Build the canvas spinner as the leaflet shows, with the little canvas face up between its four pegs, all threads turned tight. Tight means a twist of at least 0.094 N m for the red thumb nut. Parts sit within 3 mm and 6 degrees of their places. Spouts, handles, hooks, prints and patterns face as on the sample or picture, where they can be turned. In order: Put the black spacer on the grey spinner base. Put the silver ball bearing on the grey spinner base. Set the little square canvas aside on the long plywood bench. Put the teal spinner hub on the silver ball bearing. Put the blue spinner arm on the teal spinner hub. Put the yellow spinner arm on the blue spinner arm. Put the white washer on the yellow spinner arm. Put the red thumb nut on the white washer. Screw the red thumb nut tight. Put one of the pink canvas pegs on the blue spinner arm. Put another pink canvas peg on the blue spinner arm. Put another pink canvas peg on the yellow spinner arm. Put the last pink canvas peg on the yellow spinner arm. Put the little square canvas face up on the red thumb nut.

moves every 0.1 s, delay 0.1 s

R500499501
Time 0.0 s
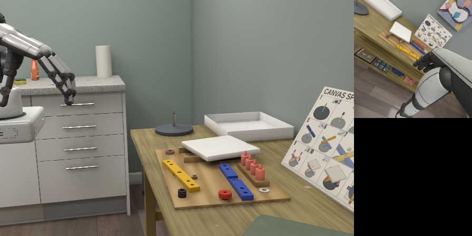C512 R409541497500600501598500519136t521485675i530648677m506649678r482650673l460647646e346438576

hold
Ri501500500m501500500r500485502l500497502
Ri503500500m502500500r501441491l502469509
Ri503500500m503500500r502417458l509424494
Rr503432425l510415454
Rr502470436l506448436
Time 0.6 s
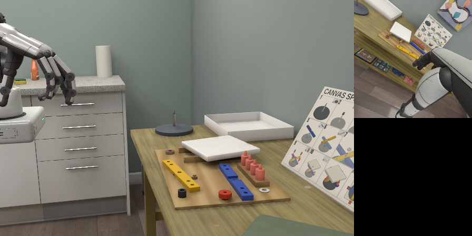C512 R409541497500600501598500519136t521485675i533648677m509649678r484562628l468568636e346438577

Rl501487452
Rr501500492l500501483
Rr501500497l501500495
Rr500501498l501500497 B501498500
Rl501500497 B505491500
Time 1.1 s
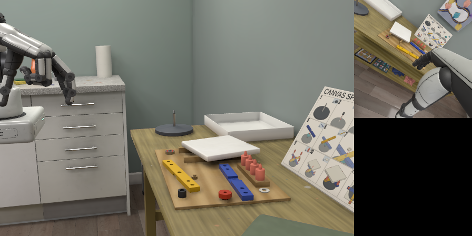C512 R409541497500600501598500519136t521484675i533648677m509649678r486557594l470554588e346438576

B509482500
Rl501501498 B514473500
B518465500
Rl500501499 B522459500
R501501499 B524453500
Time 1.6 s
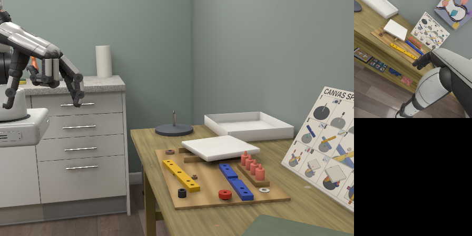C512 R421541483500600501598500519136t521484675i533648677m509649678r486557593l470555585e357438562

B527448500
B529443500
B530441500
B531440500
B531442500
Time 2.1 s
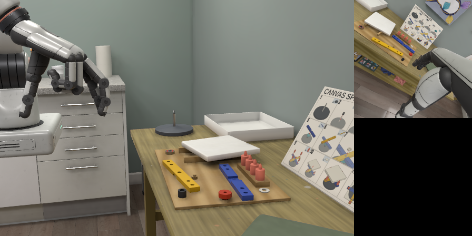C512 R442541455500600501598500519136t521484675i533648677m509649678r486557593l470555585e379438534

B530442500
B528445500
B526450500
B523455500
B520462500
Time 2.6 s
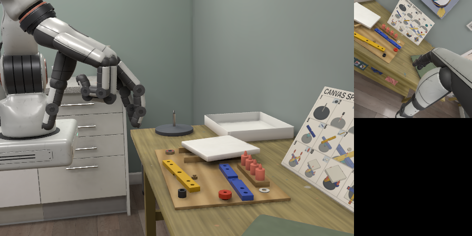C512 R462541429499600501598500519136t521484675i533648677m509649678r486557593l470555585e399438509

B517468500
B512477500
B508485500
B503494500
hold
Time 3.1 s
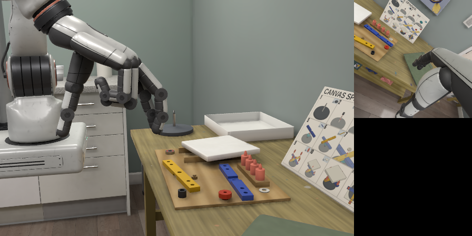C512 R470541419499600501598501519136t521484675i533648677m509649678r486557593l470555585e407438499

hold
hold
hold
R500501501
R500507501e500507500
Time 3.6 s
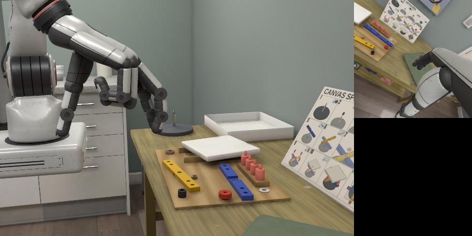C512 R470541420500600501598500519136t521484675i533648677m509649678r486557593l470555585e407438499

R500515501e500516500
R500522501e500521500
R500525501e500522499
R500523501e500521499
R500521501e500520500
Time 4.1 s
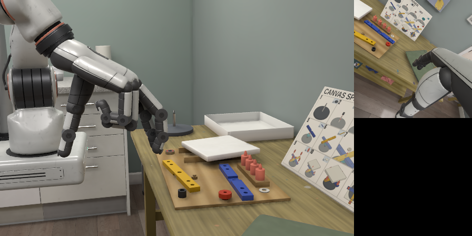C512 R470553420500600501598500519136t521484675i533648677m509649678r486557593l470555585e407449498

R500518501e500519500
R500514501e499519502
Re499514503
hold
R500499500
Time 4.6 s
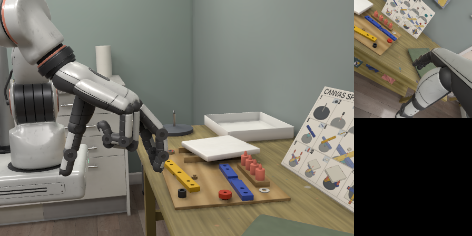C512 R470559420500600501598500519136t521484675i533648677m509649678r486557593l470555585e407456499

hold
hold
R503501507500503500500t500502501i501495501m500498500
R506503513500507500500t500507501i501489501m500492500
R508504519500511500500t500511501i500486500m500488500
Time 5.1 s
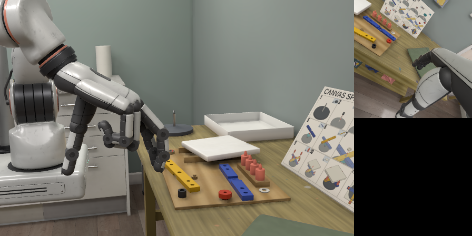C512 R471560422499600501599500513135t521487676i534642678m509646678r486557593l470555585e406456502

R511505524500514500500t500513501i500489500m500488500
R513506529499516499500t500512500i500489500m500488500
R514507532499517499500t500511500i500487500m500488500
R515508534499518499500t500511500i500488500m500488500
R515507533499518499500t500512500i500488500m500488500
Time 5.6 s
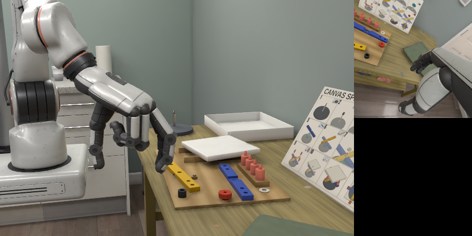C512 R478564438500600501598501482095t521507677i534621678m509625678r486557593l470555585e398455520

R514507531500517500500t500511500i500488500m500488500
R513507529500516500500t500510500i500488500m500488500
R512506526500514499500t500510500i500488500m500488500
R510504521500512499500t500510500i500488500m500488500
R509504518500511499500t500510500i500489500m500488500
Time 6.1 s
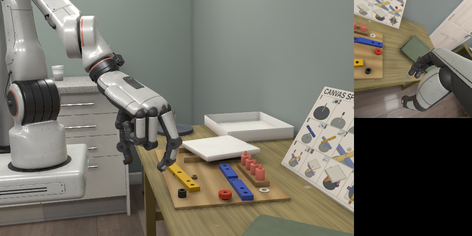C512 R484567453499600500589501455058t521524677i534601678m509606678r486557593l470555585e387457529

R509504518500510500500t500510500i500495500m500489500
R508504517500509500500t500510500i500497500m500495500
R508503515501509499500t500500499m500499500
R508503516501509499500t501510498i499493499m500494498r500500498l501500498
R508504516500509500500t500502500i500499500m500498500r500500501l500500499
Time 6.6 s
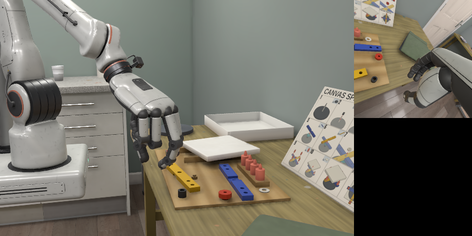C512 R488569462500600500580500440038t522535676i533593678m509595678r486557593l470555585e380459528

R508504516500509500500t500503501r500500501
R508504517501510500500t500502500i500500499m500499500r500500501
R509505517501510500500t501515496i499493498m500493497r500500496l501501497
R510505520500512500500t499501500i500501500m500501500r500499500l501500500
R512506525500515500500t499496501r500500501
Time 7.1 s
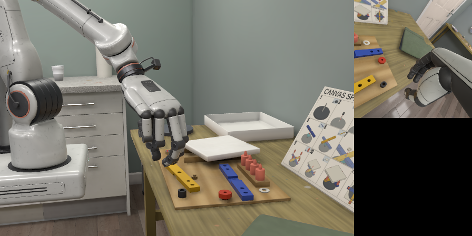C512 R492572472500600500566500425022t522546674i533589677m509590676r486557592l470556583e380458521

R514508527500516500500
R513510524500514500500l500500501
R510512519501511500500
R505514510501506500500
R501514503
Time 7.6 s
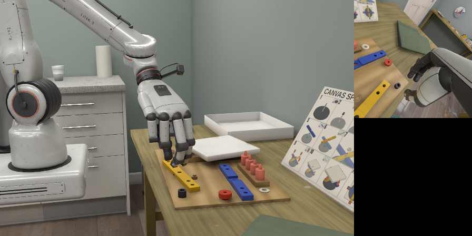C512 R497578483500600499547499412034t521539676i533594678m509594678r486557594l470555585e391455514

R500508500
R500502500501500500500
hold
hold
R503507498t500495500i500505500m500504500
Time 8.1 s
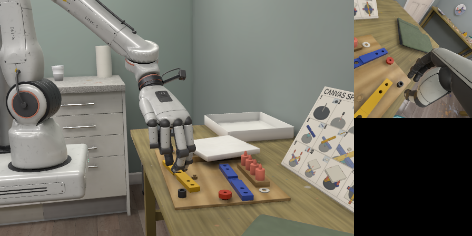C512 R497580483500600500547500412034t521539676i533594678m509594678r486557594l470555585e393455514

R507516497
R509524496
R509526496
R506523498
R502516499
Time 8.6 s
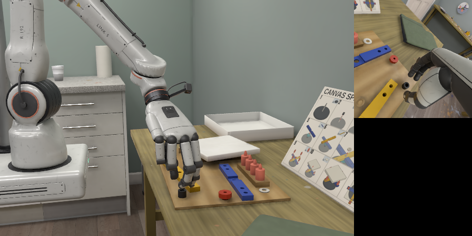C512 R501592482499600500547501412043t521534676i533599678m509598678r486557594l470555585e407455513

R500507500
R499502500
hold
hold
hold
R500501500
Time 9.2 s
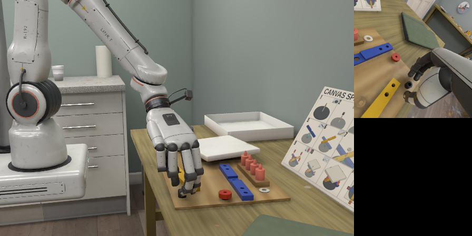C512 R501594482500600500547500412043t521534676i533599678m509598678r486557594l470555585e409455513

R500504500
R500506500
R499506500
R499505500
R500504500
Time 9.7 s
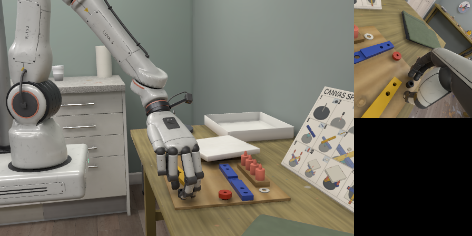C512 R501597482500600500547500412043t521534676i533599678m509598678r486557594l470555585e412455513

R500505499
R500505499
R499499500
hold
hold
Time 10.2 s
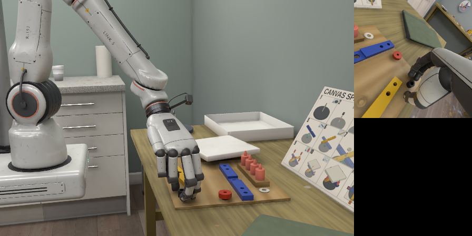C512 R501597482500600500547500412043t521534676i533599678m509598678r486557594l470555585e412455513

R500500500
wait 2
Rt501505500i500497500m500496500
hold
Ri500496500m500496500
Rt500504500i500496500m500496500
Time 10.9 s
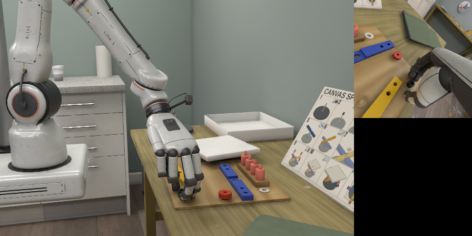C512 R502597482500600500547500412036t521538676i533596678m509595678r486557594l470555585e413455513

Rm500496500
Rt500504500i500496500m500496500
Rt500504500i500496500m500496500
Rt500504500i500496500m500496500
Rt500505500i500496500m500496500
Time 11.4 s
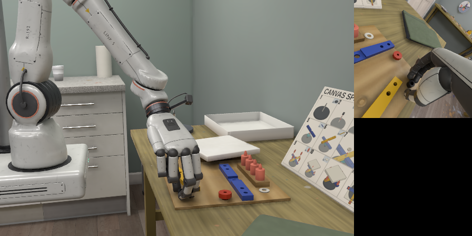C512 R502597482500600500547500412027t522541677i533590678m509589678r486557594l470555585e412455513

Rt500505500i500496500m500496500
Rt500505500i500496500m500496500
Rt500506499i500496500m500495500
Rt500507499i500496500m500495500
Rt500506500i500496500m500495500
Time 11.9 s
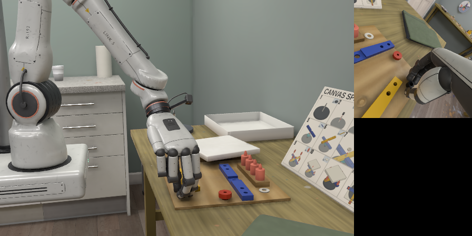C512 R502597482500600500547500412015t522547677i533583678m509582678r486557594l470555585e412455513

Rt499500500i500496500m501500500
Rt500503499i500499500m500499499
Rt501509497i499498499m500496498r500500497l501501498
Rt501515496i499496498m499493497r500500496l501501496
R499497500t501516495i499494497r500500496
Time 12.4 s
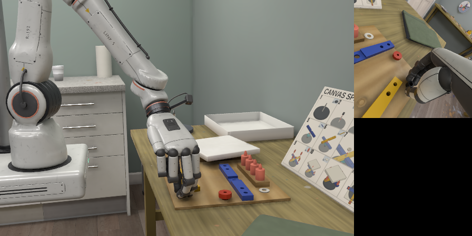C512 R502597482500600500547500412012t522548677i533582678m509580678r486557592l470556583e412455513

R499488500i499493498m500493497r500500496l501501496
R500479503500499500500t501514496r500500496l501501497
R503471511500496500500m500492497r500501496l501501497
R505471522500491500500r500501496l500501497
R509479536500486500500
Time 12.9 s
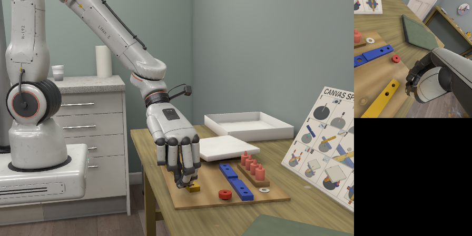C512 R502587485500600500551500414010t522549676i534581678m509580678r486558586l470558577e401455514

R511487546500483500500r500501496l500501497
R512492550501482500500
R511493550501482501500r499501497l500501497
R511493550501481501500
R510494550502481500500r499502498
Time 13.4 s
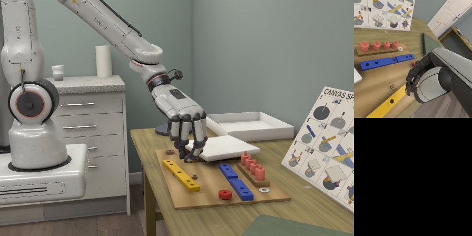C512 R507581511500600498575499434010t522549676i534581678m509580678r486559581l469559573e397455513

R509494550502482500500
R509493550502481500500
R508493549502481500500
R507493550502481500500
R505494550501482500500
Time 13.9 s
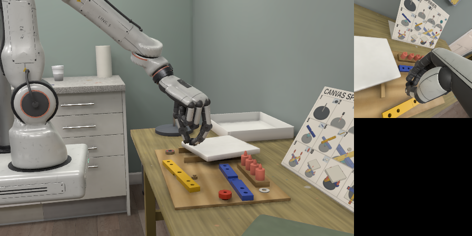C512 R511577538500600498593499464010t522549676i534581678m509580678r485560580l469559572e399455513

R504494550501482500500
R503494550502481500500
R502493550502481500500
R501493550502481500500
R499493550502481500500
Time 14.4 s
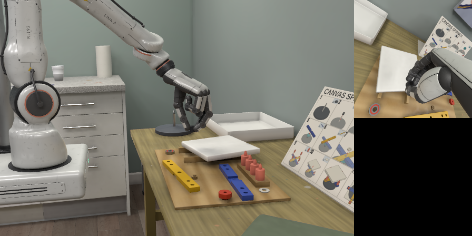C512 R511574566500600498600500498010t522549676i534581678m509580678r485560580l469559572e404455515

R498493549501482500500
R497493549501482500500
R496493550502481501500
R495493549502481501500
R494493549502482500500
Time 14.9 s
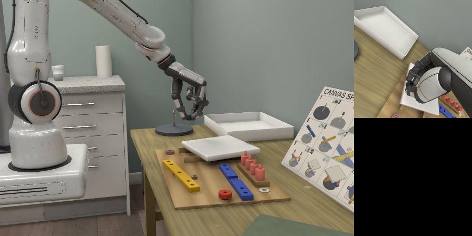C512 R509570593500600498595501533010t522549676i534581678m509580678r485560580l469559572e410455521

R492493549502482500500t502514496i498493497r500501499
R491493549502482500500
R490493550502481500500
R489493550501481500500
R489492548501482500500
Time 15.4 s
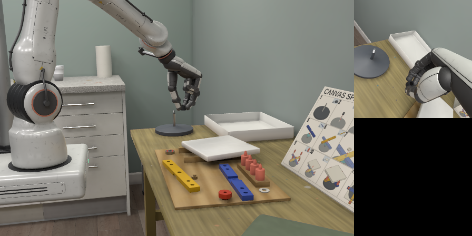C512 R503567620501600498578501563010t522549676i533581678m509579678r486561579l469559572e416457529

R488492549502482501500
R488493549502482501500
R487494549502482500500
R487496546502483500500
R489501537502486500500
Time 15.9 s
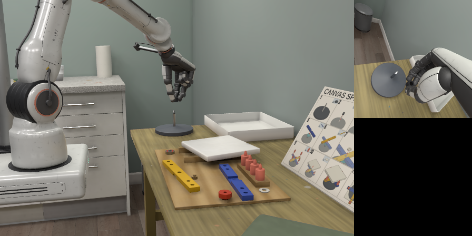C512 R496563647501600498552501585010t522549676i533581678m509579678r486561579l469559572e423462541

R492506527502489501500
R496511513
R499512503
R500507499
hold
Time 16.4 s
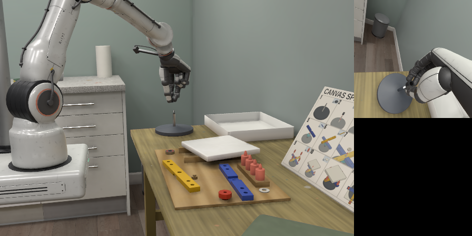C512 R493568657500600499541501591010t522549676i533581678m509579678r486561579l469559572e426465547

hold
R499499499
hold
hold
R499498498
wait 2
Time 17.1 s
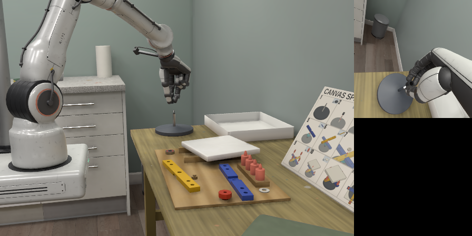C512 R492568657500600500541500591010t522549676i533581678m509579678r486561579l469559572e426465546

hold
R502505501
R505511502
R506513502
R505509501
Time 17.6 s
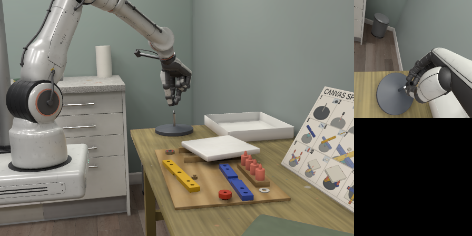C512 R494572658500600500541501591010t522549676i533581678m509579678r486561579l469559572e428466549

R502504500
hold
R499499499500500499500
hold
hold
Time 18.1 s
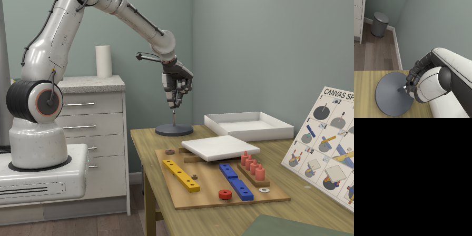C512 R495573658500600500541500591010t522549676i533581678m509579678r486561579l469559572e429467550

R500499499
R500501499
R500503499501499500500
R500504499
R500504499
R499505499
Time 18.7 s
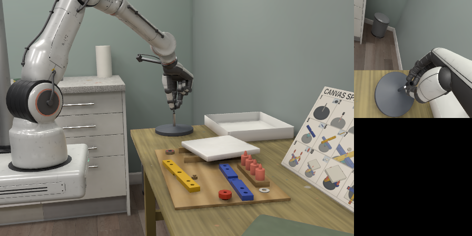C512 R495575658500600500540500592010t522549676i533581678m509579678r486561579l469559572e430467550

R499505499
R499504499
R499504499
R499504499
R499504499
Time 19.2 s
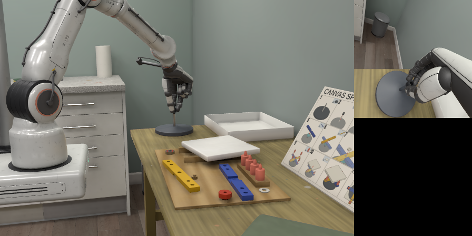C512 R495579658500600500540500592010t522549676i533581678m509579678r486561579l469559572e430468551

R499505499
R500505499
R500505499
R500504499
R499504499
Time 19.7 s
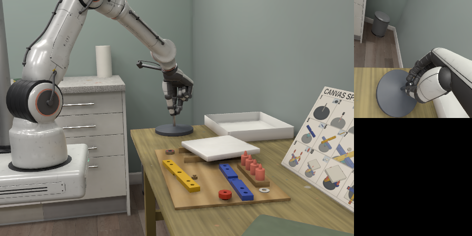C512 R495582658500600500540500592010t522549676i533581678m509579678r486561579l469559572e431469552

R499504499
R499505499
R500504499
R500504499
R499504499
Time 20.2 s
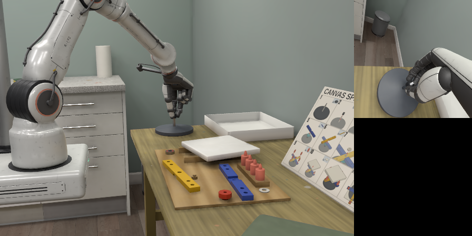C512 R495585658500600500540500592010t522549676i533581678m509579678r486561579l469559572e432470553

R499505499
R499505499
R500505499
R500504499
R499504499t500514496i499494498m499492496
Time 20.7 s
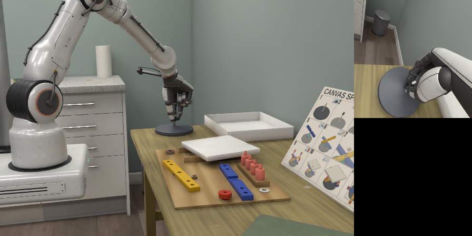C512 R495588658500600500540500592010t522549676i533581678m509579678r486561579l469559572e433471554

R499504499
R499505499
R500505499
R500505499
R500504499
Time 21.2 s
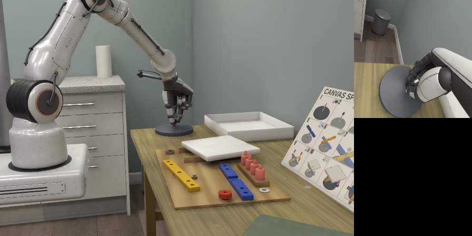C512 R495591658500600500540500592010t522549677i534581678m509579677r486561579l469559572e433472555

R499504499
R499505499
R500505499
R500505499
R499499499
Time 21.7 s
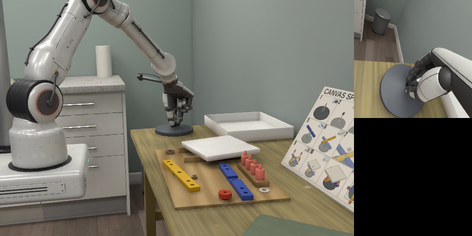C512 R495594658500600500540500592010t522549677i534581678m509579677r486561579l469559572e434472556

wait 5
Rt501513496m500494497
Rt500506499i500498500m500497499
Rt500499500i500501500m499500500
Rt500499500m500501500
Rt500498500i500502500m500502500
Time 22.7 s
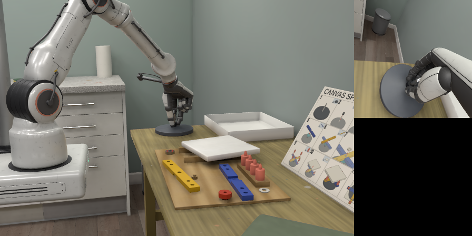C512 R495594658500600500540500592013t522547677i534582678m508580678r486561579l469559572e434472556

Rt500498500i500502500m500502500
Rt500496500i500504500m500504500
Rt500490500i500510500m500513500r500498506l501498505
Rt500489500r500498505l500498504
Rt500494500r500498510l501497508
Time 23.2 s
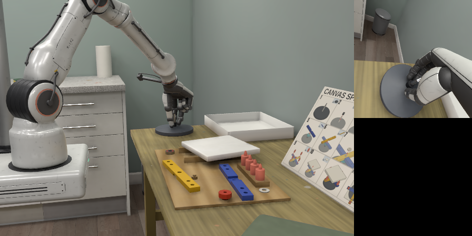C512 R495594658500600500540500592033t522538677i534592678m508592678r486559584l469558576e434472556

Rt500501500l500499505
Rr500500505l500500504
R500498499r500500503l501500502
R500492499r500500503l501499503
R499484499l501500502
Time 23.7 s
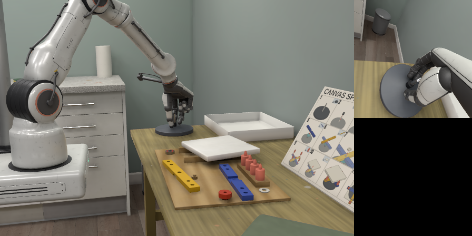C512 R495593658500600500540500592034t522539677i534594678m508594678r486558592l470556583e434472556

R499474498r500499502l501500502
R499466498r500499501
R500462499
R499464499
R499472499
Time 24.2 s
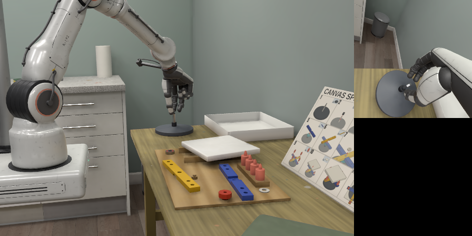C512 R495576658501600501540499592034t522539677i534594678m508594678r486557594l470556585e429467550

R499480499
R499489499
hold
hold
hold
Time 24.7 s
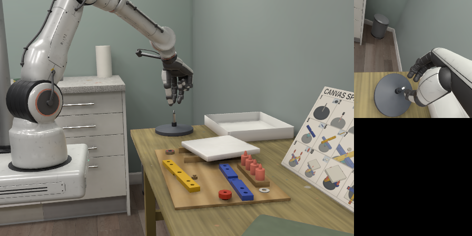C512 R495570658500600500540500592034t522539677i534594678m508594678r486557594l470556585e428466549

hold
Rt500497501i500505502m500498499
Rt499484503i497520504m499483487
Rt499465502i494535502m499470462
Rt500456498i490543497m500473443
Rt501463496i493533495m501488453
Ri494518496m501500471
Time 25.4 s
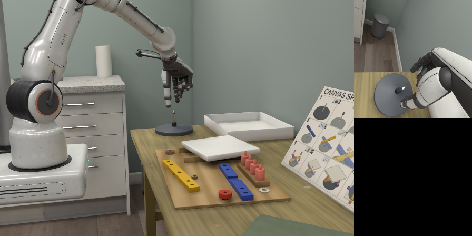C512 R495570658500600500540500592081t521498678i526638679m508562626r486557594l470556585e428466549

Rm501500487
Rm501499493
Rm500499497
R500499498t500507501i500497501
R499500490t500513501i500492501
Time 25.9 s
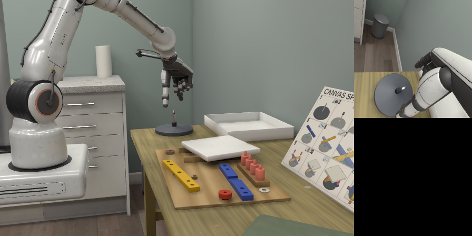C512 R495570658500600500540500592098t522485675i522647677m509562606r486557594l470556585e428466548

R498501481499500499500t500515501i500488501
R497502470499500498500t499513500i499490500
R497504462499499498500t500513500i500493499
R497505455499499498500t500513500i500492499
R497506450498499498500t500513500i500490500
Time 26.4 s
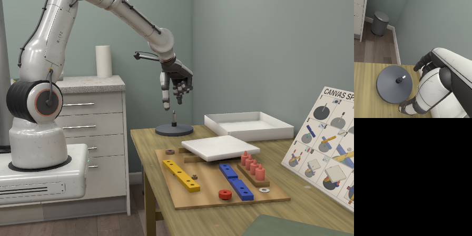C512 R495572644503600500539499592068t522508677i521631678m509562606r486557594l470556585e423461539

R496506448498500497500t500511499i500489500
R496506449498500497500t500509495i500488500
R496507450497499498500t500509489i500489496
R497507448497499498500t501509484i500489488
R497507449497499498500t500504491i502488480
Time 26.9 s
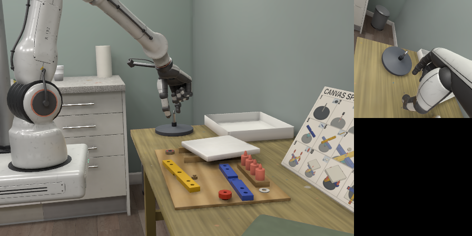C512 R495576616509600498538499592039t522526668i522611675m509562606r486557594l470556585e414456524

R496507449497499498500t501504490i502490483
R497507449498499497500t501505493i501497491
R497507448498499497500t501505495i500498498
R497507448497499498500t502502498
R497508450497499498500
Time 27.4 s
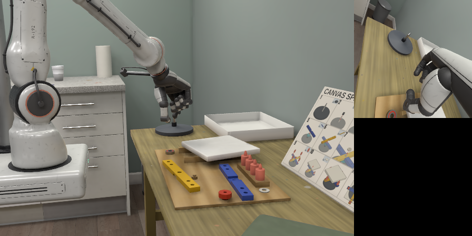C512 R494579588515599496537498593026t523534655i523600656m509562606r486557594l470556585e403455515

R497510458497499498500t500500499
R498511467t499500500
R500513482498500500500
R500514493
R500510498
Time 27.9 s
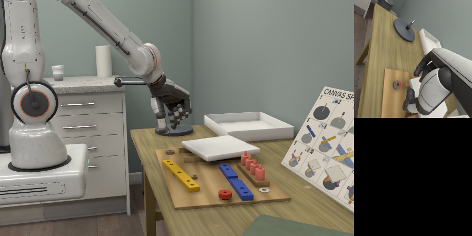C512 R494585571518598494536499593025t524534654i524599656m509562606r486557594l470556585e401455514

hold
hold
R500499500
hold
hold
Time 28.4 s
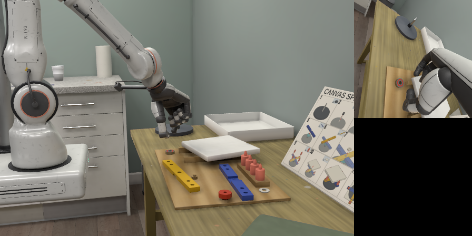C512 R494586570518598493536500593025t524534655i524599656m509562606r486557594l470556585e402455514

R500500500
R501500500
hold
R500499500
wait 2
R498508501
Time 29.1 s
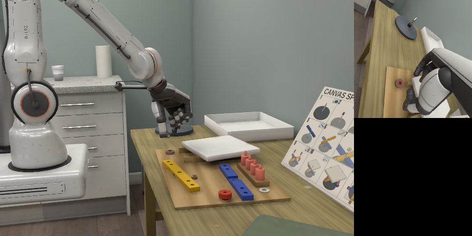C512 R494587571518598493536500593025t524534655i524599656m509562606r486557594l470556585e403455514

R496517504
R495524505
R495524504
R497521502500500499500
R499517500
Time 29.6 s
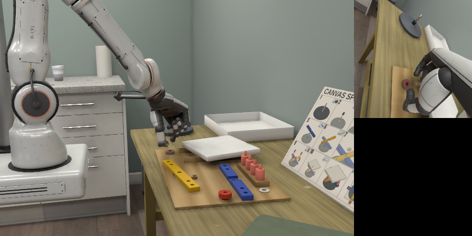C512 R492597573517598493536501593025t524534655i524599656m509562606r486557594l470556585e412455518

R499511499
R499507499
hold
hold
hold
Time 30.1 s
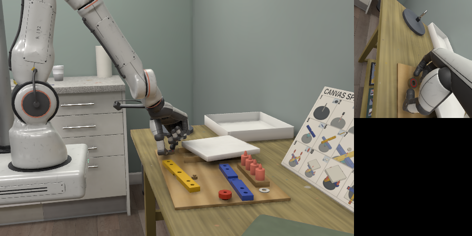C512 R492602573518598493536500593025t524534655i524599656m509562606r486557594l470556585e415456519

Rt500506500i500495500
hold
Ri500495500
Rt500502500i500495500
Ri500495500
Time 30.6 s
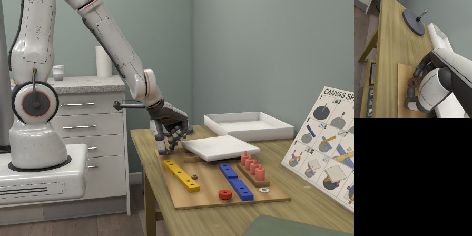C512 R492602573518598493536500593016t524540655i524593657m509562605r486557594l470556585e415456519

Rt501502500i501495500
Rt501503500i501495500
Rt500503500i501495500
Rt499500500i500498500
Rt500501499i500497498m500500499r500500499l500500499
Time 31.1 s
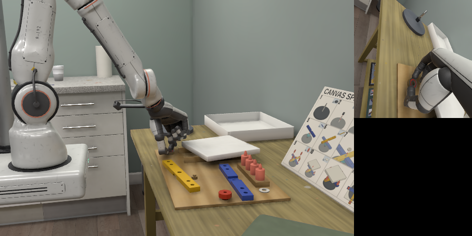C512 R492602573518598493536500593012t524542655i525588657m509562605r486557594l470556585e415456519

Rt500503498i500496497m500500496r500500496l500500497
Rt501505499i501495498m500500495l500500496
R500495499t501506498m500500495r500500496l501501496
R500487499i501494498m500500495r500500496l501501496
R500477503t500504498i500496498m500500496r500500496
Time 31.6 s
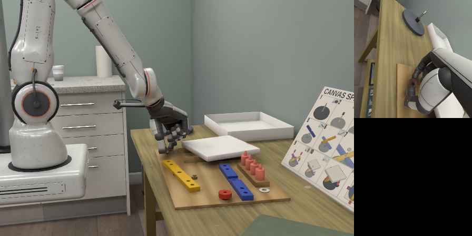C512 R492599573518598493536500593012t524542655i525588657m509562599r486557588l470557579e413456518

R500469508t500504499m500500496r500501496l500501497
R500470520i501495498m500500496r500501496l500501497
R502478535t501506498i501494498m500500496r500501496l500501497
R503485546501501501500t501505498i501495498m500501496r499501497l500501497
R503488548t501506498r499501497
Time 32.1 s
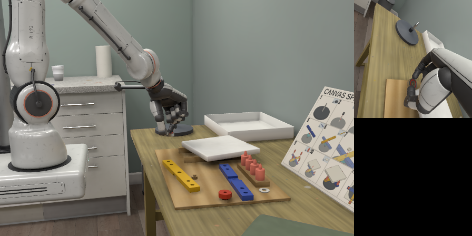C512 R493587587518598493536500593012t525541655i525588657m509562592r486558582l469558574e407455517

R503488549501501500500i501494497m500502498r499502498l500501498
R503488549t500507497i501493497m500501498r500502498
R503487549501501500500t500508497i501492496
R502487549r500502499
R502487549502501500500
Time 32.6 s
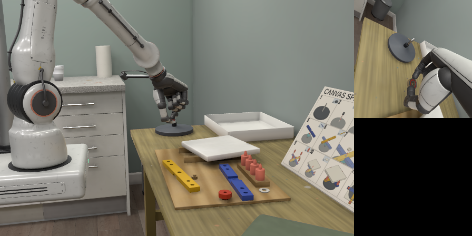C512 R494581615518598492538501593013t525542655i525588657m509564589r486560580l469559572e415457527

R502488549
R502488549501501500500
R502488548501501500500
R502488549
R502489548502501500500
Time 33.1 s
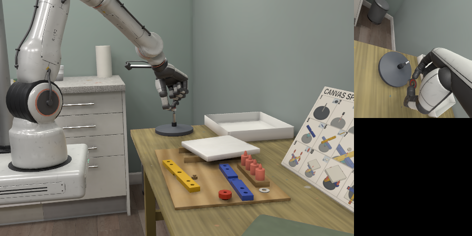C512 R494575642517598492539501592013t525542655i525588657m509564589r486561580l469559572e421461541

R502493542
R502500534501501499500
R502507522
R501512509
R500510499
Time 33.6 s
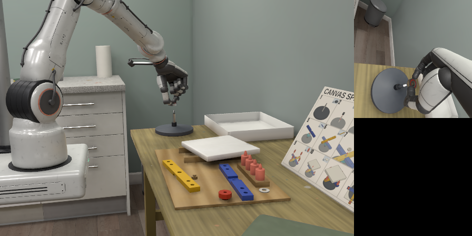C512 R495577659518598491541501591013t525542655i525588657m509564589r486561580l469559572e425467552

R500504497t500507497i501493497
Rt500505498i501495498
Rt500504498i501496498m500500501l501500501
Rm500500502r500499501l501499501
Rm500500503r500499502l501499502
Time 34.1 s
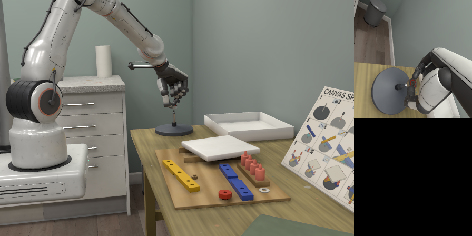C512 R495578658518598492541500591013t525541655i525588657m509564590r486561580l469559573e426467552

hold
R499499498
hold
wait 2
R500499500
R501501501
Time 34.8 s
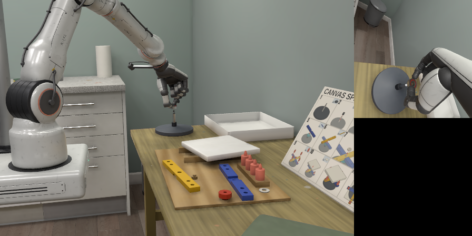C512 R495578658518598492541500591013t525541655i525588657m509564592r486560582l469558574e426467552

R501503501500500501500
R501504500
R500504499
R499504499
R499504499
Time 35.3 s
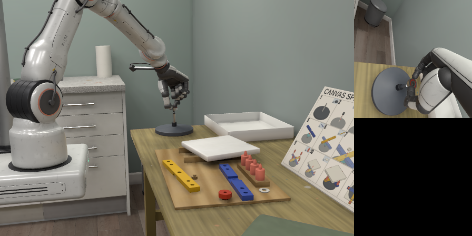C512 R495580659517598492541500591013t525541655i525588657m509564592r486560582l469558574e427468553

R499504499
R499505499
R499505499
R500505499
R500504499
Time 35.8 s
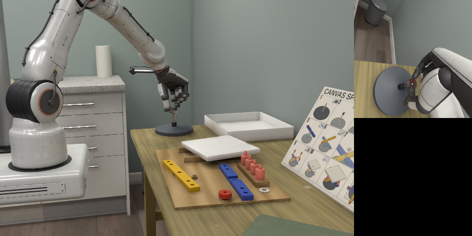C512 R495584659517598492541500591013t525541655i525588657m509564592r486560582l469558574e427469554

R500504499
R499504499501500500500
R499504499501500501500
R500504499502500503500
R500504498502500505500
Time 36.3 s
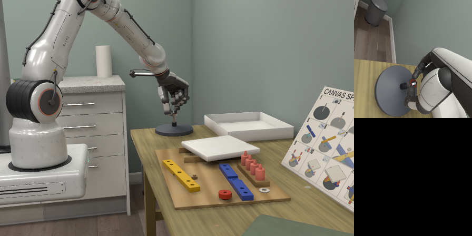C512 R495587659516599493541500591013t524541655i525588657m509564592r486560582l469558574e429470555

R501504498503500505500
R501504498503500506500
R501505498503500506500
R500504499504500506500
R500504499503500505500t500505499i501495498
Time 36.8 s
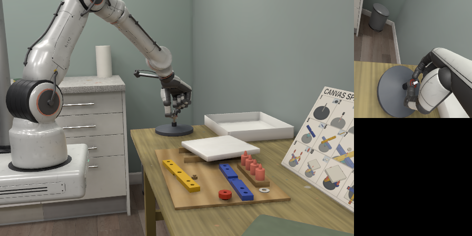C512 R495590659505600498540500591013t525541654i525588657m509564592r486560582l469558574e432471555

R500504499502500504500t500504499
R500505499i500496498
R500505499
R499504499501500500500
R499504499
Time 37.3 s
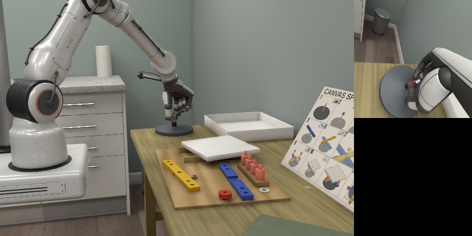C512 R495593659500600500540500591013t524541655i525588657m509564592r486560582l469558574e434473556

R499505499t500505498i501496498
R499498499t500506498i501495498m500500499r500500499l500500499
Rr500501498l500501499
Ri501494498m500500498
Rl500501499
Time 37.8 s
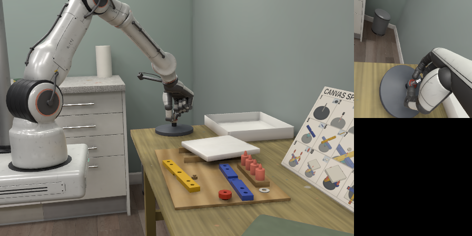C512 R495593659500600500541500591013t524541655i525588657m509564591r486561581l469559573e434473556

hold
hold
Rt500504498i500496498
Rt500501500i500499500
Rt500499500i500501500
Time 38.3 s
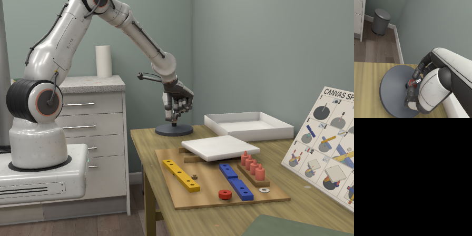C512 R495593659500600500541500591013t524541655i525588657m509564590r486561580l468560573e434473556

Rt500498500i500502500
Rt500497500i500503500
Rt500497500i500503500
Rt499494500i499507500m500499503r500499502l500499502
Rt499494500i499509499m500499508l501497504
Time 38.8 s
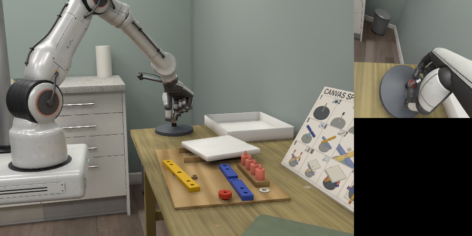C512 R495593659500600500541500591020t524537655i525592657m509563590r486561581l468559573e434473556

Rt500497500m500497508r500497509l501497508
Rm500499511r500499506l501499505
Rm500500511r500499503l501500504
Rm500502510r500500503l501500502
R500497499m500501505l500500502
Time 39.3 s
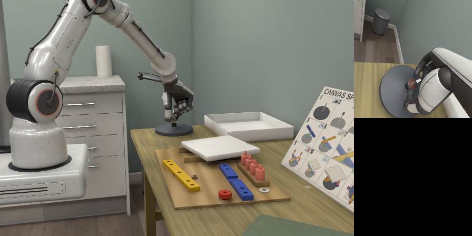C512 R495593659500600500541500591025t524534655i524599656m509562607r486558588l469557581e434473556

R500490498i500499500m500500499r500500503l500500502
R499480498r500500503l500500502
R499470499
R499464499m500500499r500499502l501499501
R499463499l501499501
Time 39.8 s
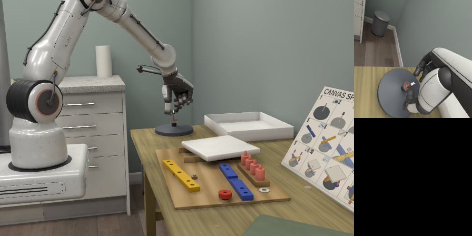C512 R495582659500600501541499591025t524534655i524599656m509562606r486558593l469556584e431469552

R499467499
R499476499
R500484499
R500492499
hold
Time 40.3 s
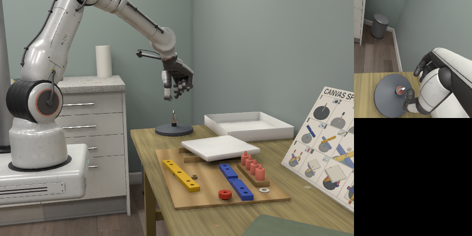C512 R495570659500600501541500591025t524534655i524599656m509562606r486557593l470555584e429467549

hold
R499499499i500501501
Rt500496506i499507509m500500507
Rt500482518i501523520m498506532
Rt501464521i507539519m498537561
Rt501461513i509538509m500571561
Rt497471502i504521500m502578535
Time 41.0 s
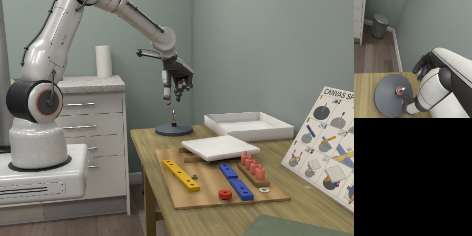C512 R495570659500600500541500591081t524506677i528635678m507582658r486557593l470555584e429467549

Ri504508498
Rt498494499m501521499
hold
R501499498t500506501i501500499m500498499
R506499492498498501500t499512502i501495500m500490500
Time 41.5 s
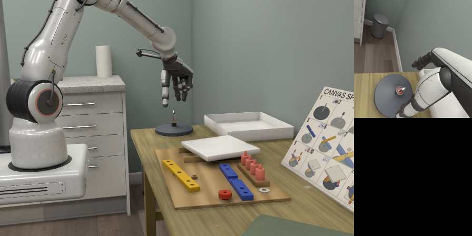C512 R495570659500600500541500591136t522485675i533643679m509649678r486557593l470555584e429467549

R513500485496495501500t499516501i501493499m500488500
R520502478495492502500t500513500m500488500
R525503472493490502500t500510500m500488500
R528503466492488502500t500511500i500495499m500488500
R529504461491486503500t500513500i500489500m500488500
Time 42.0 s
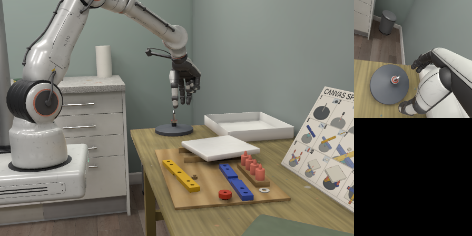C512 R506571648498600491528510596105t521505677i534634678m509630678r486557593l470555584e437470549

R526505459490486503500t500511500i500489500m500488500
R521505458490486502500t500510500i500489500m500488500
R516504457489486501500t500509500i500489500m500488500
R511504455489486500500t500509500i500489500m500488500
R504505455489486500500t500508500i500488500m500495500
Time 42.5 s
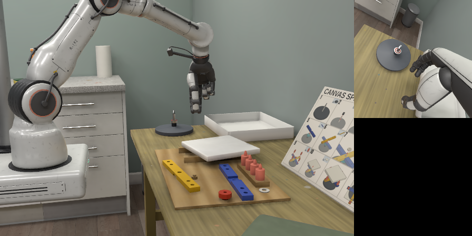C512 R519574625501596472500528596069t521523677i534616678m509610678r486557593l470555584e446474548

R499504453489486500500t500502500i500489500m500495500
R494504452489486499500t500502500i500494500m500497500
R490505451488486498500t500499500i500499500m500499500
R486505452489486498500t500504499i500498499m500498499r500500499l500500499
R485507455490487498500t500502500i500498500m500499500r499500500l500500501
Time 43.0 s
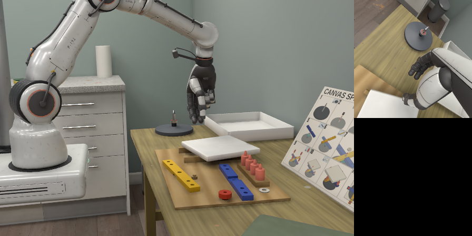C512 R519577598513589456476545586055t521528677i534604678m509604678r486557593l470555584e442469541

R487512463492490498500t500503500i500498500m500498500l501500500
R490517475494494499500t500507499i499496499m500496499r500500497l501501498
R494517488496497500500t500501500i500501500m501500500r500500501l501500500
R497514496t500498500i500501500m500501500r500500501l500500501
R499508500
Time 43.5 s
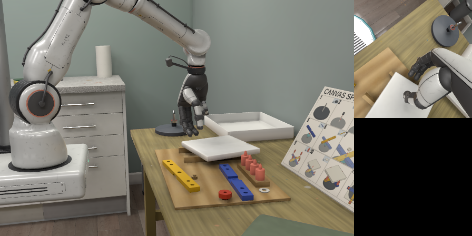C512 R515584584522584450466555577047t521533676i533602678m509601677r486557593l470556584e440468539

hold
hold
hold
R497504496
R496510493501499499500
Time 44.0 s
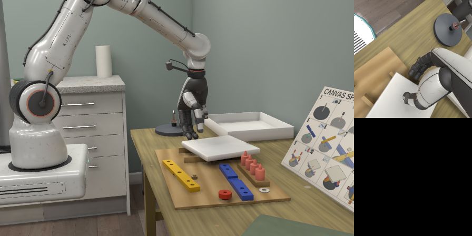C512 R514587583522584450466555577051t521530676i534602678m509602677r486557594l470556585e440468540

R498511493
R499509495
R500506497
R500502498
R499500498
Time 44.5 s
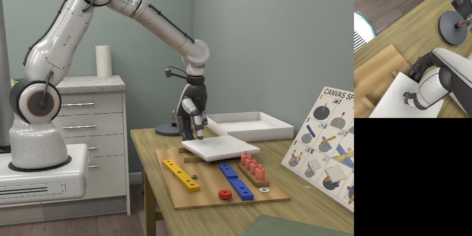C512 R514591581523584451466554577051t521530676i534602678m509602677r486557594l470556585e441468539

hold
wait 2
R500500499
R500502499
R499503499
R499503499
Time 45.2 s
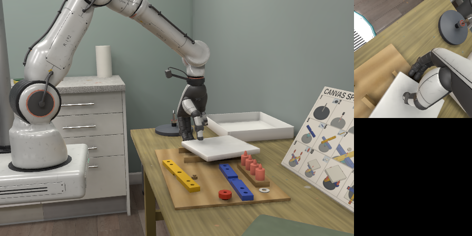C512 R515592581523584451466554577051t521530676i534602678m509602677r486557594l470556585e441468540

R499503499
R499504499
R499499499
Ri500502501
hold
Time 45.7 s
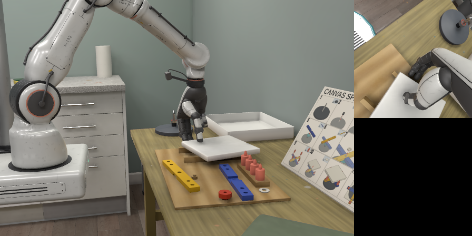C512 R514593581523584451466554577050t521530676i533602678m509602677r486557594l470556585e441469540

hold
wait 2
R502499496i501502500
R504499493500500501500
R504500491
R503500491
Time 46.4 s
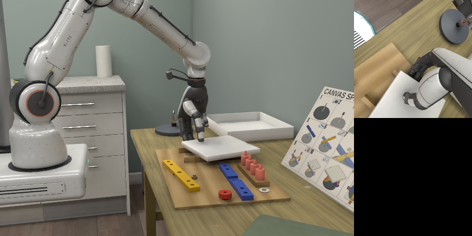C512 R516593580522584451465554577051t521530676i534603678m509602677r486557594l470556585e442469539

hold
hold
hold
Rt500505500i500496500m500496500
hold
Ri499495500m500501500
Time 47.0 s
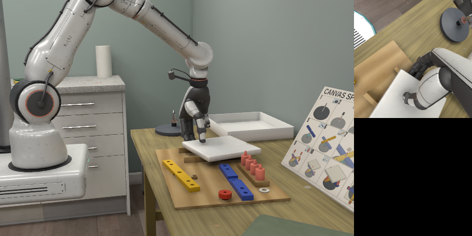C512 R516593578522584451465554577047t521533676i534601678m509601678r486557594l470556585e443469539

Rt500503500i500495500
Rt500499500i499500500m501500500
Rt500503500i500499500m500496500r500500499l500500499
Rt501508498i499497499m500494499r500500496l501500496
Rt501511498i499494499m499494499
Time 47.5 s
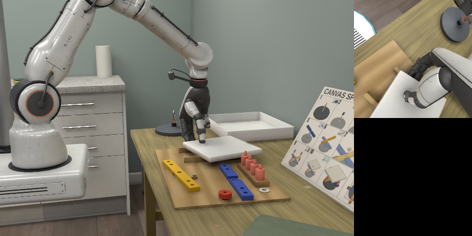C512 R516593578522584451465554577042t521536676i534598678m509599678r486557593l469556584e442469539

Rr500500496l501501496
Rt500508499i500494499m500494499r500500496l501501496
R499499498500500500500t500509499i500494499r500501496
Rt500510498m500494498r500501496l501501497
R499500499t501511498i499494499r500501496l500501497
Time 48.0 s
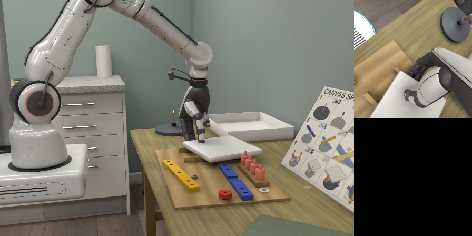C512 R516593578522584450466555576036t521539676i534595678m509596678r486557586l470557578e442469539

R499499501499500500500i499494499r500501496l500501497
R497497504495500498500
R496497507492500496500m500495499r499501497l500501497
R496498508489501496500t501510498i500495499m500495499r499502498
R496500508488501495500i500495499m500495499
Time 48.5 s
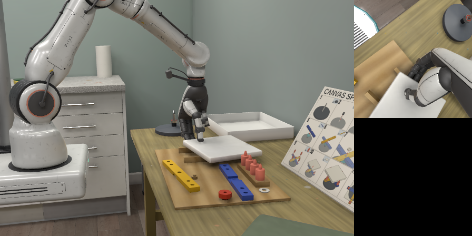C512 R516592580526578442468563571028t522543676i533592678m509593677r486559581l469559573e442470543

R496501508487500494500i500495499m500495499r500502499
R495501507485499494500t500507498i500495499
R495501507484500494500m500496499
R496498507483500493500t499506499
R496495507483500493500i499497500m500498500
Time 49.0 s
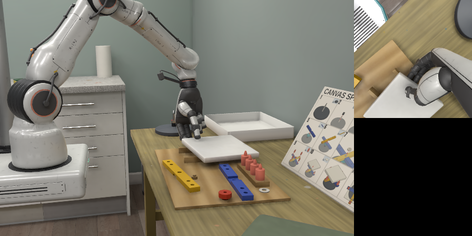C512 R514592583533556424477583551019t522548674i533587677m509588676r486561580l469559572e442476555

R496493506483500493500m500498500
R497492505482500493500t501504499i500496499m500497499
R497493505485500494500t501504500i500495499m500496500
R497495504491500496500m500497500
R498497501495499497500t501504499i500498499
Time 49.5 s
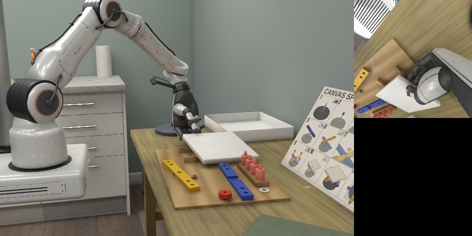C512 R513587586539527412489596525010t522553674i533583677m509585676r486561580l469559572e442484566

Rt501505499i500498500m500498500
R499499499499500500500t499494503i501503502m500501502r500496514l501497513
R500499499t499495503i501501502m500499502
Rt499498502i500499501m500497501r500498511
Rt500504500i500495500m500495500l500500502
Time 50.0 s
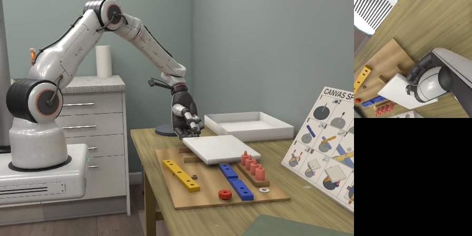C512 R513587586539524411490597522011t521551676i534584678m509583678r486557593l470556584e442485567

Rt500499500i500501500m500501500
Rt500491500i500508500m500509500
Rt500485500i500514500m500514500
R499499499t500483500i500516500m500516500
Rt500486500i500514500m500514500
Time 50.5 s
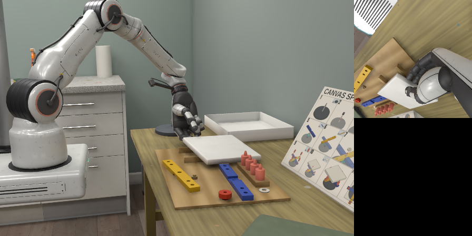C512 R513587586539524411490597522029t521542676i534592678m509592678r486557594l470556585e442485567

Rt500491500i500508500
hold
Rm500501500
hold
hold
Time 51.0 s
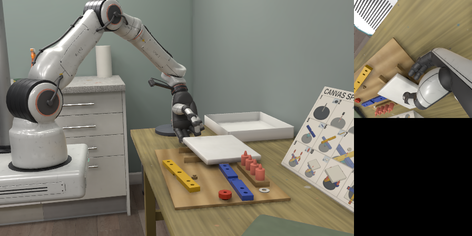C512 R513587586539524411490597522051t521530676i534602678m509602678r486557594l470556585e442485567

hold
R498496502
R496492507
R495485509
R495479508
R497479505
R498484502
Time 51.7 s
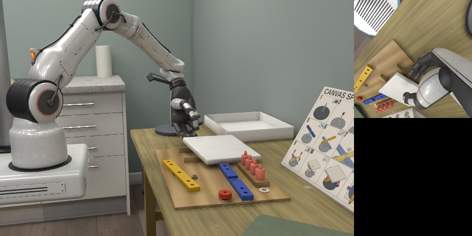C512 R511580590540524411490597522051t521530676i534602678m509603678r486557594l470556585e440483566

R499492500
R499497500
R499499499
hold
hold
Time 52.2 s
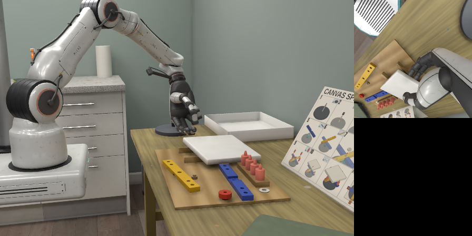C512 R511577591540524411490597522051t521530676i534602678m509603678r486557594l470556585e440483566

B497503500
B490509500
B481516500
B473523500
B466530500
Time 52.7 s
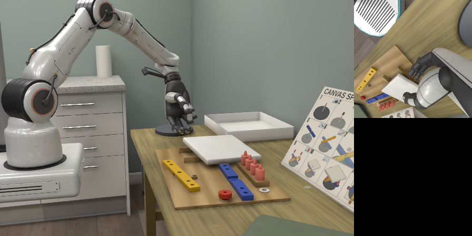C512 R502577595539524411490597522051t521530676i534602678m509603678r486557594l470556585e431483571

B460535499
B454539499
B452541500
B452542500
B452542500
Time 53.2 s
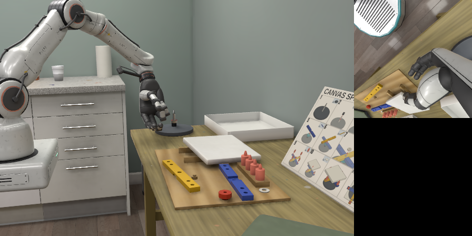C512 R474577612539524411490597522051t521530676i534602678m509603678r486557594l470556585e403483588

B454540499
B459536500
B464531500
B472524500
B479518500
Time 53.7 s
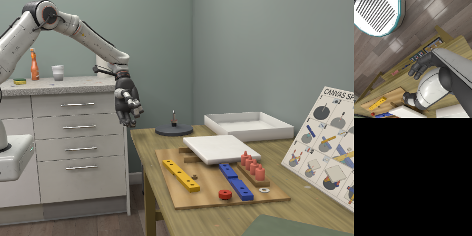C512 R450577626539524411490597521051t521530676i534602678m509603678r486557594l470556585e378483602

B488511500
hold
hold
hold
hold
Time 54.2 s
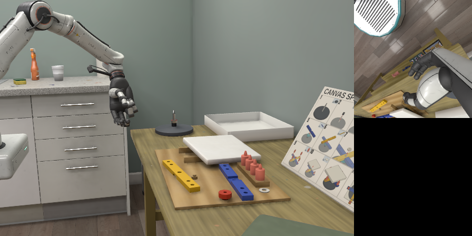C512 R447577628539524411490597522051t521530676i534602678m509603678r486557594l470556585e375483604

hold
R501499498501503500500
R504499496502507500500
R507498494503510500500
R508498492504513500500
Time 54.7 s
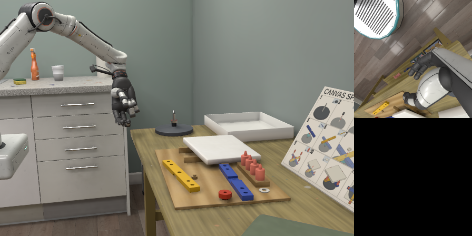C512 R448577627531526409492597525051t521530676i534602678m509603678r486557594l470556585e378484604

R510498491504516499500
R511499490505517500500
R511498490505517500500
R511498489505517500500
R511498489505518499500
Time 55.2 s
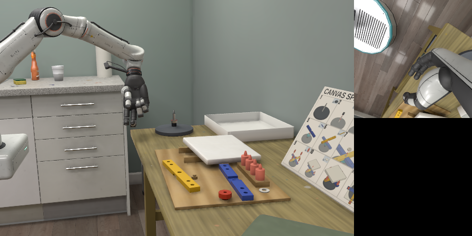C512 R452577622500535406501594535051t521530676i534602678m509603678r486557594l470556585e387490601

R512498488504518499500
R511498489504517499500
R511498489504517499500
R511498488504518498500
R511498487504518498500
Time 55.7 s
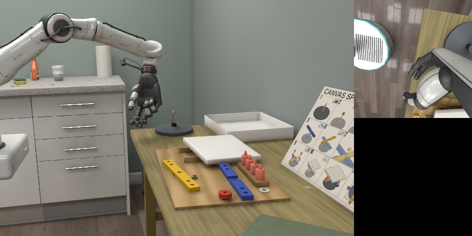C512 R458577617470542415516591539051t521530676i534602678m509603678r486557594l470556585e396494596

R510498487504517498500
R510498488504517497500
R510499488503518497500
R510499487503518497500
R510498487503517497500
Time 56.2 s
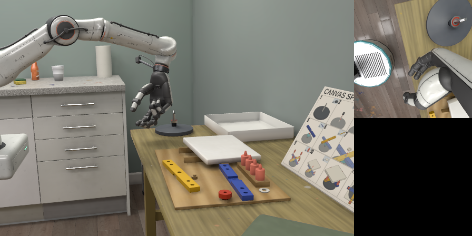C512 R463577612445550433534587537051t521530676i534602678m509603678r486557594l470556585e402496589

R509498487503517497500
R509499487503518496500
R509498486503518496500
R509498486503518496500
R508498486502517497500
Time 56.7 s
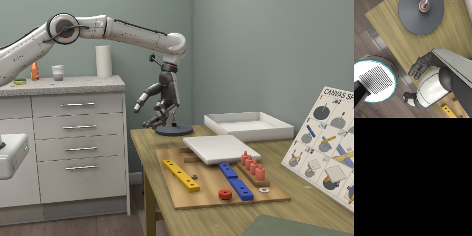C512 R468577607429557458550582527051t521530676i534602678m509603678r486557594l470556585e405494580

R508498487502517497500
R508499487501518496500
R507499487500518496500
R507498486501518496500
R507498486501517496500
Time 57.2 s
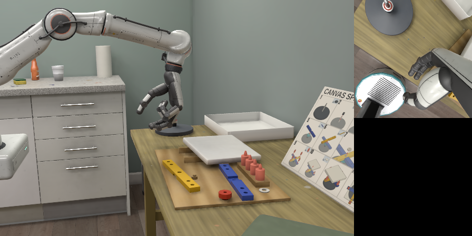C512 R472577602423562485561579509051t521530676i534602678m509603678r486557594l470556585e405490573

R507498487500517496500
R507499487500518496500
R507499487500518496500
R506498487500518496500
R505498488500518496500
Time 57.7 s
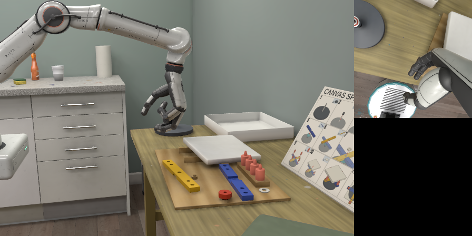C512 R477577597427567512566574487051t521530676i534602678m509603678r486557594l470556585e402485566

R506498488500517496500
R506499488499517497500
R506499487498518497500
R505499488499518497500
R505498488498518498500
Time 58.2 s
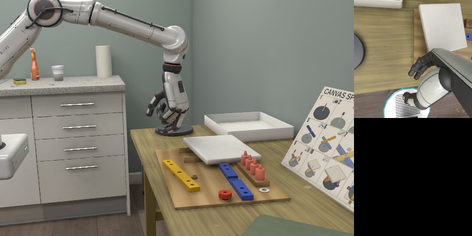C512 R482577592439572535562570464051t521530676i534602678m509603678r486557594l470556585e398480561

R505499489498518498500
R505499490498517498500
R505499489498517498500
R505499488498518498500
R504498489498518498500
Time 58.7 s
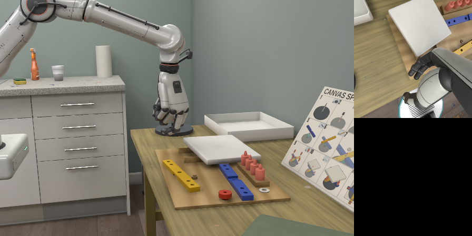C512 R486577587457575551547566442051t521530676i534602678m509603678r486557594l470556585e395477558

R504499490498518499500
R505499490498518499500
R505499489498518499500
R505499490497517499500
R504499490497518499500
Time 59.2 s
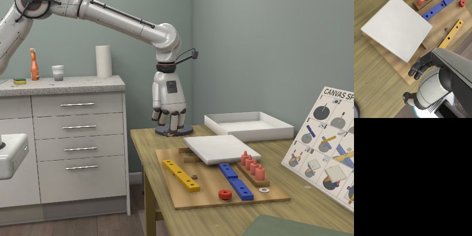C512 R491577582478578559526563427051t521530676i534602678m509603678r486557594l470556585e393475557

R504499491498518499500
R505499491499518500500
R505500491498518500500
R505500491498518500500
R504498491498518500500
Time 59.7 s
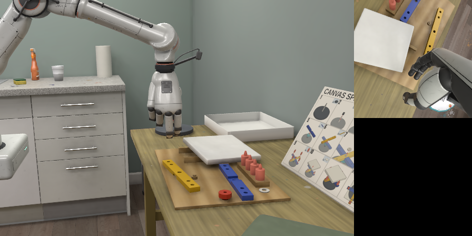C512 R495577577501580560498560420051t521530676i534602678m509603678r486557594l470556585e392474556

R504499491498518500500
R505499492499517500500
R505499492499518501500
R505499492499518501500
R505499492499518500500
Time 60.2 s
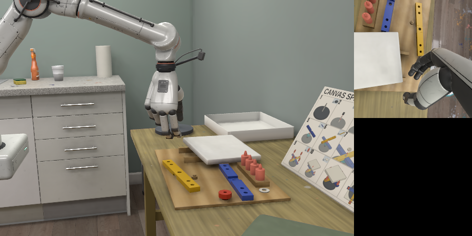C512 R500577572520582554470558424051t521530676i534602678m509603678r486557594l470556585e393475556

R505500492498518500500
R506499492499517500500
R506499493500517500500
R505500492500518501500
R506499492499518501500
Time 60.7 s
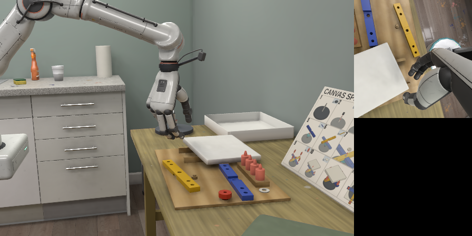C512 R504577567537583542445556438051t521530676i534602678m509603678r486557594l470556585e395477556

R506499492499518500500
R506500493500518500500
R506500493500518500500
R506502493500518501500
R505507494500515501500
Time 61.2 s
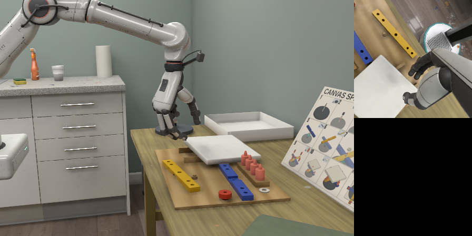C512 R509578563548584526426555461051t521530676i534602678m509603678r486557594l470556585e400481556

R504512495500510500500
R502515497500505499500
R500514499500502499500
R498508500
hold
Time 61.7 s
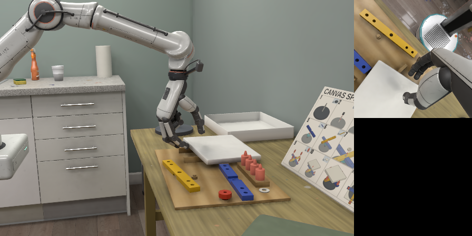C512 R510585561551584520422555468051t521530676i534602678m509603678r486557594l470556585e402484556

hold
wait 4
R500499501
hold
R499500500
hold
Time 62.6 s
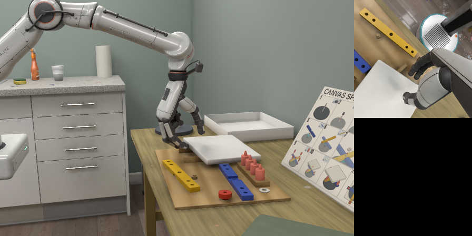C512 R511585561551584520423555468051t521530676i534602678m509603678r486557594l470556585e402484556

hold
R498491499500499500500
R497485498
R497491498
R498504499500499501500
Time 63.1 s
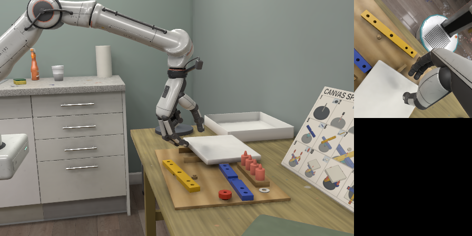C512 R510581561551584521423555467051t521530676i534602678m509603678r486557594l470556585e401482556

R499511499
R499511499
R498506500
hold
R499499500
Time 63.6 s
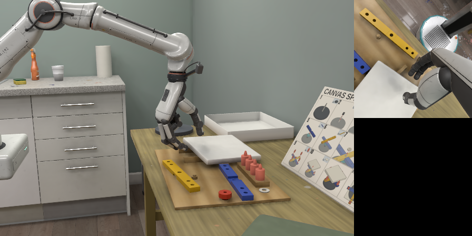C512 R510586561550584521423554467051t521530676i534602678m509603678r486557594l470556585e402483556

hold
R500500500
R502505500
R503510501501500499500
R503512502
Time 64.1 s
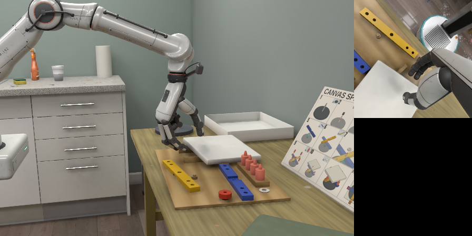C512 R510588561550584521423554467051t521530676i534602678m509603678r486557594l470556585e403485556

R502509501
R501506501
R500502500
hold
hold
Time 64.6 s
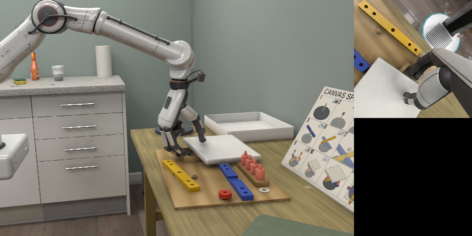C512 R512592562550584522423555467051t521530676i534602678m509603678r486557594l470556585e405486556

R500500500
R500502500
R499503500
R499503500
R499503500
R499504499
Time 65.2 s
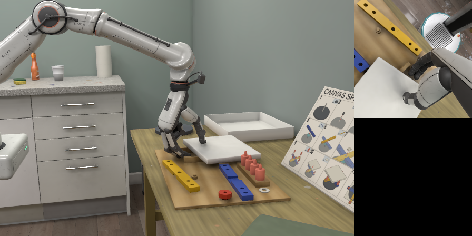C512 R512594562550584522423555467051t521530676i534602678m509603678r486557594l470556585e405487556

R499499500
R500498500
hold
hold
hold
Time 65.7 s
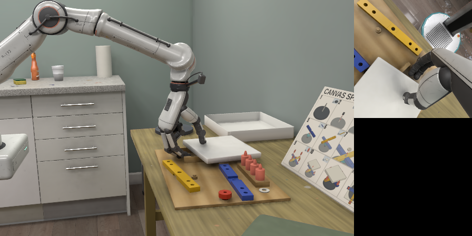C512 R512594562550584522423555467051t521530676i534602678m509603678r486557594l470556585e405487556

hold
R501499501
R504499503499501500500
R506499504
R506499503
R504499501
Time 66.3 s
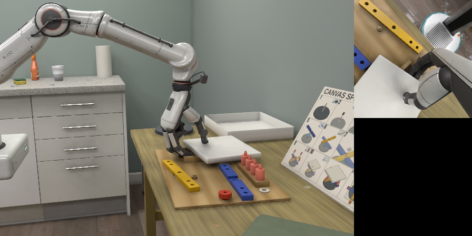C512 R514593563550584521423554467051t521530676i534602678m509603678r486557594l470556585e407489557

hold
hold
hold
Rt500502500i500498500m500498500
Rt500505500i500496500m500495500
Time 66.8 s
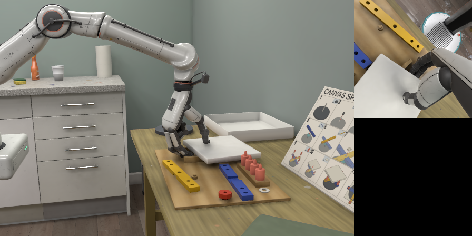C512 R515594563550584521423555467050t521530676i534602678m509602678r486557594l470556585e407490557

Ri500496500
R499499500t500504500i500495500m500495500
Rt500499500i500501500m500495500
Ri500501500m500495500
Rm500495500
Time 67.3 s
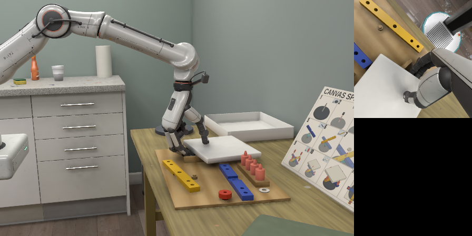C512 R515593563551584521423555467043t521533677i534600678m509594678r486557594l470556585e407490557

Rt500502500i500499500m500500499
Rt500508499i500496499m500499499r500500498l501500499
Rt501512498i499494499m500497499r500500496l501500496
Rt501513498i499494499m500495499r500500496
Rm500495498r500500496l501501496
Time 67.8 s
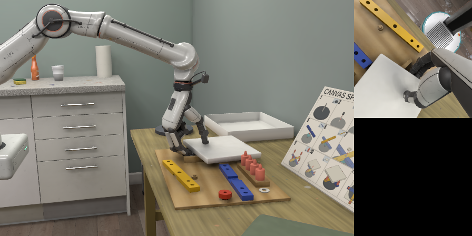C512 R515593563551584521423555467039t522535676i533598678m509593678r486557590l470556581e407489557

Rt501512498i500493499m500494498r500500496l501501496
Rr500500496
Rr500501496l500501497
Ri499494499r500501496l500501497
R496498499501499498500
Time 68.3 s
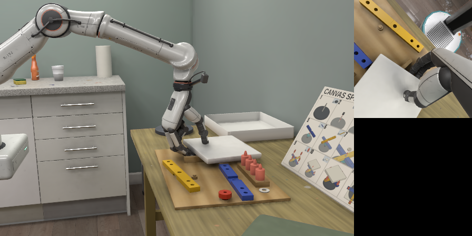C512 R515593563551583521423555468038t522535677i534597678m509592677r486557584l470558576e407489557

R493496498502499494500r499501497l500501497
R491496496503500491500
R490498496504500489500t500511498i499493499m500495499r499502498l500501498
R490499496505500487500t499509498r500502498
R490500497506500486500i500494499m499495499l500501499
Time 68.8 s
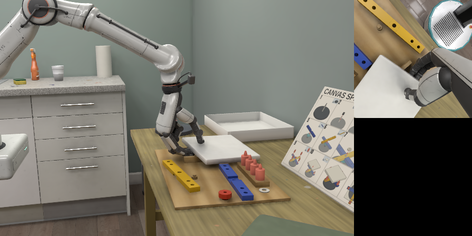C512 R512592562566570527436571472025t522544675i533592677m509587677r486559580l469559573e396477554

R490500497506500486500t499507499i500495499m499495499r500502499
R491499497506499484500
R491497497506499484500t500506499m500495499
R492494497506500486500t500507498i500496499
R493493498505500488500m500495498
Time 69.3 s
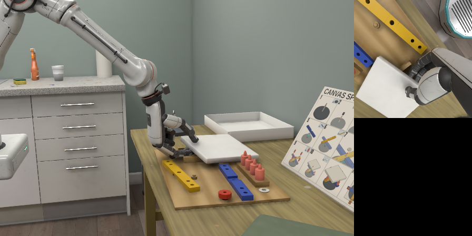C512 R509591561582545535459589483017t522548675i533588677m509584677r486561580l469560572e385469551

R494494498504499490500i500496500
R495495498503499491500t499505499m500495498
R496494498503500491500
R496495499503500492500t499506499i499496499m500495499
R496496498503499492500t499507499
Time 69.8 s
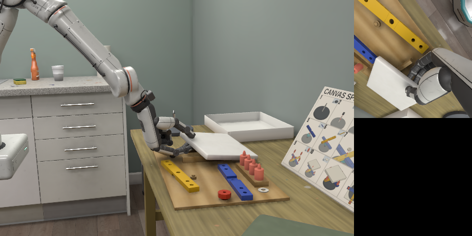C512 R508588561589528537474596489014t522548675i534586677m509582677r486561580l469560572e381467549

R496496498502499493500i499496499
R497496498501500496500t500508498i499495499m500494498
Rt499509498
hold
hold
Rt500513496i500494498m499493497l501499500
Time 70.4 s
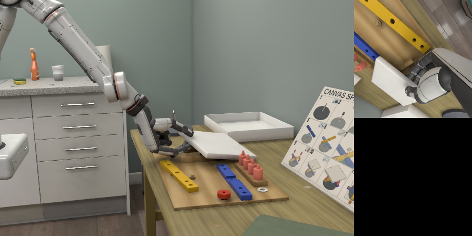C512 R507587560590522538480598491014t521548676i533585678m509581677r486561580l469560572e380466548

R500498500t501525491i499488496m499488495r500500501l501499501
R499492501502500496500t502533486i498484494m499484492
R499486500503500492500r499500500
R499484499503500491500t502534486i497484494m499483492l500500499
R499483499503500491500
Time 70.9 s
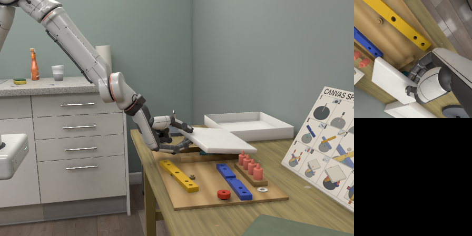C512 R507582560591513538488599495012t521550676i534584677m510581677r485560580l469559573e379465548

R499483499503500490500r500501499
R499483499503499491500
R498485500501497495500
R498486501499495500500
R497489502498492503500
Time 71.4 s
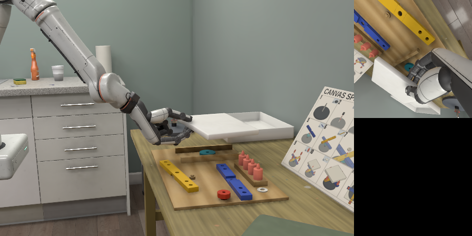C512 R506573560591503542498600498012t521549676i534584677m510581677r486561580l469559572e375464547

R496491502497490504500
R495492502496488505500
R495492502495486506500
R495492502495485507500
R495492503495484507500
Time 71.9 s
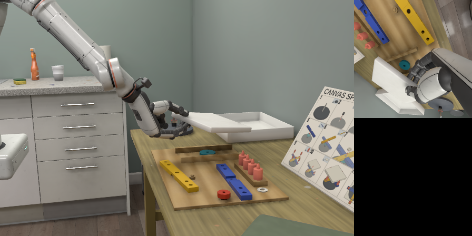C512 R503570563577516561489599489012t521549676i534584677m510581677r486561580l469559572e373463545

R496492503494483507500
R496492503493483506500
R495492503492483505500
R495491504492484505500
R496491505492484505500
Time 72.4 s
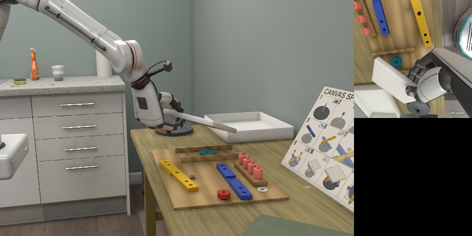C512 R499567565552533578483594471012t521549676i534584677m510581677r486561580l469559572e377465544

R496492505492483504500
R496492505492483504500
R496492506492484504500t503534486i497485495
R496492507492483503500
R496492506491483502500
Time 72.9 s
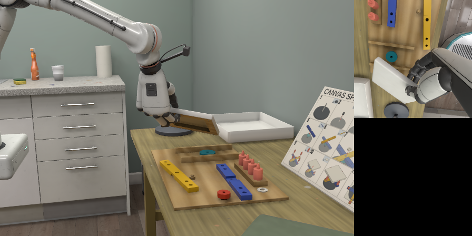C512 R496563569523550584489587452012t521549676i534584677m510581677r486561580l469559572e382468545

R495492506491484501500
R495492508491484501500
R495492508491483501500
R496492508491483501500
R495492507491484500500
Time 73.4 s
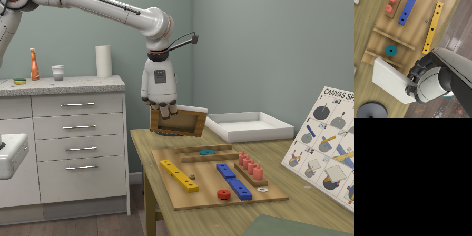C512 R492560572496565576505576435012t521549676i534584677m510581677r486561580l469559572e386470549

R495492508492484499500
R494492508492484498500
R494493508491484498500
R494492508492484497500
R494492509492484496500
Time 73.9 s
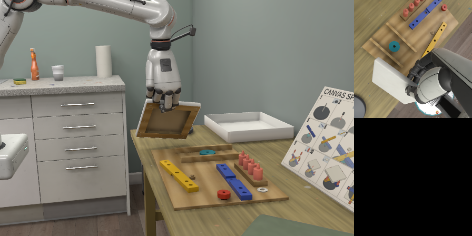C512 R488557575478577560529564429012t521549676i534584677m510581677r486561580l469559572e385469554

R493492508492484496500
R493492508492484496500
R493492508493484495500
R492492509493484494500
R492492509493484494500
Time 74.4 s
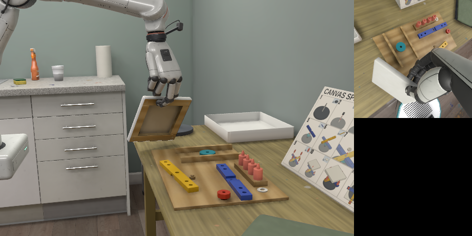C512 R484554579470587539557549434012t521549676i534584677m510581677r486561580l469559572e378465558

R492493508493484494500
R491493508494484493500
R491492508494484492500
R491492508495485492500
R491493507495485493500
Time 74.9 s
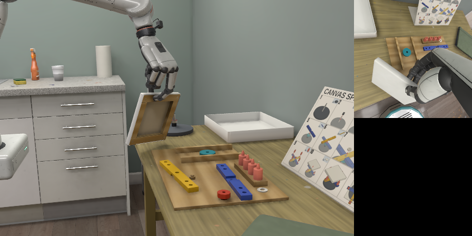C512 R480551582473594519580533450012t521549676i534584677m510581677r486561580l469559572e367461559

R490493507495484492500
R490493507496484492500
R490492507497484491500
R491493506497484491500
R490493506498484491500
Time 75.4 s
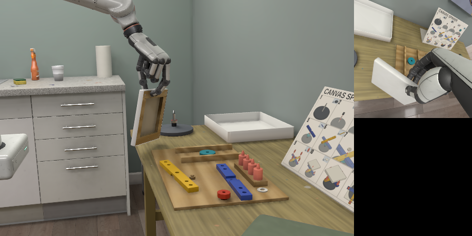C512 R476548585485599505596515477012t521549676i534584677m510581677r486561580l469559572e354457557

R489493507499484491500
R490494505499486492500
R492497504499488493500t504534486m497482492
R494502503499491495500
R496507501500495497500
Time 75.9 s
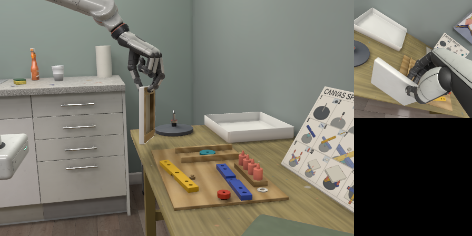C512 R472547588499600499600501502011t521550676i533584678m508581677r486561580l469559572e343455554

R498507500
hold
R500500499
hold
hold
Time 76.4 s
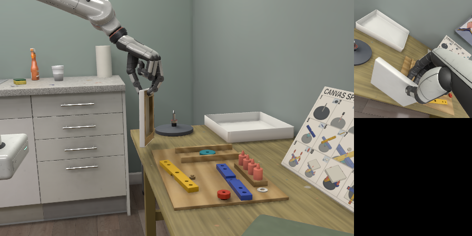C512 R472549588500600500600500503011t521550676i533584678m508581677r486561580l469559572e343455554

R499500499502497500500
R499501497503495499500
R499501495505493499500
R499501495506492499500
R499501495505493499500
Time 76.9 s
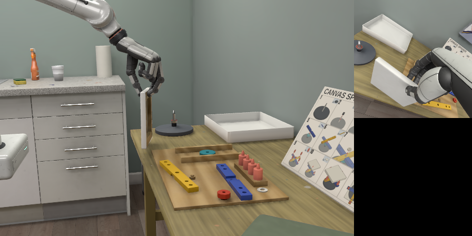C512 R472550587500600506599499513011t521550676i533584678m508580677r486561580l469559572e342455553

R499500497504495499500
hold
hold
R499499499
hold
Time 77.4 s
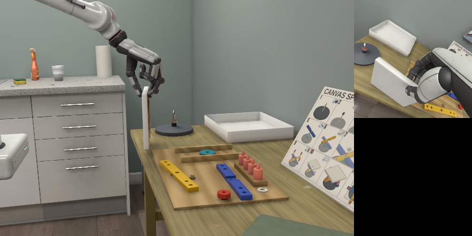C512 R472550587501600510598498518011t521550676i533584678m508580677r486561580l469559572e342455553

R500500499
R500504499
R499508499
R499510499
R499508499
R499504499
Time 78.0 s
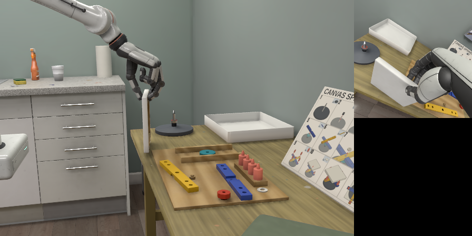C512 R472554586500600510598498518011t521550676i533584678m508580677r486561580l469559572e344455553

R499500499501500500500
hold
hold
R500499500
R500501500
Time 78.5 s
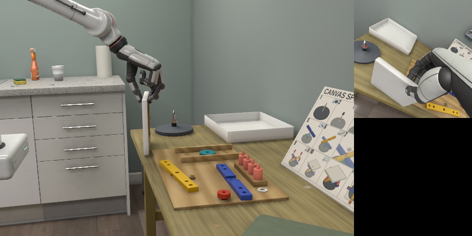C512 R472555586500599510598498518011t521550676i533584678m508580677r486561580l469559572e344455553

R499503500
R499503500
R499503500t503533486
R499504499
R499506499
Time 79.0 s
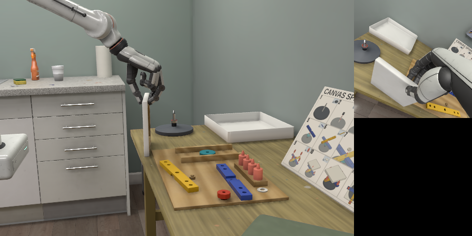C512 R472556587501599510598498518011t521550676i533584678m508581677r486561580l469559572e345455553

R499499499
hold
hold
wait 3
Rt501517495i499492498m500491496
Rt499500500i500499500m500499500
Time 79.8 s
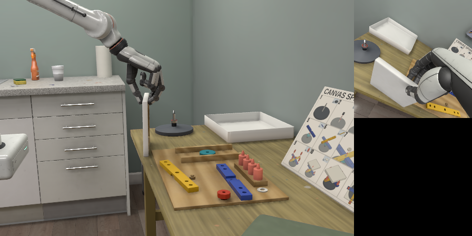C512 R472556587500599510598498518012t521550676i533584678m508581678r486561580l469559572e344455553

Rt500499500i500501500m500501500
Rt500499500i500502500m500502500
Rt500499500i500502500m500502500
Rt500498500i500503500m500502500
Rt500491500i500508500m500511500r500497504l501498504
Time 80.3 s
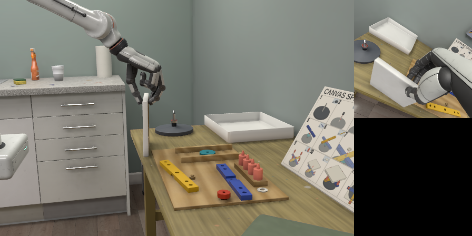C512 R472556587500599510598498518018t521546676i534587678m508584678r486561580l469559572e344455553

Rt500487500i500514500m500516500r500496505
Rt500483500i500517500m501519500r500498510l501498508
Rt500483500i500517500m501517500r500499507l501499506
Ri500510500r500500506
Ri500504500r500500503l500500502
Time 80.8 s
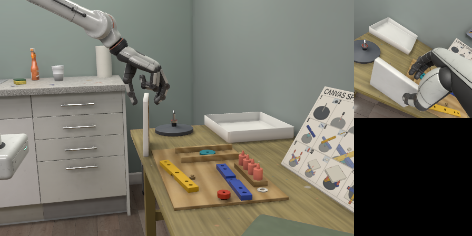C512 R472556587500599511598498518065t521524676i534610678m509609678r486557590l470556581e344455553

Rr500500503l500500503
hold
R499495499
R499487499
R503478497
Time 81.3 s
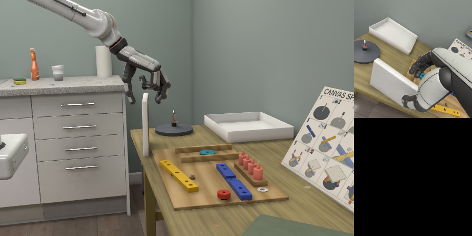C512 R472554586500599511598498518067t521522676i534611678m509610678r486557593l469556584e343455553

R510473492499502500500
R520478485498504501500
R531488478498507501500
R537496474498508500500
R539498472497508500500l501499501
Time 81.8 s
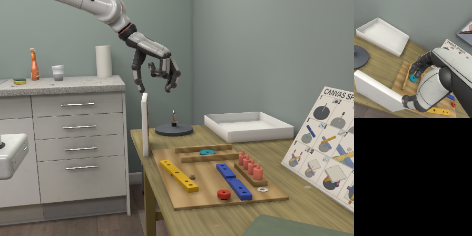C512 R485545578500600508600499508068t521522676i534611678m509610678r486557593l469556584e352456553

R539499472497508500500
R539500471497508500500
R539500472497508499500
R539499472497509499500
R537505474497508499500
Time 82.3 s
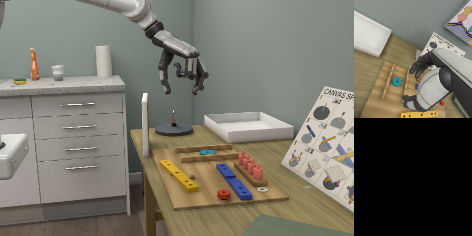C512 R508545563499600503600501493068t521522676i534611678m509610678r486557593l470555585e372462553

R533517476498507499500
R526526481498506499500
R519527486498504499500
R512522491499503499500
R508517494499502499500
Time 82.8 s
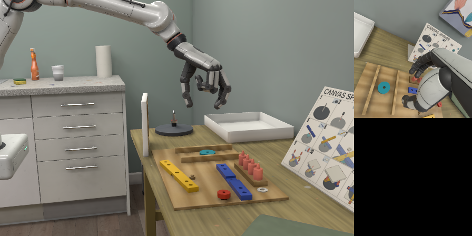C512 R522557554498600501599502483067t521522676i534611678m509610678r486557593l470555585e387470552

R504510497
hold
hold
R499499500
hold
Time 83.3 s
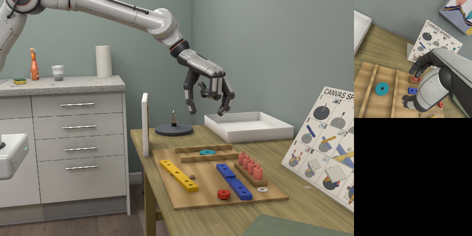C512 R523560553499600500598501482067t521522676i534611678m509610678r486557593l470555585e389471552

hold
R491499500
R484499500
R478498500
R475499500
R478500501
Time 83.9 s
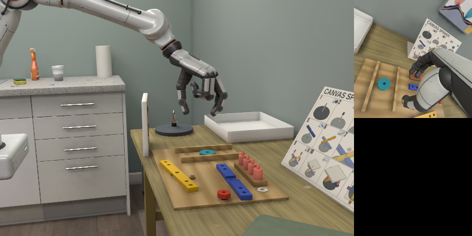C512 R515560553500600500598500482067t521522676i534611678m509610678r486557593l470555585e381467552

R484500500
R492500500
hold
hold
hold
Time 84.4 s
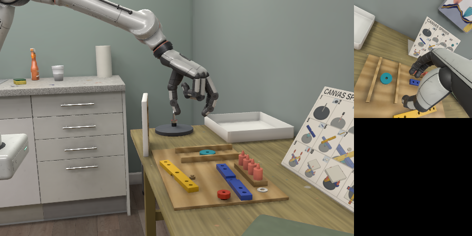C512 R511561553500600500598500482067t521522676i534611678m509610678r486557593l470555585e378465552

B505496500
B515490500
B526483500
B535477500
B542472500
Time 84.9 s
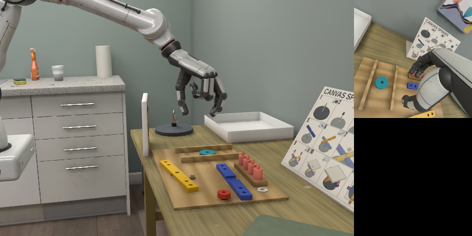C512 R522560548500600500598500482067t521522676i534611678m509610678r486557593l470555585e389465547

B548469500
B552466500
B552466500
B551467501
B548468501
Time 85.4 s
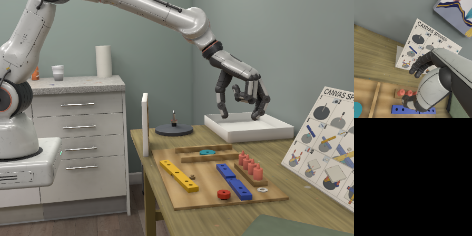C512 R553561535499600500598501483067t521522676i534611678m509610678r486557593l470555585e420465535

B543471500
B536476500
B527482500
B516490500
B507496500
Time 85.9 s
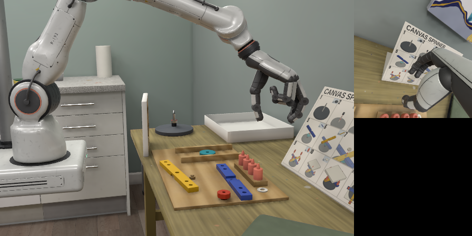C512 R572561527499600500598501483067t521522676i534611678m509610678r486557593l470555585e439465526

hold
hold
hold
hold
hold
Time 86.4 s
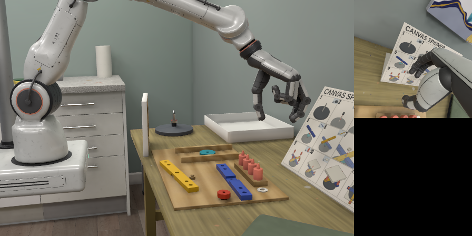C512 R572561527499600500598501483067t521522676i534611678m509610678r486557593l470555585e440465526

hold
R493502505
R485505511500499500500
R477508518500498500500
R472510523500497500500
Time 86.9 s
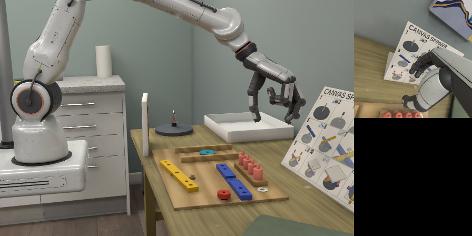C512 R567563532500600500599500484067t521522676i534611678m509610678r486557593l470555585e435463527

R467513527500496500500
R464514529500496500500
R463514530500497500500
R462515531500497501500
R462516531501496501500
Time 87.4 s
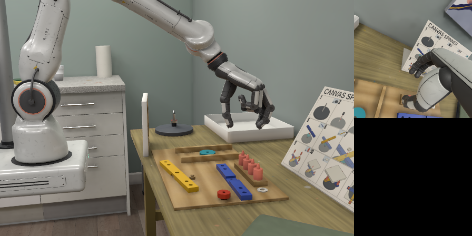C512 R547571547501600499600499491067t521522676i534611678m509610678r486557593l470555585e422458530

R462515530501496501500
R463514530501497501500
R464515529500497501500
R469516525500497501500
R477516518501497501500
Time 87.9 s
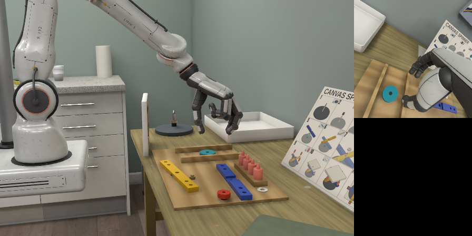C512 R527579562501600499600499497067t521522676i534611678m509610678r486557593l470555585e412456530

R488516510
R496515503
R500509500
hold
R499499499
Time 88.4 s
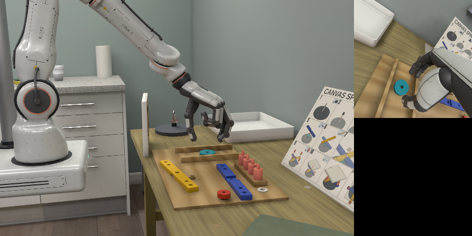C512 R524585565500600500600500499067t521522676i534611678m509610678r486557593l470555585e414456531

hold
R499501500
R500507502
R500513504
R499518505
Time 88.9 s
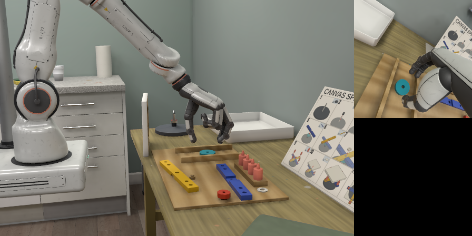C512 R523588566500600500600500498067t521522676i534611678m509610678r486557593l470555585e416457532

R499519504
R500517501
R500513500
R499509499
R499505499
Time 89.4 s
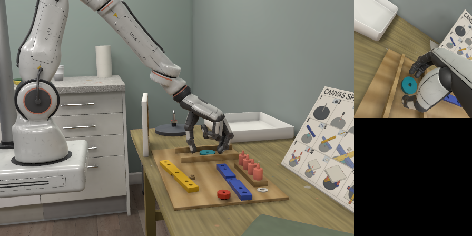C512 R523597567500600500600500499067t521522676i534611678m509610678r486557593l470555585e422459535

hold
R500500500
hold
hold
R499499499t501503500i500497500m500497500
Rt501505500i500495500m500495500
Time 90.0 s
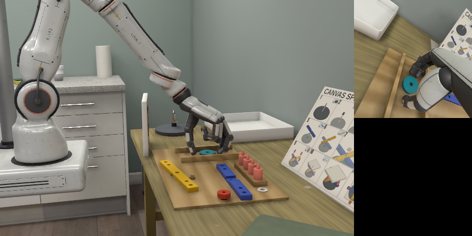C512 R523597567500600500600500499067t521522676i534610678m509610678r486557593l470555585e423459535

Ri500495500m500495500
Rt500504500i500495500m500495500
Rt500504500i500495500m500495500
Ri500495500m500495500
Rt500504500i500495500m500495500
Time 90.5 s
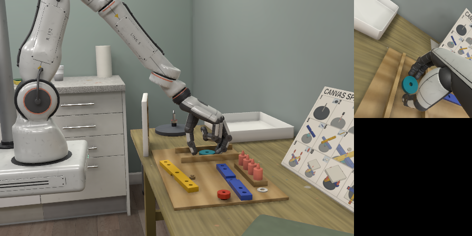C512 R523597567500600500600500499055t521526676i534602678m509602678r486557593l470555585e423459535

Rt500504500i500495500m500495500
Rt500505500i500495500m500495500
Rt500505500i500495500m500495500
Rt500502500i500499500m500499500
Rt501508499i500498499m500498499r500500499l500501499
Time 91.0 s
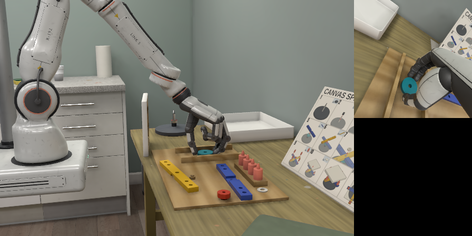C512 R523597567500600500600500499048t521527677i534596678m509596678r486557593l470555585e423459535

Rt501514498i499495499m500496498r500500496l501500496
Rt501517497i499493498m500493497l501501496
R500498500r500500496l501501496
R500491500t501517497i499492498m500492498r500500496l501501496
R500482500r500501496
R498472505500498499500r500501496l500501497
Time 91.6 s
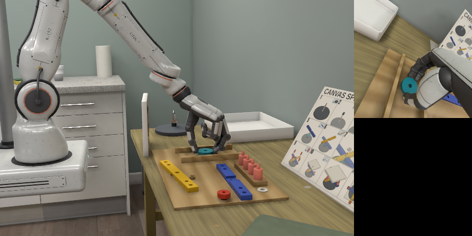C512 R523594567500600500600500498045t521529677i534595678m509595678r486557587l470557578e420458534

R495468513500495500500r500501496l500501497
R491474527500491500500
R488484540500486500500r499501496l500501497
R487489547500484501500
R487490548500483501500
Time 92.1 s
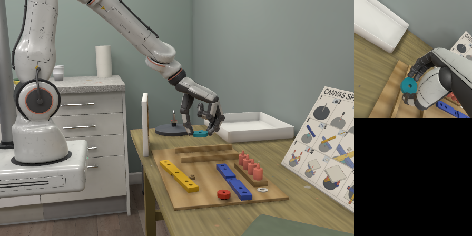C512 R518582583501600499598500518045t521529677i534595678m509595678r486559581l469558573e412456533

R486491547500483500500r500502498l500501499
R486491547501483500500
R486491548502483501500
R487491548502484501500
R486491547501484501500
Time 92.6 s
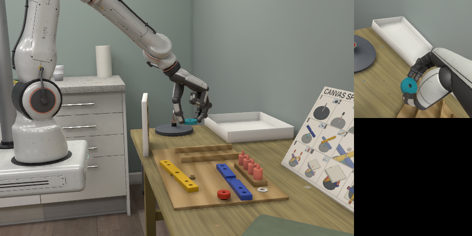C512 R510577609501600499588500548045t521529677i534595678m509595678r486560579l469559572e413457536

R486491547501483500500
R486491548501483500500
R486491547501484501500
R486490548502484501500
R486490547502484501500
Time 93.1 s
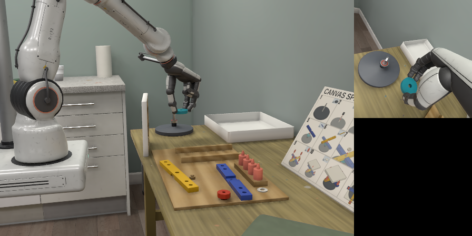C512 R502572635501600498569501573045t521529677i534595678m509595678r486560579l469560572e417459544

R486490547502483500500
R487491546502484500500
R489498538501487501500
R492505528501490501500
R496510515
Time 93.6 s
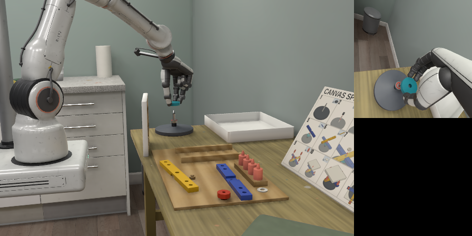C512 R495570657501600498547502588045t521529677i534595678m509595678r486560579l469560572e422463554

R498512504502499500500
R499509499
R500503498501500500500
hold
hold
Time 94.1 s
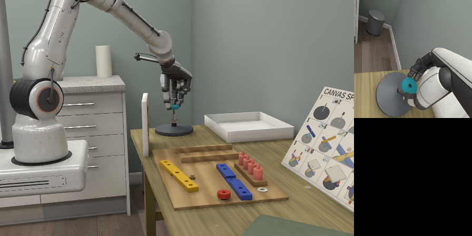C512 R494574659501600499546500589045t521529677i534595678m509595678r486560579l469560572e424464555

hold
R501500501
R503501502501500500500
R504501502
R503502500
R501503499
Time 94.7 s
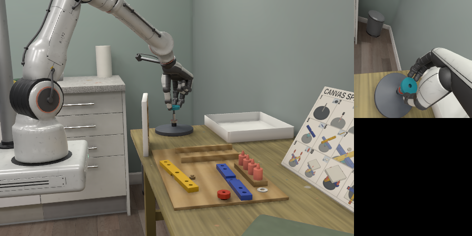C512 R496575660500600500546500589045t521529677i534595678m509595678r486560579l469560572e425464556

R499505499
R499505499
R499505499
R500504499
R499504499
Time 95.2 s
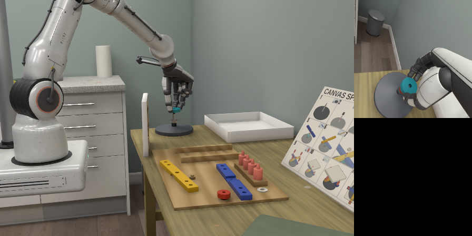C512 R496578660500600500546500589045t521529677i534595678m509595678r486560579l469560572e426465557

R499504499
R499504499
R500504499
R500505499
R499499499
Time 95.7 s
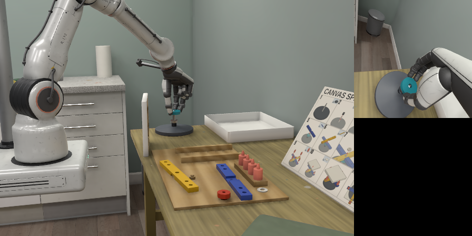C512 R496580660500600500546500589045t521529677i534595678m509595678r486560579l469560572e426466558

hold
hold
R500499499
hold
hold
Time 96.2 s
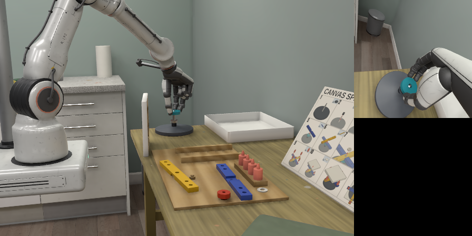C512 R496580660500600500546500589045t521529677i534595678m509595678r486560579l469560572e426465558

hold
R501500500
R503501500
R503501501
R501501501500500500500t501518497i499494499r500501500
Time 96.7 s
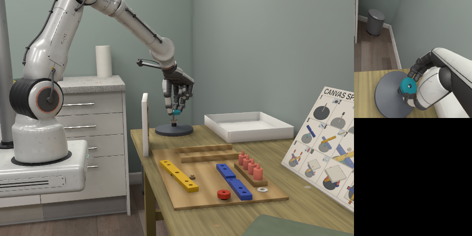C512 R496580660500600500546500589045t522527677i533594678m509594678r486560579l469560572e427466558

hold
R500501500
R500501499
hold
R501501498
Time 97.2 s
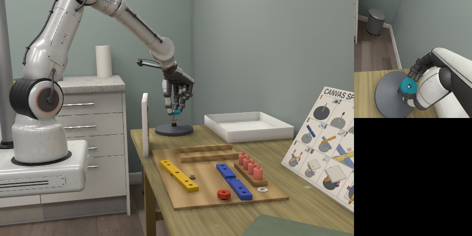C512 R496580660500600500546500589045t522527677i533594678m509594678r486561580l469560572e427466558

hold
R502501499
R502501500
R501503500
R501505500
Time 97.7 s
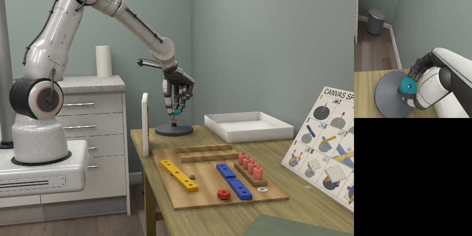C512 R496580660500600500546500589045t522527677i533594678m509594678r486561580l469560572e427466558

R501507500
R500499499
hold
R501500500
hold
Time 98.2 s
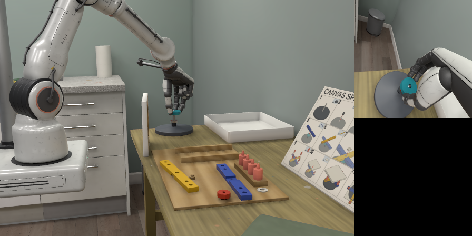C512 R496580660500600500546500589045t522527677i533594678m509594678r486561580l469560572e427466558

hold
Rt499519497i500495499m499495498
R501500499
R500498499
R500497499
hold
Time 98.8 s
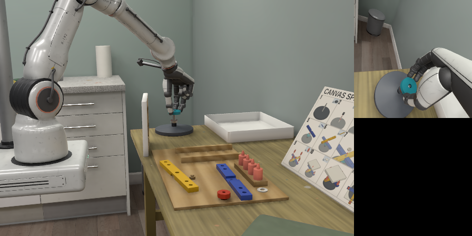C512 R496580660500600500546500589045t521528677i534595678m508595678r486561580l469560572e427466558

hold
R498495498
R496494496
R497495497501499500500
Rt502516497i499493498m500492497
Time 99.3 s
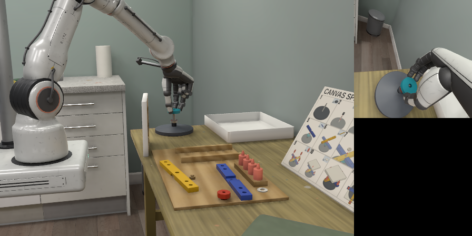C512 R495578659500600501545499589045t520529677i534595678m508596678r486561580l469560572e426465557

R499499499500500500500
R499499499
hold
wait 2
R499500499
R499502499
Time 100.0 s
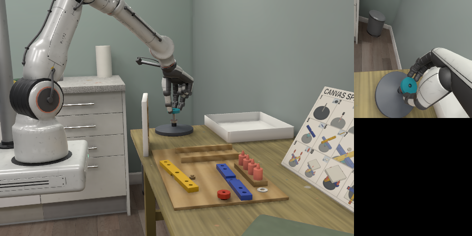C512 R495578659500600500545500589045t521529677i534595678m508595678r486561580l469560572e426465557

R500504499
R500505499
R500505498
R499505498
R499505499
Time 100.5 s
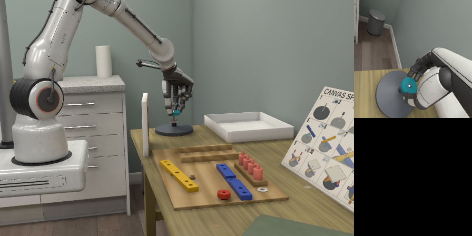C512 R496581659500600500545500589045t521529677i534596678m508595678r486561580l469560572e426466558

R499505499
R499505499
R499505499
R499505499
R499504498
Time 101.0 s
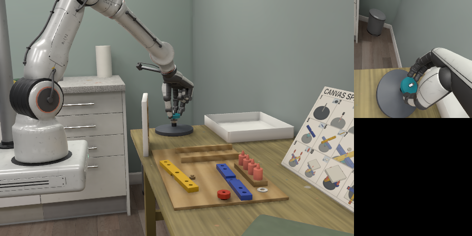C512 R495584659500600500545500589045t521529677i534596678m508595678r486561580l469560572e427466559

R499504498
R499504499
R500505499
R500505499
hold
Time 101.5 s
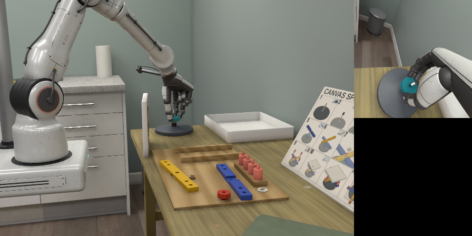C512 R495587659500600500545500589045t521530677i534596678m508595677r486561580l469560572e428467560

hold
hold
Rt502517497i498492498m500493498
R500499499
hold
hold
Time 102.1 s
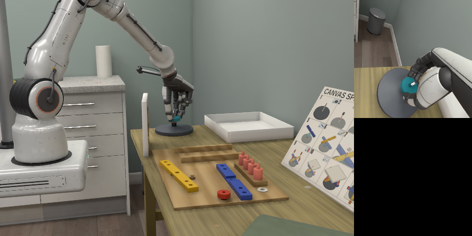C512 R496587659500600500545500589045t522530677i534596678m508595678r486561580l469560572e428467560

hold
R499499499
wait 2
R500499499
Rt501513498i499493499m500494499
Rt500505499i500497499m500498499
Rt500499500i500501500m500501500
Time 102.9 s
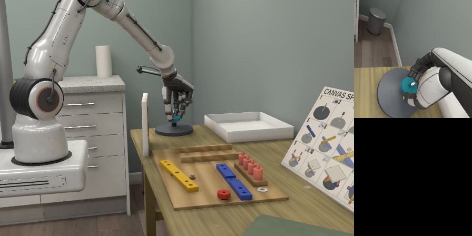C512 R496587659500600500545500589045t522529677i534596678m508596678r486561580l469560572e428467560

Rt500499500i500501500
Rt500499500i500502500m500502500
Rt500498500i500502500m500502500
Rt500495500i500506500m500506500r500499501l500499501
Rt500491500i500512500m500512500r500496504l501497504
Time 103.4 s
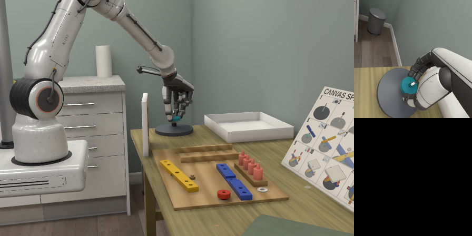C512 R496587659500600500545500589051t522526677i534599678m508599678r486561580l469559572e428467560

Rt500495500r500497509l502496506
Rt500499500r500500507l501498507
Rt500502500m500502500r500500504
Rr500500503l500500502
Rr500500503l500500502
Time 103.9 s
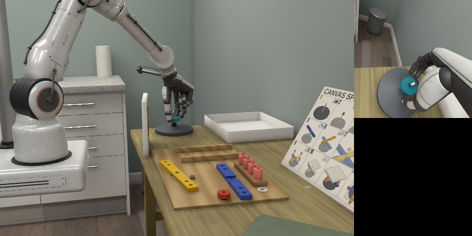C512 R496587659500600500545500589067t521522677i534610678m509610678r486558589l469556581e428467560

R499495499r500500503l501500502
R498490499r499500503l501500503
R498482498
R499475498r500499502
R500473499
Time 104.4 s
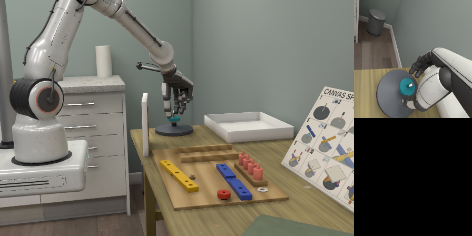C512 R495580659500600501545499589067t521522677i534610678m509610678r486558593l470556584e426465557

R499476499
R499481499
R499486499
R499493499
R500497499
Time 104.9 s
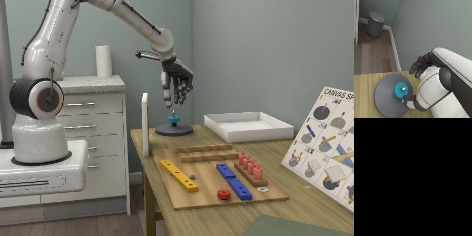C512 R495571659500600501545499589067t521522677i534610678m509610678r486557594l470556584e424463555

hold
hold
hold
R499499499 B501492500
B502478500
B502467500
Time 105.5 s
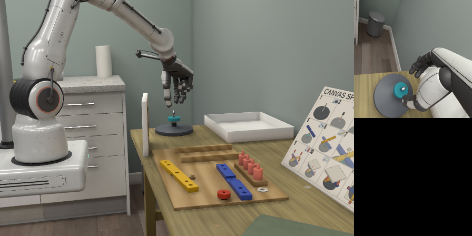C512 R496571658500600500545500589067t521522677i534610678m509610678r486557594l470556584e425463551

B502468500
B501481500
hold
hold
hold
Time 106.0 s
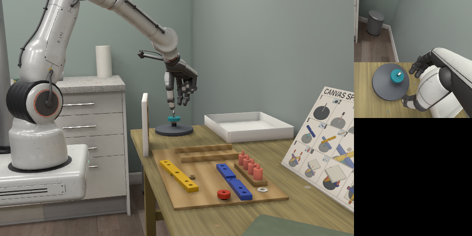C512 R499571646500600501545499589067t521522677i534610678m509610678r486557594l470556584e427464542

hold
hold
hold
hold
R500499495500503500500t500504500i500496500m500497500
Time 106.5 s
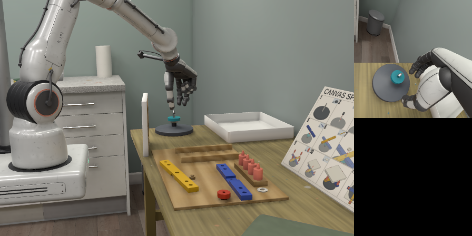C512 R499571647500600500545500589067t521522677i534610678m509610678r486557594l470556584e427463542

R501499490500507500500t500509500i500491500m500491500
R502499485500510500500t500507500i500493500m500493500
R504500481500513500500i500498500m500498500r500500499
R505500477500516500500i500497500m500499500r499500500
R505501475500518499500t500504500i500495500m500495500
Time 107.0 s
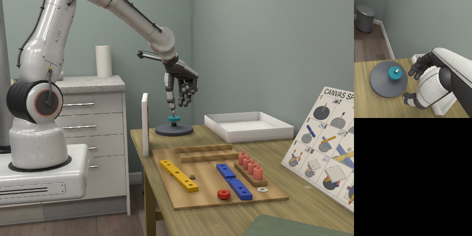C512 R500571640499600501561500580053t522530677i534603678m509604678r486557594l470556584e423461538

R505500475499519499500m500495500
R505500475499519500500t500501500i500499500m501500500
R505500475499518500500t500507499i499496499m500498499r501500498l500500499
R505501474499518499500t500502500i500499500m500499500r501500500l500500501
R505501474499518499500t500503500i500498500m500498500l501500500
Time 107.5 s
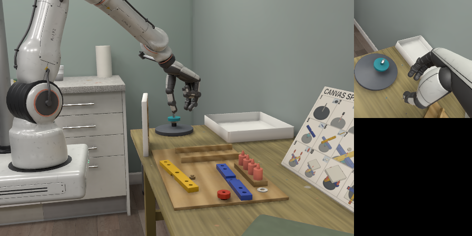C512 R504572627500600502584500554041t522535676i533597678m509599677r486557593l470556584e419459533

R505500474499519499500t500499500i500502500r500500501l501500501
R505500475499519500500
R505501475498518500500
R505501475498518500500
R505500475499518500500
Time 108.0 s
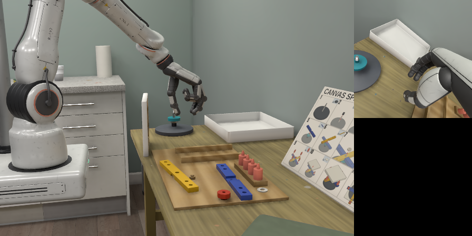C512 R507573613500600501598500521041t522535676i533598678m509598678r486557594l470556585e417458531

R505500474499519500500
R505501474499519500500
R505501475499518500500
R505501474499518500500
R505501474499519500500
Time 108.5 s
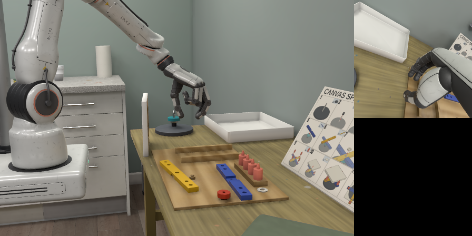C512 R511573600500600501599500486042t522535676i533598678m509598678r486557594l470556585e418458531

R504501475499519500500
R505501475499518500500
R505501475499518500500
R505501474499519501500
R505501475499519501500
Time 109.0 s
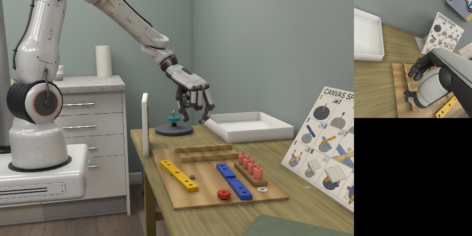C512 R515574586501600501588500452042t522535676i533598678m509598678r486557594l470556585e420459532

R505501475499518500500
R505501475499518500500
R504501475499518501500
R505501474500519501500
R505501475500519500500
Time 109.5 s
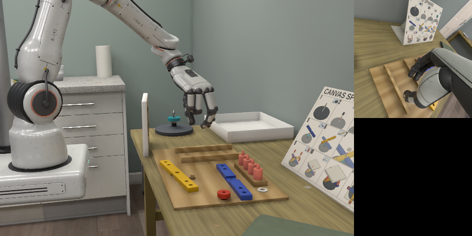C512 R518575573500600500565500424042t522535676i533598678m509598678r486557594l470556585e425460534

R505501475499518500500
R505501475499518500500
R505501475500518500500
R505500475500518500500
R505500475499518501500
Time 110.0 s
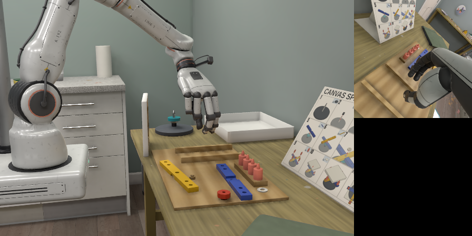C512 R522576560501600501535500406042t522535676i533598678m509598678r486557594l470556585e432463534

R505501475499518501500
R504501475500518500500
R504501475500518500500
R505501475500518500500
R505501475499518500500
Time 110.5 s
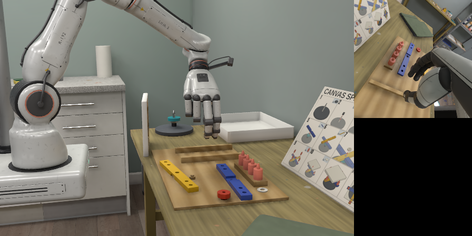C512 R525576546500600500500500400042t522535676i533598678m509598678r486557594l470556585e440466533

R505500475499518500500
R505501475500518500500
R505501475500518500500
R505501475500518500500
R504501475500518500500
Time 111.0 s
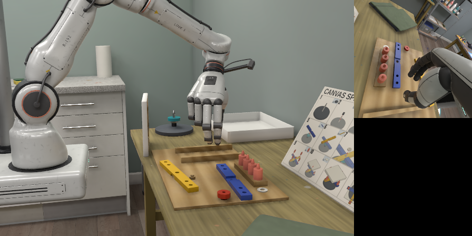C512 R529577533501600500465500406042t522535676i533598678m509598678r486557594l470556585e448470531

R504500475500518500500
R505500476500518500500
R505501476500518500500
R505501475500518500500
R504501475500518500500
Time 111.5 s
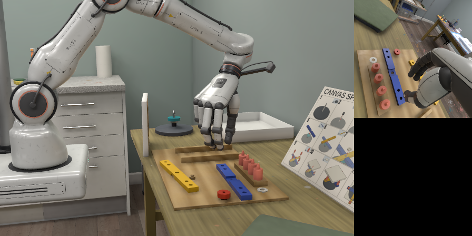C512 R532578520500600500434500425042t522535676i533598678m509598678r486557594l470556585e457475525

R504500475500518500500
R505501475500518500500
R505501475500518500500
R504501476500517500500
R504501475500518500500
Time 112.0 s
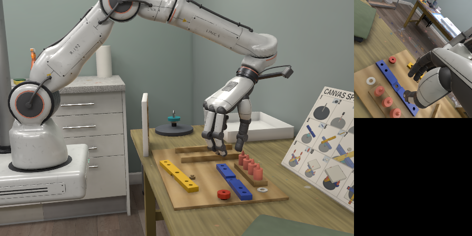C512 R536579506500600500412500452042t522535676i533598678m509598678r486557594l470556585e465481517

R505501475500518500500
R505502475500518500500
R504504479500515499500
R503506484500511499500
R501509491500507500500
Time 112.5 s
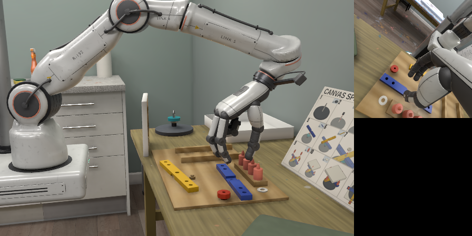C512 R539580494500600500402500482042t522535676i533598678m509598678r486557594l470556585e472488509

R500512496500503500500
R499508499
R499502500500500499500
hold
hold
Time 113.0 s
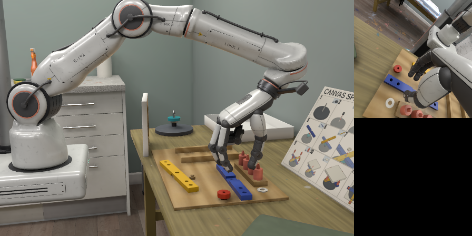C512 R540585492500600500401500487042t522535676i533598678m509598678r486557594l470556585e473490508

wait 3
R498499501
hold
hold
R500499500
hold
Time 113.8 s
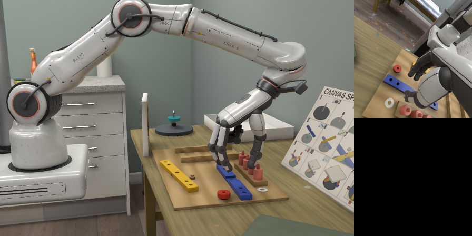C512 R540584492500600500401500487042t522535676i533598678m509598678r486557594l470556585e472490508

R499502498i500501500
R498507495500499500500t500504500i500499500m500498500r500500499l500500499
R498513494500498500500t500501500r499500500l500500499
R498517494500498500500t500502500i500499500m500499500
R499517496t500507498i500496499m500497499r500501497l500500498
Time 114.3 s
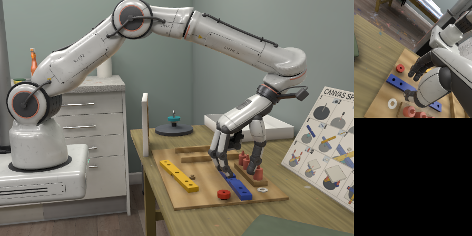C512 R539590490500600500401500484038t522537676i533597678m509596678r486557593l470556584e474491508

R499514499t500499500i500501500m500500501r500501500l500500501
R499508500t500503500i500499500m500498500r500500499l501500500
R499502500t500507499i500497500m500496499r500501496l501501497
Rt501513497i499493499m500494498r500500496
Rt499495501i500500501m500502501r500500503l500500502
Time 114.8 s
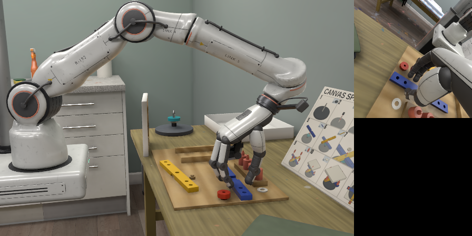C512 R539594490500600500401500484024t522547674i533593677m509591676r486558589l470557581e475493507

Rt499490502r500500503l500499504
R499501500r500500503l500500503
R499503500r500500501l500500501
R499504500
R499504500
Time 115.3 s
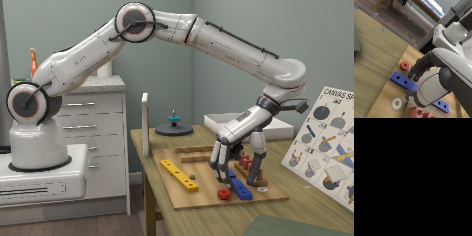C512 R539596490500600500401500484037t521537676i533595678m509595678r486557593l469556585e475493507

R499505500
R499505500
R499505500
R499499500
hold
hold
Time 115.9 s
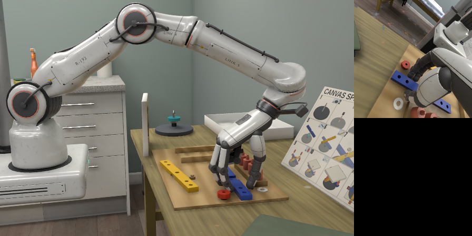C512 R539597490500600500401500484037t521537676i533595678m509595678r486557593l469556585e475494507

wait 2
Ri501501499
Rt500502500i501497499m500498499
Rt500505500i500495500m500494500
Ri500496500m500495500
Rt500504500i500496500m500495500
Rt500504500i500495500m500499500
Rt500499500
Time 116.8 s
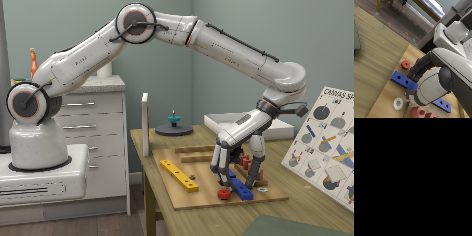C512 R539597489500600500401500484027t521542677i534590678m509590678r486557593l469556585e475494507

Rt501504499i499499500m500497499
Rt502518494i498494497m499491496r500500497l501500497
Rt503532489i498488495m499485494r500500496l501501496
Rt504536487i498484494m499483493r500500496
Rr500500496l501501496
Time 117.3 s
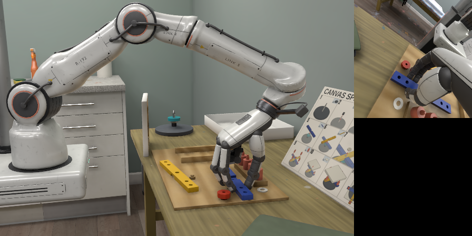C512 R539597490500600500401500484023t521544676i533589677m509589678r486557590l470556582e475494507

R499491500i497483495m499483493r500500496
R499482501r500501496l501501497
R498474504500496500500r500501496l500501497
R497471507500492500500
R496477512500487500500t503534487i498483494r499501496l500501497
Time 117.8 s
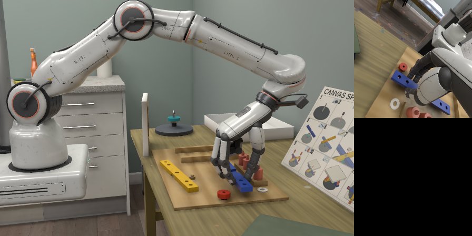C512 R539589491500600500402500480023t522544676i533589678m508589678r486558584l470558576e472489509

R495487516500483500500
R495494518499482500500r500501497l500501497
R495496518499482500500
R495497517500482501500r500502498
R495498517500481501500
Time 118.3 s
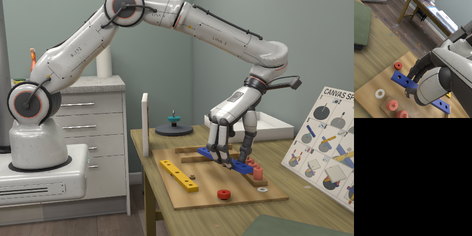C512 R536584499501600500413500450023t521545676i533589678m508589678r486559580l469559573e465481517

R495497517500481500500
R495497518500482500500
R495497517500482500500
R495497517500482500500
R494497517500482500500
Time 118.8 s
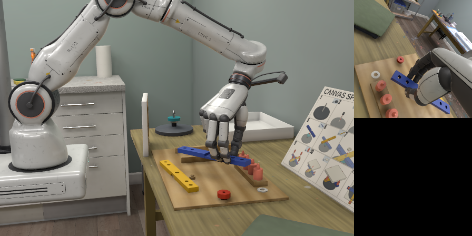C512 R534583509500600500437500422023t521545676i533589678m508589678r486560579l469559572e457474523

R494497517500482500500t502533488m500482492r499501500
R495497517500482500500
R495497517500482500500
R495497517500481500500
R495497516500482500500
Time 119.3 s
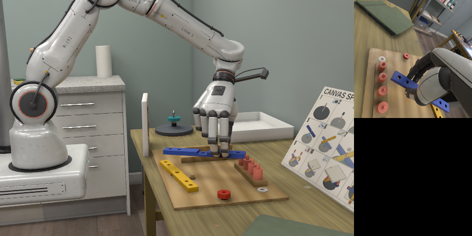C512 R531582518500600500468500405023t521544676i533588678m509589678r485561580l469559572e447468527

R495497516500482500500
R495497517500482500500
R495497517500482500500
R495497517501482500500
R495497516501481500500
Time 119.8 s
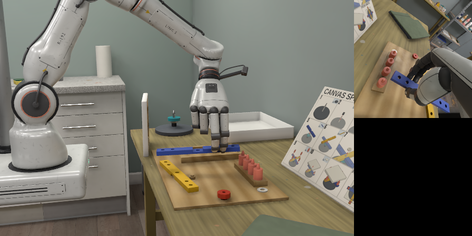C512 R529581528500600499503499400023t521544676i533588678m509589678r485561580l469559572e438464528

R495497516500481500500
R495497516500482500500
R495497516500482500500
R495497517501482500500
R495497517501482500500
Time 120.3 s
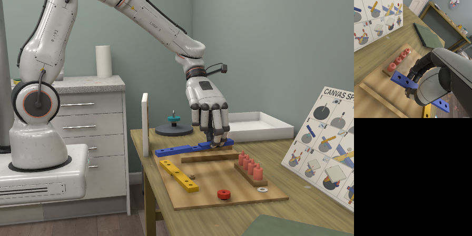C512 R526580537500600499539499408023t521544676i533588678m509589678r485561580l469559572e429460527

R495497516500482499500
R495497516500482499500
R495497516501482500500
R495496516501481500500
R495497516500482500500
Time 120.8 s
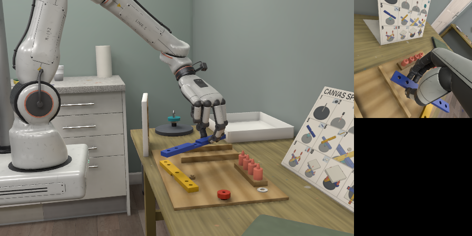C512 R523579547500600500569500427023t521544676i533588678m509589678r485561580l469559572e420457524

R495497517500482500500
R495497517501482500500
R495497516501482500500
R496497515500482500500
R495497516500481500500
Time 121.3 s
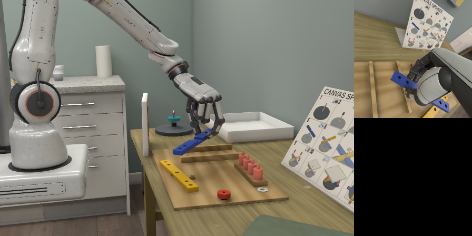C512 R520578557500600500590500456023t521544676i533588678m509589678r485561580l469559572e414456521

R495497517501481500500
R495497516501482500500
R496497516501482500500
R496497516500482500500
R496497516500482500500
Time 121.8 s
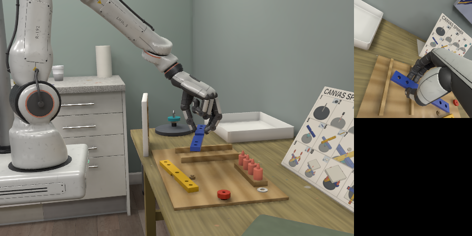C512 R518577566500600499600500490023t521544676i533588678m509589678r485561580l469559572e410455518

R496497517501481500500
R496497516501481500500
R495497516501482500500
R494497522501482500500
R493496531501482500500
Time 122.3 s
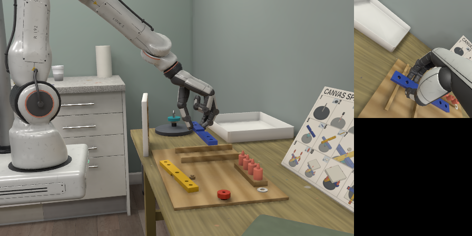C512 R515576576500600499596500526023t521544676i533588678m509589678r485561580l469559572e409455518

R490495541501486500500
R488494548501491501500
R487494552501496501500
R486494552
R486494553501500500500
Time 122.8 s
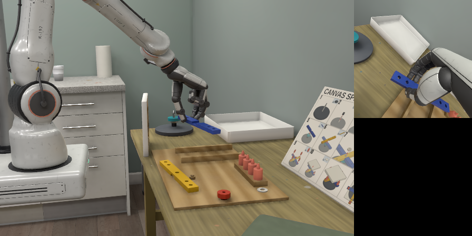C512 R508574600500600499590500544023t521544676i533588678m509589678r485561580l469559572e414456524

R487494552
R487494552
R487493552
R487493551
R487493551t504533488
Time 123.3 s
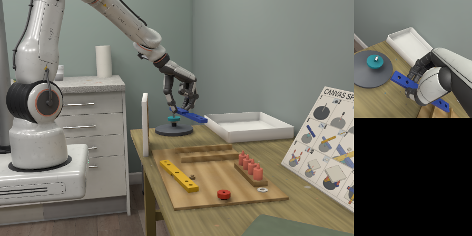C512 R500571630500600499590500544023t521544676i533588678m509589678r485561580l469559572e419460537

R487494550
R487494551
R487494552
R487494552
R489498545
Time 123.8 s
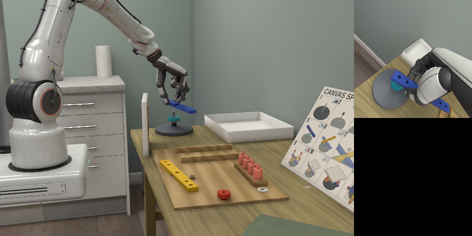C512 R492569659500600499590500544023t521544676i533588678m510589678r485561580l469559572e422467554

R491503534
R495509520
R498512507
R500509499
hold
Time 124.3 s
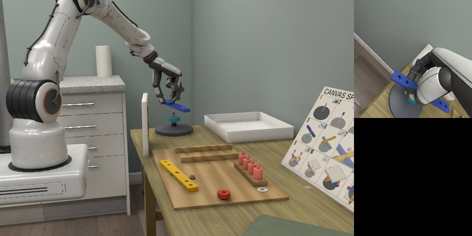C512 R488573672500600499590500544023t521544676i533588678m510589678r485561580l469559572e423473562

hold
hold
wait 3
R500498498
hold
hold
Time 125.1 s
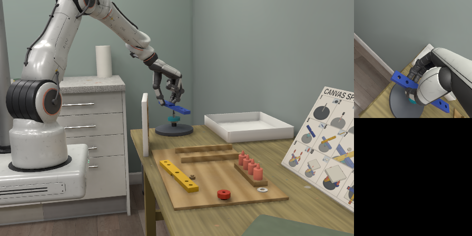C512 R488573671500600500590500544023t521544676i533588678m510589678r485561580l469559572e423472562

hold
R500500499
R501501500
R501503500
R501503500
R500504500
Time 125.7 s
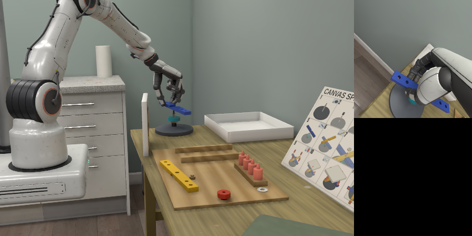C512 R489575672500600500590500544023t521544676i533588678m510589678r485561580l469559572e423473563

R500504500
R499505499
R499504498
R499504499
R500504499
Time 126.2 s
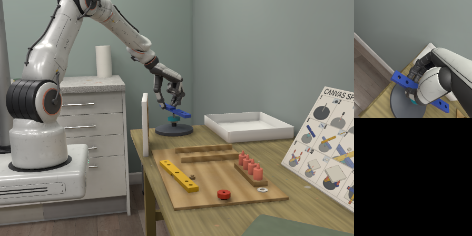C512 R489578672500600500590500544023t521544676i533588678m510589678r485561580l469559572e424474564

R500504499
R499504499t503533488i498484494m498481491
R499504499
R499505499
R499498499
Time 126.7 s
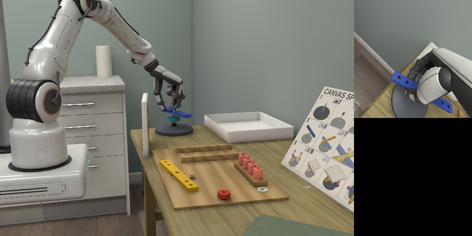C512 R489580672501600500590500544023t521544676i534588677m508588677r485561580l469559572e424475565

hold
R500498498m499483492
hold
hold
hold
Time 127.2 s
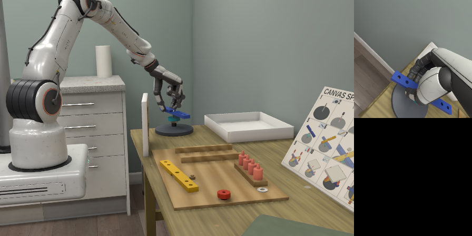C512 R489580672500600500590500544023t521544676i534588677m508588677r485561580l469559572e424474564

hold
R501500499
R502501499501500500500
hold
Rt501533488m500484493
R500499499
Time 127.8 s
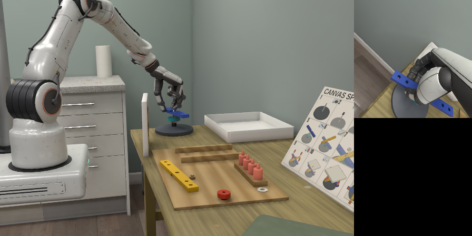C512 R489580672500600501590499544023t522544676i534589677m508588677r485561580l469559572e424475564

hold
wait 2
R500500498
hold
Rt499533488
R501499499
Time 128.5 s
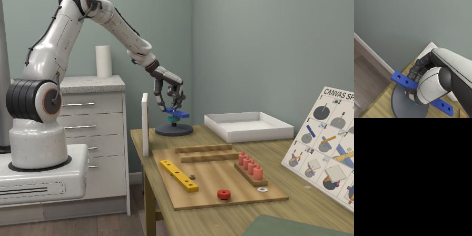C512 R489580672500600501590499544023t522544676i534588677m508588677r485561580l469559572e424475564

R501501499
R500504499
R500505499
R500506498
R500507498
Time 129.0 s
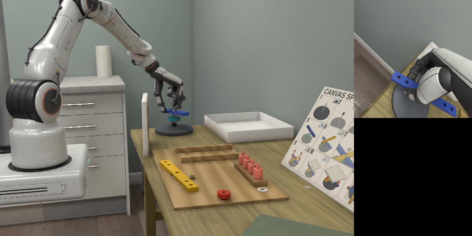C512 R489582673501600500590499544023t522544676i534588677m508587676r485561580l469559572e424475565

R500499499500500500500
R500497498m500485495
hold
hold
hold
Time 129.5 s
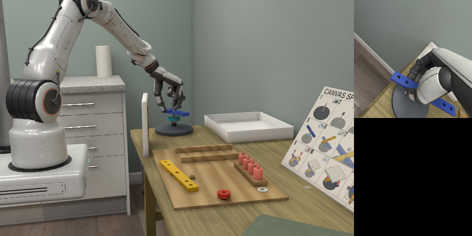C512 R489581672501600500590499544023t522544676i534588677m509588677r485561580l469559572e424475565

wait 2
R500502498t498533488
R500505498
R500507498
R500508498501499501500
R500508498
R501508498
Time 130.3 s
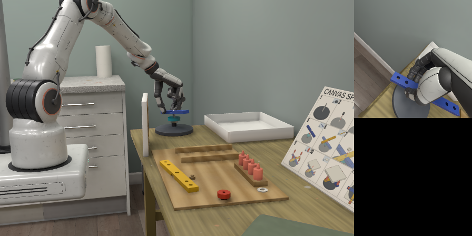C512 R489583673500600500590500544023t522544676i534588677m509588677r485561580l469559572e425476566

R500507498
R500505498t497533488i499489497m499480492
hold
R500499499500500500500
hold
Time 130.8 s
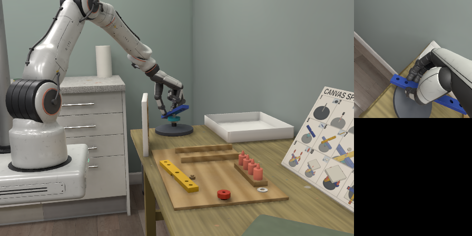C512 R489585673500600501590499544019t522546676i534583676m509589679r485561580l469559572e425476566

R500500498
Rt497532488i498490496m499479490
hold
hold
R500498498
R500496498
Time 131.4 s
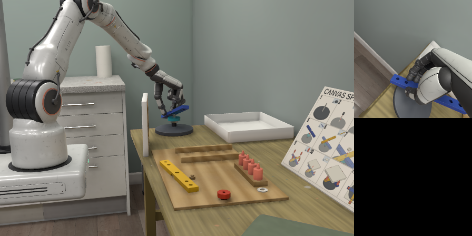C512 R489584673500600501590499544019t522546676i534583676m509590679r485561580l469559572e425476566

hold
R500498498
hold
hold
R500496497505500499500
R500493495510500498500
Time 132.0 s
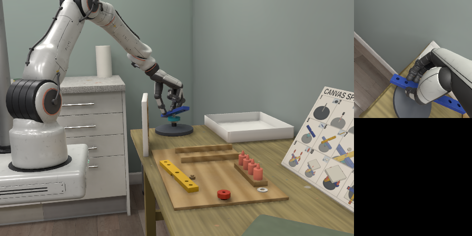C512 R489584673500600502590499544019t522546676i534583676m509590679r485561580l469559572e424475564

R500492494512500497500
R499493494512500497500
R499493494511500498500
R500493494511500498500t496531488i498491497m499478489
R500494495511500497500
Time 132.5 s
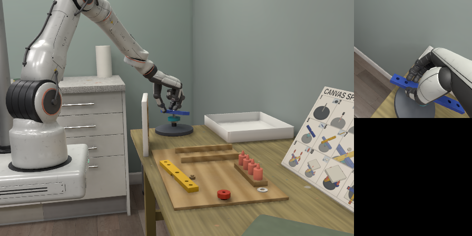C512 R489580672504597524590486542019t522546676i534583676m509590679r485561580l469559572e422469556

R499494495510500497500
R498497497507499499500
hold
R499501499
hold
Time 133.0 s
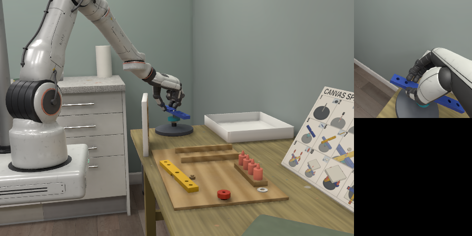C512 R489579671506593536589479540019t521546676i534583676m510590679r485561580l469559572e422467554

R499500499
R499500498t498531488m498477488
R500500498
hold
R501500498
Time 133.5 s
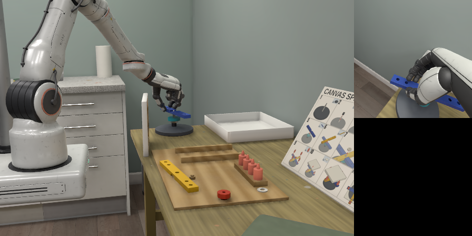C512 R489579671505593536589479541019t520546676i534583676m509590679r485561580l469559572e422467554

R501500498
R501500499
R501500500
hold
R499499500
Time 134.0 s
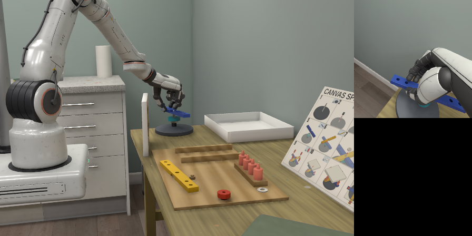C512 R489580671505593536589479541018t520546676i534582676m508590678r485561580l469559572e422467554

hold
R499499500
R499500499
hold
R499500498t499531488i498493498m499476488
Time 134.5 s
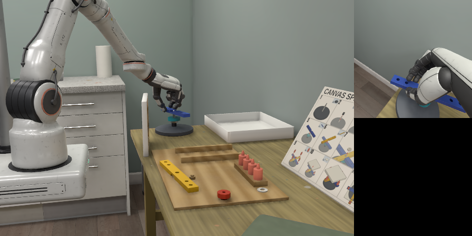C512 R489580671506593536589479540018t520546676i534582676m508590679r485561580l469559572e422467554

hold
R500500498
hold
R501500497
hold
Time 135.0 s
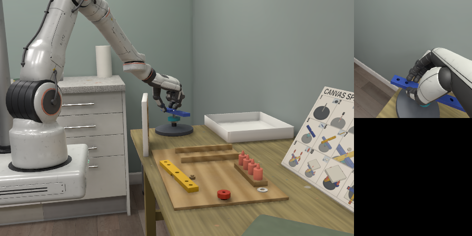C512 R489580671505593536589479541018t520547675i533583677m508590679r485561580l469559572e422467554

hold
hold
R500502498
R500505498
R500506498
R500506498
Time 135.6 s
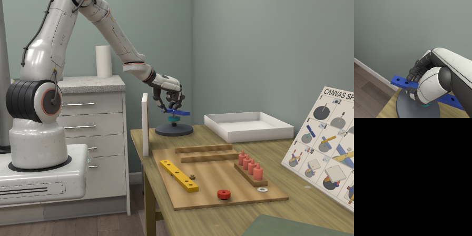C512 R489581671505593536589479541018t520547675i533582677m508590678r485561580l469559572e422468555

R500506498t500529489i499496498m500474487
R500507498i500501500m500473486
R500507498t500528490i499495498m499475488
R499507499
R499506499
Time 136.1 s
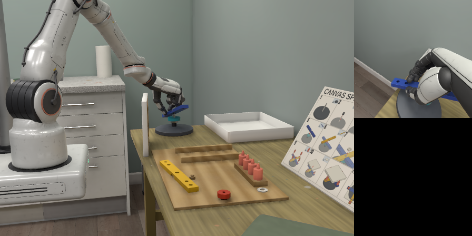C512 R489584671506593535589479541013t521549675i532574673m509592678r485561580l469559572e423469556

R499504499
hold
R499499499500500500500
hold
hold
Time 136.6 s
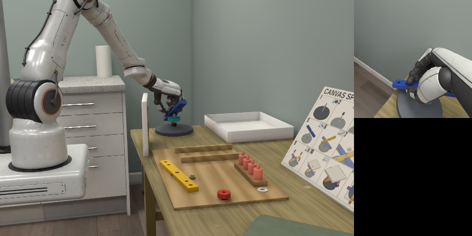C512 R489585671506594535589479541011t521550675i531571672m508592678r485561580l469559572e423469557

hold
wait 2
R500499499500500500500
hold
R499499499
Rt498525490i500501500m500473487
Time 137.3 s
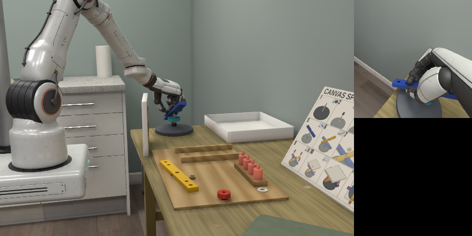C512 R489585671506594534588479542011t522550675i531571672m508592678r485561580l469559572e423469557

hold
hold
Rt498517494m499482493
Rt499504499m499496499
Rt500499500m499501500
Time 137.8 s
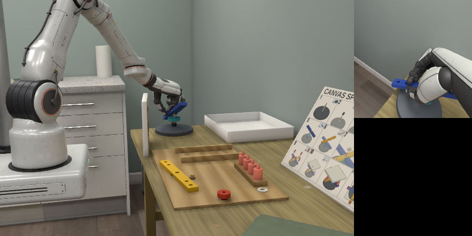C512 R489585671506594534589479542013t522548675i531572672m510592679r485561580l469559572e423469557

Ri500501500m499501500
Rt500499499i500502500m500501499r501500500l499500500
Rt500499500
hold
Ri500501500r499500500l501500500
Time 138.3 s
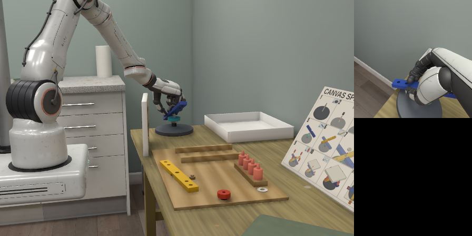C512 R489585671506594535589479541017t522546675i531574672m509595678r486561580l468559572e423469557

hold
hold
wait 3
R500497500497501501500
R500496500495502502500
R499495501493502502500
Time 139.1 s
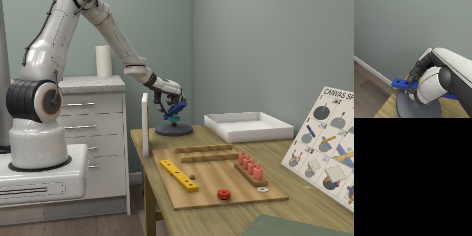C512 R489584672505595531589482541018t522546676i531575672m509595678r485561580l468559572e423469557

R499495501492502502500
R500494501492501502500
R500495501492501502500t500499500i501504502r500499502l501500502
R499495501493501502500t500498501i502509504m500498500l502496504
R499495501493501502500t500497501i502511504m500496500r500497508l501498504
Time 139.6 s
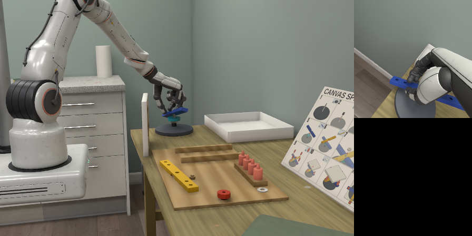C512 R489582672502599517591491540020t522545676i532579675m509594678r486560581l469558574e423471560

R500495501492500501500i501510503r501498505l500498507
R499495501492500502500r500499504l501499506
R499495501492501502500t500499500i500504501r500500503l501500504
R500495501493501501500l501500502
Rr500500503l501500503
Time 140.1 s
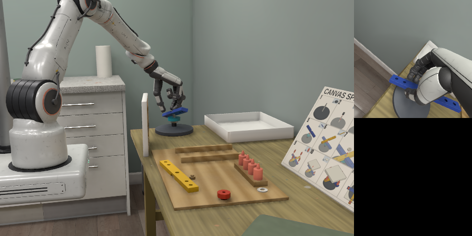C512 R489580672500600502592499539026t522543676i533590678m509591678r486558589l469556582e424475565

Rr500500503
Rr500500503
R499498499r500500503
Rr500499502
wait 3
Rt500495500i501505500m500504500
Rt500492500i501508500m500507500
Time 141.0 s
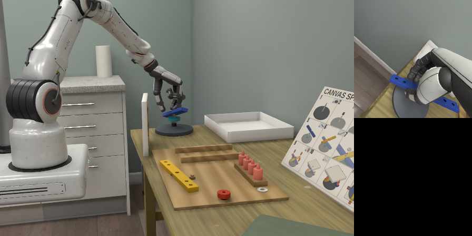C512 R489580672500600501592499539029t521542676i533591678m509592678r486557594l470556584e424475565

hold
hold
hold
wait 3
R500499499499500501500
R501499500497501502500
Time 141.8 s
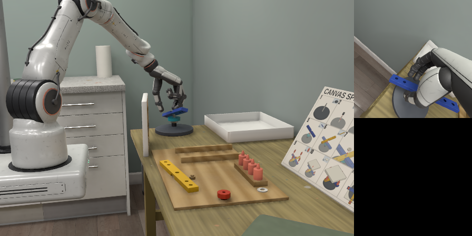C512 R489580672500600501592500539042t521535676i534598678m509598678r486557594l470556584e424475565

R502499500495502503500
R503499501492502504500
R504499501490501506500
R505500501488502507500
R505501501486502507500
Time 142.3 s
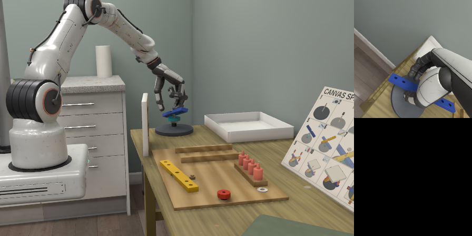C512 R490580672492599487593512536042t521535676i534598678m509598678r486557594l470556584e428484573

R504502501486502507500
R503503500488502507500
R501506498491501505500
R499508497495501503500
R498508496
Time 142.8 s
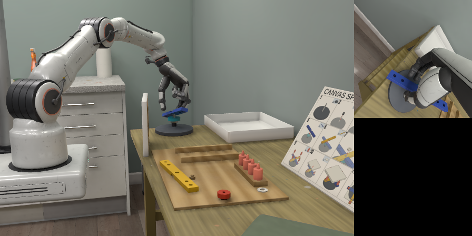C512 R491582671481592466592529528042t521535676i534598678m509598678r486557594l470556584e434501585

R498506496499500500500
hold
R499500499
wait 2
Rt500503500i500497500m500497500
Rt500505500i500496500m500495500
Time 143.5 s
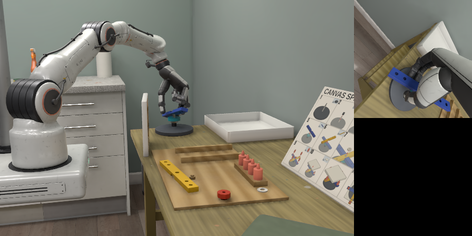C512 R491585671480591465591530527042t521535676i534598678m509598678r486557594l470556584e434502585

Ri500496500m500495500
Rt500504500i500496500m500495500
Rt500503500i500496500m500495500
Rt500503500i500496500m500499500
Rt500499500i500495500
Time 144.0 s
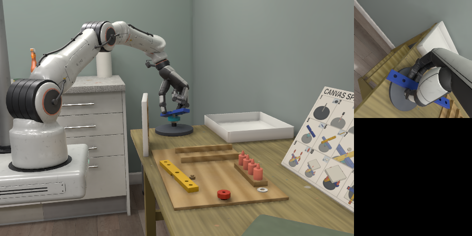C512 R491585671480591465591530527029t522541676i534591678m509591678r486557594l470556584e434501585

Ri500495500
Rt499500500i499500500m500499499
Rt501513497i499497499m499493498r500500498l500500498
Rt502524494i498491497m499488496r500500496l500500496
Rt503530490i498485495m499485494r500500496l501500496
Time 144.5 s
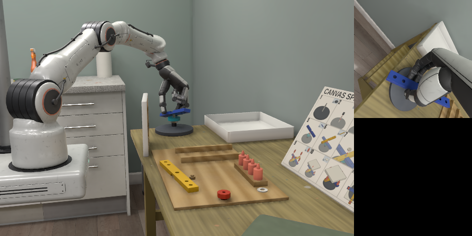C512 R491585671480591465591530527025t521543676i534588678m509590678r486557593l470556583e434501585

Rr500500496l501501496
Ri498484495m499484494r500500496l501501496
Rr500501496
Rr500501496l500501497
Ri497485495r500501496l500501497
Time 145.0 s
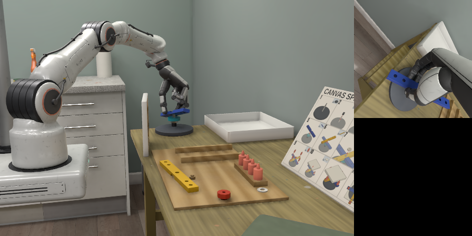C512 R491585671480591465591530527023t522544676i534588678m508590678r486557586l470557577e434501585

R499499498501500500500
R499498498504501499500r499501497l500501497
R498497498506501497500
R497496497508501496500
R497496496510501495500t502528491r500502499l500501499
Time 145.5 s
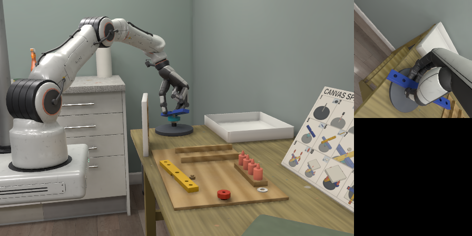C512 R491585671482594471592526528023t521544676i533588678m508589678r486558581l469559573e432493580

R497495496511501494500
R497495495511500494500
R497495495511500494500r499502499
R498495495510501494500
R498496496509501495500
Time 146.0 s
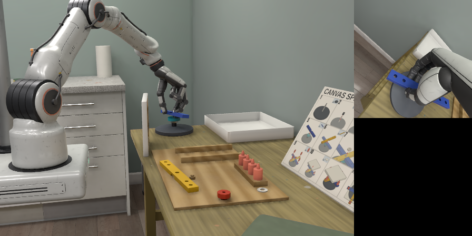C512 R491583670492599491594511532023t521544676i533588678m508590678r486561580l469560572e427479569

R497496496507500496500
R498496497505500497500
R498497498503500498500
R499498498502500499500
hold
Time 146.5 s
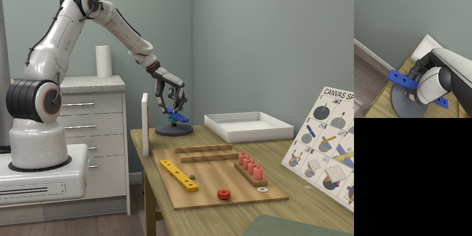C512 R490582670497600502594502533023t521544676i533588678m508590678r485561580l469560572e425475565

hold
hold
R499500499
R499501499
R500502499
R500502499
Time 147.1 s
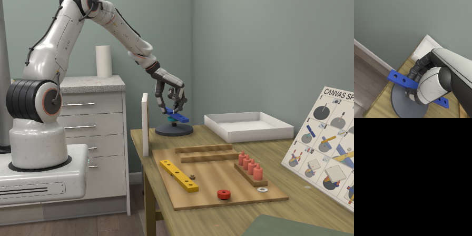C512 R490583670497600502595502533023t521544676i533588678m508590678r485561580l469560572e425475565

R499502499
R499502499
R499502499
R499502499
R499501499
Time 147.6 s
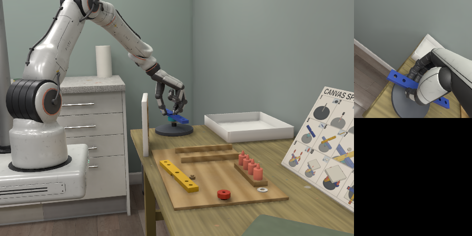C512 R490584670497600502595502532023t521544676i533588678m508589678r485561580l469560572e425476566

hold
hold
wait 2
Rt501519495i499490497m500489496
R499500499500501500500t500504499i500498499m500497499
Rt500499500i500501500m500501500
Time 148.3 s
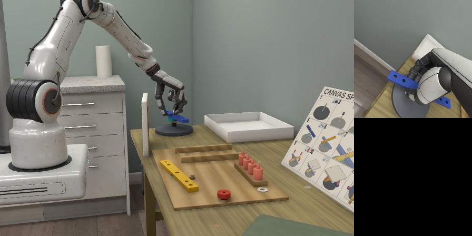C512 R490585670497600502595502532025t521543676i534588678m509590678r485561580l469560572e425476566

Rt500499500i500502500m500501500
R500499498t500499500i500502500m500502500
Rt500498500i500503500m500502500
Rt501494500i500507500m500507500r500499502l500499502
Rt501494500i500507500r500500505l501497507
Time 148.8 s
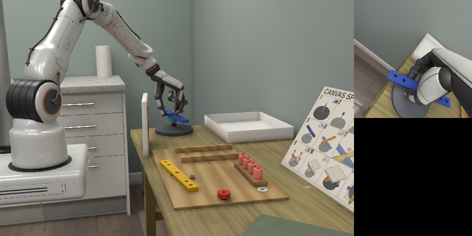C512 R490585669497600502595502532033t521539676i534593678m508594678r485561580l468559573e425476566

Ri500505500r500498505l501498504
Rr500497509l501498507
R499496500i500501500l500500504
R499488499r500499506l500501504
R500478497r500500503l501500502
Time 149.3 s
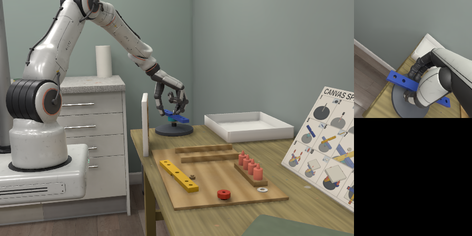C512 R490583669497600502595502532042t521535676i534598678m509599678r486557591l469557581e425475565

R502470492500504500500r500500503
R504469486500508500500l501499501
R505479479500513500500l501499501
R507492473499517500500l500499501
R508500470499519501500l500499501
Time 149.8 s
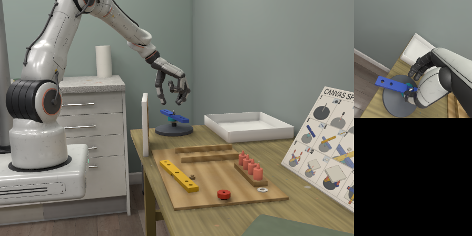C512 R493571661498600503599502514042t521535676i534598678m509599678r486557594l470556584e423471560

R509501470499519501500
R508502470499518500500
R508503470499518500500
R507503470499519500500
R507502470499519500500
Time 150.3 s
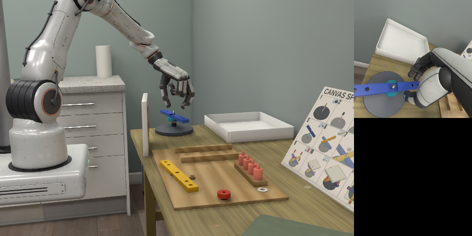C512 R499572646498600504598502478042t521535676i534598678m509599678r486557594l469555584e424470558

R506503470499519500500
R506503470499518501500
R506503470499519501500
R506502470499519500500
R505502470498519500500
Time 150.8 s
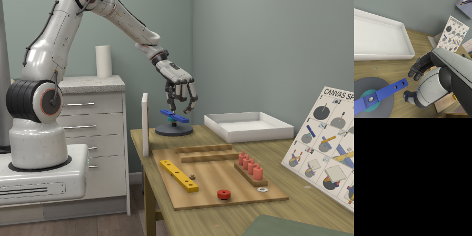C512 R503573630499600504584503446042t521535676i534598678m509599678r486557594l469555584e426470556

R504502470498518501500
R504503470499518501500
R503503470499519501500
R502502470499519501500
R502502470499519500500
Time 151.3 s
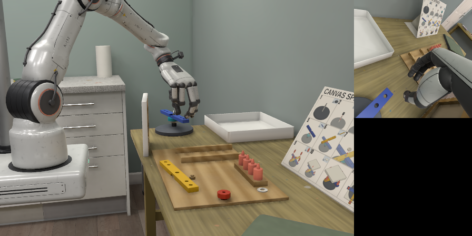C512 R506575614499600503560503420042t521535676i534598678m509599678r486557594l469555584e429470555

R502502470499518500500
R501502470499518501500
R500502471499518501500
R499503471499519501500
R498503471499519501500
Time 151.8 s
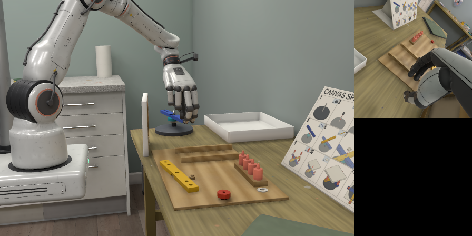C512 R507576598500600503528503404042t521535676i534598678m509599678r486557594l469555584e433470552

R498502470499518501500
R497502470499518500500
R497502471499518500500
R496501471499518501500
R496501471500518501500
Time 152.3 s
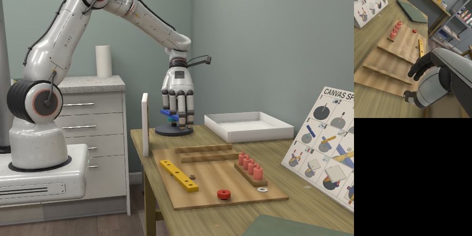C512 R506577582500600502493502400042t521535676i534598678m509599678r486557594l469555584e436469547

R495502471500518501500
R494502471499519501500
R494502471499518501500
R493501470500518501500
R493501470500518501500
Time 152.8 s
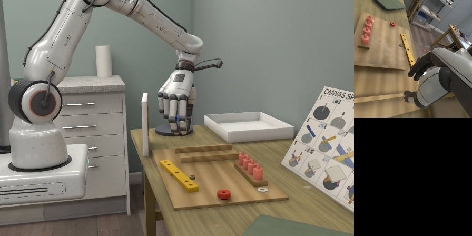C512 R504579567500600502459502409042t521535676i534598678m509599678r486557594l469555584e439468541

R492501471499518501500
R492502471499518501500
R491502470500519500500
R491501471500518500500
R491501471499518501500
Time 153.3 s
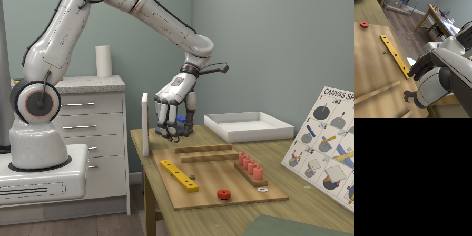C512 R500580551501600502429502429042t521535676i534598678m509599678r486557594l469555584e439465533

R491502471499518501500
R490502471500518501500
R490502471500518501500
R491503472500517501500
R491505476500515501500
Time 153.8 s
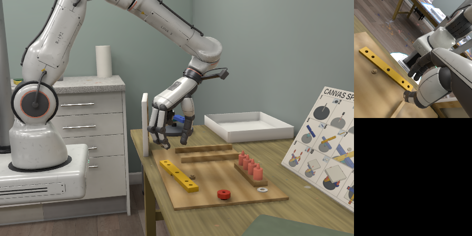C512 R496582535500600502409500458042t521535676i534598678m509599678r486557594l469555584e439464525

R493507482500511500500
R496511490499506500500
R498511496499502500500
R499507499
R499501500500500500500
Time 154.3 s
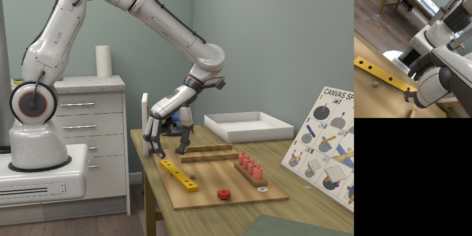C512 R494587530500600501405500468042t521535676i534598678m509599678r486557594l469555584e441464523

R499499500
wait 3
R500500500
hold
hold
R499500499
hold
hold
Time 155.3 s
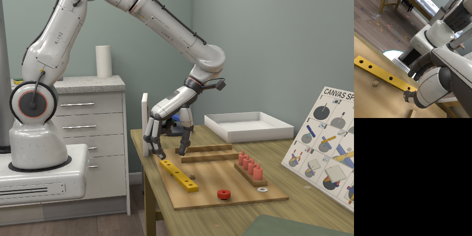C512 R494587530500600501405500468042t521535676i534598678m509599678r486557594l469555584e441464523

R500501496500499500500
R500503491500498500500
R500509490499497500500
R500515492
R500515496500499499500
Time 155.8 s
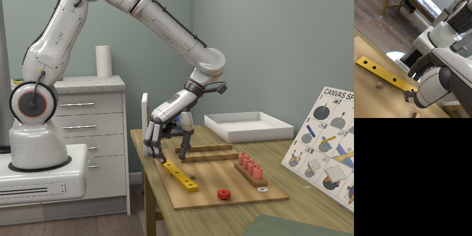C512 R495591526499600500406499465042t521535676i534598678m509599678r486557594l469555584e443466523

R500511498
R499506499
hold
hold
hold
R499501500
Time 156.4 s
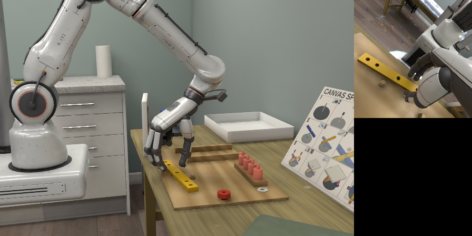C512 R495595526500600501406500465042t521535676i534598678m509599678r486557594l469555584e444466523

R500503500
R500505499
R499505499
R499505500
R499505500
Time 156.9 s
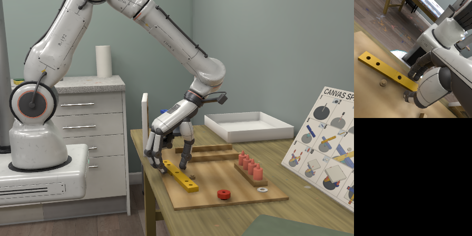C512 R495597526500600501406500465042t521535676i534598678m509599678r486557594l469555584e446467524

R499499500
Rm501500500
hold
hold
hold
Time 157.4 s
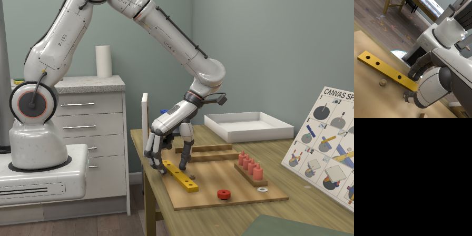C512 R495597526500600501406500465042t521535676i534598678m509598678r486557594l469555584e446467524

hold
Rt500502500i500498500m499497500
Rt500504500i500496500m499495500
Rt500504500i500495500m500495500
R500500499t500504500i500495500m500495500
Rt500503500i500495500m500495500
Rt500503500i500495500m500495500
Rt500504500i500495500m500499500
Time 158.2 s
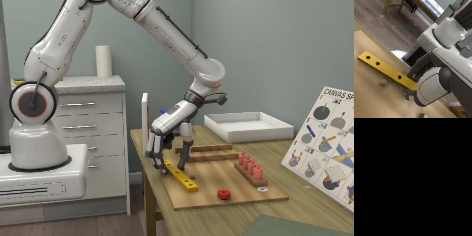C512 R495597526500600501406500465029t522540676i534591678m509590678r486557594l469555584e446467523

Rt499500500i500494500
Rt500499500i500494500
Rt500506499i499496499m500496499r500500499
Rt502521494i498490496m500490496r500500496l501501497
Rt503534489i497485494m499484494l501501496
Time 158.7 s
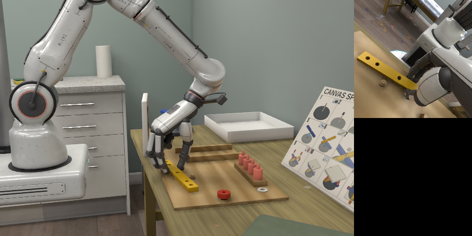C512 R495597526500600500406500465026t521541677i534588679m509589678r486557594l469555584e446467524

R499499500t504537486i497482493m499483492r500500496
R499491500t504536487r500500496l501501496
R499482500i497481494m499483493r500500496
R500473503500496500500r500501496l501501497
R500470507499491500500r500501496l500501497
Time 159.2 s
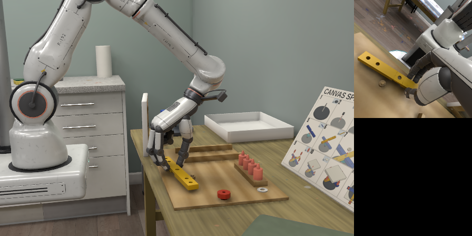C512 R495592526500600501407500464023t522544676i533588678m509588677r486557587l470557578e442465523

R501477513499487500500
R501488517499484500500r500501496l500501497
R502494519499482500500
R502497519500481500500
R501497518500481500500r499502498l500501498
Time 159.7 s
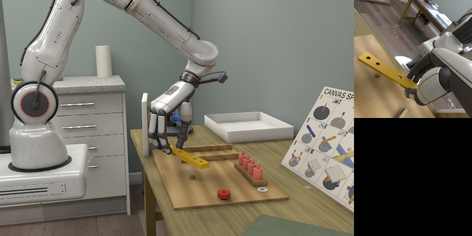C512 R496583535500600500421500439023t521543676i533588678m509588678r486559582l469558574e437463527

R501497518500482500500
R501497518500482500500
R502497518500482499500
R501497518500482499500
R501496517500482500500
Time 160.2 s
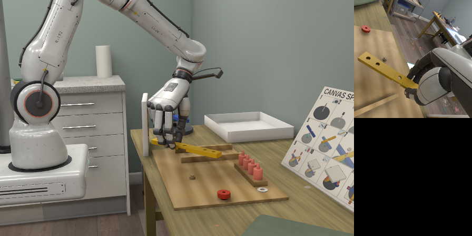C512 R496582545500600500447500415023t521543676i533588678m509588678r485560580l469559572e433463532

R501496517500482500500
R502497518501482499500
R502497518501482499500
R501497517500482500500
R501496517500481500500
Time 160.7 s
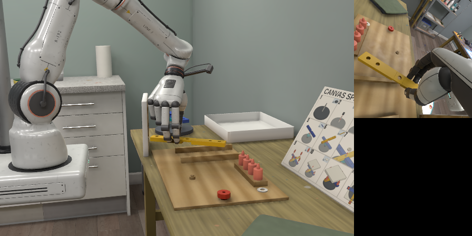C512 R497581555500600500481500402023t521543676i533588678m509588678r485560580l469559572e429462535

R501496517500482499500
R501496518500482499500
R502497518501481500500
R502497517501481500500
R501497517500482499500
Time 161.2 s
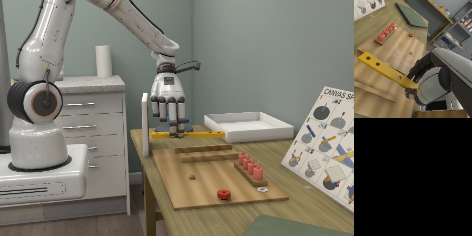C512 R498580566499600500517500401023t521543676i533588678m509588678r485560580l469559572e424461536

R501496518500482499500
R502496518501482499500
R502496517501482499500
R501496517501482500500
R501496517500482500500
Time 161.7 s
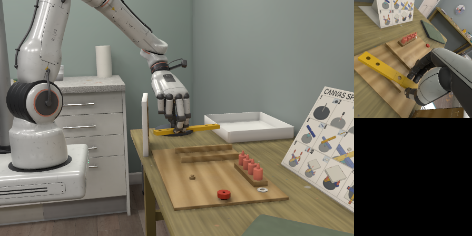C512 R499578576500600499550500413023t521543676i533588678m509588678r485560580l469559572e420459535

R502496517500482499500
R502497517501482499500
R501497517501482500500
R501496517501481500500
R502496517501481499500
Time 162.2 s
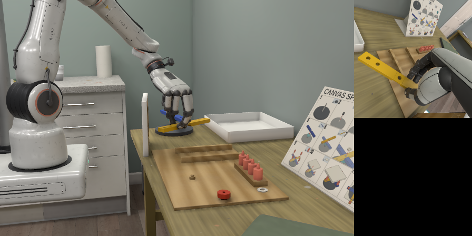C512 R499577587499600499577500436023t521543676i533588678m509588678r485560580l469559572e417458533

R502496517501482499500
R502496517501482500500
R502496517501482500500
R502496517501482499500
R502496517501481499500t503536487r500501499
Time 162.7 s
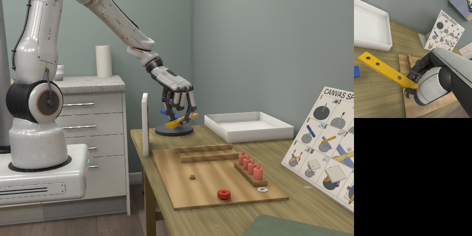C512 R500576597500600499595500467023t521543676i533588678m509588678r485560580l469559572e415458531

R502496517501482500500
R502496516501482500500
R502496517501482499500
R502496517501482499500
R502496517502482500500
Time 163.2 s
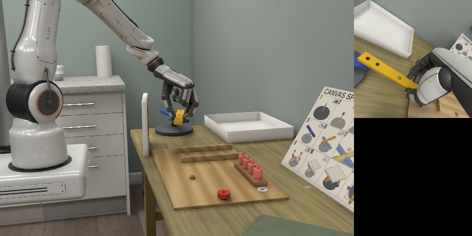C512 R501575607500600498600500503023t521544676i533588678m509588678r486561579l469559572e415457530

R502496517502482500500
R502496517501482500500
R502496517501482500500
R502496517501482500500
R502496516501481500500
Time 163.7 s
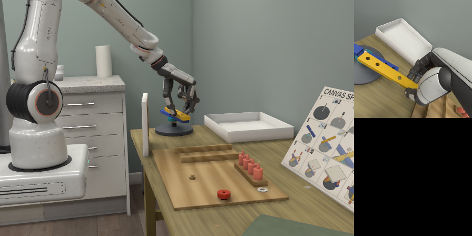C512 R501573617500600498593500537023t521544676i533588678m509588678r486561579l469559572e416458531

R503496517501481500500
R503496517502482500500
R502496517502482500500
R502496517501482500500
R502496517501483501500
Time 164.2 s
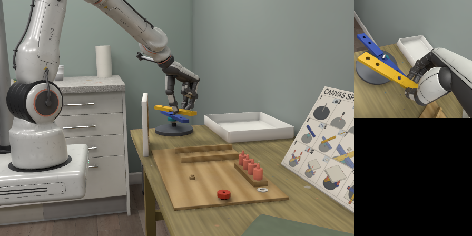C512 R502572628501600499573500568023t521544676i533588678m509588678r486561579l469559572e420459534

R502496517501482501500
R502496517502482501500
R502496517502482501500
R502496518501481500500
R501496518501481501500
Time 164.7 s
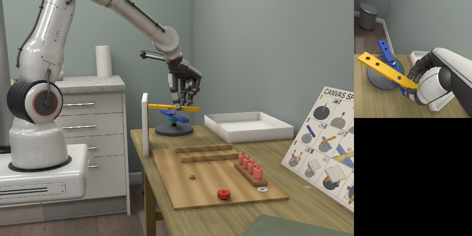C512 R503571638501600499545501589023t521544676i533588678m509588678r486561579l469559572e428463539

R501497518501482501500
R502496518501482501500
R501496517501482501500
R501496517502482501500
R501497518501482501500
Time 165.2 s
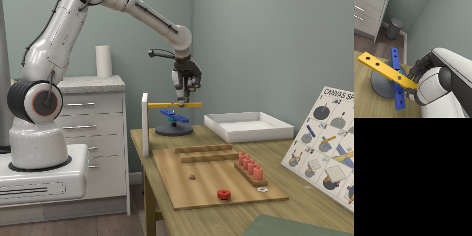C512 R504569648502600499512501599023t521544676i533588678m509588678r486561579l469559572e436469547

R502496518501481501500
R501496518501482501500
R501497517501482501500
R501498517500482501500
R502501515500484501500
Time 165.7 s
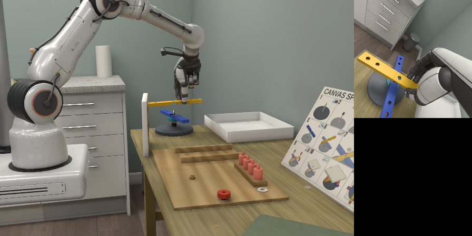C512 R505568658501600499476501597023t521544676i533588678m509588678r486561579l469559572e447481557

R501505512501487501500
R500510507501492501500
R500513502
R499509499
hold
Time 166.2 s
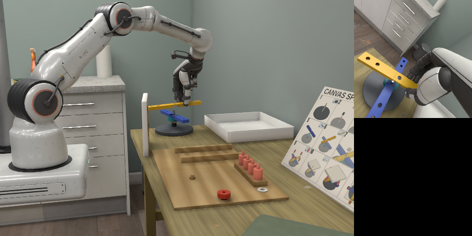C512 R505574663500600500460500592023t521544676i533588678m509588678r486561579l469559572e452489563

hold
hold
hold
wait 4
R498498499500499501500
R497500499500498502500
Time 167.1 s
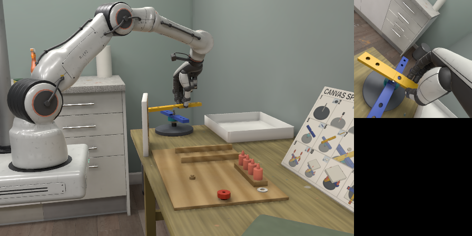C512 R505574663500600500460500592023t521544676i533588678m509588678r486561579l469559572e452489562

R497502498500498503500
R498504498
R498504499
R498504499
R499504499
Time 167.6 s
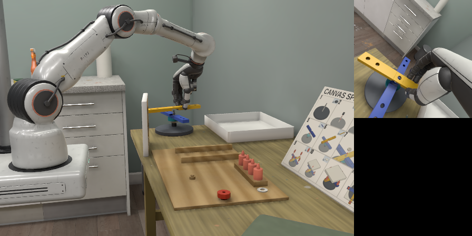C512 R504576663497600500458499591023t521544676i533588678m509588678r486561579l469559572e453490563

R500504499
R499504499
R499504499
R499504499
R499504499
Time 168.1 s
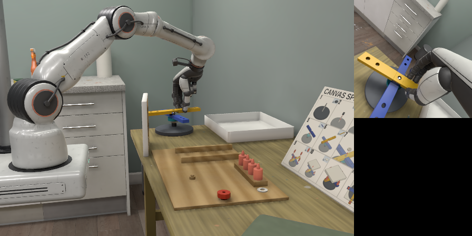C512 R504580663497600500458499591023t521544676i533588678m509588678r486561579l469559572e453491564

R499504499
R499504499
R499504499
R499504499
R499504499
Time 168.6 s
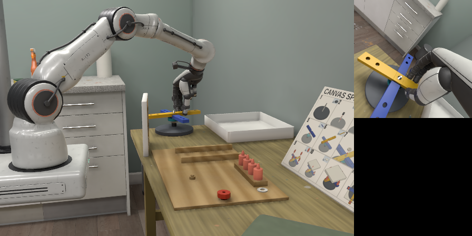C512 R504583663497600500458499591023t521544676i533588678m509588678r486561579l469559572e454492564

R499504498
R499498498
hold
hold
R499498499
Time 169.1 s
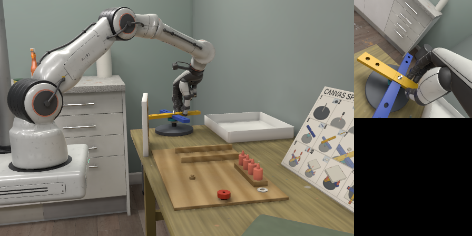C512 R504583663497600500458499591023t521544676i533588678m509588678r486561579l469559572e454492564

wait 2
R500500499
R500502499
R499503499
R499504500
R499504500499501500500
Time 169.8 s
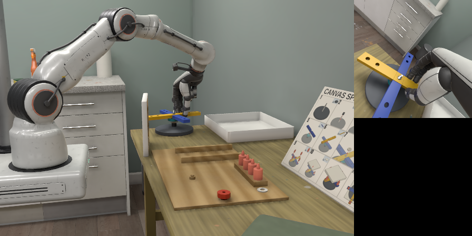C512 R504584663497600500458499591023t521544676i533588678m509588678r486561579l469559572e454493564

R499505499
R499498499501500500500
R500498498501499500500
hold
R499499499
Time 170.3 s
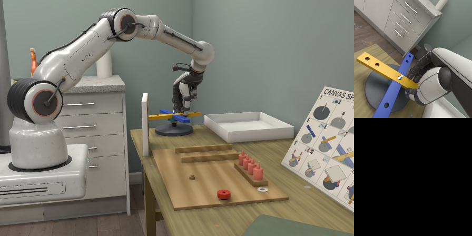C512 R504584663497600500458499591023t520544676i533588678m509588678r486561579l469559572e454493564

hold
hold
hold
Rt503520494i499490496m500490496
Rt500502500i500499500m500499500
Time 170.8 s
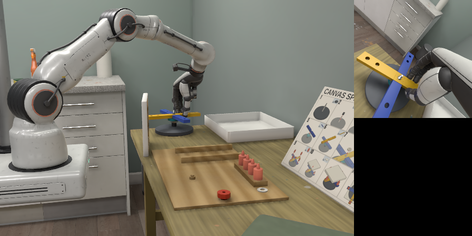C512 R504584663497600500458499591023t521543676i533588678m509588678r486561579l469559572e454493564

Rt500499500i500501500m500501500
Rt500499500i500501500m500502500
Rt500499500i500502500m500502500
Rt500498500i500502500m500502500
Rt500493500i499509500m500507500r500499502l500499502
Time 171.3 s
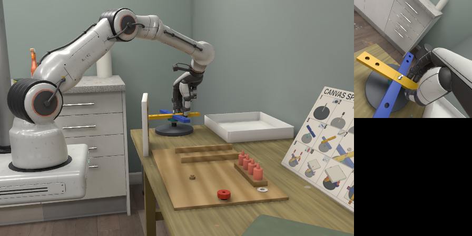C512 R504584663497600500458499591029t520540677i534591679m509591678r486561579l469559572e454493564

Ri500508500m500507500r500497509l501497507
Rt501496500r500499507l501498505
Rr500499504l501498508
Rr500500503
Rr500501504l501499506
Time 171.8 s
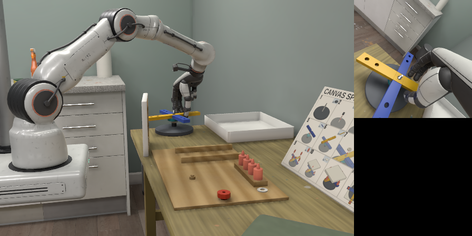C512 R504584663497600500458499591043t521534677i534599679m509598678r486558588l469556581e454493564

R499496499r500500503l501500503
R499488499r500500503
R499479499r500499502
R499472499r500499502
R499473498
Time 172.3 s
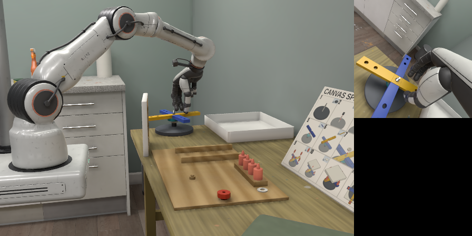C512 R504576663497600500458499591043t521534677i534599679m509598678r486558592l470556584e453491563

R499479498r500499501
R499487499
hold
R499498499
hold
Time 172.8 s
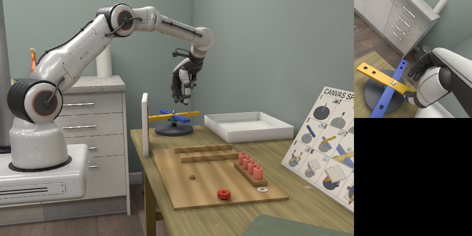C512 R504570663497600500458499591043t521534677i534599679m509598678r486557593l470556584e452490563

hold
Rt500499500i500501500m500500499
Rt500490502i499513502m499491495
Rt500473503i495529503m498473471
Rt501464501i491540499m499464444
Rt501462496i491532495m501476443
Rt500476495i493519495
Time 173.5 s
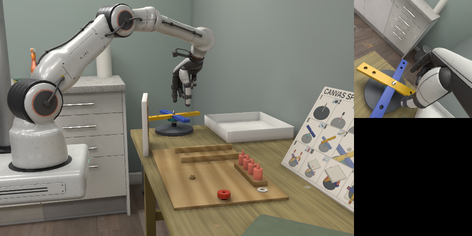C512 R504571663497600500458499591076t522502679i527636680m507563632r486557593l470556584e452490563

Rm501498487
Rm501501493
Rt500499500
Rm500502497
R500499497500501500500t500510502i500491502
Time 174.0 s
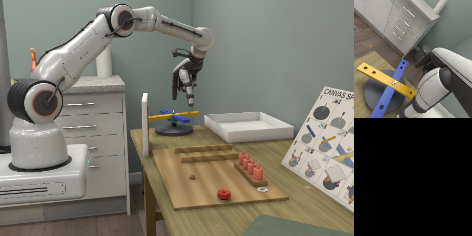C512 R504570663497600500458499591099t521484675i522648676m509561606r486557593l470556584e452490563

R502499489500503500500t500516502i500485502
R504500480500505500500t500515501i500484501
R506500469500508500500t500510500i500489500
R508501460500510499500t500510500i500490500
R510501453500512499500t500511500i500489500
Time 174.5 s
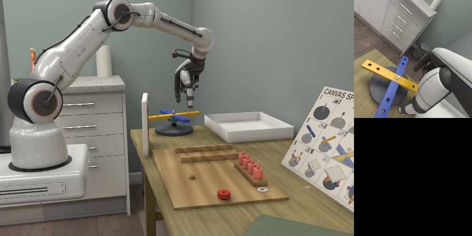C512 R507571653497600500468499595071t521503677i522628678m509562606r486557593l470556584e449480554

R511502449500513500500t500511500i500489500
R511503447499513500500t500509500i500489498
R511503447499513500500t500508499i499489490
R510502449499513500500t500508494i501488482
R511502448499514499500t500510487i502489482
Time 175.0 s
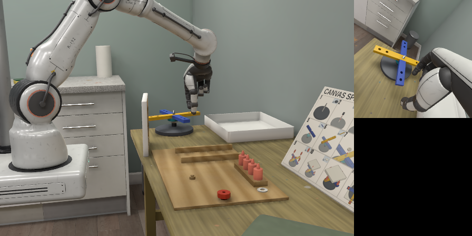C512 R514573626497600501492498600044t521519676i521608671m509562606r486557593l470556584e443469538

R511502447499514499500t500508485i502491489
R511502448499513500500t500503491i501497496
R511502449499513500500t501505490i500497499
R511502448498513500500t502505493
R511502448498513500500
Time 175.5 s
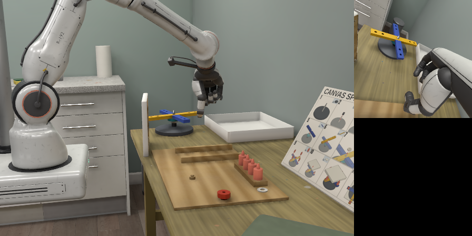C512 R522575597498600502519498598027t522531658i524597656m509562606r486557593l470556584e436463526

R512503448499513499500t501503499
R512503448499513499500t500503500
R511502448498513500500
R511502449498513500500t500502500
R512503448499513500500
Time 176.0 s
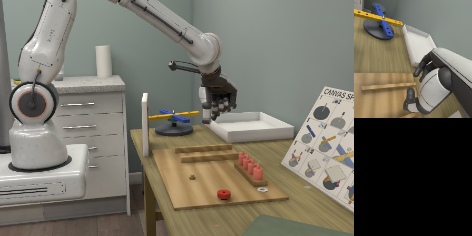C512 R530577569499600502544499590022t523536655i524596656m509562606r486557593l470556584e432460518

R512502448499514500500
R511503448498514500500
R511502449498513499500
R512502449499513499500
R512502449499513500500
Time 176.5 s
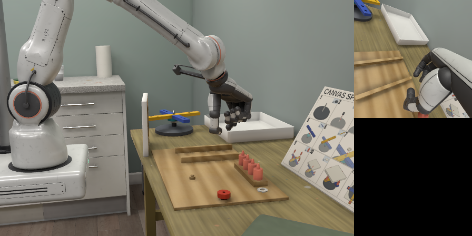C512 R537578541500600502566499575021t523536655i524596656m509562606r486557593l470556584e432460512

R512503448498513500500
R512503449498513500500
R512502448499514499500
R512502449499514499500
R512503448498514500500
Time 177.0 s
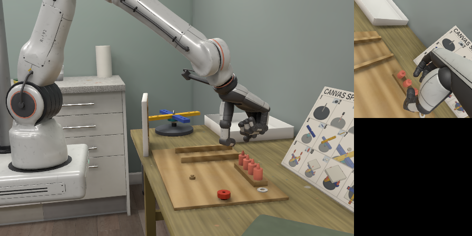C512 R545580513500600502583499556021t523536655i524596656m509562606r486557593l470556584e435461506

R512503448498513500500
R511503451498513499500
R510505458499511499500
R508508468499508500500
R505511482498505500500
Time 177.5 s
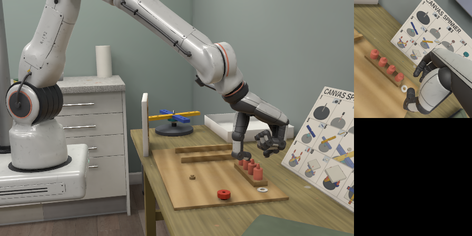C512 R552583487500600501594500535021t523536655i524596656m509562606r486557593l470556584e440465499

R502512494
R500506500
hold
hold
hold
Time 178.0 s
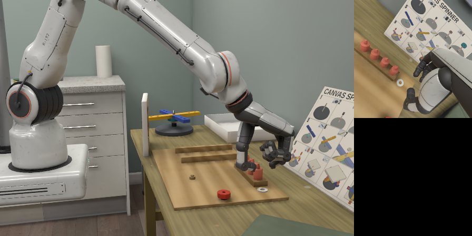C512 R553587484500600500595500532021t523536655i524596656m509562606r486557593l470556584e442466498

hold
hold
R500500501
R500500502
hold
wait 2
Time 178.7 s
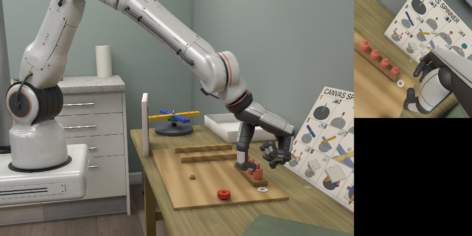C512 R553587484500600499595500532021t523536655i524596656m509562606r486557593l470556584e442466498

R499504503t500501499i500499499
R500510507t501507498i501493498m500500497r500500498l500500498
R500517510t500501500i500499500m500500499r500500501l500500501
R500521511501500499500t501506498i501494498m500500498r500500498l500500499
R500520509t500499501i500501501m500500502r500500501l500500501
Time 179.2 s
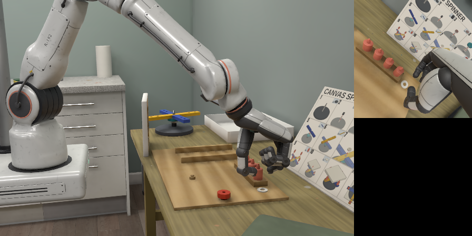C512 R553595488500600500595500532016t524540654i524593655m509562604r486557593l470556584e445467499

R500517505t500502500i500497500m500501500r500500499l501500499
R500513502t500497501i499502501m500500502r500500502l501500501
R499510500i500502501
R499506500l500500501
R499503500
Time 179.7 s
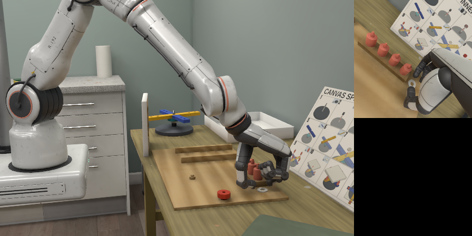C512 R554602490500600500595500532017t524539654i525594657m509562606r486557594l470556585e449470498

hold
R499500500
hold
hold
R499499501500499500500
hold
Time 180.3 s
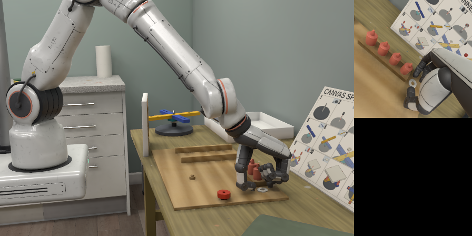C512 R554603490500600500594500533017t524539654i525594657m509562606r486557594l470556585e449470498

R498500500499499500500
R498501500
R499502501
R499504500
R499504500
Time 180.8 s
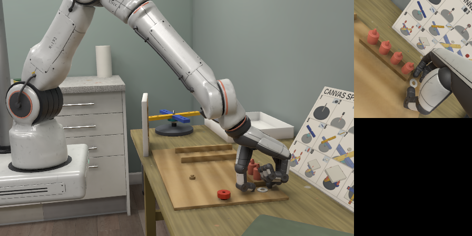C512 R554604490500600500594500534017t524539654i525594656m509562606r486557594l470556585e450470498

R499498500i499500501
hold
R499499500
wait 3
Rt500504500i500496500
Rt500505500i501495500
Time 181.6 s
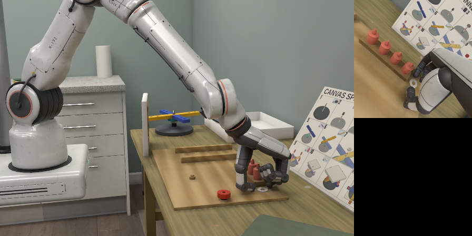C512 R554603490500600500594500534016t524540654i524594657m509562606r486557594l470556585e450470498

Ri501495500
Ri501495500
Rt500502500i500495500
Ri500495500
Rt500503500i500495500
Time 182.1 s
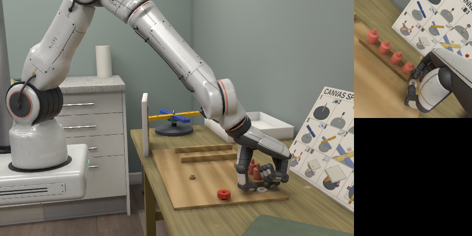C512 R554603490500600500594500534008t524545655i525587657m509561605r486557594l470556585e450470498

Rt500500499i500498499m500500499r500500499l500500499
Rt500502498i501496497m500500496r500500496l500500496
R498501500m500499495l501500496
Rt501504499i501496499m500500495r500500496l501501496
Rt500503500i500498500m500500495r500500496l501501496
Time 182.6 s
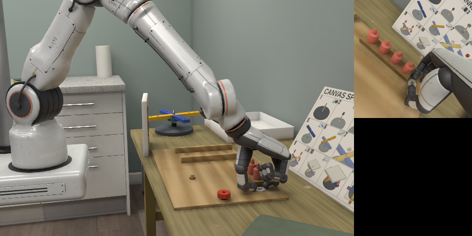C512 R553603490500600500594500534007t524544654i526585656m509561600r486557590l470556581e450470498

Rr500501496
R499500500m500501497l500501498
Rm500501499r499502498
hold
Rt501504498i501497499m500500499
Rm500500498r500501498l500500499
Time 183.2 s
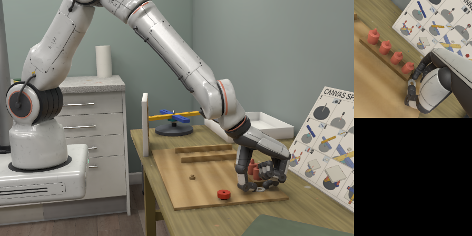C512 R553603490500600500594500534008t524545655i525585656m509562596r486559585l470558577e450470498

Rt501505498m500501497r500501497l500500498
Ri500496499m500501497l500501498
Rr500501498l501501498
Rt500504499
R500501500
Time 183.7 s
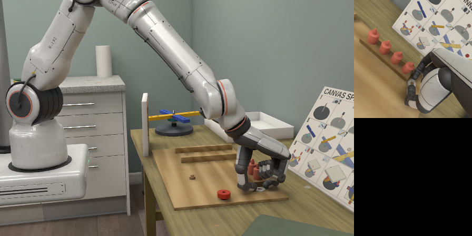C512 R553603490500600500594500534008t525545655i525585656m509563592r486560582l469559574e449470498

hold
hold
R499497500500501500500
R499494500
R499492500500501500500
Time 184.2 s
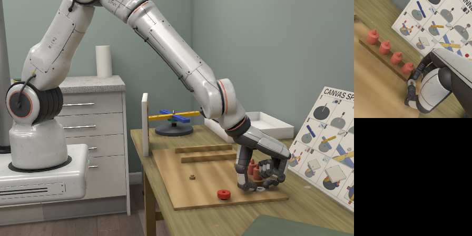C512 R553602490500600500594500533008t524544655i525585657m509563592r486560582l470559574e449470498

R499490500
R499484500
R499478502
R497472509500499501500
R494468519500497501500
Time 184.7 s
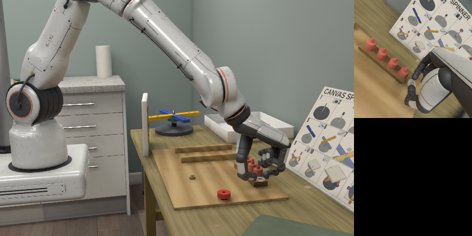C512 R553593491500600500594500533008t524545655i525585657m509563592r486560582l470559574e444466500

R489474533500495500500
R485482545500494500500
R484489551500493501500
R484492552500493500500t501505498m500500499
R484495551501493500500
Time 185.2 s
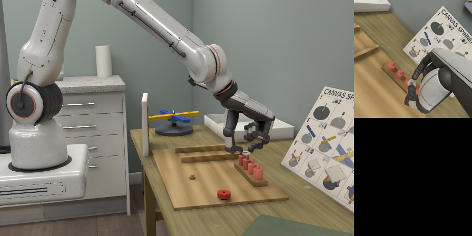C512 R545583514500600499590500543008t524545655i525585657m509563592r486560582l470559574e432460509

R483497553501492501500
R483498552501492501500
R484499551501493500500
R484499551502493500500
R484498552501493500500
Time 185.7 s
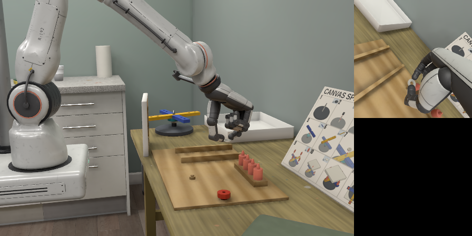C512 R535583543500600499583500555008t525545655i525585657m509563591r486560582l470559574e426458515

R483497552501493501500
R484496552501492501500
R484496551502492500500
R484496551502493500500
R484496551501493500500
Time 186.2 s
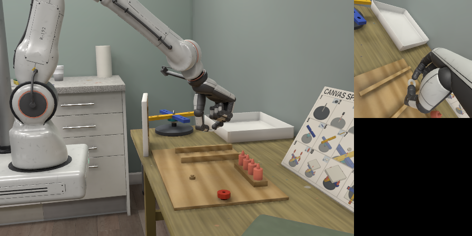C512 R525581571500600499575501566008t525545655i525585657m509563591r486560582l470559574e423457520

R484495552501493500500
R484495551502493500500
R484495551502493501500
R484495552501493501500
R484494552501493500500
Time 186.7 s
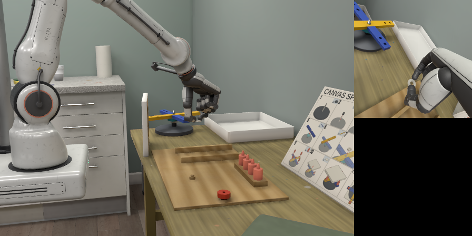C512 R516579599500600499565501576008t525545655i525585657m509563591r486560582l470559574e423458526

R484494551501493500500
R484494550502493500500
R484495551502493500500
R484495551501493500500
R484494551501493500500
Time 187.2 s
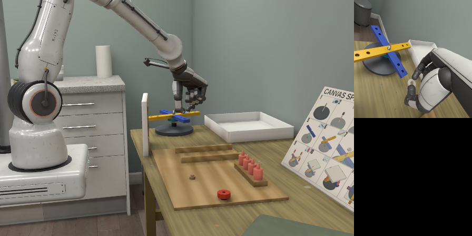C512 R506577628500600498554501584008t525545655i525585657m509563591r486560582l470559574e426461536

R484494551502493500500
R484495551502493501500
R485496550502493500500
R487500542501494500500
R490505531501495500500
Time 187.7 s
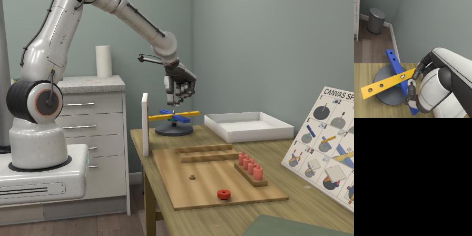C512 R496576654500600498543502590008t525545655i525585657m509563591r486560582l470559574e429467548

R495511517
R499513505
R500508499
R500502498
hold
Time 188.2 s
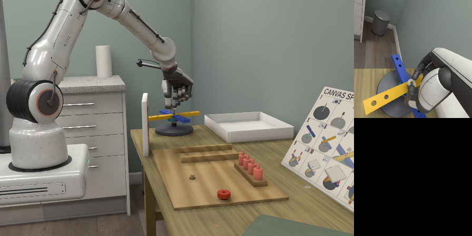C512 R495580659500600499541501591008t525545655i525585657m509563591r486560582l470559574e431469552

hold
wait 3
R499499498
hold
hold
hold
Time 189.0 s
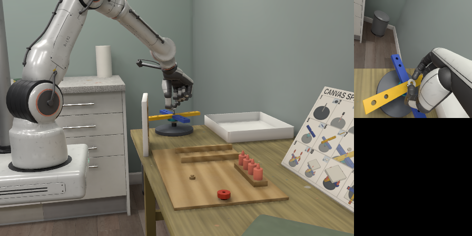C512 R495580659500600499541501591008t525545655i525585657m509563591r486560582l470559574e431469552

R500499498
R501499498501499500500
R501500498
R501502498
R500504498
R500505499
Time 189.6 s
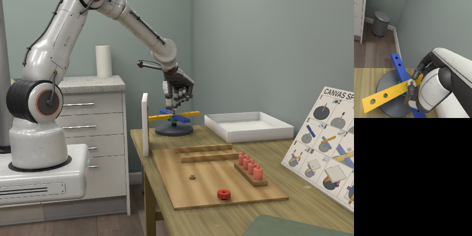C512 R496582658500600500540500592008t525545655i525585657m509563591r486560582l470559574e432469552

R499505499
R499504499
R499504499
R499505499
R499505499
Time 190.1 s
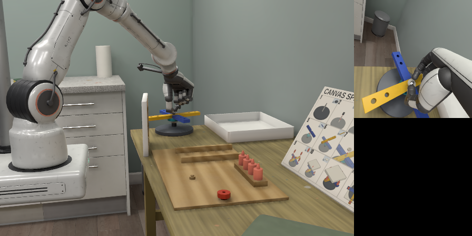C512 R495585658500600500540500592008t525545655i525585657m509563591r486560582l470559574e432470553

R500504499
R500505499
R499498499
hold
Rt500505498
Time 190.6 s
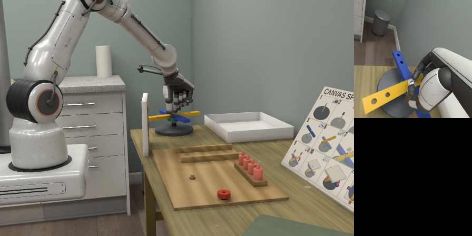C512 R496585659500600500540500592008t525545655i525585657m509563591r486560582l470559574e432470553

hold
hold
hold
R500499499
R501499499
hold
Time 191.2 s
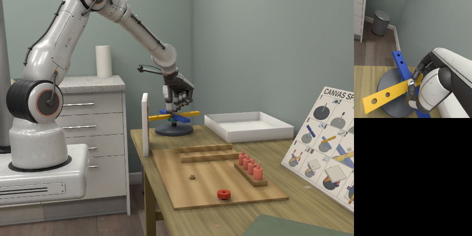C512 R496586659500600500540500592008t524545655i525585657m509563591r486560582l470559574e433470553

R500499498
R500499497500500499500
R499499497
R499499498
R500499499
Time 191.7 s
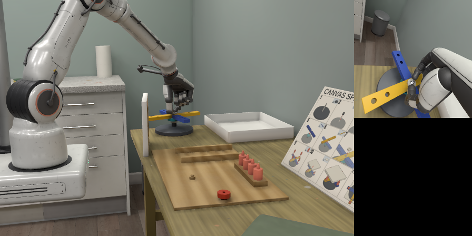C512 R496585658501600500540500592007t524546654i525585657m509563591r486560582l470559574e432470553

hold
hold
R499500499
hold
R499501499
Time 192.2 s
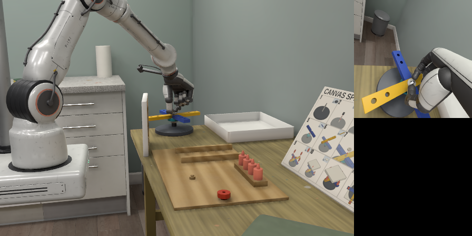C512 R496586658501600500540500592007t524546654i525585657m509563591r486560582l470559574e432470553

R499502499
R499502499
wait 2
Rt500502499i500498500
Rt500501500i500499500
Rt500499500i500501500
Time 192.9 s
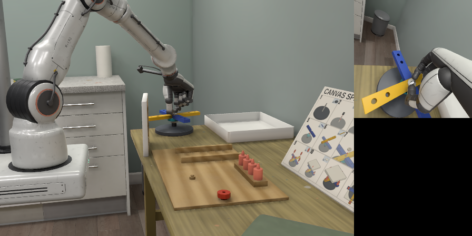C512 R496586659501600500540500592007t524545654i525585657m509563591r486560582l470559574e433470553

Rt500498500i500502500
Rt500497500i500503500
Rt500496500i499504500
Rt499492500i498512500m500499505r500498503l500498503
Rt500491501i498513501m500500508r500496505l501497504
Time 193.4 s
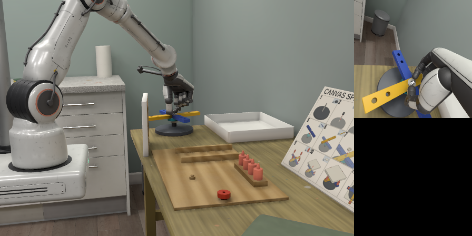C512 R496586658500600500540500592013t524542654i525588656m509563591r486560582l470559574e433471553

Rt500492501i499511501m500499510r500496505l501497505
Rt500495500m500500508r500498505l501498504
R499495499i500501500m500499505
R499486499i500499500m500500503r500500503l500500503
R500476499t500502500i500497500r500500503
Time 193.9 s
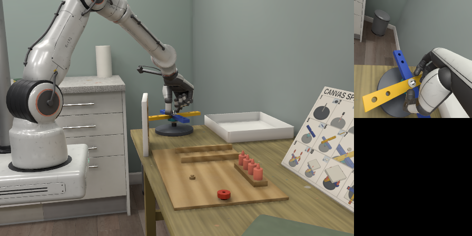C512 R495585658500600500540500592027t523532654i524601657m509562604r486556590l470555581e432470553

R500469499t500504500i500496500r500501502l500500502
R499471499r500501502l500501502
R499478499
R499486499r499501502
R499493499
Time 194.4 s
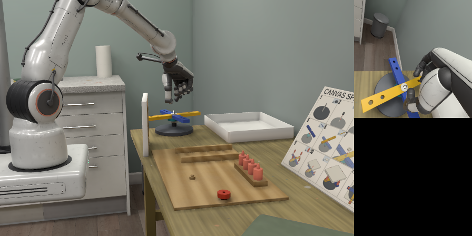C512 R496572659501600500540499592022t523536654i524597657m509562605r486557593l469556584e429467549

hold
Rl501500500
hold
Rt501499502i500502503m500500502
Rt501492511i500512514m499501517
Rt500473521i503531521m498513545
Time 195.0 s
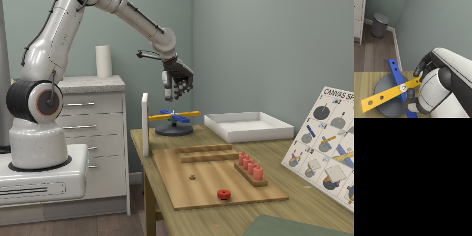C512 R495571659501600500540500592026t524534659i523601663m509561611r486557594l470556585e429467549

Rt501460519i504543515m498553564
Rt498461508i507535504m501582550
Ri504514500m502570523
Rt497489498i506506499m502533502
Rm501510500
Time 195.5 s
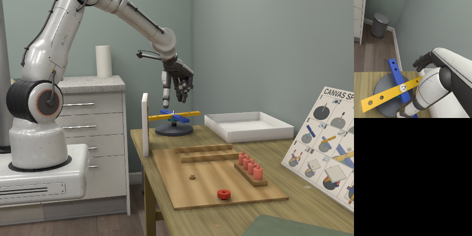C512 R495571659501600500540500592136t522486676i531647678m509646678r486557594l470556585e429467549

Rm500503500
R500499497t500503501i501498501m500497500
R501499490t500508502i500492501m500489500
R502500481500501500500t500513501i500488501m500488500
R504500471t500512500i500489499m500488500
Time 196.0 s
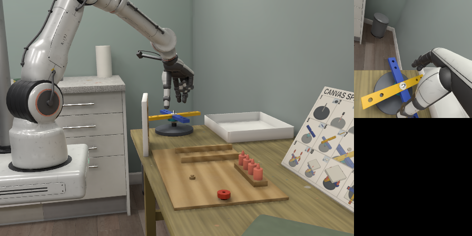C512 R496571655501600500541500591124t521493677i534639679m509638678r486557594l470556585e428466547

R505501461t500509499i500491499m500488500
R506501453500501500500t500510500i500490500m500488500
R506502449t500513500i500487500m500488500
R507502447t500512500i500487500m500488500
R508502446499501501500t500510500i500488500m500488500
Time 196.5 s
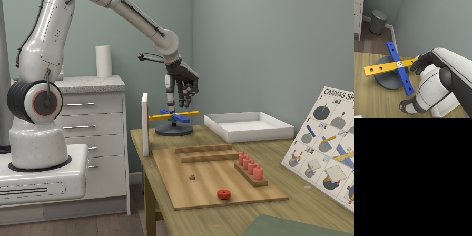C512 R501573630501600501542499591086t521512677i534620678m509619678r486557594l470556585e424460534

R507502446t500510500i500488500m500488500
R507502447499501500500t500510500i500488500m500488500
R508502446499501500500t500510500i500488500m500488500
R507502446t500510500i500495500m500495500
R507503447498501501500t500510500i500495500m500496500
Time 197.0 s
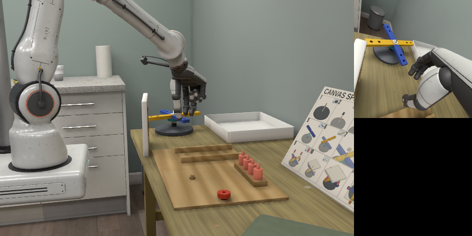C512 R506574601501600502544498590053t521527677i534602678m509601678r486557594l470556585e419457523

R508503446t500501500i500498500m500497500r500500499
R508502446499501500500t500499500m500498500r501500500
R508502446499501500500t501500500
R507502447t501506499i500498499m500499499r500500499l500500499
R508502446498501501500t500502500i500499500m500501500r499500500l500499500
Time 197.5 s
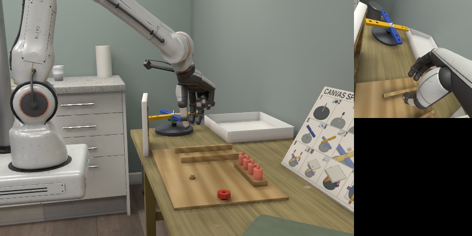C512 R512575572501600502545498589046t522532677i534599678m509598678r486557594l470556584e416456517

R507503446t500502500m500499500l500499500
R507503447498501501500t500504500i500498500m500498500r500501497l501500498
R508503446t500501500i500500501m500501500r501500500l501500500
R508503446499501500500i500501500r500500501
R508502446i500501500m500502500
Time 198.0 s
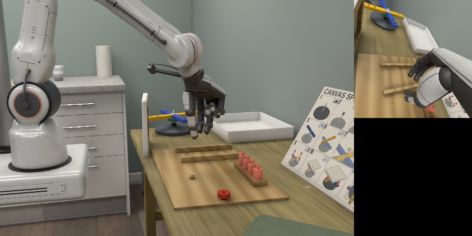C512 R517577543501600502547498588043t522535676i534599678m509599678r486557593l470555584e419456513

R508502446498501501500
R508502446498501501500
R508503447
R508503447499501501500
R508502447
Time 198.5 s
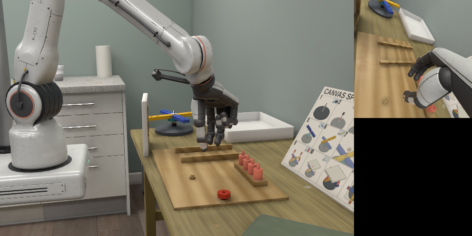C512 R523578514501600502549498587044t522534677i534599678m509599678r486557594l470555584e427459506

R508502446498501501500
R508502446
R507502447499501500500
R507503449499502500500
R506505455
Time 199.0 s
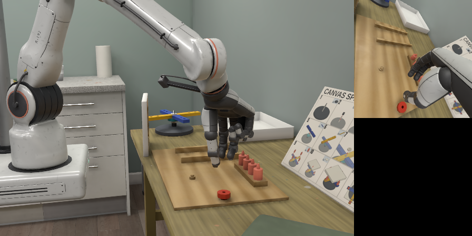C512 R528579486501600501551499586044t522534677i534599678m509599678r486557594l470555584e436464495

R505507464
R503511479
R501513491
R500509499
hold
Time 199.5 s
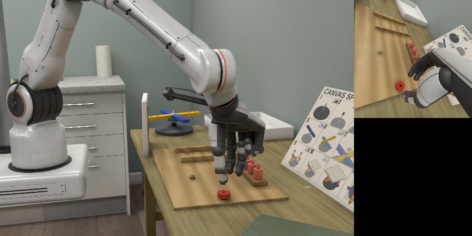C512 R530585475500600501551499586044t522534677i534599678m509599678r486557594l470555584e441468489

hold
hold
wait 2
R499499501
R499499502
hold
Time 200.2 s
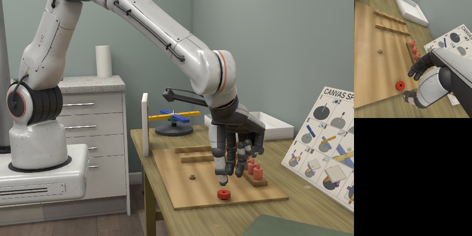C512 R530585475500600500551500586044t522534677i534599678m509599678r486557594l470555584e441467490

R499500501
hold
hold
R495505502
R491512504
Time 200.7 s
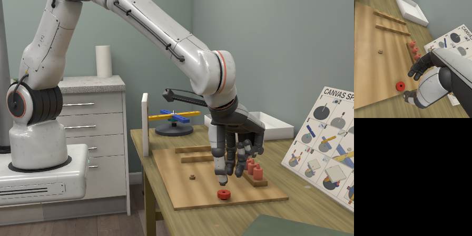C512 R530585475500600500551500586044t522534677i534599678m509599678r486557594l470555584e441467490

R490517504500501500500
R492519503
R496517501
R498513500
R499508500
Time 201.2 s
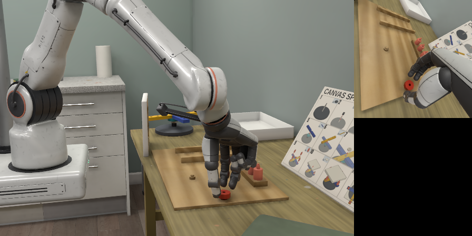C512 R527595477500600500552500586044t522534677i534599678m509599678r486557594l470555584e443469488

R499506501
hold
hold
hold
hold
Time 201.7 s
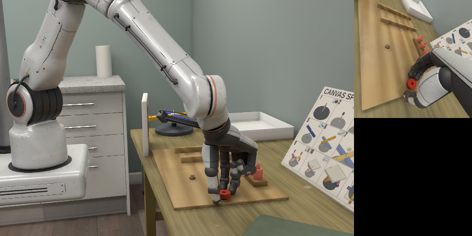C512 R527597477500600500552500586044t522534677i534599678m509599678r486557594l470555584e443469488

Rt500503500i500497500m500498500
Rt500505500i500495500m500495500
Ri500495500
Rt500504500i500495500m500495500
Rt500504500i500495500m500495500
Ri500495500m500495500
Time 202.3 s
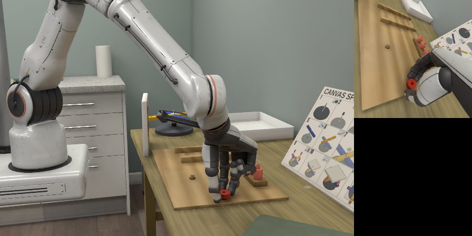C512 R527597477500600500552500586030t522540677i534591678m509592678r486557594l470555584e443469488

Rt499504500i500495500m500495500
Rt499499500i500495500m501500500
Ri500494500m500501500
Rt501506499i500498499m500497499r500500499
Rt502512497i499498498m499494498r500500496l500501497
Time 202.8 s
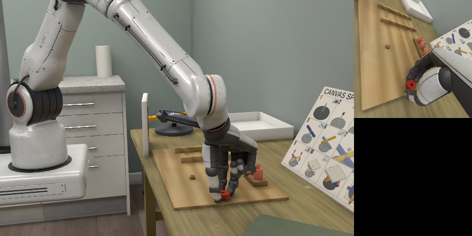C512 R527597477500600500552500586026t521540677i534586678m509590678r486557594l470555584e443469488

Rt501509498i499500499m500496499l501500496
R499498500t501508498i499497499r500500496l501501496
R499490500t501509498i499495499m500495498r500500496l501501496
R499481502r500500496
R498474509500498500500r500501496l500501497
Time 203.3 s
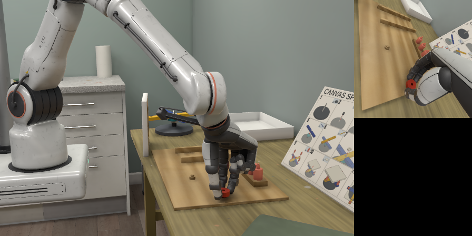C512 R526593477500600500552500586024t522543676i533587678m509589678r486557587l470557578e442468489

R497471520500497500500t501510498r500501496l500501497
R495477534499495500500r500501496l500501497
R493486546500493501500r500501496l500501497
R492492552501492501500
R492494552501492500500t501511497m500494498r499502498l500501498
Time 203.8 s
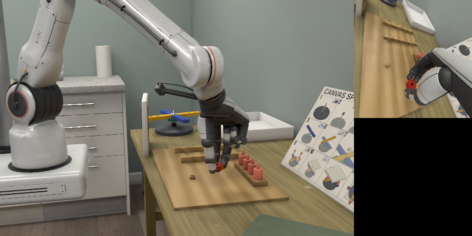C512 R523583496500600499542501591024t522543677i533587678m509589678r486558581l469558573e434462499

R492495552501492500500t501513497i499494498l500501499
R492495551501492500500t501514496m499493497r499502499
R492495552501492500500r500502499
R492495551501492500500
R492495552501492500500
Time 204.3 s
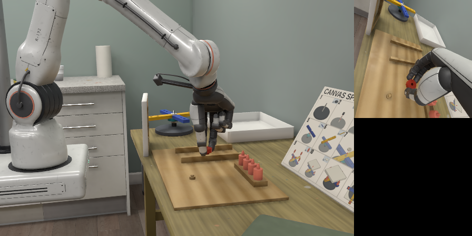C512 R518580525500600499528501596023t521544676i533587678m508589677r486561580l469559572e428459508

R493495551501492500500
R493494551501492500500
R492494552502492500500
R492494552502492500500
R493495551502492500500
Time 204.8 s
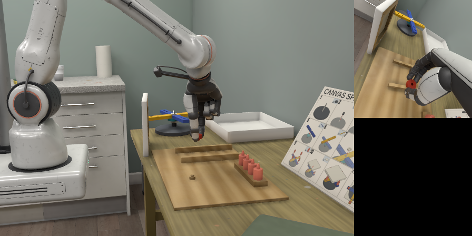C512 R513578553500600498512502599023t521544676i533587678m508589677r486561580l469559572e426458515

R493495551501492500500
R492495551501492500500
R492494552502492500500
R493494550502492500500
R493494550502492500500
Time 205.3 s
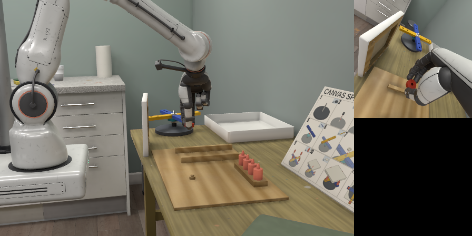C512 R507575582500600498497502600023t521544676i533587678m508589677r486561580l469559572e428459521

R493495551502492500500
R493495551501492500500
R493495550501492500500
R492494552502492500500
R492494551502492500500
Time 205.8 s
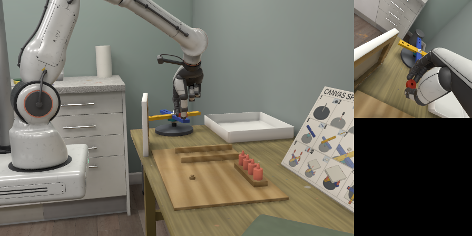C512 R502572610500600498481502598023t521544676i533587678m508589677r486561580l469559572e433463532

R493494551502492499500
R493494551502492499500
R493494551502492500500
R493495550501492500500
R493495550501492500500
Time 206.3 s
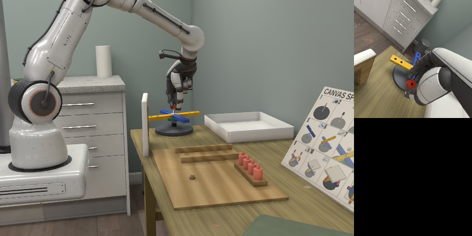C512 R497570638500600498466502594023t521544676i533587678m508589677r486561580l469559572e440470546

R493496550502493500500
R494501542502494500500
R496506531502495500500
R498510516
R500512504
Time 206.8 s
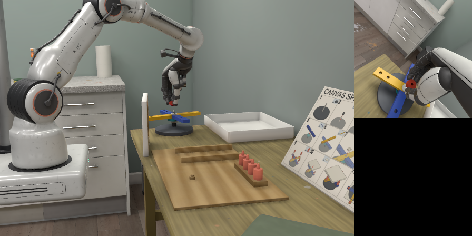C512 R494572658500600498456501590023t521544676i533587678m508589677r486561580l469559572e445480558

R500508499
Rt501509498i499496499m500495499
hold
hold
Rm500495498
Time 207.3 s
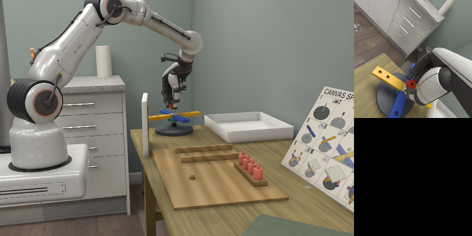C512 R494574659500600500456500590024t521543676i533587678m508589678r486561580l469559572e445480558

R500499498
R500498497
hold
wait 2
R500499499
R500500499
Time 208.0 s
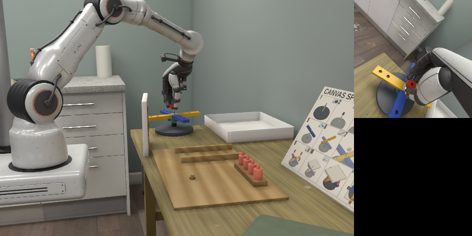C512 R494574658500600500456500590024t521543676i533587678m509589678r486561580l469559572e445480558

R500501500500500499500
R500503500
R499504499
R499505498
R499504499
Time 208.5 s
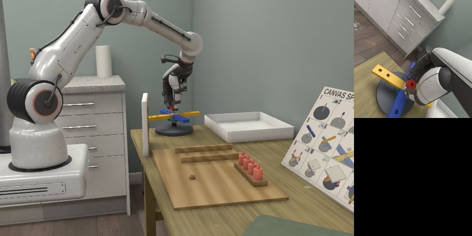C512 R494576658501600500456501590024t521543676i533587678m509589678r486561580l469559572e445481559

R499504499
R499504499
R499505499
R499499499t501510497m500495498
Rt501511497i500495499
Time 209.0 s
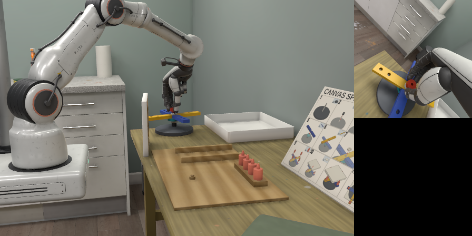C512 R494578658501600500456500590023t521543676i533586678m509589677r486561580l469559572e445481559

hold
hold
hold
hold
R500499499500507500500t501510498i499497499
R500499499500516500500
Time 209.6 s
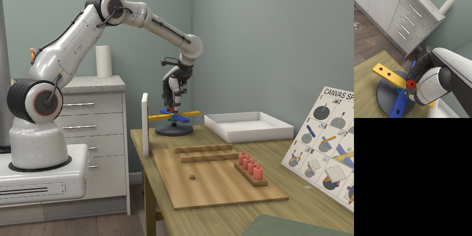C512 R494578658500600500457501590023t521543676i534586678m509589677r486561580l469559572e445480558

R499499499500526500500i499496498
R499499499501533500500t501512497i499495498m500494498
R499499498501531499500t501514496i499494498
R499499498500525499500m500493497
R500499498500523499500
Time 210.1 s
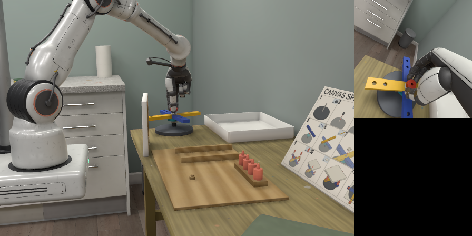C512 R494578658499600500507500600023t521544676i534587678m509589678r486561580l469559572e435471552

R500499498500523499500
R500499498500521499500
R500499498500518499500
R500499498499517499500
R500499498499517499500
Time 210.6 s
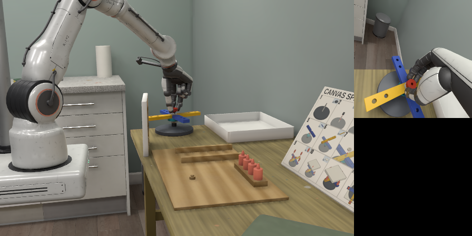C512 R494578659499600500545500589023t522544676i534587678m509590677r486561580l469559572e429468551

R500499498499517499500
R500499498499517499500
R500499498499517499500
R500499498499519499500
R500499497499520499500
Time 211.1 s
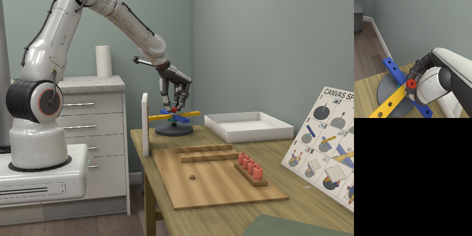C512 R494578659500600500572500570023t522544676i534587678m509590677r486561580l469559572e425467552

R500499497500519499500
R500499497500517499500
R500498497499513499500
R500498497499507500500
R500499497499502500500
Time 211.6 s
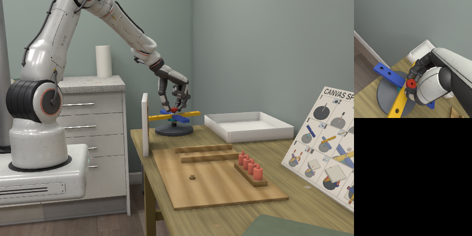C512 R494578659501600501589499545023t522544676i534588678m509590677r486561580l469559572e424468555

hold
hold
R499499499500500500500
hold
hold
hold
R499499499
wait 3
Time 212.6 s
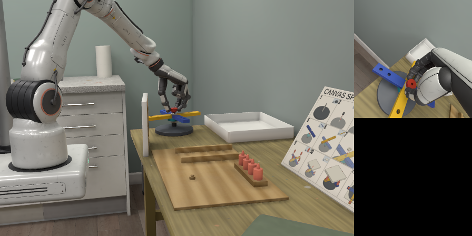C512 R494578659501600500590499544023t522544676i534587678m509590677r486561580l469559572e424469555

Rt500509498i499494498m500493498
Rt500504499i500498499m500497499
Rt500499500i500501500m500501500
Rt500499500m500501500
Rt500498500i500502500m500502500
Rt500498500i500502500m500502500
Rt500495500i500506500m500505500r500499501l500499501
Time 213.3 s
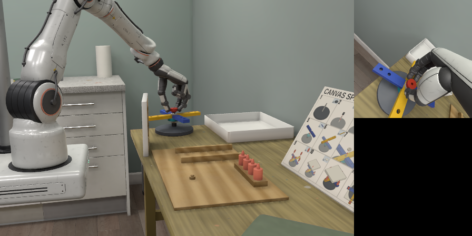C512 R494578659501600500590499544028t522542676i534590678m509593678r486561580l469559572e424469555

Rt500495500i500507500m500506500r500496504l501497504
Rm500503500r500496506l501496505
Rt500498500r500498508l501498507
R500498499
R500492498r500500503l501500503
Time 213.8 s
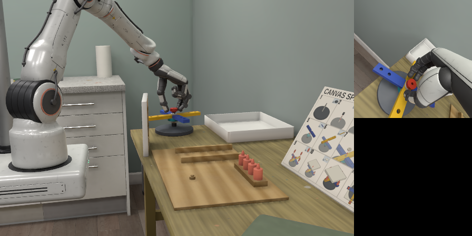C512 R494578659500600500590499544039t521537676i534597678m509597678r486557589l469555580e424469555

R500485497499500500500r500500503l501500502
R500480497r500500503l501500503
R500480499r500500503
R500487499r500500503l500500502
hold
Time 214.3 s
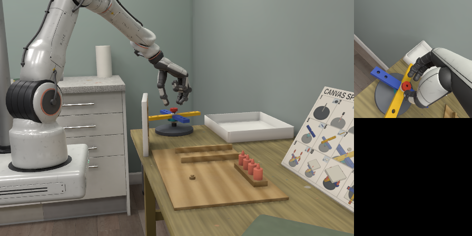C512 R494570658501600500590500544039t521536676i534597678m509597678r486557593l470555584e423467553

hold
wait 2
Rt517507501i501515502m500506502r500500501
Rt553532491i503545498m500525505r499499519l501499506
Rt570559470i503580480m499574498r495532565l497507536
Rt552578447i502579466m497593481r488604568l485554562
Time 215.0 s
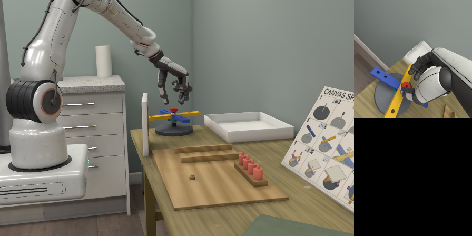C512 R495570658500600499590500544047t561555674i537630679m509616682r486555608l469554589e423467553

Rt504580438i500552467m497576471r490645517l478607537
Rt482555456i500525479m498547467r495603483l477601501
Rt487523480i500510490l485555479
Rt495501502i501499501m499500500r501503497
Rt497488515i502483516m500443532r501473516l500493505
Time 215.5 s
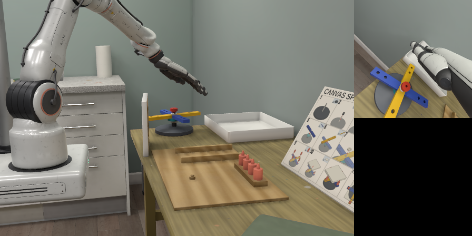C512 R495570658500600500590500544042t583646605i538702640m506717646r475697647l446666629e423467553

R499499499t486479523i503473523m501368514r506398518l506448521
Rt473473522i503468523m501357446r510362464l519396494
Rt470478513m501411417r508398419l521402447
Rt479491503i500485508r504465424l506447433
Rt492496501i499490504l506492459
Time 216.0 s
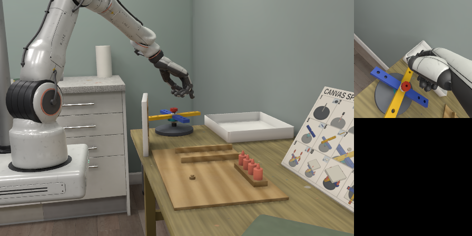C512 R494570658500600499590500544000t551615634i542665669m507556605r486551601l462552604e423467553

Rt498496502m500501491l505502487
R499499498t500496501r500500498l503501495
R495500493
R490500487t499499500
R484501479
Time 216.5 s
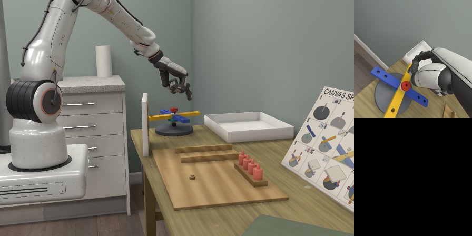C512 R493570657501600499590500544000t547611634i541656672m508557591r486553584l469553578e421466551

R479503472
R475504466
R473505464499500501500
R479511471
R487518482
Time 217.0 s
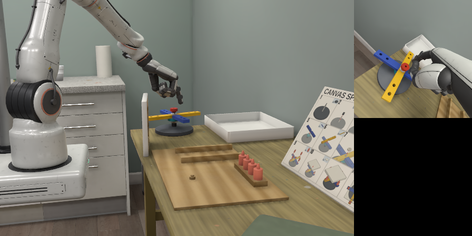C512 R482573640501600500590499544000t546611634i541656672m508557591r486553584l469554578e414459537

R494520491
R498515497
R499508499
hold
R500499499
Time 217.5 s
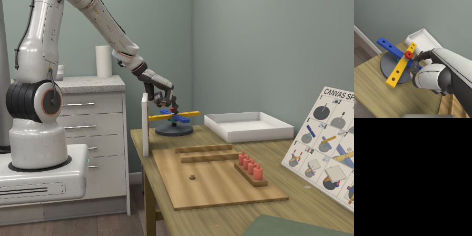C512 R479581637500600499590501545000t546611634i541656672m508557591r486553584l469554578e414460539

hold
hold
R497499503
R494499506
R488499506
R484499505
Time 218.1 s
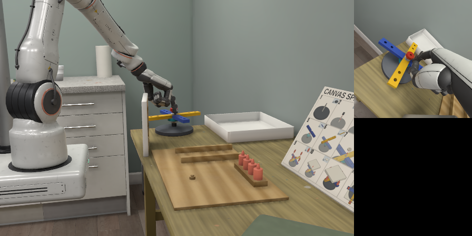C512 R478581638500600499590501544000t546611634i540657672m508557591r486553584l469554578e414460540

R484499509i503499501
R487499515
R495500518i504503499
R502500518i502502499
R510500514i502504498
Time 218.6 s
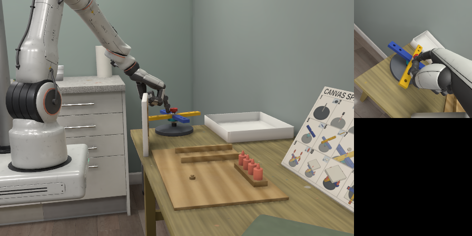C512 R471581645500600499590500544000t546611634i542653674m508557591r486553584l469554578e414461544

R515500510i501504498
R518499503i500504499
R519498496i498503499
R516498489
R512499483i496499500
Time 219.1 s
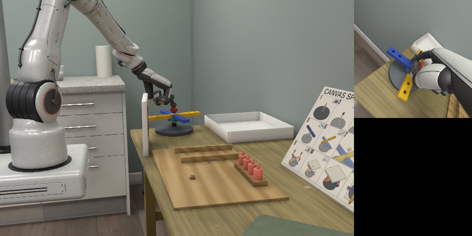C512 R479581649500600498589501545000t546611634i545660671m508557591r486553584l469554578e417463547

R504498480i495496502
R497498479
R490498483
R484499487i500493503
R481499494i501494502
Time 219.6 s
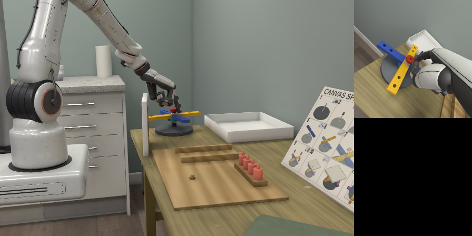C512 R480581640500600499590501544000t546611634i539658672m508557591r486553584l469554578e415460541

R481499501
R484500508
R488500513i502500500
R495499516i502502499
R502499517i501503499
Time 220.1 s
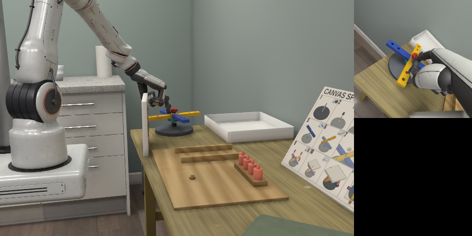C512 R471581643500600499590500544000t546611634i540652674m508557591r486553584l469554578e413461543

R509500515i501506498
R515500510
R518499503i500505498
R520498496i499505498
R517498488
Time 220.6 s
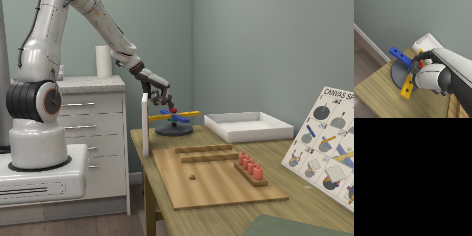C512 R477581650500600498589501546000t546611634i544657672m508557591r486553584l469554578e417463548

R512498483i497500500
R505498480i496497501
R498498479i497496502
R490499482i498495502
R485499487i500495502
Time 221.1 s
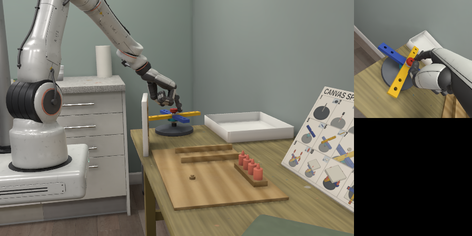C512 R481581641500600499590501544000t546611634i539661670m508557591r486553584l469554578e416461542

R489499492i501494503
hold
Ri502496502
Ri501499500
R499499499i501500499
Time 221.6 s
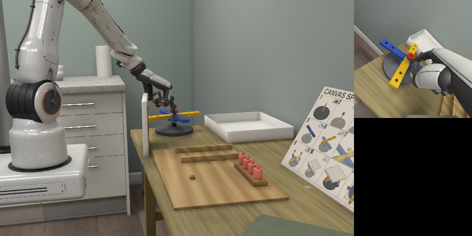C512 R478581639500600499590500544000t546611634i540654674m508557591r486553584l469554578e414460540

R492499501i501501499
R485499503i501502499
R484499509i502502499
R487499514
R494500517i502503499
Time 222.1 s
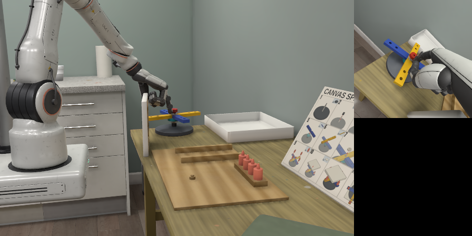C512 R472580641500600499590500544000t546611634i541654673m508557591r486553584l469554578e413460541

R502500517
R510499514
R515499510i500503499
R517499503i500503499
R519499496i499504499
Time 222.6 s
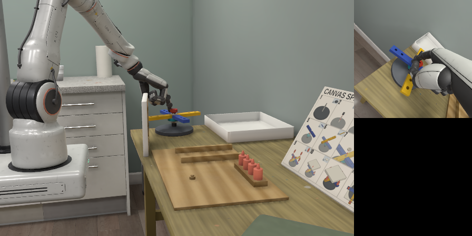C512 R475581650500600498589501545000t546611634i543655672m508557591r486553584l469554578e416463548

R517499489i497502500
R512499483
R505498480i496498501
R498499479i497497501
R490499482i498496502
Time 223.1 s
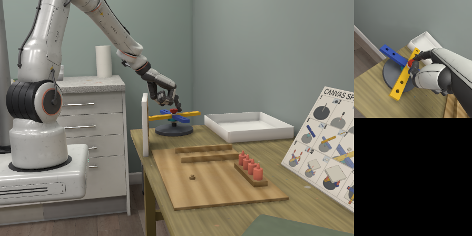C512 R482581643500600499589501545000t546611634i540663670m508557591r486553584l469554578e417461543

R484499487i500494502
R481499494i500494502
R480499500i502493503
R482498501i502494502
R483494499i503492502
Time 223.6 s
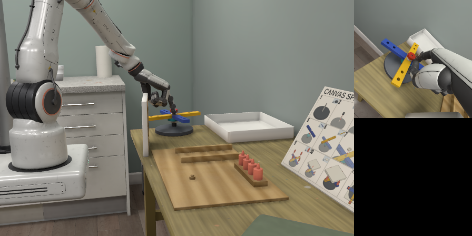C512 R474581639500600499590500543000t546611634i537658672m508557591r486553584l469554578e413459539

R489482496i502498500
R495472497i501503499
R499478498i501504499
hold
hold
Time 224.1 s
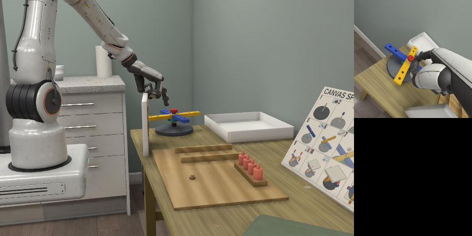C512 R470571638500600499590500545000t546611634i541655673m508557591r486553584l469554578e410458534

R500500499
hold
Rt500498502
Rt499481520i498499501m500498514
Rt493443541i495496503m499511553r500501502l500500501
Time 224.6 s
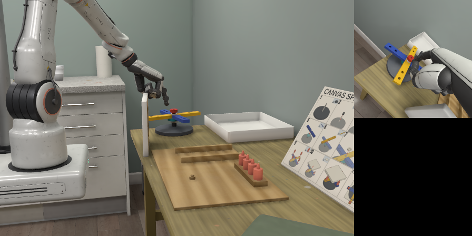C512 R470572638500600499590500545000t546606641i540655673m508556594r486553584l469554578e410458534

Rt485406540i494494504m500552578r500502507l501500502
Rt482409521i495494503m507581565l501500502
Rt482431500i497495502m503569530l501501505
Rt489464494i499498501m498539505r500501502
Rt495483496m498520500r500501502l500502504
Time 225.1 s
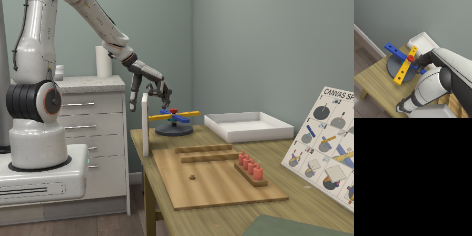C512 R470572638500600499590501545132t523490677i534649677m510637678r486555591l470554583e410458534

Rr500501502
Rt500504501i500496501m500498500r500501502
R501499499500498500500t500513501i500491501m500488500
R502499500500495500500t500515501i500487501m500488500
R504499502500491500500t499512500i500488500m500488500
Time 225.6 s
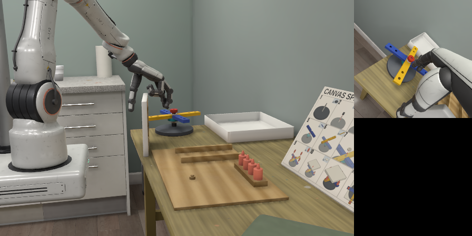C512 R470572639500600499588501548120t522497677i534638678m509637678r486557593l469556585e410458534

R504499503500488500500t499512500i500489500m500488500
R505499503501486500500t500513500i500490500m500488500
R505498503501486500500t500512500i500489500m500488500
R505498503501486500500t500511500i500490500m500488500
R506498503500486501500t500510500i500490500m500488500
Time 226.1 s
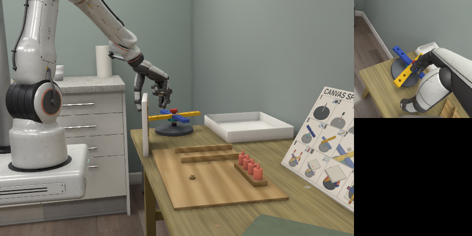C512 R473572641500600499573501569082t521515677i534620678m509617678r486557593l469556585e412458533

R506498503500486501500t500510500i500489500m500488500
R506498503501486500500t500509500i500489500m500488500
R506498503501486500500t500509500i500488500m500489500
R505498503501486500500t500509500i500488500m500495500
R505498503501486500500t500508500i500494500m500497500
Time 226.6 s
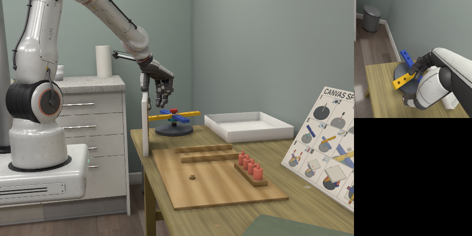C512 R476571643500600498551501586049t521530677i534602678m509600678r486557593l469556585e415458534

R506499503501486500500t500503500i500496500
R506499503500486501500t500499500
R505498503500486501500t500504499i500496499m500496499r500500499l501500498
R504498503501485500500t500502500i500500499m500499500r500500501l501500500
R505498503501485500500t500501500i500501500r500500501
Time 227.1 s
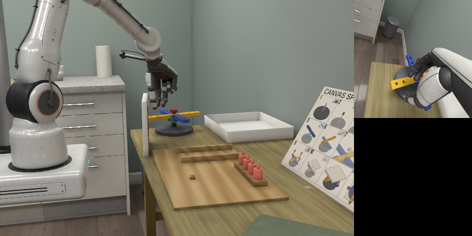C512 R479571646500600499526501597040t521536676i534596678m509597677r486557593l470556584e420460538

R505499503501486500500
R506499503501486500500m500501500
R505499503500486501500
R505498503500486501500
R505498503500486500500
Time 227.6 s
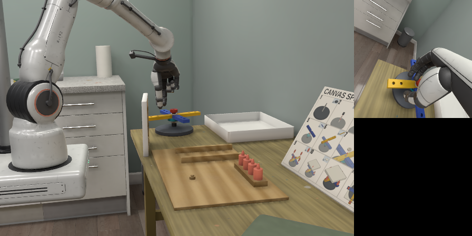C512 R482571648500600499498501600042t521535677i534598678m509598678r486557594l470556585e427464543

R505499503500486500500
R505499503500486500500
R506499502500486501500
R505498502500486501500
R505499503500486500500
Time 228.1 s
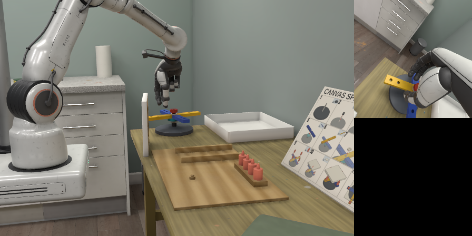C512 R485570651500600499471501596042t521535677i534598678m509598678r486557594l470556585e435469549

R505499504500486500500
R505499503500487501500
R505498503500487501500
R505498503500486500500
R505499503500486500500
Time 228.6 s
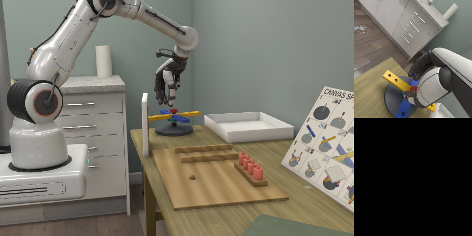C512 R488570653500600499446501584042t521535677i534598678m509598678r486557594l470556585e442477556

R505499503500486500500
R505499503500486501500
R504498503500486501500
R505499503500486500500
R505499504500486500500
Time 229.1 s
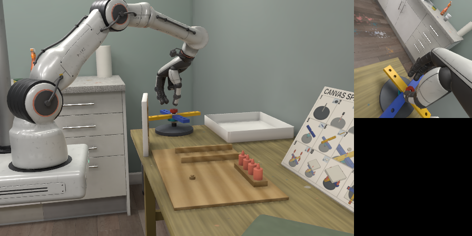C512 R491570656500600499425500566042t521535677i534598678m509598678r486557594l470556585e449487563

R504499504499486500500
R504499503499486500500
R504499503500487500500
R504500502500488500500
R503503501499492500500
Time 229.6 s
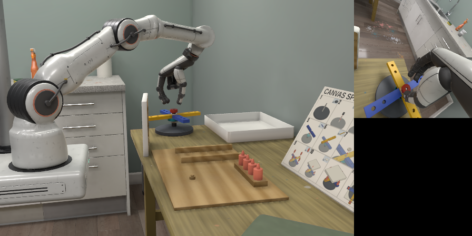C512 R494570658500600500410500544042t521535677i534598678m509598678r486557594l470556585e456504571

R501508500499496500500
R500507499
R499503499500499500500
hold
hold
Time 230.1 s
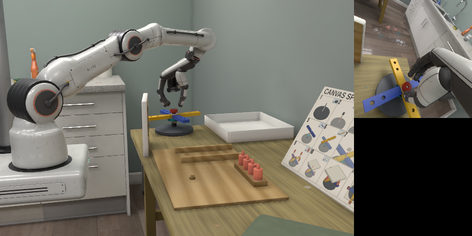C512 R495573658500600499409500540042t521535677i534598678m509598678r486557594l470556585e457509573

hold
hold
R499505499
R499511499
R499513498
R499510498
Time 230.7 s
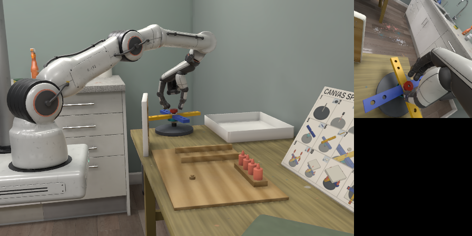C512 R495577658500600499409501540042t521535677i534598678m509598678r486557594l470556585e457509573

R499507499
R499505499
hold
hold
hold
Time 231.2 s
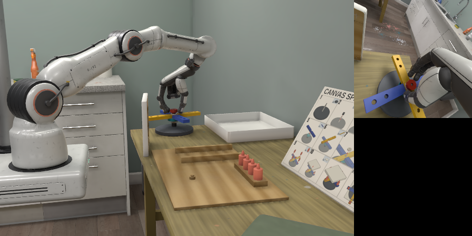C512 R494580658500600499409501540042t521535677i534598678m509598678r486557594l470556585e457509573

hold
R501499498
R501499498501500500500
R500499498
hold
hold
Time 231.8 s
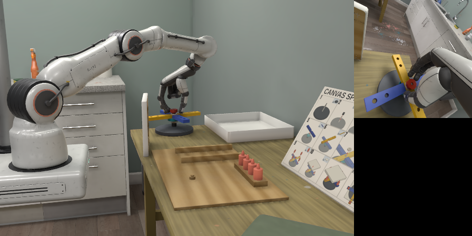C512 R495580658500600500409500540042t521535677i534598678m509598678r486557594l470556585e458509573

hold
Rt500505500i500494500m500495500
hold
Rt500505500i500494500m500495500
Rt500504500i500494500m500495500
Rt500504500i500494500m500495500
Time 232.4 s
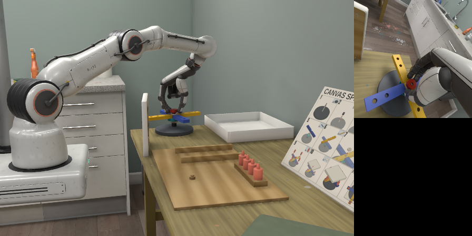C512 R495580658500600500409500540029t521541677i534591678m509592678r486557594l470556585e458509573

Rt500504500i500494500m500495500
Rt500499500i500498500m500499500
Rt500506498i499496498m500497498r500501498l500500499
R500499498t501514496i498493497m500494497r500500496l500500496
Rt502519495i498490497m500491497r500500496l501500496
R500498498501504500500t502517495r500500496l501501496
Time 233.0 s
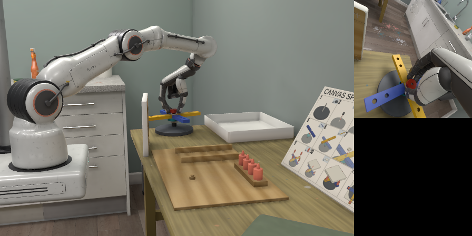C512 R495580658500600500409500540023t521544676i534588678m509590678r486557590l470556582e458509573

R499498499501512500500r500500496l501501496
R499498499500519500500m499491496r500500496
R500498499500525500500r499501496l500501497
R500498499501530499500t506517496r499501496l500501497
R500498499501531499500
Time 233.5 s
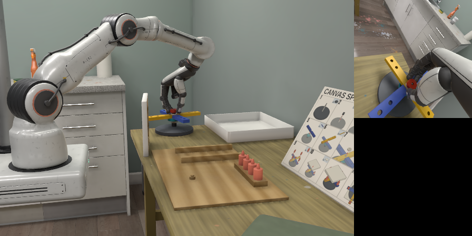C512 R495580658499600499430500572023t516544675i534586678m509590678r486558584l470558576e452492565

R500498499501526499500t510517496r500501496l500501497
R501498499502518499500
R500499499500499500500t510516496i499495498m499487496r500502498l500501498
hold
Rm499487495r499502499l500501499
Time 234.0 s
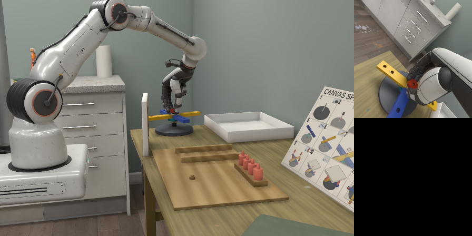C512 R494580658498600499445500584021t519545676i534584677m509591678r486559580l469559573e449486561

R500499499
hold
Rt508514496m499489496r500501499
Rt504506498i499498499m500495498
Rt500499500i500501500m500501500r500499500
Rr500499500
Rt500499500i500502500m500501500
Rt500498500i500502500m500502500
Rt500496500i500504500m500504500
Rt501494500i500510500m500506499r500497504l500500504
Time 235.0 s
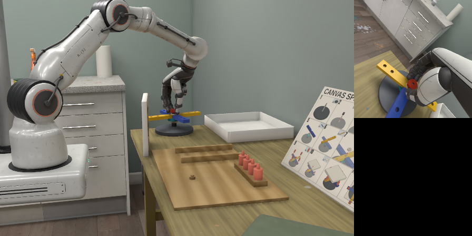C512 R494580658498600499446500584029t519541676i534588677m509595678r486560579l468560572e449486561

Rt502495501i499511501m500503500r500498509l501497507
Ri500506501m500499500r500499507l501497509
Ri500501500m500498500r500500504l501498504
R499494499t501500500r500500503l500500502
R499487499r500500503l500500502
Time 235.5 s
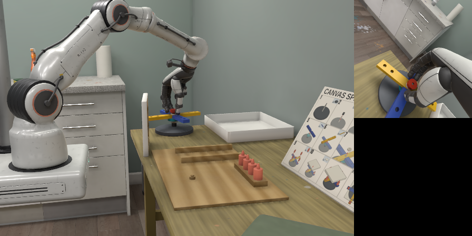C512 R494579658498600499446500584039t521536677i534596678m509597678r486557588l469557581e449485561

R499480499r500500503
R499477499r500500503l501500502
R499483499r500500503l501499501
Rl501499501
Rl501499501
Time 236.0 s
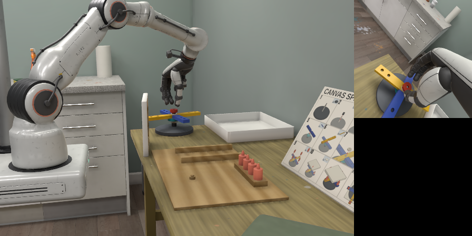C512 R494571658499600499445500584039t521537677i534596678m509597678r486557593l470556584e448483560

R499499499
hold
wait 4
R501498490500503500500t500501500i500501500
R505498480501506500500t501505499i500499500m500498500r500500499l500500499
R509497470501509500500t500501500m500499500r500500501l500500501
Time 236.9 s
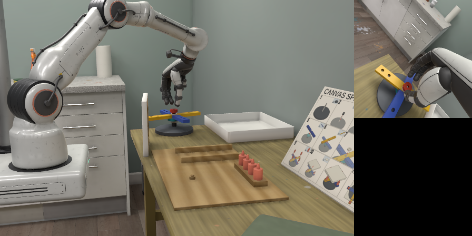C512 R495571655498600499448500585038t521537677i534597678m509597678r486557594l470555584e447481557

R512497462501512500500t500499500l500500501
R514497455501514500500
R515497450500515500500
R515498450500515500500r500500499
R515498450500515500500
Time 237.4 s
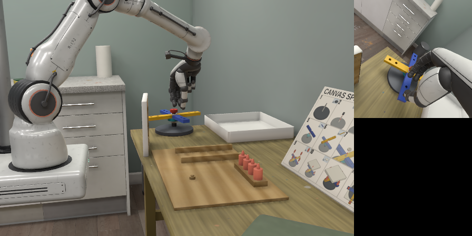C512 R504570633498600501471498596037t521537676i534596678m509596678r486557594l470555585e441469541

R515499450500515500500
R516499450500516500500
R516499450500516500500
R515499450499515500500
R515499449499515499500
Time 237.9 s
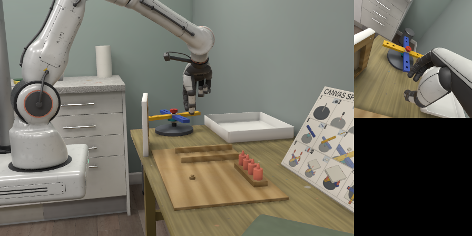C512 R514570606498600504502496600037t521537676i534596678m509596678r486557594l470555585e434462528

R516499450500515499500
R516499449500516499500
R515500450499515500500
R515500450499515500500
R516499450499516499500
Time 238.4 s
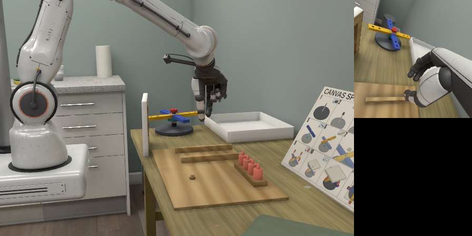C512 R524570579500600505531495595037t521537676i534595678m509596678r486557594l470555585e429459519

R516499451500516499500
R516499450500515499500
R517499449499515499500
R516499450499516500500
R516500450499516499500
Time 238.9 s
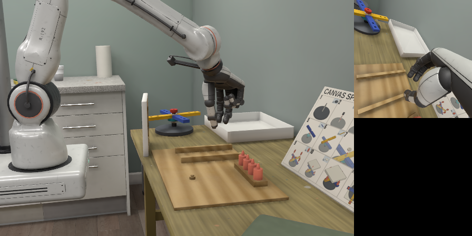C512 R534570551502600506558494581037t521537676i534595678m509596678r486557594l470555585e426458514

R515500451499515499500
R516500451499516499500
R516500451499516499500
R516502451499515499500
R516504451499515499500
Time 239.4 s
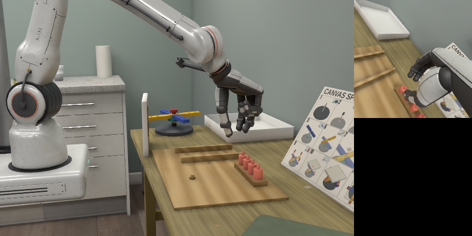C512 R544570524505600505580493560037t521537676i534595678m509596678r486557594l470555585e428459509

R517507451499516499500
R516509453499515499500
R513511460499513499500
R510511470499510499500
R506512483498506499500
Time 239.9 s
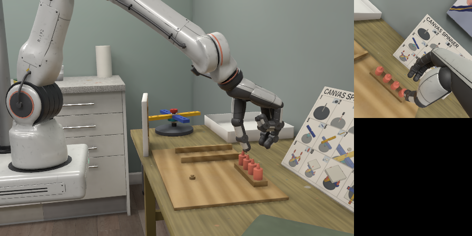C512 R553576500507600504593492536037t521537676i534595678m509596678r486557594l470555585e434461504

R503513494
R501508500
hold
hold
R499499501
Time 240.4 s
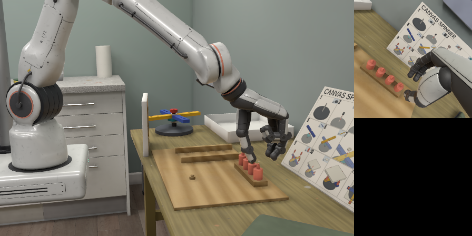C512 R555580497507600503594492533037t521537676i534595678m509596678r486557594l470555585e436462503

hold
R498502503
R496508507
R494515510
R494519510
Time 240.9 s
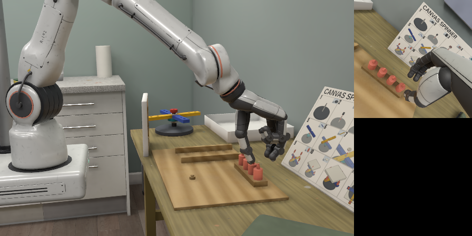C512 R554583499507600503594492533037t521537676i534595678m509596678r486557594l470555585e437463504

R495519507
R498515503
R499512500
R499508500
R499504500
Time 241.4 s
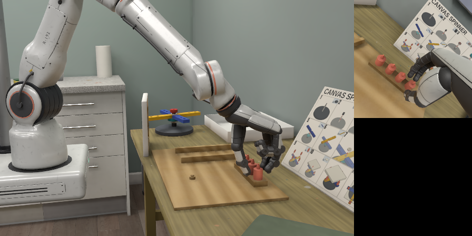C512 R552592501507600502594492533037t521537676i534595678m509596678r486557594l470555585e441464503

hold
hold
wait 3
R500499501
hold
hold
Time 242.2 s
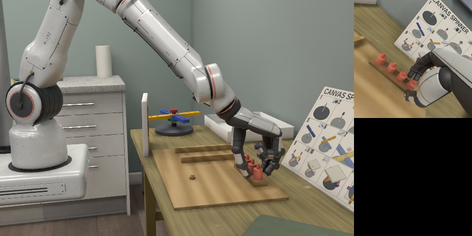C512 R553593502507600502594492533037t521537676i534595678m509596678r486557594l470555585e441464503

hold
Rt500504500i500496500m500495500
hold
Rt500504500i500496500m500495500
Rt500504500i500496500m500495500
Ri500496500m500495500
Rt500504500i500496500m500495500
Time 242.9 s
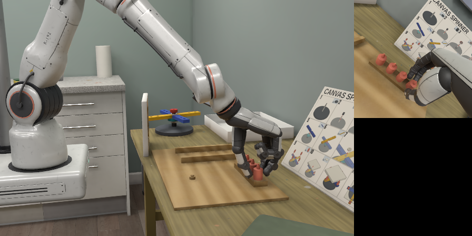C512 R553593502507600503594492533025t521543676i534590678m509588678r486557594l470555585e441464503

Rt500504500i500496500m499500500
Rt500504500i500496500m500501500
Rt500499500i500496500
Ri500496500
Ri500496500
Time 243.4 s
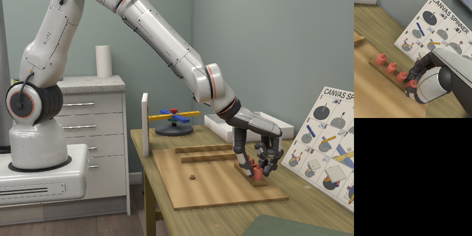C512 R553592502507600503594492533019t522545677i534583678m509589678r486557594l470555585e441464503

Ri500495500
Rt500502500i499500500m500499500
Rt501512497i499496498m499494498r500500498l500500498
Rt502518495i498494497m499491496r500500496l501500496
Rt502520494i498491497m499490496r500500496l501501496
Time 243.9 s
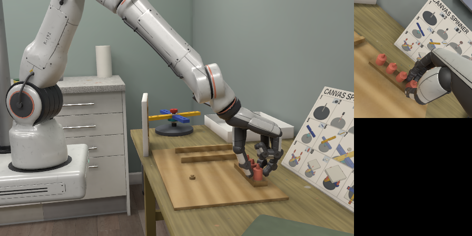C512 R553593502507600503594492533016t522547676i534580677m509587678r486557593l470556584e441464503

R499494500t502522493i498490496m500489495r500500496l501501496
R498486500t502524492i498489496m500488495r500500496l501501496
R497475504t502525492i498488496m500487495r500501496
R495467510t502526491m499486494r500501496l500501497
R492465520t502527490i497487495m499485494r500501496l500501497
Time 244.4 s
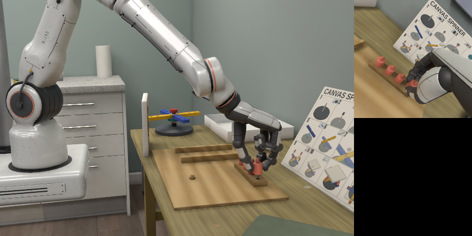C512 R552585503508600503594492533013t522548676i534579677m509587678r486557586l470557578e435461505

R488467532500500500500t502529489m499484493r499501496l500501497
R485471542t503533487i497485494m499482492r499501497l500501497
R484476545i497485494r499501497
R484481546r500502498l500501498
R483485547m500481491
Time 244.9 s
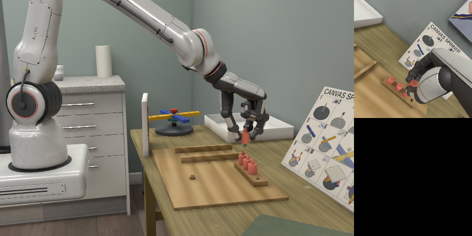C512 R544569522508600502594492532011t522549676i534577677m508587678r486559580l469559573e418456512

R483488548
R482493549r499502499
R483496549
R483498550
R483499549
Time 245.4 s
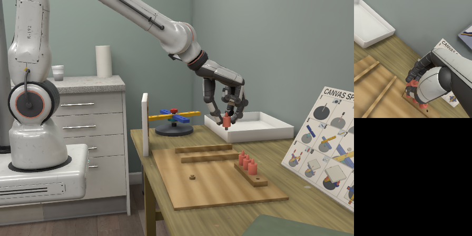C512 R534565549508600501594492533012t522549676i534577677m509587678r485561579l469559572e409455515

R483500548501499500500
R483499548
R483499549
R483500549t502533486i496487494
R482500550502500501500
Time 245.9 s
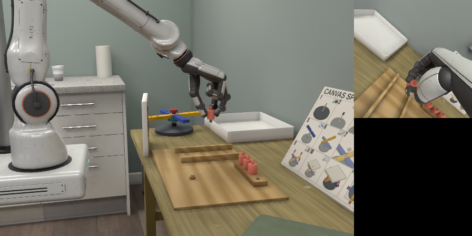C512 R524565575509600501594491534012t522549676i534577677m509587678r485561579l469559572e408455516

R482500550
R482500549
R483500549
R483499549
R483500549
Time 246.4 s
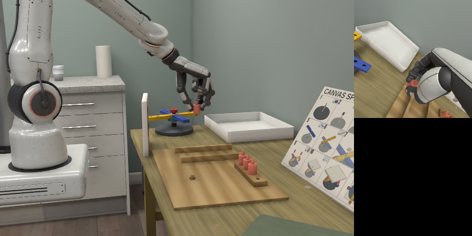C512 R513565603508600502594492533012t521549676i533578677m509587678r485561579l469559572e412456523

R483499548
R483499548
R483499548501499500500
R483499548
R483499548
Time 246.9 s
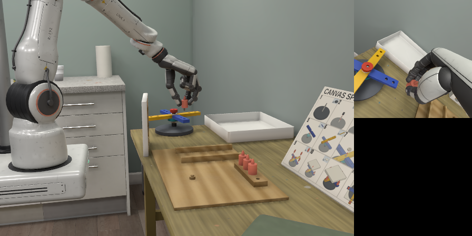C512 R503565630508600502594491534012t521550676i533578677m509587678r485561579l469559572e417459536

R483499548501499501500
R483500548
R483500548
R483500548
R482500549
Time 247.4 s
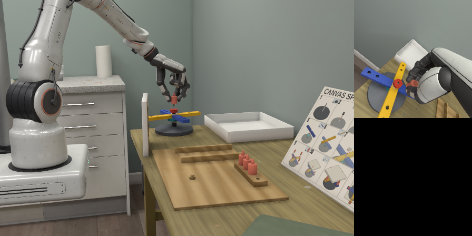C512 R493566657507600502594492534012t521550676i533578677m509587678r485561579l469559572e419466553

R482501548
R484504544
R488508536501499500500
R492511524
R496513510
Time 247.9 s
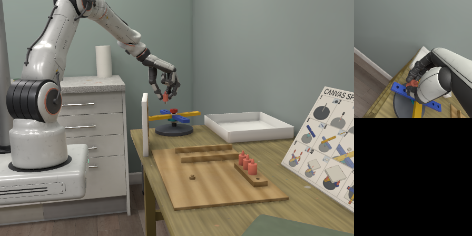C512 R484569681507600501593493535012t521550676i533578677m509587678r485561579l469559572e420477569

R499511501
hold
hold
hold
hold
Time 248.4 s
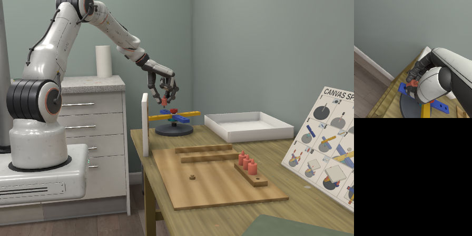C512 R483573682507600502593492535012t521550676i533578677m509587678r485561579l469559572e420477570

hold
hold
R500499498
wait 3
R500500499t502532487i497487495m499479490
R500502500
R500503501
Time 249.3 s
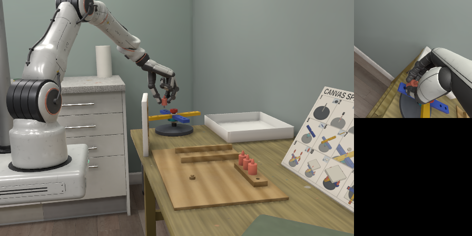C512 R483573682507600503593492535012t521549676i533578677m509587678r485561579l469559572e420478570

R499504502
R499504501
R499504499
R500504499
R500505499
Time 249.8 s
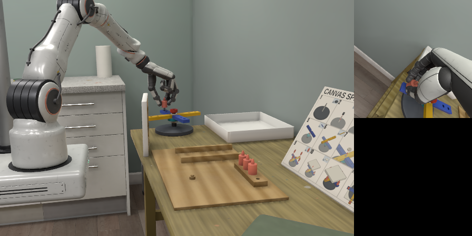C512 R483576683507600503593492535012t521549676i533578677m509587678r485561579l469559572e420479571

R500505499
R499505498
R499505498
R500506498
R500507498
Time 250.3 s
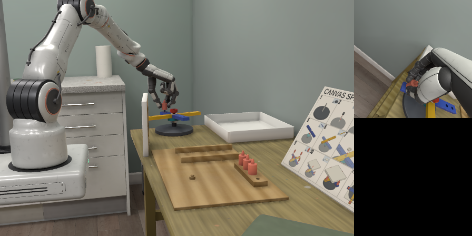C512 R483579683508600503593492535012t521549676i533578677m509587678r485561579l469559572e420479572

R499508498
R499510498
R499511497
R499512497
R499513497
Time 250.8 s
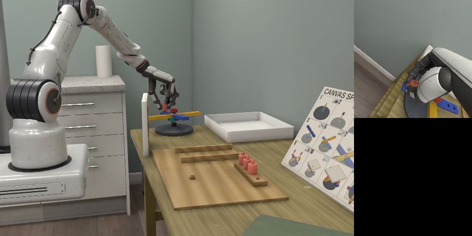C512 R483580683508600503593491535012t521550676i533578677m509587677r485561579l469559572e421480572

R498515496
R498516496
R498516496t504533487i497486494m499482493
R499517495
R499519495
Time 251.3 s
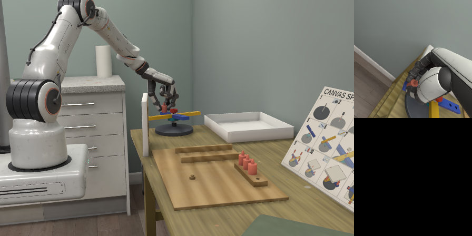C512 R483582683508600504593491535011t521550675i533578677m508587677r485561579l469559572e420480573

R498521495
R501499499500500500500
R501499499
hold
hold
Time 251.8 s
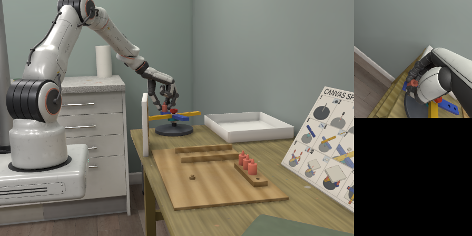C512 R483581684509600503593490536011t521550675i534578677m508588678r485561579l469559572e420480573

hold
hold
R499499498
R499497498
R500497499
R500498499
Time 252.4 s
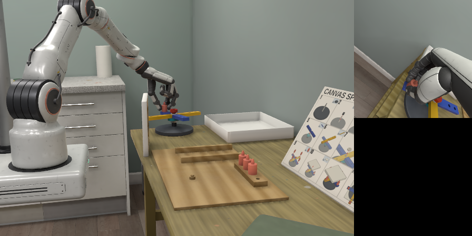C512 R483581683509600503593491536011t521550675i534578677m508588678r485561579l469559572e420480572

hold
hold
Rt503527490i497489496m500485494
Rt501510497i499496498m500494498
Rt500499500i500501500m500501500
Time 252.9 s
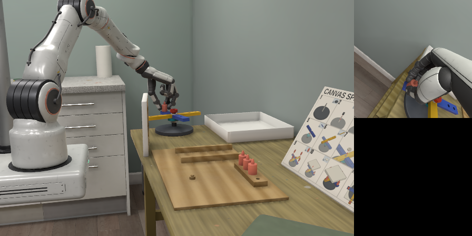C512 R483580683509600503593491535012t521550676i533578677m508588678r485561579l469559572e420480572

Rt500499500
Rt500499500i500501500m500501500
Rt500498500i500502500m500502500
Rt500495500i500507500m500505500r500499501l500499501
Rt500490500i501516500m501510499r500498506l501498505
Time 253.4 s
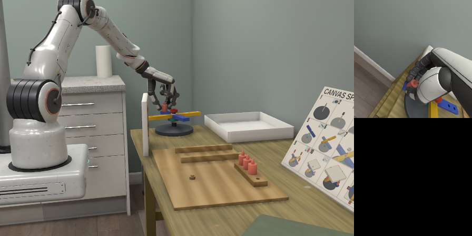C512 R483581683509600504593491535020t521546676i534582677m508592678r485561579l469559572e420480572

Ri500515501m501507500r500498505l500498504
Rt500495501i500508501m501502500r500498509l501498507
R499498499m500497500r500500506l501499505
R499493499m500497500r500500505l501500504
R499487499r500500503l501500502
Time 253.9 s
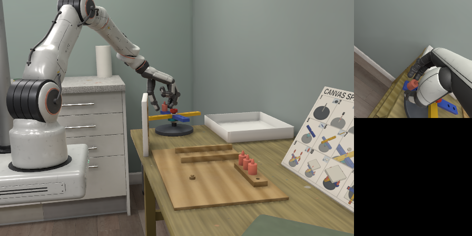C512 R483580683509600504593491535037t521537677i534596678m509596678r486558590l469556581e420479572

R500481499r500500503l500500502
R500479499r500499502l500500502
R500482499r500499502l501500502
R499486499l501499501
R499492499l501499501
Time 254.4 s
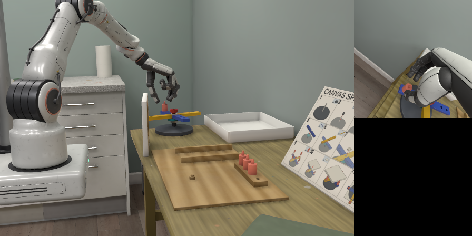C512 R483571683509600504593491535037t521537677i534596678m509596678r486557594l470556584e419477569

hold
hold
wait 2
R503500490
R507500480
R511499469
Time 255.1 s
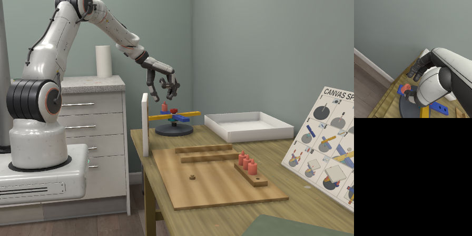C512 R484570681509600503593491535037t521537677i534596678m509596678r486557594l470555584e420475567

R513499461
R515500454
R517501450
R518501449
R517500449499501500500
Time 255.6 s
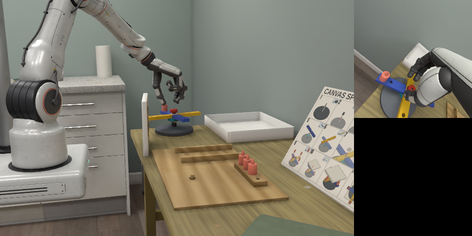C512 R493571658509600504593490536037t521537677i534596678m509596678r486557594l470555584e420465551

R517500448
R518501448
R518501448
R518501448
R518500448499501500500
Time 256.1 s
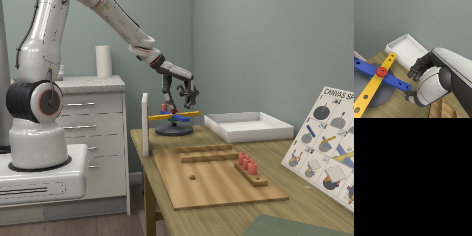C512 R504572630508600504593491535037t521537677i534596678m509596678r486557594l470555584e418459535

R517500450
R517501449
R517501449
R518500448499501500500
R518500448
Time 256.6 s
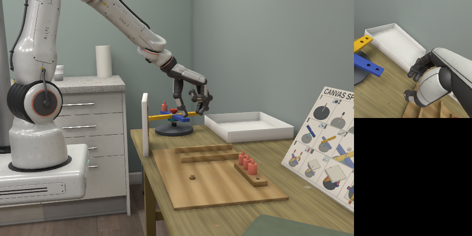C512 R515572603508600504593491535037t521537677i534596678m509596678r486557594l470555584e415456524

R518501448
R517501449
R516500454
R515499458
R513499460
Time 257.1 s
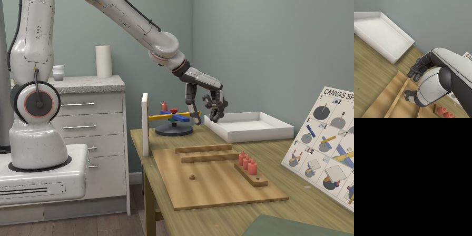C512 R526573577508600504594491534037t521537677i534596678m509596678r486557594l470555585e413456519

R512500463
R512500464499501500500
R513500462
R513500461
R514501458
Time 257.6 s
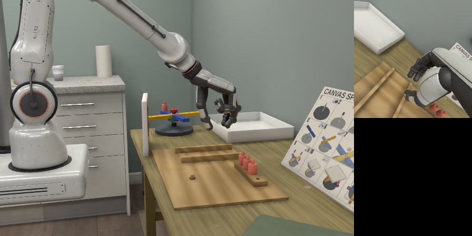C512 R534573557507600503594492533037t521537677i534596678m509596678r486557594l470555585e415456516

R515501455
R516501451
R517501449
R518502448
R517502448
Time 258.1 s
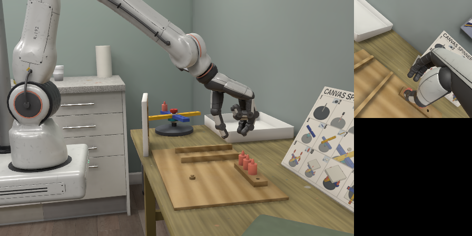C512 R544574531507600504594492533037t521537677i534596678m509596678r486557594l470555585e423457512

R516502450
R514503457498501500500
R511506466
R507510479
R502512492
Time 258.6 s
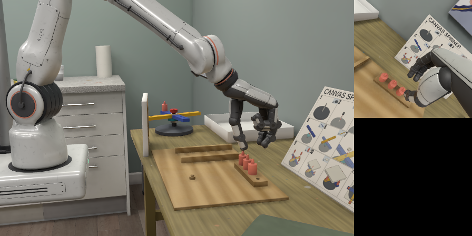C512 R553577508507600503594493533037t521537677i534596678m509596678r486557594l470555585e433461507

R500508499
hold
hold
hold
hold
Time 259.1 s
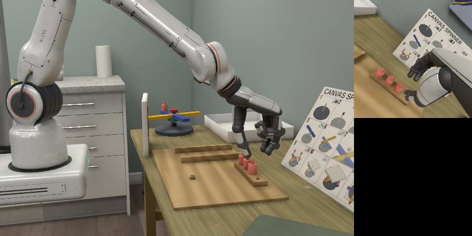C512 R553580507507600502594492532037t521537677i534596678m509596678r486557594l470555585e434461507

hold
R498500501
R498500502
hold
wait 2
R496505503
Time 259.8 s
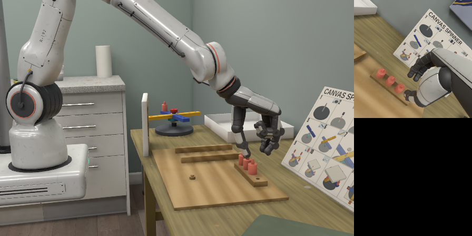C512 R553580508507600502594492532037t521537677i534596678m509596678r486557594l470555585e434461507

R493512507
R493517508501500500500
R495519506
R496518503
R498514501
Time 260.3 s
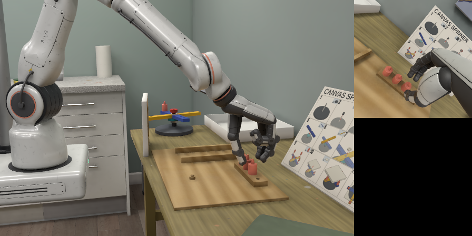C512 R550588511507600503594493533037t521537677i534596678m509596678r486557594l470555585e437462507

R499509500
R499506500
hold
hold
hold
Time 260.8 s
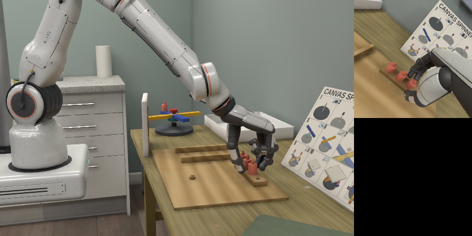C512 R550592511507600503594492533037t521537677i534596678m509596678r486557594l470555585e439463507

hold
Rt501504500i500496500m500497500
Rt501506500i500494500m500495500
Ri500494500m500495500
Rt500505500i500494500m500495500
Rt500505500i500494500m500495500
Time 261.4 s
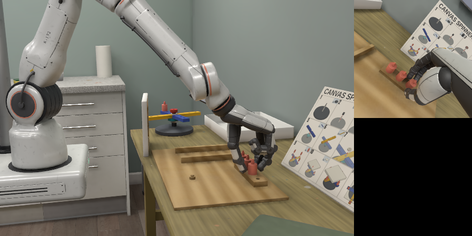C512 R550592511507600503594492533024t522544677i534589678m509590678r486557594l470555585e439463507

Rt500505500i500494500m500495500
Rt500505500i500494500m500501500
Rt500501499i499498499m500499499
Rt501514496i498493497m500492497r500500498l500500498
Rt502524492i497488496m499486495r500500496l501500496
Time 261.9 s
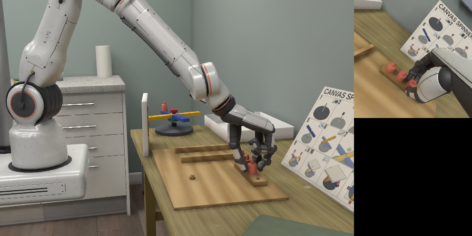C512 R550592511507600503594492533017t521547677i534583678m509587678r486557593l470555584e439463507

R499498500t503526491i498487496m499487495r500500496l501501496
R499491500t503526491m499487495r500500496l501501496
R499481501r500500496l501501496
R497472507r500501496
R494469515500499500500r500501496l500501497
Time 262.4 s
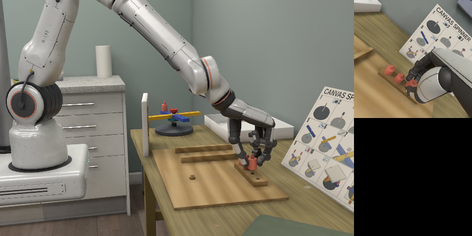C512 R550585512507600503594492532014t522549676i534582678m508587678r486557586l470557577e434461508

R489476529t503527490i497487495m500486494r500501496l500501497
R485486542500499500500t503530488i497486494m500484493r500501496l500501497
R484492548500498500500t503534486i496484493m500482492r500501497l500501497
R484494547500498500500t504535486i496484494r499501497l500501498
R484494548r499502498l500501499
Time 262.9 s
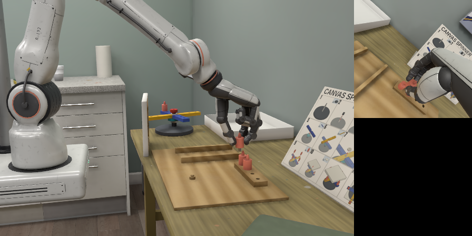C512 R542577534508600502593492535013t521549676i534581678m509587678r486558581l469559573e422457514

R484494548501498500500l500501499
R484494548
R484494546501498501500r500502499
R484493545
R485493542501499500500
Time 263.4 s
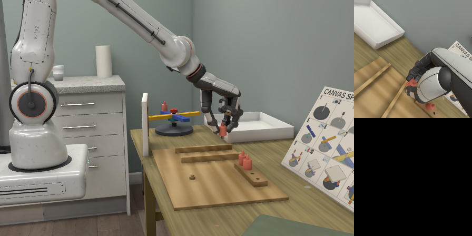C512 R532575559508600503592492538014t521549676i534582678m509587678r486561579l469560572e415456517

R486494542501499500500
R487494540
R486494541500499500500
R484494545501498500500
R484494547
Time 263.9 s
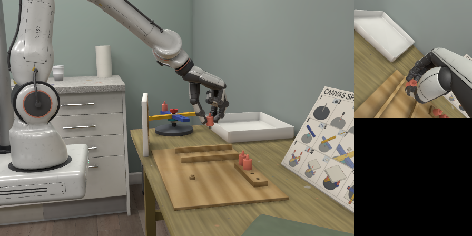C512 R524572582508600503591492540013t521549676i534582678m509587678r486561579l469560572e413456519

R484494548501498501500
R483495548
R483495547501499500500
R484494547501498500500
R484494547
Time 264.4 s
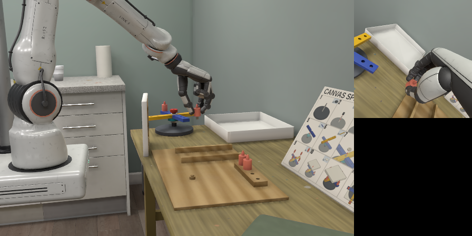C512 R514569609508600503590492542013t521549676i534582678m509587678r486561579l469560572e415457526

R484494547501498500500
R483494547501498500500
R485496543
R488502535501499500500
R492508523501498500500
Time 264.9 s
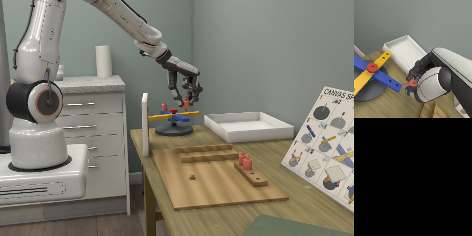C512 R505567633508600503589492544013t521549676i534582678m509587678r486561579l469560572e419459536

R496512511
R499510502
R499506498t504534487i497484494
Rt503527490i498488495m499485493
Rt502524491i498489496m499486494
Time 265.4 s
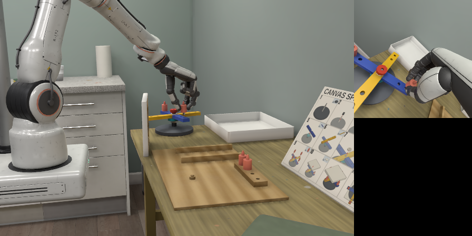C512 R504572636507600503589492545014t522549676i534581678m509587678r486561579l469560572e420461539

hold
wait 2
R500499498
R500499497
hold
hold
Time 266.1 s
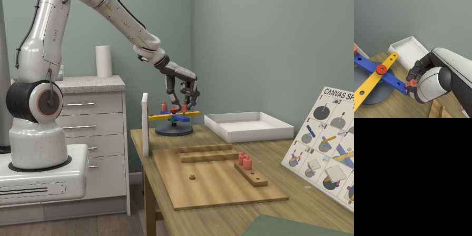C512 R504572635508600504589492546014t521549676i534581678m508587678r486561579l469560572e420460539

hold
R500499499
R501501499
R501504499
R501505499
R500504499
R500504499
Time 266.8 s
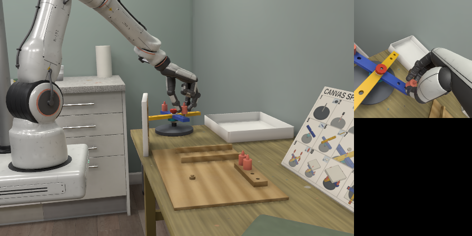C512 R505574635507600503589492545014t521549676i534581678m508587678r486561579l469560572e421461540

R499505499
R499505499
R499505499
R500505499
R500505499
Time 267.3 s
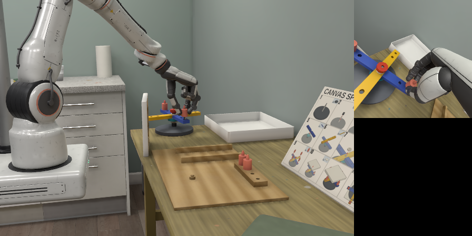C512 R505577635507600503589492546014t521549676i534581678m508587678r486561579l469560572e422462541

R500505499
R499506498t504530489i497487495m499483493
R499508498t504534487i497485494m499482492
R499510498t504535486i496484494m500481492
R498512498
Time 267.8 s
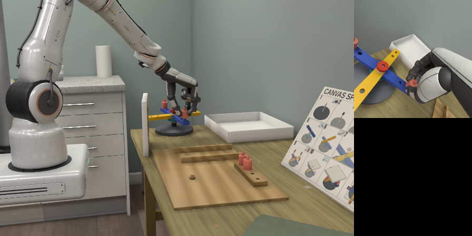C512 R505578636508600504589491545013t522549676i534581677m508586677r486561579l469560572e422462541

R498513497i496484494m500483493
R499513498
R499509497
R498510497
R498512497
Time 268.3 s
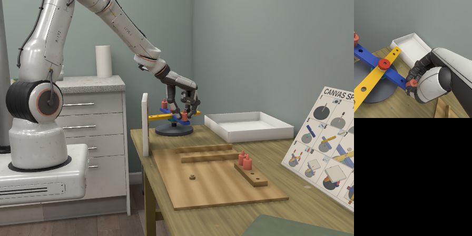C512 R505581635508600504589491546013t521550676i534581678m509587678r486561579l469560572e423462542

R498514497
R498516497
R497518497
R500500500500500500500
R500499500499500501500
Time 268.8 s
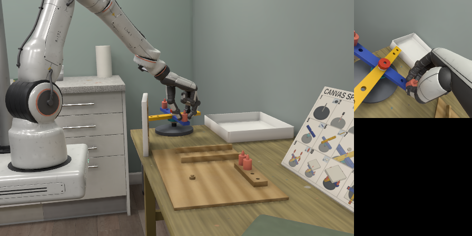C512 R504581635508600505589490545013t521551676i534581678m509588678r486561579l469560572e423462542

hold
hold
hold
hold
R499499498499500500500
R499497498
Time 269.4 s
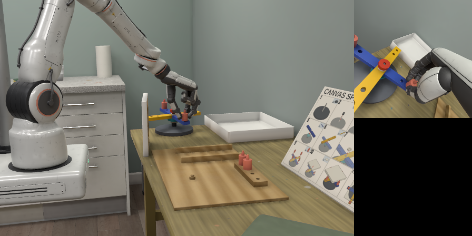C512 R505581636508600504589491545013t521550676i534581678m509588678r486561579l469560572e423462542

R499497498
Rt504531488i497485494m499482492
Rt503524491i497488495m499486494
Rt503524492i497488496
Rt502518494i498491497m500489496
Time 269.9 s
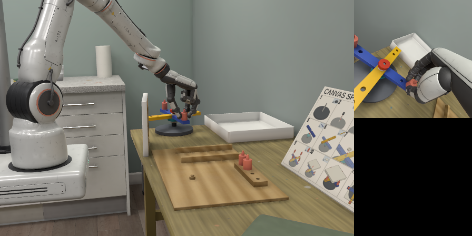C512 R504580635508600503589492545013t521550676i534581678m508588678r486561579l469560572e422462542

Rt501506498i499497499m500496499
Rt500500499i500501500m500501500
Rt500499500i500501500m500501500
Rt500499500i500502500m500502500
Rt500498500i500502500m500502500
Rt500495500i500507500m500505499r500499502l500499502
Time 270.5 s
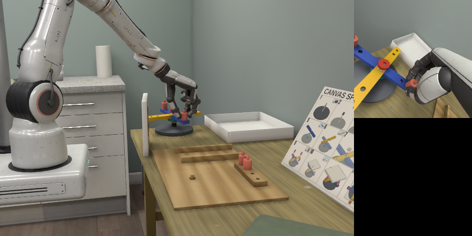C512 R504580635508600503589492545018t522547676i535584678m508590679r486561579l469560572e422462542

Rt500491500i500513499m501509499
Rt500492501i499512500m501506500r500497508l501497507
Ri499506500m501501500r500498505l502496506
R500498499i499500500m500498500r500496506l501498507
R499493499r500497505l501499505
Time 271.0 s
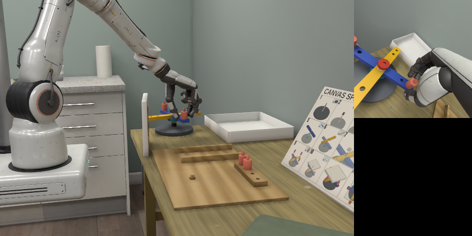C512 R504580635508600503589492545038t521538677i534597678m509597678r486558586l470555579e422462542

R499487499i500499500l500501504
R499481499r500500503l501500503
R500478499r500501502
R500482499
R499487499r500501502
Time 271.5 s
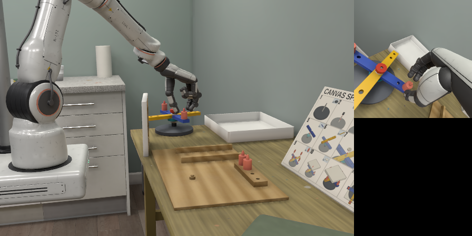C512 R505572635508600503589491545037t521538677i534596678m509596678r486556592l470555585e420460538

R499493499
hold
hold
R503500490
R506500480500501500500
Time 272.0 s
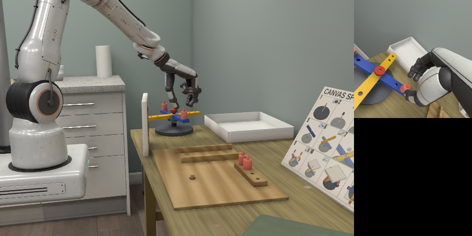C512 R505570635508600503589492545037t521538677i534596678m509596678r486556594l470555585e419460537

R510500470
R512501463500501500500
R515502455500502500500
R517501451
R517501449500502500500
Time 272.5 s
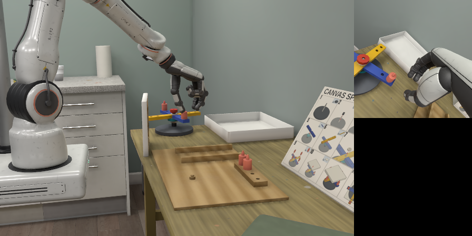C512 R512571616508600503590492543037t521538677i534596678m509596678r486556594l470555585e417457528

R516502450
R517502450499502500500
R517501450499502500500
R517501449499502500500
R517501449499502500500
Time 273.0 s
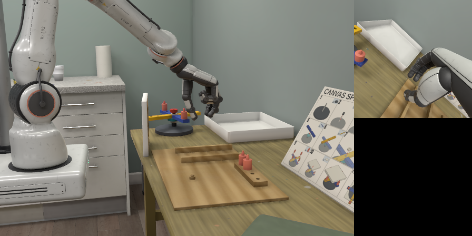C512 R523572589507600503591492540037t521538677i534596678m509596678r486556594l470555585e415456521

R517501451
R516501453500501500500
R516501453500502500500
R516502454499502500500
R516502452
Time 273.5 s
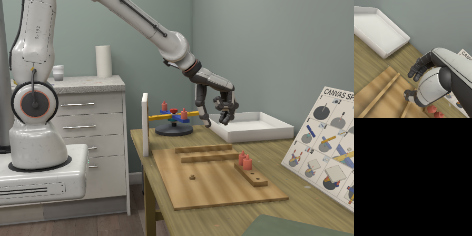C512 R533573563507600504592492537037t521538677i534596678m509596678r486556594l470555585e417456517

R516502451499501500500
R517502450499502499500
R517503449499502499500
R517502449499502500500
R517502450499502500500
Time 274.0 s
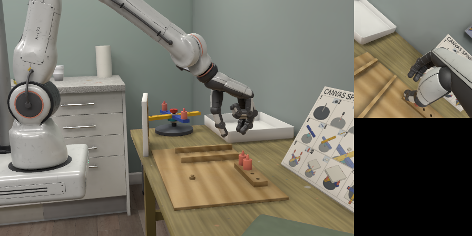C512 R544574537507600504593492535037t521538677i534596678m509596678r486556594l470555585e424457514

R515504455
R512506463499501500500
R507509476
R503512490499501499500
R500510498
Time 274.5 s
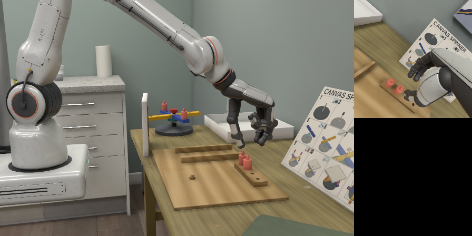C512 R551578518506600503594493533037t521538677i534596678m509596678r486556594l470555585e432460510

R498504500
hold
hold
hold
hold
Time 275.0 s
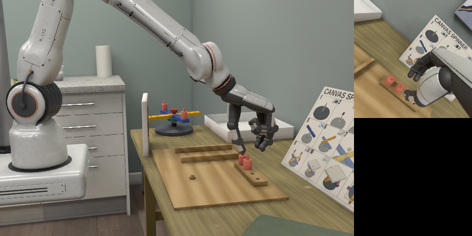C512 R551580517507600502594492533037t521538677i534596678m509596678r486556594l470555585e432460510

hold
R499500501
hold
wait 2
R496505504t500502500i500498500m500497500
R493511508t500504499i500499500m500498499r500501499
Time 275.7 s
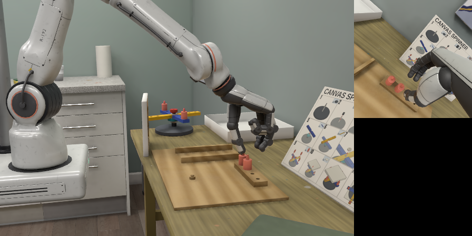C512 R551581518507600503594492533036t521538677i534595678m509595678r486556594l470555585e432460510

R493517509t501512497i499496499m500495498r500501497l500501497
R495519506t500501500i500501500m500499500r500501500l500500499
R497517503t500505499i500498500m500497500r500500499l500500499
R498513501t501509498i500495499m500495499r500500496l500501497
R498510500t500497501i500501501m500501501r500500501l500500501
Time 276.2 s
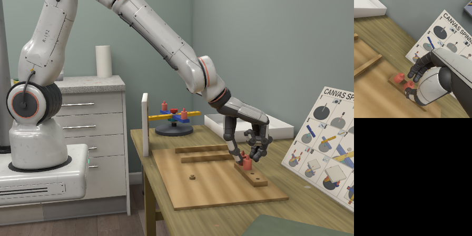C512 R549591521507600502594493533022t522548675i533592677m509590677r486557591l470556582e436462510

R499505500t499492502i500502501
R500502500t499489502m500504501
Rt500496501m500502500
R499499499t500499500
Rt500501500
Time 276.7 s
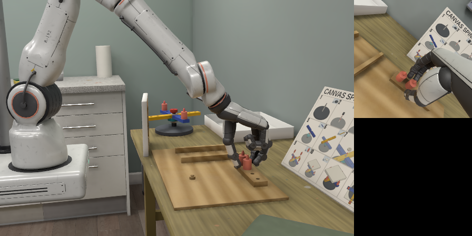C512 R549592521507600502594493533033t521539677i533593678m509594678r486557593l469556584e437462510

Rt500505500i500497500m500497500
Rt500506500i500495500m500495500
Rt500506500i500495500m500495500
Rt500505500i500495500m500495500
Rt500505500i500495500m500495500
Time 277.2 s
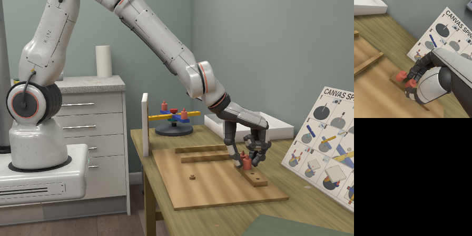C512 R549592521507600502594492533021t521546677i533588678m509588678r486557593l469556584e437462510

Rt500505500i500494500m500499500
Rt500501499i500499499m500499499
Rt501514496i499494498m500493497r499500498l501500499
Rt503527490i498488495m499486494r500500496l501501496
Rr500500496
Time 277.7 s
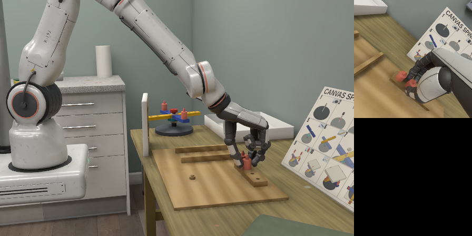C512 R549592521507600502594493533016t522549677i534584678m509587678r486557591l470556583e437462510

R499497500t502526491i498488496r500500496l501501496
R499490500r500500496l501501497
R499481501r500501496l501501497
R498472509r500501496l500501497
R496470519
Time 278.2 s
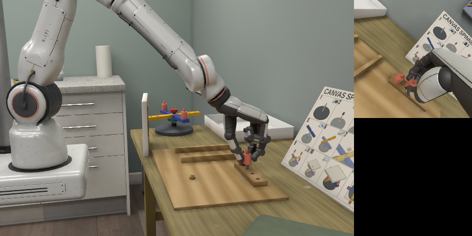C512 R548585523507600503594492533015t522549676i534584678m508587678r486558585l470558577e432460511

R493477533t503529489i497487495m500485494r499501496l500501497
R491487545t503532487i497485494m499483493r499501496l500501497
R491493551t504535485i497483494m499482492l500501497
R491494551r500502498
R491494547
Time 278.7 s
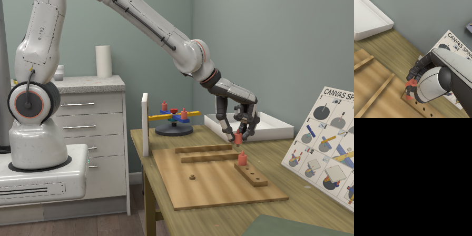C512 R543578546507600502594492533014t522550676i534584678m508586678r486559580l469559573e424458516

R491495542r500502499
R492496539
R493495539501499500500
R493495539
R492495541
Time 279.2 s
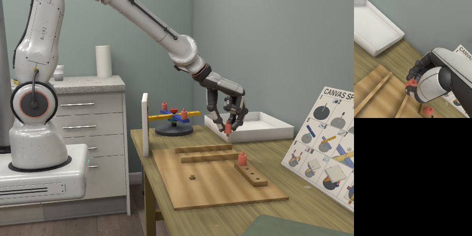C512 R539576568507600502594492534014t522550676i534584678m508587678r486561580l469559572e423458521

R492495545
R491495548
R490495549501500500500
R490494551
R490495552
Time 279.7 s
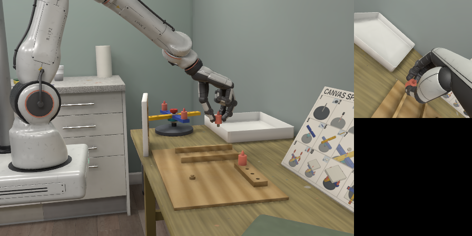C512 R533573595507600502594492534014t522550676i534584678m508587678r486561580l469559572e424459528

R491495551
R491495550501499500500
R490494551
R490494550
R490494550
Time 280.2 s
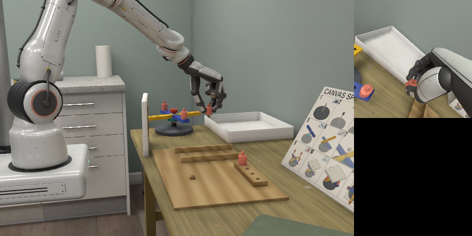C512 R527571624507600502594492534014t522550676i534584678m508587678r486561580l469559572e428463539

R491494550
R491494550t503534486
R490494551
R490494550
R491494551501499499500
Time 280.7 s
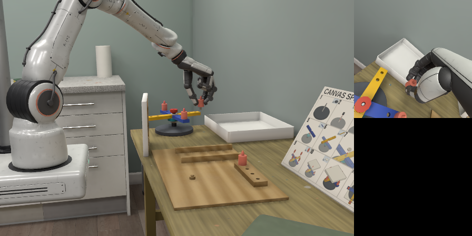C512 R521568652507600502594493534014t522550676i534584678m508586678r486561580l469559572e431471555

R492497545
R493503537
R495508524
R498512509
R499510500
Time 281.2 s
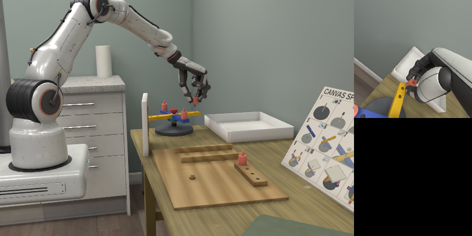C512 R517572670508600502593492535014t522550676i534584678m508586678r486561580l469559572e433479566

Rt502532488i497484494m500483493
Rt501524491i497487495m500486494r499501499l500500499
Ri497488496m500487495
hold
Rl501500500
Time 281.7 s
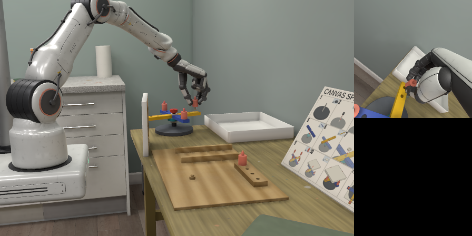C512 R517573669508600502593492535015t521549676i533584678m509587678r485561579l468559572e433479566

hold
R500499498
hold
hold
R499498499
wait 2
R499501500
R499503501
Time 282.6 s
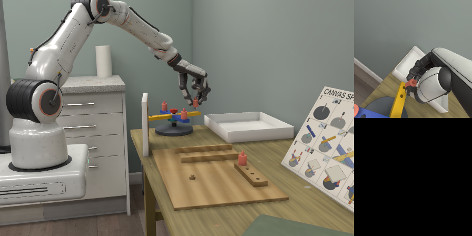C512 R517573669508600503593492535015t521549676i533584678m509587678r485561579l469559572e433479566

R499504501
R499503500
R499504499
R499504499
R499504499
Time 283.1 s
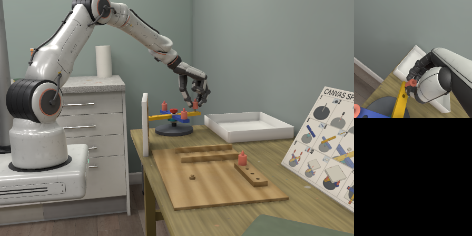C512 R517576670508600502593492535015t521549676i533584678m509587678r485561579l469559572e434480567

R499504499
R499505498
R499505498
R500505499
R499506499t502529490i497485495m499484493
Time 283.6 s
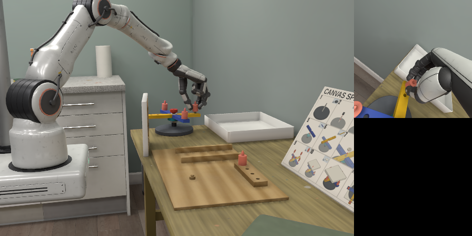C512 R517579670508600503593491535015t521549676i533584678m509587678r485561579l469559572e434481567

R499507498t503532488i497484494m499482492
R499507498t503535486i497483493m499481491
R499509498
R498510498
R498511497i497484494m498482492
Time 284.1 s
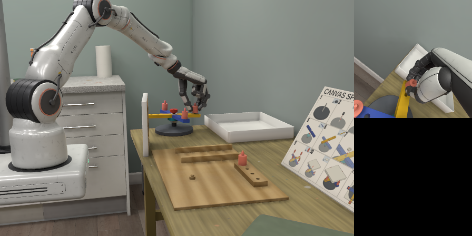C512 R517581670509600503593491535014t521549676i534583677m510586677r485561579l469559572e434481568

R498511497
R498513497
R498515497
R497517496t504535486
R497519496
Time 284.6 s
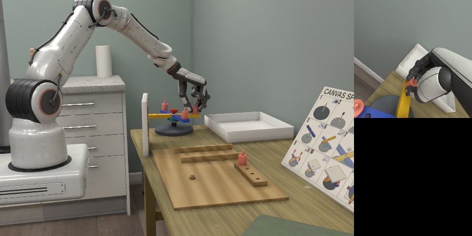C512 R517581670509600504593490535014t521550676i534584678m509587678r485561579l469559572e434481568

R497521496
R500500499500500500500
R501499498499500501500
hold
R500501498
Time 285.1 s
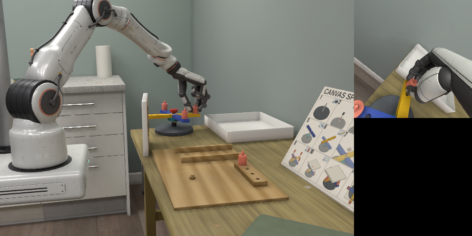C512 R517581670509600503593491535014t521551676i534584678m508588678r485561579l469559572e434481568

hold
hold
R500499497
R500497497500500501500
R499497498
Rt503528489i497486495m500485494
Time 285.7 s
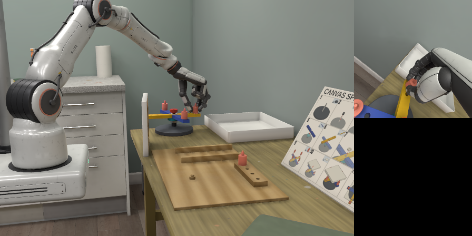C512 R517581670507600503593492535014t521551676i534584678m508587678r485561579l469559572e434481567

R499498499t503524491i498488496m500487495
hold
Rt502519494i498491497m499490496
Rt500506498i499497499m500496499l500500501
Rt500499500i500501500m500501500l500500501
Rt500499500i500501500l501500500
Rt500499500i500502500m500502500l501500500
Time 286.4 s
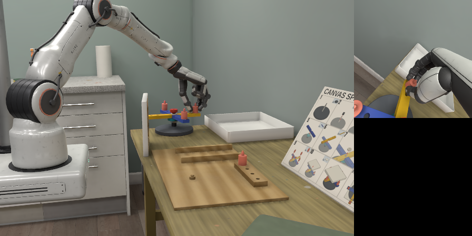C512 R517580670508600503593492535018t521548676i534586678m509589678r485561579l468559572e434481567

Rt500498500i499502500m500502500
Rt500494500i499506500m500505500r500499502l500499502
Rt500490500i500509500m500509499r500500505l500500504
Ri500507500m500505499r500499506l501498505
Rm500501500r500497509l502497508
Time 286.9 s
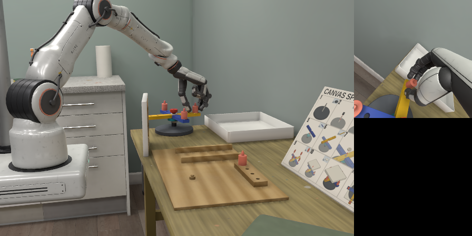C512 R517580670507600503593492535036t521539676i534595678m509598678r485561584l468559576e434481567

R499498499r500497507l501498505
R499493499r500499503l500500504
R499486499r500500503l501500502
R499480499l501499503
R499478499l501500502
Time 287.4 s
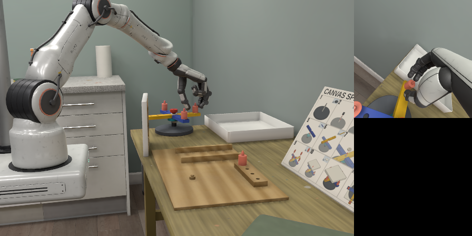C512 R517575670508600503593492535037t521538676i533596678m509596678r486558592l469556583e433480566

R499481499r500499502l501500502
R499487499
R499494499
hold
R500498499
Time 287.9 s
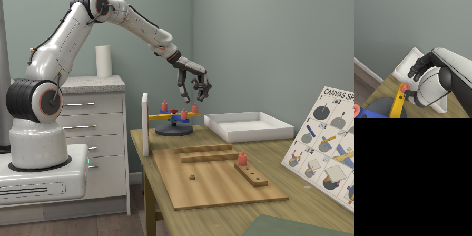C512 R517570670507600503593492535037t521538676i533596678m509596678r486557594l470556585e433478565

hold
R499499497
R500499490
R503499481
R505499470
R506500462500501500500
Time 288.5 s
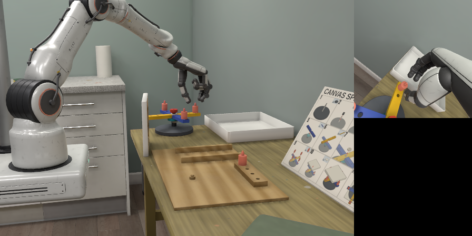C512 R518570664508600503593492535037t521538676i533596678m509596678r486557594l470556585e432475560

R508500455
R508501451
R508501449
R508501449
R509501450
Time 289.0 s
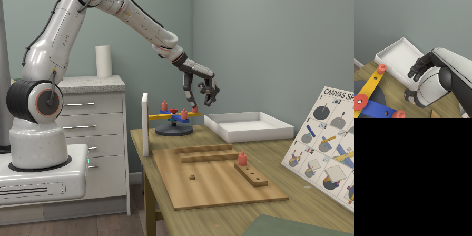C512 R524571639508600503593492535037t521538676i533596678m509596678r486557594l470556585e429466545

R509501449
R509501449499501500500
R508501449
R508501449
R509500450
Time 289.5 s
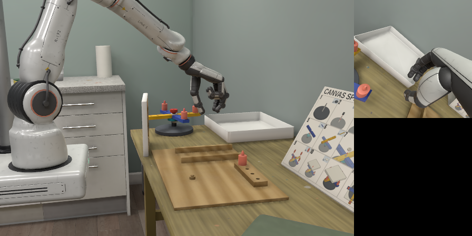C512 R530572611508600503594492534037t521538676i533596678m509596678r486557594l470556585e426460533

R509500449
R509501448
R509501449
R509501450
R508501449499501500500
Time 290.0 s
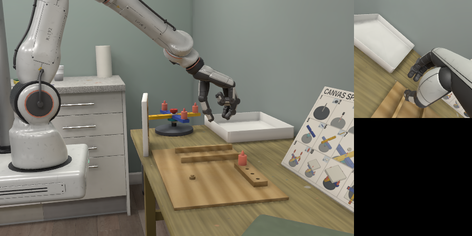C512 R537573584508600503594492534037t521538676i533596678m509596678r486557594l470556585e423458523

R508500451
R508500452
R508501453
R509501452
R509501452
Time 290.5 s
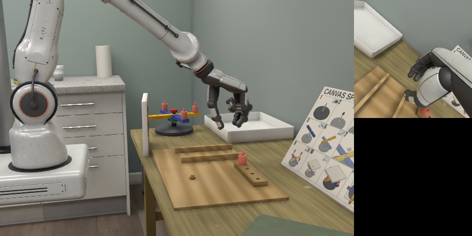C512 R542573558508600503594492533037t521538676i533596678m509596678r486557594l470556585e423457518

R509501450
R508502449
R507504454499501500500
R506507463
R504509475
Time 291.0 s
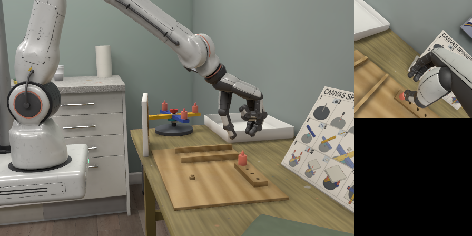C512 R548575532507600503594492532037t521538676i533596678m509596678r486557594l470556585e427458513

R501513488
R499510498
R499504500
hold
hold
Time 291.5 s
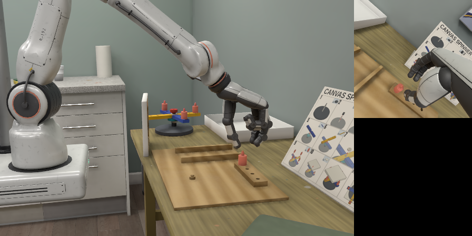C512 R550580527507600502594492532037t521538676i533596678m509596678r486557594l470556585e430459512

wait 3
R499500501
R499500502
hold
hold
R499500500
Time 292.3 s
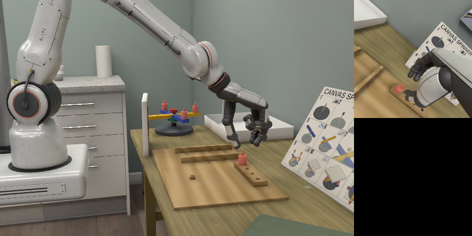C512 R549580528507600502594492532037t521538676i533596678m509596678r486557594l470556585e430459513

R496505503
R494512506
R493518507
R494520506
R497517503
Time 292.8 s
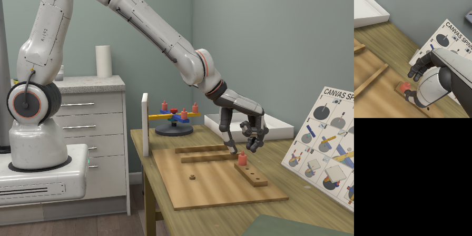C512 R547587531507600502594492532037t521538676i533596678m509596678r486557594l470556585e432460513

R499514500
R499510499501500499500
R499505500
R499502500
hold
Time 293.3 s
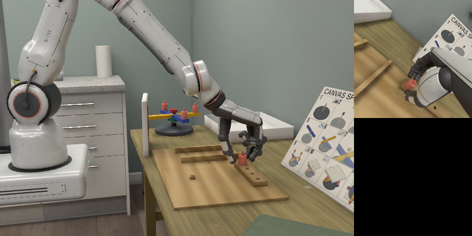C512 R547592531508600503594491532037t521538676i533596678m509596678r486557594l470556585e435461513

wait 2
Rt500503501i500495500m500495500
hold
Rt500504500i500495500m500495500
Rt500506500i500495500m500495500
Ri500495500m500495500
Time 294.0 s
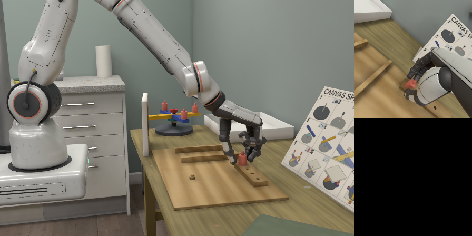C512 R547592531508600503594491532028t521541677i533590678m509590678r486557594l470556585e435461513

Rt500504500i500495500m500495500
Rt500505500i500495500m500499500
Rt500505500i500495500
Rt500502499i500499499m500498499
Rt501514495i499493497m500491496r500500498l500500498
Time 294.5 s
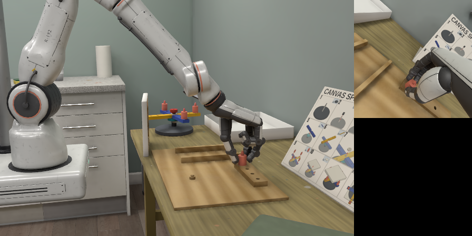C512 R547592531508600503594491532018t521547677i534584679m509588679r486557594l470556585e435461513

Rt503526490i498487495m499485494r500500496l500500496
Rt503531488i497485495m499484493r500500496l501500496
R499494500m499484493r500500496l501501496
R499485500t503531489i497485495m499483493r500500496l501501496
R499474502t503531488i497485494r500501496
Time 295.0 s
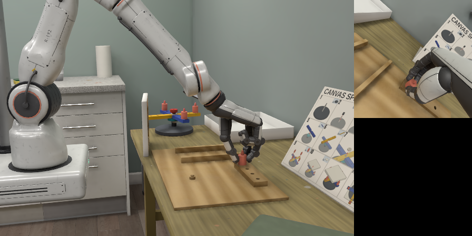C512 R547591531508600503594491532014t522549676i534583678m508586678r486557588l470557580e433461513

R497466508500499500500t503532487r500501496l500501497
R495461517t503534486i497484494m500482492r500501496l500501497
R492460526500499501500r500501496l500501497
R490463534r500501497l500501497
R489466539500499500500
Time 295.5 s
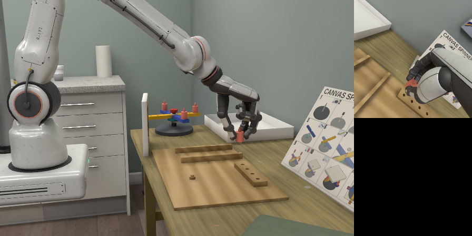C512 R544572540508600503594491534014t522549676i534583678m508585678r486558582l469558575e419457515

R489472543500498500500r499502498l500501498
R487479547500498501500
R485487548500498501500
R483494549501498500500r500502499
R482498550501498500500
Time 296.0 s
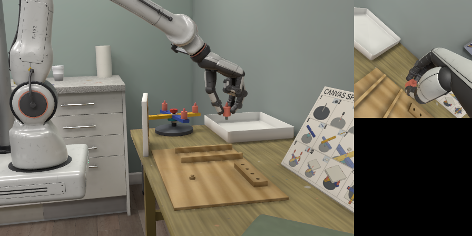C512 R536560565508600502593492537014t522549676i534583678m509585678r486560580l469559572e412455517

R481500549501498501500
R478500549501498501500
R476500547501498500500
R475500546501498500500
R473500545501498501500
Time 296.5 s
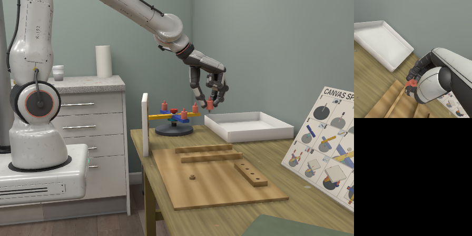C512 R524560592508600502591492540014t522549676i534583678m509585678r486561579l469559572e412456520

R471500545501498501500
R469499543501498500500
R467499541501498500500
R466499539501498501500
R465500538501498501500
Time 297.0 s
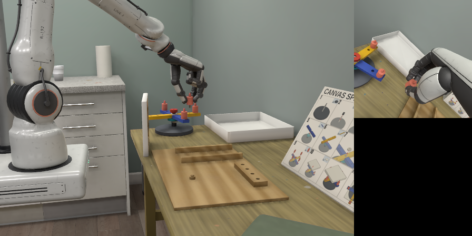C512 R506560616508600502590491543014t522549676i534583678m509585678r486561579l469559572e411456524

R464501538501498501500
R462502537501497501500
R462504535
R462507534500498501500
R461511533500498501500
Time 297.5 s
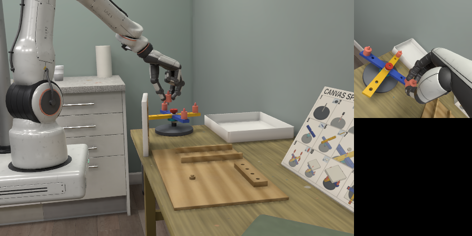C512 R485562636508600503589492546014t522549676i534583678m509585678r486561579l469559572e410457530

R465514529501498501500
R473517522501498501500
R484518514
R493517505
R498512500
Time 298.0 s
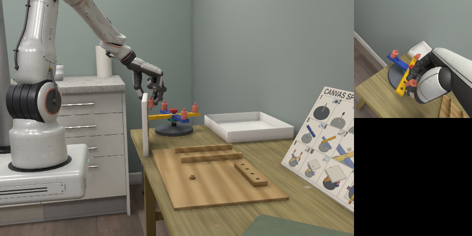C512 R470571648507600503587492548014t522549676i534583678m509585678r486561579l469559572e411459539

hold
hold
hold
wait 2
R501499498t502533486m499482491
hold
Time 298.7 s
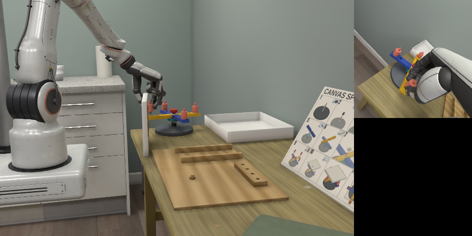C512 R470573648507600503587492548014t522549676i534583678m509585678r486561579l469559572e411459539

hold
hold
R500501499
R502503499
R503504500
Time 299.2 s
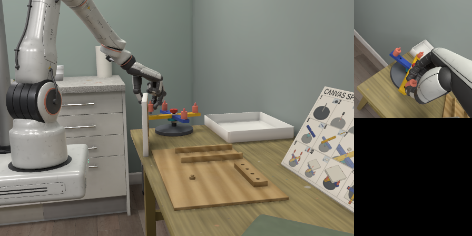C512 R470574648507600503587492548014t522549676i534583678m508585678r486561579l469559572e411459540

R502504500
R500504500
R499504499
R499504499
R500505499
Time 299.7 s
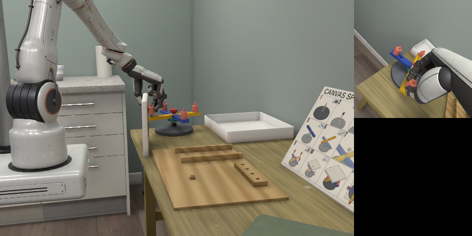C512 R471576648507600503587492548014t522549676i534583678m508585678r486561579l469559572e412460541

R500506499
R500506499
R500506498
R500508498
R500507499
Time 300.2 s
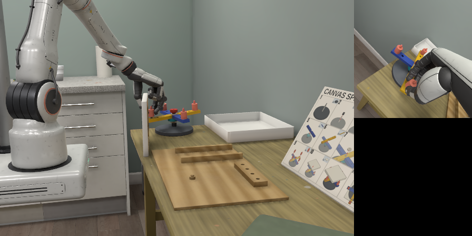C512 R471579648507600503587492548014t522549676i534582678m508585677r486561579l469559572e412460543

R500506499
R500508498
R499508498t501533487i497484494
R499509498
R499509498
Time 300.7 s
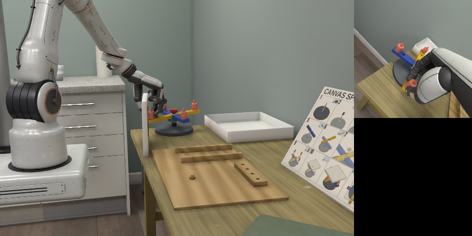C512 R471581648507600504587492548013t521549676i534582677m508585677r486561579l469559572e412461544

R499511497
R499513497t504535486m500484493
R499515497
R499517497
R501500500500500500500
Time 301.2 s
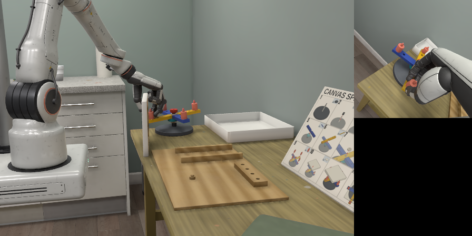C512 R470582648508600505587491548013t522548676i534581677m508585676r486561579l469559572e412461544

R501499499499500501500
hold
hold
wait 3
R501500498
R501497498
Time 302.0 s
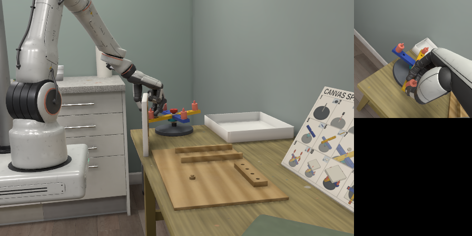C512 R470581648507600504587492548013t522548676i534582677m508585677r486561579l469559572e412461543

hold
R500498499
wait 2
Rt502526491i497488496m500487495
Rt501509498i499496499m500495499
Rt500499500i500501500m500501500
Rt500499500
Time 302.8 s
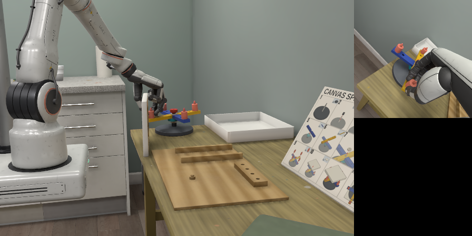C512 R471580648507600504587492548015t522547676i534582678m509586678r486561579l469559572e412461543

Rt500499499i500502499m500502499
Rt500499500i500502500m500502500
Rt500495500i500508500m500506500r500499502l500499502
Rt500491500i500513500m500510500
Ri500509500m500508500r500497508l501497507
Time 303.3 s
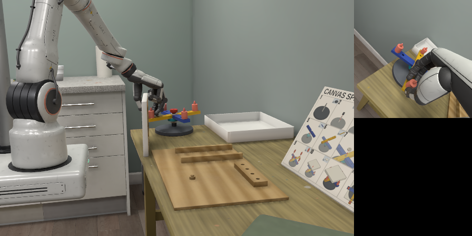C512 R471580648507600504587492548026t522543676i534589678m509591677r486561581l468559573e412461543

Rm500502501r500498505l501499504
R500498499t500499501r500496506l501498507
R500493499r500497505l501499506
R500487499
R499481499r500500503
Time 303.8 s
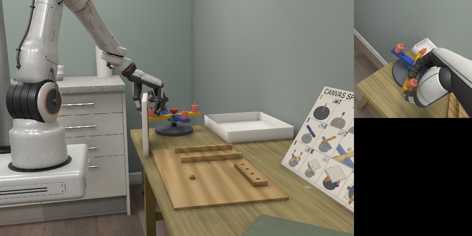C512 R471578648507600504587492548037t521537677i534596678m509596678r486555590l469556583e412460541

R499479499r500501502l501500501
R500482499
R500488499r500501502
R500494499
hold
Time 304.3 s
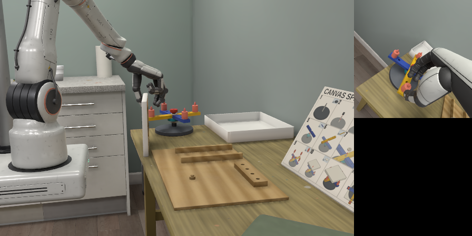C512 R471570648507600504587492548037t521537677i534596678m509595678r486556593l470556584e410459538

hold
R507497494500501500500
R515494488500502501500
R524490481500504501500
R531488475499505501500
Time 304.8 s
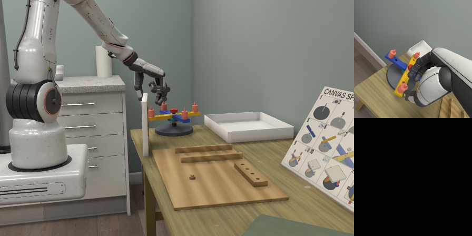C512 R475568645506600503588493546037t522537677i534596678m509595678r486557594l470556584e411458536

R535486470499506501500
R536483466500507500500
R534481462500507500500
R529480460499508501500
R520479457499509501500
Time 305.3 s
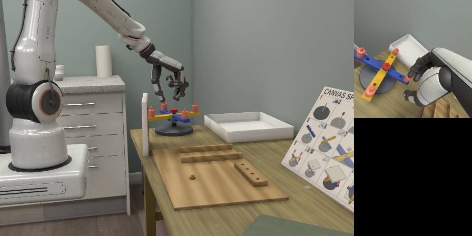C512 R495560627505600502594495535037t522537677i534596678m509595678r486557594l470556584e411456527

R509477454499510501500
R493477454499510501500
R480478456498509501500
R470480460498508501500
R463482463498508502500
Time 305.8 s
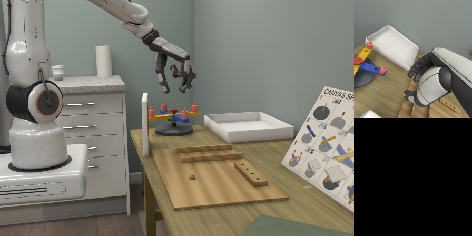C512 R494548604503600501598497518037t522537677i534596678m509595678r486557594l470556584e399455510

R459484466498508502500
R459486470499507502500
R463491474499505502500
R470496479498504503500
R482505488
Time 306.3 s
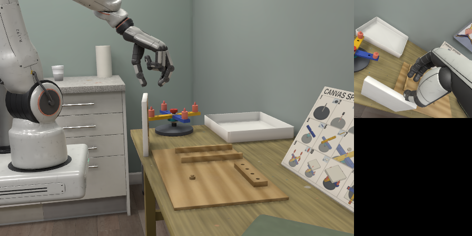C512 R474540586502600501600498505037t522537677i534596678m509595678r486557594l470556584e388459489

R493511496
R498509499499500501500
R500503500
hold
hold
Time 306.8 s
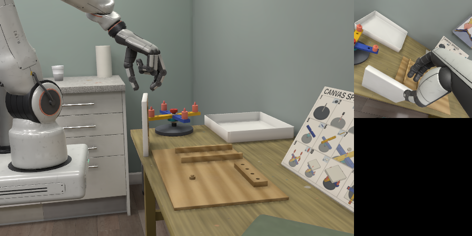C512 R471544584500600500600500504037t522537677i534596678m509595678r486557594l470556584e388459489

R499507500
R498515500500499500500
R499519499
R499520499501499500500
R499517499
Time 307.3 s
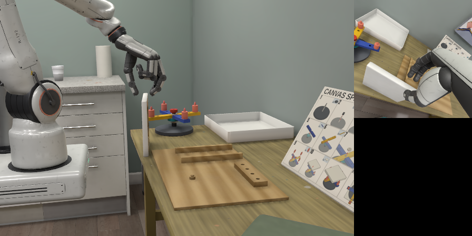C512 R471550584500600499600500505037t522537677i534596678m509595678r486557594l470556584e389459490

R500513499
R500509499500500500500
R500506499
hold
hold
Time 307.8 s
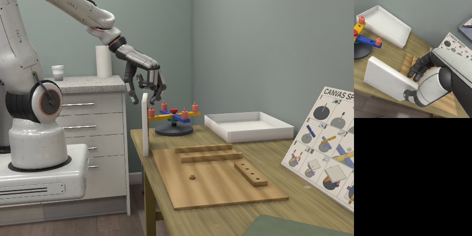C512 R471556584500600500600500506037t522537677i534596678m509595678r486557594l470556584e390458492

hold
Rt500506500i499496501m500495500
hold
Rt500506500i500495500m500495500
Rt500505500i500493500m500495500
Rt500505500i500494500m500495500
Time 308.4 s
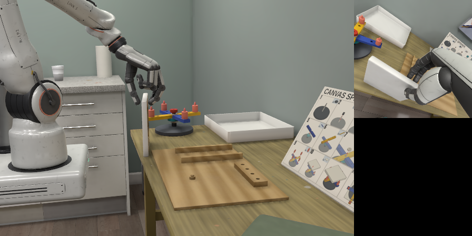C512 R471556584500600500600500506024t522544677i534589678m509589678r486557594l470556584e390458491

Rt500505500i500494500m500495500
Rt499505500i500493500m500495500
Rt499505500i500493500m500494500
Rt500507498i499496499m500497499
Rt502522492i498491496m500492495r500501497l500500497
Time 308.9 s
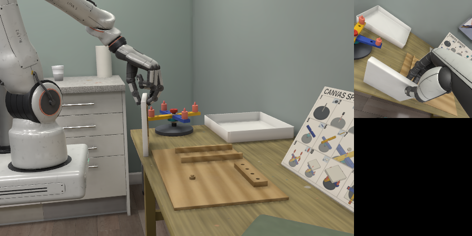C512 R471556584500600500600500506014t521547678i534582679m509583679r486557594l470556584e390458491

Rt504535486i497485493m499486492r500500496
Rt504537484i497482492m499484491r500500496l501501496
R500497500t504537485i496480493m499482492r500500496l501501496
R500494500t504536485i496480493r500500496
R500488499r500501496l500501497
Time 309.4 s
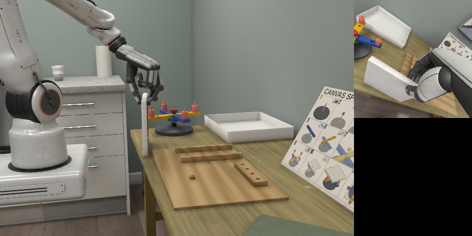C512 R471555584500600500600500506011t522550677i534583679m509583678r486557587l470557578e390458491

R500481499m499483492r500501496l500501497
R499479501500501501500
R498485505500502503500r499501496l500501497
R495493511501504506500
R491499518501506509500
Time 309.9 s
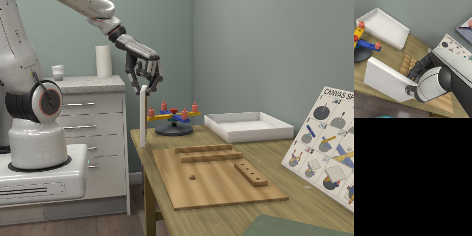C512 R469547587495600500600505502011t522550677i534583679m509583678r486558582l469559574e390458492

R489502523501508512500r500502498l500501498
R489504526502510514500
R489505526503511515500
R489505525503511515500r499502499
R491505524504510515500
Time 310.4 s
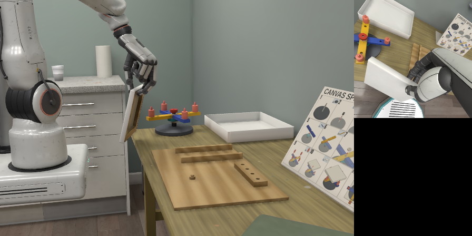C512 R461550601471596505594529484011t522550677i534583679m509583678r486560580l469560572e399455508

R493505523505510514500
R495505521505511514500
R497505520506511514500
R500505518507510514500
R502505517507510514500
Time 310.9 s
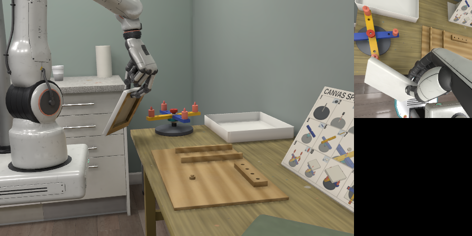C512 R456553614449584520578555470011t522550677i534583679m509583678r485561579l469560572e407455521

R504505515507511513500
R506506514508511513500
R509506512509511512500
R512506510510511512500
R514506508510511512500
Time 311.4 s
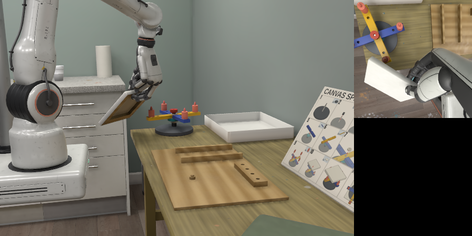C512 R459556624437565542554576465011t522550677i534583679m509583678r485561579l469560572e415457528

R517506506510511511500
R519505505510511510500
R521504504511511510500
R524504503512511510500
R526503501512511510500
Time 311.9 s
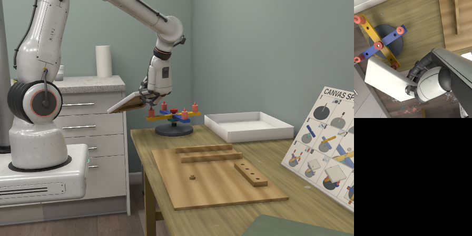C512 R470558630436541565529591471011t522550677i534583679m509583678r485561579l469560572e424460532

R528504500512512509500
R528505500512512508500
R529507499513511508500
R531509498513511507500
R529511498512511506500
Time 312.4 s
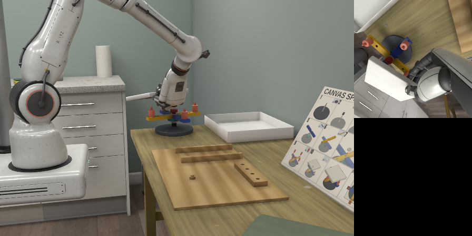C512 R486560632446514583508599488011t522550677i534583679m509583678r485561579l469560572e437465534

R524511498510510506500
R518512497508507504500
R510512497505504502500
R504509498
R500503499501502500500
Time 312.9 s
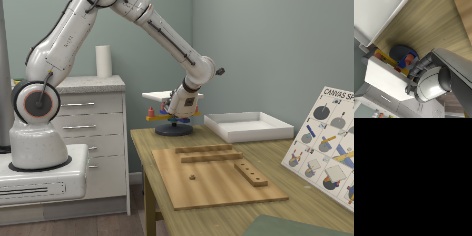C512 R495566633454500589500600500011t522550677i534583679m509583678r485561579l469560572e446470535

hold
hold
R499499499
hold
hold
R498498499
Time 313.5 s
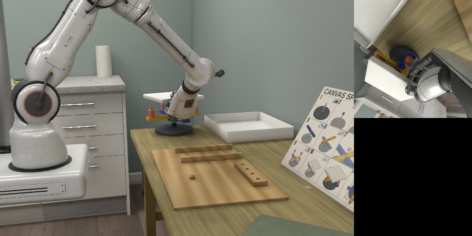C512 R495566633456500590500600500011t522550677i534583679m509583678r485561579l469560572e446469535

hold
hold
hold
R500505498502501499500
R500512497503502499500
R500514497
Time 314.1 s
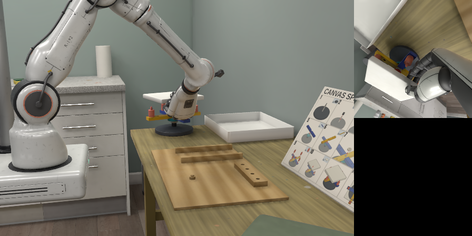C512 R495568633456499590501600501011t522550677i534583679m509583678r485561579l469560572e447470535

R499510498502501500500
R499504499501501500500
hold
hold
hold
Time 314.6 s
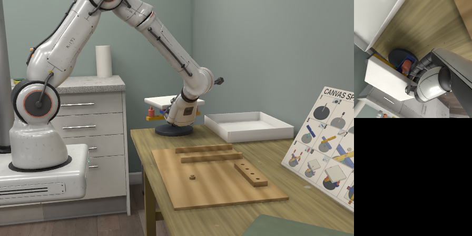C512 R496572632458498591501600502011t522550677i534583679m509583678r485561579l469560572e448471536

R499500499
R499502499
R499504499
R499504499
R499504499
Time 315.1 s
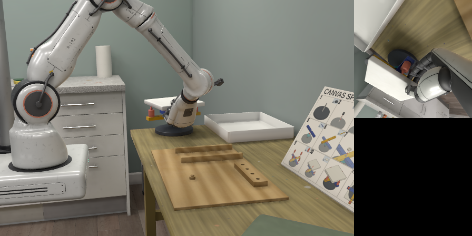C512 R495574632458498591501600502011t522550677i534583679m509583678r485561579l469560572e449472536

R499503499
R499502499
R499501499
R499500499
R499500499
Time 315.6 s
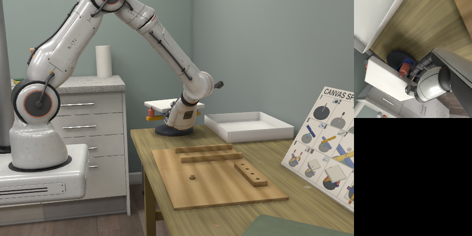C512 R495576633458498591501600502011t522550677i534583679m509583678r485561579l469560572e450473537

R500501499
hold
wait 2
Rt503523492i498488495m499490496
R499498499t500504499i500498499m500498499
R499497499t500499500i500501500m500501500
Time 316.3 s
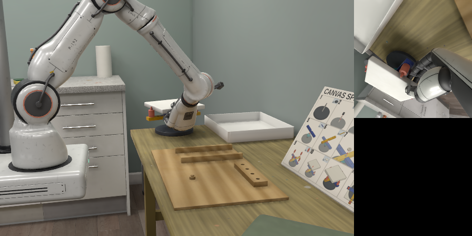C512 R496576633458498591501600502012t522550677i534583678m509583678r485561579l469560572e450473537

Rt500499500i500501500m500501500
R499498498t500499500i499502500m500502500
Rt500498500i500502500m500502500
R499498499t499493500i500507500m500507500r500498503l501498503
Rt499492499i500509499m500510499r500499505l500498505
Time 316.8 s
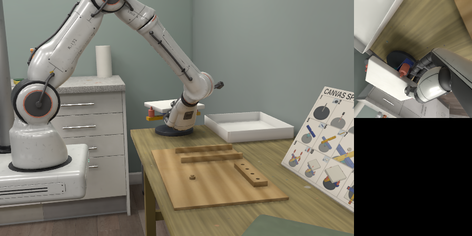C512 R496576632458498591501600503019t522546677i534587679m509586678r485561579l469560572e450473537

R500499496i500506500m500507500r501496506l501497508
R502499492t500497500i500502500m500502500r500498508
R504499487r500500505l500500504
R506498482r500501505l501500502
R511490472r500500503l501500502
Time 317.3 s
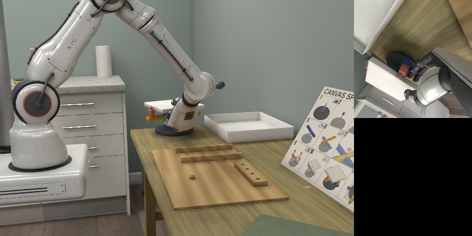C512 R497576629458498591501600503034t521539677i534594678m509594678r486558590l469556581e451472535

R513483466r500500503l501500502
R511483471r500499502l500500502
R506487481l500499502
R502493491
R500497497
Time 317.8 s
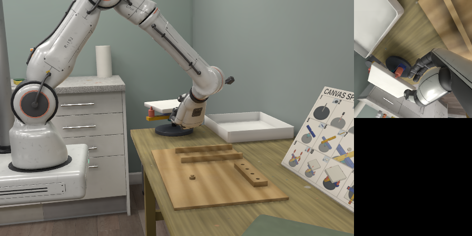C512 R503569615458498591501600502034t521539677i534594678m509593678r486557593l469556584e449470529

Rl501500500
hold
hold
hold
hold
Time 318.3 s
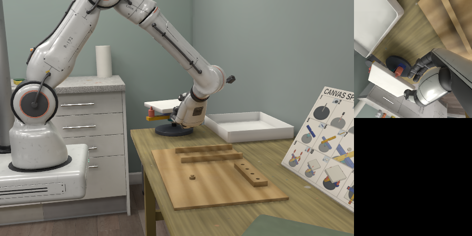C512 R503569615458498591501600503034t521539677i534594678m509593678r486557594l470555584e450470529

hold
hold
hold
hold
hold
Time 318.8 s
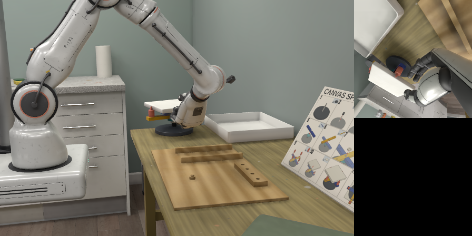C512 R503569615458498591501600503034t521539677i534594678m509593678r486557594l470555584e450470529

done
